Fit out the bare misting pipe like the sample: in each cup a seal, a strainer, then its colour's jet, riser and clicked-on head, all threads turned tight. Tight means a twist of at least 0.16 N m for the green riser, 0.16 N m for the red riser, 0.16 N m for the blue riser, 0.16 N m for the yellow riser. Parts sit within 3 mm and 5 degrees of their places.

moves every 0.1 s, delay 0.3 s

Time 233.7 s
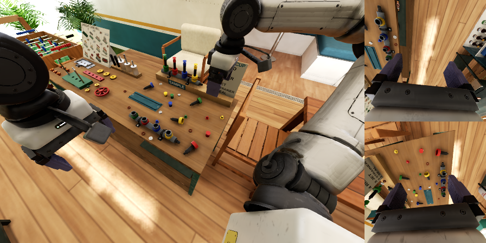C552 R533565337500600500447500415094e613522322 L451564281500600500447500415094e424532205 E442552

hold
B500500498
B501500491
B503500482
B504500473
B505500465
B506500457
B507501450
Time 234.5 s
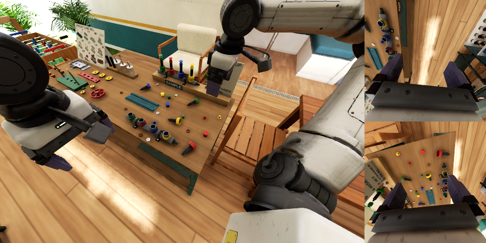C552 R533565337500600500447500415094e613522322 L451564281500600500447500415094e424532205 E442552

B509501443
B510501437
B510502431
B511503426
B512504423
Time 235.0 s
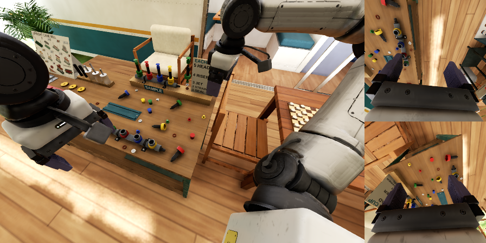C552 R533565337500600500447500415094e611522324 L451564281500600500447500415094e425532202 E442552

B512505421
B512505419
B512506419
B511507418
B511507419
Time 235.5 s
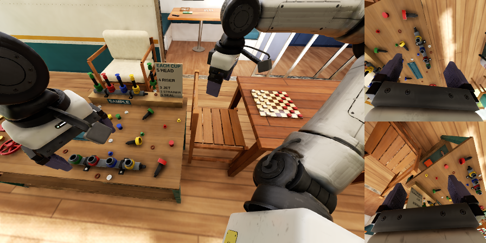C552 R533565337500600500447500415094e614522322 L451564281500600500447500415094e424532205 E442552

B510508421
B509508425
B508507429
B506508434
B505507440
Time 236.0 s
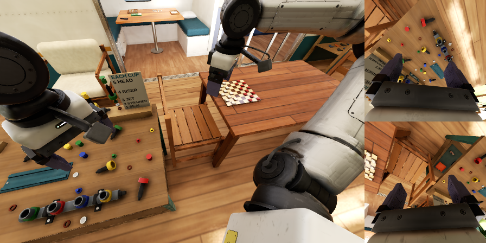C552 R533565337500600500447500415094e611522324 L451564281500600500447500415094e425532202 E442552

B505506446
B504506454
B503505461
B502504469
B501503478
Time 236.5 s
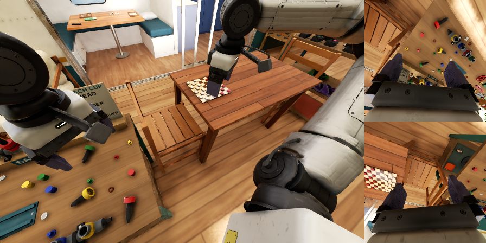C552 R533565337500600500447500415094e613522322 L451564281500600500447500415094e424532205 E442552

B501501487
hold
hold
hold
hold
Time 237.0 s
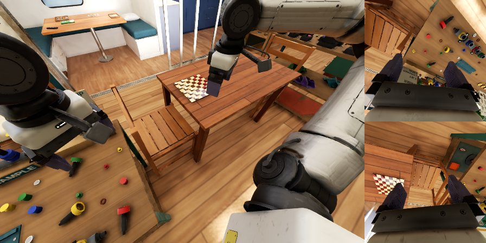C552 R533565337500600500447500415094e613522322 L451564281500600500447500415094e424532205 E442552

hold
hold
E507500
E526500
E553500
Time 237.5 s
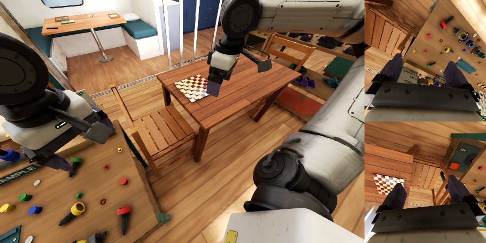C552 R533565337500600500447500415094e613522322 L451564281500600500447500415094e424532205 E442552

E584500
E613500
E636500
E653500
E662500
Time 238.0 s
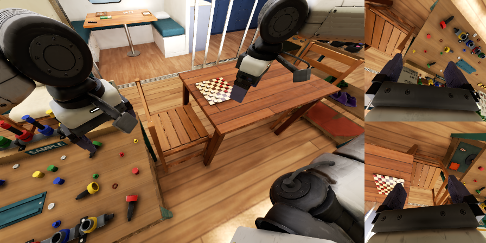C552 R571565318500600500419500441094e640522274 L474564297500600500419500441094e420532237 E464552

E663500
E656500
E641500
E620500
E592500
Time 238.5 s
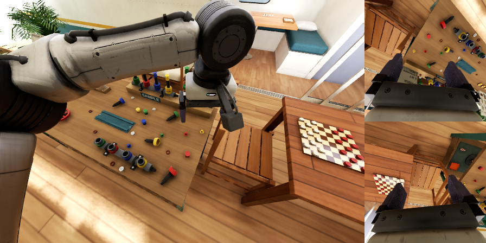C552 R614565237500600500403500523094e626522157 L534564297500600500403500522094e453532298 E514552

E559500
hold
hold
hold
hold
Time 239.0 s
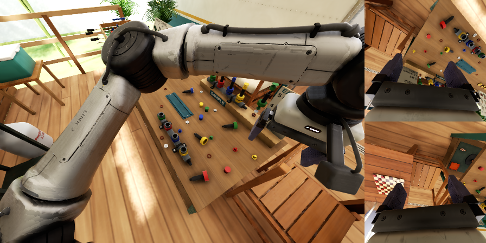C552 R608565194500600500419500558094e587522115 L557564280500600500419500558094e483532312 E536552

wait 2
L499501501500500500460
L496508506500500500460
L492517513500499500460
L488527521500496500500
L485535525500493500500
L484540527500491500460
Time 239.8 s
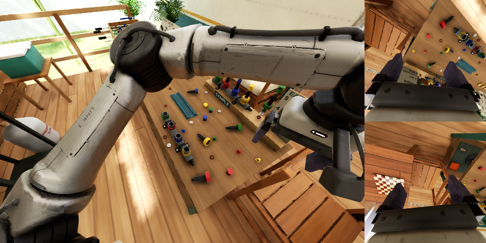C552 R607565193500600500420500560094e586522114 L556568282500600500419500559094e482534315 E537552

L484541527500490500460
L485542527500489500500e479519516
L485543526500490500500
L485544525500490500500
L486545523500491500500
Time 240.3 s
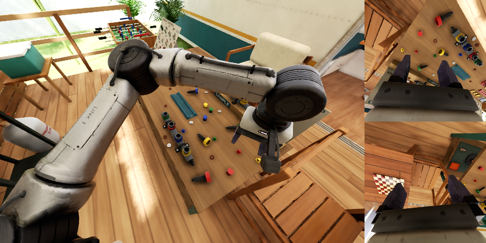C552 R607565193500600500420500560094e586522114 L549587295500600500411500546054e471545325 E537552

L488546520500492500500
L490547516500493500500e491522507
L494548509500496500500
L498548503
L500542500
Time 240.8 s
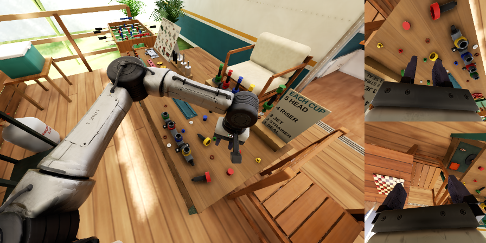C552 R607565193500600500420500560094e586522114 L541614308500600500404500529036e463558331 E537552

L501533500
L500525501
L500519500
L500511500
L500504500
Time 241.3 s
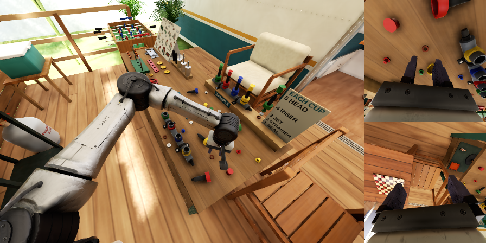C552 R607565193500600500420500560094e586522114 L540635309500600500404500528036e464570332 E537552

hold
hold
hold
L500510500e503501499
L500521500
L500524500
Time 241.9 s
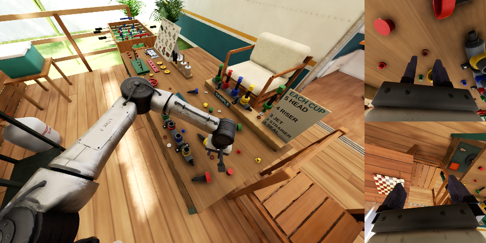C552 R607565193500600500420500560094e586522114 L540638309500600500404500528036e464572332 E537552

L500522500
L500516500
L500511500
hold
hold
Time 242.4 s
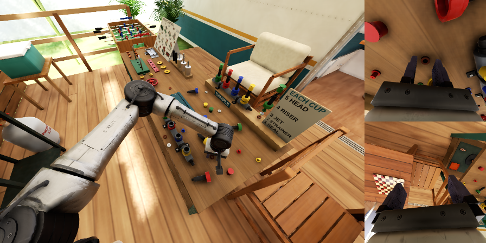C552 R607564193500600500420500560094e586521114 L540648309500600500404500529036e466577331 E537552

L500500500500500500483
hold
hold
hold
hold
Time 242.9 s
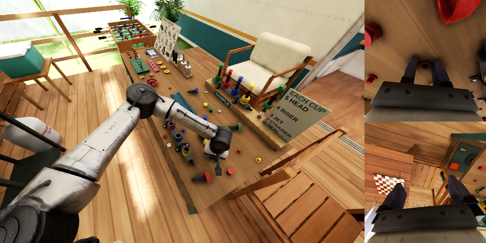C552 R607564193500600500420500560094e586521114 L540649309500600500404500528031e466577331 E537552

L500500500500500500497
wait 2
L495491501
L489482502
L478474503
L468470504
L461468505e460477507
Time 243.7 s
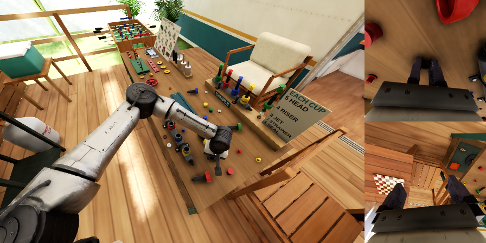C552 R607564193500600500420500560094e586521114 L539647309500600500404500529021e463575332 E537552

L459469504
L460472504
L462476504
L469482503
L478490503
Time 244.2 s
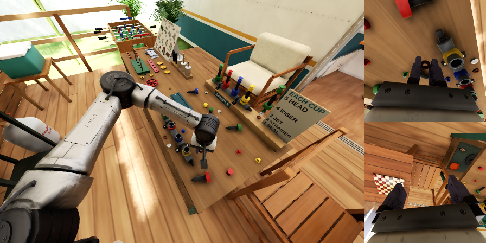C552 R607565193500600500420500560094e586522114 L518630311500600500404500528021e442566335 E537552

L489499502
L497505500
L500505500
L500502500
hold
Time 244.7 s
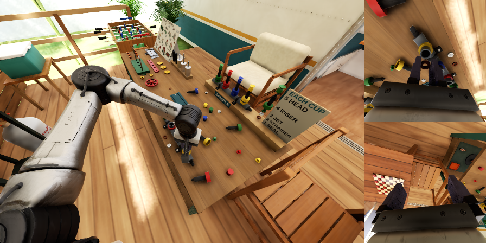C552 R607565193500600500420500560094e586522114 L508626312500600500404500529021e431564335 E537552

hold
hold
L500511500
L500520499
L500520499
L500514499500500500516e504504500
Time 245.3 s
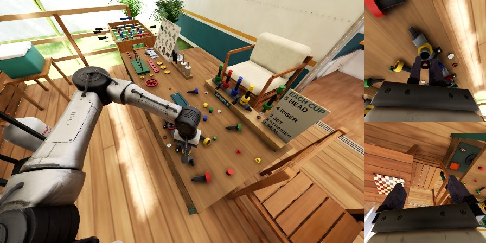C552 R607565193500600500420500560094e586522114 L508628312500600500404500528021e431566335 E537552

L500507500
hold
hold
hold
hold
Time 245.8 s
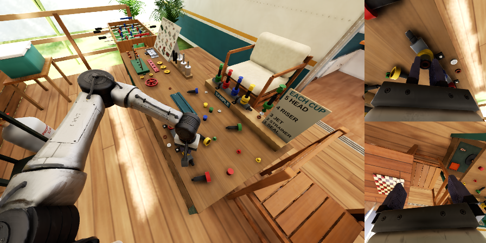C552 R607564193500600500420500560094e586521114 L508634312500600500404500528032e432567335 E537552

hold
hold
L498492501500502500500
L495485504500505500500
L486484513501514500500
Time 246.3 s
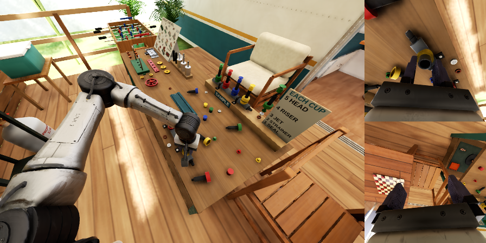C552 R607564193500600500420500560094e586521114 L508634312500600500404500528037e432567335 E537552

L477488521500523500500
L470494527500531500500
L466501530500534500500e460502492
L466507530500535500500e462504491
L467510529500535500500e466505490
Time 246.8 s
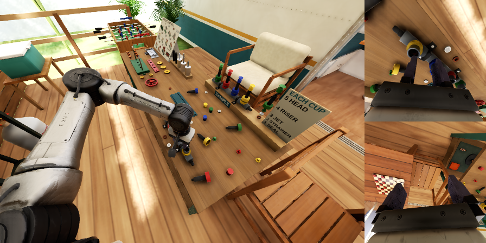C552 R607564193500600500420500560094e586521114 L499628320500600500418500558037e419565333 E537552

L471512526500532500500
L475512522501527500500
L482511516501520500500
L488510511500513500500
L495509505500506501500
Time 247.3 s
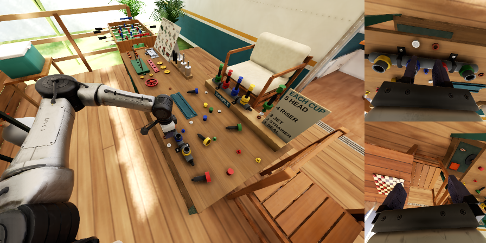C552 R607565193500600500420500560094e586522114 L481634335501600500469500595037e402569328 E537552

L499508501
hold
hold
hold
hold
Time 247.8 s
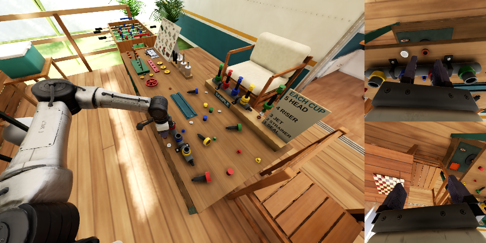C552 R607565193500600500420500560094e586522114 L479637337500600500476500597037e400571327 E537552

L500500500
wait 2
L500511500
L500521500
L500525500
L500523500
L500517500e503502502
L500510500500500499500
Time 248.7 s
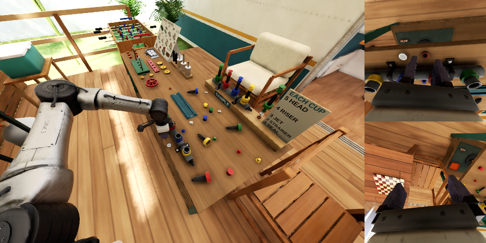C552 R607565193500600500420500560094e586521114 L479645337500600500476500597037e401573328 E537552

L500505500
hold
L500500500
L500499500500500500482
hold
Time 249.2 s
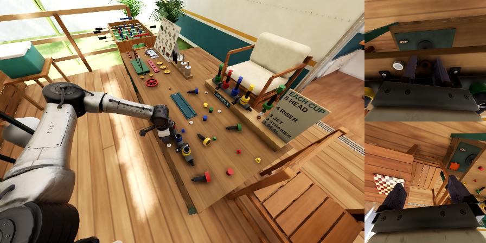C552 R607565193500600500420500560094e586522114 L479650337501600500476500597037e403575328 E537552

hold
hold
hold
hold
hold
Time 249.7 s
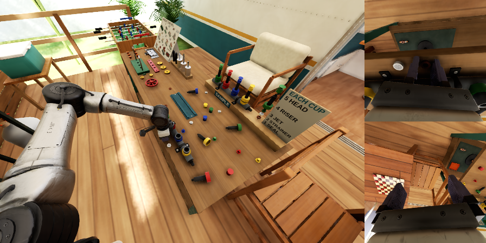C552 R607565193500600500420500560094e586522114 L479650337501600500476500597021e403574328 E537552

hold
L500491500
L501481500500501500500
L505470499500504500500
L511463496500509500500
L521462493500516500500
L528466491500521500500
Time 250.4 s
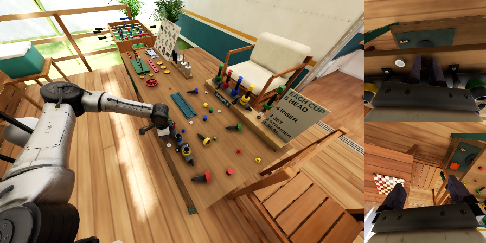C552 R607565193500600500420500560094e586522114 L479642337501600500479500598021e402572328 E537552

L531473489500524500500e527483508
L529480489500523500500e528485507
L523489492500518501500e523492506
L516497494500513500500
L509503497500507500500
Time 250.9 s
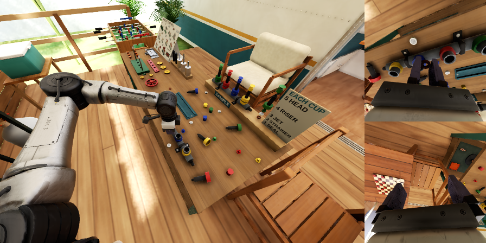C552 R607564193500600500420500560094e586521114 L492626332501600500512500599021e413564331 E537552

L503506499
L500505500
hold
hold
hold
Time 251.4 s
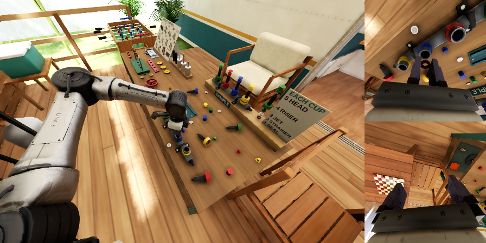C552 R607565193500600500420500560094e586521114 L498626331500600500528500596021e418564333 E537552

hold
L499510500
L499520500
L500520500
L501513499500500499515
L500506500
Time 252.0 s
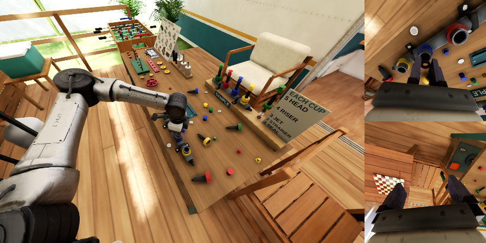C552 R607565193500600500420500560094e586521114 L497631331500600500528500596021e418566333 E537552

hold
hold
L500500500
hold
hold
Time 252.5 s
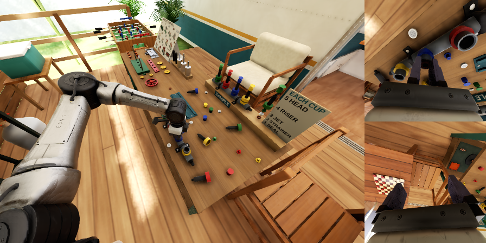C552 R607565193500600500420500560094e586521114 L498634330501600500528500596032e418568333 E537552

hold
L499492505500503500500
L496484512500506500500
L491484526500513500500
L487488539500519500500
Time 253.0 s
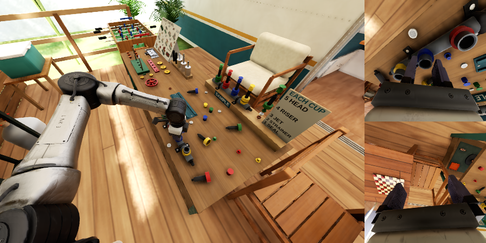C552 R607565193500600500420500560094e586521114 L497632332501600500531500595036e418568333 E537552

L484493546500523500500e489498497
L483498548501525500500e493498498
L483502549501526500500
L483503549500526501500
L483504549500525501500
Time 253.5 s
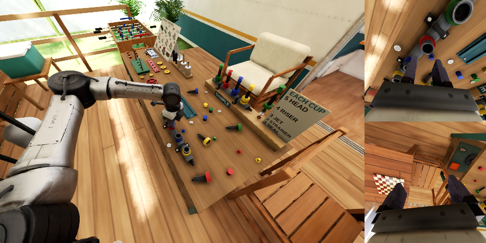C552 R607565193500600500420500560094e586522114 L489628354501600500565500576036e412566331 E537552

L484506550501525500500
L484507550501525500500
L484508548501525500500e515506504
L485510546501524500500e518506504
L486510543501522500500e522508505
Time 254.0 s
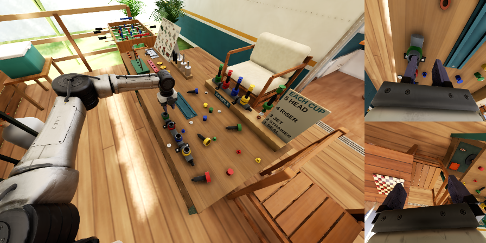C552 R607565193500600500420500560094e586522114 L480631381500600499592500539036e415570332 E537552

L489509533501518500500
L493510523501513500500
L497509512
L499509504500502500500
hold
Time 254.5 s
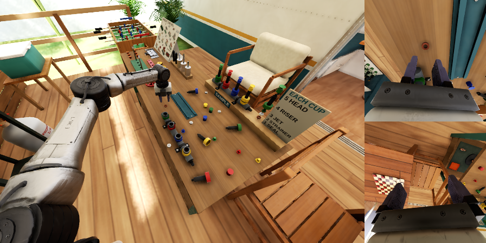C552 R607565193500600500420500560094e586522114 L473636399500600500600500507036e425574334 E537552

L500502500
hold
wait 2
L501511500
L501522500
L501525499
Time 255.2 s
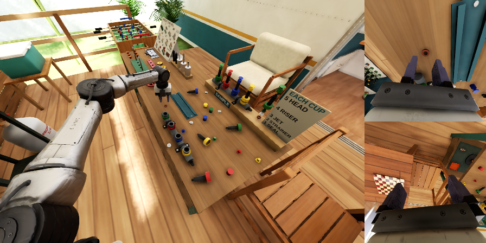C552 R607565193500600500420500560094e586522114 L473637399500600500600500506036e426575335 E537552

L500522499
L499517500
L499511500
L500505501
hold
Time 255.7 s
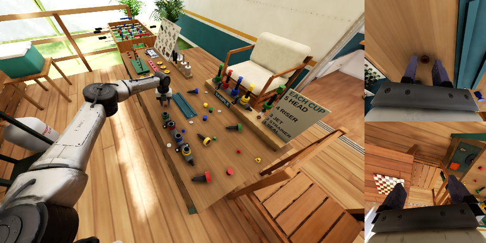C552 R607565193500600500420500560094e586522114 L473649399500600499600500506036e428581335 E537552

hold
L500500500501500500483
hold
hold
hold
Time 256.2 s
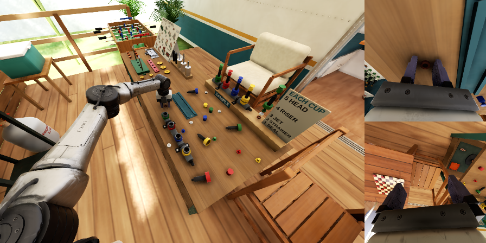C552 R607565193500600500420500560094e586522114 L474650399500600500600500506036e428582334 E537552

hold
hold
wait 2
L501490497
L502479492e491484501
L504471482
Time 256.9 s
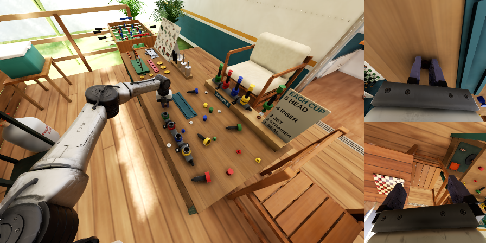C552 R607565193500600500420500560094e586522114 L473650399500600500600500506021e428582334 E537552

L508469472
L510470464
L511472459499500500500
L511474456
L512476455
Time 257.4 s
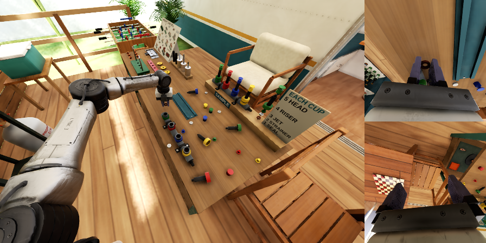C552 R607565193500600500420500560094e586522114 L477636388500600501600500506021e418573333 E537552

L513479455e489487496
L513483454
L513488454
L512494458
L509503469
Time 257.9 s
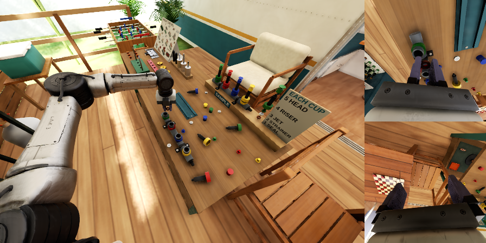C552 R607565193500600500420500560094e586522114 L484623361500600501600500506021e409566330 E537552

L505510481
L503511491
L501509497
L500505500
L500502500
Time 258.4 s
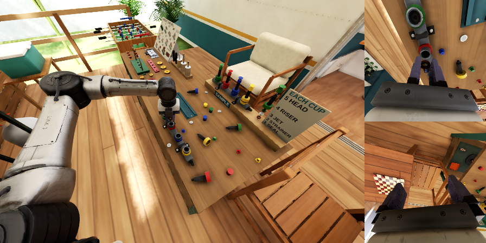C552 R607565193500600500420500560094e586521114 L487625349500600500600500506021e409566330 E537552

hold
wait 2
L500511501
L500520501
L500520500
L500514500500500500515e503502501
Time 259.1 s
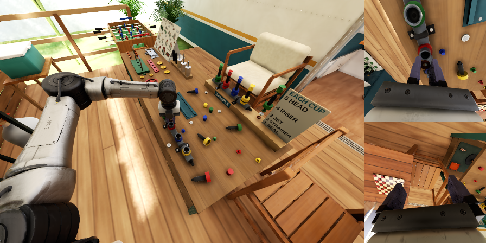C552 R607565193500600500420500560094e586522114 L488630349500600500600500507021e409568330 E537552

L500507501
hold
hold
hold
hold
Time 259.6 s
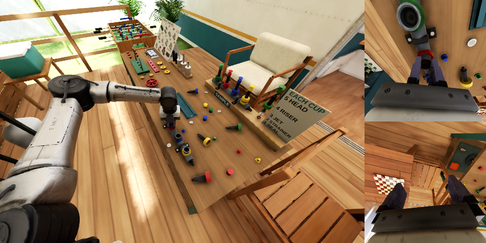C552 R607565193500600500420500560094e586522114 L488635350500600500600500506021e410570331 E537552

hold
hold
L500491498500502500500
L499483494500506500500
L498483484500516500500
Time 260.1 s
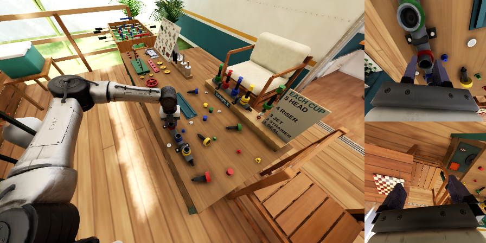C552 R607565193500600500420500560094e586522114 L488635350500600500600500506036e410569331 E537552

L497489474500525500500
L497497467500532500500
L497505464500536500500e494499498
L496511466500534500500
L497513469500531500500
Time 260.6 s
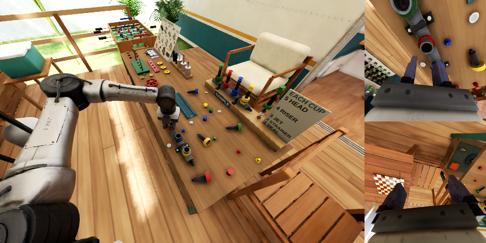C552 R607565193500600500420500560094e586522114 L486629337500600500594500465036e407568330 E537552

L497514476499523500500
L499513485500515500500
L500511493500507500500
L500508498
L500505500
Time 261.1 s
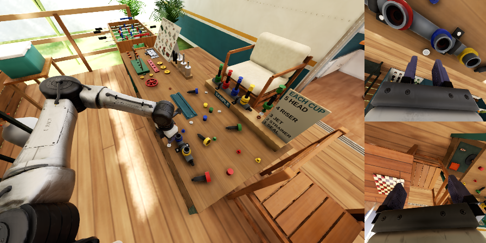C552 R607565193500600500420500560094e586522114 L485635325500600500570500429036e406570329 E537552

hold
hold
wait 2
L499510500
L499521500
L500525500
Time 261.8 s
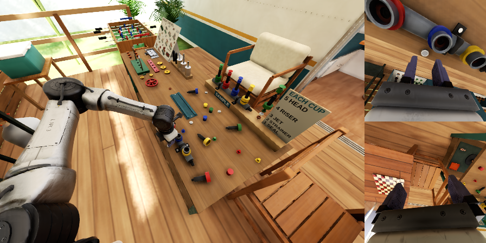C552 R607565193500600500420500560094e586522114 L485637324500600500569500428036e406571330 E537552

L500522500
L500517500e506503502
L500511500e503500501
Le501503500
L500501500
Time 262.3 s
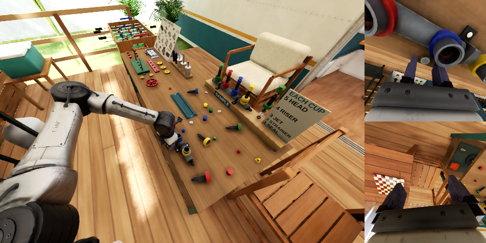C552 R607565193500600500420500560094e586522114 L485648324500600500569500428036e408575330 E537552

hold
L500500500500501500483
hold
hold
hold
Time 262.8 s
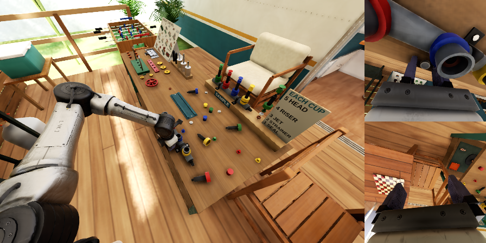C552 R607565193500600500420500560094e586522114 L485650324500600500569500428036e408576330 E537552

hold
hold
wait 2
L500490500
L501478500500499500500
L507468497500496500500
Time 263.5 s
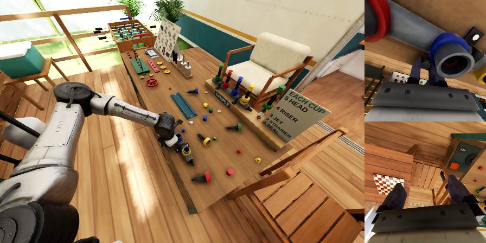C552 R607565193500600500420500560094e586522114 L485650324500600500569500427021e408576330 E537552

L515463492500493500500e512482503
L526463486500489500500
L532468482500486500500
L534475480500485500500
L533481481499486500500
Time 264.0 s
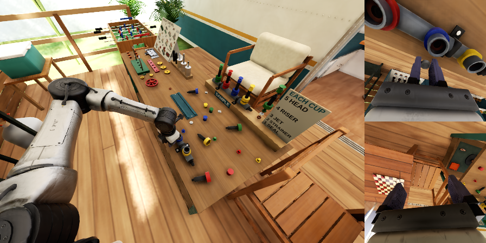C552 R607565193500600500420500560094e586522114 L490635322500600500574500433021e413568332 E537552

L527490485499488500500
L520497490500491500500
L510503495
L503506498500499500500
L499505500
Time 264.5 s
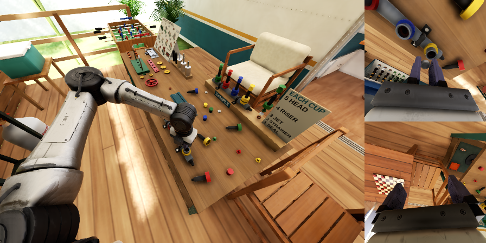C552 R607565193500600500420500560094e586521114 L507624312500600500589500455021e430564334 E537552

L499502500
hold
hold
hold
L500511500e503501500
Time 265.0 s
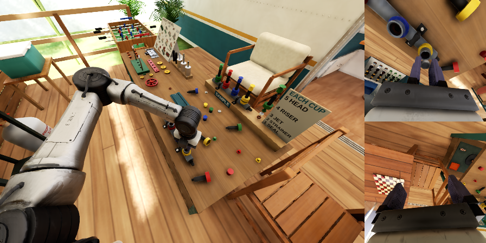C552 R607565193500600500420500560094e586521114 L508626312500600500590500456021e431565335 E537552

L500520500e502507501
L500519500e502509501
L500514500500500500515
L500507501
L500502500
hold
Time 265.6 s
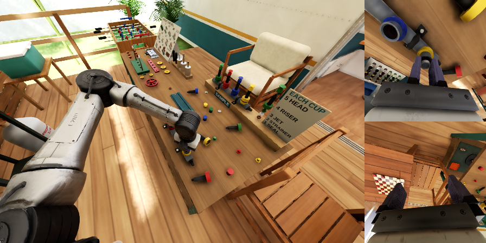C552 R607565193500600500420500560094e586521114 L508634312500600500590500455021e432568335 E537552

hold
hold
hold
hold
L501491505500498500500
L502483512500494500500
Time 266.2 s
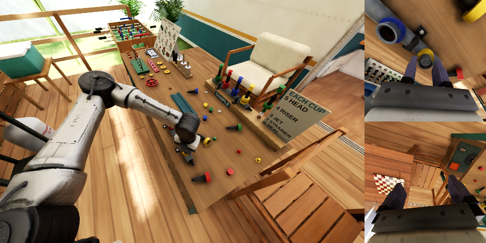C552 R607565193500600500420500560094e586522114 L508634312500600500590500455036e432568335 E537552

L505483528500487500500
L507488542500480500500
L508495550500475500500
L509501552500474500500e505499500
L509506553500474500500
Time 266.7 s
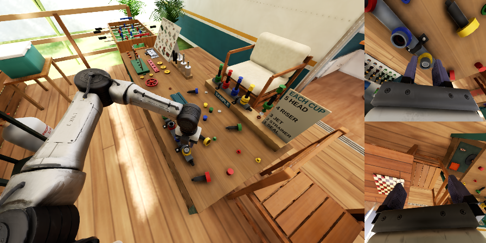C552 R607565193500600500420500560094e586522114 L510628323500600500596500473036e430566335 E537552

L509508553501475500500
L508510550501475500500
L508512546500477500500
L506512536500482500500
L504512525501488500500
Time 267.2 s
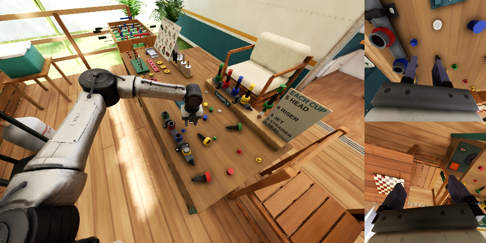C552 R607564193500600500420500560094e586521114 L514630351500600500598500521036e435568335 E537552

L503511513501494500500e509503500
L501510505501497500500
L501505501
hold
hold
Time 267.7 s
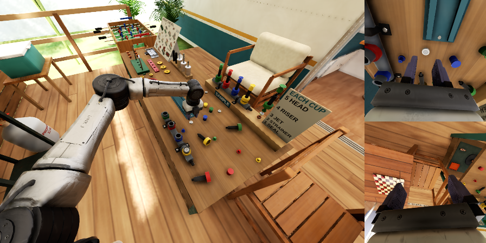C552 R607565193500600500420500560094e586521114 L516637363500600500591500540036e441572335 E537552

hold
hold
L500511500
L500522500
L500526499
L500522499
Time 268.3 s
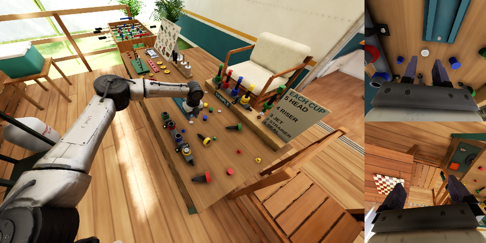C552 R607565193500600500420500560094e586521114 L516640363500600500591500540036e442573335 E537552

L500517500
L500511501
hold
L500501500
L500500500500500500483
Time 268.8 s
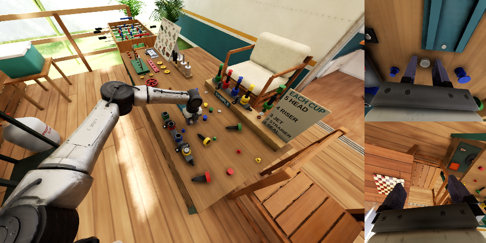C552 R607565193500600500420500560094e586521114 L516649363500600500592500540036e443579335 E537552

hold
hold
hold
hold
hold
hold
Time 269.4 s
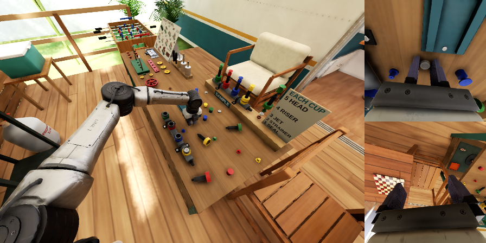C552 R607565193500600500420500560094e586521114 L516650363500600500591500540021e443579335 E537552

hold
L496491498
L490482495e486486501
L480475491
L471471487
L465469484
L463469483
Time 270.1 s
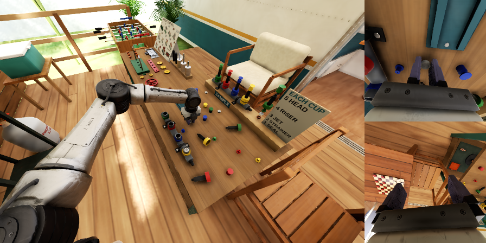C552 R607565193500600500420500560094e586522114 L511643361500600500592500540021e437574335 E537552

L464471483
L467475484
L473483486e471491492
L481491490
L490499495
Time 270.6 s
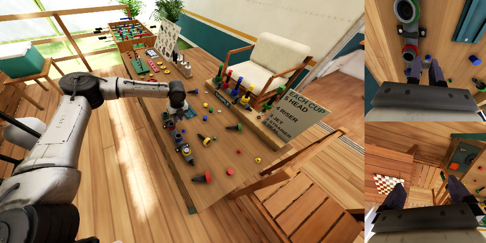C552 R607565193500600500420500560094e586522114 L493627352500600501591500540021e415567332 E537552

L496504499
L499505500
L500502500
hold
hold
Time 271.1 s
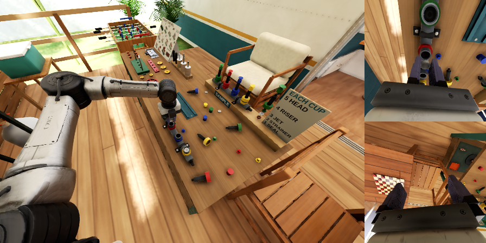C552 R607565193500600500420500560094e586522114 L487626349500600500591500540021e409566330 E537552

hold
L500510500
L500520501
L500520500
L500514500500500499515
L500507500
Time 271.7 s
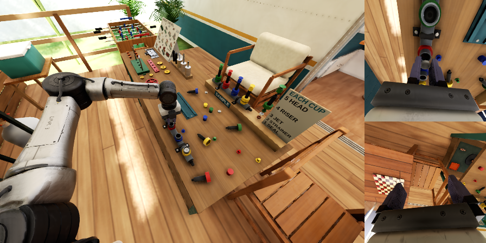C552 R607565193500600500420500560094e586521114 L487632349500600500591500540021e410568331 E537552

hold
L500500500
hold
hold
hold
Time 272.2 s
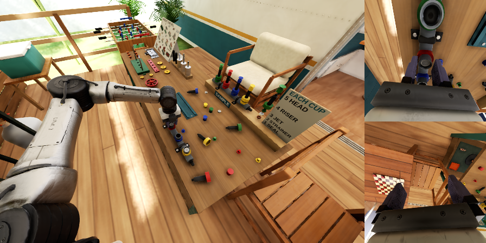C552 R607565193500600500420500560094e586521114 L488634349501600500591500540036e410570331 E537552

hold
L504492498
L511485496
L526484491
L538487486500501500490e535492508
L546492482e542492508
L548496481500500500500e544493506
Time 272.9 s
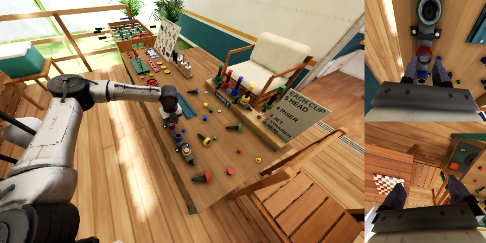C552 R607565193500600500420500560094e586521114 L491630348501600500591500541036e414568332 E537552

L547498481
L547498481
L548500482
L548502482
L548503481e549500494
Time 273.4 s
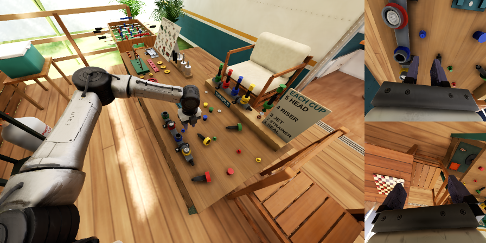C552 R607564193500600500420500560094e586521114 L518626338500600500592500540026e438565335 E537552

L547503481
L547503481
L547504481
L547505481
L547506482e548504480
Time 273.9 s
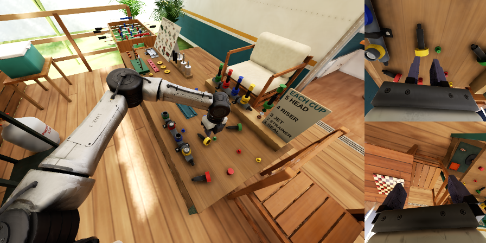C552 R607564193500600500420500560094e586521114 L542627329500600500592500540026e464566332 E537552

L545507483
L541507484
L531508487
L521507492
L511508497
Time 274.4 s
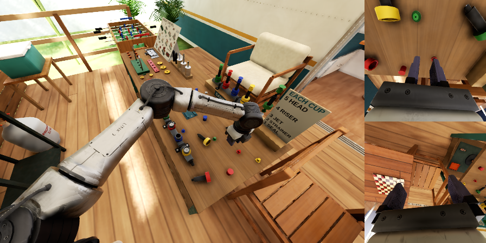C552 R607565193500600500420500560094e586522114 L569632318500600500592500540026e489571321 E537552

L504507499
L500505500
hold
hold
hold
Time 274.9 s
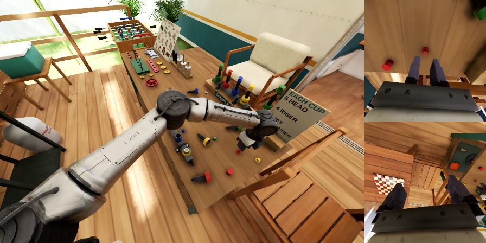C552 R607565193500600500420500560094e586522114 L575635316500600500592500540026e495574317 E537552

hold
L500510500
L500521500
L500525500
L500522500
L500517500e502507498
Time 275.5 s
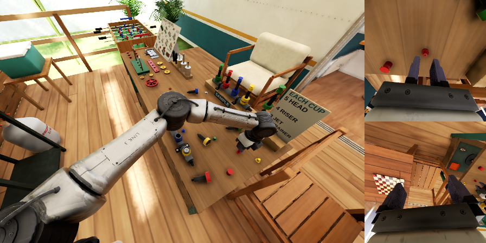C552 R607565193500600500420500560094e586522114 L575641316500600500592500540026e495577317 E537552

L500511500
L501505500
hold
hold
L500500500500500500480
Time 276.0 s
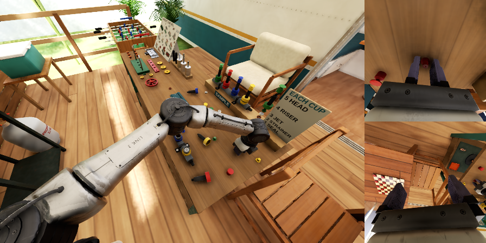C552 R607565193500600500420500560094e586521114 L575648316500600500592500540026e496581316 E537552

hold
hold
hold
hold
hold
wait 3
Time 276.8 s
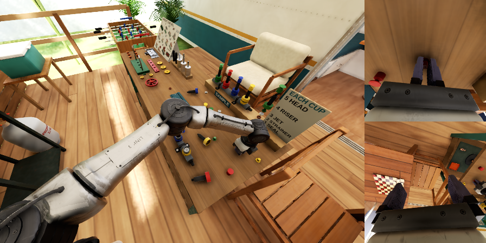C552 R607565193500600500420500560094e586521114 L575648316500600500592500540011e496581316 E537552

hold
L495490502
L489481504
L476475510
L464475515e466480524
L457477517e460480524
L454479518e457481522
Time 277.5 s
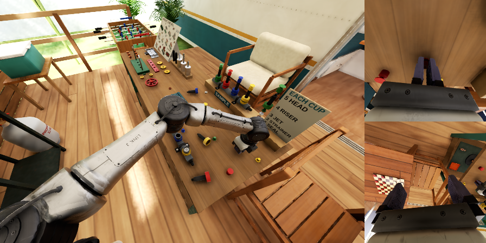C552 R607564193500600500420500560094e586521114 L570641318501600500592499540011e490577320 E537552

L453482518
L452483518
L452485519
L452486519
L452487519e451491508
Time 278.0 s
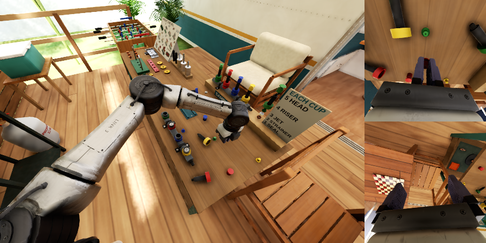C552 R607564193500600500420500560094e586521114 L548630326501600500592499540011e465567331 E537552

L452488519e452491505
L452489519e452493502
L451491519e451495499
L451492519
L451494519
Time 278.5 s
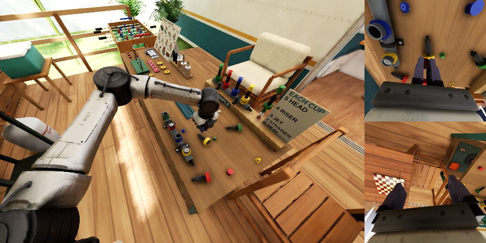C552 R607565193500600500420500560094e586522114 L522624336501600500592499540011e438564335 E537552

L453497518
L457501517
L467506513500500501500
L478510509e484503496
L490511504e493501498
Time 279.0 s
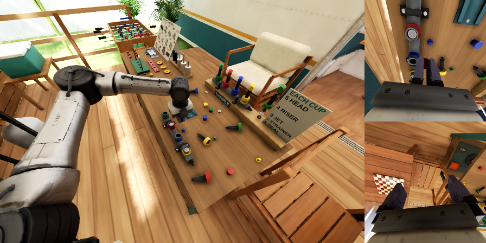C552 R607564193500600500420500560094e586521114 L494620347501600500592499540011e414564331 E537552

L497509501
L500505500
hold
hold
hold
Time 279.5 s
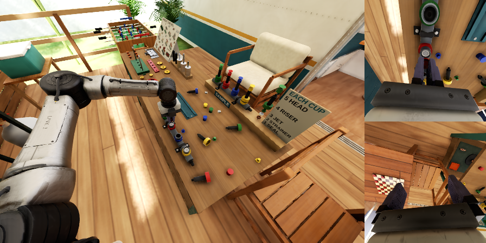C552 R607565193500600500420500560094e586521114 L487625349500600500592500540011e409566330 E537552

hold
L500509500
L500518501
L500520500
L500517500
L500513500
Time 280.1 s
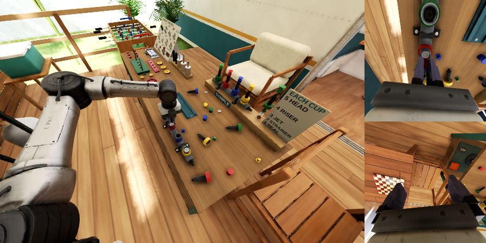C552 R607565193500600500420500560094e586521114 L488630349500600500592500540011e410567331 E537552

L500509500
hold
L500507500
hold
hold
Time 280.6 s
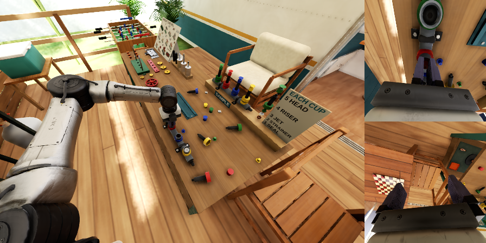C552 R607565193500600500420500560094e586521114 L488633349500600500592500540011e410569331 E537552

L500504500
L500502500500500500515
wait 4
L500499500
hold
hold
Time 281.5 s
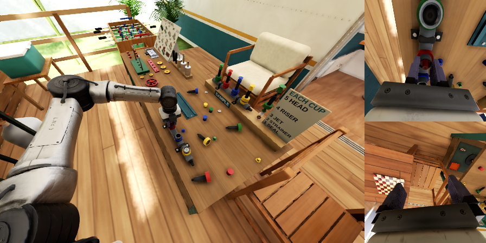C552 R607565193500600500420500560094e586521114 L488634349500600500592500540026e410570331 E537552

hold
L502491499
L505483498
L518482493500502500500
L531486487500505500500e526489506
L543490482500506500500
L548494480500506500500
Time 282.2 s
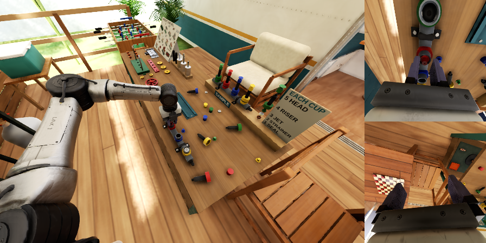C552 R607565193500600500420500560094e586521114 L491628348500600500592500539026e413568331 E537552

L549497479500507500500
L548499480500507500500
L549501480500507500500e547499501
L549501480500507499500e549498498
L549502479500507499500e549499495
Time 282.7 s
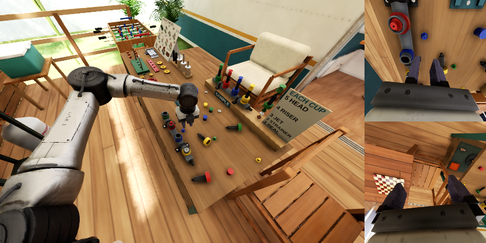C552 R607564193500600500420500560094e586521114 L513625339500600500596500528026e436565335 E537552

L548503479500507500500
L548503479500507500500
L549504480500506500500
L549504480500506499500e547505484
L548504480500507499500e547505481
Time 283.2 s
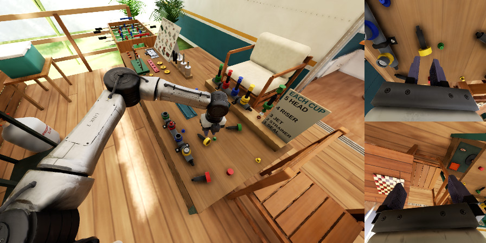C552 R607565193500600500420500560094e586521114 L540626328499600500599501515026e463566332 E537552

L547504480500507500500e548505477
L548505480500507500500
L548506480500507499500
L548507480501506499500
L546507480501506500500
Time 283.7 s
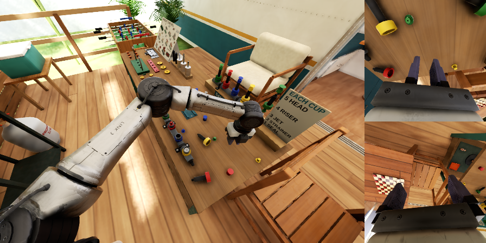C552 R607564193500600500420500560094e586521114 L567628317499600499600501503026e489569321 E537552

L543507482500506500500
L534507486500505499500e534507462
L523507491501503499500e523506471
L512507497e512506483
L504509499500501500500
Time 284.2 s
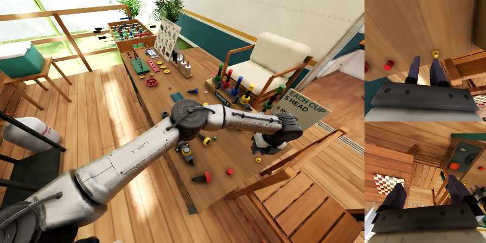C552 R607564193500600500420500560094e586521114 L591632307499600499600501491026e512576300 E537552

hold
L500502501
hold
hold
hold
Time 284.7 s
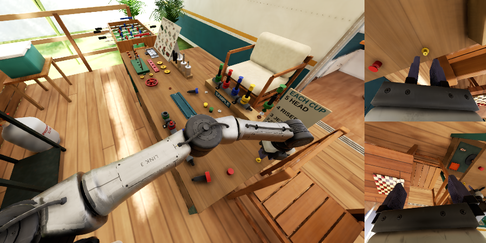C552 R607564193500600500420500560094e586521114 L596635305500600500599500489026e516578295 E537552

L500510500
L500521500
L500525499
L500523500
L500517500
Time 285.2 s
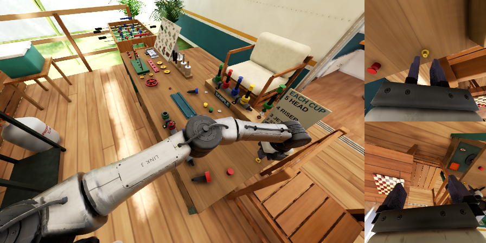C552 R607564193500600500420500560094e586521114 L596639305500600500599500489026e516581295 E537552

L500511500
L500505500
hold
hold
L500500500500500500480
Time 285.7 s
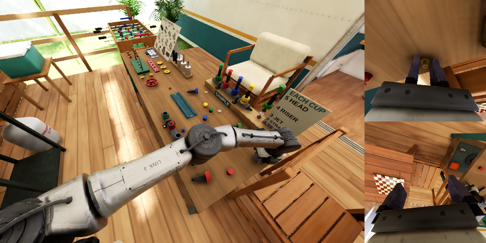C552 R607564193500600500420500560094e586521114 L596647305500600500599500489026e517586292 E537552

hold
hold
hold
hold
hold
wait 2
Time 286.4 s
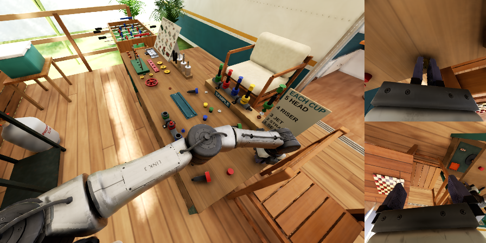C552 R607564193500600500420500560094e586521114 L596647305500600500599500489011e517586292 E537552

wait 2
L496491501500497500500
L490481501500492500500
L477476504500483500500e474476537
L465475504500474500500
L456476504500468500500
L453479503499466501500
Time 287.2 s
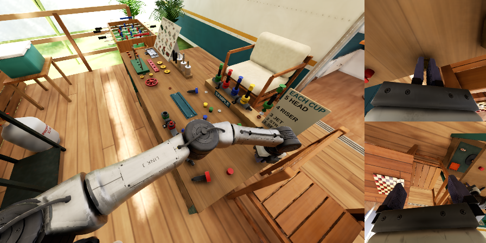C552 R607564193500600500420500560094e586521114 L593642305500600500600500497011e510580302 E537552

L452481503499465501500e457477533
L452483504499464501500e458478528
L452485505499464500500e457481525
L451486504499464500500
L450486504500463501500
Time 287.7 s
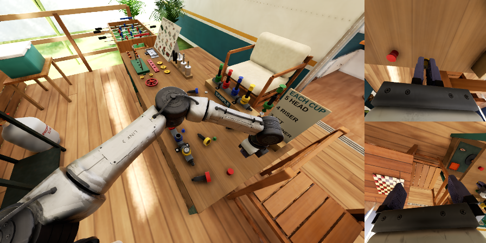C552 R607565193500600500420500560094e586522114 L566630307500600501580499560011e487567322 E537552

L450488505500463501500
L450489505499463501500e454486513
L450490504499462500500e454486510
L449492504500462500500e452489508
L449495505499462501500e451493506
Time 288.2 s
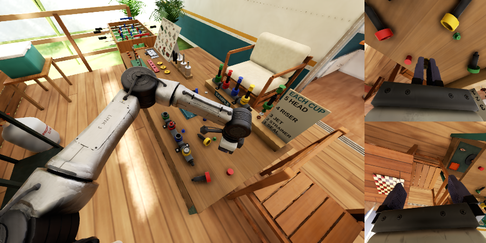C552 R607565193500600500420500560094e586522114 L542624309500600501530499595011e463560331 E537552

L452498505499464501500
L456501504500467501500
L467506502500475500500
L479510501500484500500
L491511501500493501500
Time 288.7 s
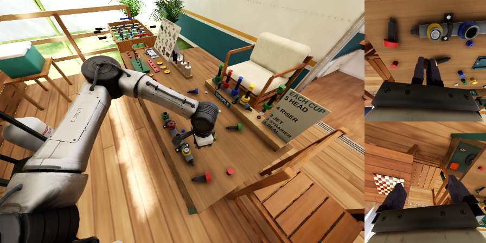C552 R607565193500600500420500560094e586522114 L516621311500600500463500593011e437556334 E537552

L498509501
L500505501
hold
L500500500
hold
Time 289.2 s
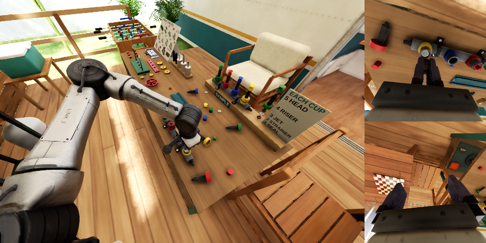C552 R607565193500600500420500560094e586522114 L508625312499600500445500583011e432559334 E537552

hold
L500508500
L500517500500499499500
L500520499
L499517500500500500500e502505501
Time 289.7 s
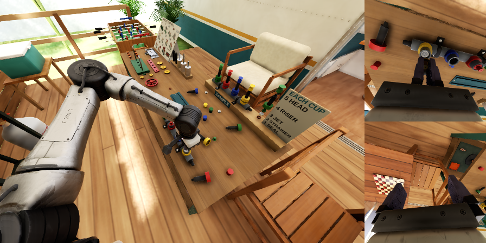C552 R607565193500600500420500560094e586522114 L508626312500600500445500584011e432559334 E537552

L499513500
L500508500
L500506500
hold
hold
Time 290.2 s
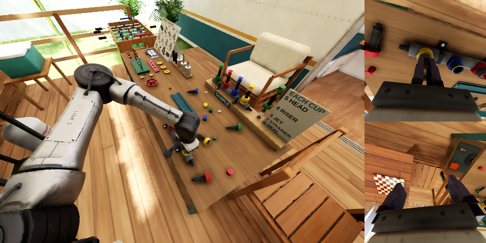C552 R607565193500600500420500560094e586522114 L508633312500600500445500583011e433563335 E537552

L500504500
L500502500500500500515
hold
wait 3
L500500499
hold
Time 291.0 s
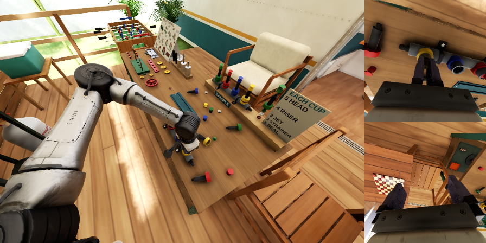C552 R607565193500600500420500560094e586522114 L508634312500600500445500583018e433563335 E537552

hold
hold
L500489500
L500476500
L500463501
L500456501
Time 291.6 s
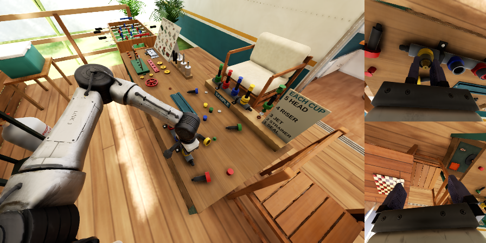C552 R607565193500600500420500560094e586522114 L508630312500600500445500583026e433562335 E537552

L500461500e494479496
L500470500e497483496
L500479500e498489497
L500486500e498493498
L500493500
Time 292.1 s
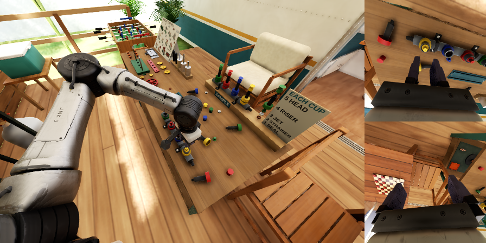C552 R607565193500600500420500560094e586521114 L508611312500600500445500583026e430552333 E537552

hold
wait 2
B501503498
B504508494
B507514490
B509521486
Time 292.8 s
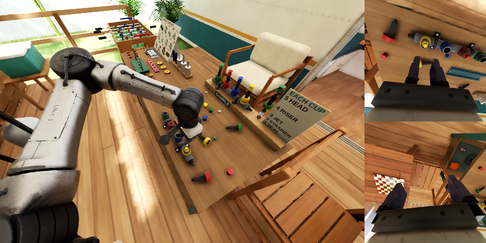C552 R607565193500600500420500560094e585522114 L508608312500600500445500583026e429550332 E537552

B512527482
B514533478
B516538475
B517543471
B518549468
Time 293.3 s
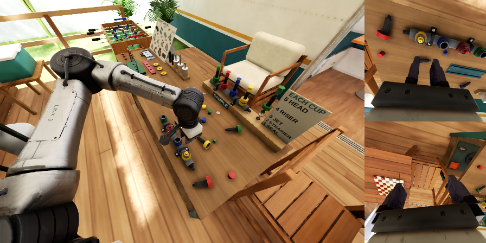C552 R607565193500600500420500560094e584521115 L508609312500600500445500583026e429550334 E537552

B519553465
B518557463
B517562461
B517565460
B516568458
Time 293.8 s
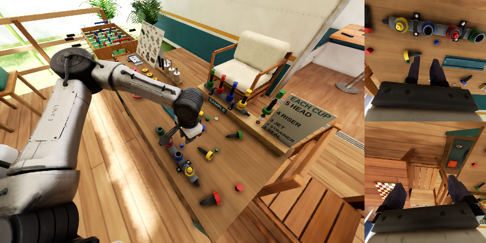C552 R607565193500600500420500560094e586522114 L508609312500600500445500583026e429550332 E537552

B513570457
B511572457
B510572457
B507571457
B504570457
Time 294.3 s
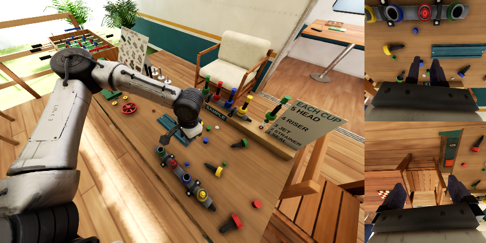C552 R607565193500600500420500560094e581522115 L508608312500600500445500583026e428550336 E537552

B502568459
B500566460
B498562462
B496558465
B494553468
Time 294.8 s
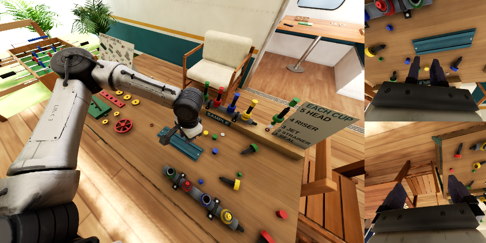C552 R607565193500600500420500560094e586522114 L508609312500600500445500583026e429550332 E537552

B494548470
B494542473
B494537477
B494531480
B495524484
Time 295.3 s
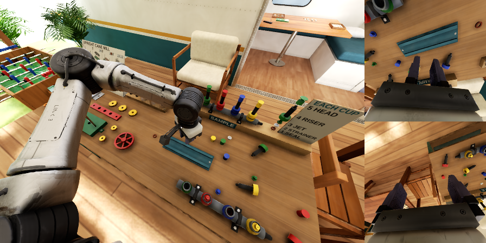C552 R607565193500600500420500560094e583522114 L507609312500600500445500583026e429550333 E537552

B496518488
B497512493
hold
hold
hold
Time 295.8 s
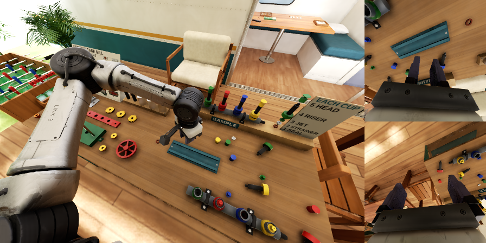C552 R607565193500600500420500560094e585522114 L508608312500600500445500583026e429550332 E537552

hold
hold
hold
E487503
E460509
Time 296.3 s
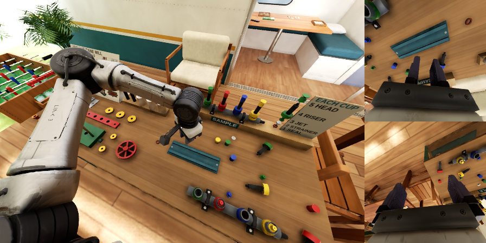C552 R607565193500600500420500560094e586522114 L508609312500600500445500583026e429550332 E537552

E426518
E395526
E375531
E370532
E381529
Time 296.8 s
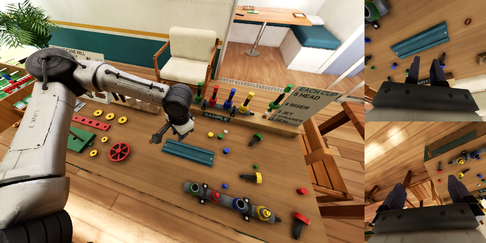C555 R613563221500600500407500537094e613520139 L487607311500600500425500567026e406549311 E522555

E408522
E443514
hold
hold
hold
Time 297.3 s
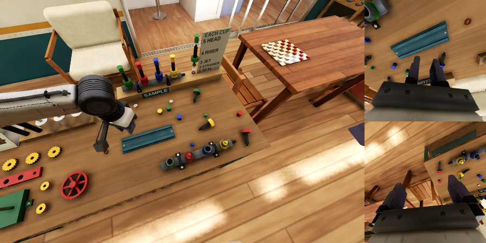C563 R602561282500600500401500483094e645518213 L448605292500600500401500517026e379547249 E491563

hold
hold
hold
L496498498
L491498496500500500510
L481506491
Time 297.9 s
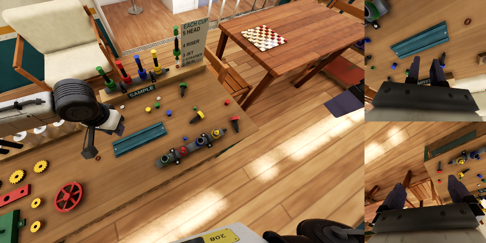C564 R599561289500600500403500477094e646518222 L444605289500600500401500511026e378546242 E487564

L471516486
L463523483
L460527482
L460530481e481517462
L461531481
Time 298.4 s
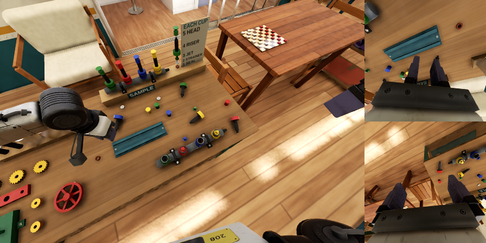C564 R599561289500600500403500477094e646518222 L430612282500600500401500511036e370552231 E487564

L463530483
L466529484
L474524488
L482519492
L491514496
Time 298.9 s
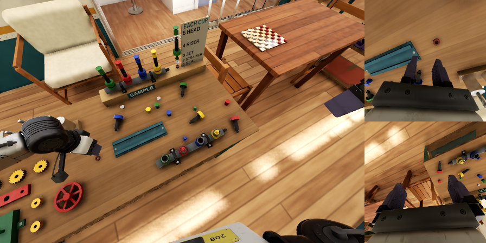C564 R599561289500600500403500477094e646518222 L412626273500600500401500511036e362562211 E487564

L497509499
L500505500
hold
hold
hold
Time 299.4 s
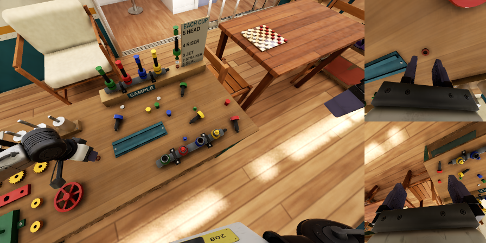C564 R599561289500600500403500477094e646518222 L407633271500600500401500511036e361565206 E487564

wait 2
L499510500
L499521500
L500525499
L500523500
L500517500e502501507
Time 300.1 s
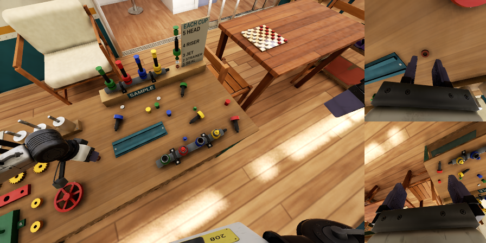C564 R599561289500600500403500477094e646518222 L406639271500600500401500511036e361566207 E487564

L500511500e501500505
hold
hold
L500500500
L500500500500500500483
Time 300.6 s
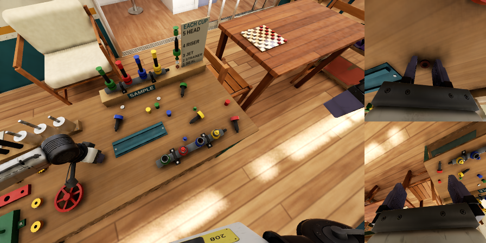C564 R599561289500600500403500477094e646518222 L406646271500600500401500511036e362569210 E487564

hold
hold
hold
hold
hold
hold
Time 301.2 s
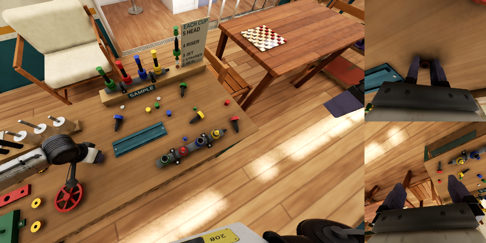C564 R599561289500600500403500477094e646518222 L406646271500600500401500511021e362568210 E487564

hold
L504491500
L510482500
L522477499
L535476499
L544479499
L547481499e512488535
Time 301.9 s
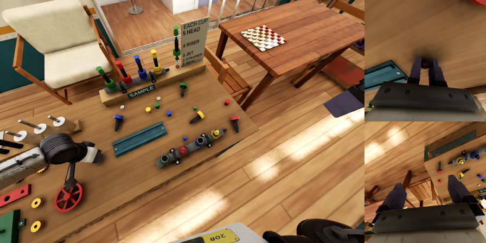C564 R599561289500600500403500477094e646518222 L410641271500600500401500511021e362567211 E487564

L548483498e516487539
L548485498e520488542
L549487498
L550487499
L550489498
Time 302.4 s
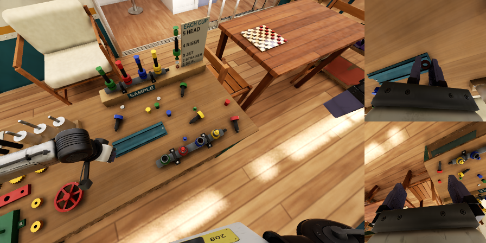C564 R599561289500600500403500477094e646518222 L434630270500600500401500511021e369560230 E487564

L550489498e534490544
L549490498e538489542
L549491499e541491540
L548493499e541493536
L544494498
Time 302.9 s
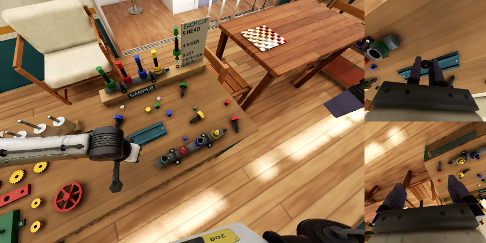C564 R599561289500600500403500477094e646518222 L461624269500600500401500511021e386555255 E487564

L534497498
L523500499
L512504500
L504506500
L500505500
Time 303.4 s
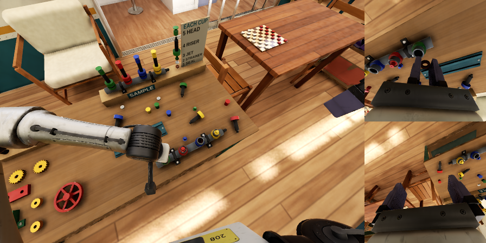C564 R599561289500600500403500477094e646518222 L484621269500600500401500511021e405553270 E487564

hold
hold
hold
hold
L500511500
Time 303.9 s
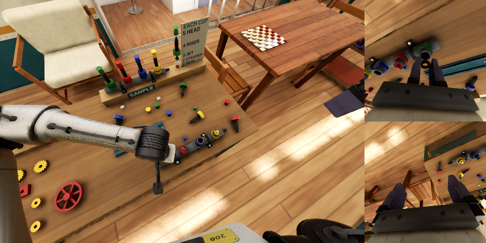C564 R599561289500600500403500477094e646518222 L485622269500600500401500511021e406555271 E487564

L500520500
L500520500
L500513500499500500515
L500507500
L500502500500500500500
hold
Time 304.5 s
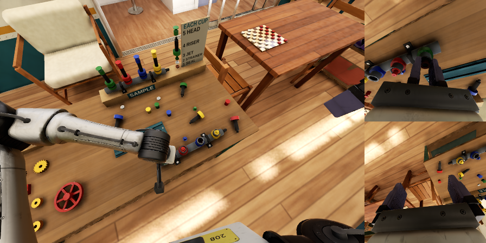C564 R599561289500600500403500477094e646518222 L485629269500600500401500511021e407560272 E487564

hold
hold
hold
hold
hold
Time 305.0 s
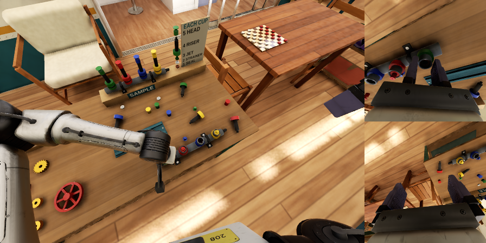C564 R599561289500600500403500477094e646518222 L485630269500600500401500511036e407560272 E487564

L496493504
L491485509500499500500
L481484520500497500500
L472488529500495500500
L467493535500495500500e475493481
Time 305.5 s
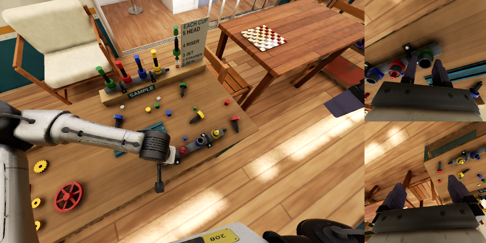C564 R599561289500600500403500477094e646518222 L483627271500600500401500511036e405558270 E487564

L466497537500495500500
L465499538500494500500
L465501538500494500500
L465502538501495500500
L465502537501495501500
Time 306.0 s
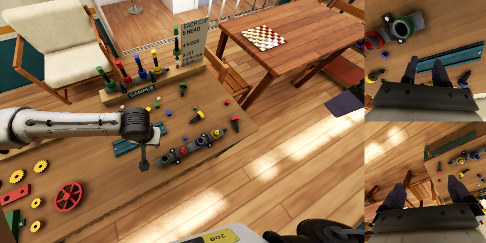C564 R599561289500600500403500477094e646518222 L466623289500600499400500501036e392556261 E487564

L465503537500494501500e493502494
L465504538500494500500e498501498
L466505538501495500500
L466505538501495500500
L466506537500494500500
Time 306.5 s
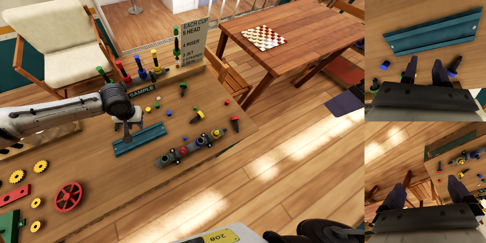C564 R599561289500600500403500477094e646518222 L447625309500600499400500490036e388558257 E487564

L466507537500494501500
L467507536501495501500
L470508533501496500500e510508510
L478508525500497500500
L485508518500497501500
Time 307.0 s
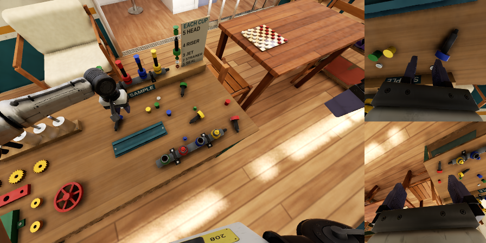C564 R599560289500600500403500477094e646518222 L429628327500600499402500481036e390563259 E487564

L493508510
L498508503
L500505500
hold
hold
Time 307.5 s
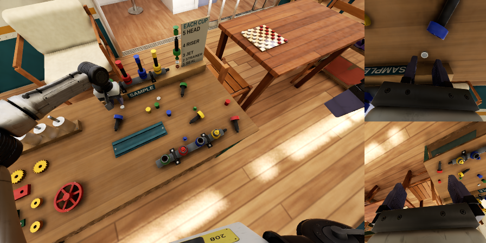C564 R599560289500600500403500477094e646518222 L420632337500600499403500476036e393567263 E487564

hold
hold
L500511501
L500521501501500500500
L500525500
L500523500
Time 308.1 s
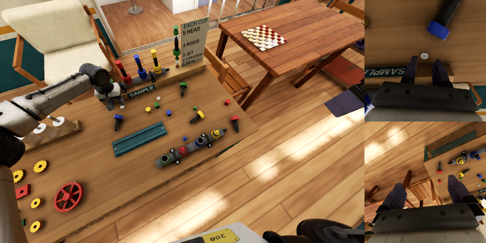C564 R599561289500600500403500477094e646518222 L420634338500600500403500476036e394568263 E487564

L500518501
L500511500
hold
hold
L500500500500500500483
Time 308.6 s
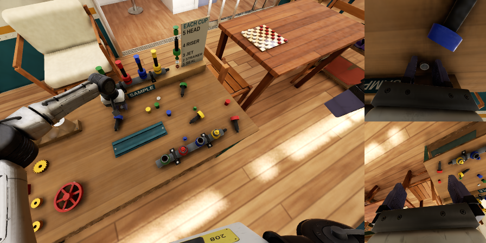C564 R599560289500600500403500477094e646518222 L420645338500600500403500476036e395574264 E487564

hold
hold
hold
hold
hold
hold
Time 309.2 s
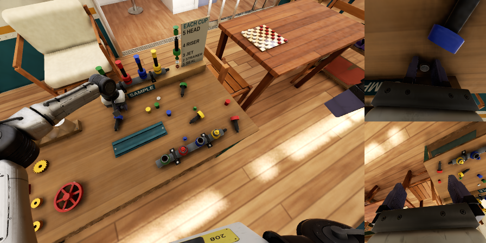C564 R599560289500600500403500477094e646518222 L420645338500600500403500476022e395574264 E487564

hold
L501489498500502500500e498490499
L504478495500505500500
L512470488500514500500
L521469478500523500500
L528471470500530500500
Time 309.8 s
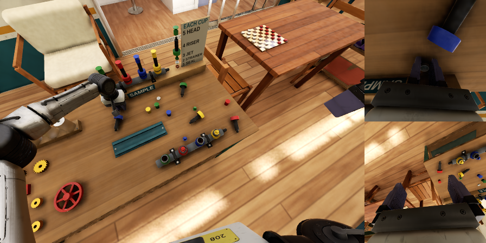C564 R599561289500600500403500477094e646518222 L421639336500600500402500482021e394571263 E487564

L532477465499535500500e489481488
L534481463499538500500
L535484462499539500500
L535488462499540499500
L536490461499540499500e500492499
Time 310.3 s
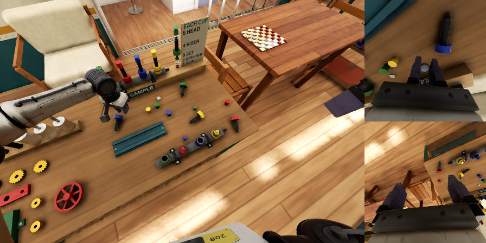C564 R599560289500600500403500477094e646518222 L438626319500600500410500543021e388561257 E487564

L536491461500540500500e502491501
L536493461500540500500e507493505
L537495461499541500500e508494507
L537495461499541500500
L536496461500540500500
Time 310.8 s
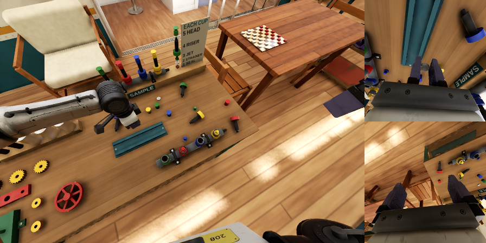C564 R599561289500600500403500477094e646518222 L457621298500600500463500593021e388557257 E487564

L536498462500540500500
L535499463499539500500
L532501465499536500500e523498517
L526502472499528499500e520498514
L518504480500520499500
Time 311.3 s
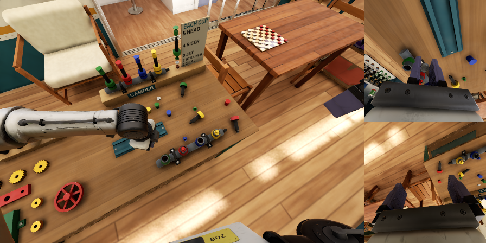C564 R599561289500600500403500477094e646518222 L475620280499600500530500595021e397556264 E487564

L509506490500511500500
L503507496
hold
L500502500
hold
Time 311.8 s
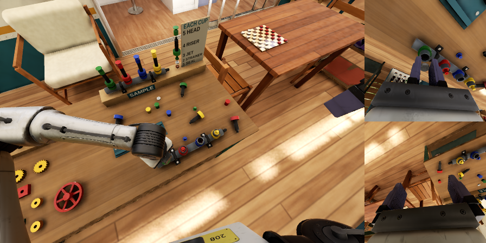C564 R599561289500600500403500477094e646518222 L483622270500600500559500580021e404557270 E487564

hold
hold
L500510501
L500520501
L500520500
L500513500500500499515
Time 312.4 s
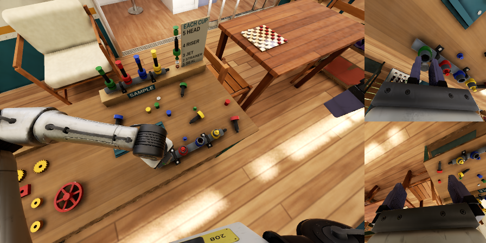C564 R599561289500600500403500477094e646518222 L483624270500600500559500581021e404558270 E487564

L500506500
L499502500
hold
hold
hold
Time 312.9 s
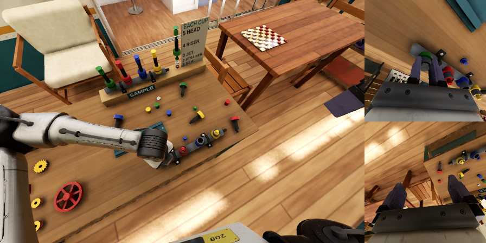C564 R599561289500600500403500477094e646518222 L483630270500600500559500581021e404563270 E487564

hold
hold
L500492505
L498484513500498500500
L495484528500495500500
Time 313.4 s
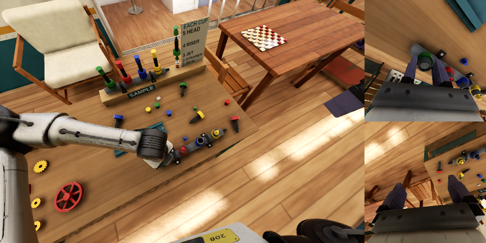C564 R599561289500600500403500477094e646518222 L483630270500600500559500581036e404563270 E487564

L493488542500493500500
L492493549500491500500e499495499
L492497552500491500500e504497502
L492500552500491500500
L491502552500491501500
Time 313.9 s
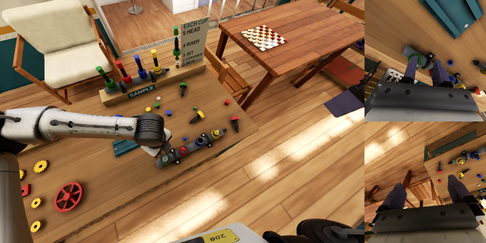C564 R599561289500600500403500477094e646518222 L481624284500600500552500585036e403559269 E487564

L491503552501491501500
L492504552501491500500
L492505552501490500500e516506509
L491506553501490500500e521505511
L492506552501491500500
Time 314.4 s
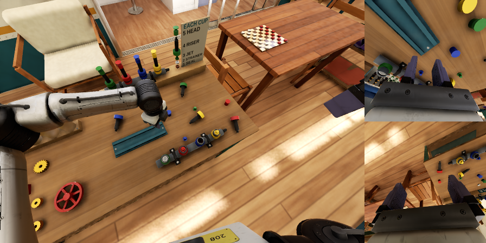C564 R599561289500600500403500477094e646518222 L475625316500600499535501594036e408562273 E487564

L492507552500491500500
L493509550500491500500
L493510546501492500500
L495509536501494501500
L497508525501496501500
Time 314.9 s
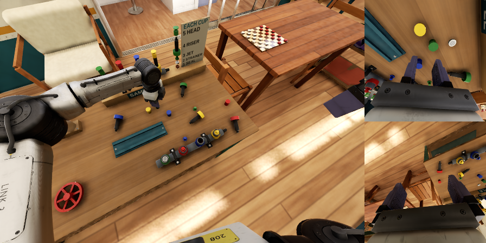C564 R599561289500600500403500477094e646518222 L471628341501600499520501598036e422568279 E487564

L499509513
L499509505501499500500
L500506501
hold
hold
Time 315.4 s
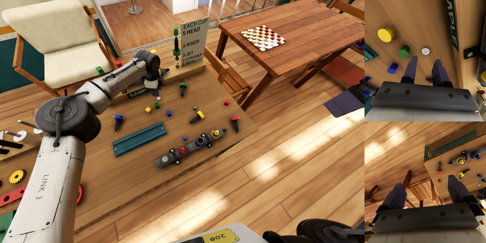C564 R599561289500600500403500477094e646518222 L468632355500600500512500599036e433574282 E487564

hold
hold
L500511499
L500521499e503508500
L501525499
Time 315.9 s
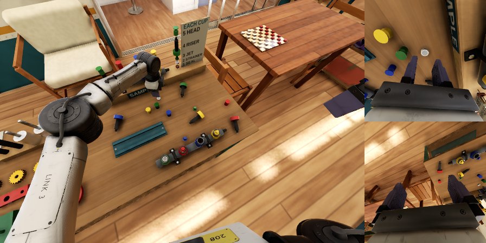C564 R599561289500600500403500477094e646518222 L468633355500600500511500599036e434574282 E487564

L500522500
L500518500
L500511500
L500505500
hold
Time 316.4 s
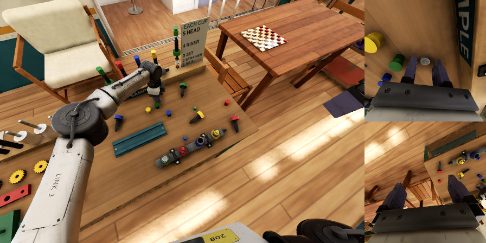C564 R599561289500600500403500477094e646518222 L468645355500600500511500599036e436580282 E487564

hold
L500500500500500500483
L500500500
hold
hold
hold
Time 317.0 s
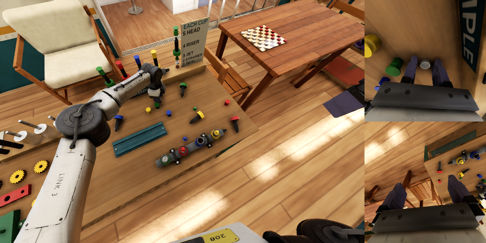C564 R599561289500600500403500477094e646518222 L468646355500600500511500599030e436581282 E487564

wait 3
L502488498500501500500
L505476495500504500500
L512468485500510500500
L520467474500517500500e480473497
L527470466500523500500
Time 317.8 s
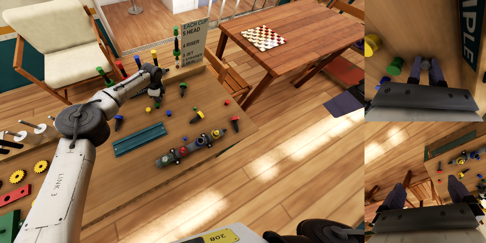C564 R599561289500600500403500477094e646518222 L470641354500600500514500599021e434578282 E487564

L530476461499526500500
L532482459499527500500
L534485458500528500500e496486498
L535488457500529500500e502487500
L535490456499530500500e506490501
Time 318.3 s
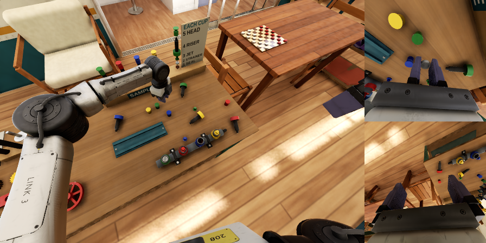C564 R599561289500600500403500477094e646518222 L484626336500600500553500585021e426567280 E487564

L535492456499529500500e509493502
L536493456499529500500e513494503
L536495457499529500500e517496504
L535497457499529500500e519497504
L534498458500529500500e520498504
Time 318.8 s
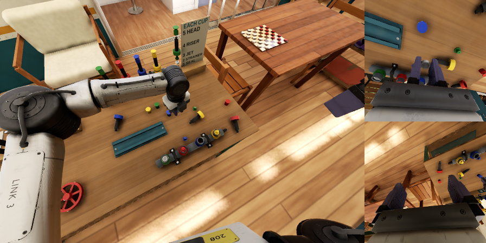C564 R599561289500600500403500477094e646518222 L501621315500600501586500551021e429560281 E487564

L532500460500527500500e522499504
L526502468499521500500e519500503
L518504477499515500500
L510506488500509500500
L504507496
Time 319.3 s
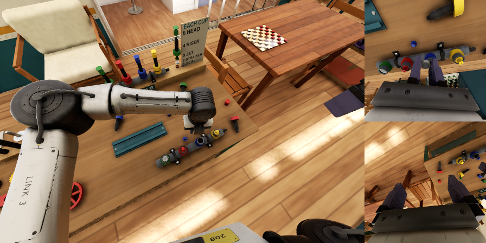C564 R599561289500600500403500477094e646518222 L519620293499600500600501500021e440559283 E487564

L501505499
L500502500499500499500
hold
L499500500500500500500
hold
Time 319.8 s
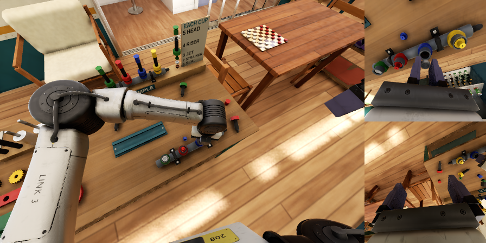C564 R599560289500600500403500477094e646518222 L523622289500600500599500489021e443561284 E487564

L500500500
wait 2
L500510500
L500520501
L500520500
L500514500500500500515
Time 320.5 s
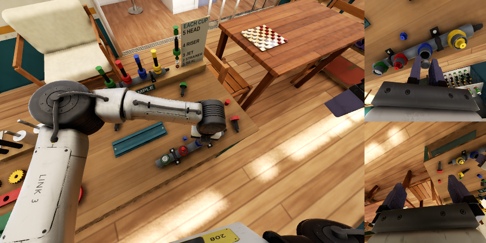C564 R599560289500600500403500477094e646518222 L523624289500600500599500489021e443562284 E487564

L500507500
hold
hold
hold
hold
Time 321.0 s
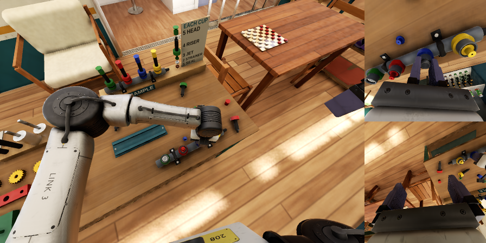C564 R599560289500600500403500477094e646518222 L523630289500600500599500489024e443566284 E487564

hold
hold
L499496505500499500500
L499492513500499500490
L499491526500498500500
L498494538500496500500
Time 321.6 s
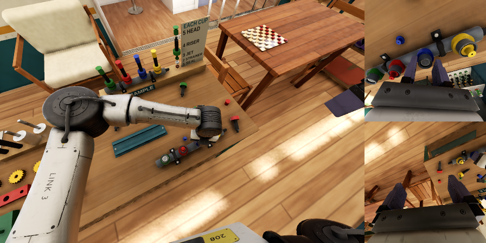C564 R599560289500600500403500477094e646518222 L523629289500600500599500489036e443566284 E487564

L498497546500495500500e507501501
L498498550501495500500e510501501
L498500552501495500500e514502501
L497502551500495500500
L497502550501495500500
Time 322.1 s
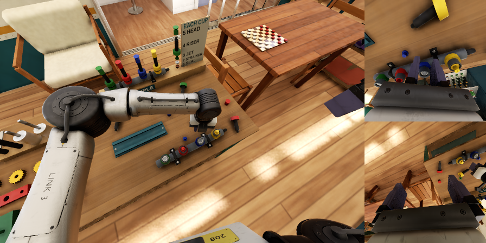C564 R599561289500600500403500477094e646518222 L522627310500600500600500496026e446566284 E487564

L498504545501495500500
L499506535501496500500
L500507524
L500508513500499500500
L500507505
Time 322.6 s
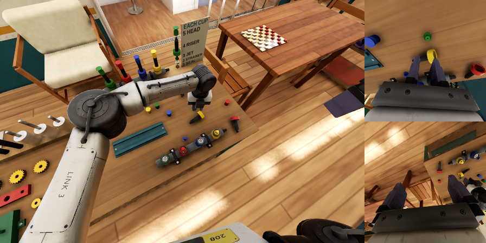C564 R599561289500600500403500477094e646518222 L520628333500600500600500505026e456571285 E487564

L500505501
hold
hold
hold
hold
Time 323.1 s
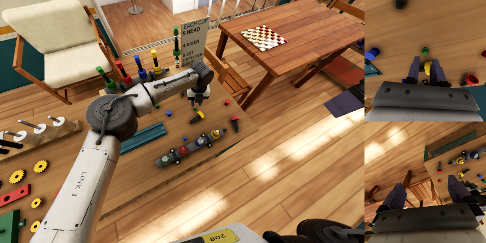C564 R599561289500600500403500477094e646518222 L520631338500600500600500506026e460573284 E487564

L500510500
L500521500
L501525499e503510498
L501523499501500500500
L500517500
L499511501
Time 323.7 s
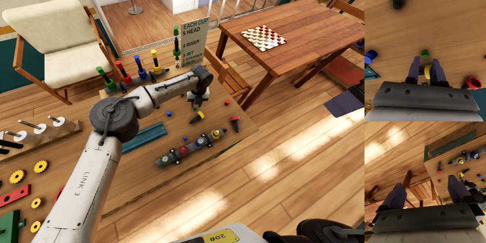C564 R599561289500600500403500477094e646518222 L520637338500600500600500506026e461577284 E487564

hold
L500501500
hold
L500500500500500500480
hold
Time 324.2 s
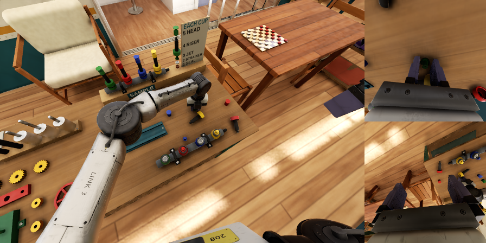C564 R599561289500600500403500477094e646518222 L520644338500600501600500506026e461580284 E487564

hold
hold
hold
hold
hold
hold
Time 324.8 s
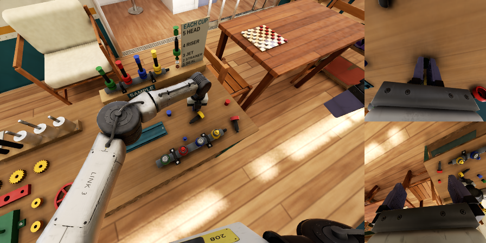C564 R599561289500600500403500477094e646518222 L520644338500600501600500506011e461580284 E487564

L499490498
L497478495
L492470487500502500500
L487467476499504500500
Re500500500 L482470466499505500500e459474500
L479475460499506500500
L478481457499506500500
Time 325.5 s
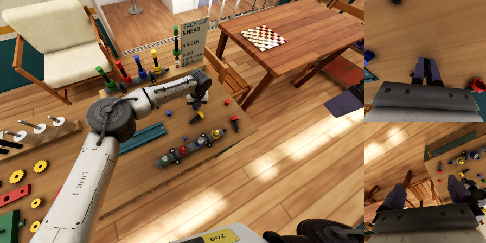C564 R599561289500600500403500477094e646518222 L517632332500600501600500503011e452572285 E487564

L477484456499506500500
L477487455499507500500
L477490454499507500500e466487490
L476492454499507500500e468488489
L476494454499507500500e468491488
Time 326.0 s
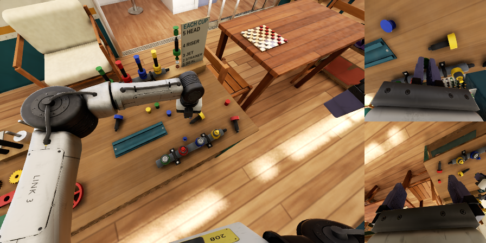C564 R599561289500600500403500477094e646518222 L507622312500600501600500493011e430562281 E487564

L476496454500506500500e472494488
L476498454499506500500e473494487
L478499456499507500500e477497488
L479500459499506501500e479498489
L483502467499505501500
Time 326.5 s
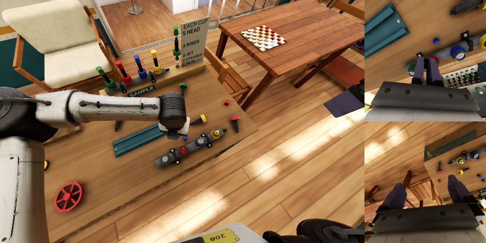C564 R599561289500600500403500477094e646518222 L493618285501600501598500480011e413557275 E487564

L489505477499503500500
L494507488500502500500
L498508496500501500500
hold
hold
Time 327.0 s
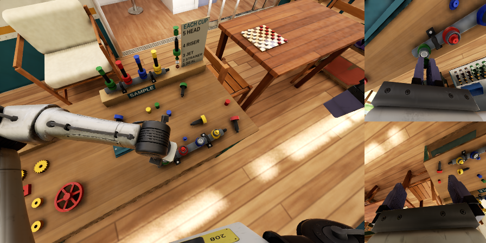C564 R599561289500600500403500477094e646518222 L485620269500600500596500472011e405558270 E487564

hold
L500500500
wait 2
L500509500
L500517500
L500520500
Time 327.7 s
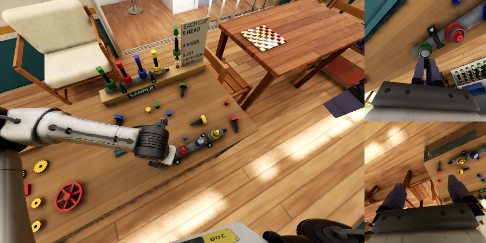C564 R599561289500600500403500477094e646518222 L485621269500600500596500472011e405559270 E487564

L500517500
L500513500
L500508500
L500507500
hold
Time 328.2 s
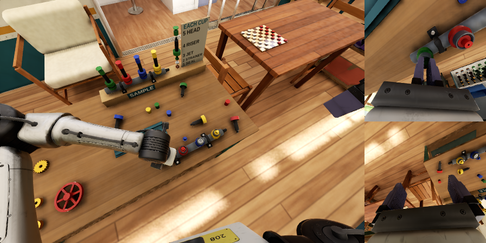C564 R599561289500600500403500477094e646518222 L485629269500600500596500472011e406564271 E487564

hold
L500504500
L500502500500500500515
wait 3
L500501500
hold
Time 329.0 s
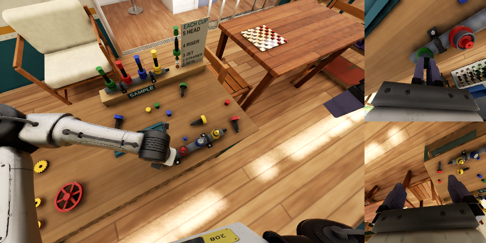C564 R599561289500600500403500477094e646518222 L485629269500600500596500472013e406565271 E487564

hold
hold
L501490501500499500500
L503480504500497500500
L510479514500490500500
L520485524500482500500
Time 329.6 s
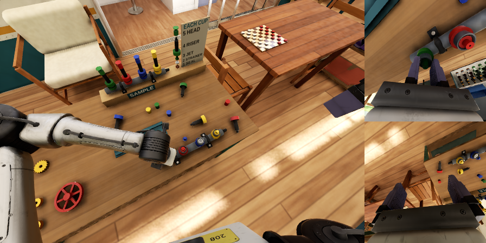C564 R599561289500600500403500477094e646518222 L485629269500600500596500472026e406564271 E487564

L528496532500475500500e529497514
L532505537500471500500e532500515
L531512537500471500500e532507514
L527514534500473500500
L521515526500480500500
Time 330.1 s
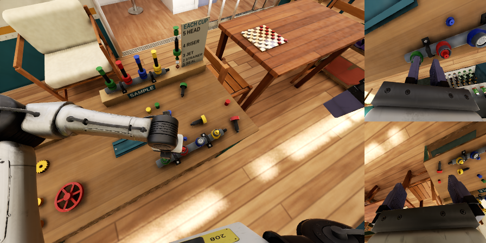C564 R599561289500600500403500477094e646518222 L496623283500600500600500508026e417560277 E487564

L514514517501487500500
L507512508501493500500
L502510502
L500506500
hold
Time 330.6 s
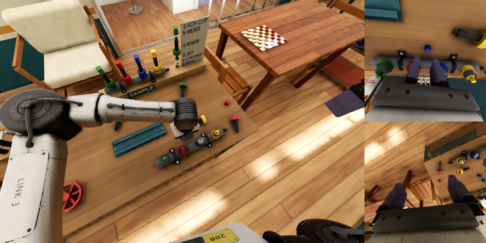C564 R599560289500600500403500477094e646518222 L506629295500600500592500540026e428565281 E487564

hold
hold
hold
L500511500500496500500
L500521500500493500500
L500525499500495500500
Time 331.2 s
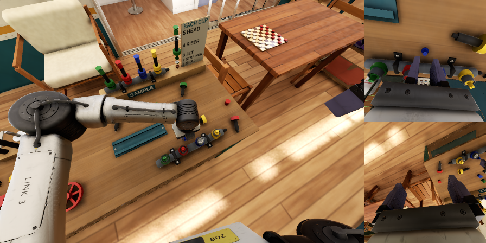C564 R599560289500600500403500477094e646518222 L506631295500600500592500540026e428566281 E487564

L500523500500498500500
L500517500
L500511500
hold
hold
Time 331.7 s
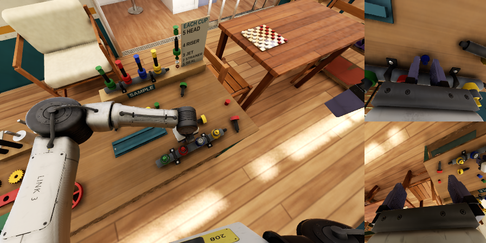C564 R599560289500600500403500477094e646518222 L506642295500600500589500546026e429573281 E487564

L500500500500500500480
hold
hold
hold
hold
hold
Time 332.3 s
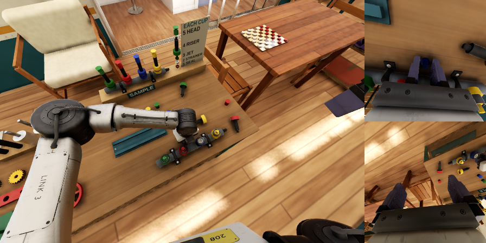C564 R599560289500600500403500477094e646518222 L506643295500600500589500546017e429574281 E487564

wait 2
L501489500
L504477499500501500500e502484501
L511465496500504500500e508476502
L520459492500506500500
L527461489500508500500
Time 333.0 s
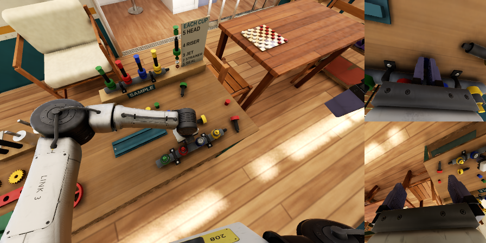C564 R599560289500600500403500477094e646517222 L507640295500600500589500546011e429571282 E487564

L530467488500509500500
L526477490500508500500
L520488492500506500500
L510499496
L503505498
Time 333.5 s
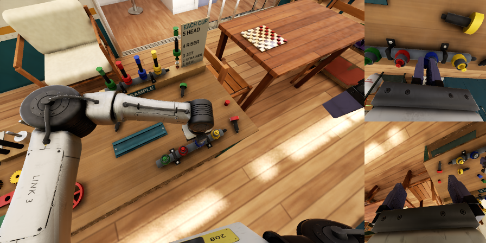C564 R599561289500600500403500477094e646518222 L519622290500600500594500534011e440562283 E487564

L500506500
hold
hold
hold
hold
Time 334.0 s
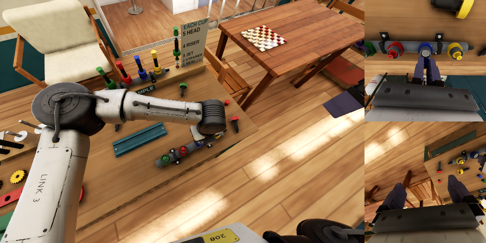C564 R599561289500600500403500477094e646518222 L523622289500600500595500531011e443562284 E487564

L500508500
L500517500
L500519500
L500517500
L500513500e500504500
L500509500
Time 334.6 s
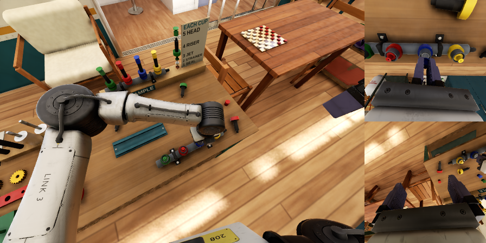C564 R599561289500600500403500477094e646518222 L523627289500600500595500531011e443566284 E487564

hold
hold
hold
L500504500
L500502500500500500515
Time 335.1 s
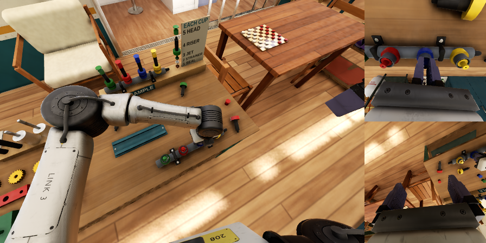C564 R599560289500600500403500477094e646517221 L523629289500600500595500531011e443565284 E487564

L500501500
hold
hold
hold
hold
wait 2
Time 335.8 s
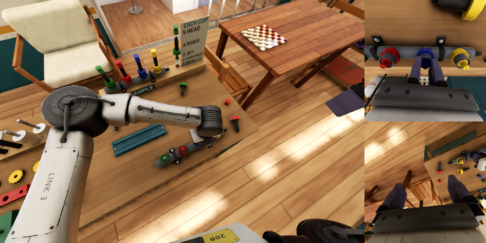C564 R599560289500600500403500477094e646517221 L523629289500600500595500531026e443565284 E487564

R494508505501500500462 L500489500
R488517511502501500500 L500477500
R481526517503502501500 L499464501
R476533521504502501500 L499455500
R474537523506503501500 L500451500e496470496
R473539523506503501500 L500452500e499472496
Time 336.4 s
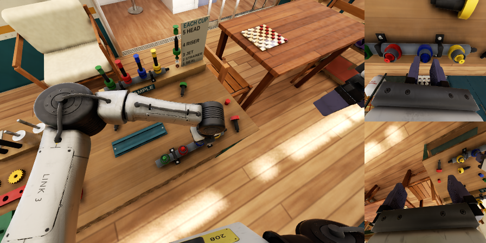C564 R593568294499600503402500479079e645517227 L523617289500600500595500531026e443560284 E487564

R474539523506503501500 L500460500e499478496
R475540524506503501500 L500469500e499483496
R475541523506503502500 L500475500e499485496
R477542522506502502500 L500480500
R480543520505502501500 L500489500
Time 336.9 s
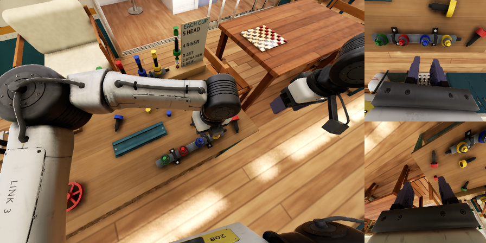C564 R579590306499599514401501484056e637514248 L523596289500600500595500530026e442548281 E487564

R483545519504502501500
R489547516e485518540
R495547512e496529534
R499540509e498526526
R500532507501500500500
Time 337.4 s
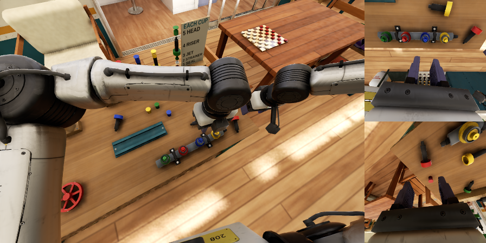C564 R570612315498598520401500487056e625517271 L523592289500600500595500530026e442545281 E487564

R500525506
R500519504
R500511502
hold
hold
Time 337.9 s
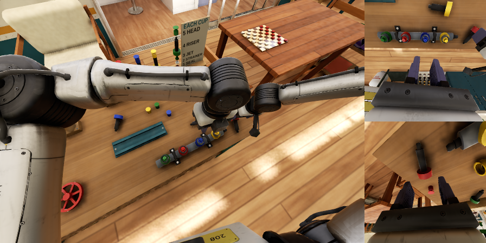C564 R570629319498598520401500487056e622527281 L523592289500600500595500531026e442545281 E487564

hold
hold
R500511503
R500522506
R499526506
R499524505
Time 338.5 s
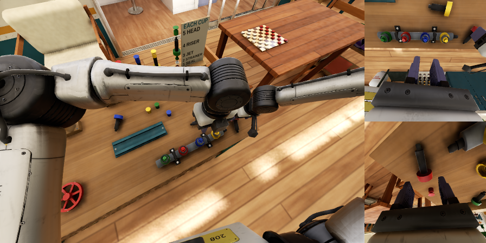C564 R570633320498598520401500487056e621528283 L523592289500600500595500531026e442545281 E487564

R500519503
R500512503
R500505501
hold
R500500500
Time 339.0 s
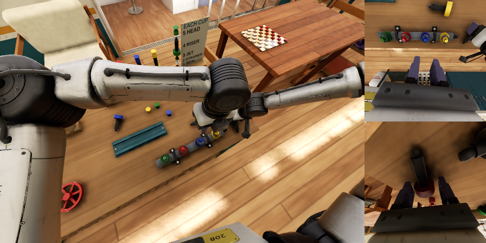C564 R569643322498598520401500487056e619536289 L523592289500600500595500531026e442545281 E487564

R500500500500500500477
hold
hold
hold
hold
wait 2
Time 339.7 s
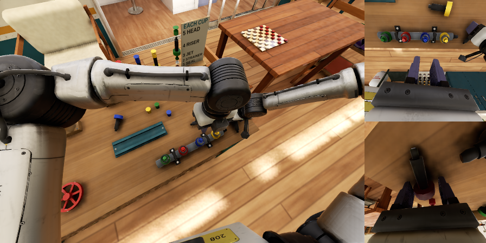C564 R569643322498598520401500487043e619536290 L523592289500600500595500531026e442545281 E487564

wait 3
R497492498499503504500 L498494500500494499500
R492484495497507508500 L496489500500485497500
R486478490494514513500 L496488500500474495500
R480476485491519518500 L497489499500466494508
R477475483488522520500 L498489499499462493500e488488494
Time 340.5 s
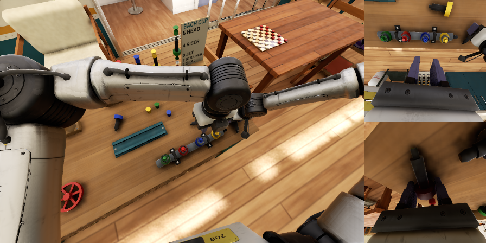C564 R569641322494598520401496491041e621535287 L522590289501600500593499537026e440544280 E487564

R476474482486522521500 L498490500497460493500e488488494
R475474483484522521500 L497490500496460493500e488489494
R475474483482522520500 L497491500496460493500e488490494
R476474482481521518500 L498491500495460492500e488490493
R476474482480520518500 L498492500494460492500e488490493
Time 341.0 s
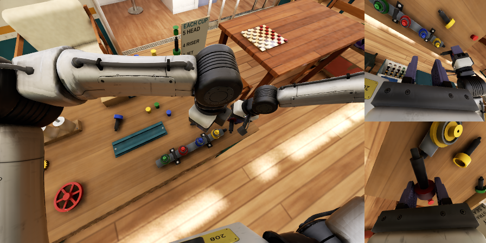C564 R556626312463593505414464536041e632537278 L521584289513599503543492590034e433538277 E487564

R476474482478519517500 L498492500493461492500e489490493
R476474482477518517500 L498491500492461491500e490491493
R476474482476516516500 L498492500491461491500e489491492
R476474482475515515500 L498492500490461491500e490491492
R476475482474514514500 L499492500489461491500e490491492
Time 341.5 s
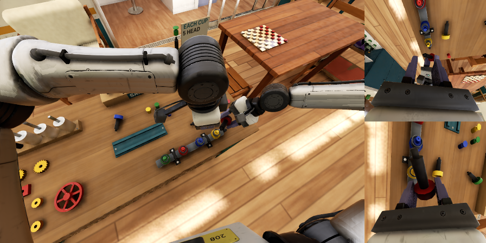C564 R543612303434575491448464578041e639544273 L520579288525597506470502595034e427533273 E487564

R478476484476512513500 L499492501488462491500e490491492
R482480486481508510500 L499493500487463490500e491491492
R486486489487505507500 L499494500487463490500e491490491
R489491492493503504500 L499494501486464491500
R493496495 L500495500486467491500
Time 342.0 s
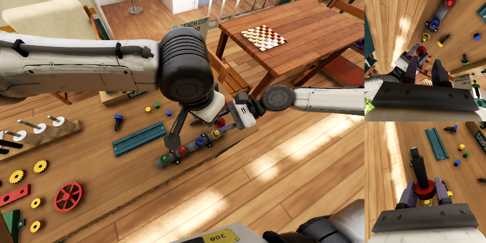C564 R531599293416551481474494597041e641549273 L519575289537593509418528549034e422528269 E487564

R497498498 L500497500489474492500
L501500501492482495500
L502503501495490497500
L504505501498496499500
hold
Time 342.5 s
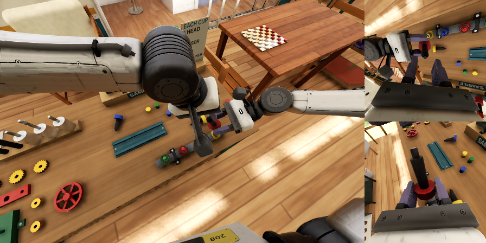C564 R528596291414546480477500597041e640549274 L519573289545589511411545496034e419524265 E487564

L501502500
hold
hold
hold
L505511500500500499500
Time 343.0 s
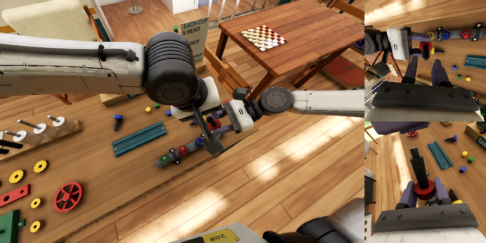C564 R528596291414547480477500597041e640549274 L520575289545588511412546489034e420524266 E487564

L509521501501500498500e508505506
L512525502e512505508
L512522502
L509517502
L505511502
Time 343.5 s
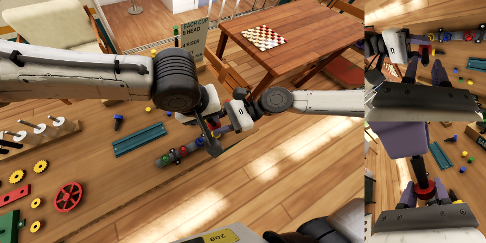C564 R528596291414547480477500597041e640549274 L524583290547588512413548490034e423526268 E487564

L503505501
hold
hold
L499500500500500500475
hold
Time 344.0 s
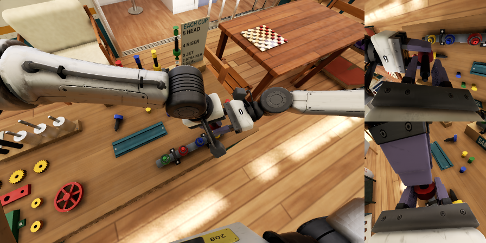C564 R528596291414547480477500597041e640549274 L526587290547588512413548490034e426528271 E487564

hold
hold
hold
hold
hold
hold
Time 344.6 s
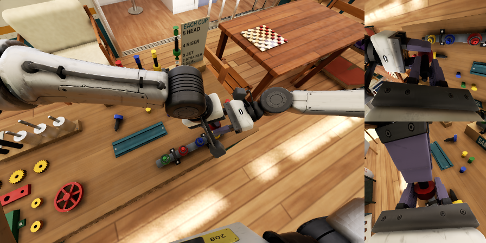C564 R528596291414547480477500597041e640549274 L526587290547588512413548490018e426528271 E487564

R500500500499500500515
hold
hold
hold
hold
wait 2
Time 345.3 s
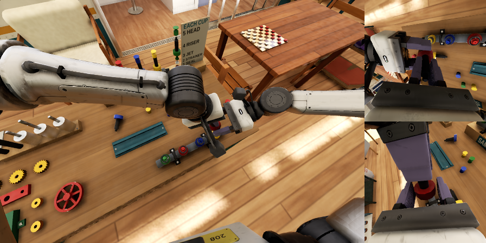C564 R528596291414547480477500597056e640549274 L526587290547588512413548490018e426528270 E487564

hold
R509495502
R519489504
R531486508501500497500
R539486512502500494500 L500500499499499500500
R543489518503500487500 L492504496497496502500
R545495523504499480500e508498484 L484510492495492505500
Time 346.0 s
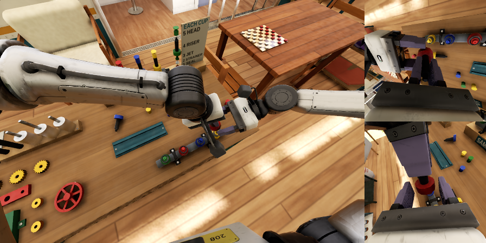C564 R533593292414547480477500597056e646550267 L526587290547588512413548490018e426528271 E487564

R546500526505500476500 L478518489491485509500
R546502527506500474500 L475524488488479513500
R546502528506500473500 L475527487488475516500e514484495
R545503528506500472500 L475528487488473517500e519484496
R544503528506500472500 L477528489491474516500
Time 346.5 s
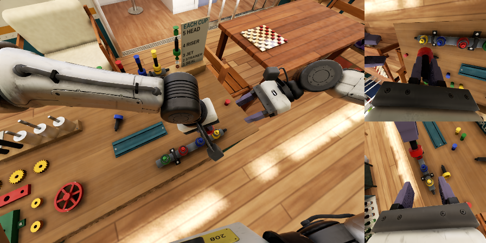C564 R557590303433572484477500597056e650549258 L518593286536593509412537470018e425525269 E487564

R543503528506500473500 L479526490493476515500
R541503527506500474500 L484523492495481512500
R538503525506499476500 L489518494497487508500
R531502520504499481500 L494513497499493504500
R522501515503500487500 L498509499500498502500
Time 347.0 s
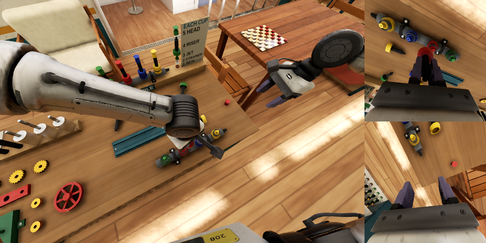C564 R583591320479598495477500597056e645536260 L506609280504600501433504426018e435520268 E487564

R514500510502500493500 L500505500
R509500506501500497500
hold
hold
R500500500
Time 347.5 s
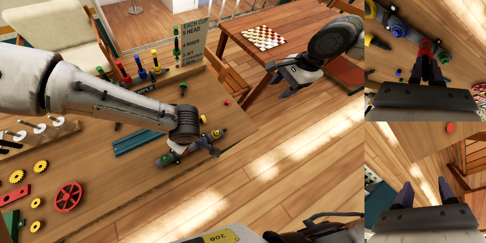C564 R594592327500600500477500597056e641531262 L504613279500600500437500422018e438520269 E487564

hold
hold
L500511500
L500521500
L500521500
L500514500e505505504
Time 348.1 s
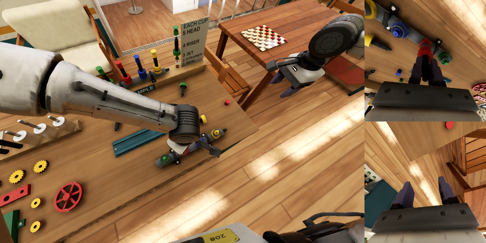C564 R594592327500600500477500597056e641531262 L504615279500600500437500422018e438521270 E487564

L499507500e503501502
Re502503501 Le501500500
L500502500500500500500
hold
L500502500500504500500
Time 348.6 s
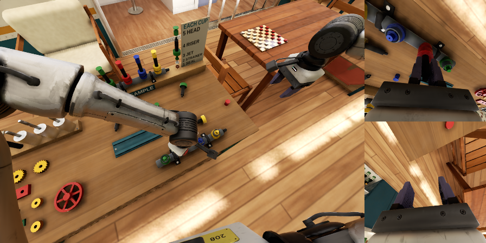C564 R594592327500600500477500597056e641532262 L504621279500600500437500422018e440524272 E487564

L500502500500523500500
R500500500 L500502500500544500500e491512505
L500502500500554500500
L500502500500556500500e490514505
L500502500500556500500
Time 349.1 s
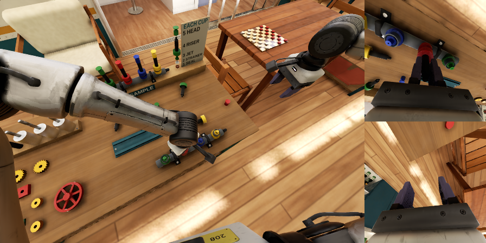C564 R594592327500600500477500597056e642532262 L504621279500600500410500456018e438527273 E487564

L500502500500556500500e492513505
L500502500500556500500
L500502500500556500500
L500502500500557500500e494511503
L500502500500556500500
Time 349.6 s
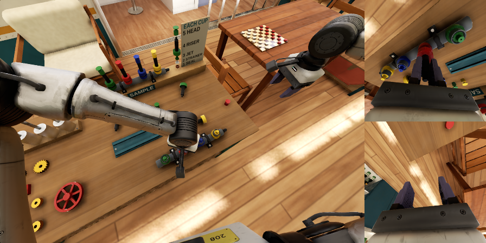C564 R594592327500600500477500597056e642532262 L504622279500600500416500554018e434534275 E487564

L500501500500556500500
L500501500500556500500e495509502
L500501500500557500500
L500501500500556500500e496508502
L500501500500556500500
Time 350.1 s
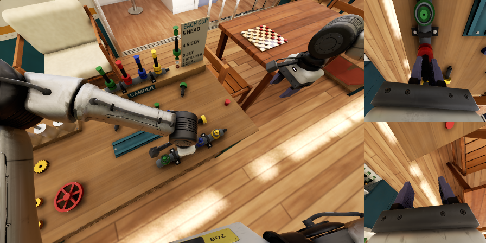C564 R594592327500600500477500597056e642532262 L504621279500600500504500600018e431539277 E487564

L500501500500557500500e497508502
L500501500500557500500
L500501500500556500500
L500501500500555500500e497506501
L500501500500556500500
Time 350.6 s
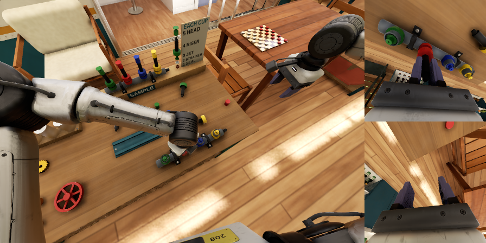C564 R594592327500600500477500597056e642532262 L504622279500600500584500555018e429544278 E487564

L500501500500556500500
L500501500500556500500e497506501
L500501500500556500500
L500501500500552500510e498503500
L500501500500533500508
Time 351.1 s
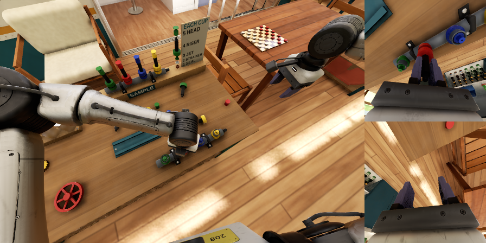C564 R594592327500600500477500597056e642532262 L504622279500600500590500456018e427548278 E487564

hold
hold
hold
hold
hold
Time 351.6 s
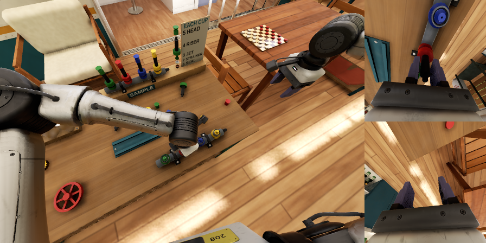C564 R594592327500600500477500597056e642532262 L504622279500600500558500419026e427548278 E487564

hold
L500499500500478500500
L500499500500455500500
L500500500500446500500e501493499
L500501500500445500500
L500500500500445500500
L500500500500446500500e502493499
L500500500500445500500
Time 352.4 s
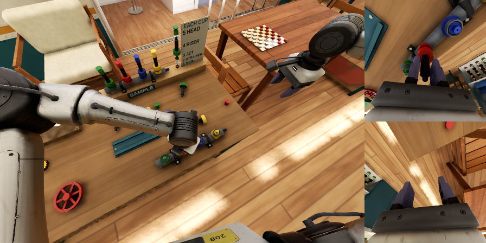C564 R594592327500600500477500597056e642532262 L504621279500600500595500469026e428546278 E487564

L500500500500445500500
L500500500500445500500e503493499
L500500500500445500500
L500500500500445500500e504491498
L500500500500446500500
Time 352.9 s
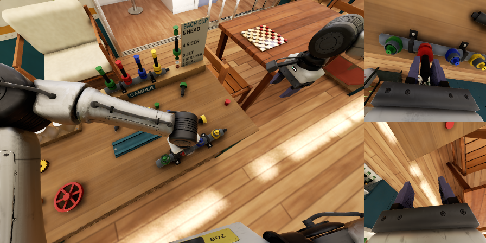C564 R594592327500600500477500597056e642532262 L504622279500600500569500573026e429544278 E487564

L500500500500446500500e504491498
L499500500500445500500
L500500500500445500500e505490498
L500500500499445500500
L500500500500445500500e505489497
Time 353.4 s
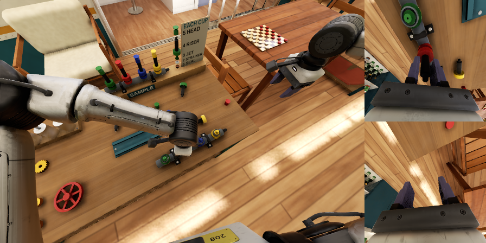C564 R594592327500600500477500597056e642532262 L504622279500600500484500599026e431539277 E487564

L500500500500446500500
L500499500500446500500e506488497
L500500500500445500500
L500500500500445500500e508487496
L500500500500446500500
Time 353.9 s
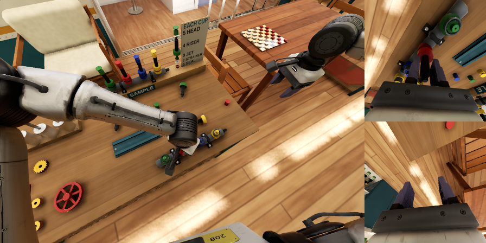C564 R594592327500600500477500597056e642532262 L504622279500600500407500537026e434533275 E487564

L500499500500446500500e509486495
L500500500500449500500
L500500500500468500500
L500500500500489500500
hold
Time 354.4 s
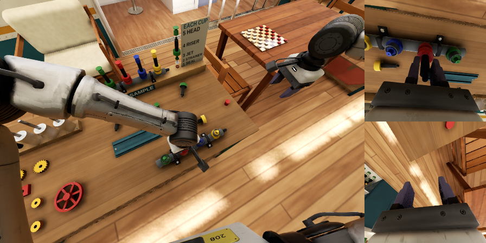C564 R594592327500600500477500597056e642532262 L504622279500600500425500433026e439527273 E487564

L500500500500500500483
hold
hold
hold
hold
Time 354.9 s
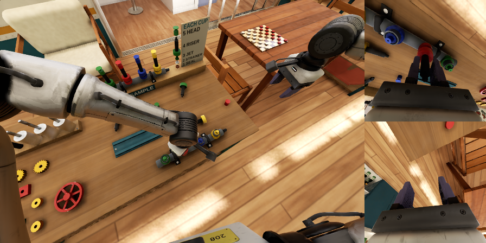C564 R594592327500600500477500597056e642532262 L504622279500600500433500426026e439526273 E487564

hold
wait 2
L500500500500523500500
L500500500500546500500e491511504
L500500500500554500500
L500500500500554500500e492512504
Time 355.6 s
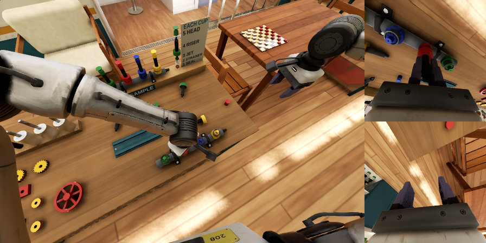C564 R594592327500600500477500597056e642532262 L504622279500600500423500436018e438527273 E487564

L500500500500555500500
L500500500500555500500e493511503
L500500500500555500500
L500500500500555500500e494510503
L500500500500555500500
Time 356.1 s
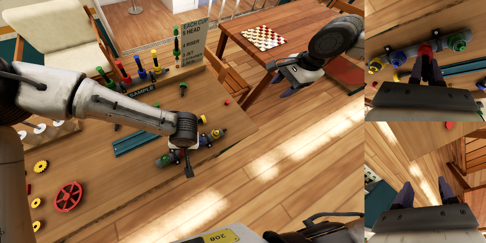C564 R594592327500600500477500597056e642532262 L504622279500600500405500532018e434534275 E487564

L500500500500555500500e495509502
L500500500500555500500
L500500500500555500500e496508502
L500500500500554500500
L500500500500555500500
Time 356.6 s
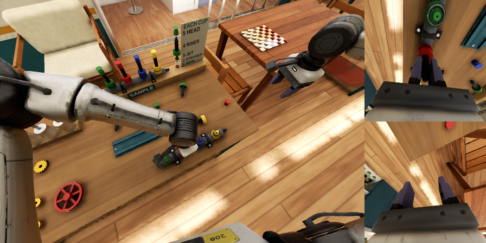C564 R594592327500600500477500597056e642532262 L504622279500600500469500595018e431539277 E487564

L500500500500555500500e497507501
L500500500500555500500
L500500500500555500500e497506501
L500500500500555500500
L500500500500555500500e498505501
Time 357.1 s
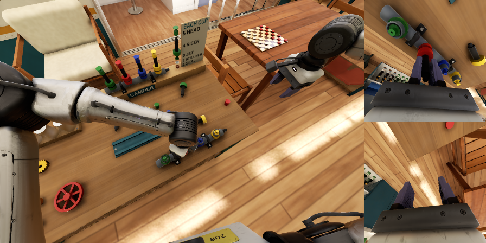C564 R594592327500600500477500597056e642532262 L504622279500600500565500576018e429544278 E487564

L500500500500554500500
L500500500500554500500
L500500500500555500500e498506501
L500500500500555500500
L500500500500551500510e499502500
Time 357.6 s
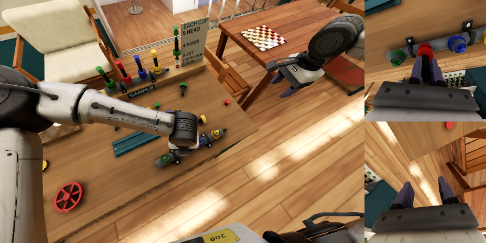C564 R594592327500600500477500597056e642532262 L504622279500600500597500474018e427548278 E487564

L500500500500532500508
L500500500500512500500
hold
hold
hold
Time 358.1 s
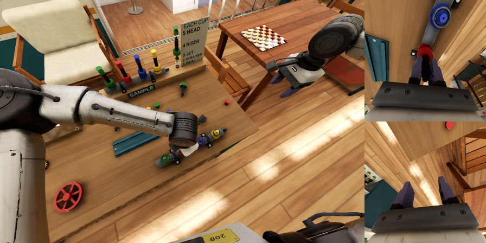C564 R594592327500600500477500597056e642532262 L504622279500600500557500418018e427549278 E487564

hold
hold
L500500500500477500500
L500500500500454500500
L500500500500446500500e502493499
L500500500500446500500
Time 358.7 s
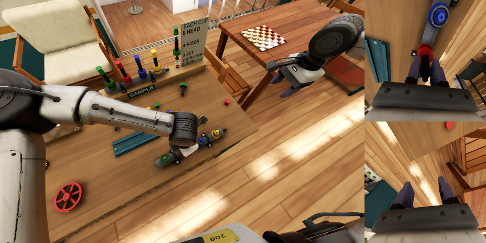C564 R594592327500600500477500597056e642532262 L504622279500600500574500433026e427549278 E487564

L500500500500445500500
L500500500500445500500e502493499
L500500500500445500500
L500500500500445500500
L500500500500445500500e503493499
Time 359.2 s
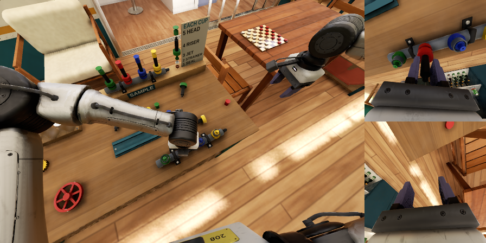C564 R594592327500600500477500597056e642532262 L504622279500600500598500519026e428546278 E487564

L500500500500445500500
L500500500500445500500e504493499
L500500500499445500500
L500500500499445500500e504491498
L500500500500445500500
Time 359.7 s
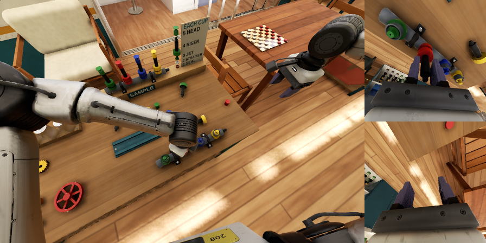C564 R594592327500600500477500597056e642532262 L504622279500600500525500597026e430543277 E487564

L500500500500445500500
L500500500500445500500e505490498
L500500500500445500500
L500499500500446500500e506489497
L500500500500446500500
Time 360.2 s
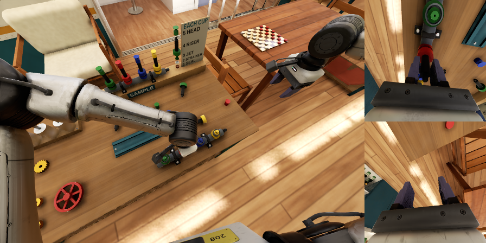C564 R594592327500600500477500597056e642532262 L504622279500600500437500578026e432538277 E487564

L500500500500445500500e507487496
L500500500500445500500
L500499500500445500500
L500500500500445500500e508488496
L500500500500449500500
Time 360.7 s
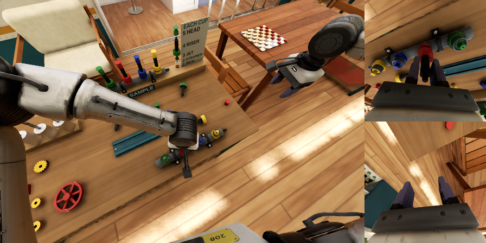C564 R594592327500600500477500597056e642532262 L504622279500600500401500487026e436532275 E487564

L500500500500468500500
hold
hold
L500500500500500499483
hold
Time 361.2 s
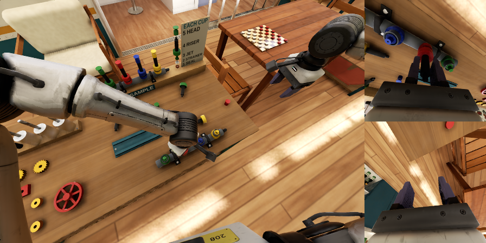C564 R594592327500600500477500597056e642532262 L504622279500600500433500426026e439527273 E487564

L500500500500500500500
hold
hold
hold
hold
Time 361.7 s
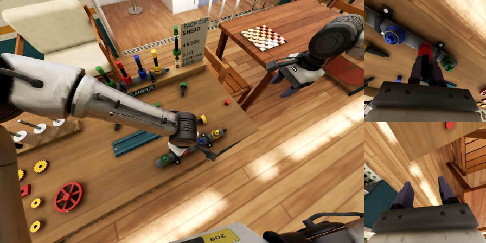C564 R594592327500600500477500597056e642532262 L504622279500600500433500426018e438527273 E487564

hold
L500500500500523500500e498502501
L500500500500546500500
L500500500500554500500
L500500500500555500500e492513504
L500500500500555500500
L500500500500555500500
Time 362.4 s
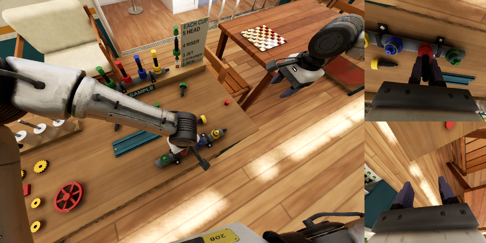C564 R594592327500600500477500597056e642532262 L504622279500600500404500471018e436531275 E487564

L500500500500555500500e494510503
L500500500500555500500
L500500500500555500500e495508502
L500500500500555500500
L500500500500555500500e496508502
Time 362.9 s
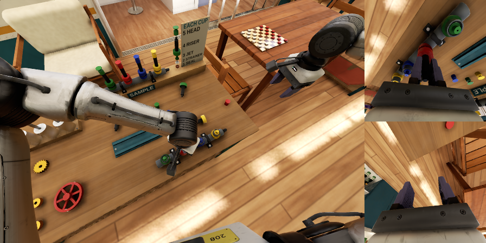C564 R594592327500600500477500597056e642532262 L504622279500600500433500574018e432537276 E487564

L499500500500555500500
L499500500500555500500e496508502
L499500500500555500500
L500500500500555499500e497506501
L500500500500555499500
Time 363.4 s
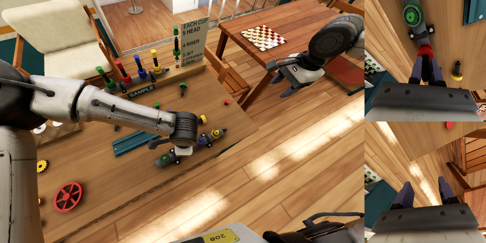C564 R594592327500600500477500597056e642533262 L504623279499600500529500596018e430542277 E487564

L500500500500555500500
L500500500500555500500e496506501
L500500500500555499500
L500500500500555500500e497506501
L500500500500555500500
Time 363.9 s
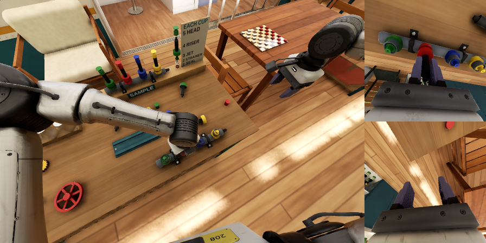C564 R594592327500600500477500597056e642532262 L504623279499600500597500524018e428546278 E487564

L500500500500555500500e497503500
L500500500500556500500
L500500500500552500510
L500500500500532500508
hold
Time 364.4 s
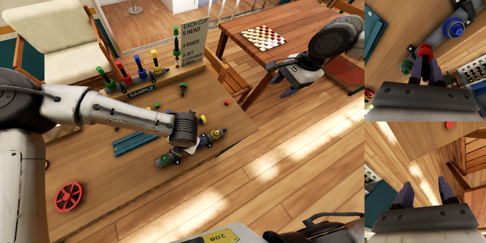C564 R594592327500600500477500597056e642532262 L504622279500600500577501436018e427549278 E487564

hold
L500500500500500500500
hold
hold
hold
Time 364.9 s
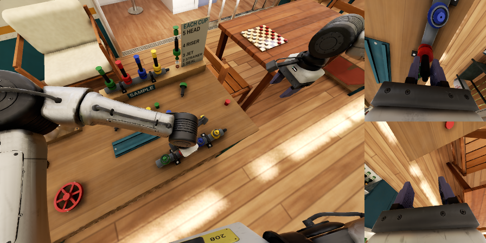C564 R594592327500600500477500597056e642532262 L504622279500600501556501417026e427550279 E487564

hold
L500500500499477500500e501494499
L500500500499454500500
L500500501500446500500
L500500500500446500500
L500500500500445500500e503492499
L500500500500445500500
L500500500500446500500
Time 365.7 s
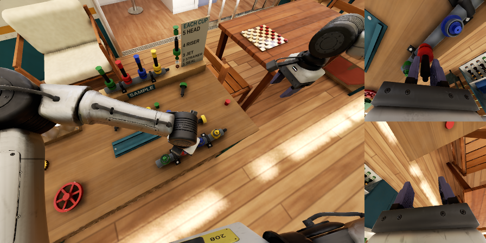C564 R594592327500600500477500597056e642532262 L504622279500600500597500477026e427548278 E487564

L500500500500445500500
L500500500500445500500e504492499
L500500500500445500500
L500500500500445500500
L500500500500445500500e504491498
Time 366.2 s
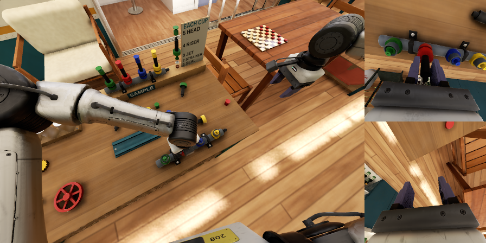C564 R594592327500600500477500597056e642532262 L504623279500600500570500571026e429545278 E487564

L500500500499445500500
L500500500499445500500
L500500500500445500500e505491498
L500500500500445500500
L500500499500445500500
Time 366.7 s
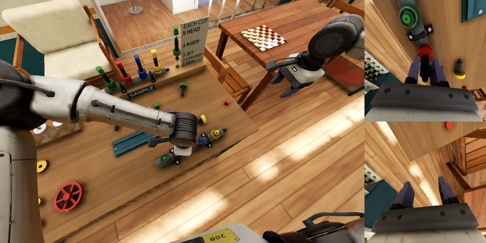C564 R594592327500600500477500597056e642532262 L504623279500600500485500599026e430541277 E487564

L500500500500445500500e506490498
L500500500500445500500
L500500500500446500500e507489497
L500500500500446500500
L500499500500445500500e507488496
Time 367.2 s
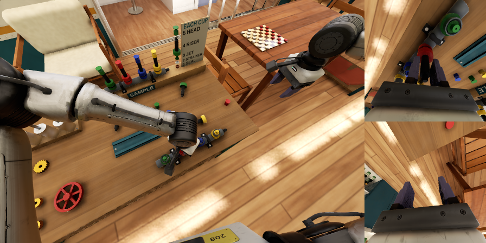C564 R594592327500600500477500597056e642532262 L504623279500600500404500528026e433536276 E487564

L500499500500445500500
L500500500500449500500e508488496
L500500500500468500500
hold
hold
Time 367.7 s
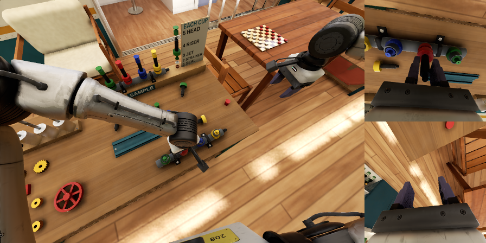C564 R594592327500600500477500597056e642532262 L504622279500600500419500441026e438529274 E487564

L500500500500500500483
hold
hold
hold
hold
hold
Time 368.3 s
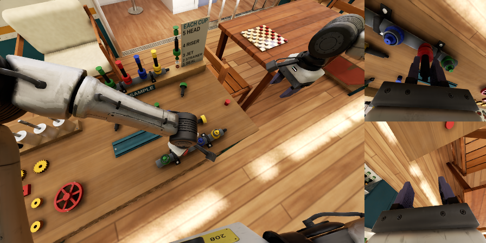C564 R594592327500600500477500597056e642532262 L504623279500600500432500427021e438528274 E487564

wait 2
L500500500500523500500
L500500500500546500500e492510504
L500500500500554500500
L500500500500555500500e492511503
L500500500500555500500
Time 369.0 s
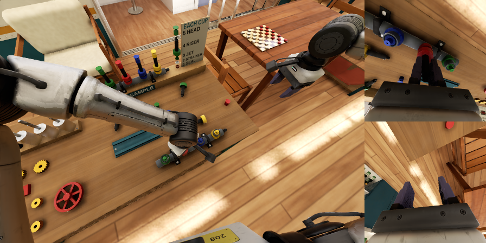C564 R594592327500600500477500597056e642532262 L504623279500600500412500453018e436531275 E487564

L500500500500555500500e493511503
L500500500500555500500
L500500500500555500500e495508502
L500500500500555500500
L500500500500555500500
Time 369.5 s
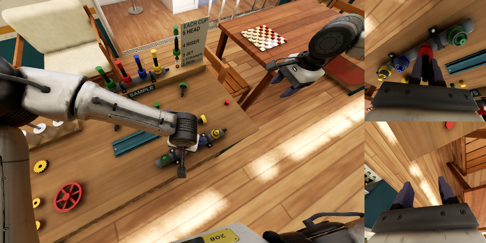C564 R594592327500600500477500597056e642532262 L504623279500600500409500542018e433537276 E487564

L499500500500555500500e496509502
L499500500500555500500
L499500500500555500500e497506501
L499500500500555500500
L500500500500555500500
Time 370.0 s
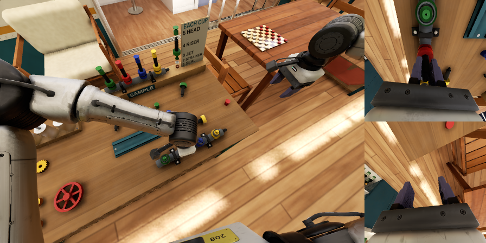C564 R594592327500600500477500597056e642532262 L504623279500600500489500599018e430542277 E487564

L500500500500555500500e498506501
L499500500500555500500
L500500500500555500500
L500500500500555500500e498505501
L500500500500555500500
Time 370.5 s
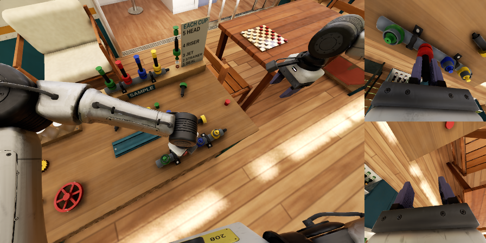C564 R594592327500600500477500597056e642532262 L504623279500600500579500561018e428546278 E487564

L500500500500556500500e498504501
L500500500500556500500
L500500500500556500500e498503500
L500500500500552500500
L499500499500534500500
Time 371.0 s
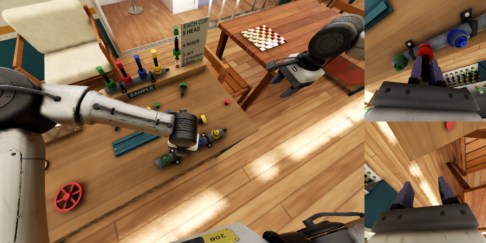C564 R594592327500600500477500597056e642532262 L504623279500600500593500464019e427549279 E487564

hold
hold
hold
L500500500500501500510
hold
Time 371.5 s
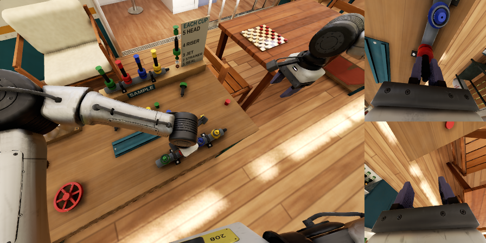C564 R594592327500600500477500597056e642532262 L504623279500600500557500418018e427550279 E487564

hold
hold
hold
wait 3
L500489500
L500476500
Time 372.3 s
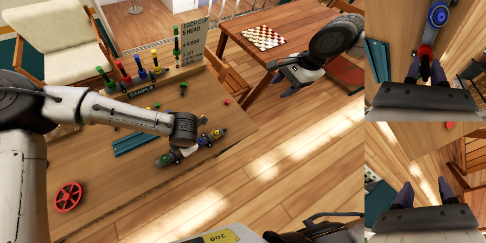C564 R594592327500600500477500597056e642532262 L504623279500600500556500417028e427550279 E487564

L499463501e495477493
L500457500e495473491
L500461500e496477491
L500471500e497484493
L500479500
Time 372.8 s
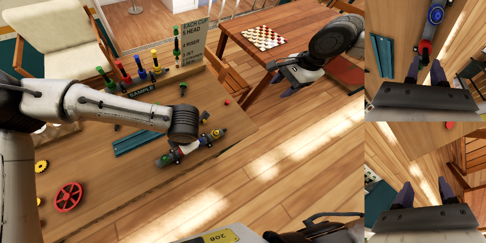C564 R594592327500600500477500597056e642532262 L504606279500600500556500417028e425541276 E487564

L500486500
L500493500
hold
hold
hold
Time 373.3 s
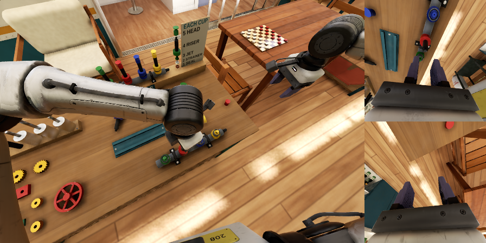C564 R594592327500600500477500597056e642532262 L504598279500600500556500417028e424536273 E487564

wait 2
B501497504
B502494511
B503489519
B503484526
B504480533
B505475540
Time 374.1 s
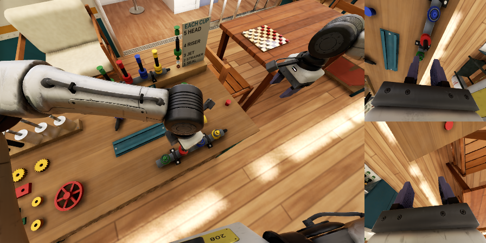C564 R594592327500600500477500597056e642532264 L504598279500600500556500417028e424536273 E487564

B505470547
B505466554
B504461560
B502456565
B500451569
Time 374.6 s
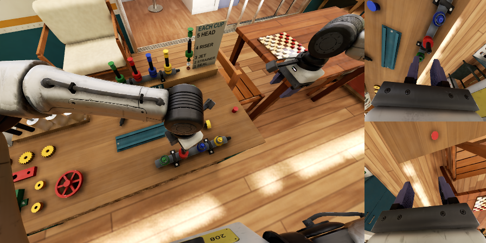C564 R594592327500600500477500597056e642532266 L504598279500600500556500417028e424536272 E487564

B497448573
B494445576
B491443579
B487441582
B483441583
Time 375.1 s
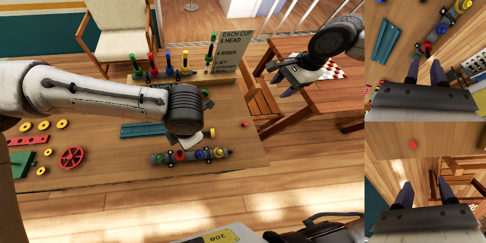C564 R594592327500600500477500597056e643532266 L504598279500600500556500417028e425536271 E487564

B480441583
B476442583
B472445583
B469449581
B468452578
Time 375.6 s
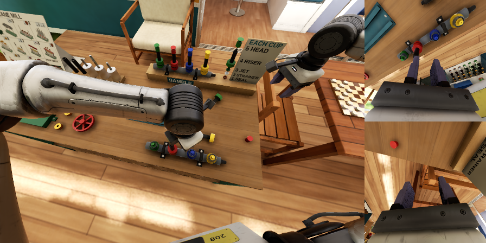C564 R594592327500600500477500597056e643532266 L504598279500600500556500417028e425536269 E487564

B467456576
B466462572
B467467568
B469471563
B471475558
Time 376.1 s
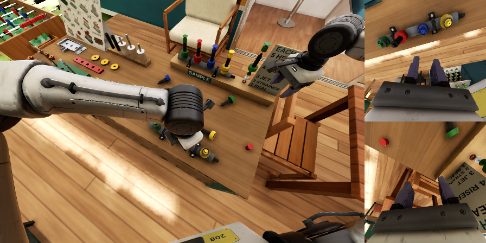C564 R594592328500600500477500597056e642532264 L504598279500600500556500417028e424536269 E487564

B474480551
B477484545
B480488538
B483491531
B488493524
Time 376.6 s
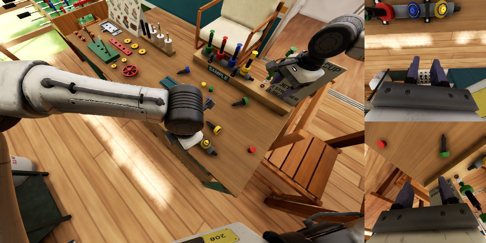C564 R594592327500600500477500597056e641532263 L504598279500600500556500417028e424536273 E487564

B492495516
B495498509
hold
hold
hold
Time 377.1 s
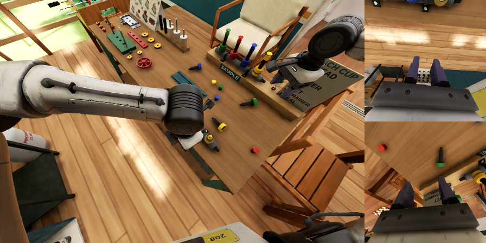C564 R594592327500600500477500597056e641532262 L504598279500600500556500417028e424536273 E487564

hold
hold
hold
R504505508500501500500
R508512518500502500500
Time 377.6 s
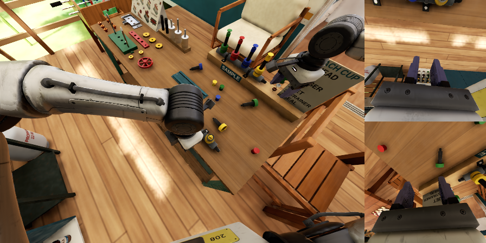C564 R594592327500600500477500597056e642532262 L504598279500600500556500417028e424536273 E487564

R511522525500505500500
R512531528500507500500
R512538528500507500500
R511542525501507500500
R508544518501505500500
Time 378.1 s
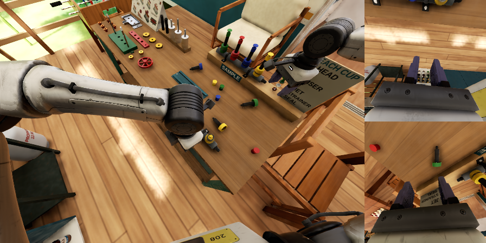C564 R598599336500600500482500598056e638534269 L504598279500600500556500417028e424536273 E487564

R505544511501503500500
R503538505500502500500
R501528502
R500519501
R500513500 L500500500
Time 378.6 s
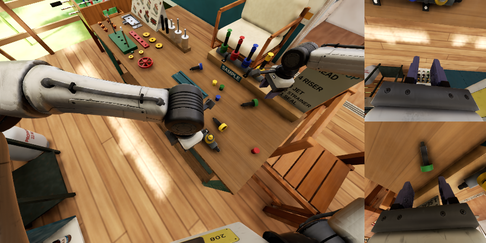C564 R602622346500600500492500600056e633541279 L504598279500600500556500417028e424536273 E487564

R500507499
hold
hold
hold
hold
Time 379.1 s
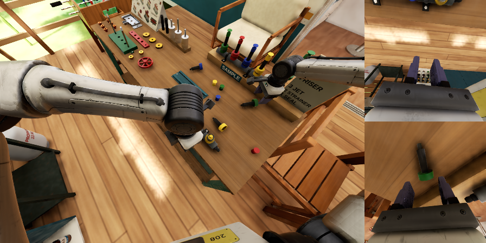C564 R602630346500600500492500600056e632543281 L504598279500600500556500417028e424536273 E487564

R500511501500499500500
R501523501501498500500
R501528500501498500500
R500525500
R500518500
R500511501
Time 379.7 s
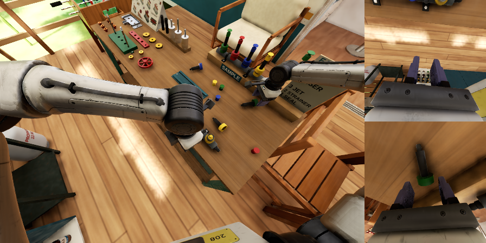C564 R602638346500600500490500600056e631547284 L504598279500600500556500417028e424536273 E487564

R500505500
R500502500
hold
R500500500500500500477
hold
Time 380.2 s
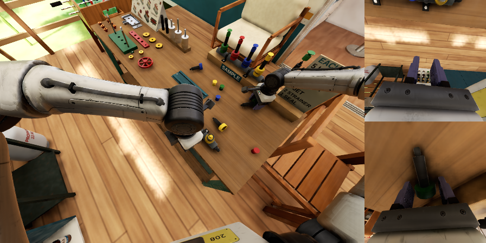C564 R602643346500600501490499599056e630549286 L504598279500600500556500417028e424536273 E487564

hold
hold
hold
hold
hold
hold
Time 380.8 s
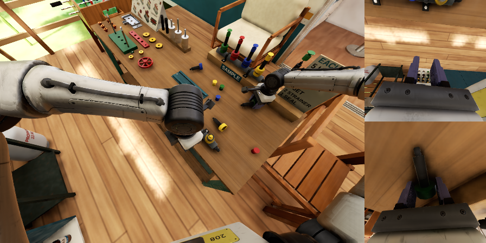C564 R602643346500600501490499599041e630549286 L504598279500600500556500417028e424536273 E487564

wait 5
R501500501
hold
R500500500
hold
L500499501500499500500
L499496506500492499500
L498492511499484497500
L498490515498473496500
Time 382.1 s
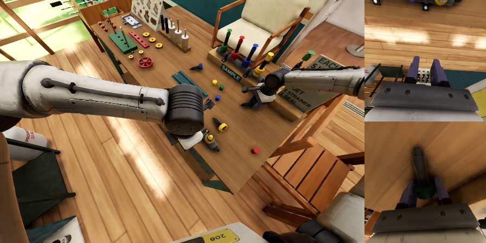C564 R603643346500600501490499599041e630549286 L504598279500600500557500418028e424536273 E487564

L499489516497464495500e493493494
L499489517496459494500e493491493
L499489517495458494500e493492494
L499489516494458494500e495494495
R499498500 L499489516493458495506e495493494
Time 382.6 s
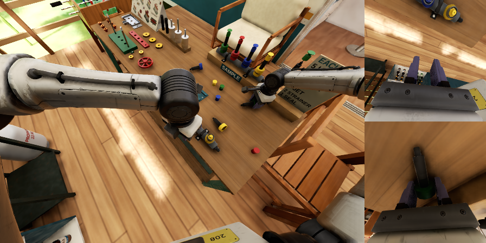C564 R603643346500600501490499599041e630549286 L503592287508600498591491459028e420533271 E487564

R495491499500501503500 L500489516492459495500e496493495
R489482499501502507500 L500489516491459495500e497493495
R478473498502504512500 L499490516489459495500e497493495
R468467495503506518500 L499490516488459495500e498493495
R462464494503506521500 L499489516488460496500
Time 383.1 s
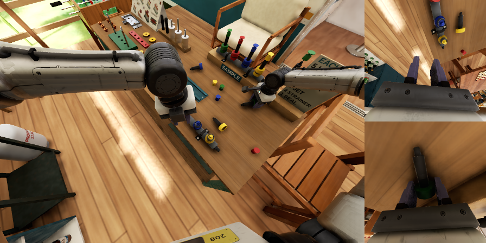C564 R600639346495600501491498600041e631548284 L503587295521598495591482537030e418529268 E487564

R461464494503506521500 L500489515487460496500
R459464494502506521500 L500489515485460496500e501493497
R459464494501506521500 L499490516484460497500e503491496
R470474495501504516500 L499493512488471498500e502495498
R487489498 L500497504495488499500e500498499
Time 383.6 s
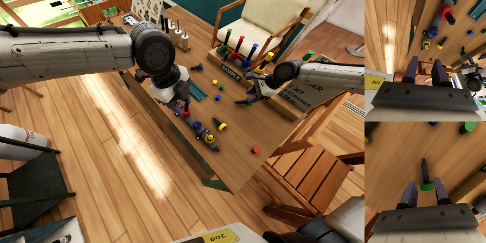C564 R583622343464593508503493600033e639547275 L502581303533594493545491589034e417526266 E487564

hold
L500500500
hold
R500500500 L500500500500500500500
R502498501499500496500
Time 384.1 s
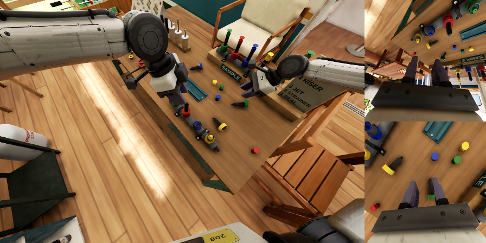C564 R573614341449585511509493599033e641548273 L502579307538592492513503599034e418525265 E487564

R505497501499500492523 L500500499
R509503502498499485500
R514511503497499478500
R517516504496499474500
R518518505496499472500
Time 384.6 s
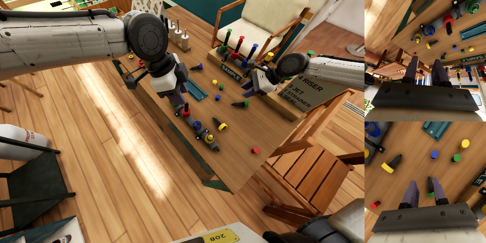C564 R574613342456589510508493599033e638544275 L502579307538592492513503599034e418525265 E487564

R518520504496499473500
R517520504496499475500
R515519503496499480500
R510515502497499486500
R507512501499500492500 L500500500
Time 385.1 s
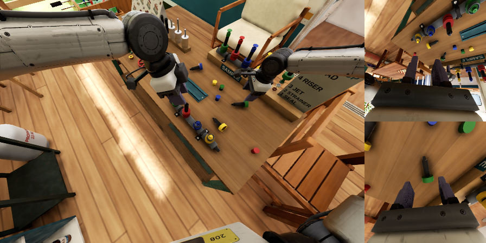C564 R583623344502600503504497600056e620533287 L502579307538592492513503599034e418525265 E487564

R504510500
hold
R500502500500500500500
hold
hold
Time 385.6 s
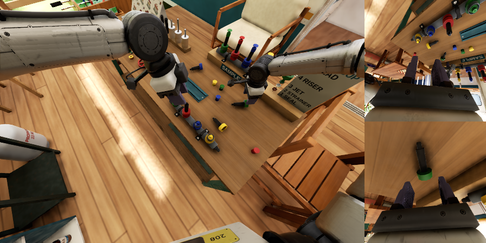C564 R588630345521598500503500600056e614534292 L502579307538592492513503599034e418525265 E487564

hold
R503511499500501500500
R505522499
R506527499
R505525500
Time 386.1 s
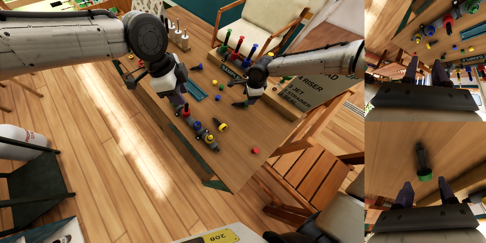C564 R588632345521598500504500600056e613535292 L502579307538592492513503599034e418525265 E487564

R503518500
R502511500500501500500
R501505500
R500502500500500500500
R500500500
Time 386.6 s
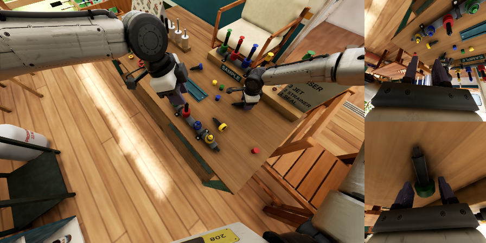C564 R590643345521598499505500600056e613541296 L502579307538592492513503599034e418525265 E487564

R500500500500500500477
hold
hold
hold
hold
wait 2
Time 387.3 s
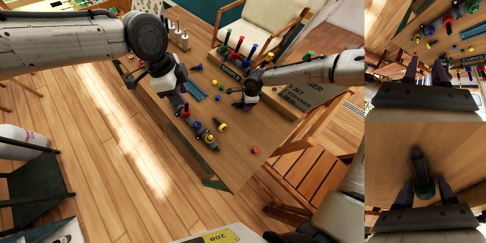C564 R590643345521598499505500600049e613541296 L502579307538592492513503599034e418525265 E487564

hold
hold
R500500500500500500490
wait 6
R495491498499499504500 L499497497498493499500
R488481495498498508500 L499495495495485499500
R477473489497496515500 L500495495492476498500e497488491
R467469483496494521500 L501497497489468497500e498485489
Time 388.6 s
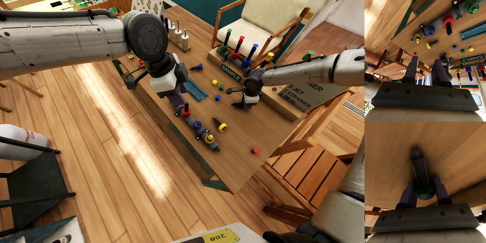C564 R590642344519598499504501600041e614541295 L502579306539592493509504600034e417524264 E487564

R461466481496493525500 L501498498486463495500
R459466480496493526500 L501499500485462494500e493497494
R457466480497493526500 L502500500484463494500e491503497
R457466479498493526500 L502499500483464494500
R456466478499494526500 L502500500482464493500e493501497
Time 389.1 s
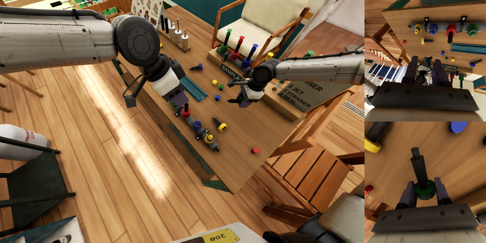C564 R570624335477597491490507599041e627540285 L502577305549587500448529580034e415519260 E487564

R456468478499495524500 L502500501482464492500e492503498
R456470478499495522500 L502501501480465492500e492504498
R455472478499496519500 L502500501480466491500e493504498
R455477478500498512500 L503501501479466491500e494503498
R457483478500499505500 L503501501478466490500e494503499
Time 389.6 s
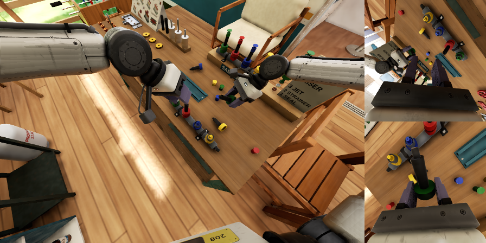C564 R547606323440579485478501598041e634545280 L504577305559581507420557518034e411520258 E487564

R463488480 L503501502477467489500e493507500
R470491484 L503501501477469489500e494505500
R477493488 L504502501477470489500e496504500
R482494491 L504502502478472489500e497503500
R490497495 L504503501481479490500e498505501
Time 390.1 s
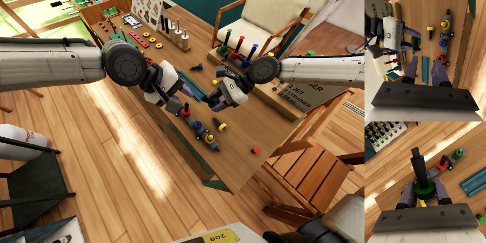C564 R528599313435574484477500597041e627539284 L505578306567573513439564454034e408522258 E487564

L504502501487485493500e500502502
L505504502493491496500e503500503
R501500500 L506505501
L504504500499500500500
hold
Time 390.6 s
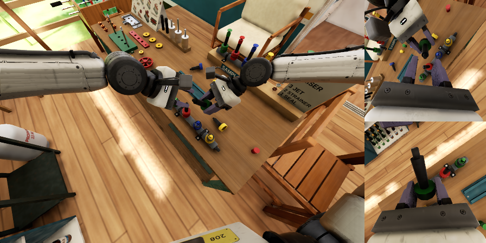C564 R523598310435574484477500597041e624537286 L508580307572567518472552419034e407523258 E487564

L500500500500500500500
hold
hold
L509507502500500501500
L518515504500500503500
L522518504
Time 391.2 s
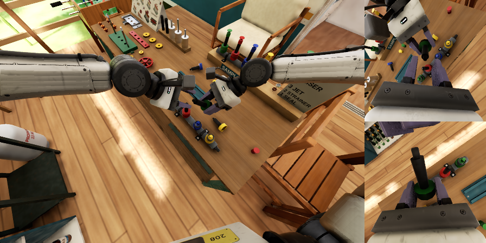C564 R523598310435574484477500597041e624537286 L508580307572567517472552419034e408523259 E487564

L519517504
L513513503
L508508502
L504504501
hold
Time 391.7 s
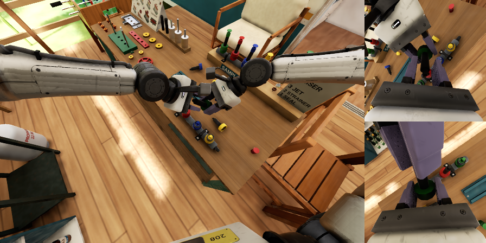C564 R523598310435574484477500597041e624537286 L518589309571569517470551419034e419524265 E487564

hold
L499500500499500500475
hold
L500500500500500500500
hold
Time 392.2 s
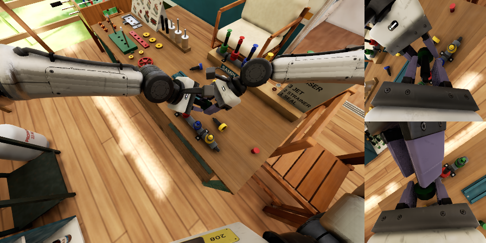C564 R523598310435574484477500597041e624537286 L519590309571569517470550419034e420525266 E487564

hold
hold
hold
hold
hold
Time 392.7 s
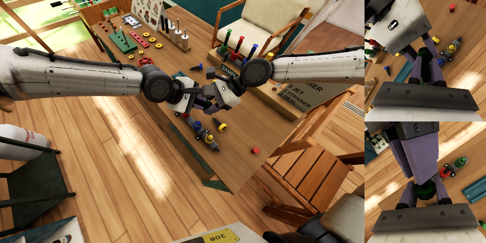C564 R523598310435574484477500597041e624537286 L519590309571569517470550419018e420525266 E487564

hold
R500500500500500500515
hold
hold
hold
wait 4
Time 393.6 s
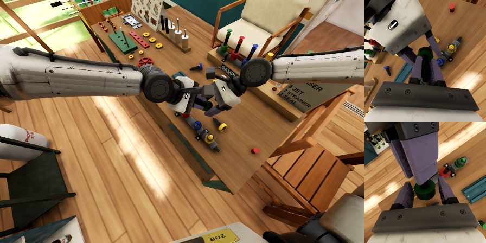C564 R523598310435574484477500597056e624537286 L519590309571569517470550419018e420525266 E487564

R507492502
R515484503
R524477506502498498500
R531476507505495495500 L500500501
R536483509510490490500e514497483 L494502509497497503500
R539493509515484485500e509496487 L488504518493494507500
R538500509516480482500e504493491 L482508527488489512500e509503505
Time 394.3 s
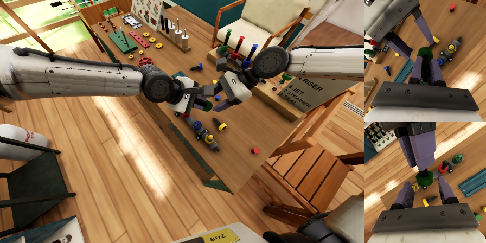C564 R533589313438577485473497596056e631536279 L519590309571569517470550419018e420525266 E487564

R536504509515479481500e500492495 L478512532484485517500e515505509
R534507509514478480500e498492497 L477514533483481520500e522505511
R533507508512478480500e497493498 L477515532484479521500e527505512
R532508507510478480500 L476517531486478521500e529509513
R530508507508480482500 L477519531488478522500e534511513
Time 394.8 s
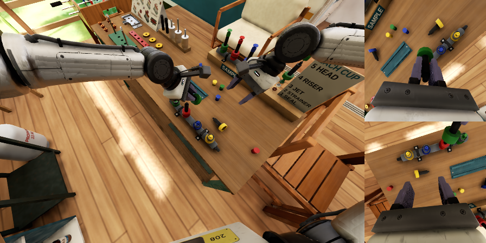C564 R553588317469595492439486578056e633533274 L509594323548587512482523404018e426527270 E487564

R525506506505485486500 L478522530490478522500e536516514
R520505505503489490500 L480525527492479520500e534523515
R514503503501494494500 L485525520495485515500
R509501502 L491523511498491509500
L496517505500496505500
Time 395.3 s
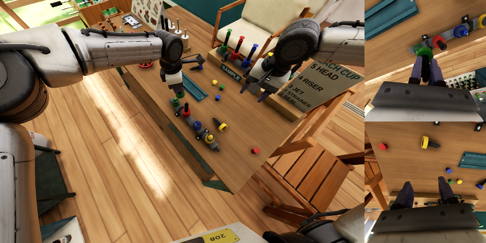C564 R567592321498600500415499553056e633531273 L496605339509600502518500402018e443535277 E487564

R501501500 L498511502
L500506500e498506502
L500502500
hold
hold
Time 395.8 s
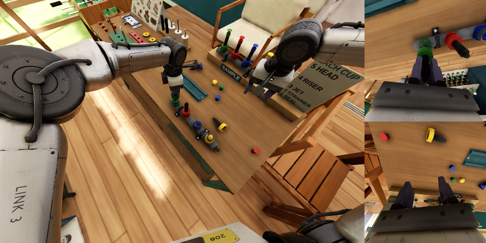C564 R570592322500600500414500552056e634532273 L494613342500600500526500403018e448541280 E487564

hold
hold
L500511500
L500522500
L500522499
L500514500
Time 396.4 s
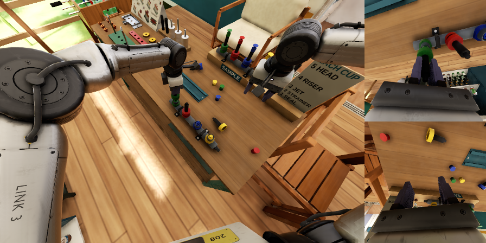C564 R570592322500600500414500552056e634532273 L494615342500600500526500403018e447542280 E487564

L500508500
hold
hold
L499502500500523500500e497504501
L499502500500546500500
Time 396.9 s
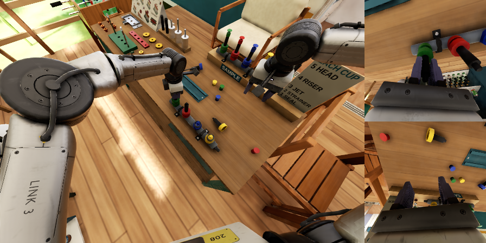C564 R570592322500600500414500552056e634532273 L494622342500600500526500403018e448546281 E487564

L499502500500555500500e493510502
L499502500500556500500
L499502500500557500500e493509501
L499502500500556500500
L499502500500556500500e494509501
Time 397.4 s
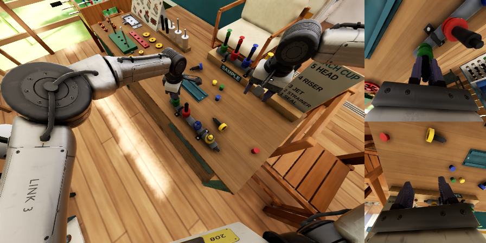C564 R570592322500600500414500552056e634532273 L494621342500600500445500417018e445549282 E487564

L499502501500556500500
L500502501500556500500e497508501
L500502501500557500500
L500502501500557500500
L500502501500556500500e498507501
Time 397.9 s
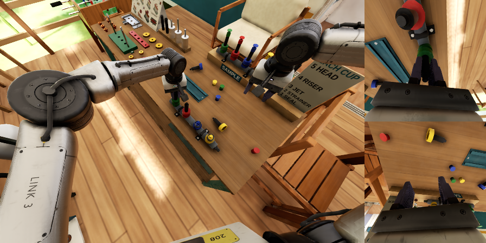C564 R570592322500600500414500552056e634532273 L494622342500600500400500495018e442554283 E487564

L500502501500556500500
L500502501500556500500
L500502500500557500500e498507501
L500502500500557500500
L500501500500556500500e498505500
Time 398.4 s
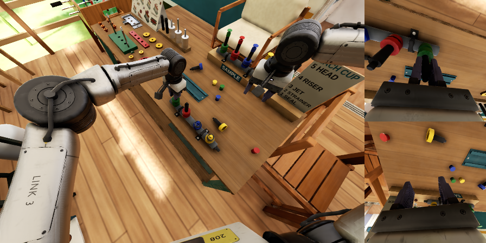C564 R570592322500600500414500552056e634532273 L494622342500600500445500584018e440558283 E487564

L500501500500556500500
L500501500500557500500e498505500
L500501500500556500500
L500501500500556500500
L500501500500556500500e499504500
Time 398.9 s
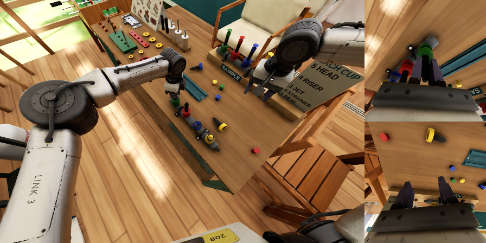C564 R570592322500600500414500552056e634531273 L494622342500600500546500589018e439561283 E487564

L500501500500556500500
L500501499500552500510
L500501499500532500508e499502500
L500501499500512500500
hold
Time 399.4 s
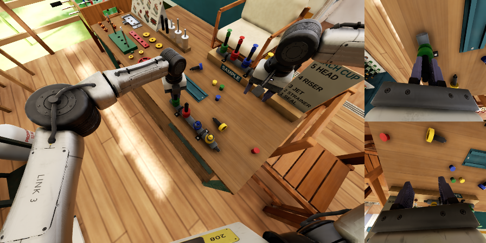C564 R570592322500600500414500552056e634532273 L494622342500600500600500507018e438564283 E487564

hold
hold
L500499501
hold
hold
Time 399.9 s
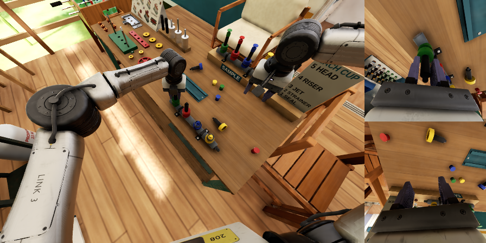C564 R570592322500600500414500552056e634532273 L494622342500600500600500497026e438563283 E487564

L500500500500477500500
L500500500500455500500e501497500
L500500500500447500500
L500500500500447500500e502494500
L500500500500447500500
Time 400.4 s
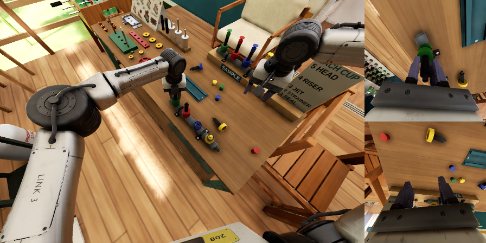C564 R570592322500600500414500552056e634532273 L494622342500600500596500529026e439563283 E487564

R500500500 L500500500500447500500
L500500500500447500500e502495500
L500500500500446500500
L500500500500446500500e503493500
L500501500500447500500
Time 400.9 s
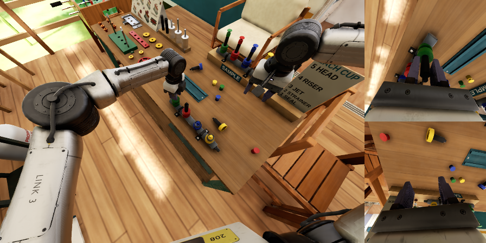C564 R570592322500600500414500552056e634532273 L494622342500600500527500596026e439561283 E487564

L500500500500447500500
L500500500500446500500e502494499
L500500500500446500500
L500499500500446500500e503492499
L500500500500447500500
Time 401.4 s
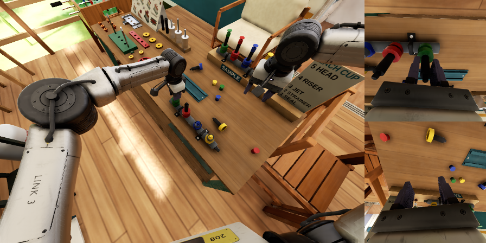C564 R570592322500600500414500552056e634532273 L494622342500600500433500575026e440558283 E487564

L500500500500447500500e504492499
L500500500500447500500
L500499500500446500500
L500500500500446499500e504491499
L500500500500447499500
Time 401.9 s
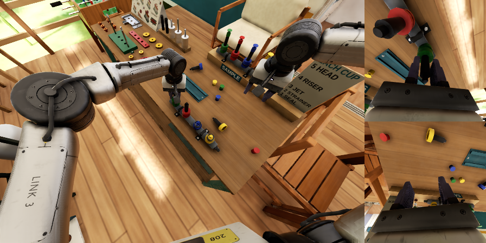C564 R570592322500600500414500552056e634531273 L494622342499600500403499474026e442554283 E487564

L500500500500447500500
L500500500500446500500e506492499
L500500500500446500500
L500500500500451500500
L500499500500469500500
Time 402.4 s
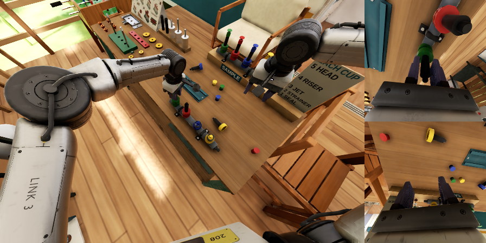C564 R570592322500600500414500552056e634531273 L494622342500600500461500408026e445550282 E487564

hold
L500500500
L500501500500500500483
hold
hold
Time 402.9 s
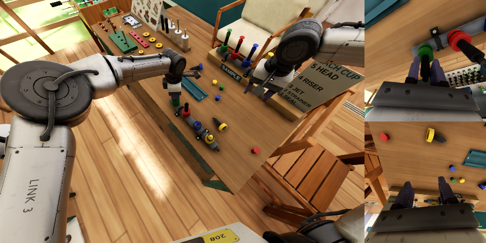C564 R570592322500600500414500552056e634531273 L494622342500600500508500400026e446548282 E487564

hold
hold
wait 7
L501500501500523500500e500501500
L501500501500546500500
L500500501500554500500
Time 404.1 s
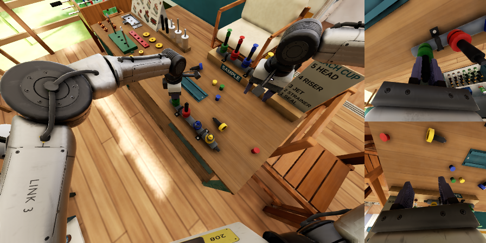C564 R570592322500600500414500552056e634531273 L494622342500600500508500400018e446548282 E487564

L500500501500555500500e495508501
L500500501500555500500
L500500501500555500500
L500500501500554500500e496508501
L500500501500554500500
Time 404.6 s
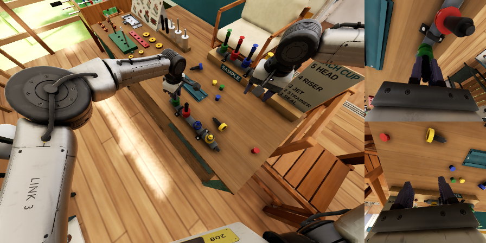C564 R570592322500600500414500552056e634531273 L494622342500600500424500436018e444552283 E487564

L500500501500555500500e498506501
L500500501500555500500
L500500501501555500500
L500500501501555500500e497504500
L500500501500555500500
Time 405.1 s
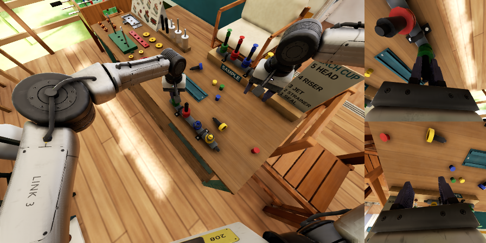C564 R570592322500600500414500552056e634531273 L494622342500600500405500531018e441556283 E487564

L500500501501555500500
L500500501501554500500e498505501
L500500501500555500500
L500500501500555500500
L500500501500555500500e499503500
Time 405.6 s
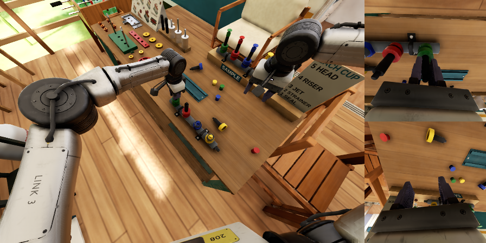C564 R570592322500600500414500552056e634531273 L494622342500600500468500595018e440559283 E487564

L500500501500555500500
L500500501500555500500
L500500501500555499500e498504500
L500500501500555499500
L500500501500555500500
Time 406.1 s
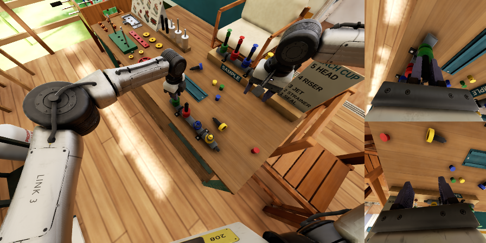C564 R570592322500600500414500552056e634532273 L494623342500600500572500569018e439562283 E487564

L500500501500551500510e500502500
L500500501500532500508
hold
hold
hold
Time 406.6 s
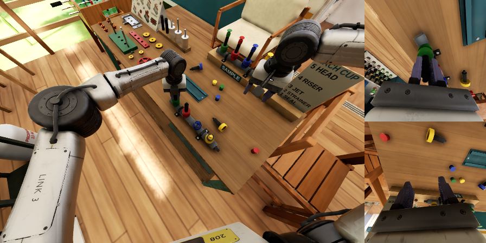C564 R570592322500600500414500552056e634532273 L494623342500600500599500488018e439563283 E487564

hold
hold
hold
hold
L501500500500478500500
L501500500500455500500
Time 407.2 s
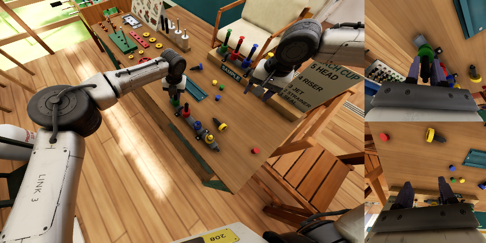C564 R570592322500600500414500552056e634531273 L494623342500600500599500487026e439564283 E487564

L500500500500446499500e500496500
L500500500500445500500
L499499500500445500500
L500500500500446500500e502495500
L500500500500446500500
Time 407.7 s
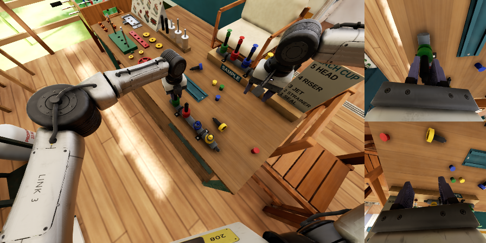C564 R570592322500600500414500552056e634532273 L494623342500600500582500557026e439563283 E487564

L500500500500445500500e503493500
L500500500500445500500
L500500500500445500500
L500500500500446500500e502494499
L500500500500446500500
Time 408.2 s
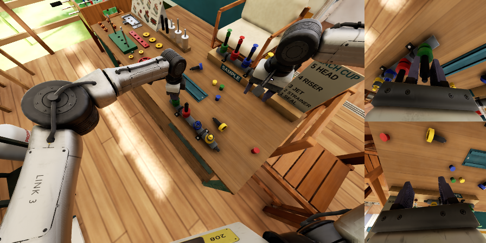C564 R570592322500600500414500552056e634531273 L494623342500600500494500600026e440560283 E487564

L500500500500445500500
L500500500500445500500e502494499
L500499500500445500500
L500500500500446500500e503493499
L500500500500446499500
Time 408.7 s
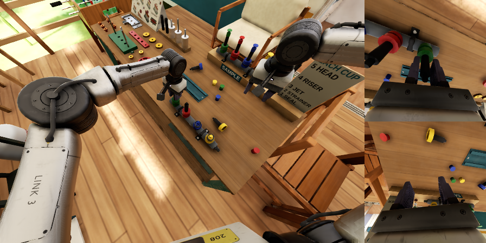C564 R570592322500600500414500552056e634531273 L494622342500600500412500547026e441557283 E487564

L500500500500445499500e505491500
L500500499500445500500
L500500500500446500500
L500500500500446500500e505492499
L500500500500445500500
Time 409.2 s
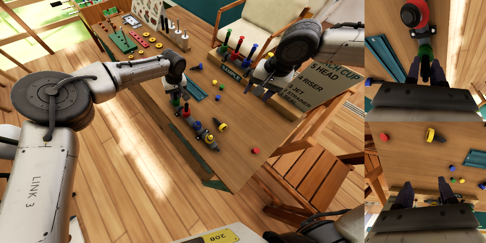C564 R570592322500600500414500552056e634531273 L494623342500600500414500449026e443553283 E487564

L500499500500445500500e506491499
L500500500500449500500
L500500500500468500500
L500500500500489500500
hold
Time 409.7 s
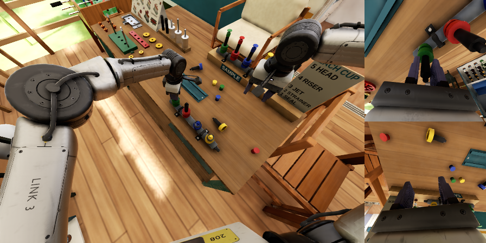C564 R570592322500600500414500552056e634532273 L494623342500600500497500400026e446549282 E487564

L500500500500500500483
hold
hold
hold
hold
hold
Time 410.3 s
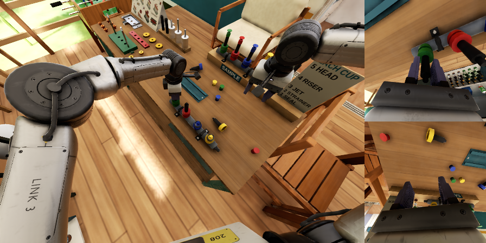C564 R570592322500600500414500552056e634532273 L494623342500600500508500400020e446549282 E487564

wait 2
L500500501500523500500e499502500
L500500501500546500500
L500500501500554500500
L500500501500555500500e495508501
L500500501500555500500
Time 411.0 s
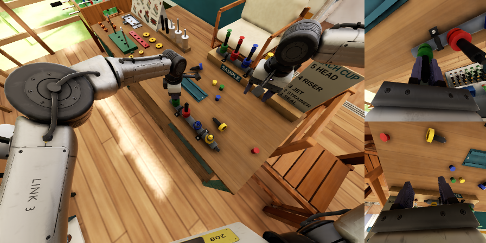C564 R570592322500600500414500552056e634532273 L494623342500600500474500403018e445550282 E487564

L500500501500555500500e496508501
L500500501500555500500
L500500501500555500500e497507501
L500500501500555500500
L500500501500555500500e498506501
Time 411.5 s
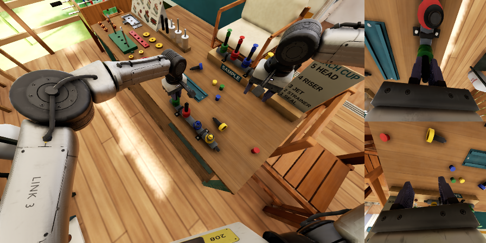C564 R570592322500600500414500552056e634531273 L494623342500600500408500462018e442554283 E487564

L500500501500554500500
L501500501500555500500
L501500501500555500500e499506501
L501500501500555500500
L501500501500555500500e499504500
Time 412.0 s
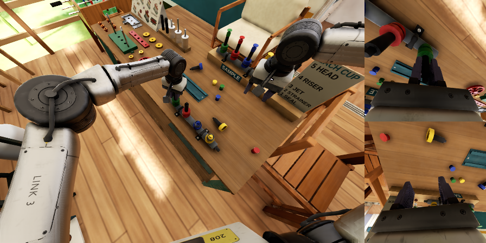C564 R570592322500600500414500552056e634531273 L494623342500600500426500567018e440558283 E487564

L501500501500555500500
L501500501500554500500
L501500501500554500500e499504500
L501500501500555500500
L501500500500555500500e499503500
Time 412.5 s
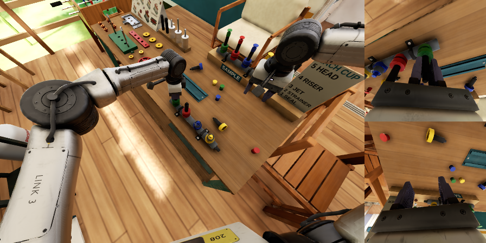C564 R570592322500600500414500552056e634531273 L494623342500600500519500598018e439561283 E487564

L501500500500555500500
L501500500500555500500
L501500500500555500500e500503500
L501500500500551500510
L500500500500532500508
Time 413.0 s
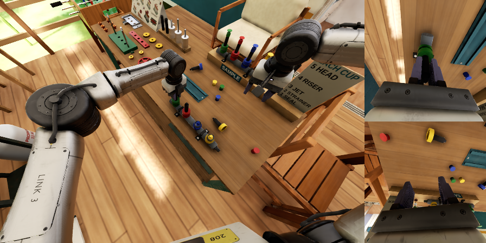C564 R570592322500600500414500552056e634532273 L494623342500600500590500544018e439564283 E487564

L500500500500512500500
hold
hold
hold
hold
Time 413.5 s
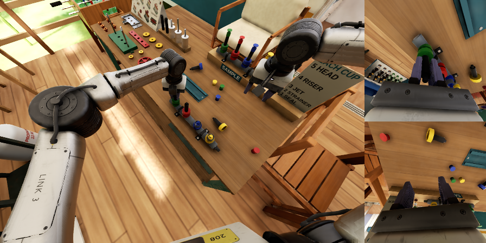C564 R570592322500600500414500552056e634531273 L494623342500600500599500486025e438564283 E487564

hold
L500500500500477500500e501496500
L500500500500454500500
L500500500500446500500
L500500500500446500500e502494500
L500500500500445500500
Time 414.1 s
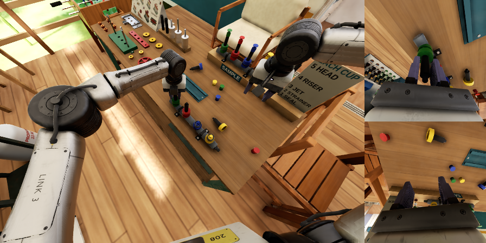C564 R570592322500600500414500552056e634532273 L494623342500600500598500519026e439564283 E487564

L500499500500445500500
L500500500500445500500e502495500
L500500500500445500500
L500500500500446500500
L500500500500445500500e503493500
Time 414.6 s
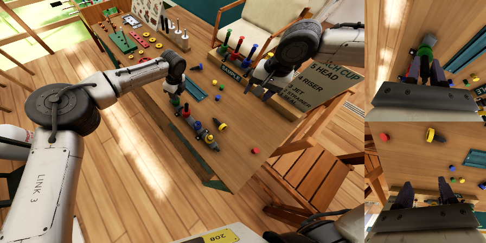C564 R570592322500600500414500552056e634532273 L494623342500600500534500594026e439561283 E487564

L500500500500445500500
L500499500500446500500
L500500500500445500500e503495500
L500500500500445500500
L500500500500445500500e503493499
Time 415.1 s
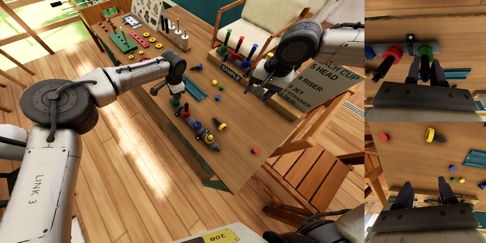C564 R570592322500600500414500552056e634532273 L494623342500600500438500578026e440559283 E487564

L500500500500446500500
L500500500500445500500e504492499
L500500500500445499500
L500499500500445500500
L500500500500445500500e506492500
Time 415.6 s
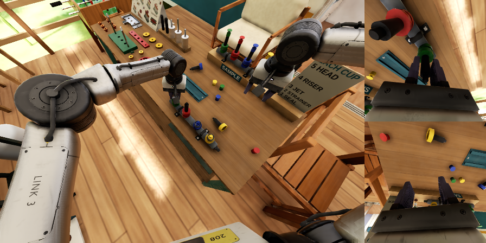C564 R570592322500600500414500552056e634531273 L494623342500600500401500487026e442555283 E487564

L500500500500446500500
L500500500500446500500
L500500500500445500500e507491499
L500500500500449500500
L501499500500468500500
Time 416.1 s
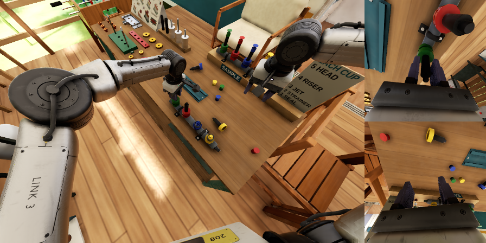C564 R570592322500600500414500552056e634531273 L494623342500600500460500408026e444552282 E487564

L500500500500489500500
hold
L499500500500500500483
hold
hold
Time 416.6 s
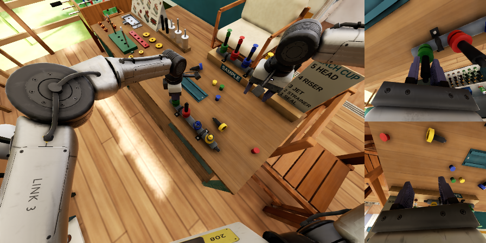C564 R570592322500600500414500552056e634531273 L494623342500600500508500400026e446549282 E487564

hold
hold
hold
hold
hold
L500500501500523500500
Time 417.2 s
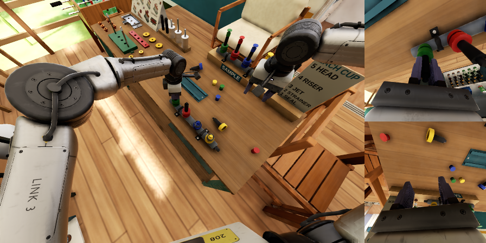C564 R570592322500600500414500552056e634531273 L494623342500600500508500400018e446549282 E487564

L500500501500546500500e495506500
L500500501500554500500
L500500501500554500500
L500500501500555500500e496507501
L500500501500555500500
L500500501500555499500
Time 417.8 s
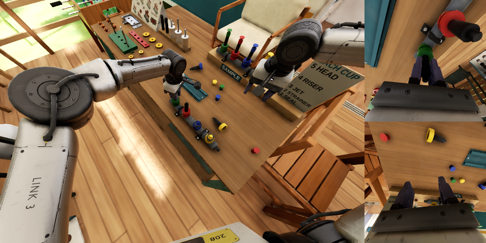C564 R570592322500600500414500552056e634531273 L494623342500600500439499421018e444553283 E487564

L500500501500554499500e497506501
L500500501500555500500
L500500501500555500500
L500500501500555500500e497508501
L500500501500555500500
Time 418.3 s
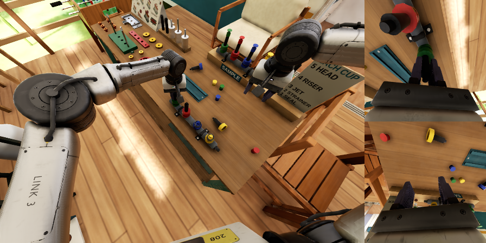C564 R570592322500600500414500552056e634531273 L494623342500600500401500512018e442556283 E487564

L500500501500555500500e499505501
L500500501500555500500
L501500501500554500500e499504500
L501500501500554500500
L501500501500555500500
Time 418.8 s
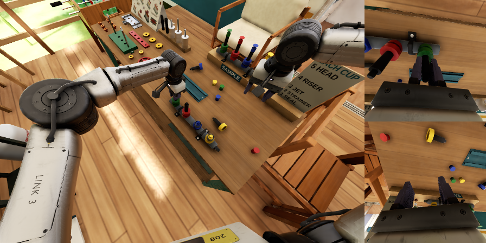C564 R570592322500600500414500552056e634531273 L494623342500600500459500591018e440560283 E487564

L500500501500555500500e499503500
L500500501500555500500
L501500501500555500500
L501500501500555500500e500504500
L500500500500555500500
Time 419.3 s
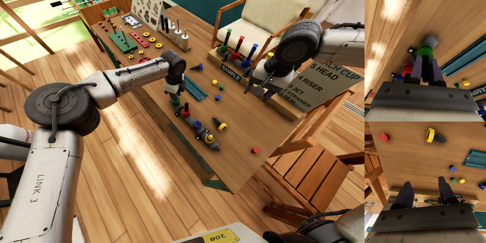C564 R570592322500600500414500552056e634531273 L494623342500600500564500577018e439562283 E487564

L501500500500556500500
L501500499500553500500e498502499
L500500500500534500500
L500500501500513500500
hold
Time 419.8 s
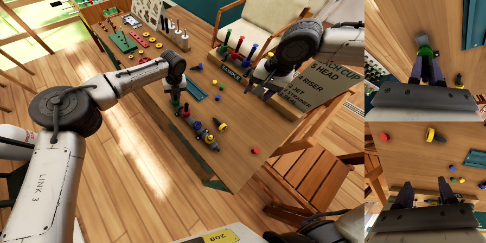C564 R570592322500600500414500552056e634531273 L494623342500600500600500498019e439564284 E487564

hold
L500500501500501500510
hold
hold
hold
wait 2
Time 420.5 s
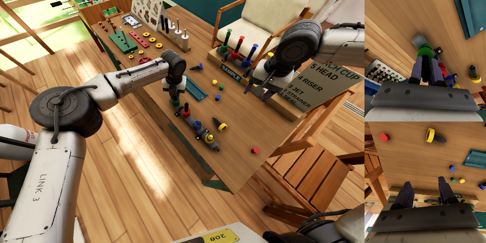C564 R570592322500600500414500552056e634532273 L494623342500600500599500488018e439565283 E487564

hold
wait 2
R495506494501494501500 L500490500
R489515487502487501500 L500479500
R485527483504476501500 L500467500500498500500
R482536483505466502500 L500460500500495500500e500476497
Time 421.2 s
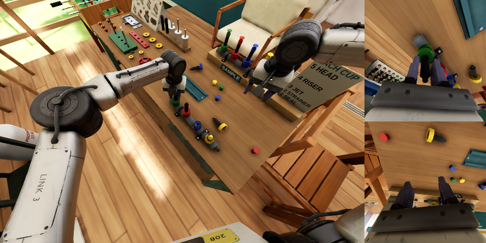C564 R569593321500600500413500549056e634532273 L494622342500600500599500487028e439564283 E487564

R482541483506461502500 L500457500500491500500
R483542483507460501500e497517512 L500458500500488500500
R483542484507461500500e493516515 L500466500500491500500
R484540486507463500500e487504516 L500475500
R488533490506472499500e485498515 L500483500
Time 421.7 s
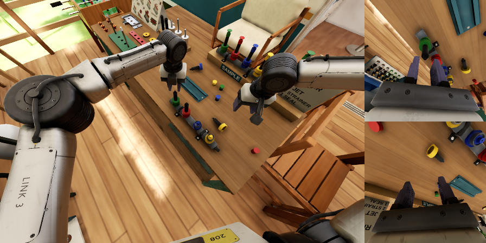C564 R560612311495599509401496489056e633538278 L494601342500600500600500499028e439553282 E487564

R492524494504481499500e485497513 L500488500
R496517497502490500500e488496509 L500494500
R499511500e491496506
R500505501500500500500
hold
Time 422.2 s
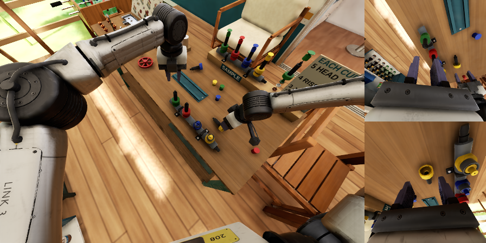C564 R554628307491599514416500446056e626538285 L494592342500600500600500502028e440548281 E487564

hold
hold
hold
R499511501
R498523503500501500500
R497527504
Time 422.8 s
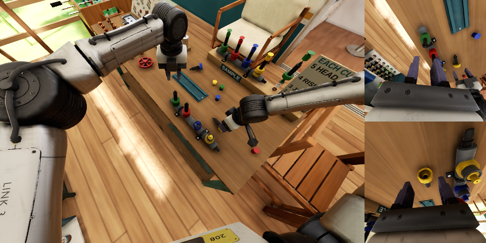C564 R554630307490598514416500445056e625538286 L494592342500600500600500502028e440548281 E487564

R497525504
R498519503
R499512502
hold
R500501500
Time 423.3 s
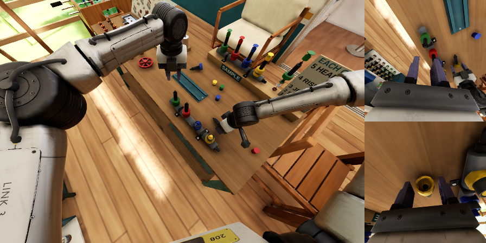C564 R553642309490598514416500446056e620544292 L494592342500600500600500502028e440548281 E487564

hold
R501500500500500500477
hold
R500500500
hold
hold
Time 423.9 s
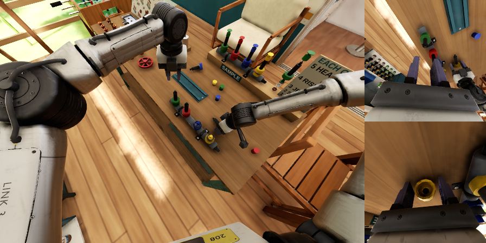C564 R553643309490598515416500446056e619545293 L494592342500600500600500502028e440548281 E487564

hold
hold
hold
hold
R500500500500500500490
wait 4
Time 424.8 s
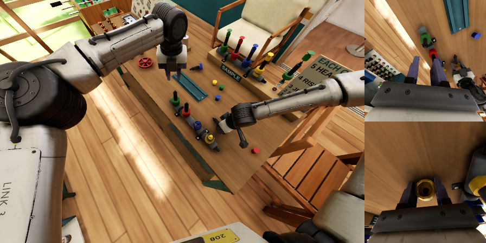C564 R553643309490598515416500446040e619545293 L494592342500600500600500502028e440548281 E487564

hold
R497489500501497502500e500489496 L502494496500493498500
R493478500502494506500e502479491 L503489491499484496500
R486466502503489512500 L503486489497473494500
R481457503505484517500 L504487488495465492500
R477452502508481520500 L505486488494461491500e486492495
R476451502510481521500 L505486488492459491506e487490494
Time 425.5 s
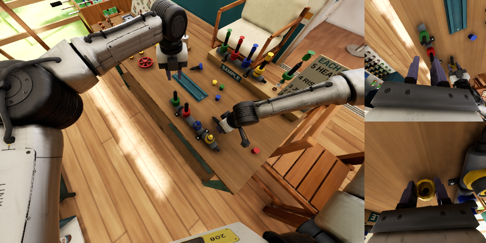C564 R551637309483597516420496441040e621539289 L495589340504600499598496519028e437546280 E487564

R475450503511481521500 L505487489490459492500e488492494
R475450503513482521500 L504487489489460492500e487494495
R476449503515483521500 L505486489488460492500e487494495
R476451503516484521500 L504487489486460493500e488493494
R477453503516486520500 L505488489484461493500e489492494
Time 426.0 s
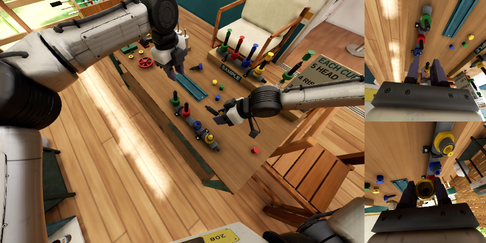C564 R538610310443580518449483415040e634537276 L498582333522597495558491581028e429542277 E487564

R479456503515489518500 L505488490483461493500e489492494
R483465502512492513500 L505487490482462494500e490493494
R487476501508495509500 L504488490480463494500e489493493
R491485501504498505500 L505488489479464494500e490492493
R494491501 L505487489478464494500e490491492
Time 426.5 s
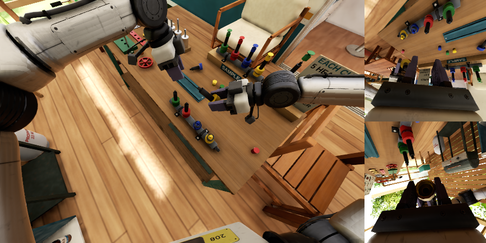C564 R526585312415550518477496403040e640546274 L500575327540591492488514598034e423538274 E487564

R497496500 L505488489476465495500
L505488490475466495500e489501496
L505488490474467495500e487510499
L505489490472468495500e487514500
R500500500 L506490490472470496500e489516501
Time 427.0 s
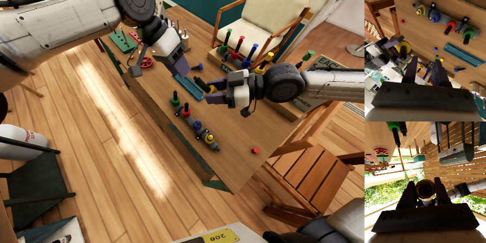C564 R523579312412543518480500402040e639545275 L503567321558581488433555550034e418534270 E487564

L506490490473473497500e491514501
L505493492477478497500e493510500
L505496494483484497500e495510501
L506500496490491499500e499510503
L506503498496497500500e501505502
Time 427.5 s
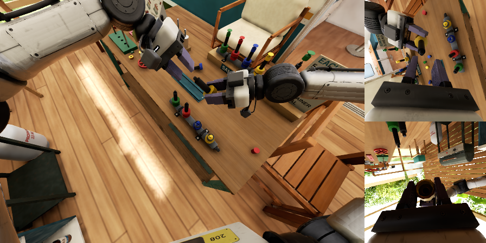C564 R523579312412544518480499402040e638545275 L506562316570570486428568486034e412541270 E487564

L504503499
hold
L500500499500500500500
hold
hold
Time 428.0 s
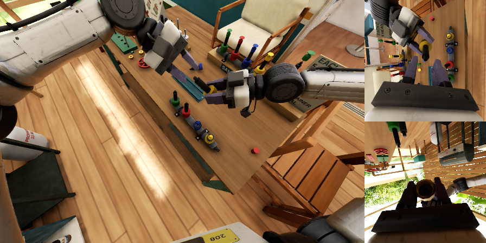C564 R523579312412544518480500402040e638545275 L509562315572567485432566469034e412543271 E487564

hold
L508508498
L516515496
L520518495
L518516496
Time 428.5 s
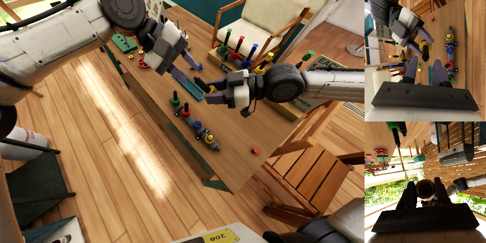C564 R523579312412544518480500402040e639545275 L510564314572567485432566469034e413544271 E487564

L513513497
L508508498
L504504499
hold
hold
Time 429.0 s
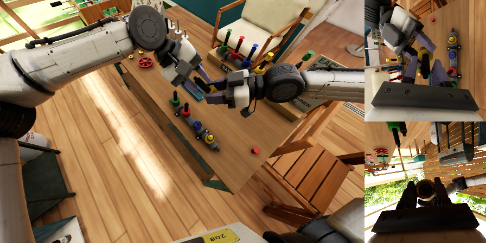C564 R523579312412544518480500402040e638545275 L518571312572567485432566469034e417547274 E487564

L500500500500500500475
hold
hold
hold
hold
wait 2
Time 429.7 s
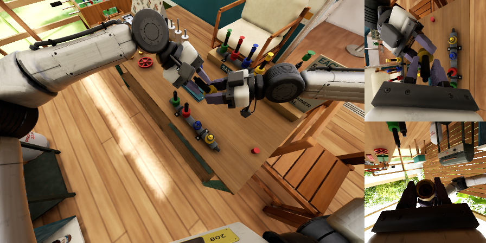C564 R523579312412544518480500402040e639545275 L518572312572567485432566469021e417547274 E487564

hold
hold
hold
R500500500500500500516
hold
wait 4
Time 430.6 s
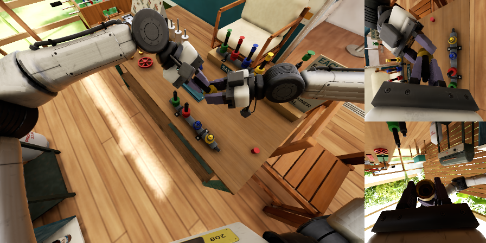C564 R523579312412544518480500402049e639545275 L518572312572567485432566469018e417547274 E487564

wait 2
R510495498
R520491496
R531489495500500498500e521515474
R538489496499499495500e522514470 L501501499499500501500
R545496502497500487500e518512473 L505508495498498504500
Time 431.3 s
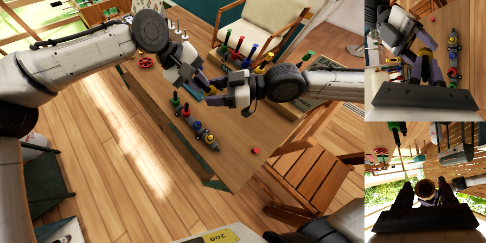C564 R525577311412543518480500402056e643548271 L518572312572567485432566469018e417547274 E487564

R549506508495500479500e511508482 L510516490496495509500
R551513512494500475500 L514525484494489516500e519473499
R550515514494500473500 L516532482492484522500e530463498
R549516515494500472500 L515536481493482525500e540461497
R548517515494500471500 L514537482494480525500e547463495
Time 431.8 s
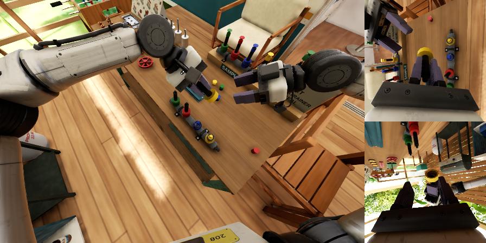C564 R548576312424563515480500402056e651554259 L521577309566573486428558462018e422541274 E487564

R547518515494500471500 L514536483495478525500e554466493
R547517516495500472500 L513535483497478524500e560471492
R546516516495500473500 L512535483499478523500e562478490
R542515515495501475500 L511533485501479522500e555493494
R534513512496501480500 L509528488502483517500e540506500
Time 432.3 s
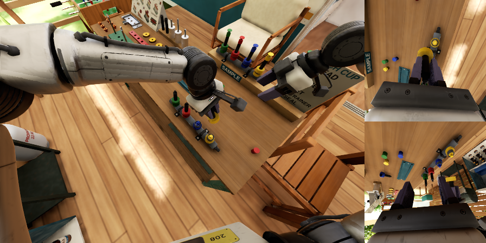C564 R574585320464593507480500402056e649549261 L530596300531595493431518430018e448522272 E487564

R525509509497500486500 L506521492502488511500e526509502
R516506506499500493500 L503515496501494506500e514508502
R510504504500500497500 L501510498500498502500
L500505499
hold
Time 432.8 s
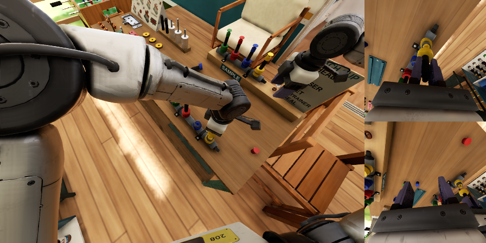C564 R592591327498600500480499402056e646546264 L534611293501600500453501412018e468523271 E487564

hold
hold
hold
L501511500e500511506
L501522500e499520511
L500522499e498521511
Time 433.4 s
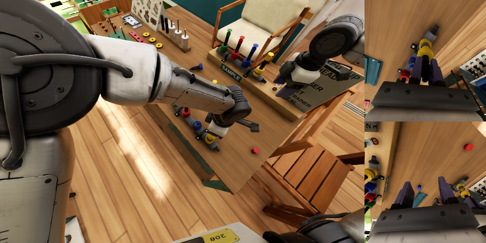C564 R594592327500600500480500402056e646546264 L534613293500600500453500411018e468524272 E487564

L500515500e498515508
L500507500e499508504
hold
hold
hold
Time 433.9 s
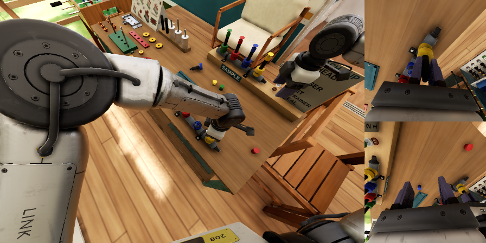C564 R594592327500600500480500402056e646546264 L535622293500600500453500412018e467532276 E487564

L499503501500523500500
L499503501500546500500
L500503501500555500500e491515507
L500503501500556500500
L500503501501557500500
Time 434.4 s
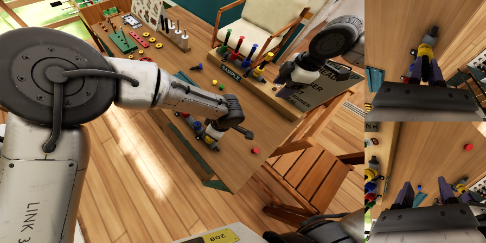C564 R594592327500600500480500402056e646546264 L535622293500600500421500439018e465535278 E487564

L500502502501557500500e492516506
L500502502500556500500
L501502502500556500500e495515505
L501502502500556500500
R501500501 L501502501500557499500e496511503
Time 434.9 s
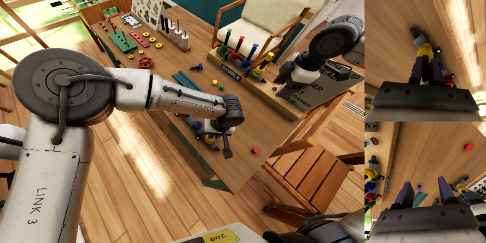C564 R594592327500600500480500402056e646546264 L534621293500600500404500528018e460543281 E487564

L501502501500557499500
L502502501500557500500
L502502501500556499500e497511503
L502502501500556499500
L502502500500556499500
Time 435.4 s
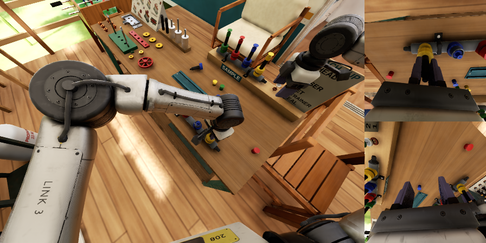C564 R594592327500600500480500402056e646546264 L534621293499600500486500599018e458550283 E487564

L502502500500557499500e498511502
L502502500500557499500
L502502500500556499500e497507501
L501502499500556500500
L501502499500557500500
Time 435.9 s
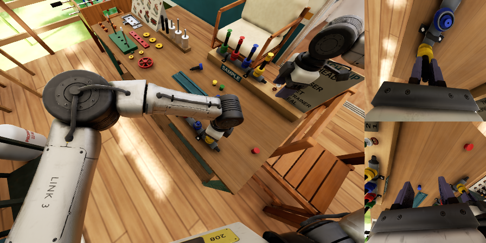C564 R594592327500600500480500402056e646546264 L534622293500600500572500570018e456555283 E487564

L501501499500557500500e497507501
L501501499500556500500
L500501499499556500500
L500501499500553500510e500506501
L500501499500533500508
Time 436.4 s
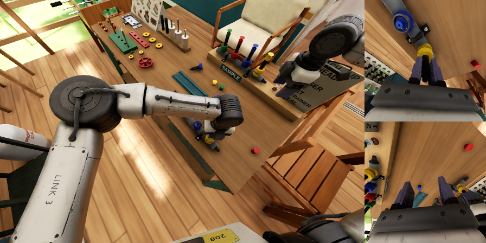C564 R594592327500600500480500402056e646546264 L535622293500600500596500473018e455558284 E487564

L500501499499512500500
hold
L500500500500500500500
hold
hold
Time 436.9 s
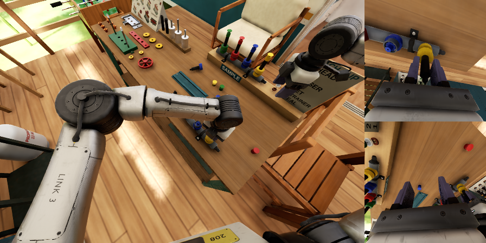C564 R594592327500600500480500402056e646546264 L535623293500600500571500430026e455560284 E487564

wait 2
L500500500500478500500
L500500500500455500500e501493499
L500500500500447500500
L500500500500446500500
L500500500500446500500e502493499
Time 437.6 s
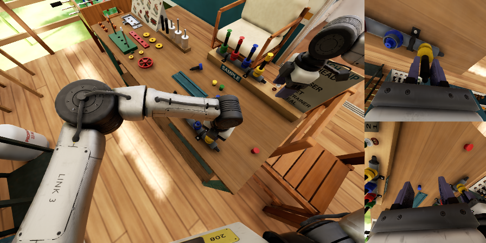C564 R594592327500600500480500402056e646546264 L535622293500600500590500456026e455559284 E487564

L500500500500446500500
L500500500500446500500
L500500500500446500500e502493499
L500500500500446500500
L500500500500446500500e503490498
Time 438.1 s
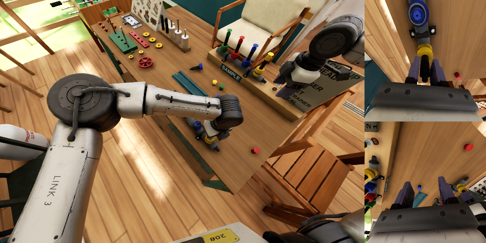C564 R594592327500600500480500402056e646546264 L535622293500600500585500553026e456556284 E487564

L500500500499446500500
L500500500499446500500e503491498
L500500500500446500500
L500500500500446500500
L500500500500446500500e504488497
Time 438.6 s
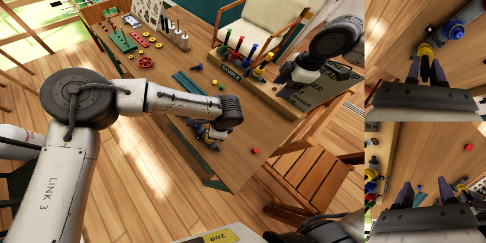C564 R594592327500600500480500402056e646546264 L534622293500600500490500599026e457551283 E487564

L500500500500446500500
L500499500500446500500
L500500500500446500500e505487496
L500500500500447500500
L500500500500447500500
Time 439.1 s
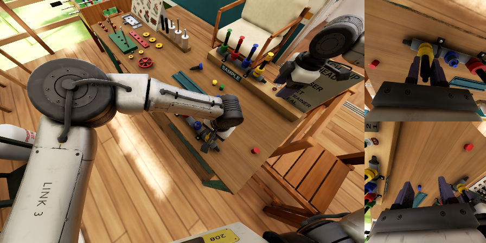C564 R594592327500600500480500402056e646546264 L534622293500600500415500553026e459546281 E487564

L500500500500446500500e507487495
L500500500500446500500
L500499500500446500500e509485494
L500500500500450500500
L500500500500468500500
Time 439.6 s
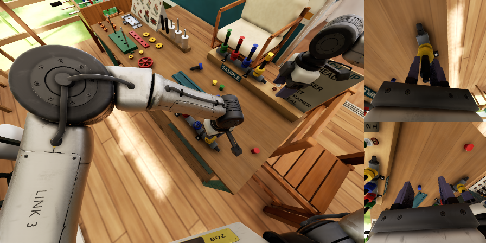C564 R594592327500600500480500402056e646546264 L535622293500600500415500448026e463539279 E487564

L500500500
hold
L500500500500500500483
hold
hold
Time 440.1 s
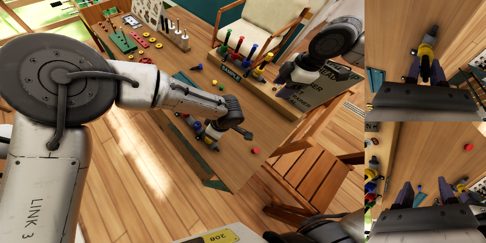C564 R594592327500600500480500402056e646546264 L534622293500600500441500419026e466535277 E487564

hold
hold
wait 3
L501500500500523499500e497505502
L501500500500546499500
L501500500500554500500
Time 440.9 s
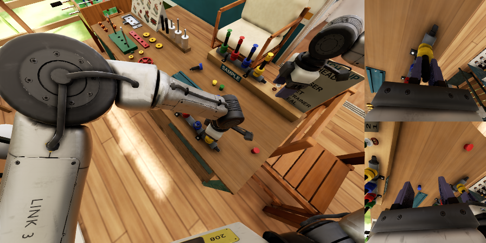C564 R594592327500600500480500402056e646546264 L534622293500600500441500419018e466535277 E487564

L501500500500555499500e491514506
L501500500500554499500
L501500500500554500500
L501500500500554500500e493512504
L501500500500555500500
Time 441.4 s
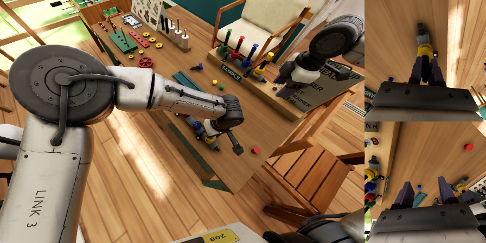C564 R594592327500600500480500402056e646546264 L534622293500600500400500491018e462542280 E487564

L501500500500555500500e495510503
L501500500500555500500
L501500500500554500500
L501500500500554500500e496509502
L501500500500555500500
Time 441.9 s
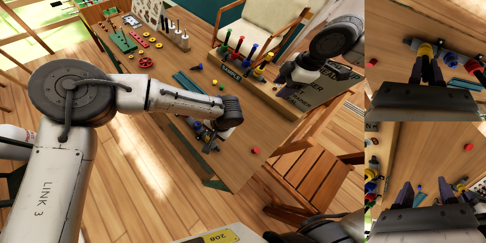C564 R594592327500600500480500402056e646546264 L534622293500600500440500580018e458549282 E487564

L501500500500555500500
L501500500500555500500e499509502
L501500500500554500500
L501500500500554500500e499506501
L501500500500554500500
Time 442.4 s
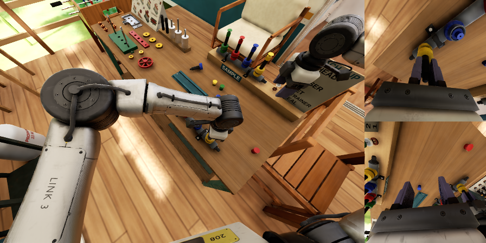C564 R594592327500600500480500402056e646546264 L534622293500600500537500593018e456554283 E487564

L501500500500555500500
L500500500500555500500e500506501
L500500500500554500500
L501500500500554500500e498503500
L501500500500555500500
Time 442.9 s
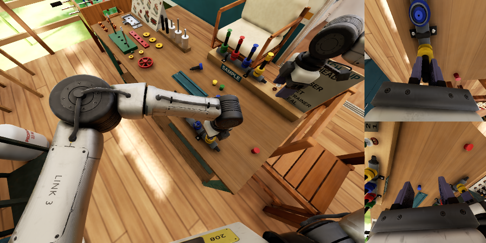C564 R594592327500600500480500402056e646546264 L534622293500600500599500517018e455558284 E487564

L501500500500551500510
L500500500500532500508
hold
L501500500500502500500
hold
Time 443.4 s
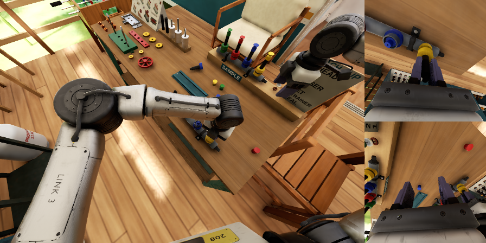C564 R594592327500600500480500402056e646546264 L534622293500600500569500428018e455560284 E487564

L500500500
hold
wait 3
L500500500500477500500e501495500
L500500500500454500500
L500500501500446500500e501492499
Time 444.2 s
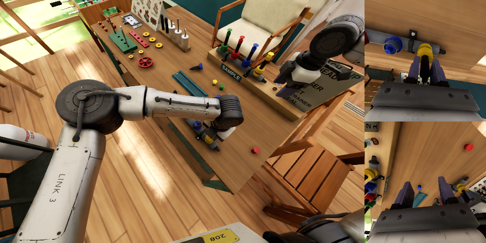C564 R594592327500600500480500402056e646546264 L535622293500600500568500426026e455560284 E487564

L500501500500446500500
L500499500500446500500
L500499500500445500500e501493499
L500500500500445500500
L500500500500446500500
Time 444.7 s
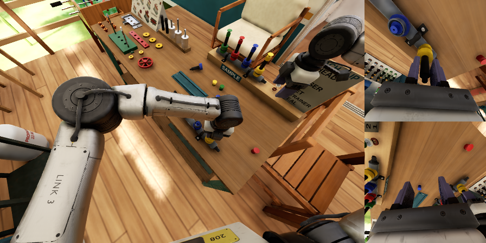C564 R594592327500600500480500402056e646546264 L535623293500600500600500501026e456558284 E487564

L500501500500446500500e504493499
L500500500500445500500
L500499500500445500500e503490498
L500500500499446500500
L500500500500446500500e503491498
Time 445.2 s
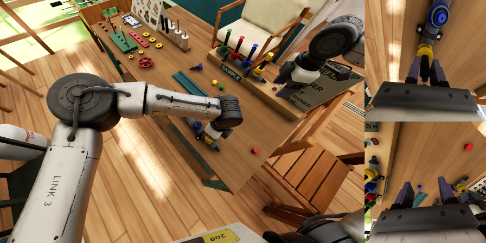C564 R594592327500600500480500402056e646546264 L535623293500600500551500586026e457554283 E487564

L500500500500445500500
L500500500500445500500e504490498
L500500500500446500500
L500500500500446500500e505489497
L500500500500445500500
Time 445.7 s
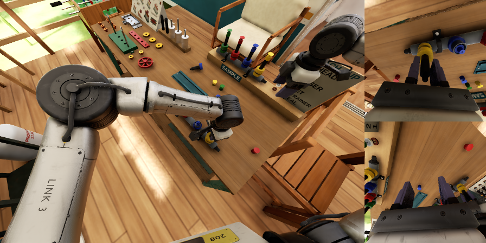C564 R594592327500600500480500402056e646546264 L535623293500600500444500583026e458549282 E487564

L500499500500445500500e506487496
L500500500500446500500
L500500500500446500500e507486495
L500500500500445499500
L500500500500446499500e508485494
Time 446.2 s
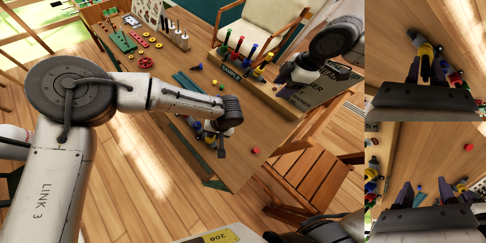C564 R594592327500600500480500402056e646546264 L535623293500600500400500506026e461543281 E487564

L500500500500450500500
L500500500500468500500
hold
hold
L500499500500500500483
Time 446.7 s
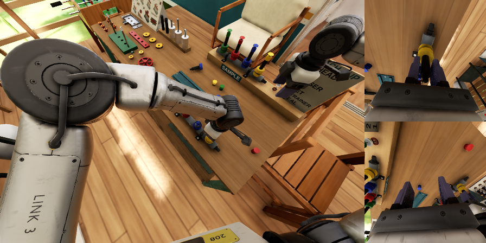C564 R594592327500600500480500402056e646546264 L535623293500600500438500422026e465536278 E487564

hold
hold
hold
hold
hold
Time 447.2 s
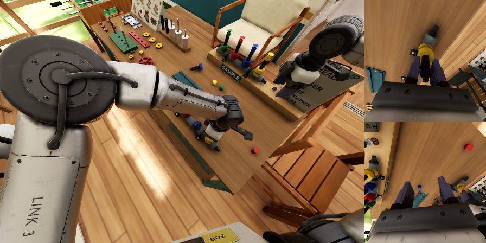C564 R594592327500600500480500402056e646546264 L535622293500600500441500419024e465536278 E487564

hold
hold
L500500501500523500500e497505502
L500500501500546500500
L500500501500554500500
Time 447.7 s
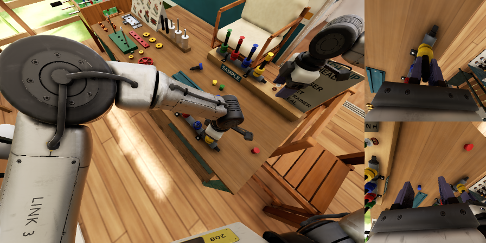C564 R594592327500600500480500402056e646546264 L535622293500600500438500422018e465536278 E487564

L500500501500554500500e493514506
L500500501500554500500
L501500501500555500500e494512504
L501500501500555500500
L501500501500555500500
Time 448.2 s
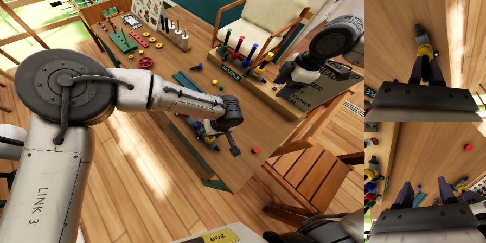C564 R594592327500600500480500402056e646546264 L534623293500600500400500500018e461543281 E487564

L501500501500554500500e496511503
L501500501500554500500
L501500501500555500500e497509502
L501500501500555500500
L501500501500554500500e498509502
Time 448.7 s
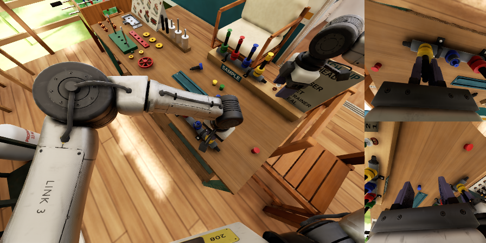C564 R594592327500600500480500402056e646546264 L534623293500600500457500590018e458550283 E487564

L501500500500554500500
L501500500500555500500e498506501
L501500500500555500500
L501500500500555500500
L501500500500555500500e498506501
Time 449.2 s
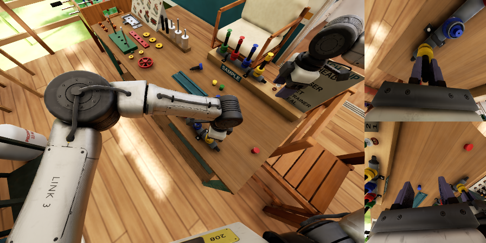C564 R594592327500600500480500402056e646546264 L534623293500600500555500584018e456554283 E487564

L501500500500555500500
L501500500500555500500e500506501
L501500500500555500500
L501500500500555500500e498503500
L500500500500554500500
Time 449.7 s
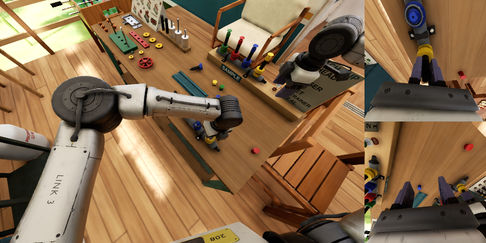C564 R594593327500600500480500402056e646546264 L534623293500600500600500496018e456559284 E487564

L500500500500551500510
L500500500500532500508
L500500500500511500500
hold
hold
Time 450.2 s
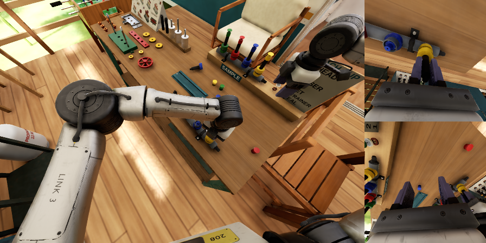C564 R594592327500600500480500402056e646546264 L534623293500600500568500427018e455561284 E487564

hold
hold
hold
L500500500500478500500e502496500
L500500500500455500500
L500500500500446500500e500493499
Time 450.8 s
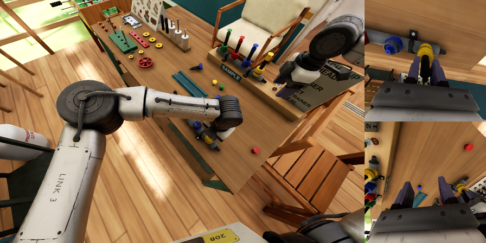C564 R594592327500600500480500402056e646546264 L534623293500600500570500429026e455561284 E487564

L500501500500445500500
L500500500500446500500e502493499
L500500500500446500500
L500500500500445500500
L500500500500445500500e502493499
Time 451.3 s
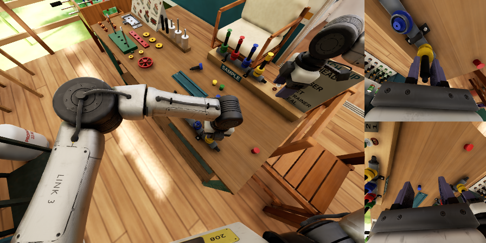C564 R594592327500600500480500402056e646546264 L534623293500600500598500521026e456558284 E487564

L500500500500446500500
L500500500500446500500e502493499
L501500500500446500500
L500499500500445500500e503490498
L500500500500445500500
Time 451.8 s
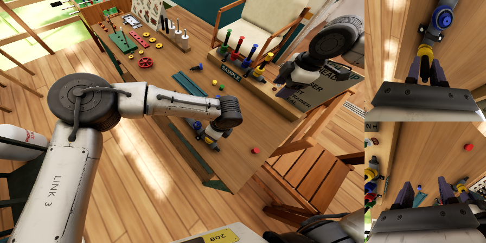C564 R594592327500600500480500402056e646546264 L534623293500600500543500590026e456555284 E487564

L500500500500445500500e503491498
L500500500500445500500
L500500500500446500500e504488497
L500500500500446500500
L500500500500446500500
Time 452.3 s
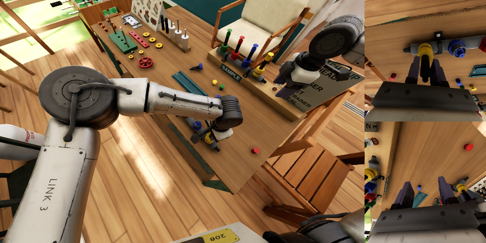C564 R594592327500600500480500402056e646546264 L535623293500600500445500583026e458550283 E487564

L500500500500446500500e504489497
L500499500500445500500
L500500500500445500500e506486495
L500500500500446499500
L500500500500446500500e507485494
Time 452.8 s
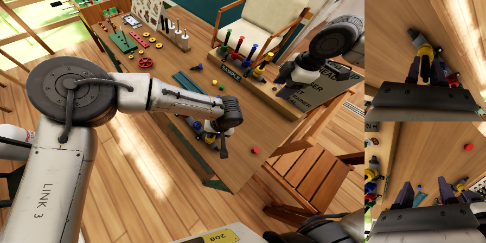C564 R594592327500600500480500402056e646546264 L535623293500600500401500486026e461544281 E487564

L500500500500449500500
L500500500500468500500
L500500500500488500500
hold
L500500500500501500483
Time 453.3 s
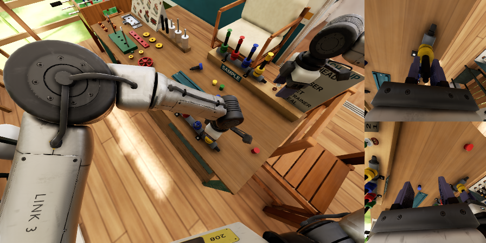C564 R594592327500600500480500402056e646546264 L535623293500600500440500420026e464537278 E487564

hold
hold
hold
hold
hold
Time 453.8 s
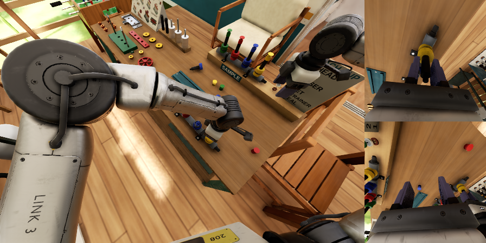C564 R594592327500600500480500402056e646546264 L535623293500600500440500420019e464537278 E487564

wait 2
L500500501500522500500
L500500501500545500500e493511505
L500500501500554500500
L500500501500555500500e493513505
L500500501500555500500
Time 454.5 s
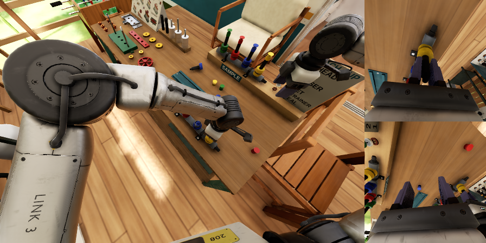C564 R594592327500600500480500402056e646546264 L534623293500600500424500435018e463540280 E487564

L501500501500554500500e494513504
L501500501500554500500
L501500501500555500500e496511503
L501500501500555500500
L501500501500555500500e496509502
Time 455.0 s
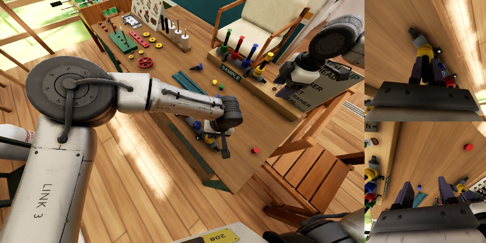C564 R594592327500600500480500402056e646546264 L534623293500600500409500540018e459547282 E487564

L501500501500555500500
L501500501500555500500e497509502
L501500501500554500500
L501500500500554500500e498506501
L501500500500555500500
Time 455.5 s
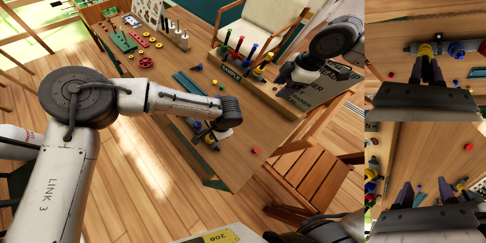C564 R594592327500600500480500402056e646546264 L534623293500600500477500597018e457552283 E487564

L501500500500555500500
L501500500500555500500e499506501
L501500500500555500500
L501500500500555500500
L501500500500554500500e500506501
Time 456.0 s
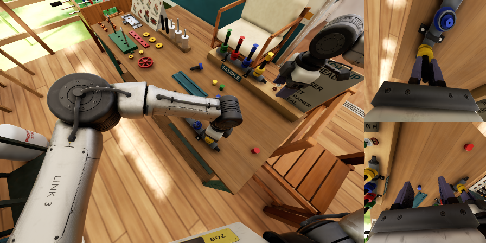C564 R594592327500600500480500402056e646546264 L534623293500600500578500563018e456557284 E487564

L501500500500555500500
L501500500500556500500e498502500
L500500500500556500500
L501500501500552500500
L501500501500533500500
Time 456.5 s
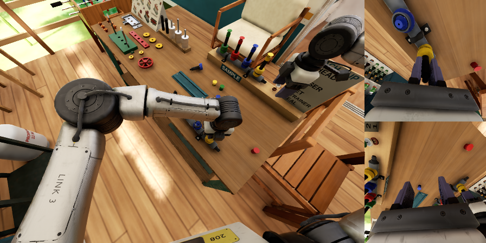C564 R594593327500600500480500402056e646546264 L534624293500600500597500477019e455560284 E487564

hold
L500500499500503500500
hold
L500500500500501500510
hold
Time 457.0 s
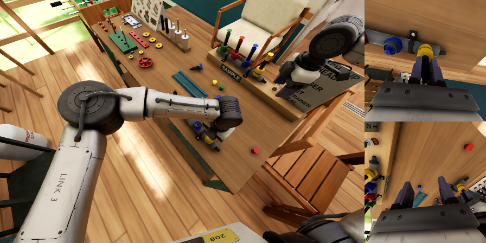C564 R594592327500600500480500402056e646546264 L535623293500600500568500427018e455561284 E487564

hold
hold
hold
hold
L500488500
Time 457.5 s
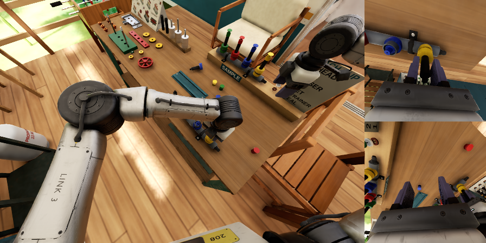C564 R594592327500600500480500402056e646546264 L535623293500600500567500426028e455561284 E487564

L500475500
L500463500e497477497
L500458500e498473496
L500461500
L500470500
L500479500
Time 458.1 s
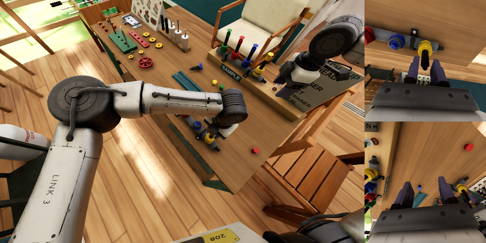C564 R594592327500600500480500402056e646546264 L535611293500600500567500426028e454553283 E487564

L500486500
L500493500
hold
hold
hold
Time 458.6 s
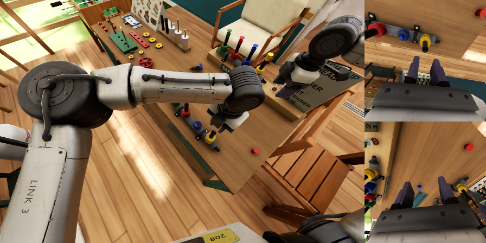C564 R594592327500600500480500402056e646546264 L535599293500600500567500426028e454548282 E487564

B502500501
B508503503
B517508505
B526513508
B534517512
B541519515
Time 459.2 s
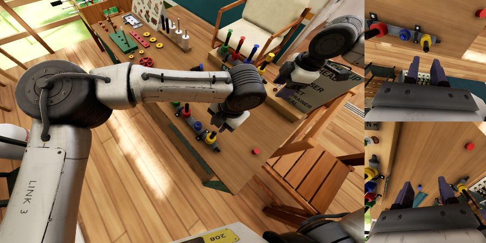C564 R594592327500600500480500402056e646546265 L535598293500600500567500426028e453548283 E487564

B548521516
R500499502 B554524517
B558525519
B561525521
B563525521
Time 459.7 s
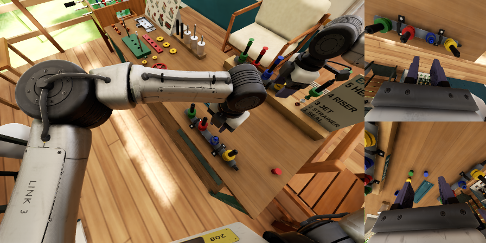C564 R594592328500600500480500402056e648546260 L535598293500600500567500426028e456548280 E487564

B564524521
B563522521
B561521520
B557519518
B553516517
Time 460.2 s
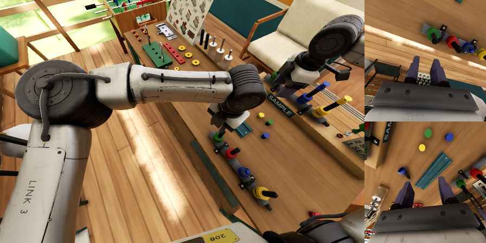C564 R594592328500600500480500402056e646546264 L535598293500600500567500426028e454548282 E487564

B546513515
B539510513
B531508510
B521506507
B512503504
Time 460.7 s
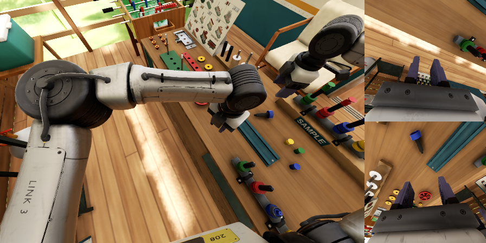C564 R594592328500600500480500402056e646546264 L534598293500600500567500426028e454548282 E487564

hold
hold
hold
hold
hold
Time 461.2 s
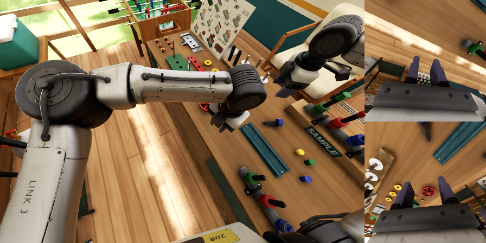C564 R594592328500600500480500402056e646546264 L535598293500600500567500426028e454548282 E487564

hold
hold
hold
hold
E495497
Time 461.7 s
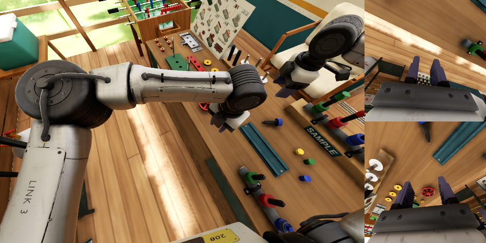C564 R594592328500600500480500402056e646546264 L535598293500600500567500426028e454548282 E487564

E473489
E442476
E412465
E397459
E403461
E429471
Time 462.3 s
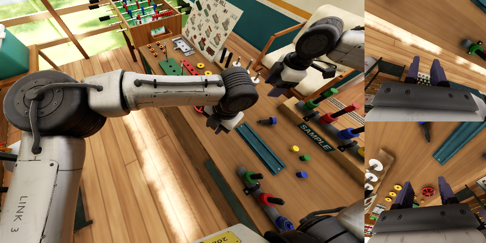C561 R580593339500600500494500400056e640547283 L526599296500600500577500436028e447549274 E479561

hold
hold
hold
hold
hold
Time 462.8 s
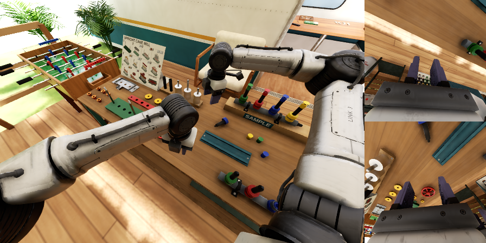C551 R532596358500600500534500406056e609550331 L499602297500600500596500472028e436552246 E456551

hold
R502500500
R511503501501499498500
R524507503502498496500
R537514505503496493500
R545521506504495490500
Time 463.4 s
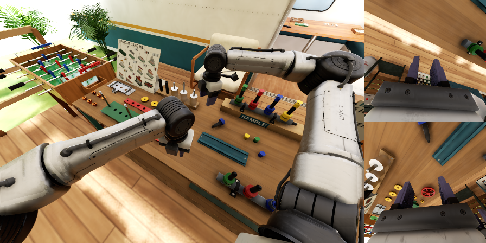C551 R534597359502600501536500407056e609551332 L498603297500600500596500473028e436552245 E455551

R545530506504495489500
R539537506504495490500
R528544506502497494500
R517548505501499497500
R510544504
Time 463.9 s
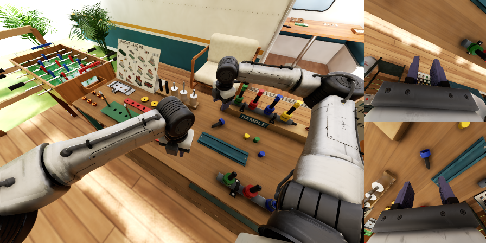C551 R555612362517598509544500410056e622566327 L498603297500600500596500473028e436552245 E455551

R507535503
R505527503
R504521502
R502511501
hold
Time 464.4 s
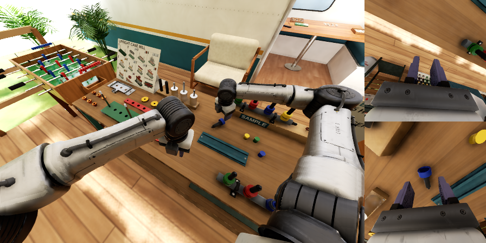C551 R560631364519598509544500410056e624572325 L498603297500600500596500473028e436552245 E455551

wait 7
R500500499
hold
R500500500
hold
R501506501500499500500
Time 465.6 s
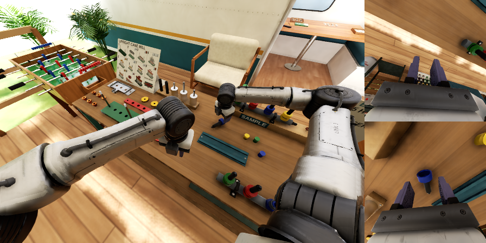C551 R561634364519598509544500410056e624572325 L498603297500600500596500473028e436552245 E455551

R503517502500498500500
R505525503500498500500
R505526502
R504522502
R503515502
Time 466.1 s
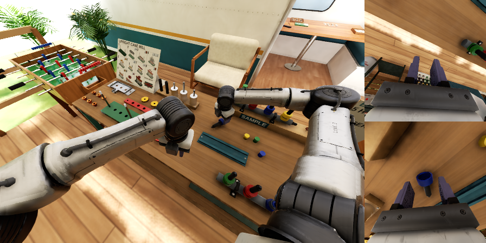C551 R562640365519598510546500411056e623572326 L498603297500600500596500473028e436552245 E455551

R501508501
hold
hold
R500500500500500500477
hold
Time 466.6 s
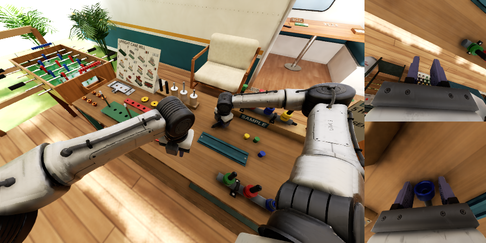C551 R563648366519598510546500411056e622571327 L498603297500600500596500473028e436552245 E455551

hold
hold
hold
hold
hold
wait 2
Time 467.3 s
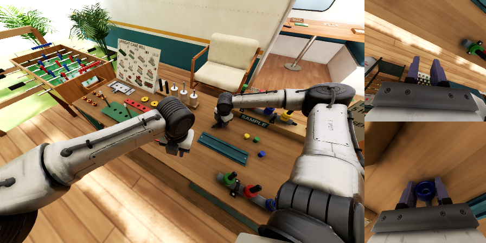C551 R563648366519598510546500411041e622571327 L498603297500600500596500473028e436552245 E455551

hold
R497490499499500501500
R492478498499500503500
R485467497498500505500
R478460495497500506500e500496501
R473457494496500507500e494490504
R471456494495500507500e491485506
R471456494496500507500
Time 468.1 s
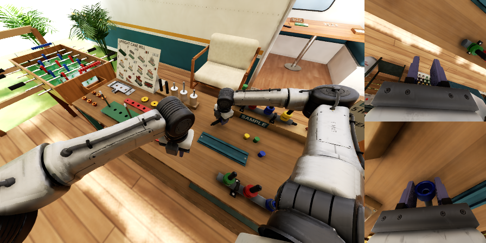C551 R558637364513599507546500411041e623571326 L498603297500600500596500473028e436552245 E455551

R470457494497500507500
R470458494498500505500
R472460494
R476467495
R481474496
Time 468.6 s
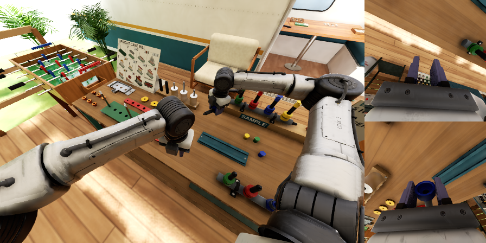C551 R541611360500600501546500411041e616560330 L498602297500600500596500473028e436552245 E455551

R485480497
R488484497
R494491499
R498497500
hold
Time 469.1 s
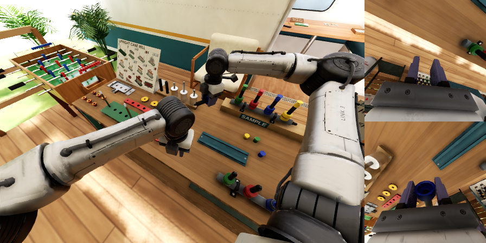C551 R531597358500600500546500411041e608548331 L498602297500600500596500473028e436552245 E455551

hold
hold
hold
B497499495
B492498485
B486497475
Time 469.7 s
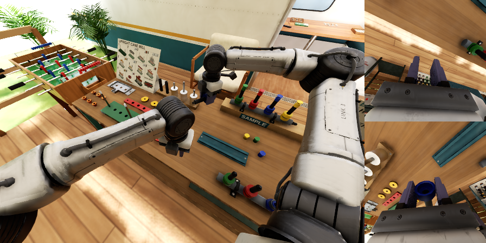C551 R531596358500600500546500411041e608548332 L498602297500600500596500473028e436552245 E455551

B481495465
B476493455
B472491447
B468489440
B464486433
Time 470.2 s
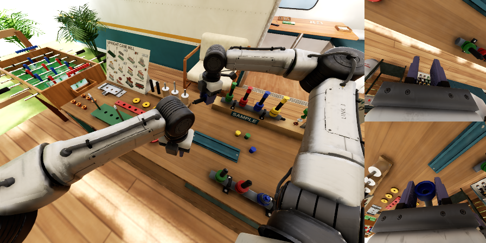C551 R530596358500600500546500411041e612548329 L498602297500600500596500473028e438552246 E455551

B461482427
B460479424
B460476422
B461473420
B463472420
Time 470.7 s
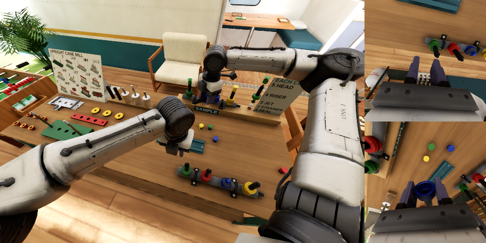C551 R531596358500600500546500411041e614548329 L498602297500600500596500473028e439552248 E455551

B466470422
B469469425
B473470429
B477471435
B481474442
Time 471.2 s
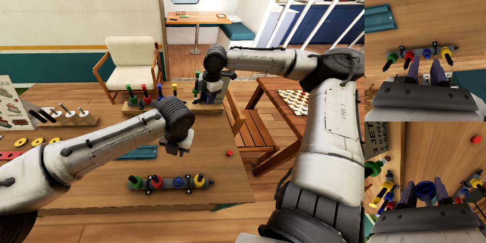C551 R531596358500600500546500411041e614548329 L498602297500600500596500473028e439552248 E455551

B485477450
B489481458
B492485468
B495489478
B497494488
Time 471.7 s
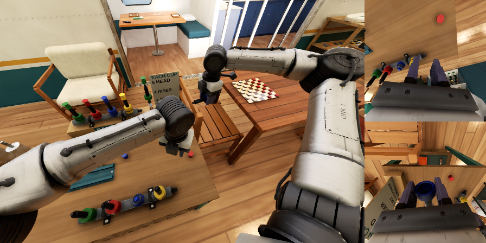C551 R531596358500600500546500411041e610548331 L499602297500600500596500473028e437552247 E455551

hold
hold
hold
hold
hold
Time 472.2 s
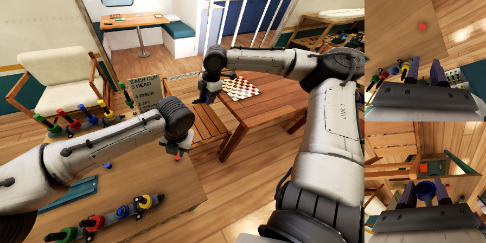C551 R531596358500600500546500411041e608548332 L498602297500600500596500473028e435552245 E455551

hold
hold
hold
E507502
E528505
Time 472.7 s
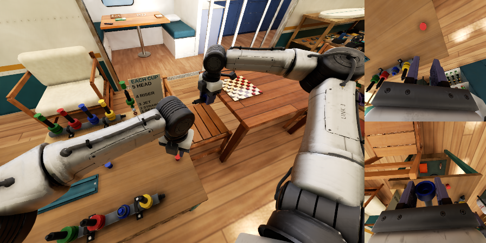C551 R531596358500600500546500411041e608548332 L498602297500600500596500473028e436552245 E455551

E559510
E592516
E620521
E640524
E647525
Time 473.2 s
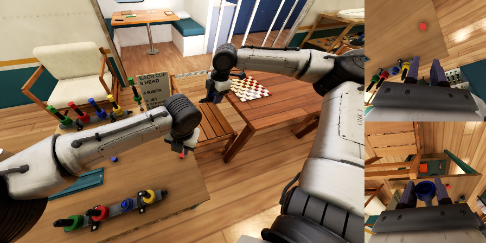C552 R549596353500600500533500405041e621547315 L508602298500600500591500459028e439551255 E463553

E642524
E624521
E596516
E560510
hold
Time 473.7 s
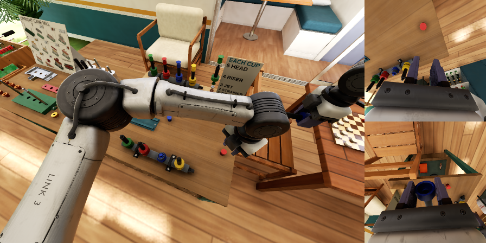C560 R619593293500600500461500408041e648545216 L552600279500600500540500408028e472549294 E506560

hold
hold
hold
hold
hold
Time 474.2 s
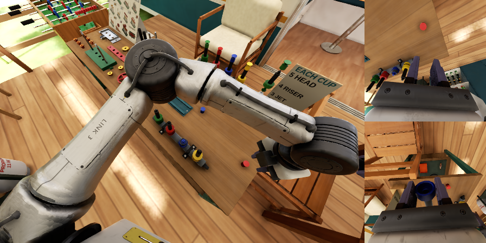C562 R631593260500600500437500422041e638544178 L563599265500600500514500401028e490548301 E521562

L497495504499493499500
L494489508499484497500
L492486510497472495500
L492486510496464494500e480489509
L493486510494460494500e479488508
L493485510493459495506e478489508
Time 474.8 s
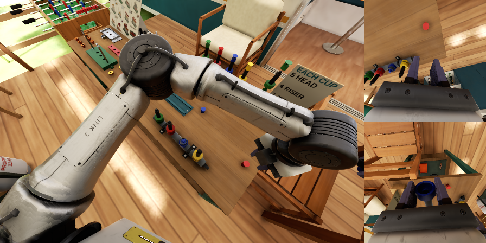C562 R631593260500600500437500422041e638544178 L560595267504600498537497407028e485546304 E521562

L493485510491459495500e478491508
R498499501 L493486510490458495500e478490507
R490496504501499503500 L493487510489458496500e478491506
R480491508503497507500 L493487510488459497500e479492505
R467486513506493514500 L494486509487460497500e479492505
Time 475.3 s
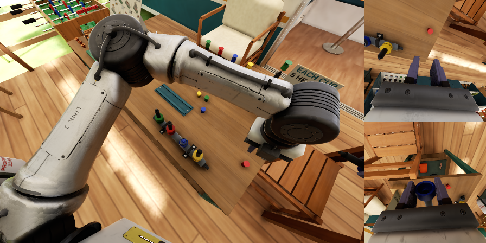C562 R631593260500600500437500422041e638544178 L557587273518598493590480460034e473540308 E521562

R457482517509491519500 L494486509486460497500e479492504
R452480519511490522500 L494487510485460498500e480492503
R450480519512489523500 L494487509484460498500e479493503
R449480519513490523500 L494486509483461498500e479492502
R449482520513491521500 L494487509481462499500e479493502
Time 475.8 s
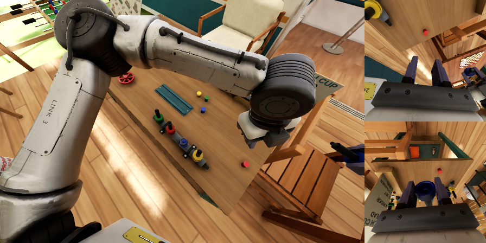C562 R610584268469594512450495413041e637542181 L553579278533594488586476545034e461536310 E521562

R449486520512493518500 L494488509480463499500e480494501
R450491520510495515500 L495488509480463500500e480494501
R451499519506497509500 L495488509478463500500e481494500
R454506518 L495487508477464500500e481493499
R462508515501500501500 L495488508476464501500e482493499
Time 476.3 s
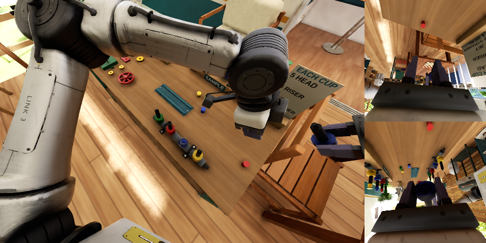C562 R585577277440576523463499407041e637542189 L550573283544588483539498592034e450532311 E521562

R470507512 L495488508475465502500e484493498
R477505509 L496488508474466502500e483494498
R482504507 L496489508474467502500e484495498
R489502504 L497490508473468502500e485494497
L498490508472469502500e486494497
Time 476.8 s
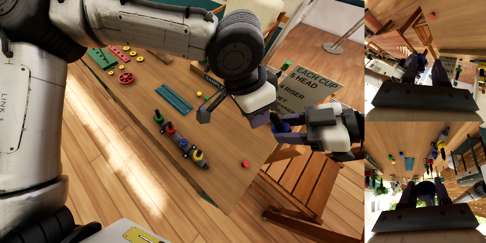C562 R566580285437574524464500407041e633536202 L547566287556580478475541587034e440528310 E521562

L499492507471470503500e489495497
L500493506472472503500
L503497504478478502500
L505501501484485502500
L507504499491492501500
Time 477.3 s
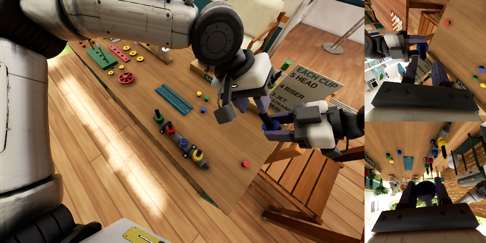C562 R563580286437574524464500407041e633535205 L546561291568569474435572524034e434525308 E521562

L507506498496497500500
L504504498
hold
L500500500
hold
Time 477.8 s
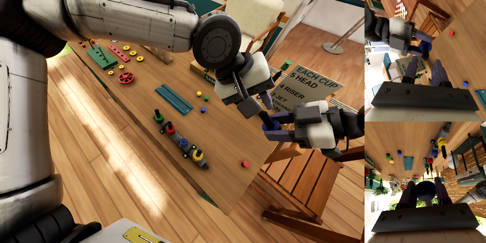C562 R563580286437574524464500407041e632535204 L549563291570567473433574508034e435525308 E521562

hold
L508508497500500501500
L516516494
L519519492
L517517493e520499498
L512513495e516498498
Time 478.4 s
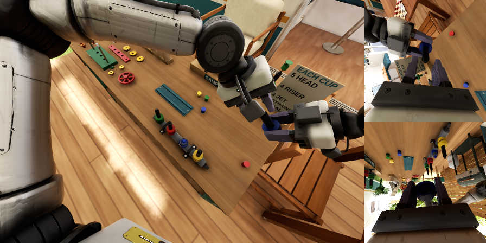C562 R563580286437574524464500407041e633535204 L552566290569567473432573508034e440526309 E521562

L508508497e510499499
L504504499e505500500
Le502501500
hold
L500500500500500500475
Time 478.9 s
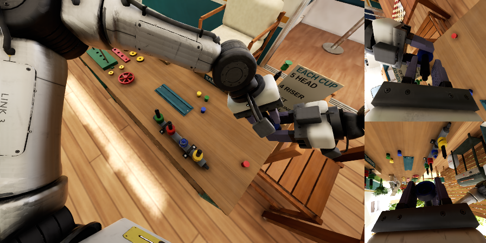C562 R563580286437574524464500407041e632535205 L558573287569567473432573508034e447526308 E521562

hold
hold
hold
hold
hold
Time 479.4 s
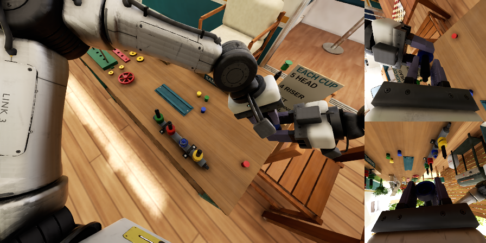C562 R563580286437574524464500407041e632535204 L559573287569567473432573508020e447526308 E521562

hold
hold
hold
hold
L499499500
hold
hold
hold
R501500500500500500515
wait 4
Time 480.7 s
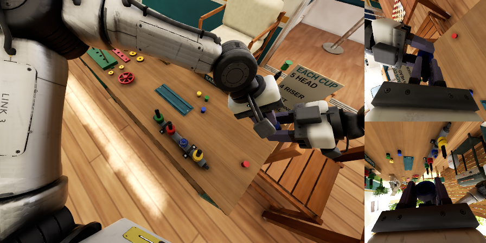C562 R563580286437574524464500407046e633535204 L558572287569567473432573508018e447526308 E521562

hold
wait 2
R506492497
R515483494
R525475491499500497500
R533472488498500493500 L499501500500500501500
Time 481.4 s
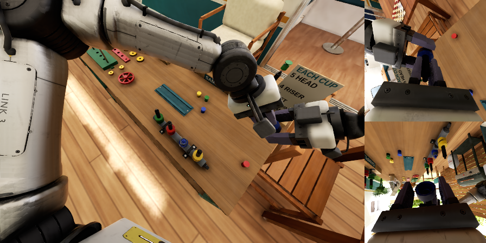C562 R564579285437574524464500407056e633535203 L558572287569567473432573508018e447526308 E521562

R539476485495500486500 L491506501500498503500
R543483483491500479500 L481511502498496507500
R543489483489500475500 L469519503497492513500
R542493484489500474500 L461526504496487519500
R541494484490500474500 L457530504496484522500e491473483
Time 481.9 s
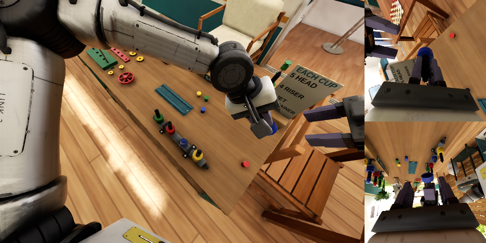C562 R585566277457589517464500407056e632531193 L553576288565572475426568503018e444524308 E521562

R538495485491500476500 L456532504496483523500e496473481
R531496488492500481500 L456532504497481523500e501476482
R524497491494500487500 L456532505499480523500e502484487
R516498494497500492500 L456531505501480523500e503490492
R510498496 L457532504502480522500e503498498
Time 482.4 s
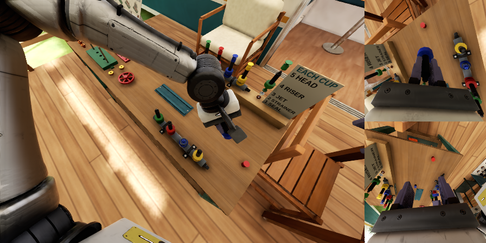C562 R603563270493600503464500407056e629523191 L532591289541590484410537476018e440512300 E521562

R505499498 L460530504503480520500e502505504
L464529504504482517500e501511509
L472523503504486513500e502511509
L482518502503491509500e505506505
L492512501502495504500
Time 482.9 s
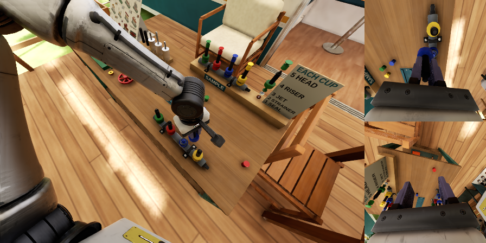C562 R608562268500600500464500407056e628522190 L508609292506600498419503442018e441512300 E521562

L497509500
hold
L500501500
L501500500
hold
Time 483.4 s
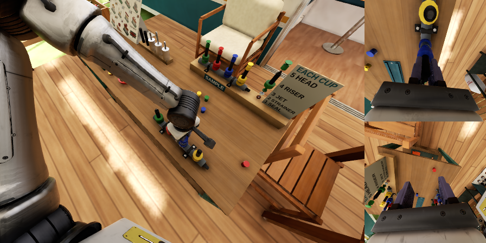C562 R608563268500600500464500407056e628522190 L504614292500600500423500437018e443514301 E521562

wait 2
L500511500
L500522500499500500500e508516511
L500522500e505520513
L500515500e502516510
L500507500e501508505
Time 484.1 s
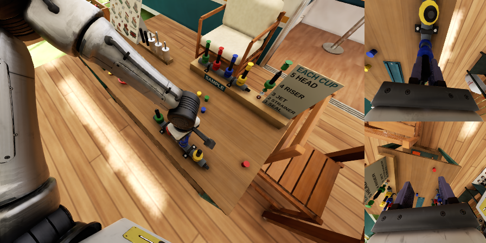C562 R608563268500600500464500407056e628522190 L504617292500600500423500437018e445517303 E521562

Le500503502
hold
hold
L500503500500523500500e489520512
L500503500500546500500e479536520
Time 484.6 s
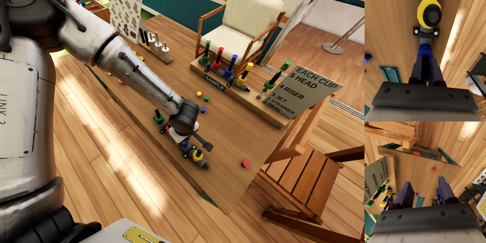C562 R608563268500600500464500407056e628522190 L504622292500600500423500437018e445521306 E521562

L500502501500555500500
L500502501500556500500
L500502501501557500500
L500502501500557500500e497509504
L500502501500556500500
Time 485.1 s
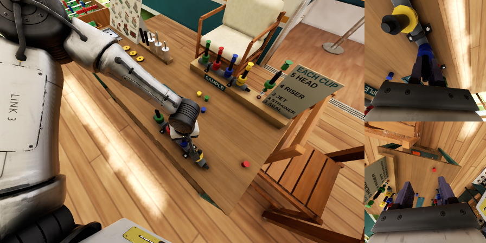C562 R608563268500600500464500407056e628522190 L504622292500600500400500506018e438532312 E521562

L500502501501556500500
L500502501501557500500e497507503
L500502501500557500500
L500502501500556500500e498506502
L500502501500556499500
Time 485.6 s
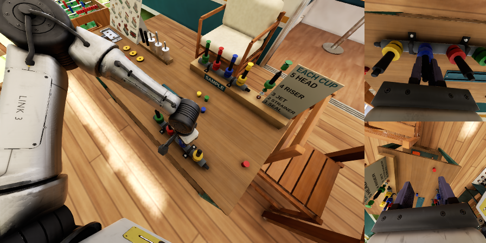C562 R608563268500600500464500407056e628522190 L504622292500600500455500589018e436536314 E521562

L500502500500556499500e498506502
L500502500500557499500
L500502500500557500500
L500502500500556500500e497506502
L500502500500556499500
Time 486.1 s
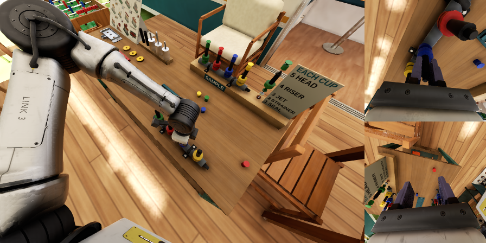C562 R608563269500600500464500407056e628522190 L504622292500600500554500584018e435540315 E521562

L500501500500556500500e499504501
L500501500500557500500
L500501500500556500500e497505502
L500501500500556500500
L500501500500557500500e499503501
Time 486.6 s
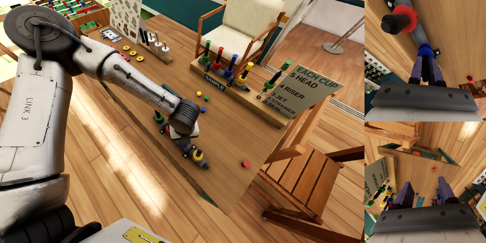C562 R608563268500600500464500407056e628522190 L504622292500600500600500495018e434542316 E521562

L500501500500556500500
L500501500500552500510
R500500500 L500501500500533500508
L500501500500512500500
hold
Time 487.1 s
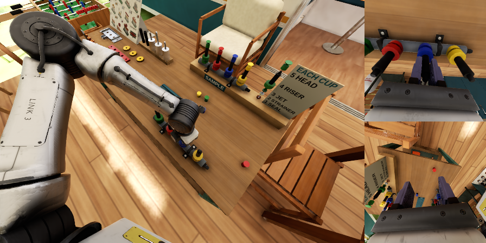C562 R608563269500600500464500407056e628522190 L504622292500600500548500412018e433545316 E521562

hold
hold
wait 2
L500500500500478500500e501496499
L500500500500456500500
L500500500500447500500e501495499
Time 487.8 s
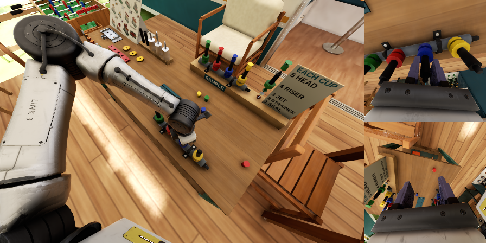C562 R608563269500600500464500407056e628522190 L504623292500600500539500408026e433546316 E521562

L500499500500447500500
L500499500500447500500e500494499
L500500500500446500500
L500501500500446500500e503493498
L500501500500447500500
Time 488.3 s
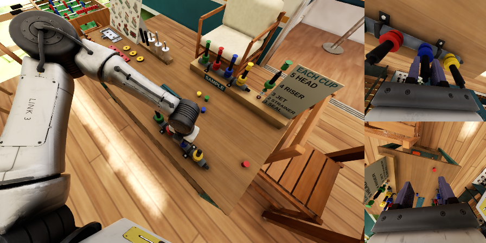C562 R608562269500600500464500407056e628522190 L504622292500600500594500465026e433543316 E521562

L500499500500447500500
L500500500500446500500e501495499
L500500500500447500500
L500500500500447500500e502494498
L500500500500446500500
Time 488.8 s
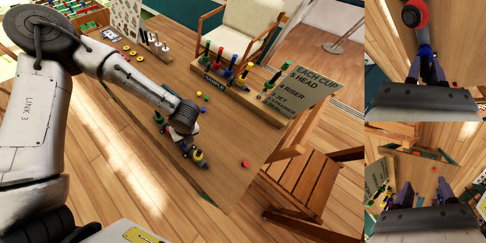C562 R608562269500600500464500407056e628522190 L504622292500600500580500560026e435540315 E521562

L500500500500446500500e503493498
L500500500500447500500
L500500500500447500500
L500500500500446500500e502494498
L500500500500446500500
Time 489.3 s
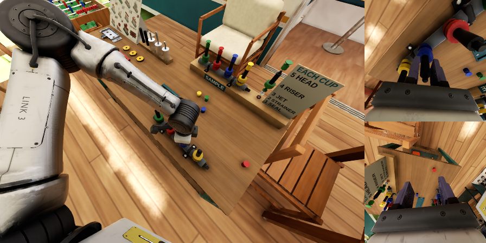C562 R608562269500600500464500407056e628522190 L504623292500600501483499598026e436537314 E521562

L500500500500446500500e503492497
L500500500500447499500
L500500500500447500500e503492497
L500500500500447500500
L500500500500447500500e504491496
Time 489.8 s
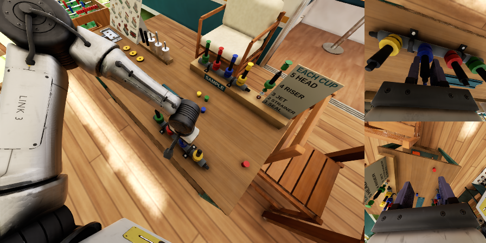C562 R608562268500600500464500407056e628522190 L504623292500600500412499547026e438534313 E521562

L500500500500450500500
L500500500500469500500
L500500500500489500500
hold
L500500500500500500483
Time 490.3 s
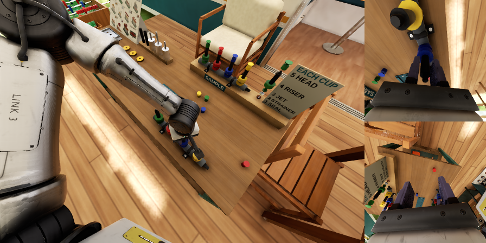C562 R608562268500600500464500407056e628522190 L504623292500600500411500454026e440530311 E521562

hold
hold
hold
hold
hold
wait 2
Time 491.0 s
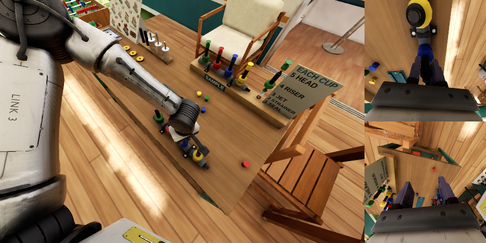C562 R608562269500600500464500407056e628522190 L504623292500600500412500453019e440530311 E521562

L500500500500523500500
L500500500500546500500e497506503
L500500500500555500500
L500500500500555500500e496507503
L500500500500555500500
L500500500500555500500e497506503
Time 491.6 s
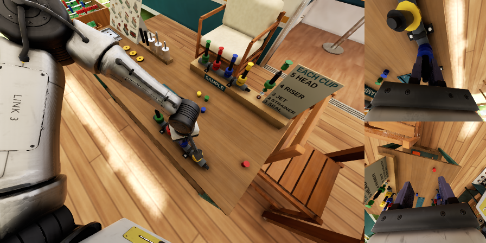C562 R608562269500600500464500407056e628522190 L504623292500600500400500505018e438533312 E521562

L500500500500556500500
L500500500500555500500
L499500500500555500500e496506502
L499500500500556500500
L499500500500556500500e497504501
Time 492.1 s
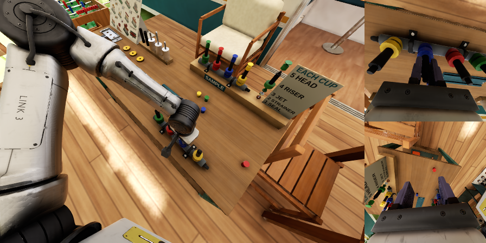C562 R608563269500600500464500407056e628522190 L504623292500600500453500588018e436537314 E521562

L499500500500555500500
L500500500500555500500
L500500501500555500500e498504502
L499500501500555500500
L500500501500556500500
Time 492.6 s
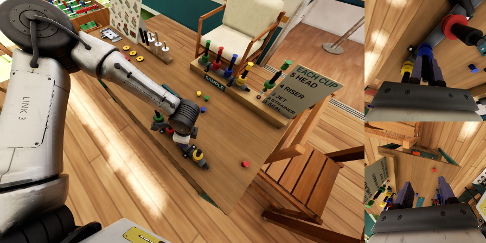C562 R608562268500600500464500407056e628522190 L504623292500600500552500585018e435540315 E521562

L500500501500556500500e498504501
L500500501500555500500
L500500501500555500500
L500500501500556500500e498503501
L500500501500556500500
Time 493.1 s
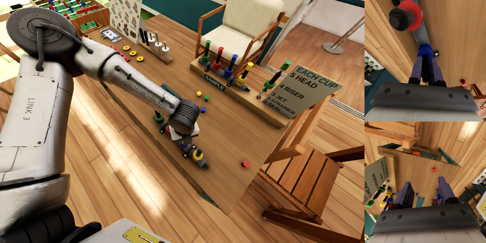C562 R608563268500600500464500407056e628522190 L504623292500600500600500499018e434543316 E521562

L500500501500555500500e499503501
L500500501500555500500
L500500501500552500510e499503501
L500500501500532500508
L500500501500511500500
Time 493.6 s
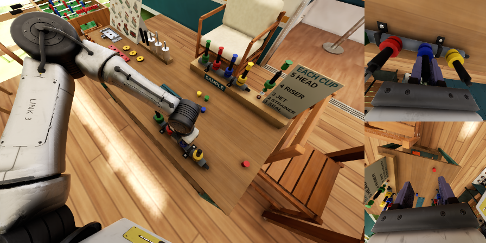C562 R608562269500600500464500407056e628522190 L504623292500600500550500413018e433545316 E521562

hold
hold
L500500500
hold
hold
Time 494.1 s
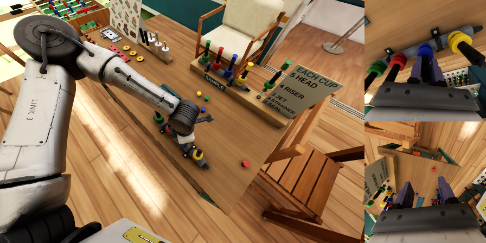C562 R608563269500600500464500407056e628522190 L504623292500600500523500403026e433546316 E521562

L500500500500477500500
L500500500500454500500e501496499
L500500500500446500500
L500499500500445500500e503495498
L500500500500445500500
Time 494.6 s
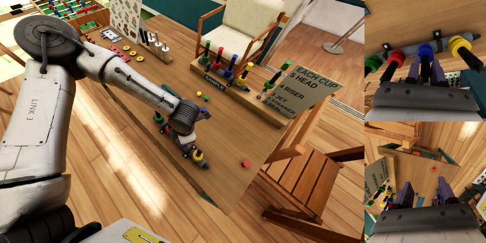C562 R608563269500600500464500407056e628522190 L504623292500600500554500416026e433545316 E521562

L500500500500445500500
L500500500500445500500e503494498
L500500500500445500500
L500500500500444500500
L500500500500444500500e503494498
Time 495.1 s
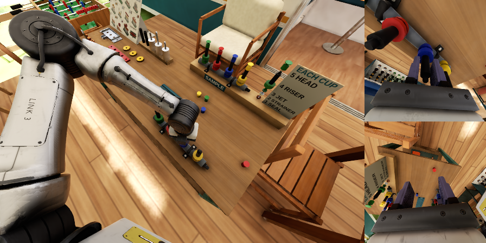C562 R608563269500600500464500407056e628522190 L504623292500600500600500503026e434543316 E521562

L500500500500445500500
L500500500500445500500
L500500500500445500500e503495498
L500500500500445500500
L500499500500445500500e503493498
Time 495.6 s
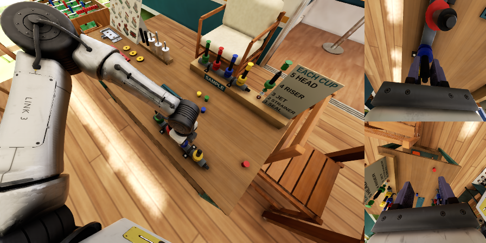C562 R608562269500600500464500407056e628522190 L504623292500600501548499588026e435540315 E521562

L500500500499445500500
L500500500500444500500e503493498
L500500500500444500500
L500500500500445500500e503492497
L500500500500445500500
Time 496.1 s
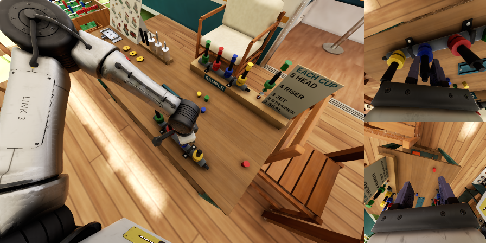C562 R608563269500600500464500407056e628522190 L504623292500600500449500586026e436537314 E521562

L500500500500445500500
L500500500500445500500e504492497
L500500500500445500500
L500499500500448500500
L500500500500467500500e502495497
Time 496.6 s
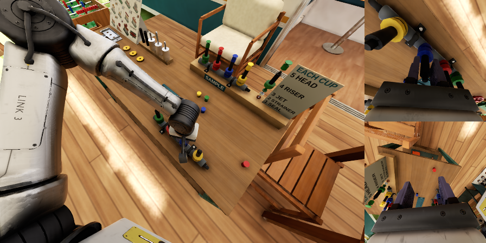C562 R608563269500600500464500407056e628522190 L504623292499600500401500490026e438533312 E521562

hold
hold
L500500500500500500483
hold
hold
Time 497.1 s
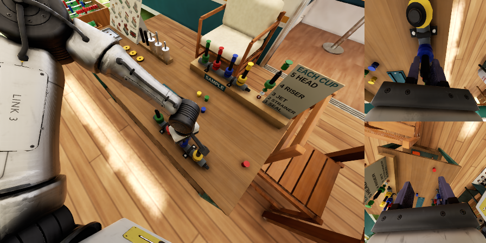C562 R608562269500600500464500407056e628522190 L504623292500600500412500452026e439531311 E521562

hold
hold
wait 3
L500500500500524500500
L500500500500547500500e497506503
L500500500500555500500
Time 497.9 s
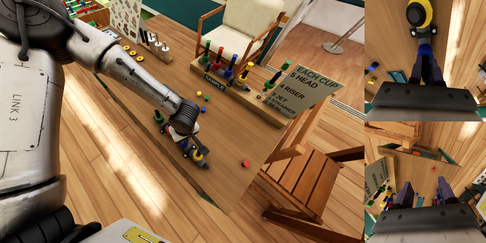C562 R608562269500600500464500407056e628522190 L504623292499600500412500452018e439531311 E521562

L500500500500554500500
L500500500500555500500e496507503
L500500500500555500500
L499500500500555500500e497505502
L499500500500556500500
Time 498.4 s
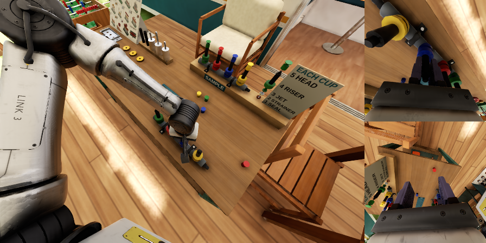C562 R608562269500600500464500407056e628522190 L504623292500600500406500535018e437535313 E521562

L499500500500556500500
L499500500500556500500e497505502
L499500500500555500500
L499500500500555500500
L499500501500556500500e498504501
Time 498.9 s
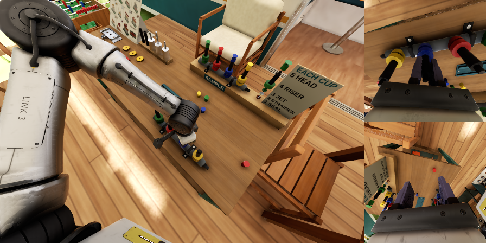C562 R608563268500600500464500407056e628522190 L504623292500600500483500598018e436539315 E521562

L499500501500556500500
L499500501500555500500
L499500501500555500500e498504501
L499500501500555500500
L500500501500555500500
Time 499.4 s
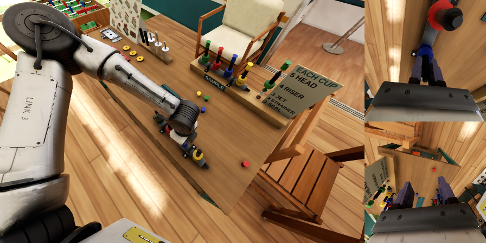C562 R608563268500600500464500407056e628522190 L504623292500600500576500565018e434542316 E521562

L500500501500556500500e498504501
L500500501500555500500
L500500501500555500500e499502501
L500500501500556500500
L500500501500556500500
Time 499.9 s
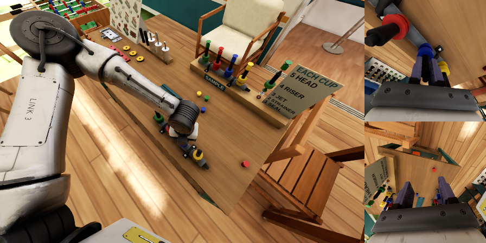C562 R608562268500600500464500407056e628522190 L504623292500600500595500468018e433544316 E521562

L500500501500552500510e500503500
L500500501500532500508
L501500501500512500500
hold
hold
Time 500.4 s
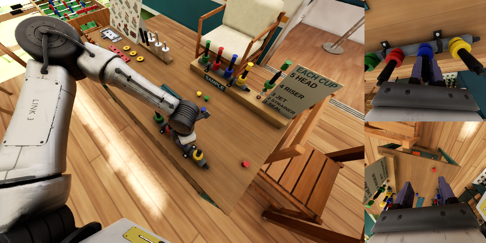C562 R608563268500600500464500407056e628522190 L504623292500600500526500404018e433545316 E521562

hold
hold
hold
L500500500500477500500
L500500500500455500500e501496499
L500500500500447500500
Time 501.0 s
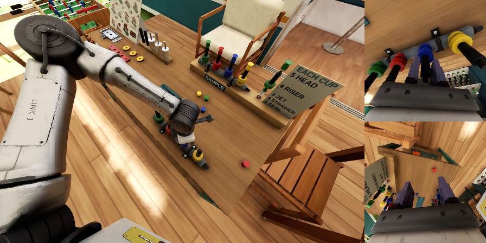C562 R608562269500600500464500407056e628522190 L504623292500600500522500402026e433546316 E521562

L500500500500446500500
L500500500500446500500e501495499
L500500500500446500500
L500500500500446500500
L500500500500446500500e503495498
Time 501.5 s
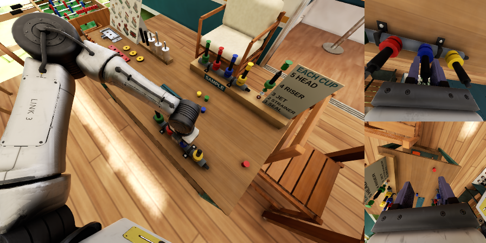C562 R608562269500600500464500407056e628522190 L504623292500600500587500451026e433544316 E521562

L500500500500446500500
L500499500500446500500
L499500500500446500500e502495498
L499500500500446500500
L500500500500446500500
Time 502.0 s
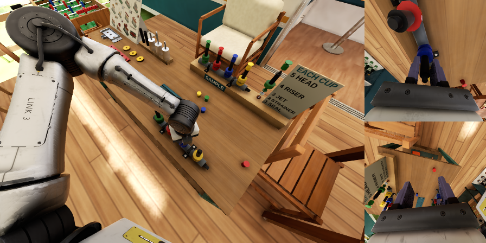C562 R608563268500600500464500407056e628522190 L504623292500600500588500548026e434542315 E521562

L500500500500446500500e504494498
L500500500500447500500
L500500500499447500500e503494498
L500500499499446500500
L500499500500446500500
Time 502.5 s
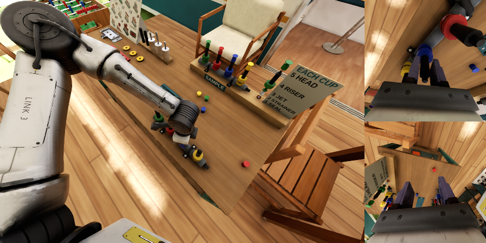C562 R608562269500600500464500407056e628522190 L504623292500600501506499600026e436539314 E521562

L500500500500446500500e503493497
L500500500500446500500
L500500500500446500500
L500500500500446500500e503494498
L500500500500446500500
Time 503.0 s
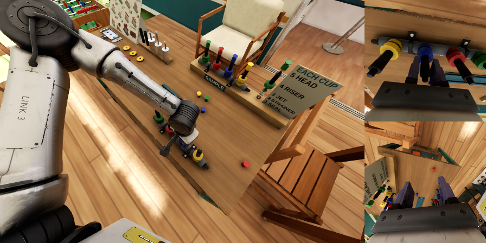C562 R608562268500600500464500407056e628522190 L504623292500600500413500550026e437535313 E521562

L500500500500450500500e504492497
L500500500500469500500
L500500500500489500500
L500500500
L500500500500500500483
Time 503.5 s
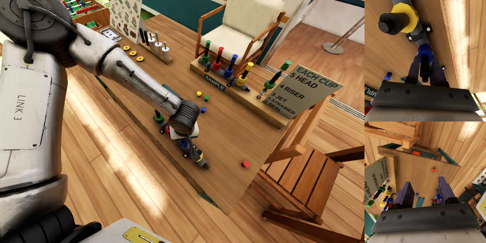C562 R608563269500600500464500407056e628522190 L504623292500600500406500466026e439533312 E521562

hold
hold
hold
hold
hold
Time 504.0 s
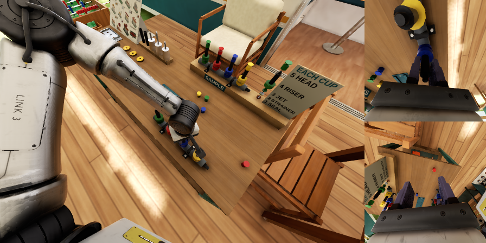C562 R608563269500600500464500407056e628522190 L504623292500600500407500464019e439533312 E521562

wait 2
L500500500500523500500
L500500500500545500500e497506502
L500500500500553500500
L500500500500554500500e497506503
L500500500500554500500
L500500500500554500500
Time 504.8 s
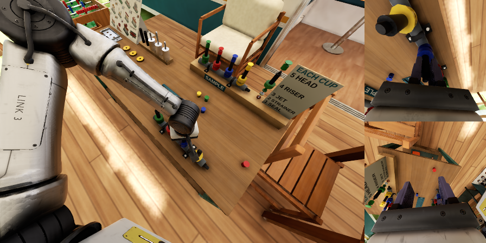C562 R608562268500600500464500407056e628522190 L504623292500600500401500516018e438535313 E521562

L500500500500554500500e497505502
L499500500500554500500
L499500500500554500500
L499500500500554500500e498504501
L499500500500554500500
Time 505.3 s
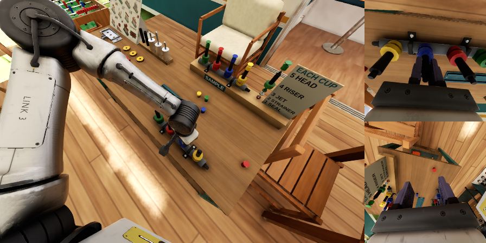C562 R608563269500600500464500407056e628522190 L504624292500600500452500588018e436538314 E521562

L499500500500554500500
L499500501500554500500e498504501
L499500501500554500500
L499500501500554500500
L500500501500553500500e498504501
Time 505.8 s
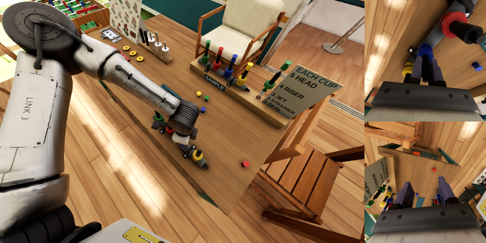C562 R608563268500600500464500407056e628522190 L504624292500600500549500587018e435541315 E521562

L500500501500553500500
L500500501500554500500e498503501
L500500501500554500500
L500500501500554500500e499502501
L500500501500555500500
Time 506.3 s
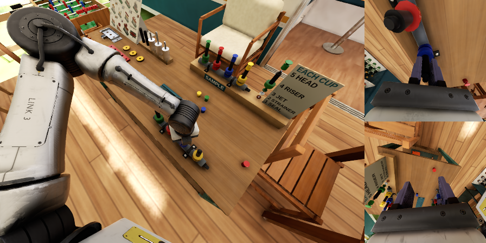C562 R608562268500600500464500407056e628522190 L504623292500600500600500505018e434543316 E521562

L500500501500555500500
L500500500500556499500e498504501
L498500499500552499500
L498500500500533500500
L500500500500513500500
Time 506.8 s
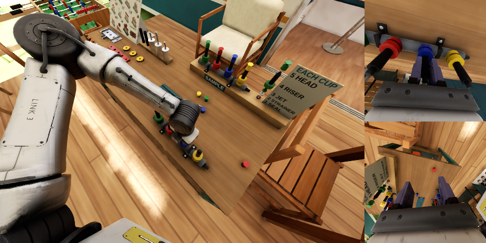C562 R608563269500600500464500407056e628522190 L505624292500600500550500413019e433545316 E521562

hold
L500500500
L500500500500501500510
hold
hold
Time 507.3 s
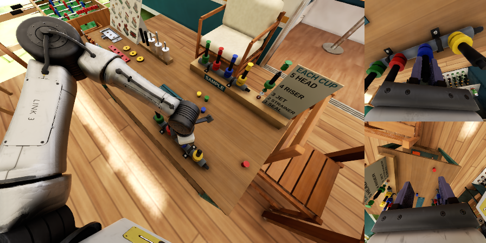C562 R608563268500600500464500407056e628522190 L504624292500600500523500403018e433546317 E521562

hold
hold
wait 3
L500489500
L500477501
L500466503500499500500e492479493
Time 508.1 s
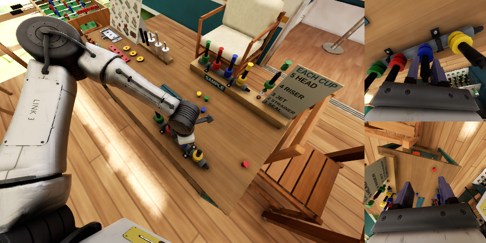C562 R608563269500600500464500407056e628522190 L504624292500600500522500403028e433546317 E521562

L503462506500498500500e492477492
L509468517500495500500e497484494
L515479530500491500512e503492497
L520491540500489500500
L522501544500487500500
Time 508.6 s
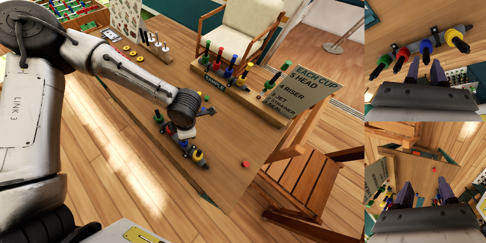C562 R608563268500600500464500407056e628522190 L505609294500600500525500403028e430537314 E521562

L523509545500486500500e519512505
L523514545500487500500e523513505
L522517545500487500500e524514504
L522520545501487500500
L522521543501487500500
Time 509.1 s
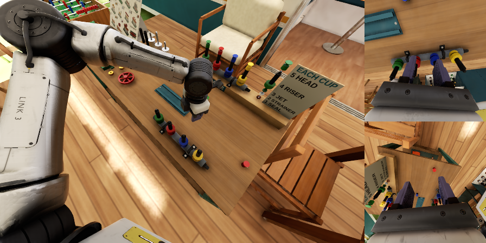C562 R608563269500600500464500407056e628522190 L517608319500600499548499412040e438541315 E521562

L521522543501487500500
L521523543501487499500e532524501
L521524542501488499500e535523498
L520525539501489500500
L518525535501489500500
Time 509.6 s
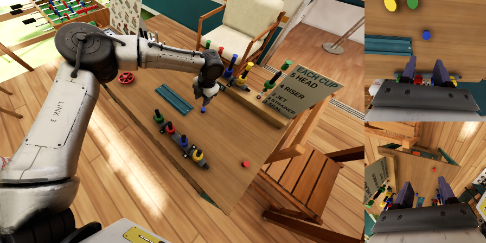C562 R608562269500600500464500407056e628522190 L529619343500600499568499426040e454553317 E521562

L514521527501491500500
L510517519501495500500
L505513510501498500500
L502510504
L500505501
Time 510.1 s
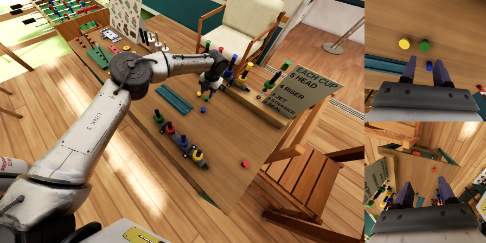C562 R608563269500600500464500407056e628522190 L536629359500600499579499439040e471567314 E521562

hold
L500501500500499500500
hold
L500500500500500500500
L500500500
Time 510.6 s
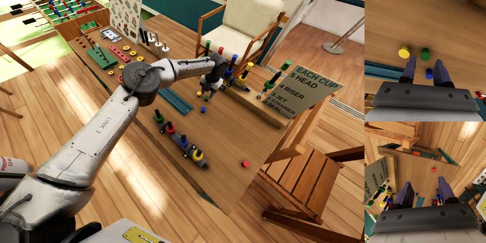C562 R608563269500600500464500407056e628522190 L537633360500600500580500440040e473569313 E521562

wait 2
L501511500
L501521500
L500525499
L500522499
L500517500e505509498
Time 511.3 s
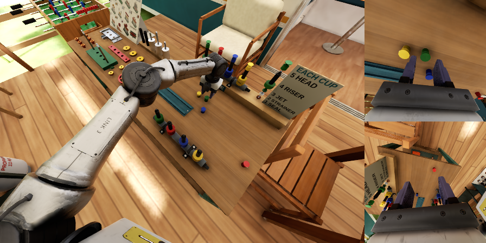C562 R608563269500600500464500407056e628522190 L537637360500600500580500440040e474572313 E521562

L500511501e504504498
L500505501
hold
hold
L500500500500500500476
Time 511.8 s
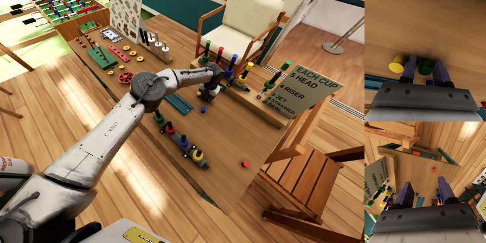C562 R608562269500600500464500407056e628522190 L537645360500600500580500440040e476577312 E521562

hold
hold
hold
hold
hold
hold
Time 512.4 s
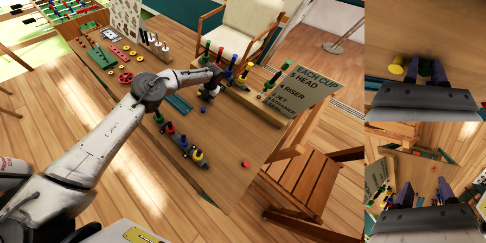C562 R608562269500600500464500407056e628522190 L537645360500600500580500440025e476577312 E521562

hold
L496490498
L492480495500498500500
L482472491500495500500
L472470485500493500500
L465470480500492500500e452462511
L463472477499492500500e451464506
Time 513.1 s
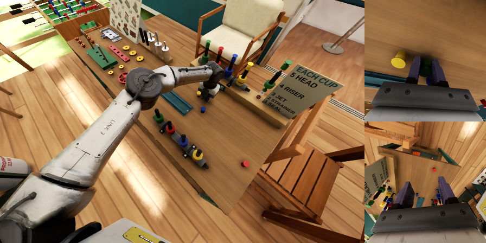C562 R608562269500600500464500407056e628522190 L534638358500600500582500443025e467569315 E521562

L462473477499491500500e453469503
L461475477499491501500e455474500
L460476477499491501500e454474496
L460477476499490500500e455477494
L460477476499490500500e455479491
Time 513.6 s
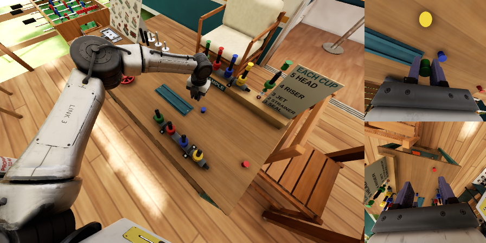C562 R608563269500600500464500407056e628522190 L514623346500600501590500456025e441552318 E521562

L459478476499490500500e455482489
L458479476499490501500e455485487
L459480476499490501500e456487485
L460483477499491500500e458489483
L463485479500492500500
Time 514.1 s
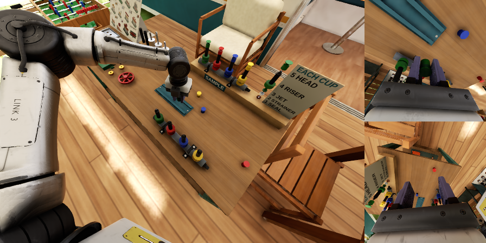C562 R608563268500600500464500407056e628522190 L495612334501600500596499472025e417541312 E521562

L471489483500493501500
L480495488499495501500
L489501494499497500500
L496505498
L499505500
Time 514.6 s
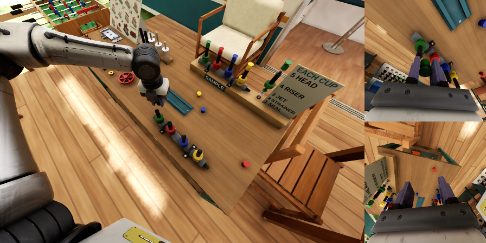C562 R608563268500600500464500407056e629522190 L476604323500600500599500486025e398537304 E521562

L500502500
hold
hold
hold
L500507500
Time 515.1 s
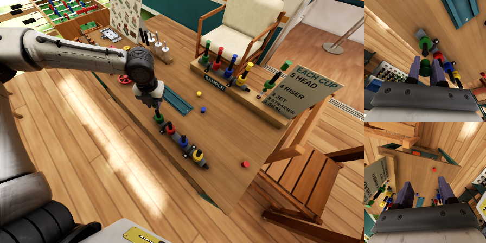C562 R608563269500600500464500407056e628522190 L474606322501600500599499488025e397538304 E521562

L500515500500500501500
L500518500
L501516500
L500512500
L500508500
L500505500
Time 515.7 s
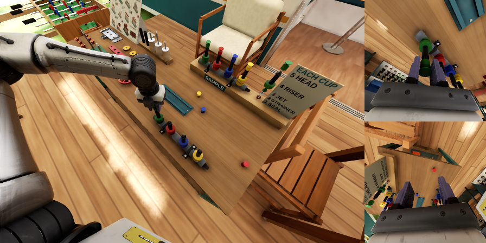C562 R608563269500600500464500407056e628522190 L474612322500600500599500488025e398541306 E521562

hold
hold
L500502500e501496499
L500501500500500500510e500497499
L500500500
hold
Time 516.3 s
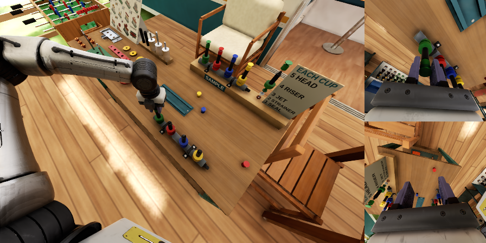C562 R608563269500600500464500407056e628522190 L474614322500600500599500488025e399541306 E521562

hold
L500502500
L500510500
L500519500e500514505
L500520500e497518505
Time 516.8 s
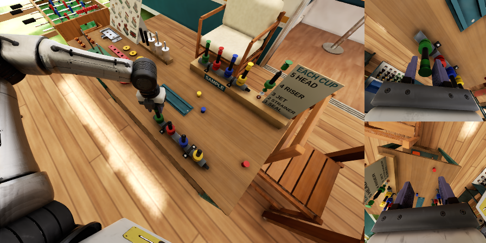C562 R608562269500600500464500407056e628522190 L474614322500600500599500488035e399541306 E521562

L500517500e499515504
L500511500
L500507500
L500504500
L500504500
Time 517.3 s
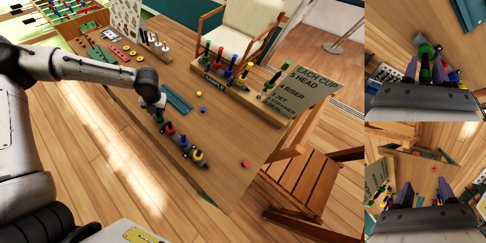C562 R608562268500600500464500407056e628522190 L474622322500600500599500488035e399548308 E521562

L500506500
L500508499
L500510499
L500511499
L500512499
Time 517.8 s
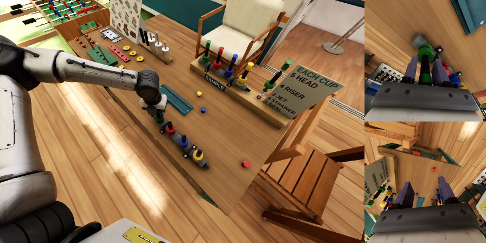C562 R608562269500600500464500407056e628522190 L474623322500600500599500488035e399549309 E521562

L500511499
L500511499
hold
hold
L500505500
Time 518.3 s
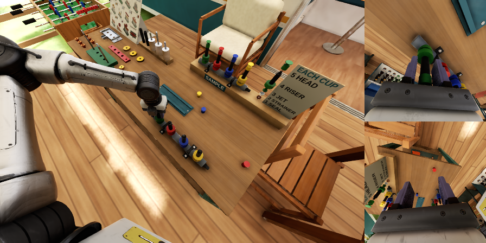C562 R608563269500600500464500407056e629522190 L474625322500600501599500488035e399549309 E521562

L500500500
L500499500
L500498500
hold
hold
L500500499500500500485
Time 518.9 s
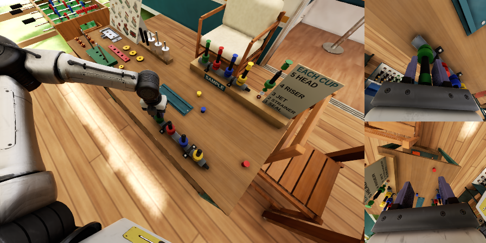C562 R608562268500600500464500407056e628522190 L474624322500600500599500488035e399549309 E521562

hold
hold
hold
hold
hold
L500500500500500500496
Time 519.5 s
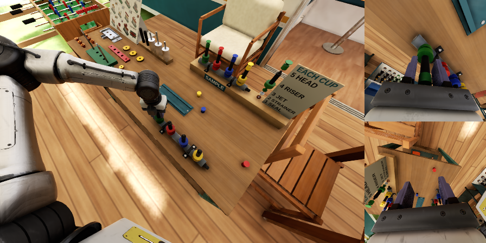C562 R608562269500600500464500407056e628522190 L474624322500600500599500488028e399549309 E521562

L500499500
L500498500
hold
hold
L500499500500500500519
hold
L500500500
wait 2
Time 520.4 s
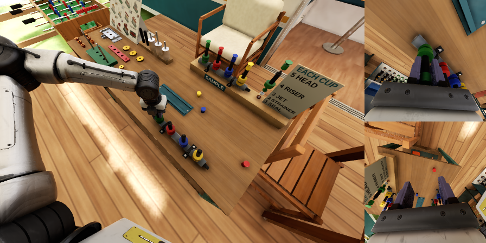C562 R608562269500600500464500407056e628522190 L474624322500600500599500488026e399549309 E521562

hold
hold
hold
L500489500
L500476500
L500464501e495482493
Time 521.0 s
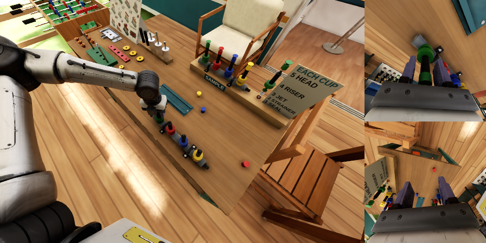C562 R608562269500600500464500407056e628522190 L474624322500600500599500488041e399549309 E521562

L501457502500499500500e497478492
L508460507500496500500
L516469513500493500500
L527484522500488500500
L535498530500484500500e539494513
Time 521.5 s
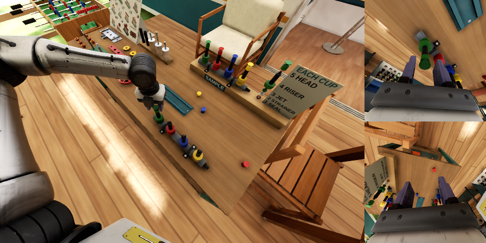C562 R608563269500600500464500407056e629522190 L475606323500600500600500490041e398541306 E521562

L539509533500482500500
L539515533500482500500
L537520531500482500500
L536522531501482500500e545513511
L536524531501483500500e546516509
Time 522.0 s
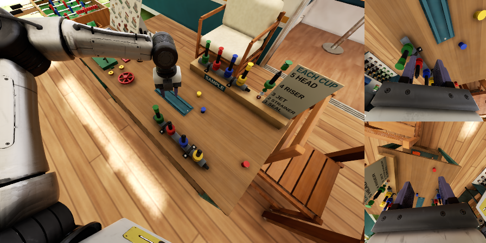C562 R608562269500600500464500407056e628522190 L493605339500600499598501519041e418540313 E521562

L536525531501483499500e547519507
L535527530501484499500
L534528529501484500500
L532528528501484500500
L530527525501486500500
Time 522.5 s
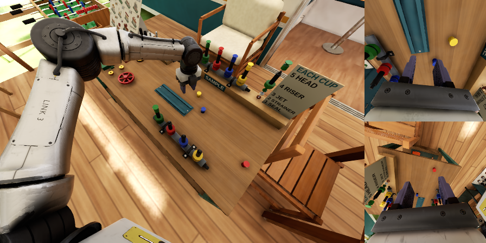C562 R608562269500600500464500407056e628522190 L514619357500600500586500551041e443550317 E521562

L523523520501489500500
L515519513501493500500
L506514508500496500500
L502511504
L500505501501500500500
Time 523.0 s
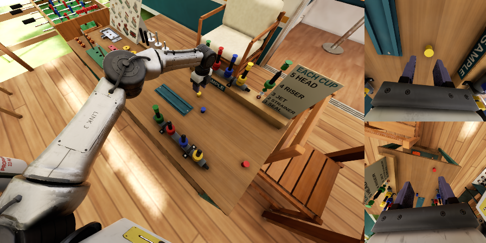C562 R608562269500600500464500407056e628522190 L527631367500600500574500568041e466565316 E521562

L500502500
hold
hold
hold
L500511500e502503498
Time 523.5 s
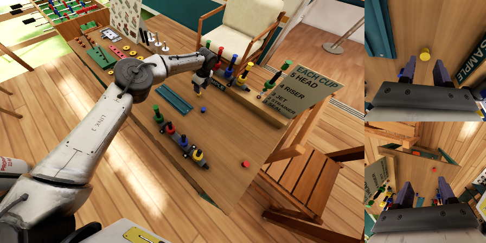C562 R608562269500600500464500407056e628522190 L527633368500600500573500568041e467568315 E521562

L500521500
L500525499
L499523500
L500517500
L500511500
L501505500
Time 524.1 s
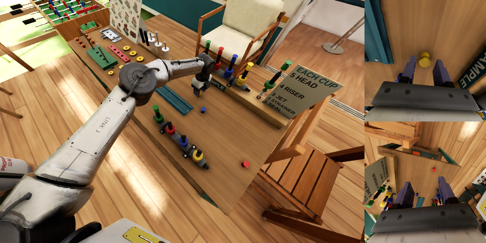C562 R608563268500600500464500407056e628522190 L527642368500600500573500568041e469574315 E521562

hold
L500500500
L499500500500500500475
hold
hold
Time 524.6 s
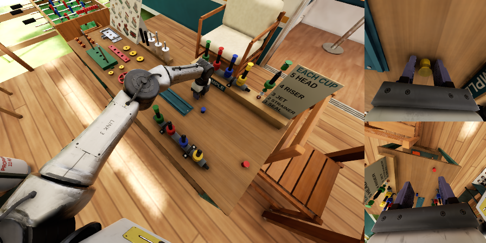C562 R608563269500600500464500407056e628522190 L527645368500600500573500568041e470576314 E521562

hold
hold
hold
hold
hold
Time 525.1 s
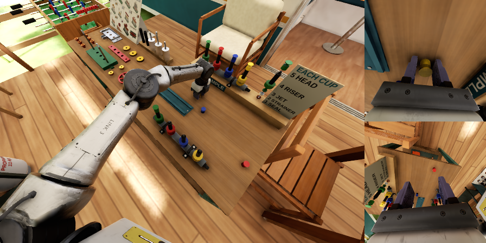C562 R608563269500600500464500407056e628522190 L527645368500600500573500568026e470576314 E521562

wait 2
L500490496500498500500
L499480489500494500500
L498473477500488500500e478465507
L496472465499483500500e474457505
L495472457499479500500
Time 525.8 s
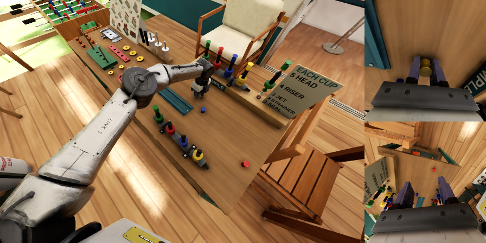C562 R608563268500600500464500407056e628522190 L527641366500600501570500571025e466571316 E521562

L495474453499477500500
L496476452499476500500
L496477452499476500500e486464494
L496478451499475500500e490464492
L496479450500475500500e493466490
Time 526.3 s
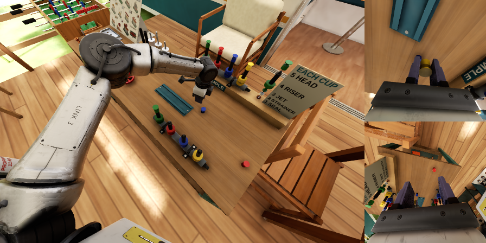C562 R608562269500600500464500407056e628522190 L525626341500600500534500594025e454550316 E521562

L495480450500475500500e495468489
L495481450499475500500e498468487
L496481450499475500500e501468485
L496482450499475500500e504469483
L496482450499475500500e506468481
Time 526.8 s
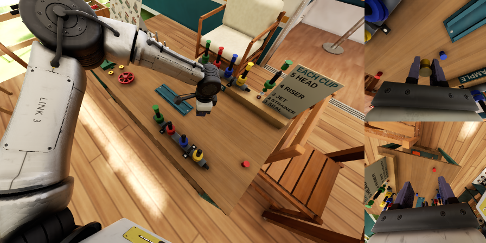C562 R608562269500600500464500407056e628522190 L522616316500600501493499600025e450531311 E521562

L496483449499475500500e508468479
L496484451499476500500e510470477
L497487454499477500500
L498491463500481500500
L498495473500487500500
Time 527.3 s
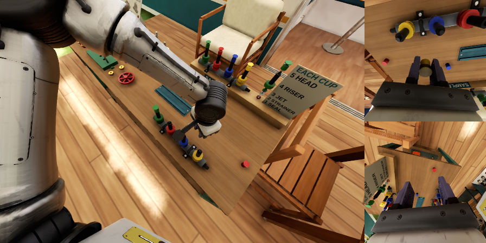C562 R608563269500600500464500407056e628522190 L520607289500600500449500586025e453514300 E521562

L499501486499493500500
L500505495
L501504499500499500500
hold
L500500500
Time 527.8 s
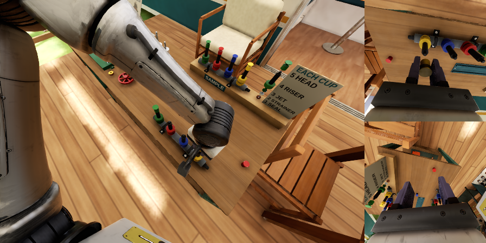C562 R608563269500600500464500407056e628522190 L519605277500600500432500573025e458508294 E521562

hold
hold
L500508500
L500516500
L500518500
L500516500e510505500
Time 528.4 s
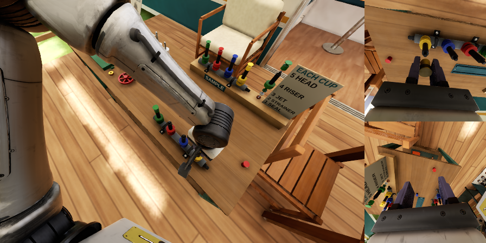C562 R608563269500600500464500407056e628522190 L519607277500600500432500573025e459508294 E521562

L500512500e508503499
L499508500e505502500
Le503502500
hold
hold
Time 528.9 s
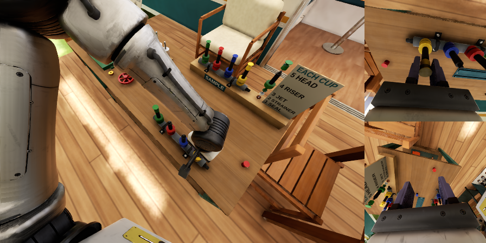C562 R608563269500600500464500407056e628522190 L519614277500600500432500573025e463511294 E521562

hold
L500502500
L500501500500500500510
hold
hold
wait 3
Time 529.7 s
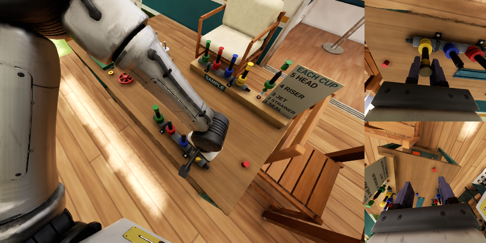C562 R608562269500600500464500407056e628522190 L519614277500600500432500573032e463510294 E521562

L500501500
L500510500
L500519500
L500520500
L500516500
L500511500
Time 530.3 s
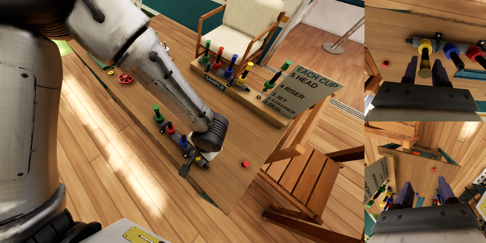C562 R608562269500600500464500407056e628522190 L519618277500600500432500573035e466513295 E521562

L500507500
L500504500
L500505500
L500507500
L500508500e507503499
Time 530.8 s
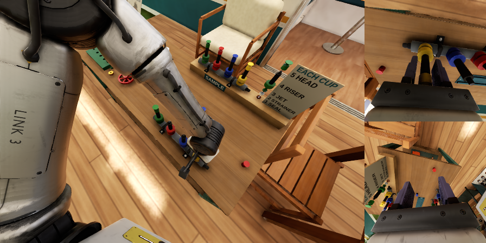C562 R608562269500600500464500407056e628522190 L519623277500600500432500573035e469515296 E521562

L500509500e508503499
L500511500
L500511500
L499511500
hold
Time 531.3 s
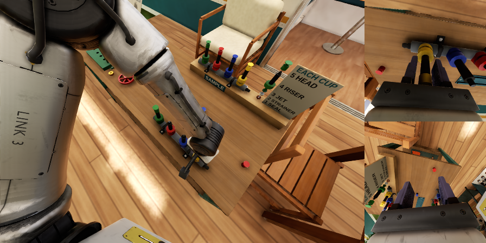C562 R608563269500600500464500407056e628522190 L520625277501600500432500573035e471516295 E521562

hold
hold
L500506500
L500501500
L500499500
L500498500
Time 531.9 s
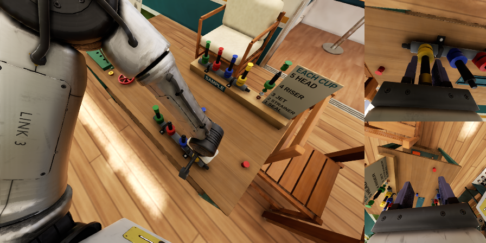C562 R608563269500600500464500407056e628522190 L519625277501600501432500573035e471516295 E521562

hold
hold
L500500500500500500485
hold
hold
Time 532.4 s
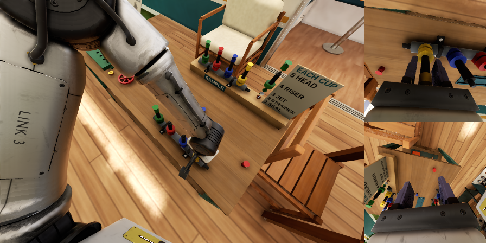C562 R608563269500600500464500407056e628522190 L519624277500600500432500573035e470516295 E521562

hold
hold
hold
L500500500500500500496
L500499500
L500498500
hold
hold
L500499500500500500519
L500500500
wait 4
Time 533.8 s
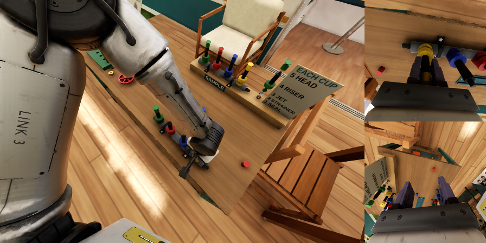C562 R608563269500600500464500407056e628522190 L519624277500600500432500573022e470516296 E521562

hold
hold
L500490500
L500477500
L499464500e477484495
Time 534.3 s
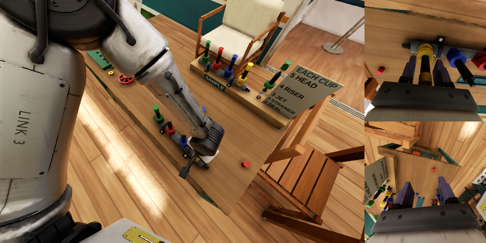C562 R608563269500600500464500407056e628522190 L519624277500600500432500573041e470516296 E521562

L501458500e475482493
L508460499500501500500e482486494
L517468497500502500500e496493495
L531485496499503500500e517502496
L542501494499504500500
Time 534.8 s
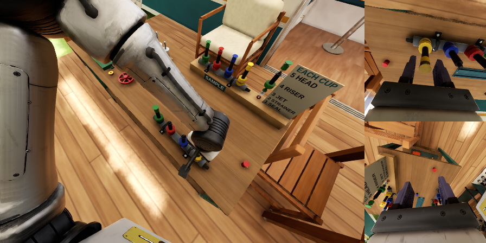C562 R608563268500600500464500407056e628522190 L520608277500600500432500573041e460508293 E521562

L547514493500504500500
L546520493501504500500
L545526494500504500500e545526494
L543528494500504500500
L542530494500504500500e538537499
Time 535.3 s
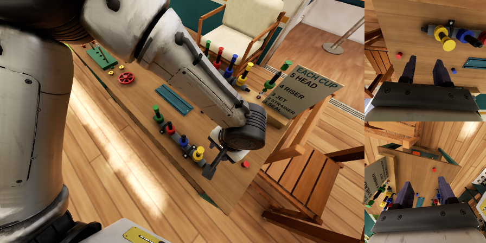C562 R608563269500600500464500407056e628522190 L539606275500600500437500577041e476515292 E521562

L541532494500504499500e532549507
L538532495500504499500e527557510
L534531496501503499500e523558508
L526525497501502499500e516548505
L518520498500502499500e511536502
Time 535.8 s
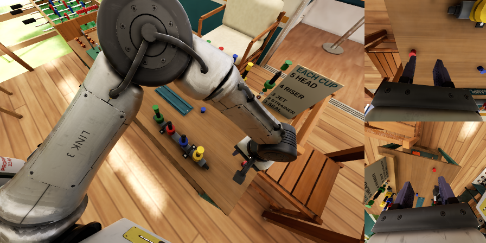C562 R608563269500600500464500407056e628522190 L562621271500600499443500582041e496537293 E521562

L509515499e506523501
L503511500e500515503
Le500508502
hold
hold
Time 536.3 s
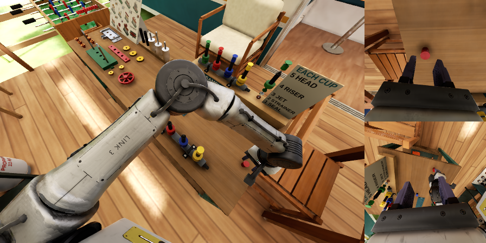C562 R608563268500600500464500407056e628522190 L573632270500600499446500584041e501555294 E521562

hold
hold
L499511500
L499522500e502519502
L500526500e501526503
L500523500e501524502
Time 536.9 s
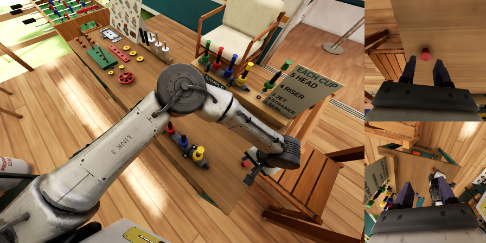C562 R608562269500600500464500407056e628522190 L573633270500600500446500584041e501557294 E521562

L500517500
L500510500
L500505500501500500500
hold
hold
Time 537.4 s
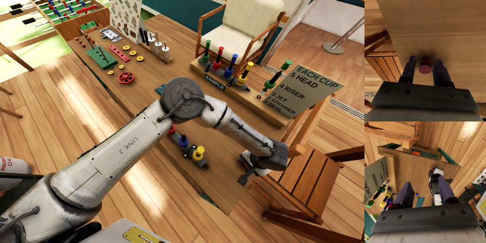C562 R608562268500600500464500407056e628522190 L573644270500600500446500584041e502566295 E521562

L500500500500500500475
hold
hold
hold
hold
hold
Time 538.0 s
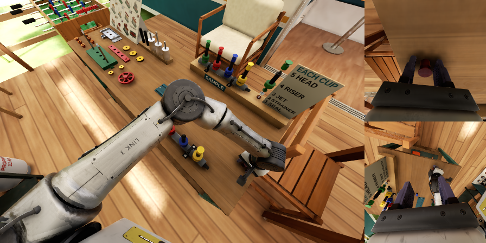C562 R608562269500600500464500407056e628522190 L573645270500600500446500584035e502566295 E521562

hold
hold
L496490502500499500500
L490480504500498500500
L478473511500496500500
L467472516500494501500
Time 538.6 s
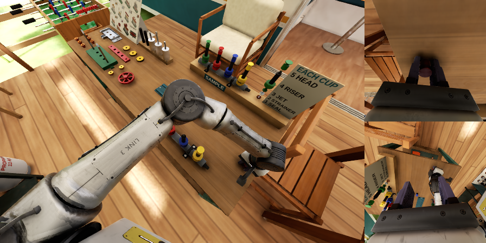C562 R608562268500600500464500407056e628522190 L572644270500600500445500584025e501565296 E521562

L460472519499493500500e464472522
L457474519499493500500e460472521
L456476520500492501500e457475519
L456478521500491501500e455479517
L455479521500492501500e453480515
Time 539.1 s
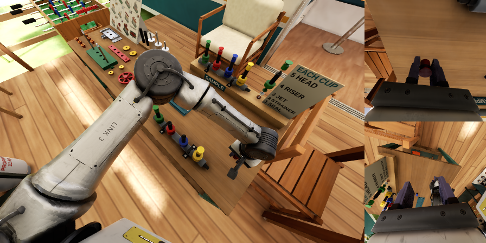C562 R608563269500600500464500407056e628522190 L555629278501600500437500577025e484552306 E521562

L455479521500492500500e450481513
L455481521500492500500e450483510
L454482521500492501500e449485507
L454481521500491501500e447486504
L454482521499491501500e447489501
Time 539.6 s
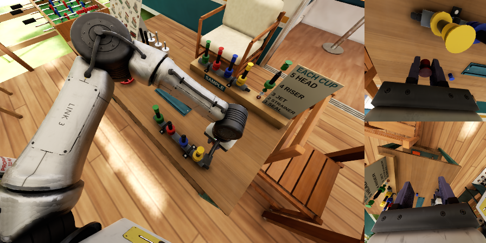C562 R608563269500600500464500407056e628522190 L528617290501600501425500566025e458541313 E521562

L454483521499492501500e446491498
L455483521500492500500e446493495
L456485520500492500500e448495493
L458487519500492501500
L467491515500494501500
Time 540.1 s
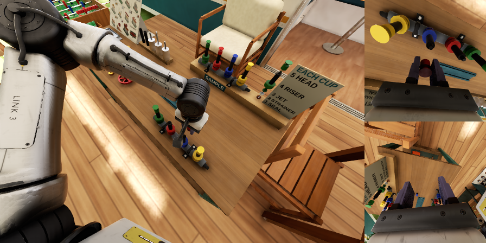C562 R608562268500600500464500407056e628522190 L503607301501600500415500553025e429535313 E521562

L477496510500496500500
L488502506
L495505503
L499504501
hold
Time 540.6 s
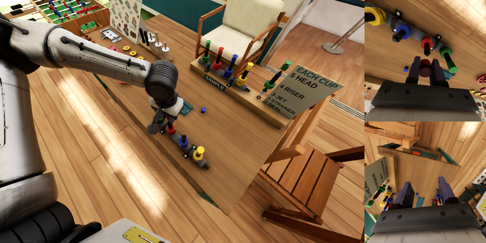C562 R608563268500600500464500407056e629522190 L489605307500600500411500546025e411536309 E521562

hold
hold
L501500500
hold
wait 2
L500508499
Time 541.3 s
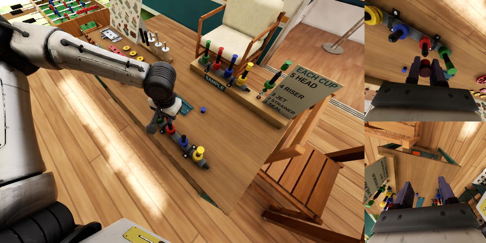C562 R608563269500600500464500407056e628522190 L489606307500600500411500546025e411537309 E521562

L500516499
L500518499
L499515499
L499511500501499500500
L500508500
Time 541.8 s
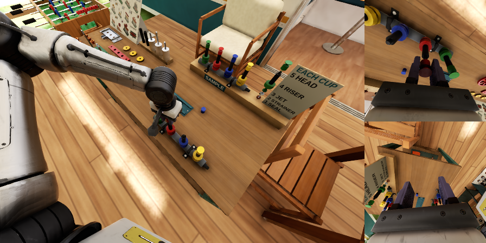C562 R608563269500600500464500407056e628522190 L489611307500600500411500546025e411540311 E521562

L500505500500500501500
Le503498500
hold
hold
hold
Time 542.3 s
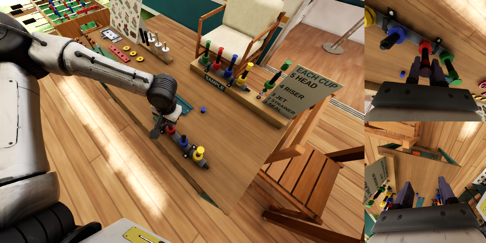C562 R608563269500600500464500407056e628522190 L489614307500600500411500545024e412541311 E521562

L500501500500500500511
hold
hold
hold
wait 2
L500501500
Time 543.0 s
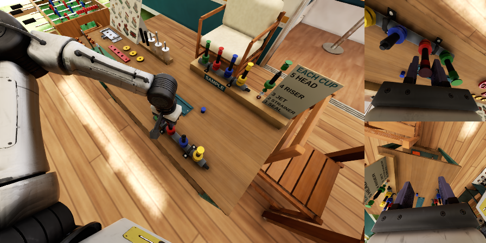C562 R608563269500600500464500407056e628522190 L489614307500600500411500545035e413540311 E521562

L500510500
L501519501
L501520501
L500516500
L500510500
L500507500
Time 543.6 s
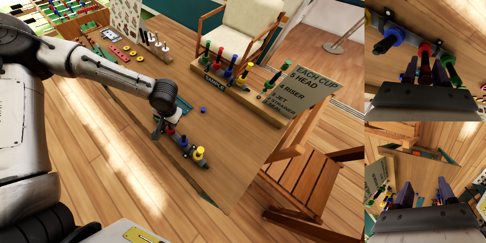C562 R608563269500600500464500407056e628522190 L489621307500600500411500545035e414544313 E521562

L500505500
L500505500
L499507499
L499508499
L499510499
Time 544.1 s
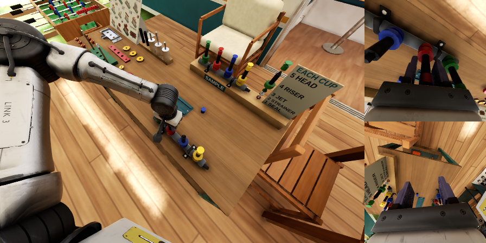C562 R608563269500600500464500407056e628522190 L490624307500600500411500545035e415546313 E521562

L499511499
L499511499
L499511499
hold
hold
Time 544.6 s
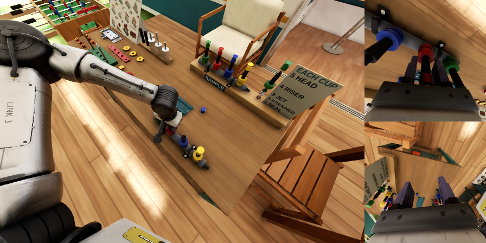C562 R608563269500600500464500407056e628522190 L490625307500600501411500545035e415547314 E521562

L499506499e503499500
L499501500
L499499499
hold
L500499500500500500484
hold
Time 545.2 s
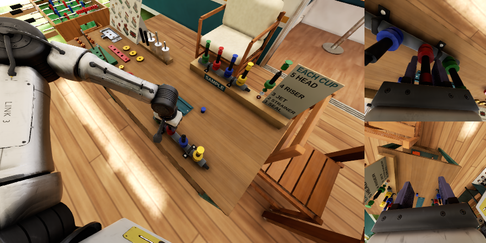C562 R608562268500600500464500407056e628522190 L489624307500600500411500545035e415545314 E521562

hold
hold
hold
hold
L500499500
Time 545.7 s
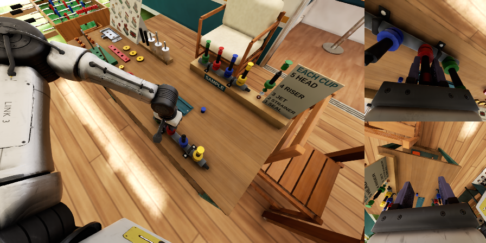C562 R608562269500600500464500407056e628522190 L489624307500600500411500545022e415545313 E521562

L500498500
L500497500
hold
hold
L500499500500500500519
L500500500
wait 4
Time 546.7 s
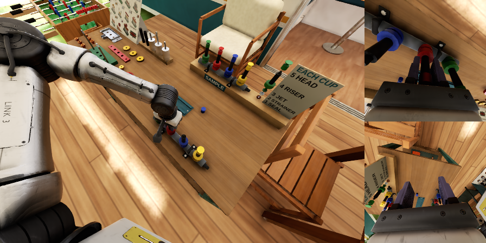C562 R608562269500600500464500407056e628522190 L489624307500600500411500545039e415545313 E521562

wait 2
L500490500
L500478500
L500468500
L501463501
L506467504
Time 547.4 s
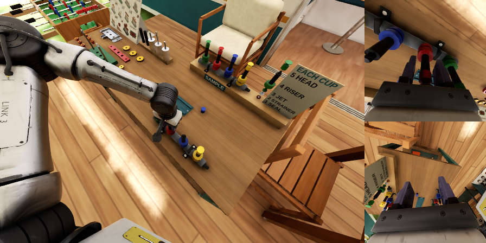C562 R608562269500600500464500407056e628522190 L489618307500600500411500545041e414543313 E521562

L512477509500499500500e508486497
L523490518500497500500
L533500526500496500500
L538509530500496500500
L539515530500495500500
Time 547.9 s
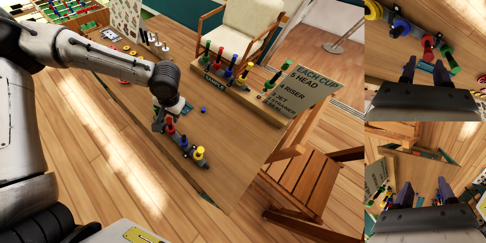C562 R608562268500600500464500407056e628522190 L497606313500600500410500543041e417536311 E521562

L538519529501495500500e541513508
L537522529501496499500e541514506
L536524528500496499500
L534526527500496500500
L531529525501496500500
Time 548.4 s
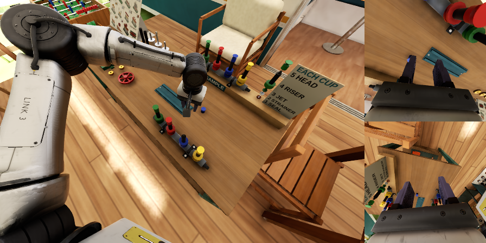C562 R608562269500600500464500407056e628522190 L515613328500600500407500536041e438543316 E521562

L527530521501497500500
L518527515501498500500
L510522508
L504516504501499499500
L501511501
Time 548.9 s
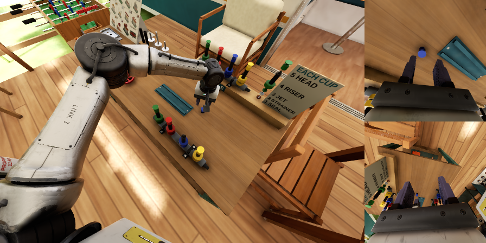C562 R608562269500600500464500407056e628522190 L530628340499600500405499530041e456556317 E521562

L500506501
hold
hold
hold
hold
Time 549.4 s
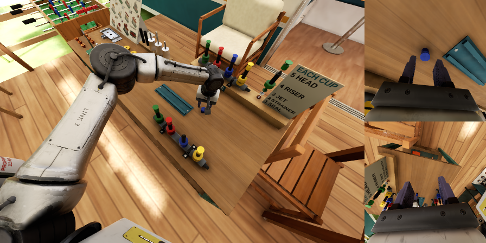C562 R608562269500600500464500407056e628522190 L531633341500600500404500529041e458560317 E521562

L500510499e503503500
L500521499499500500500e504510500
L500526499e504514500
L499523500
L500516501
L500511501
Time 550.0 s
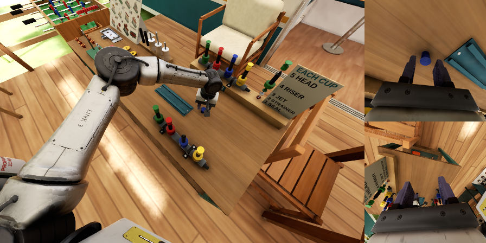C562 R608563268500600500464500407056e628522190 L531640340500600500404500529041e459563317 E521562

L500505500
hold
hold
L500500500500500500476
hold
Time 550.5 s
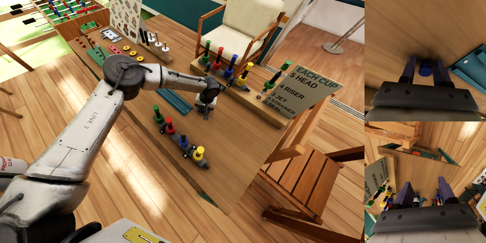C562 R608563269500600500464500407056e628522190 L531645341500600500404500529041e460567317 E521562

hold
hold
hold
hold
hold
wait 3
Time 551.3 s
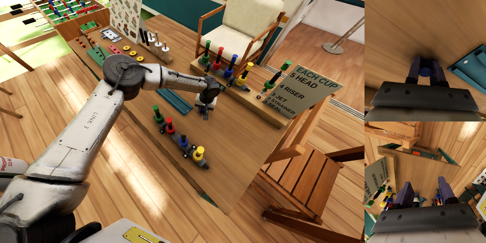C562 R608563269500600500464500407056e628522190 L531645341500600500404500529025e460567317 E521562

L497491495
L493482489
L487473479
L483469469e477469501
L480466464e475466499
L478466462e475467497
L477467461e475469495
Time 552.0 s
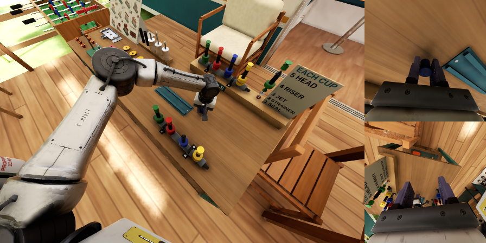C562 R608563269500600500464500407056e628522190 L527637334500600500404500529025e452557318 E521562

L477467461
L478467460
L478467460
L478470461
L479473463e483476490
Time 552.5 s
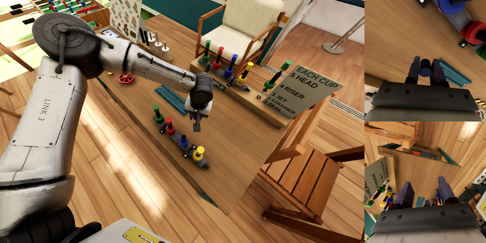C562 R608562269500600500464500407056e628522190 L515617311500600500404500529025e439540315 E521562

L483479470
L488487479
L493497488
L498504495
hold
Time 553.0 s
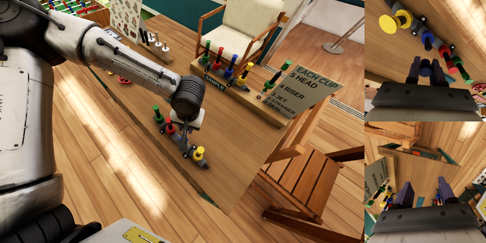C562 R608563268500600500464500407056e628522190 L505605294500600500404500529025e430530311 E521562

L500502500
hold
L500500500
hold
hold
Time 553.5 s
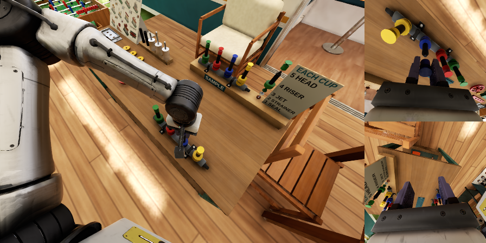C562 R608563269500600500464500407056e628522190 L504606292500600500404500529025e430531311 E521562

hold
L500508500
L500516500
L500518500
L500515500
L500511500
L500508500
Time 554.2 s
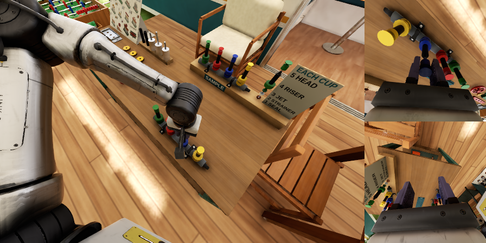C562 R608563269500600500464500407056e628522190 L504611292500600500404500529025e431534312 E521562

hold
hold
L500503500
hold
hold
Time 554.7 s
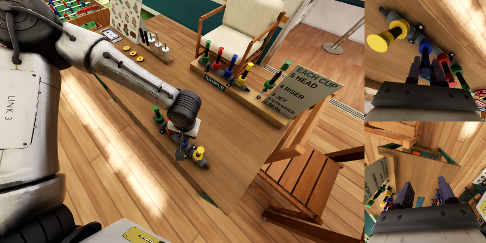C562 R608563269500600500464500407056e628522190 L504614292500600500404500529025e432535313 E521562

L500502500
L500501500501500500510
hold
hold
L500500500
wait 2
L500502500
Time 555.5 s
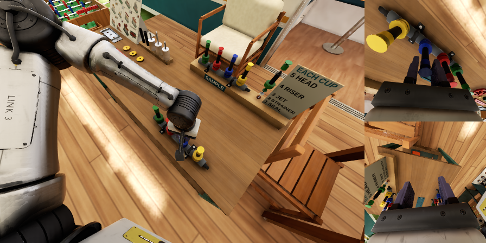C562 R608563269500600500464500407056e628522190 L504614292500600500404500529035e432535313 E521562

L500511500
L500519500e507508503
L500520500e507508503
L500516500
L500511500
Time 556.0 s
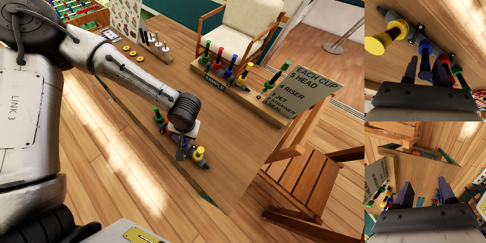C562 R608563269500600500464500407056e628522190 L504618292500600500404500529035e434537314 E521562

L500507500
L500505500
L500505500
L500507500
L500508500
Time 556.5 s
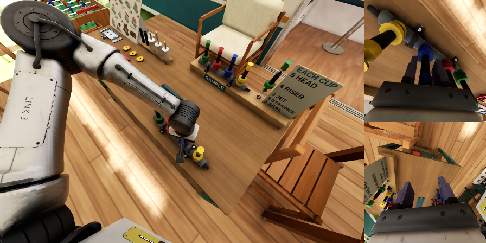C562 R608563269500600500464500407056e628522190 L504623292500600501404500529035e435540315 E521562

L500510500
L500511500
L500513500499500501500
L500512500
hold
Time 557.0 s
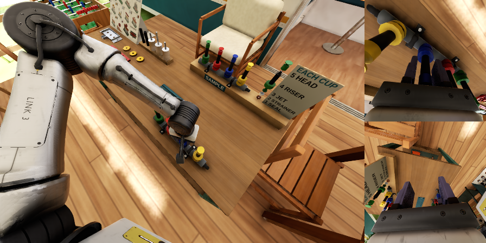C562 R608563269500600500464500407056e628522190 L505625292500600501404500529035e436541315 E521562

hold
L500506500
L500501500
L500499500
L500498500
hold
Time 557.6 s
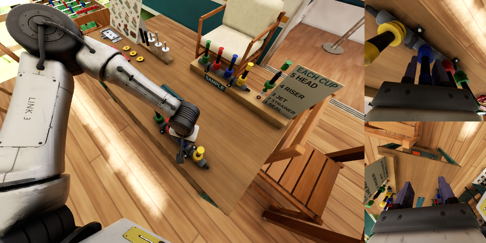C562 R608563268500600500464500407056e628522190 L504625292500600500404500529035e436541315 E521562

hold
L500500500500500500484
hold
hold
hold
hold
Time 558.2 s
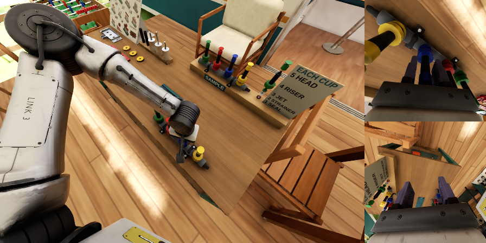C562 R608562269500600500464500407056e628522190 L504624292500600500404500529035e435541315 E521562

hold
hold
L500499500
L500498500
hold
hold
L500499500500500500519
L500500500
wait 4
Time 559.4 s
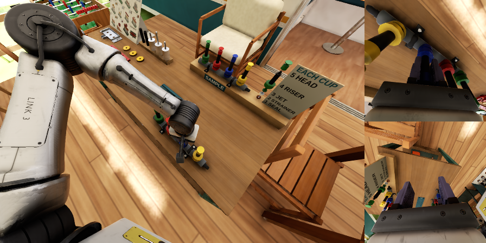C562 R608562269500600500464500407056e628522190 L504624292500600500404500529021e435541315 E521562

hold
hold
L500490500
L500479500e495485495
L500468500e492479492
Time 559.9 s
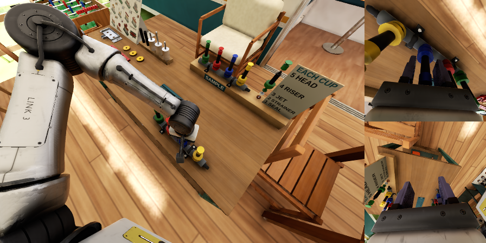C562 R608563269500600500464500407056e628522190 L504624292500600500404500529040e435541315 E521562

L499461500e488478490
L492462499e482480490
L484465499
L477465499
L471463498
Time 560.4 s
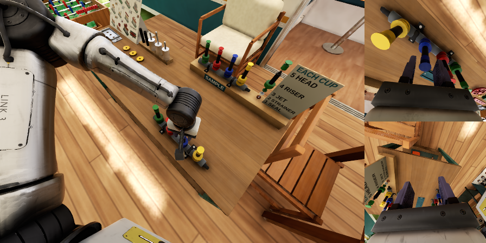C562 R608562268500600500464500407056e628522190 L503607292500600500404500529040e429531311 E521562

L470461498
L473463498
L478469498
L483476499e478492486
L486481499
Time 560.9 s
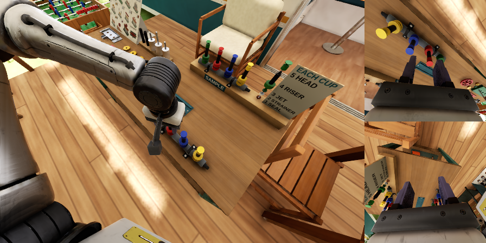C562 R608563268500600500464500407056e629522190 L489587291500600500404500529040e410525303 E521562

L489485499
L494491500
hold
hold
hold
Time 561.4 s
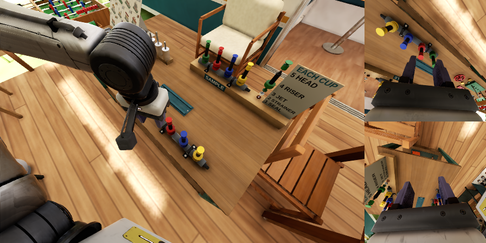C562 R608562269500600500464500407056e628522190 L482577290500600500404500529040e401522298 E521562

hold
hold
hold
hold
hold
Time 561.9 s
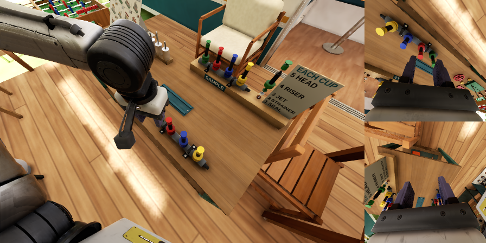C562 R608562269500600500464500407056e628522190 L482577290500600500404500529040e401522298 E521562

hold
hold
hold
hold
hold
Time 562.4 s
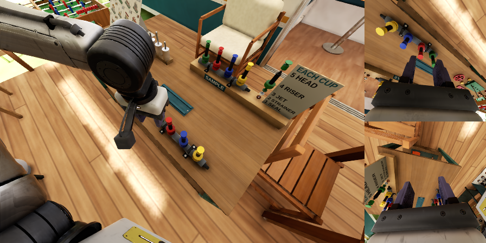C562 R608562269500600500464500407056e628522190 L482577290500600500404500529040e401522298 E521562

done
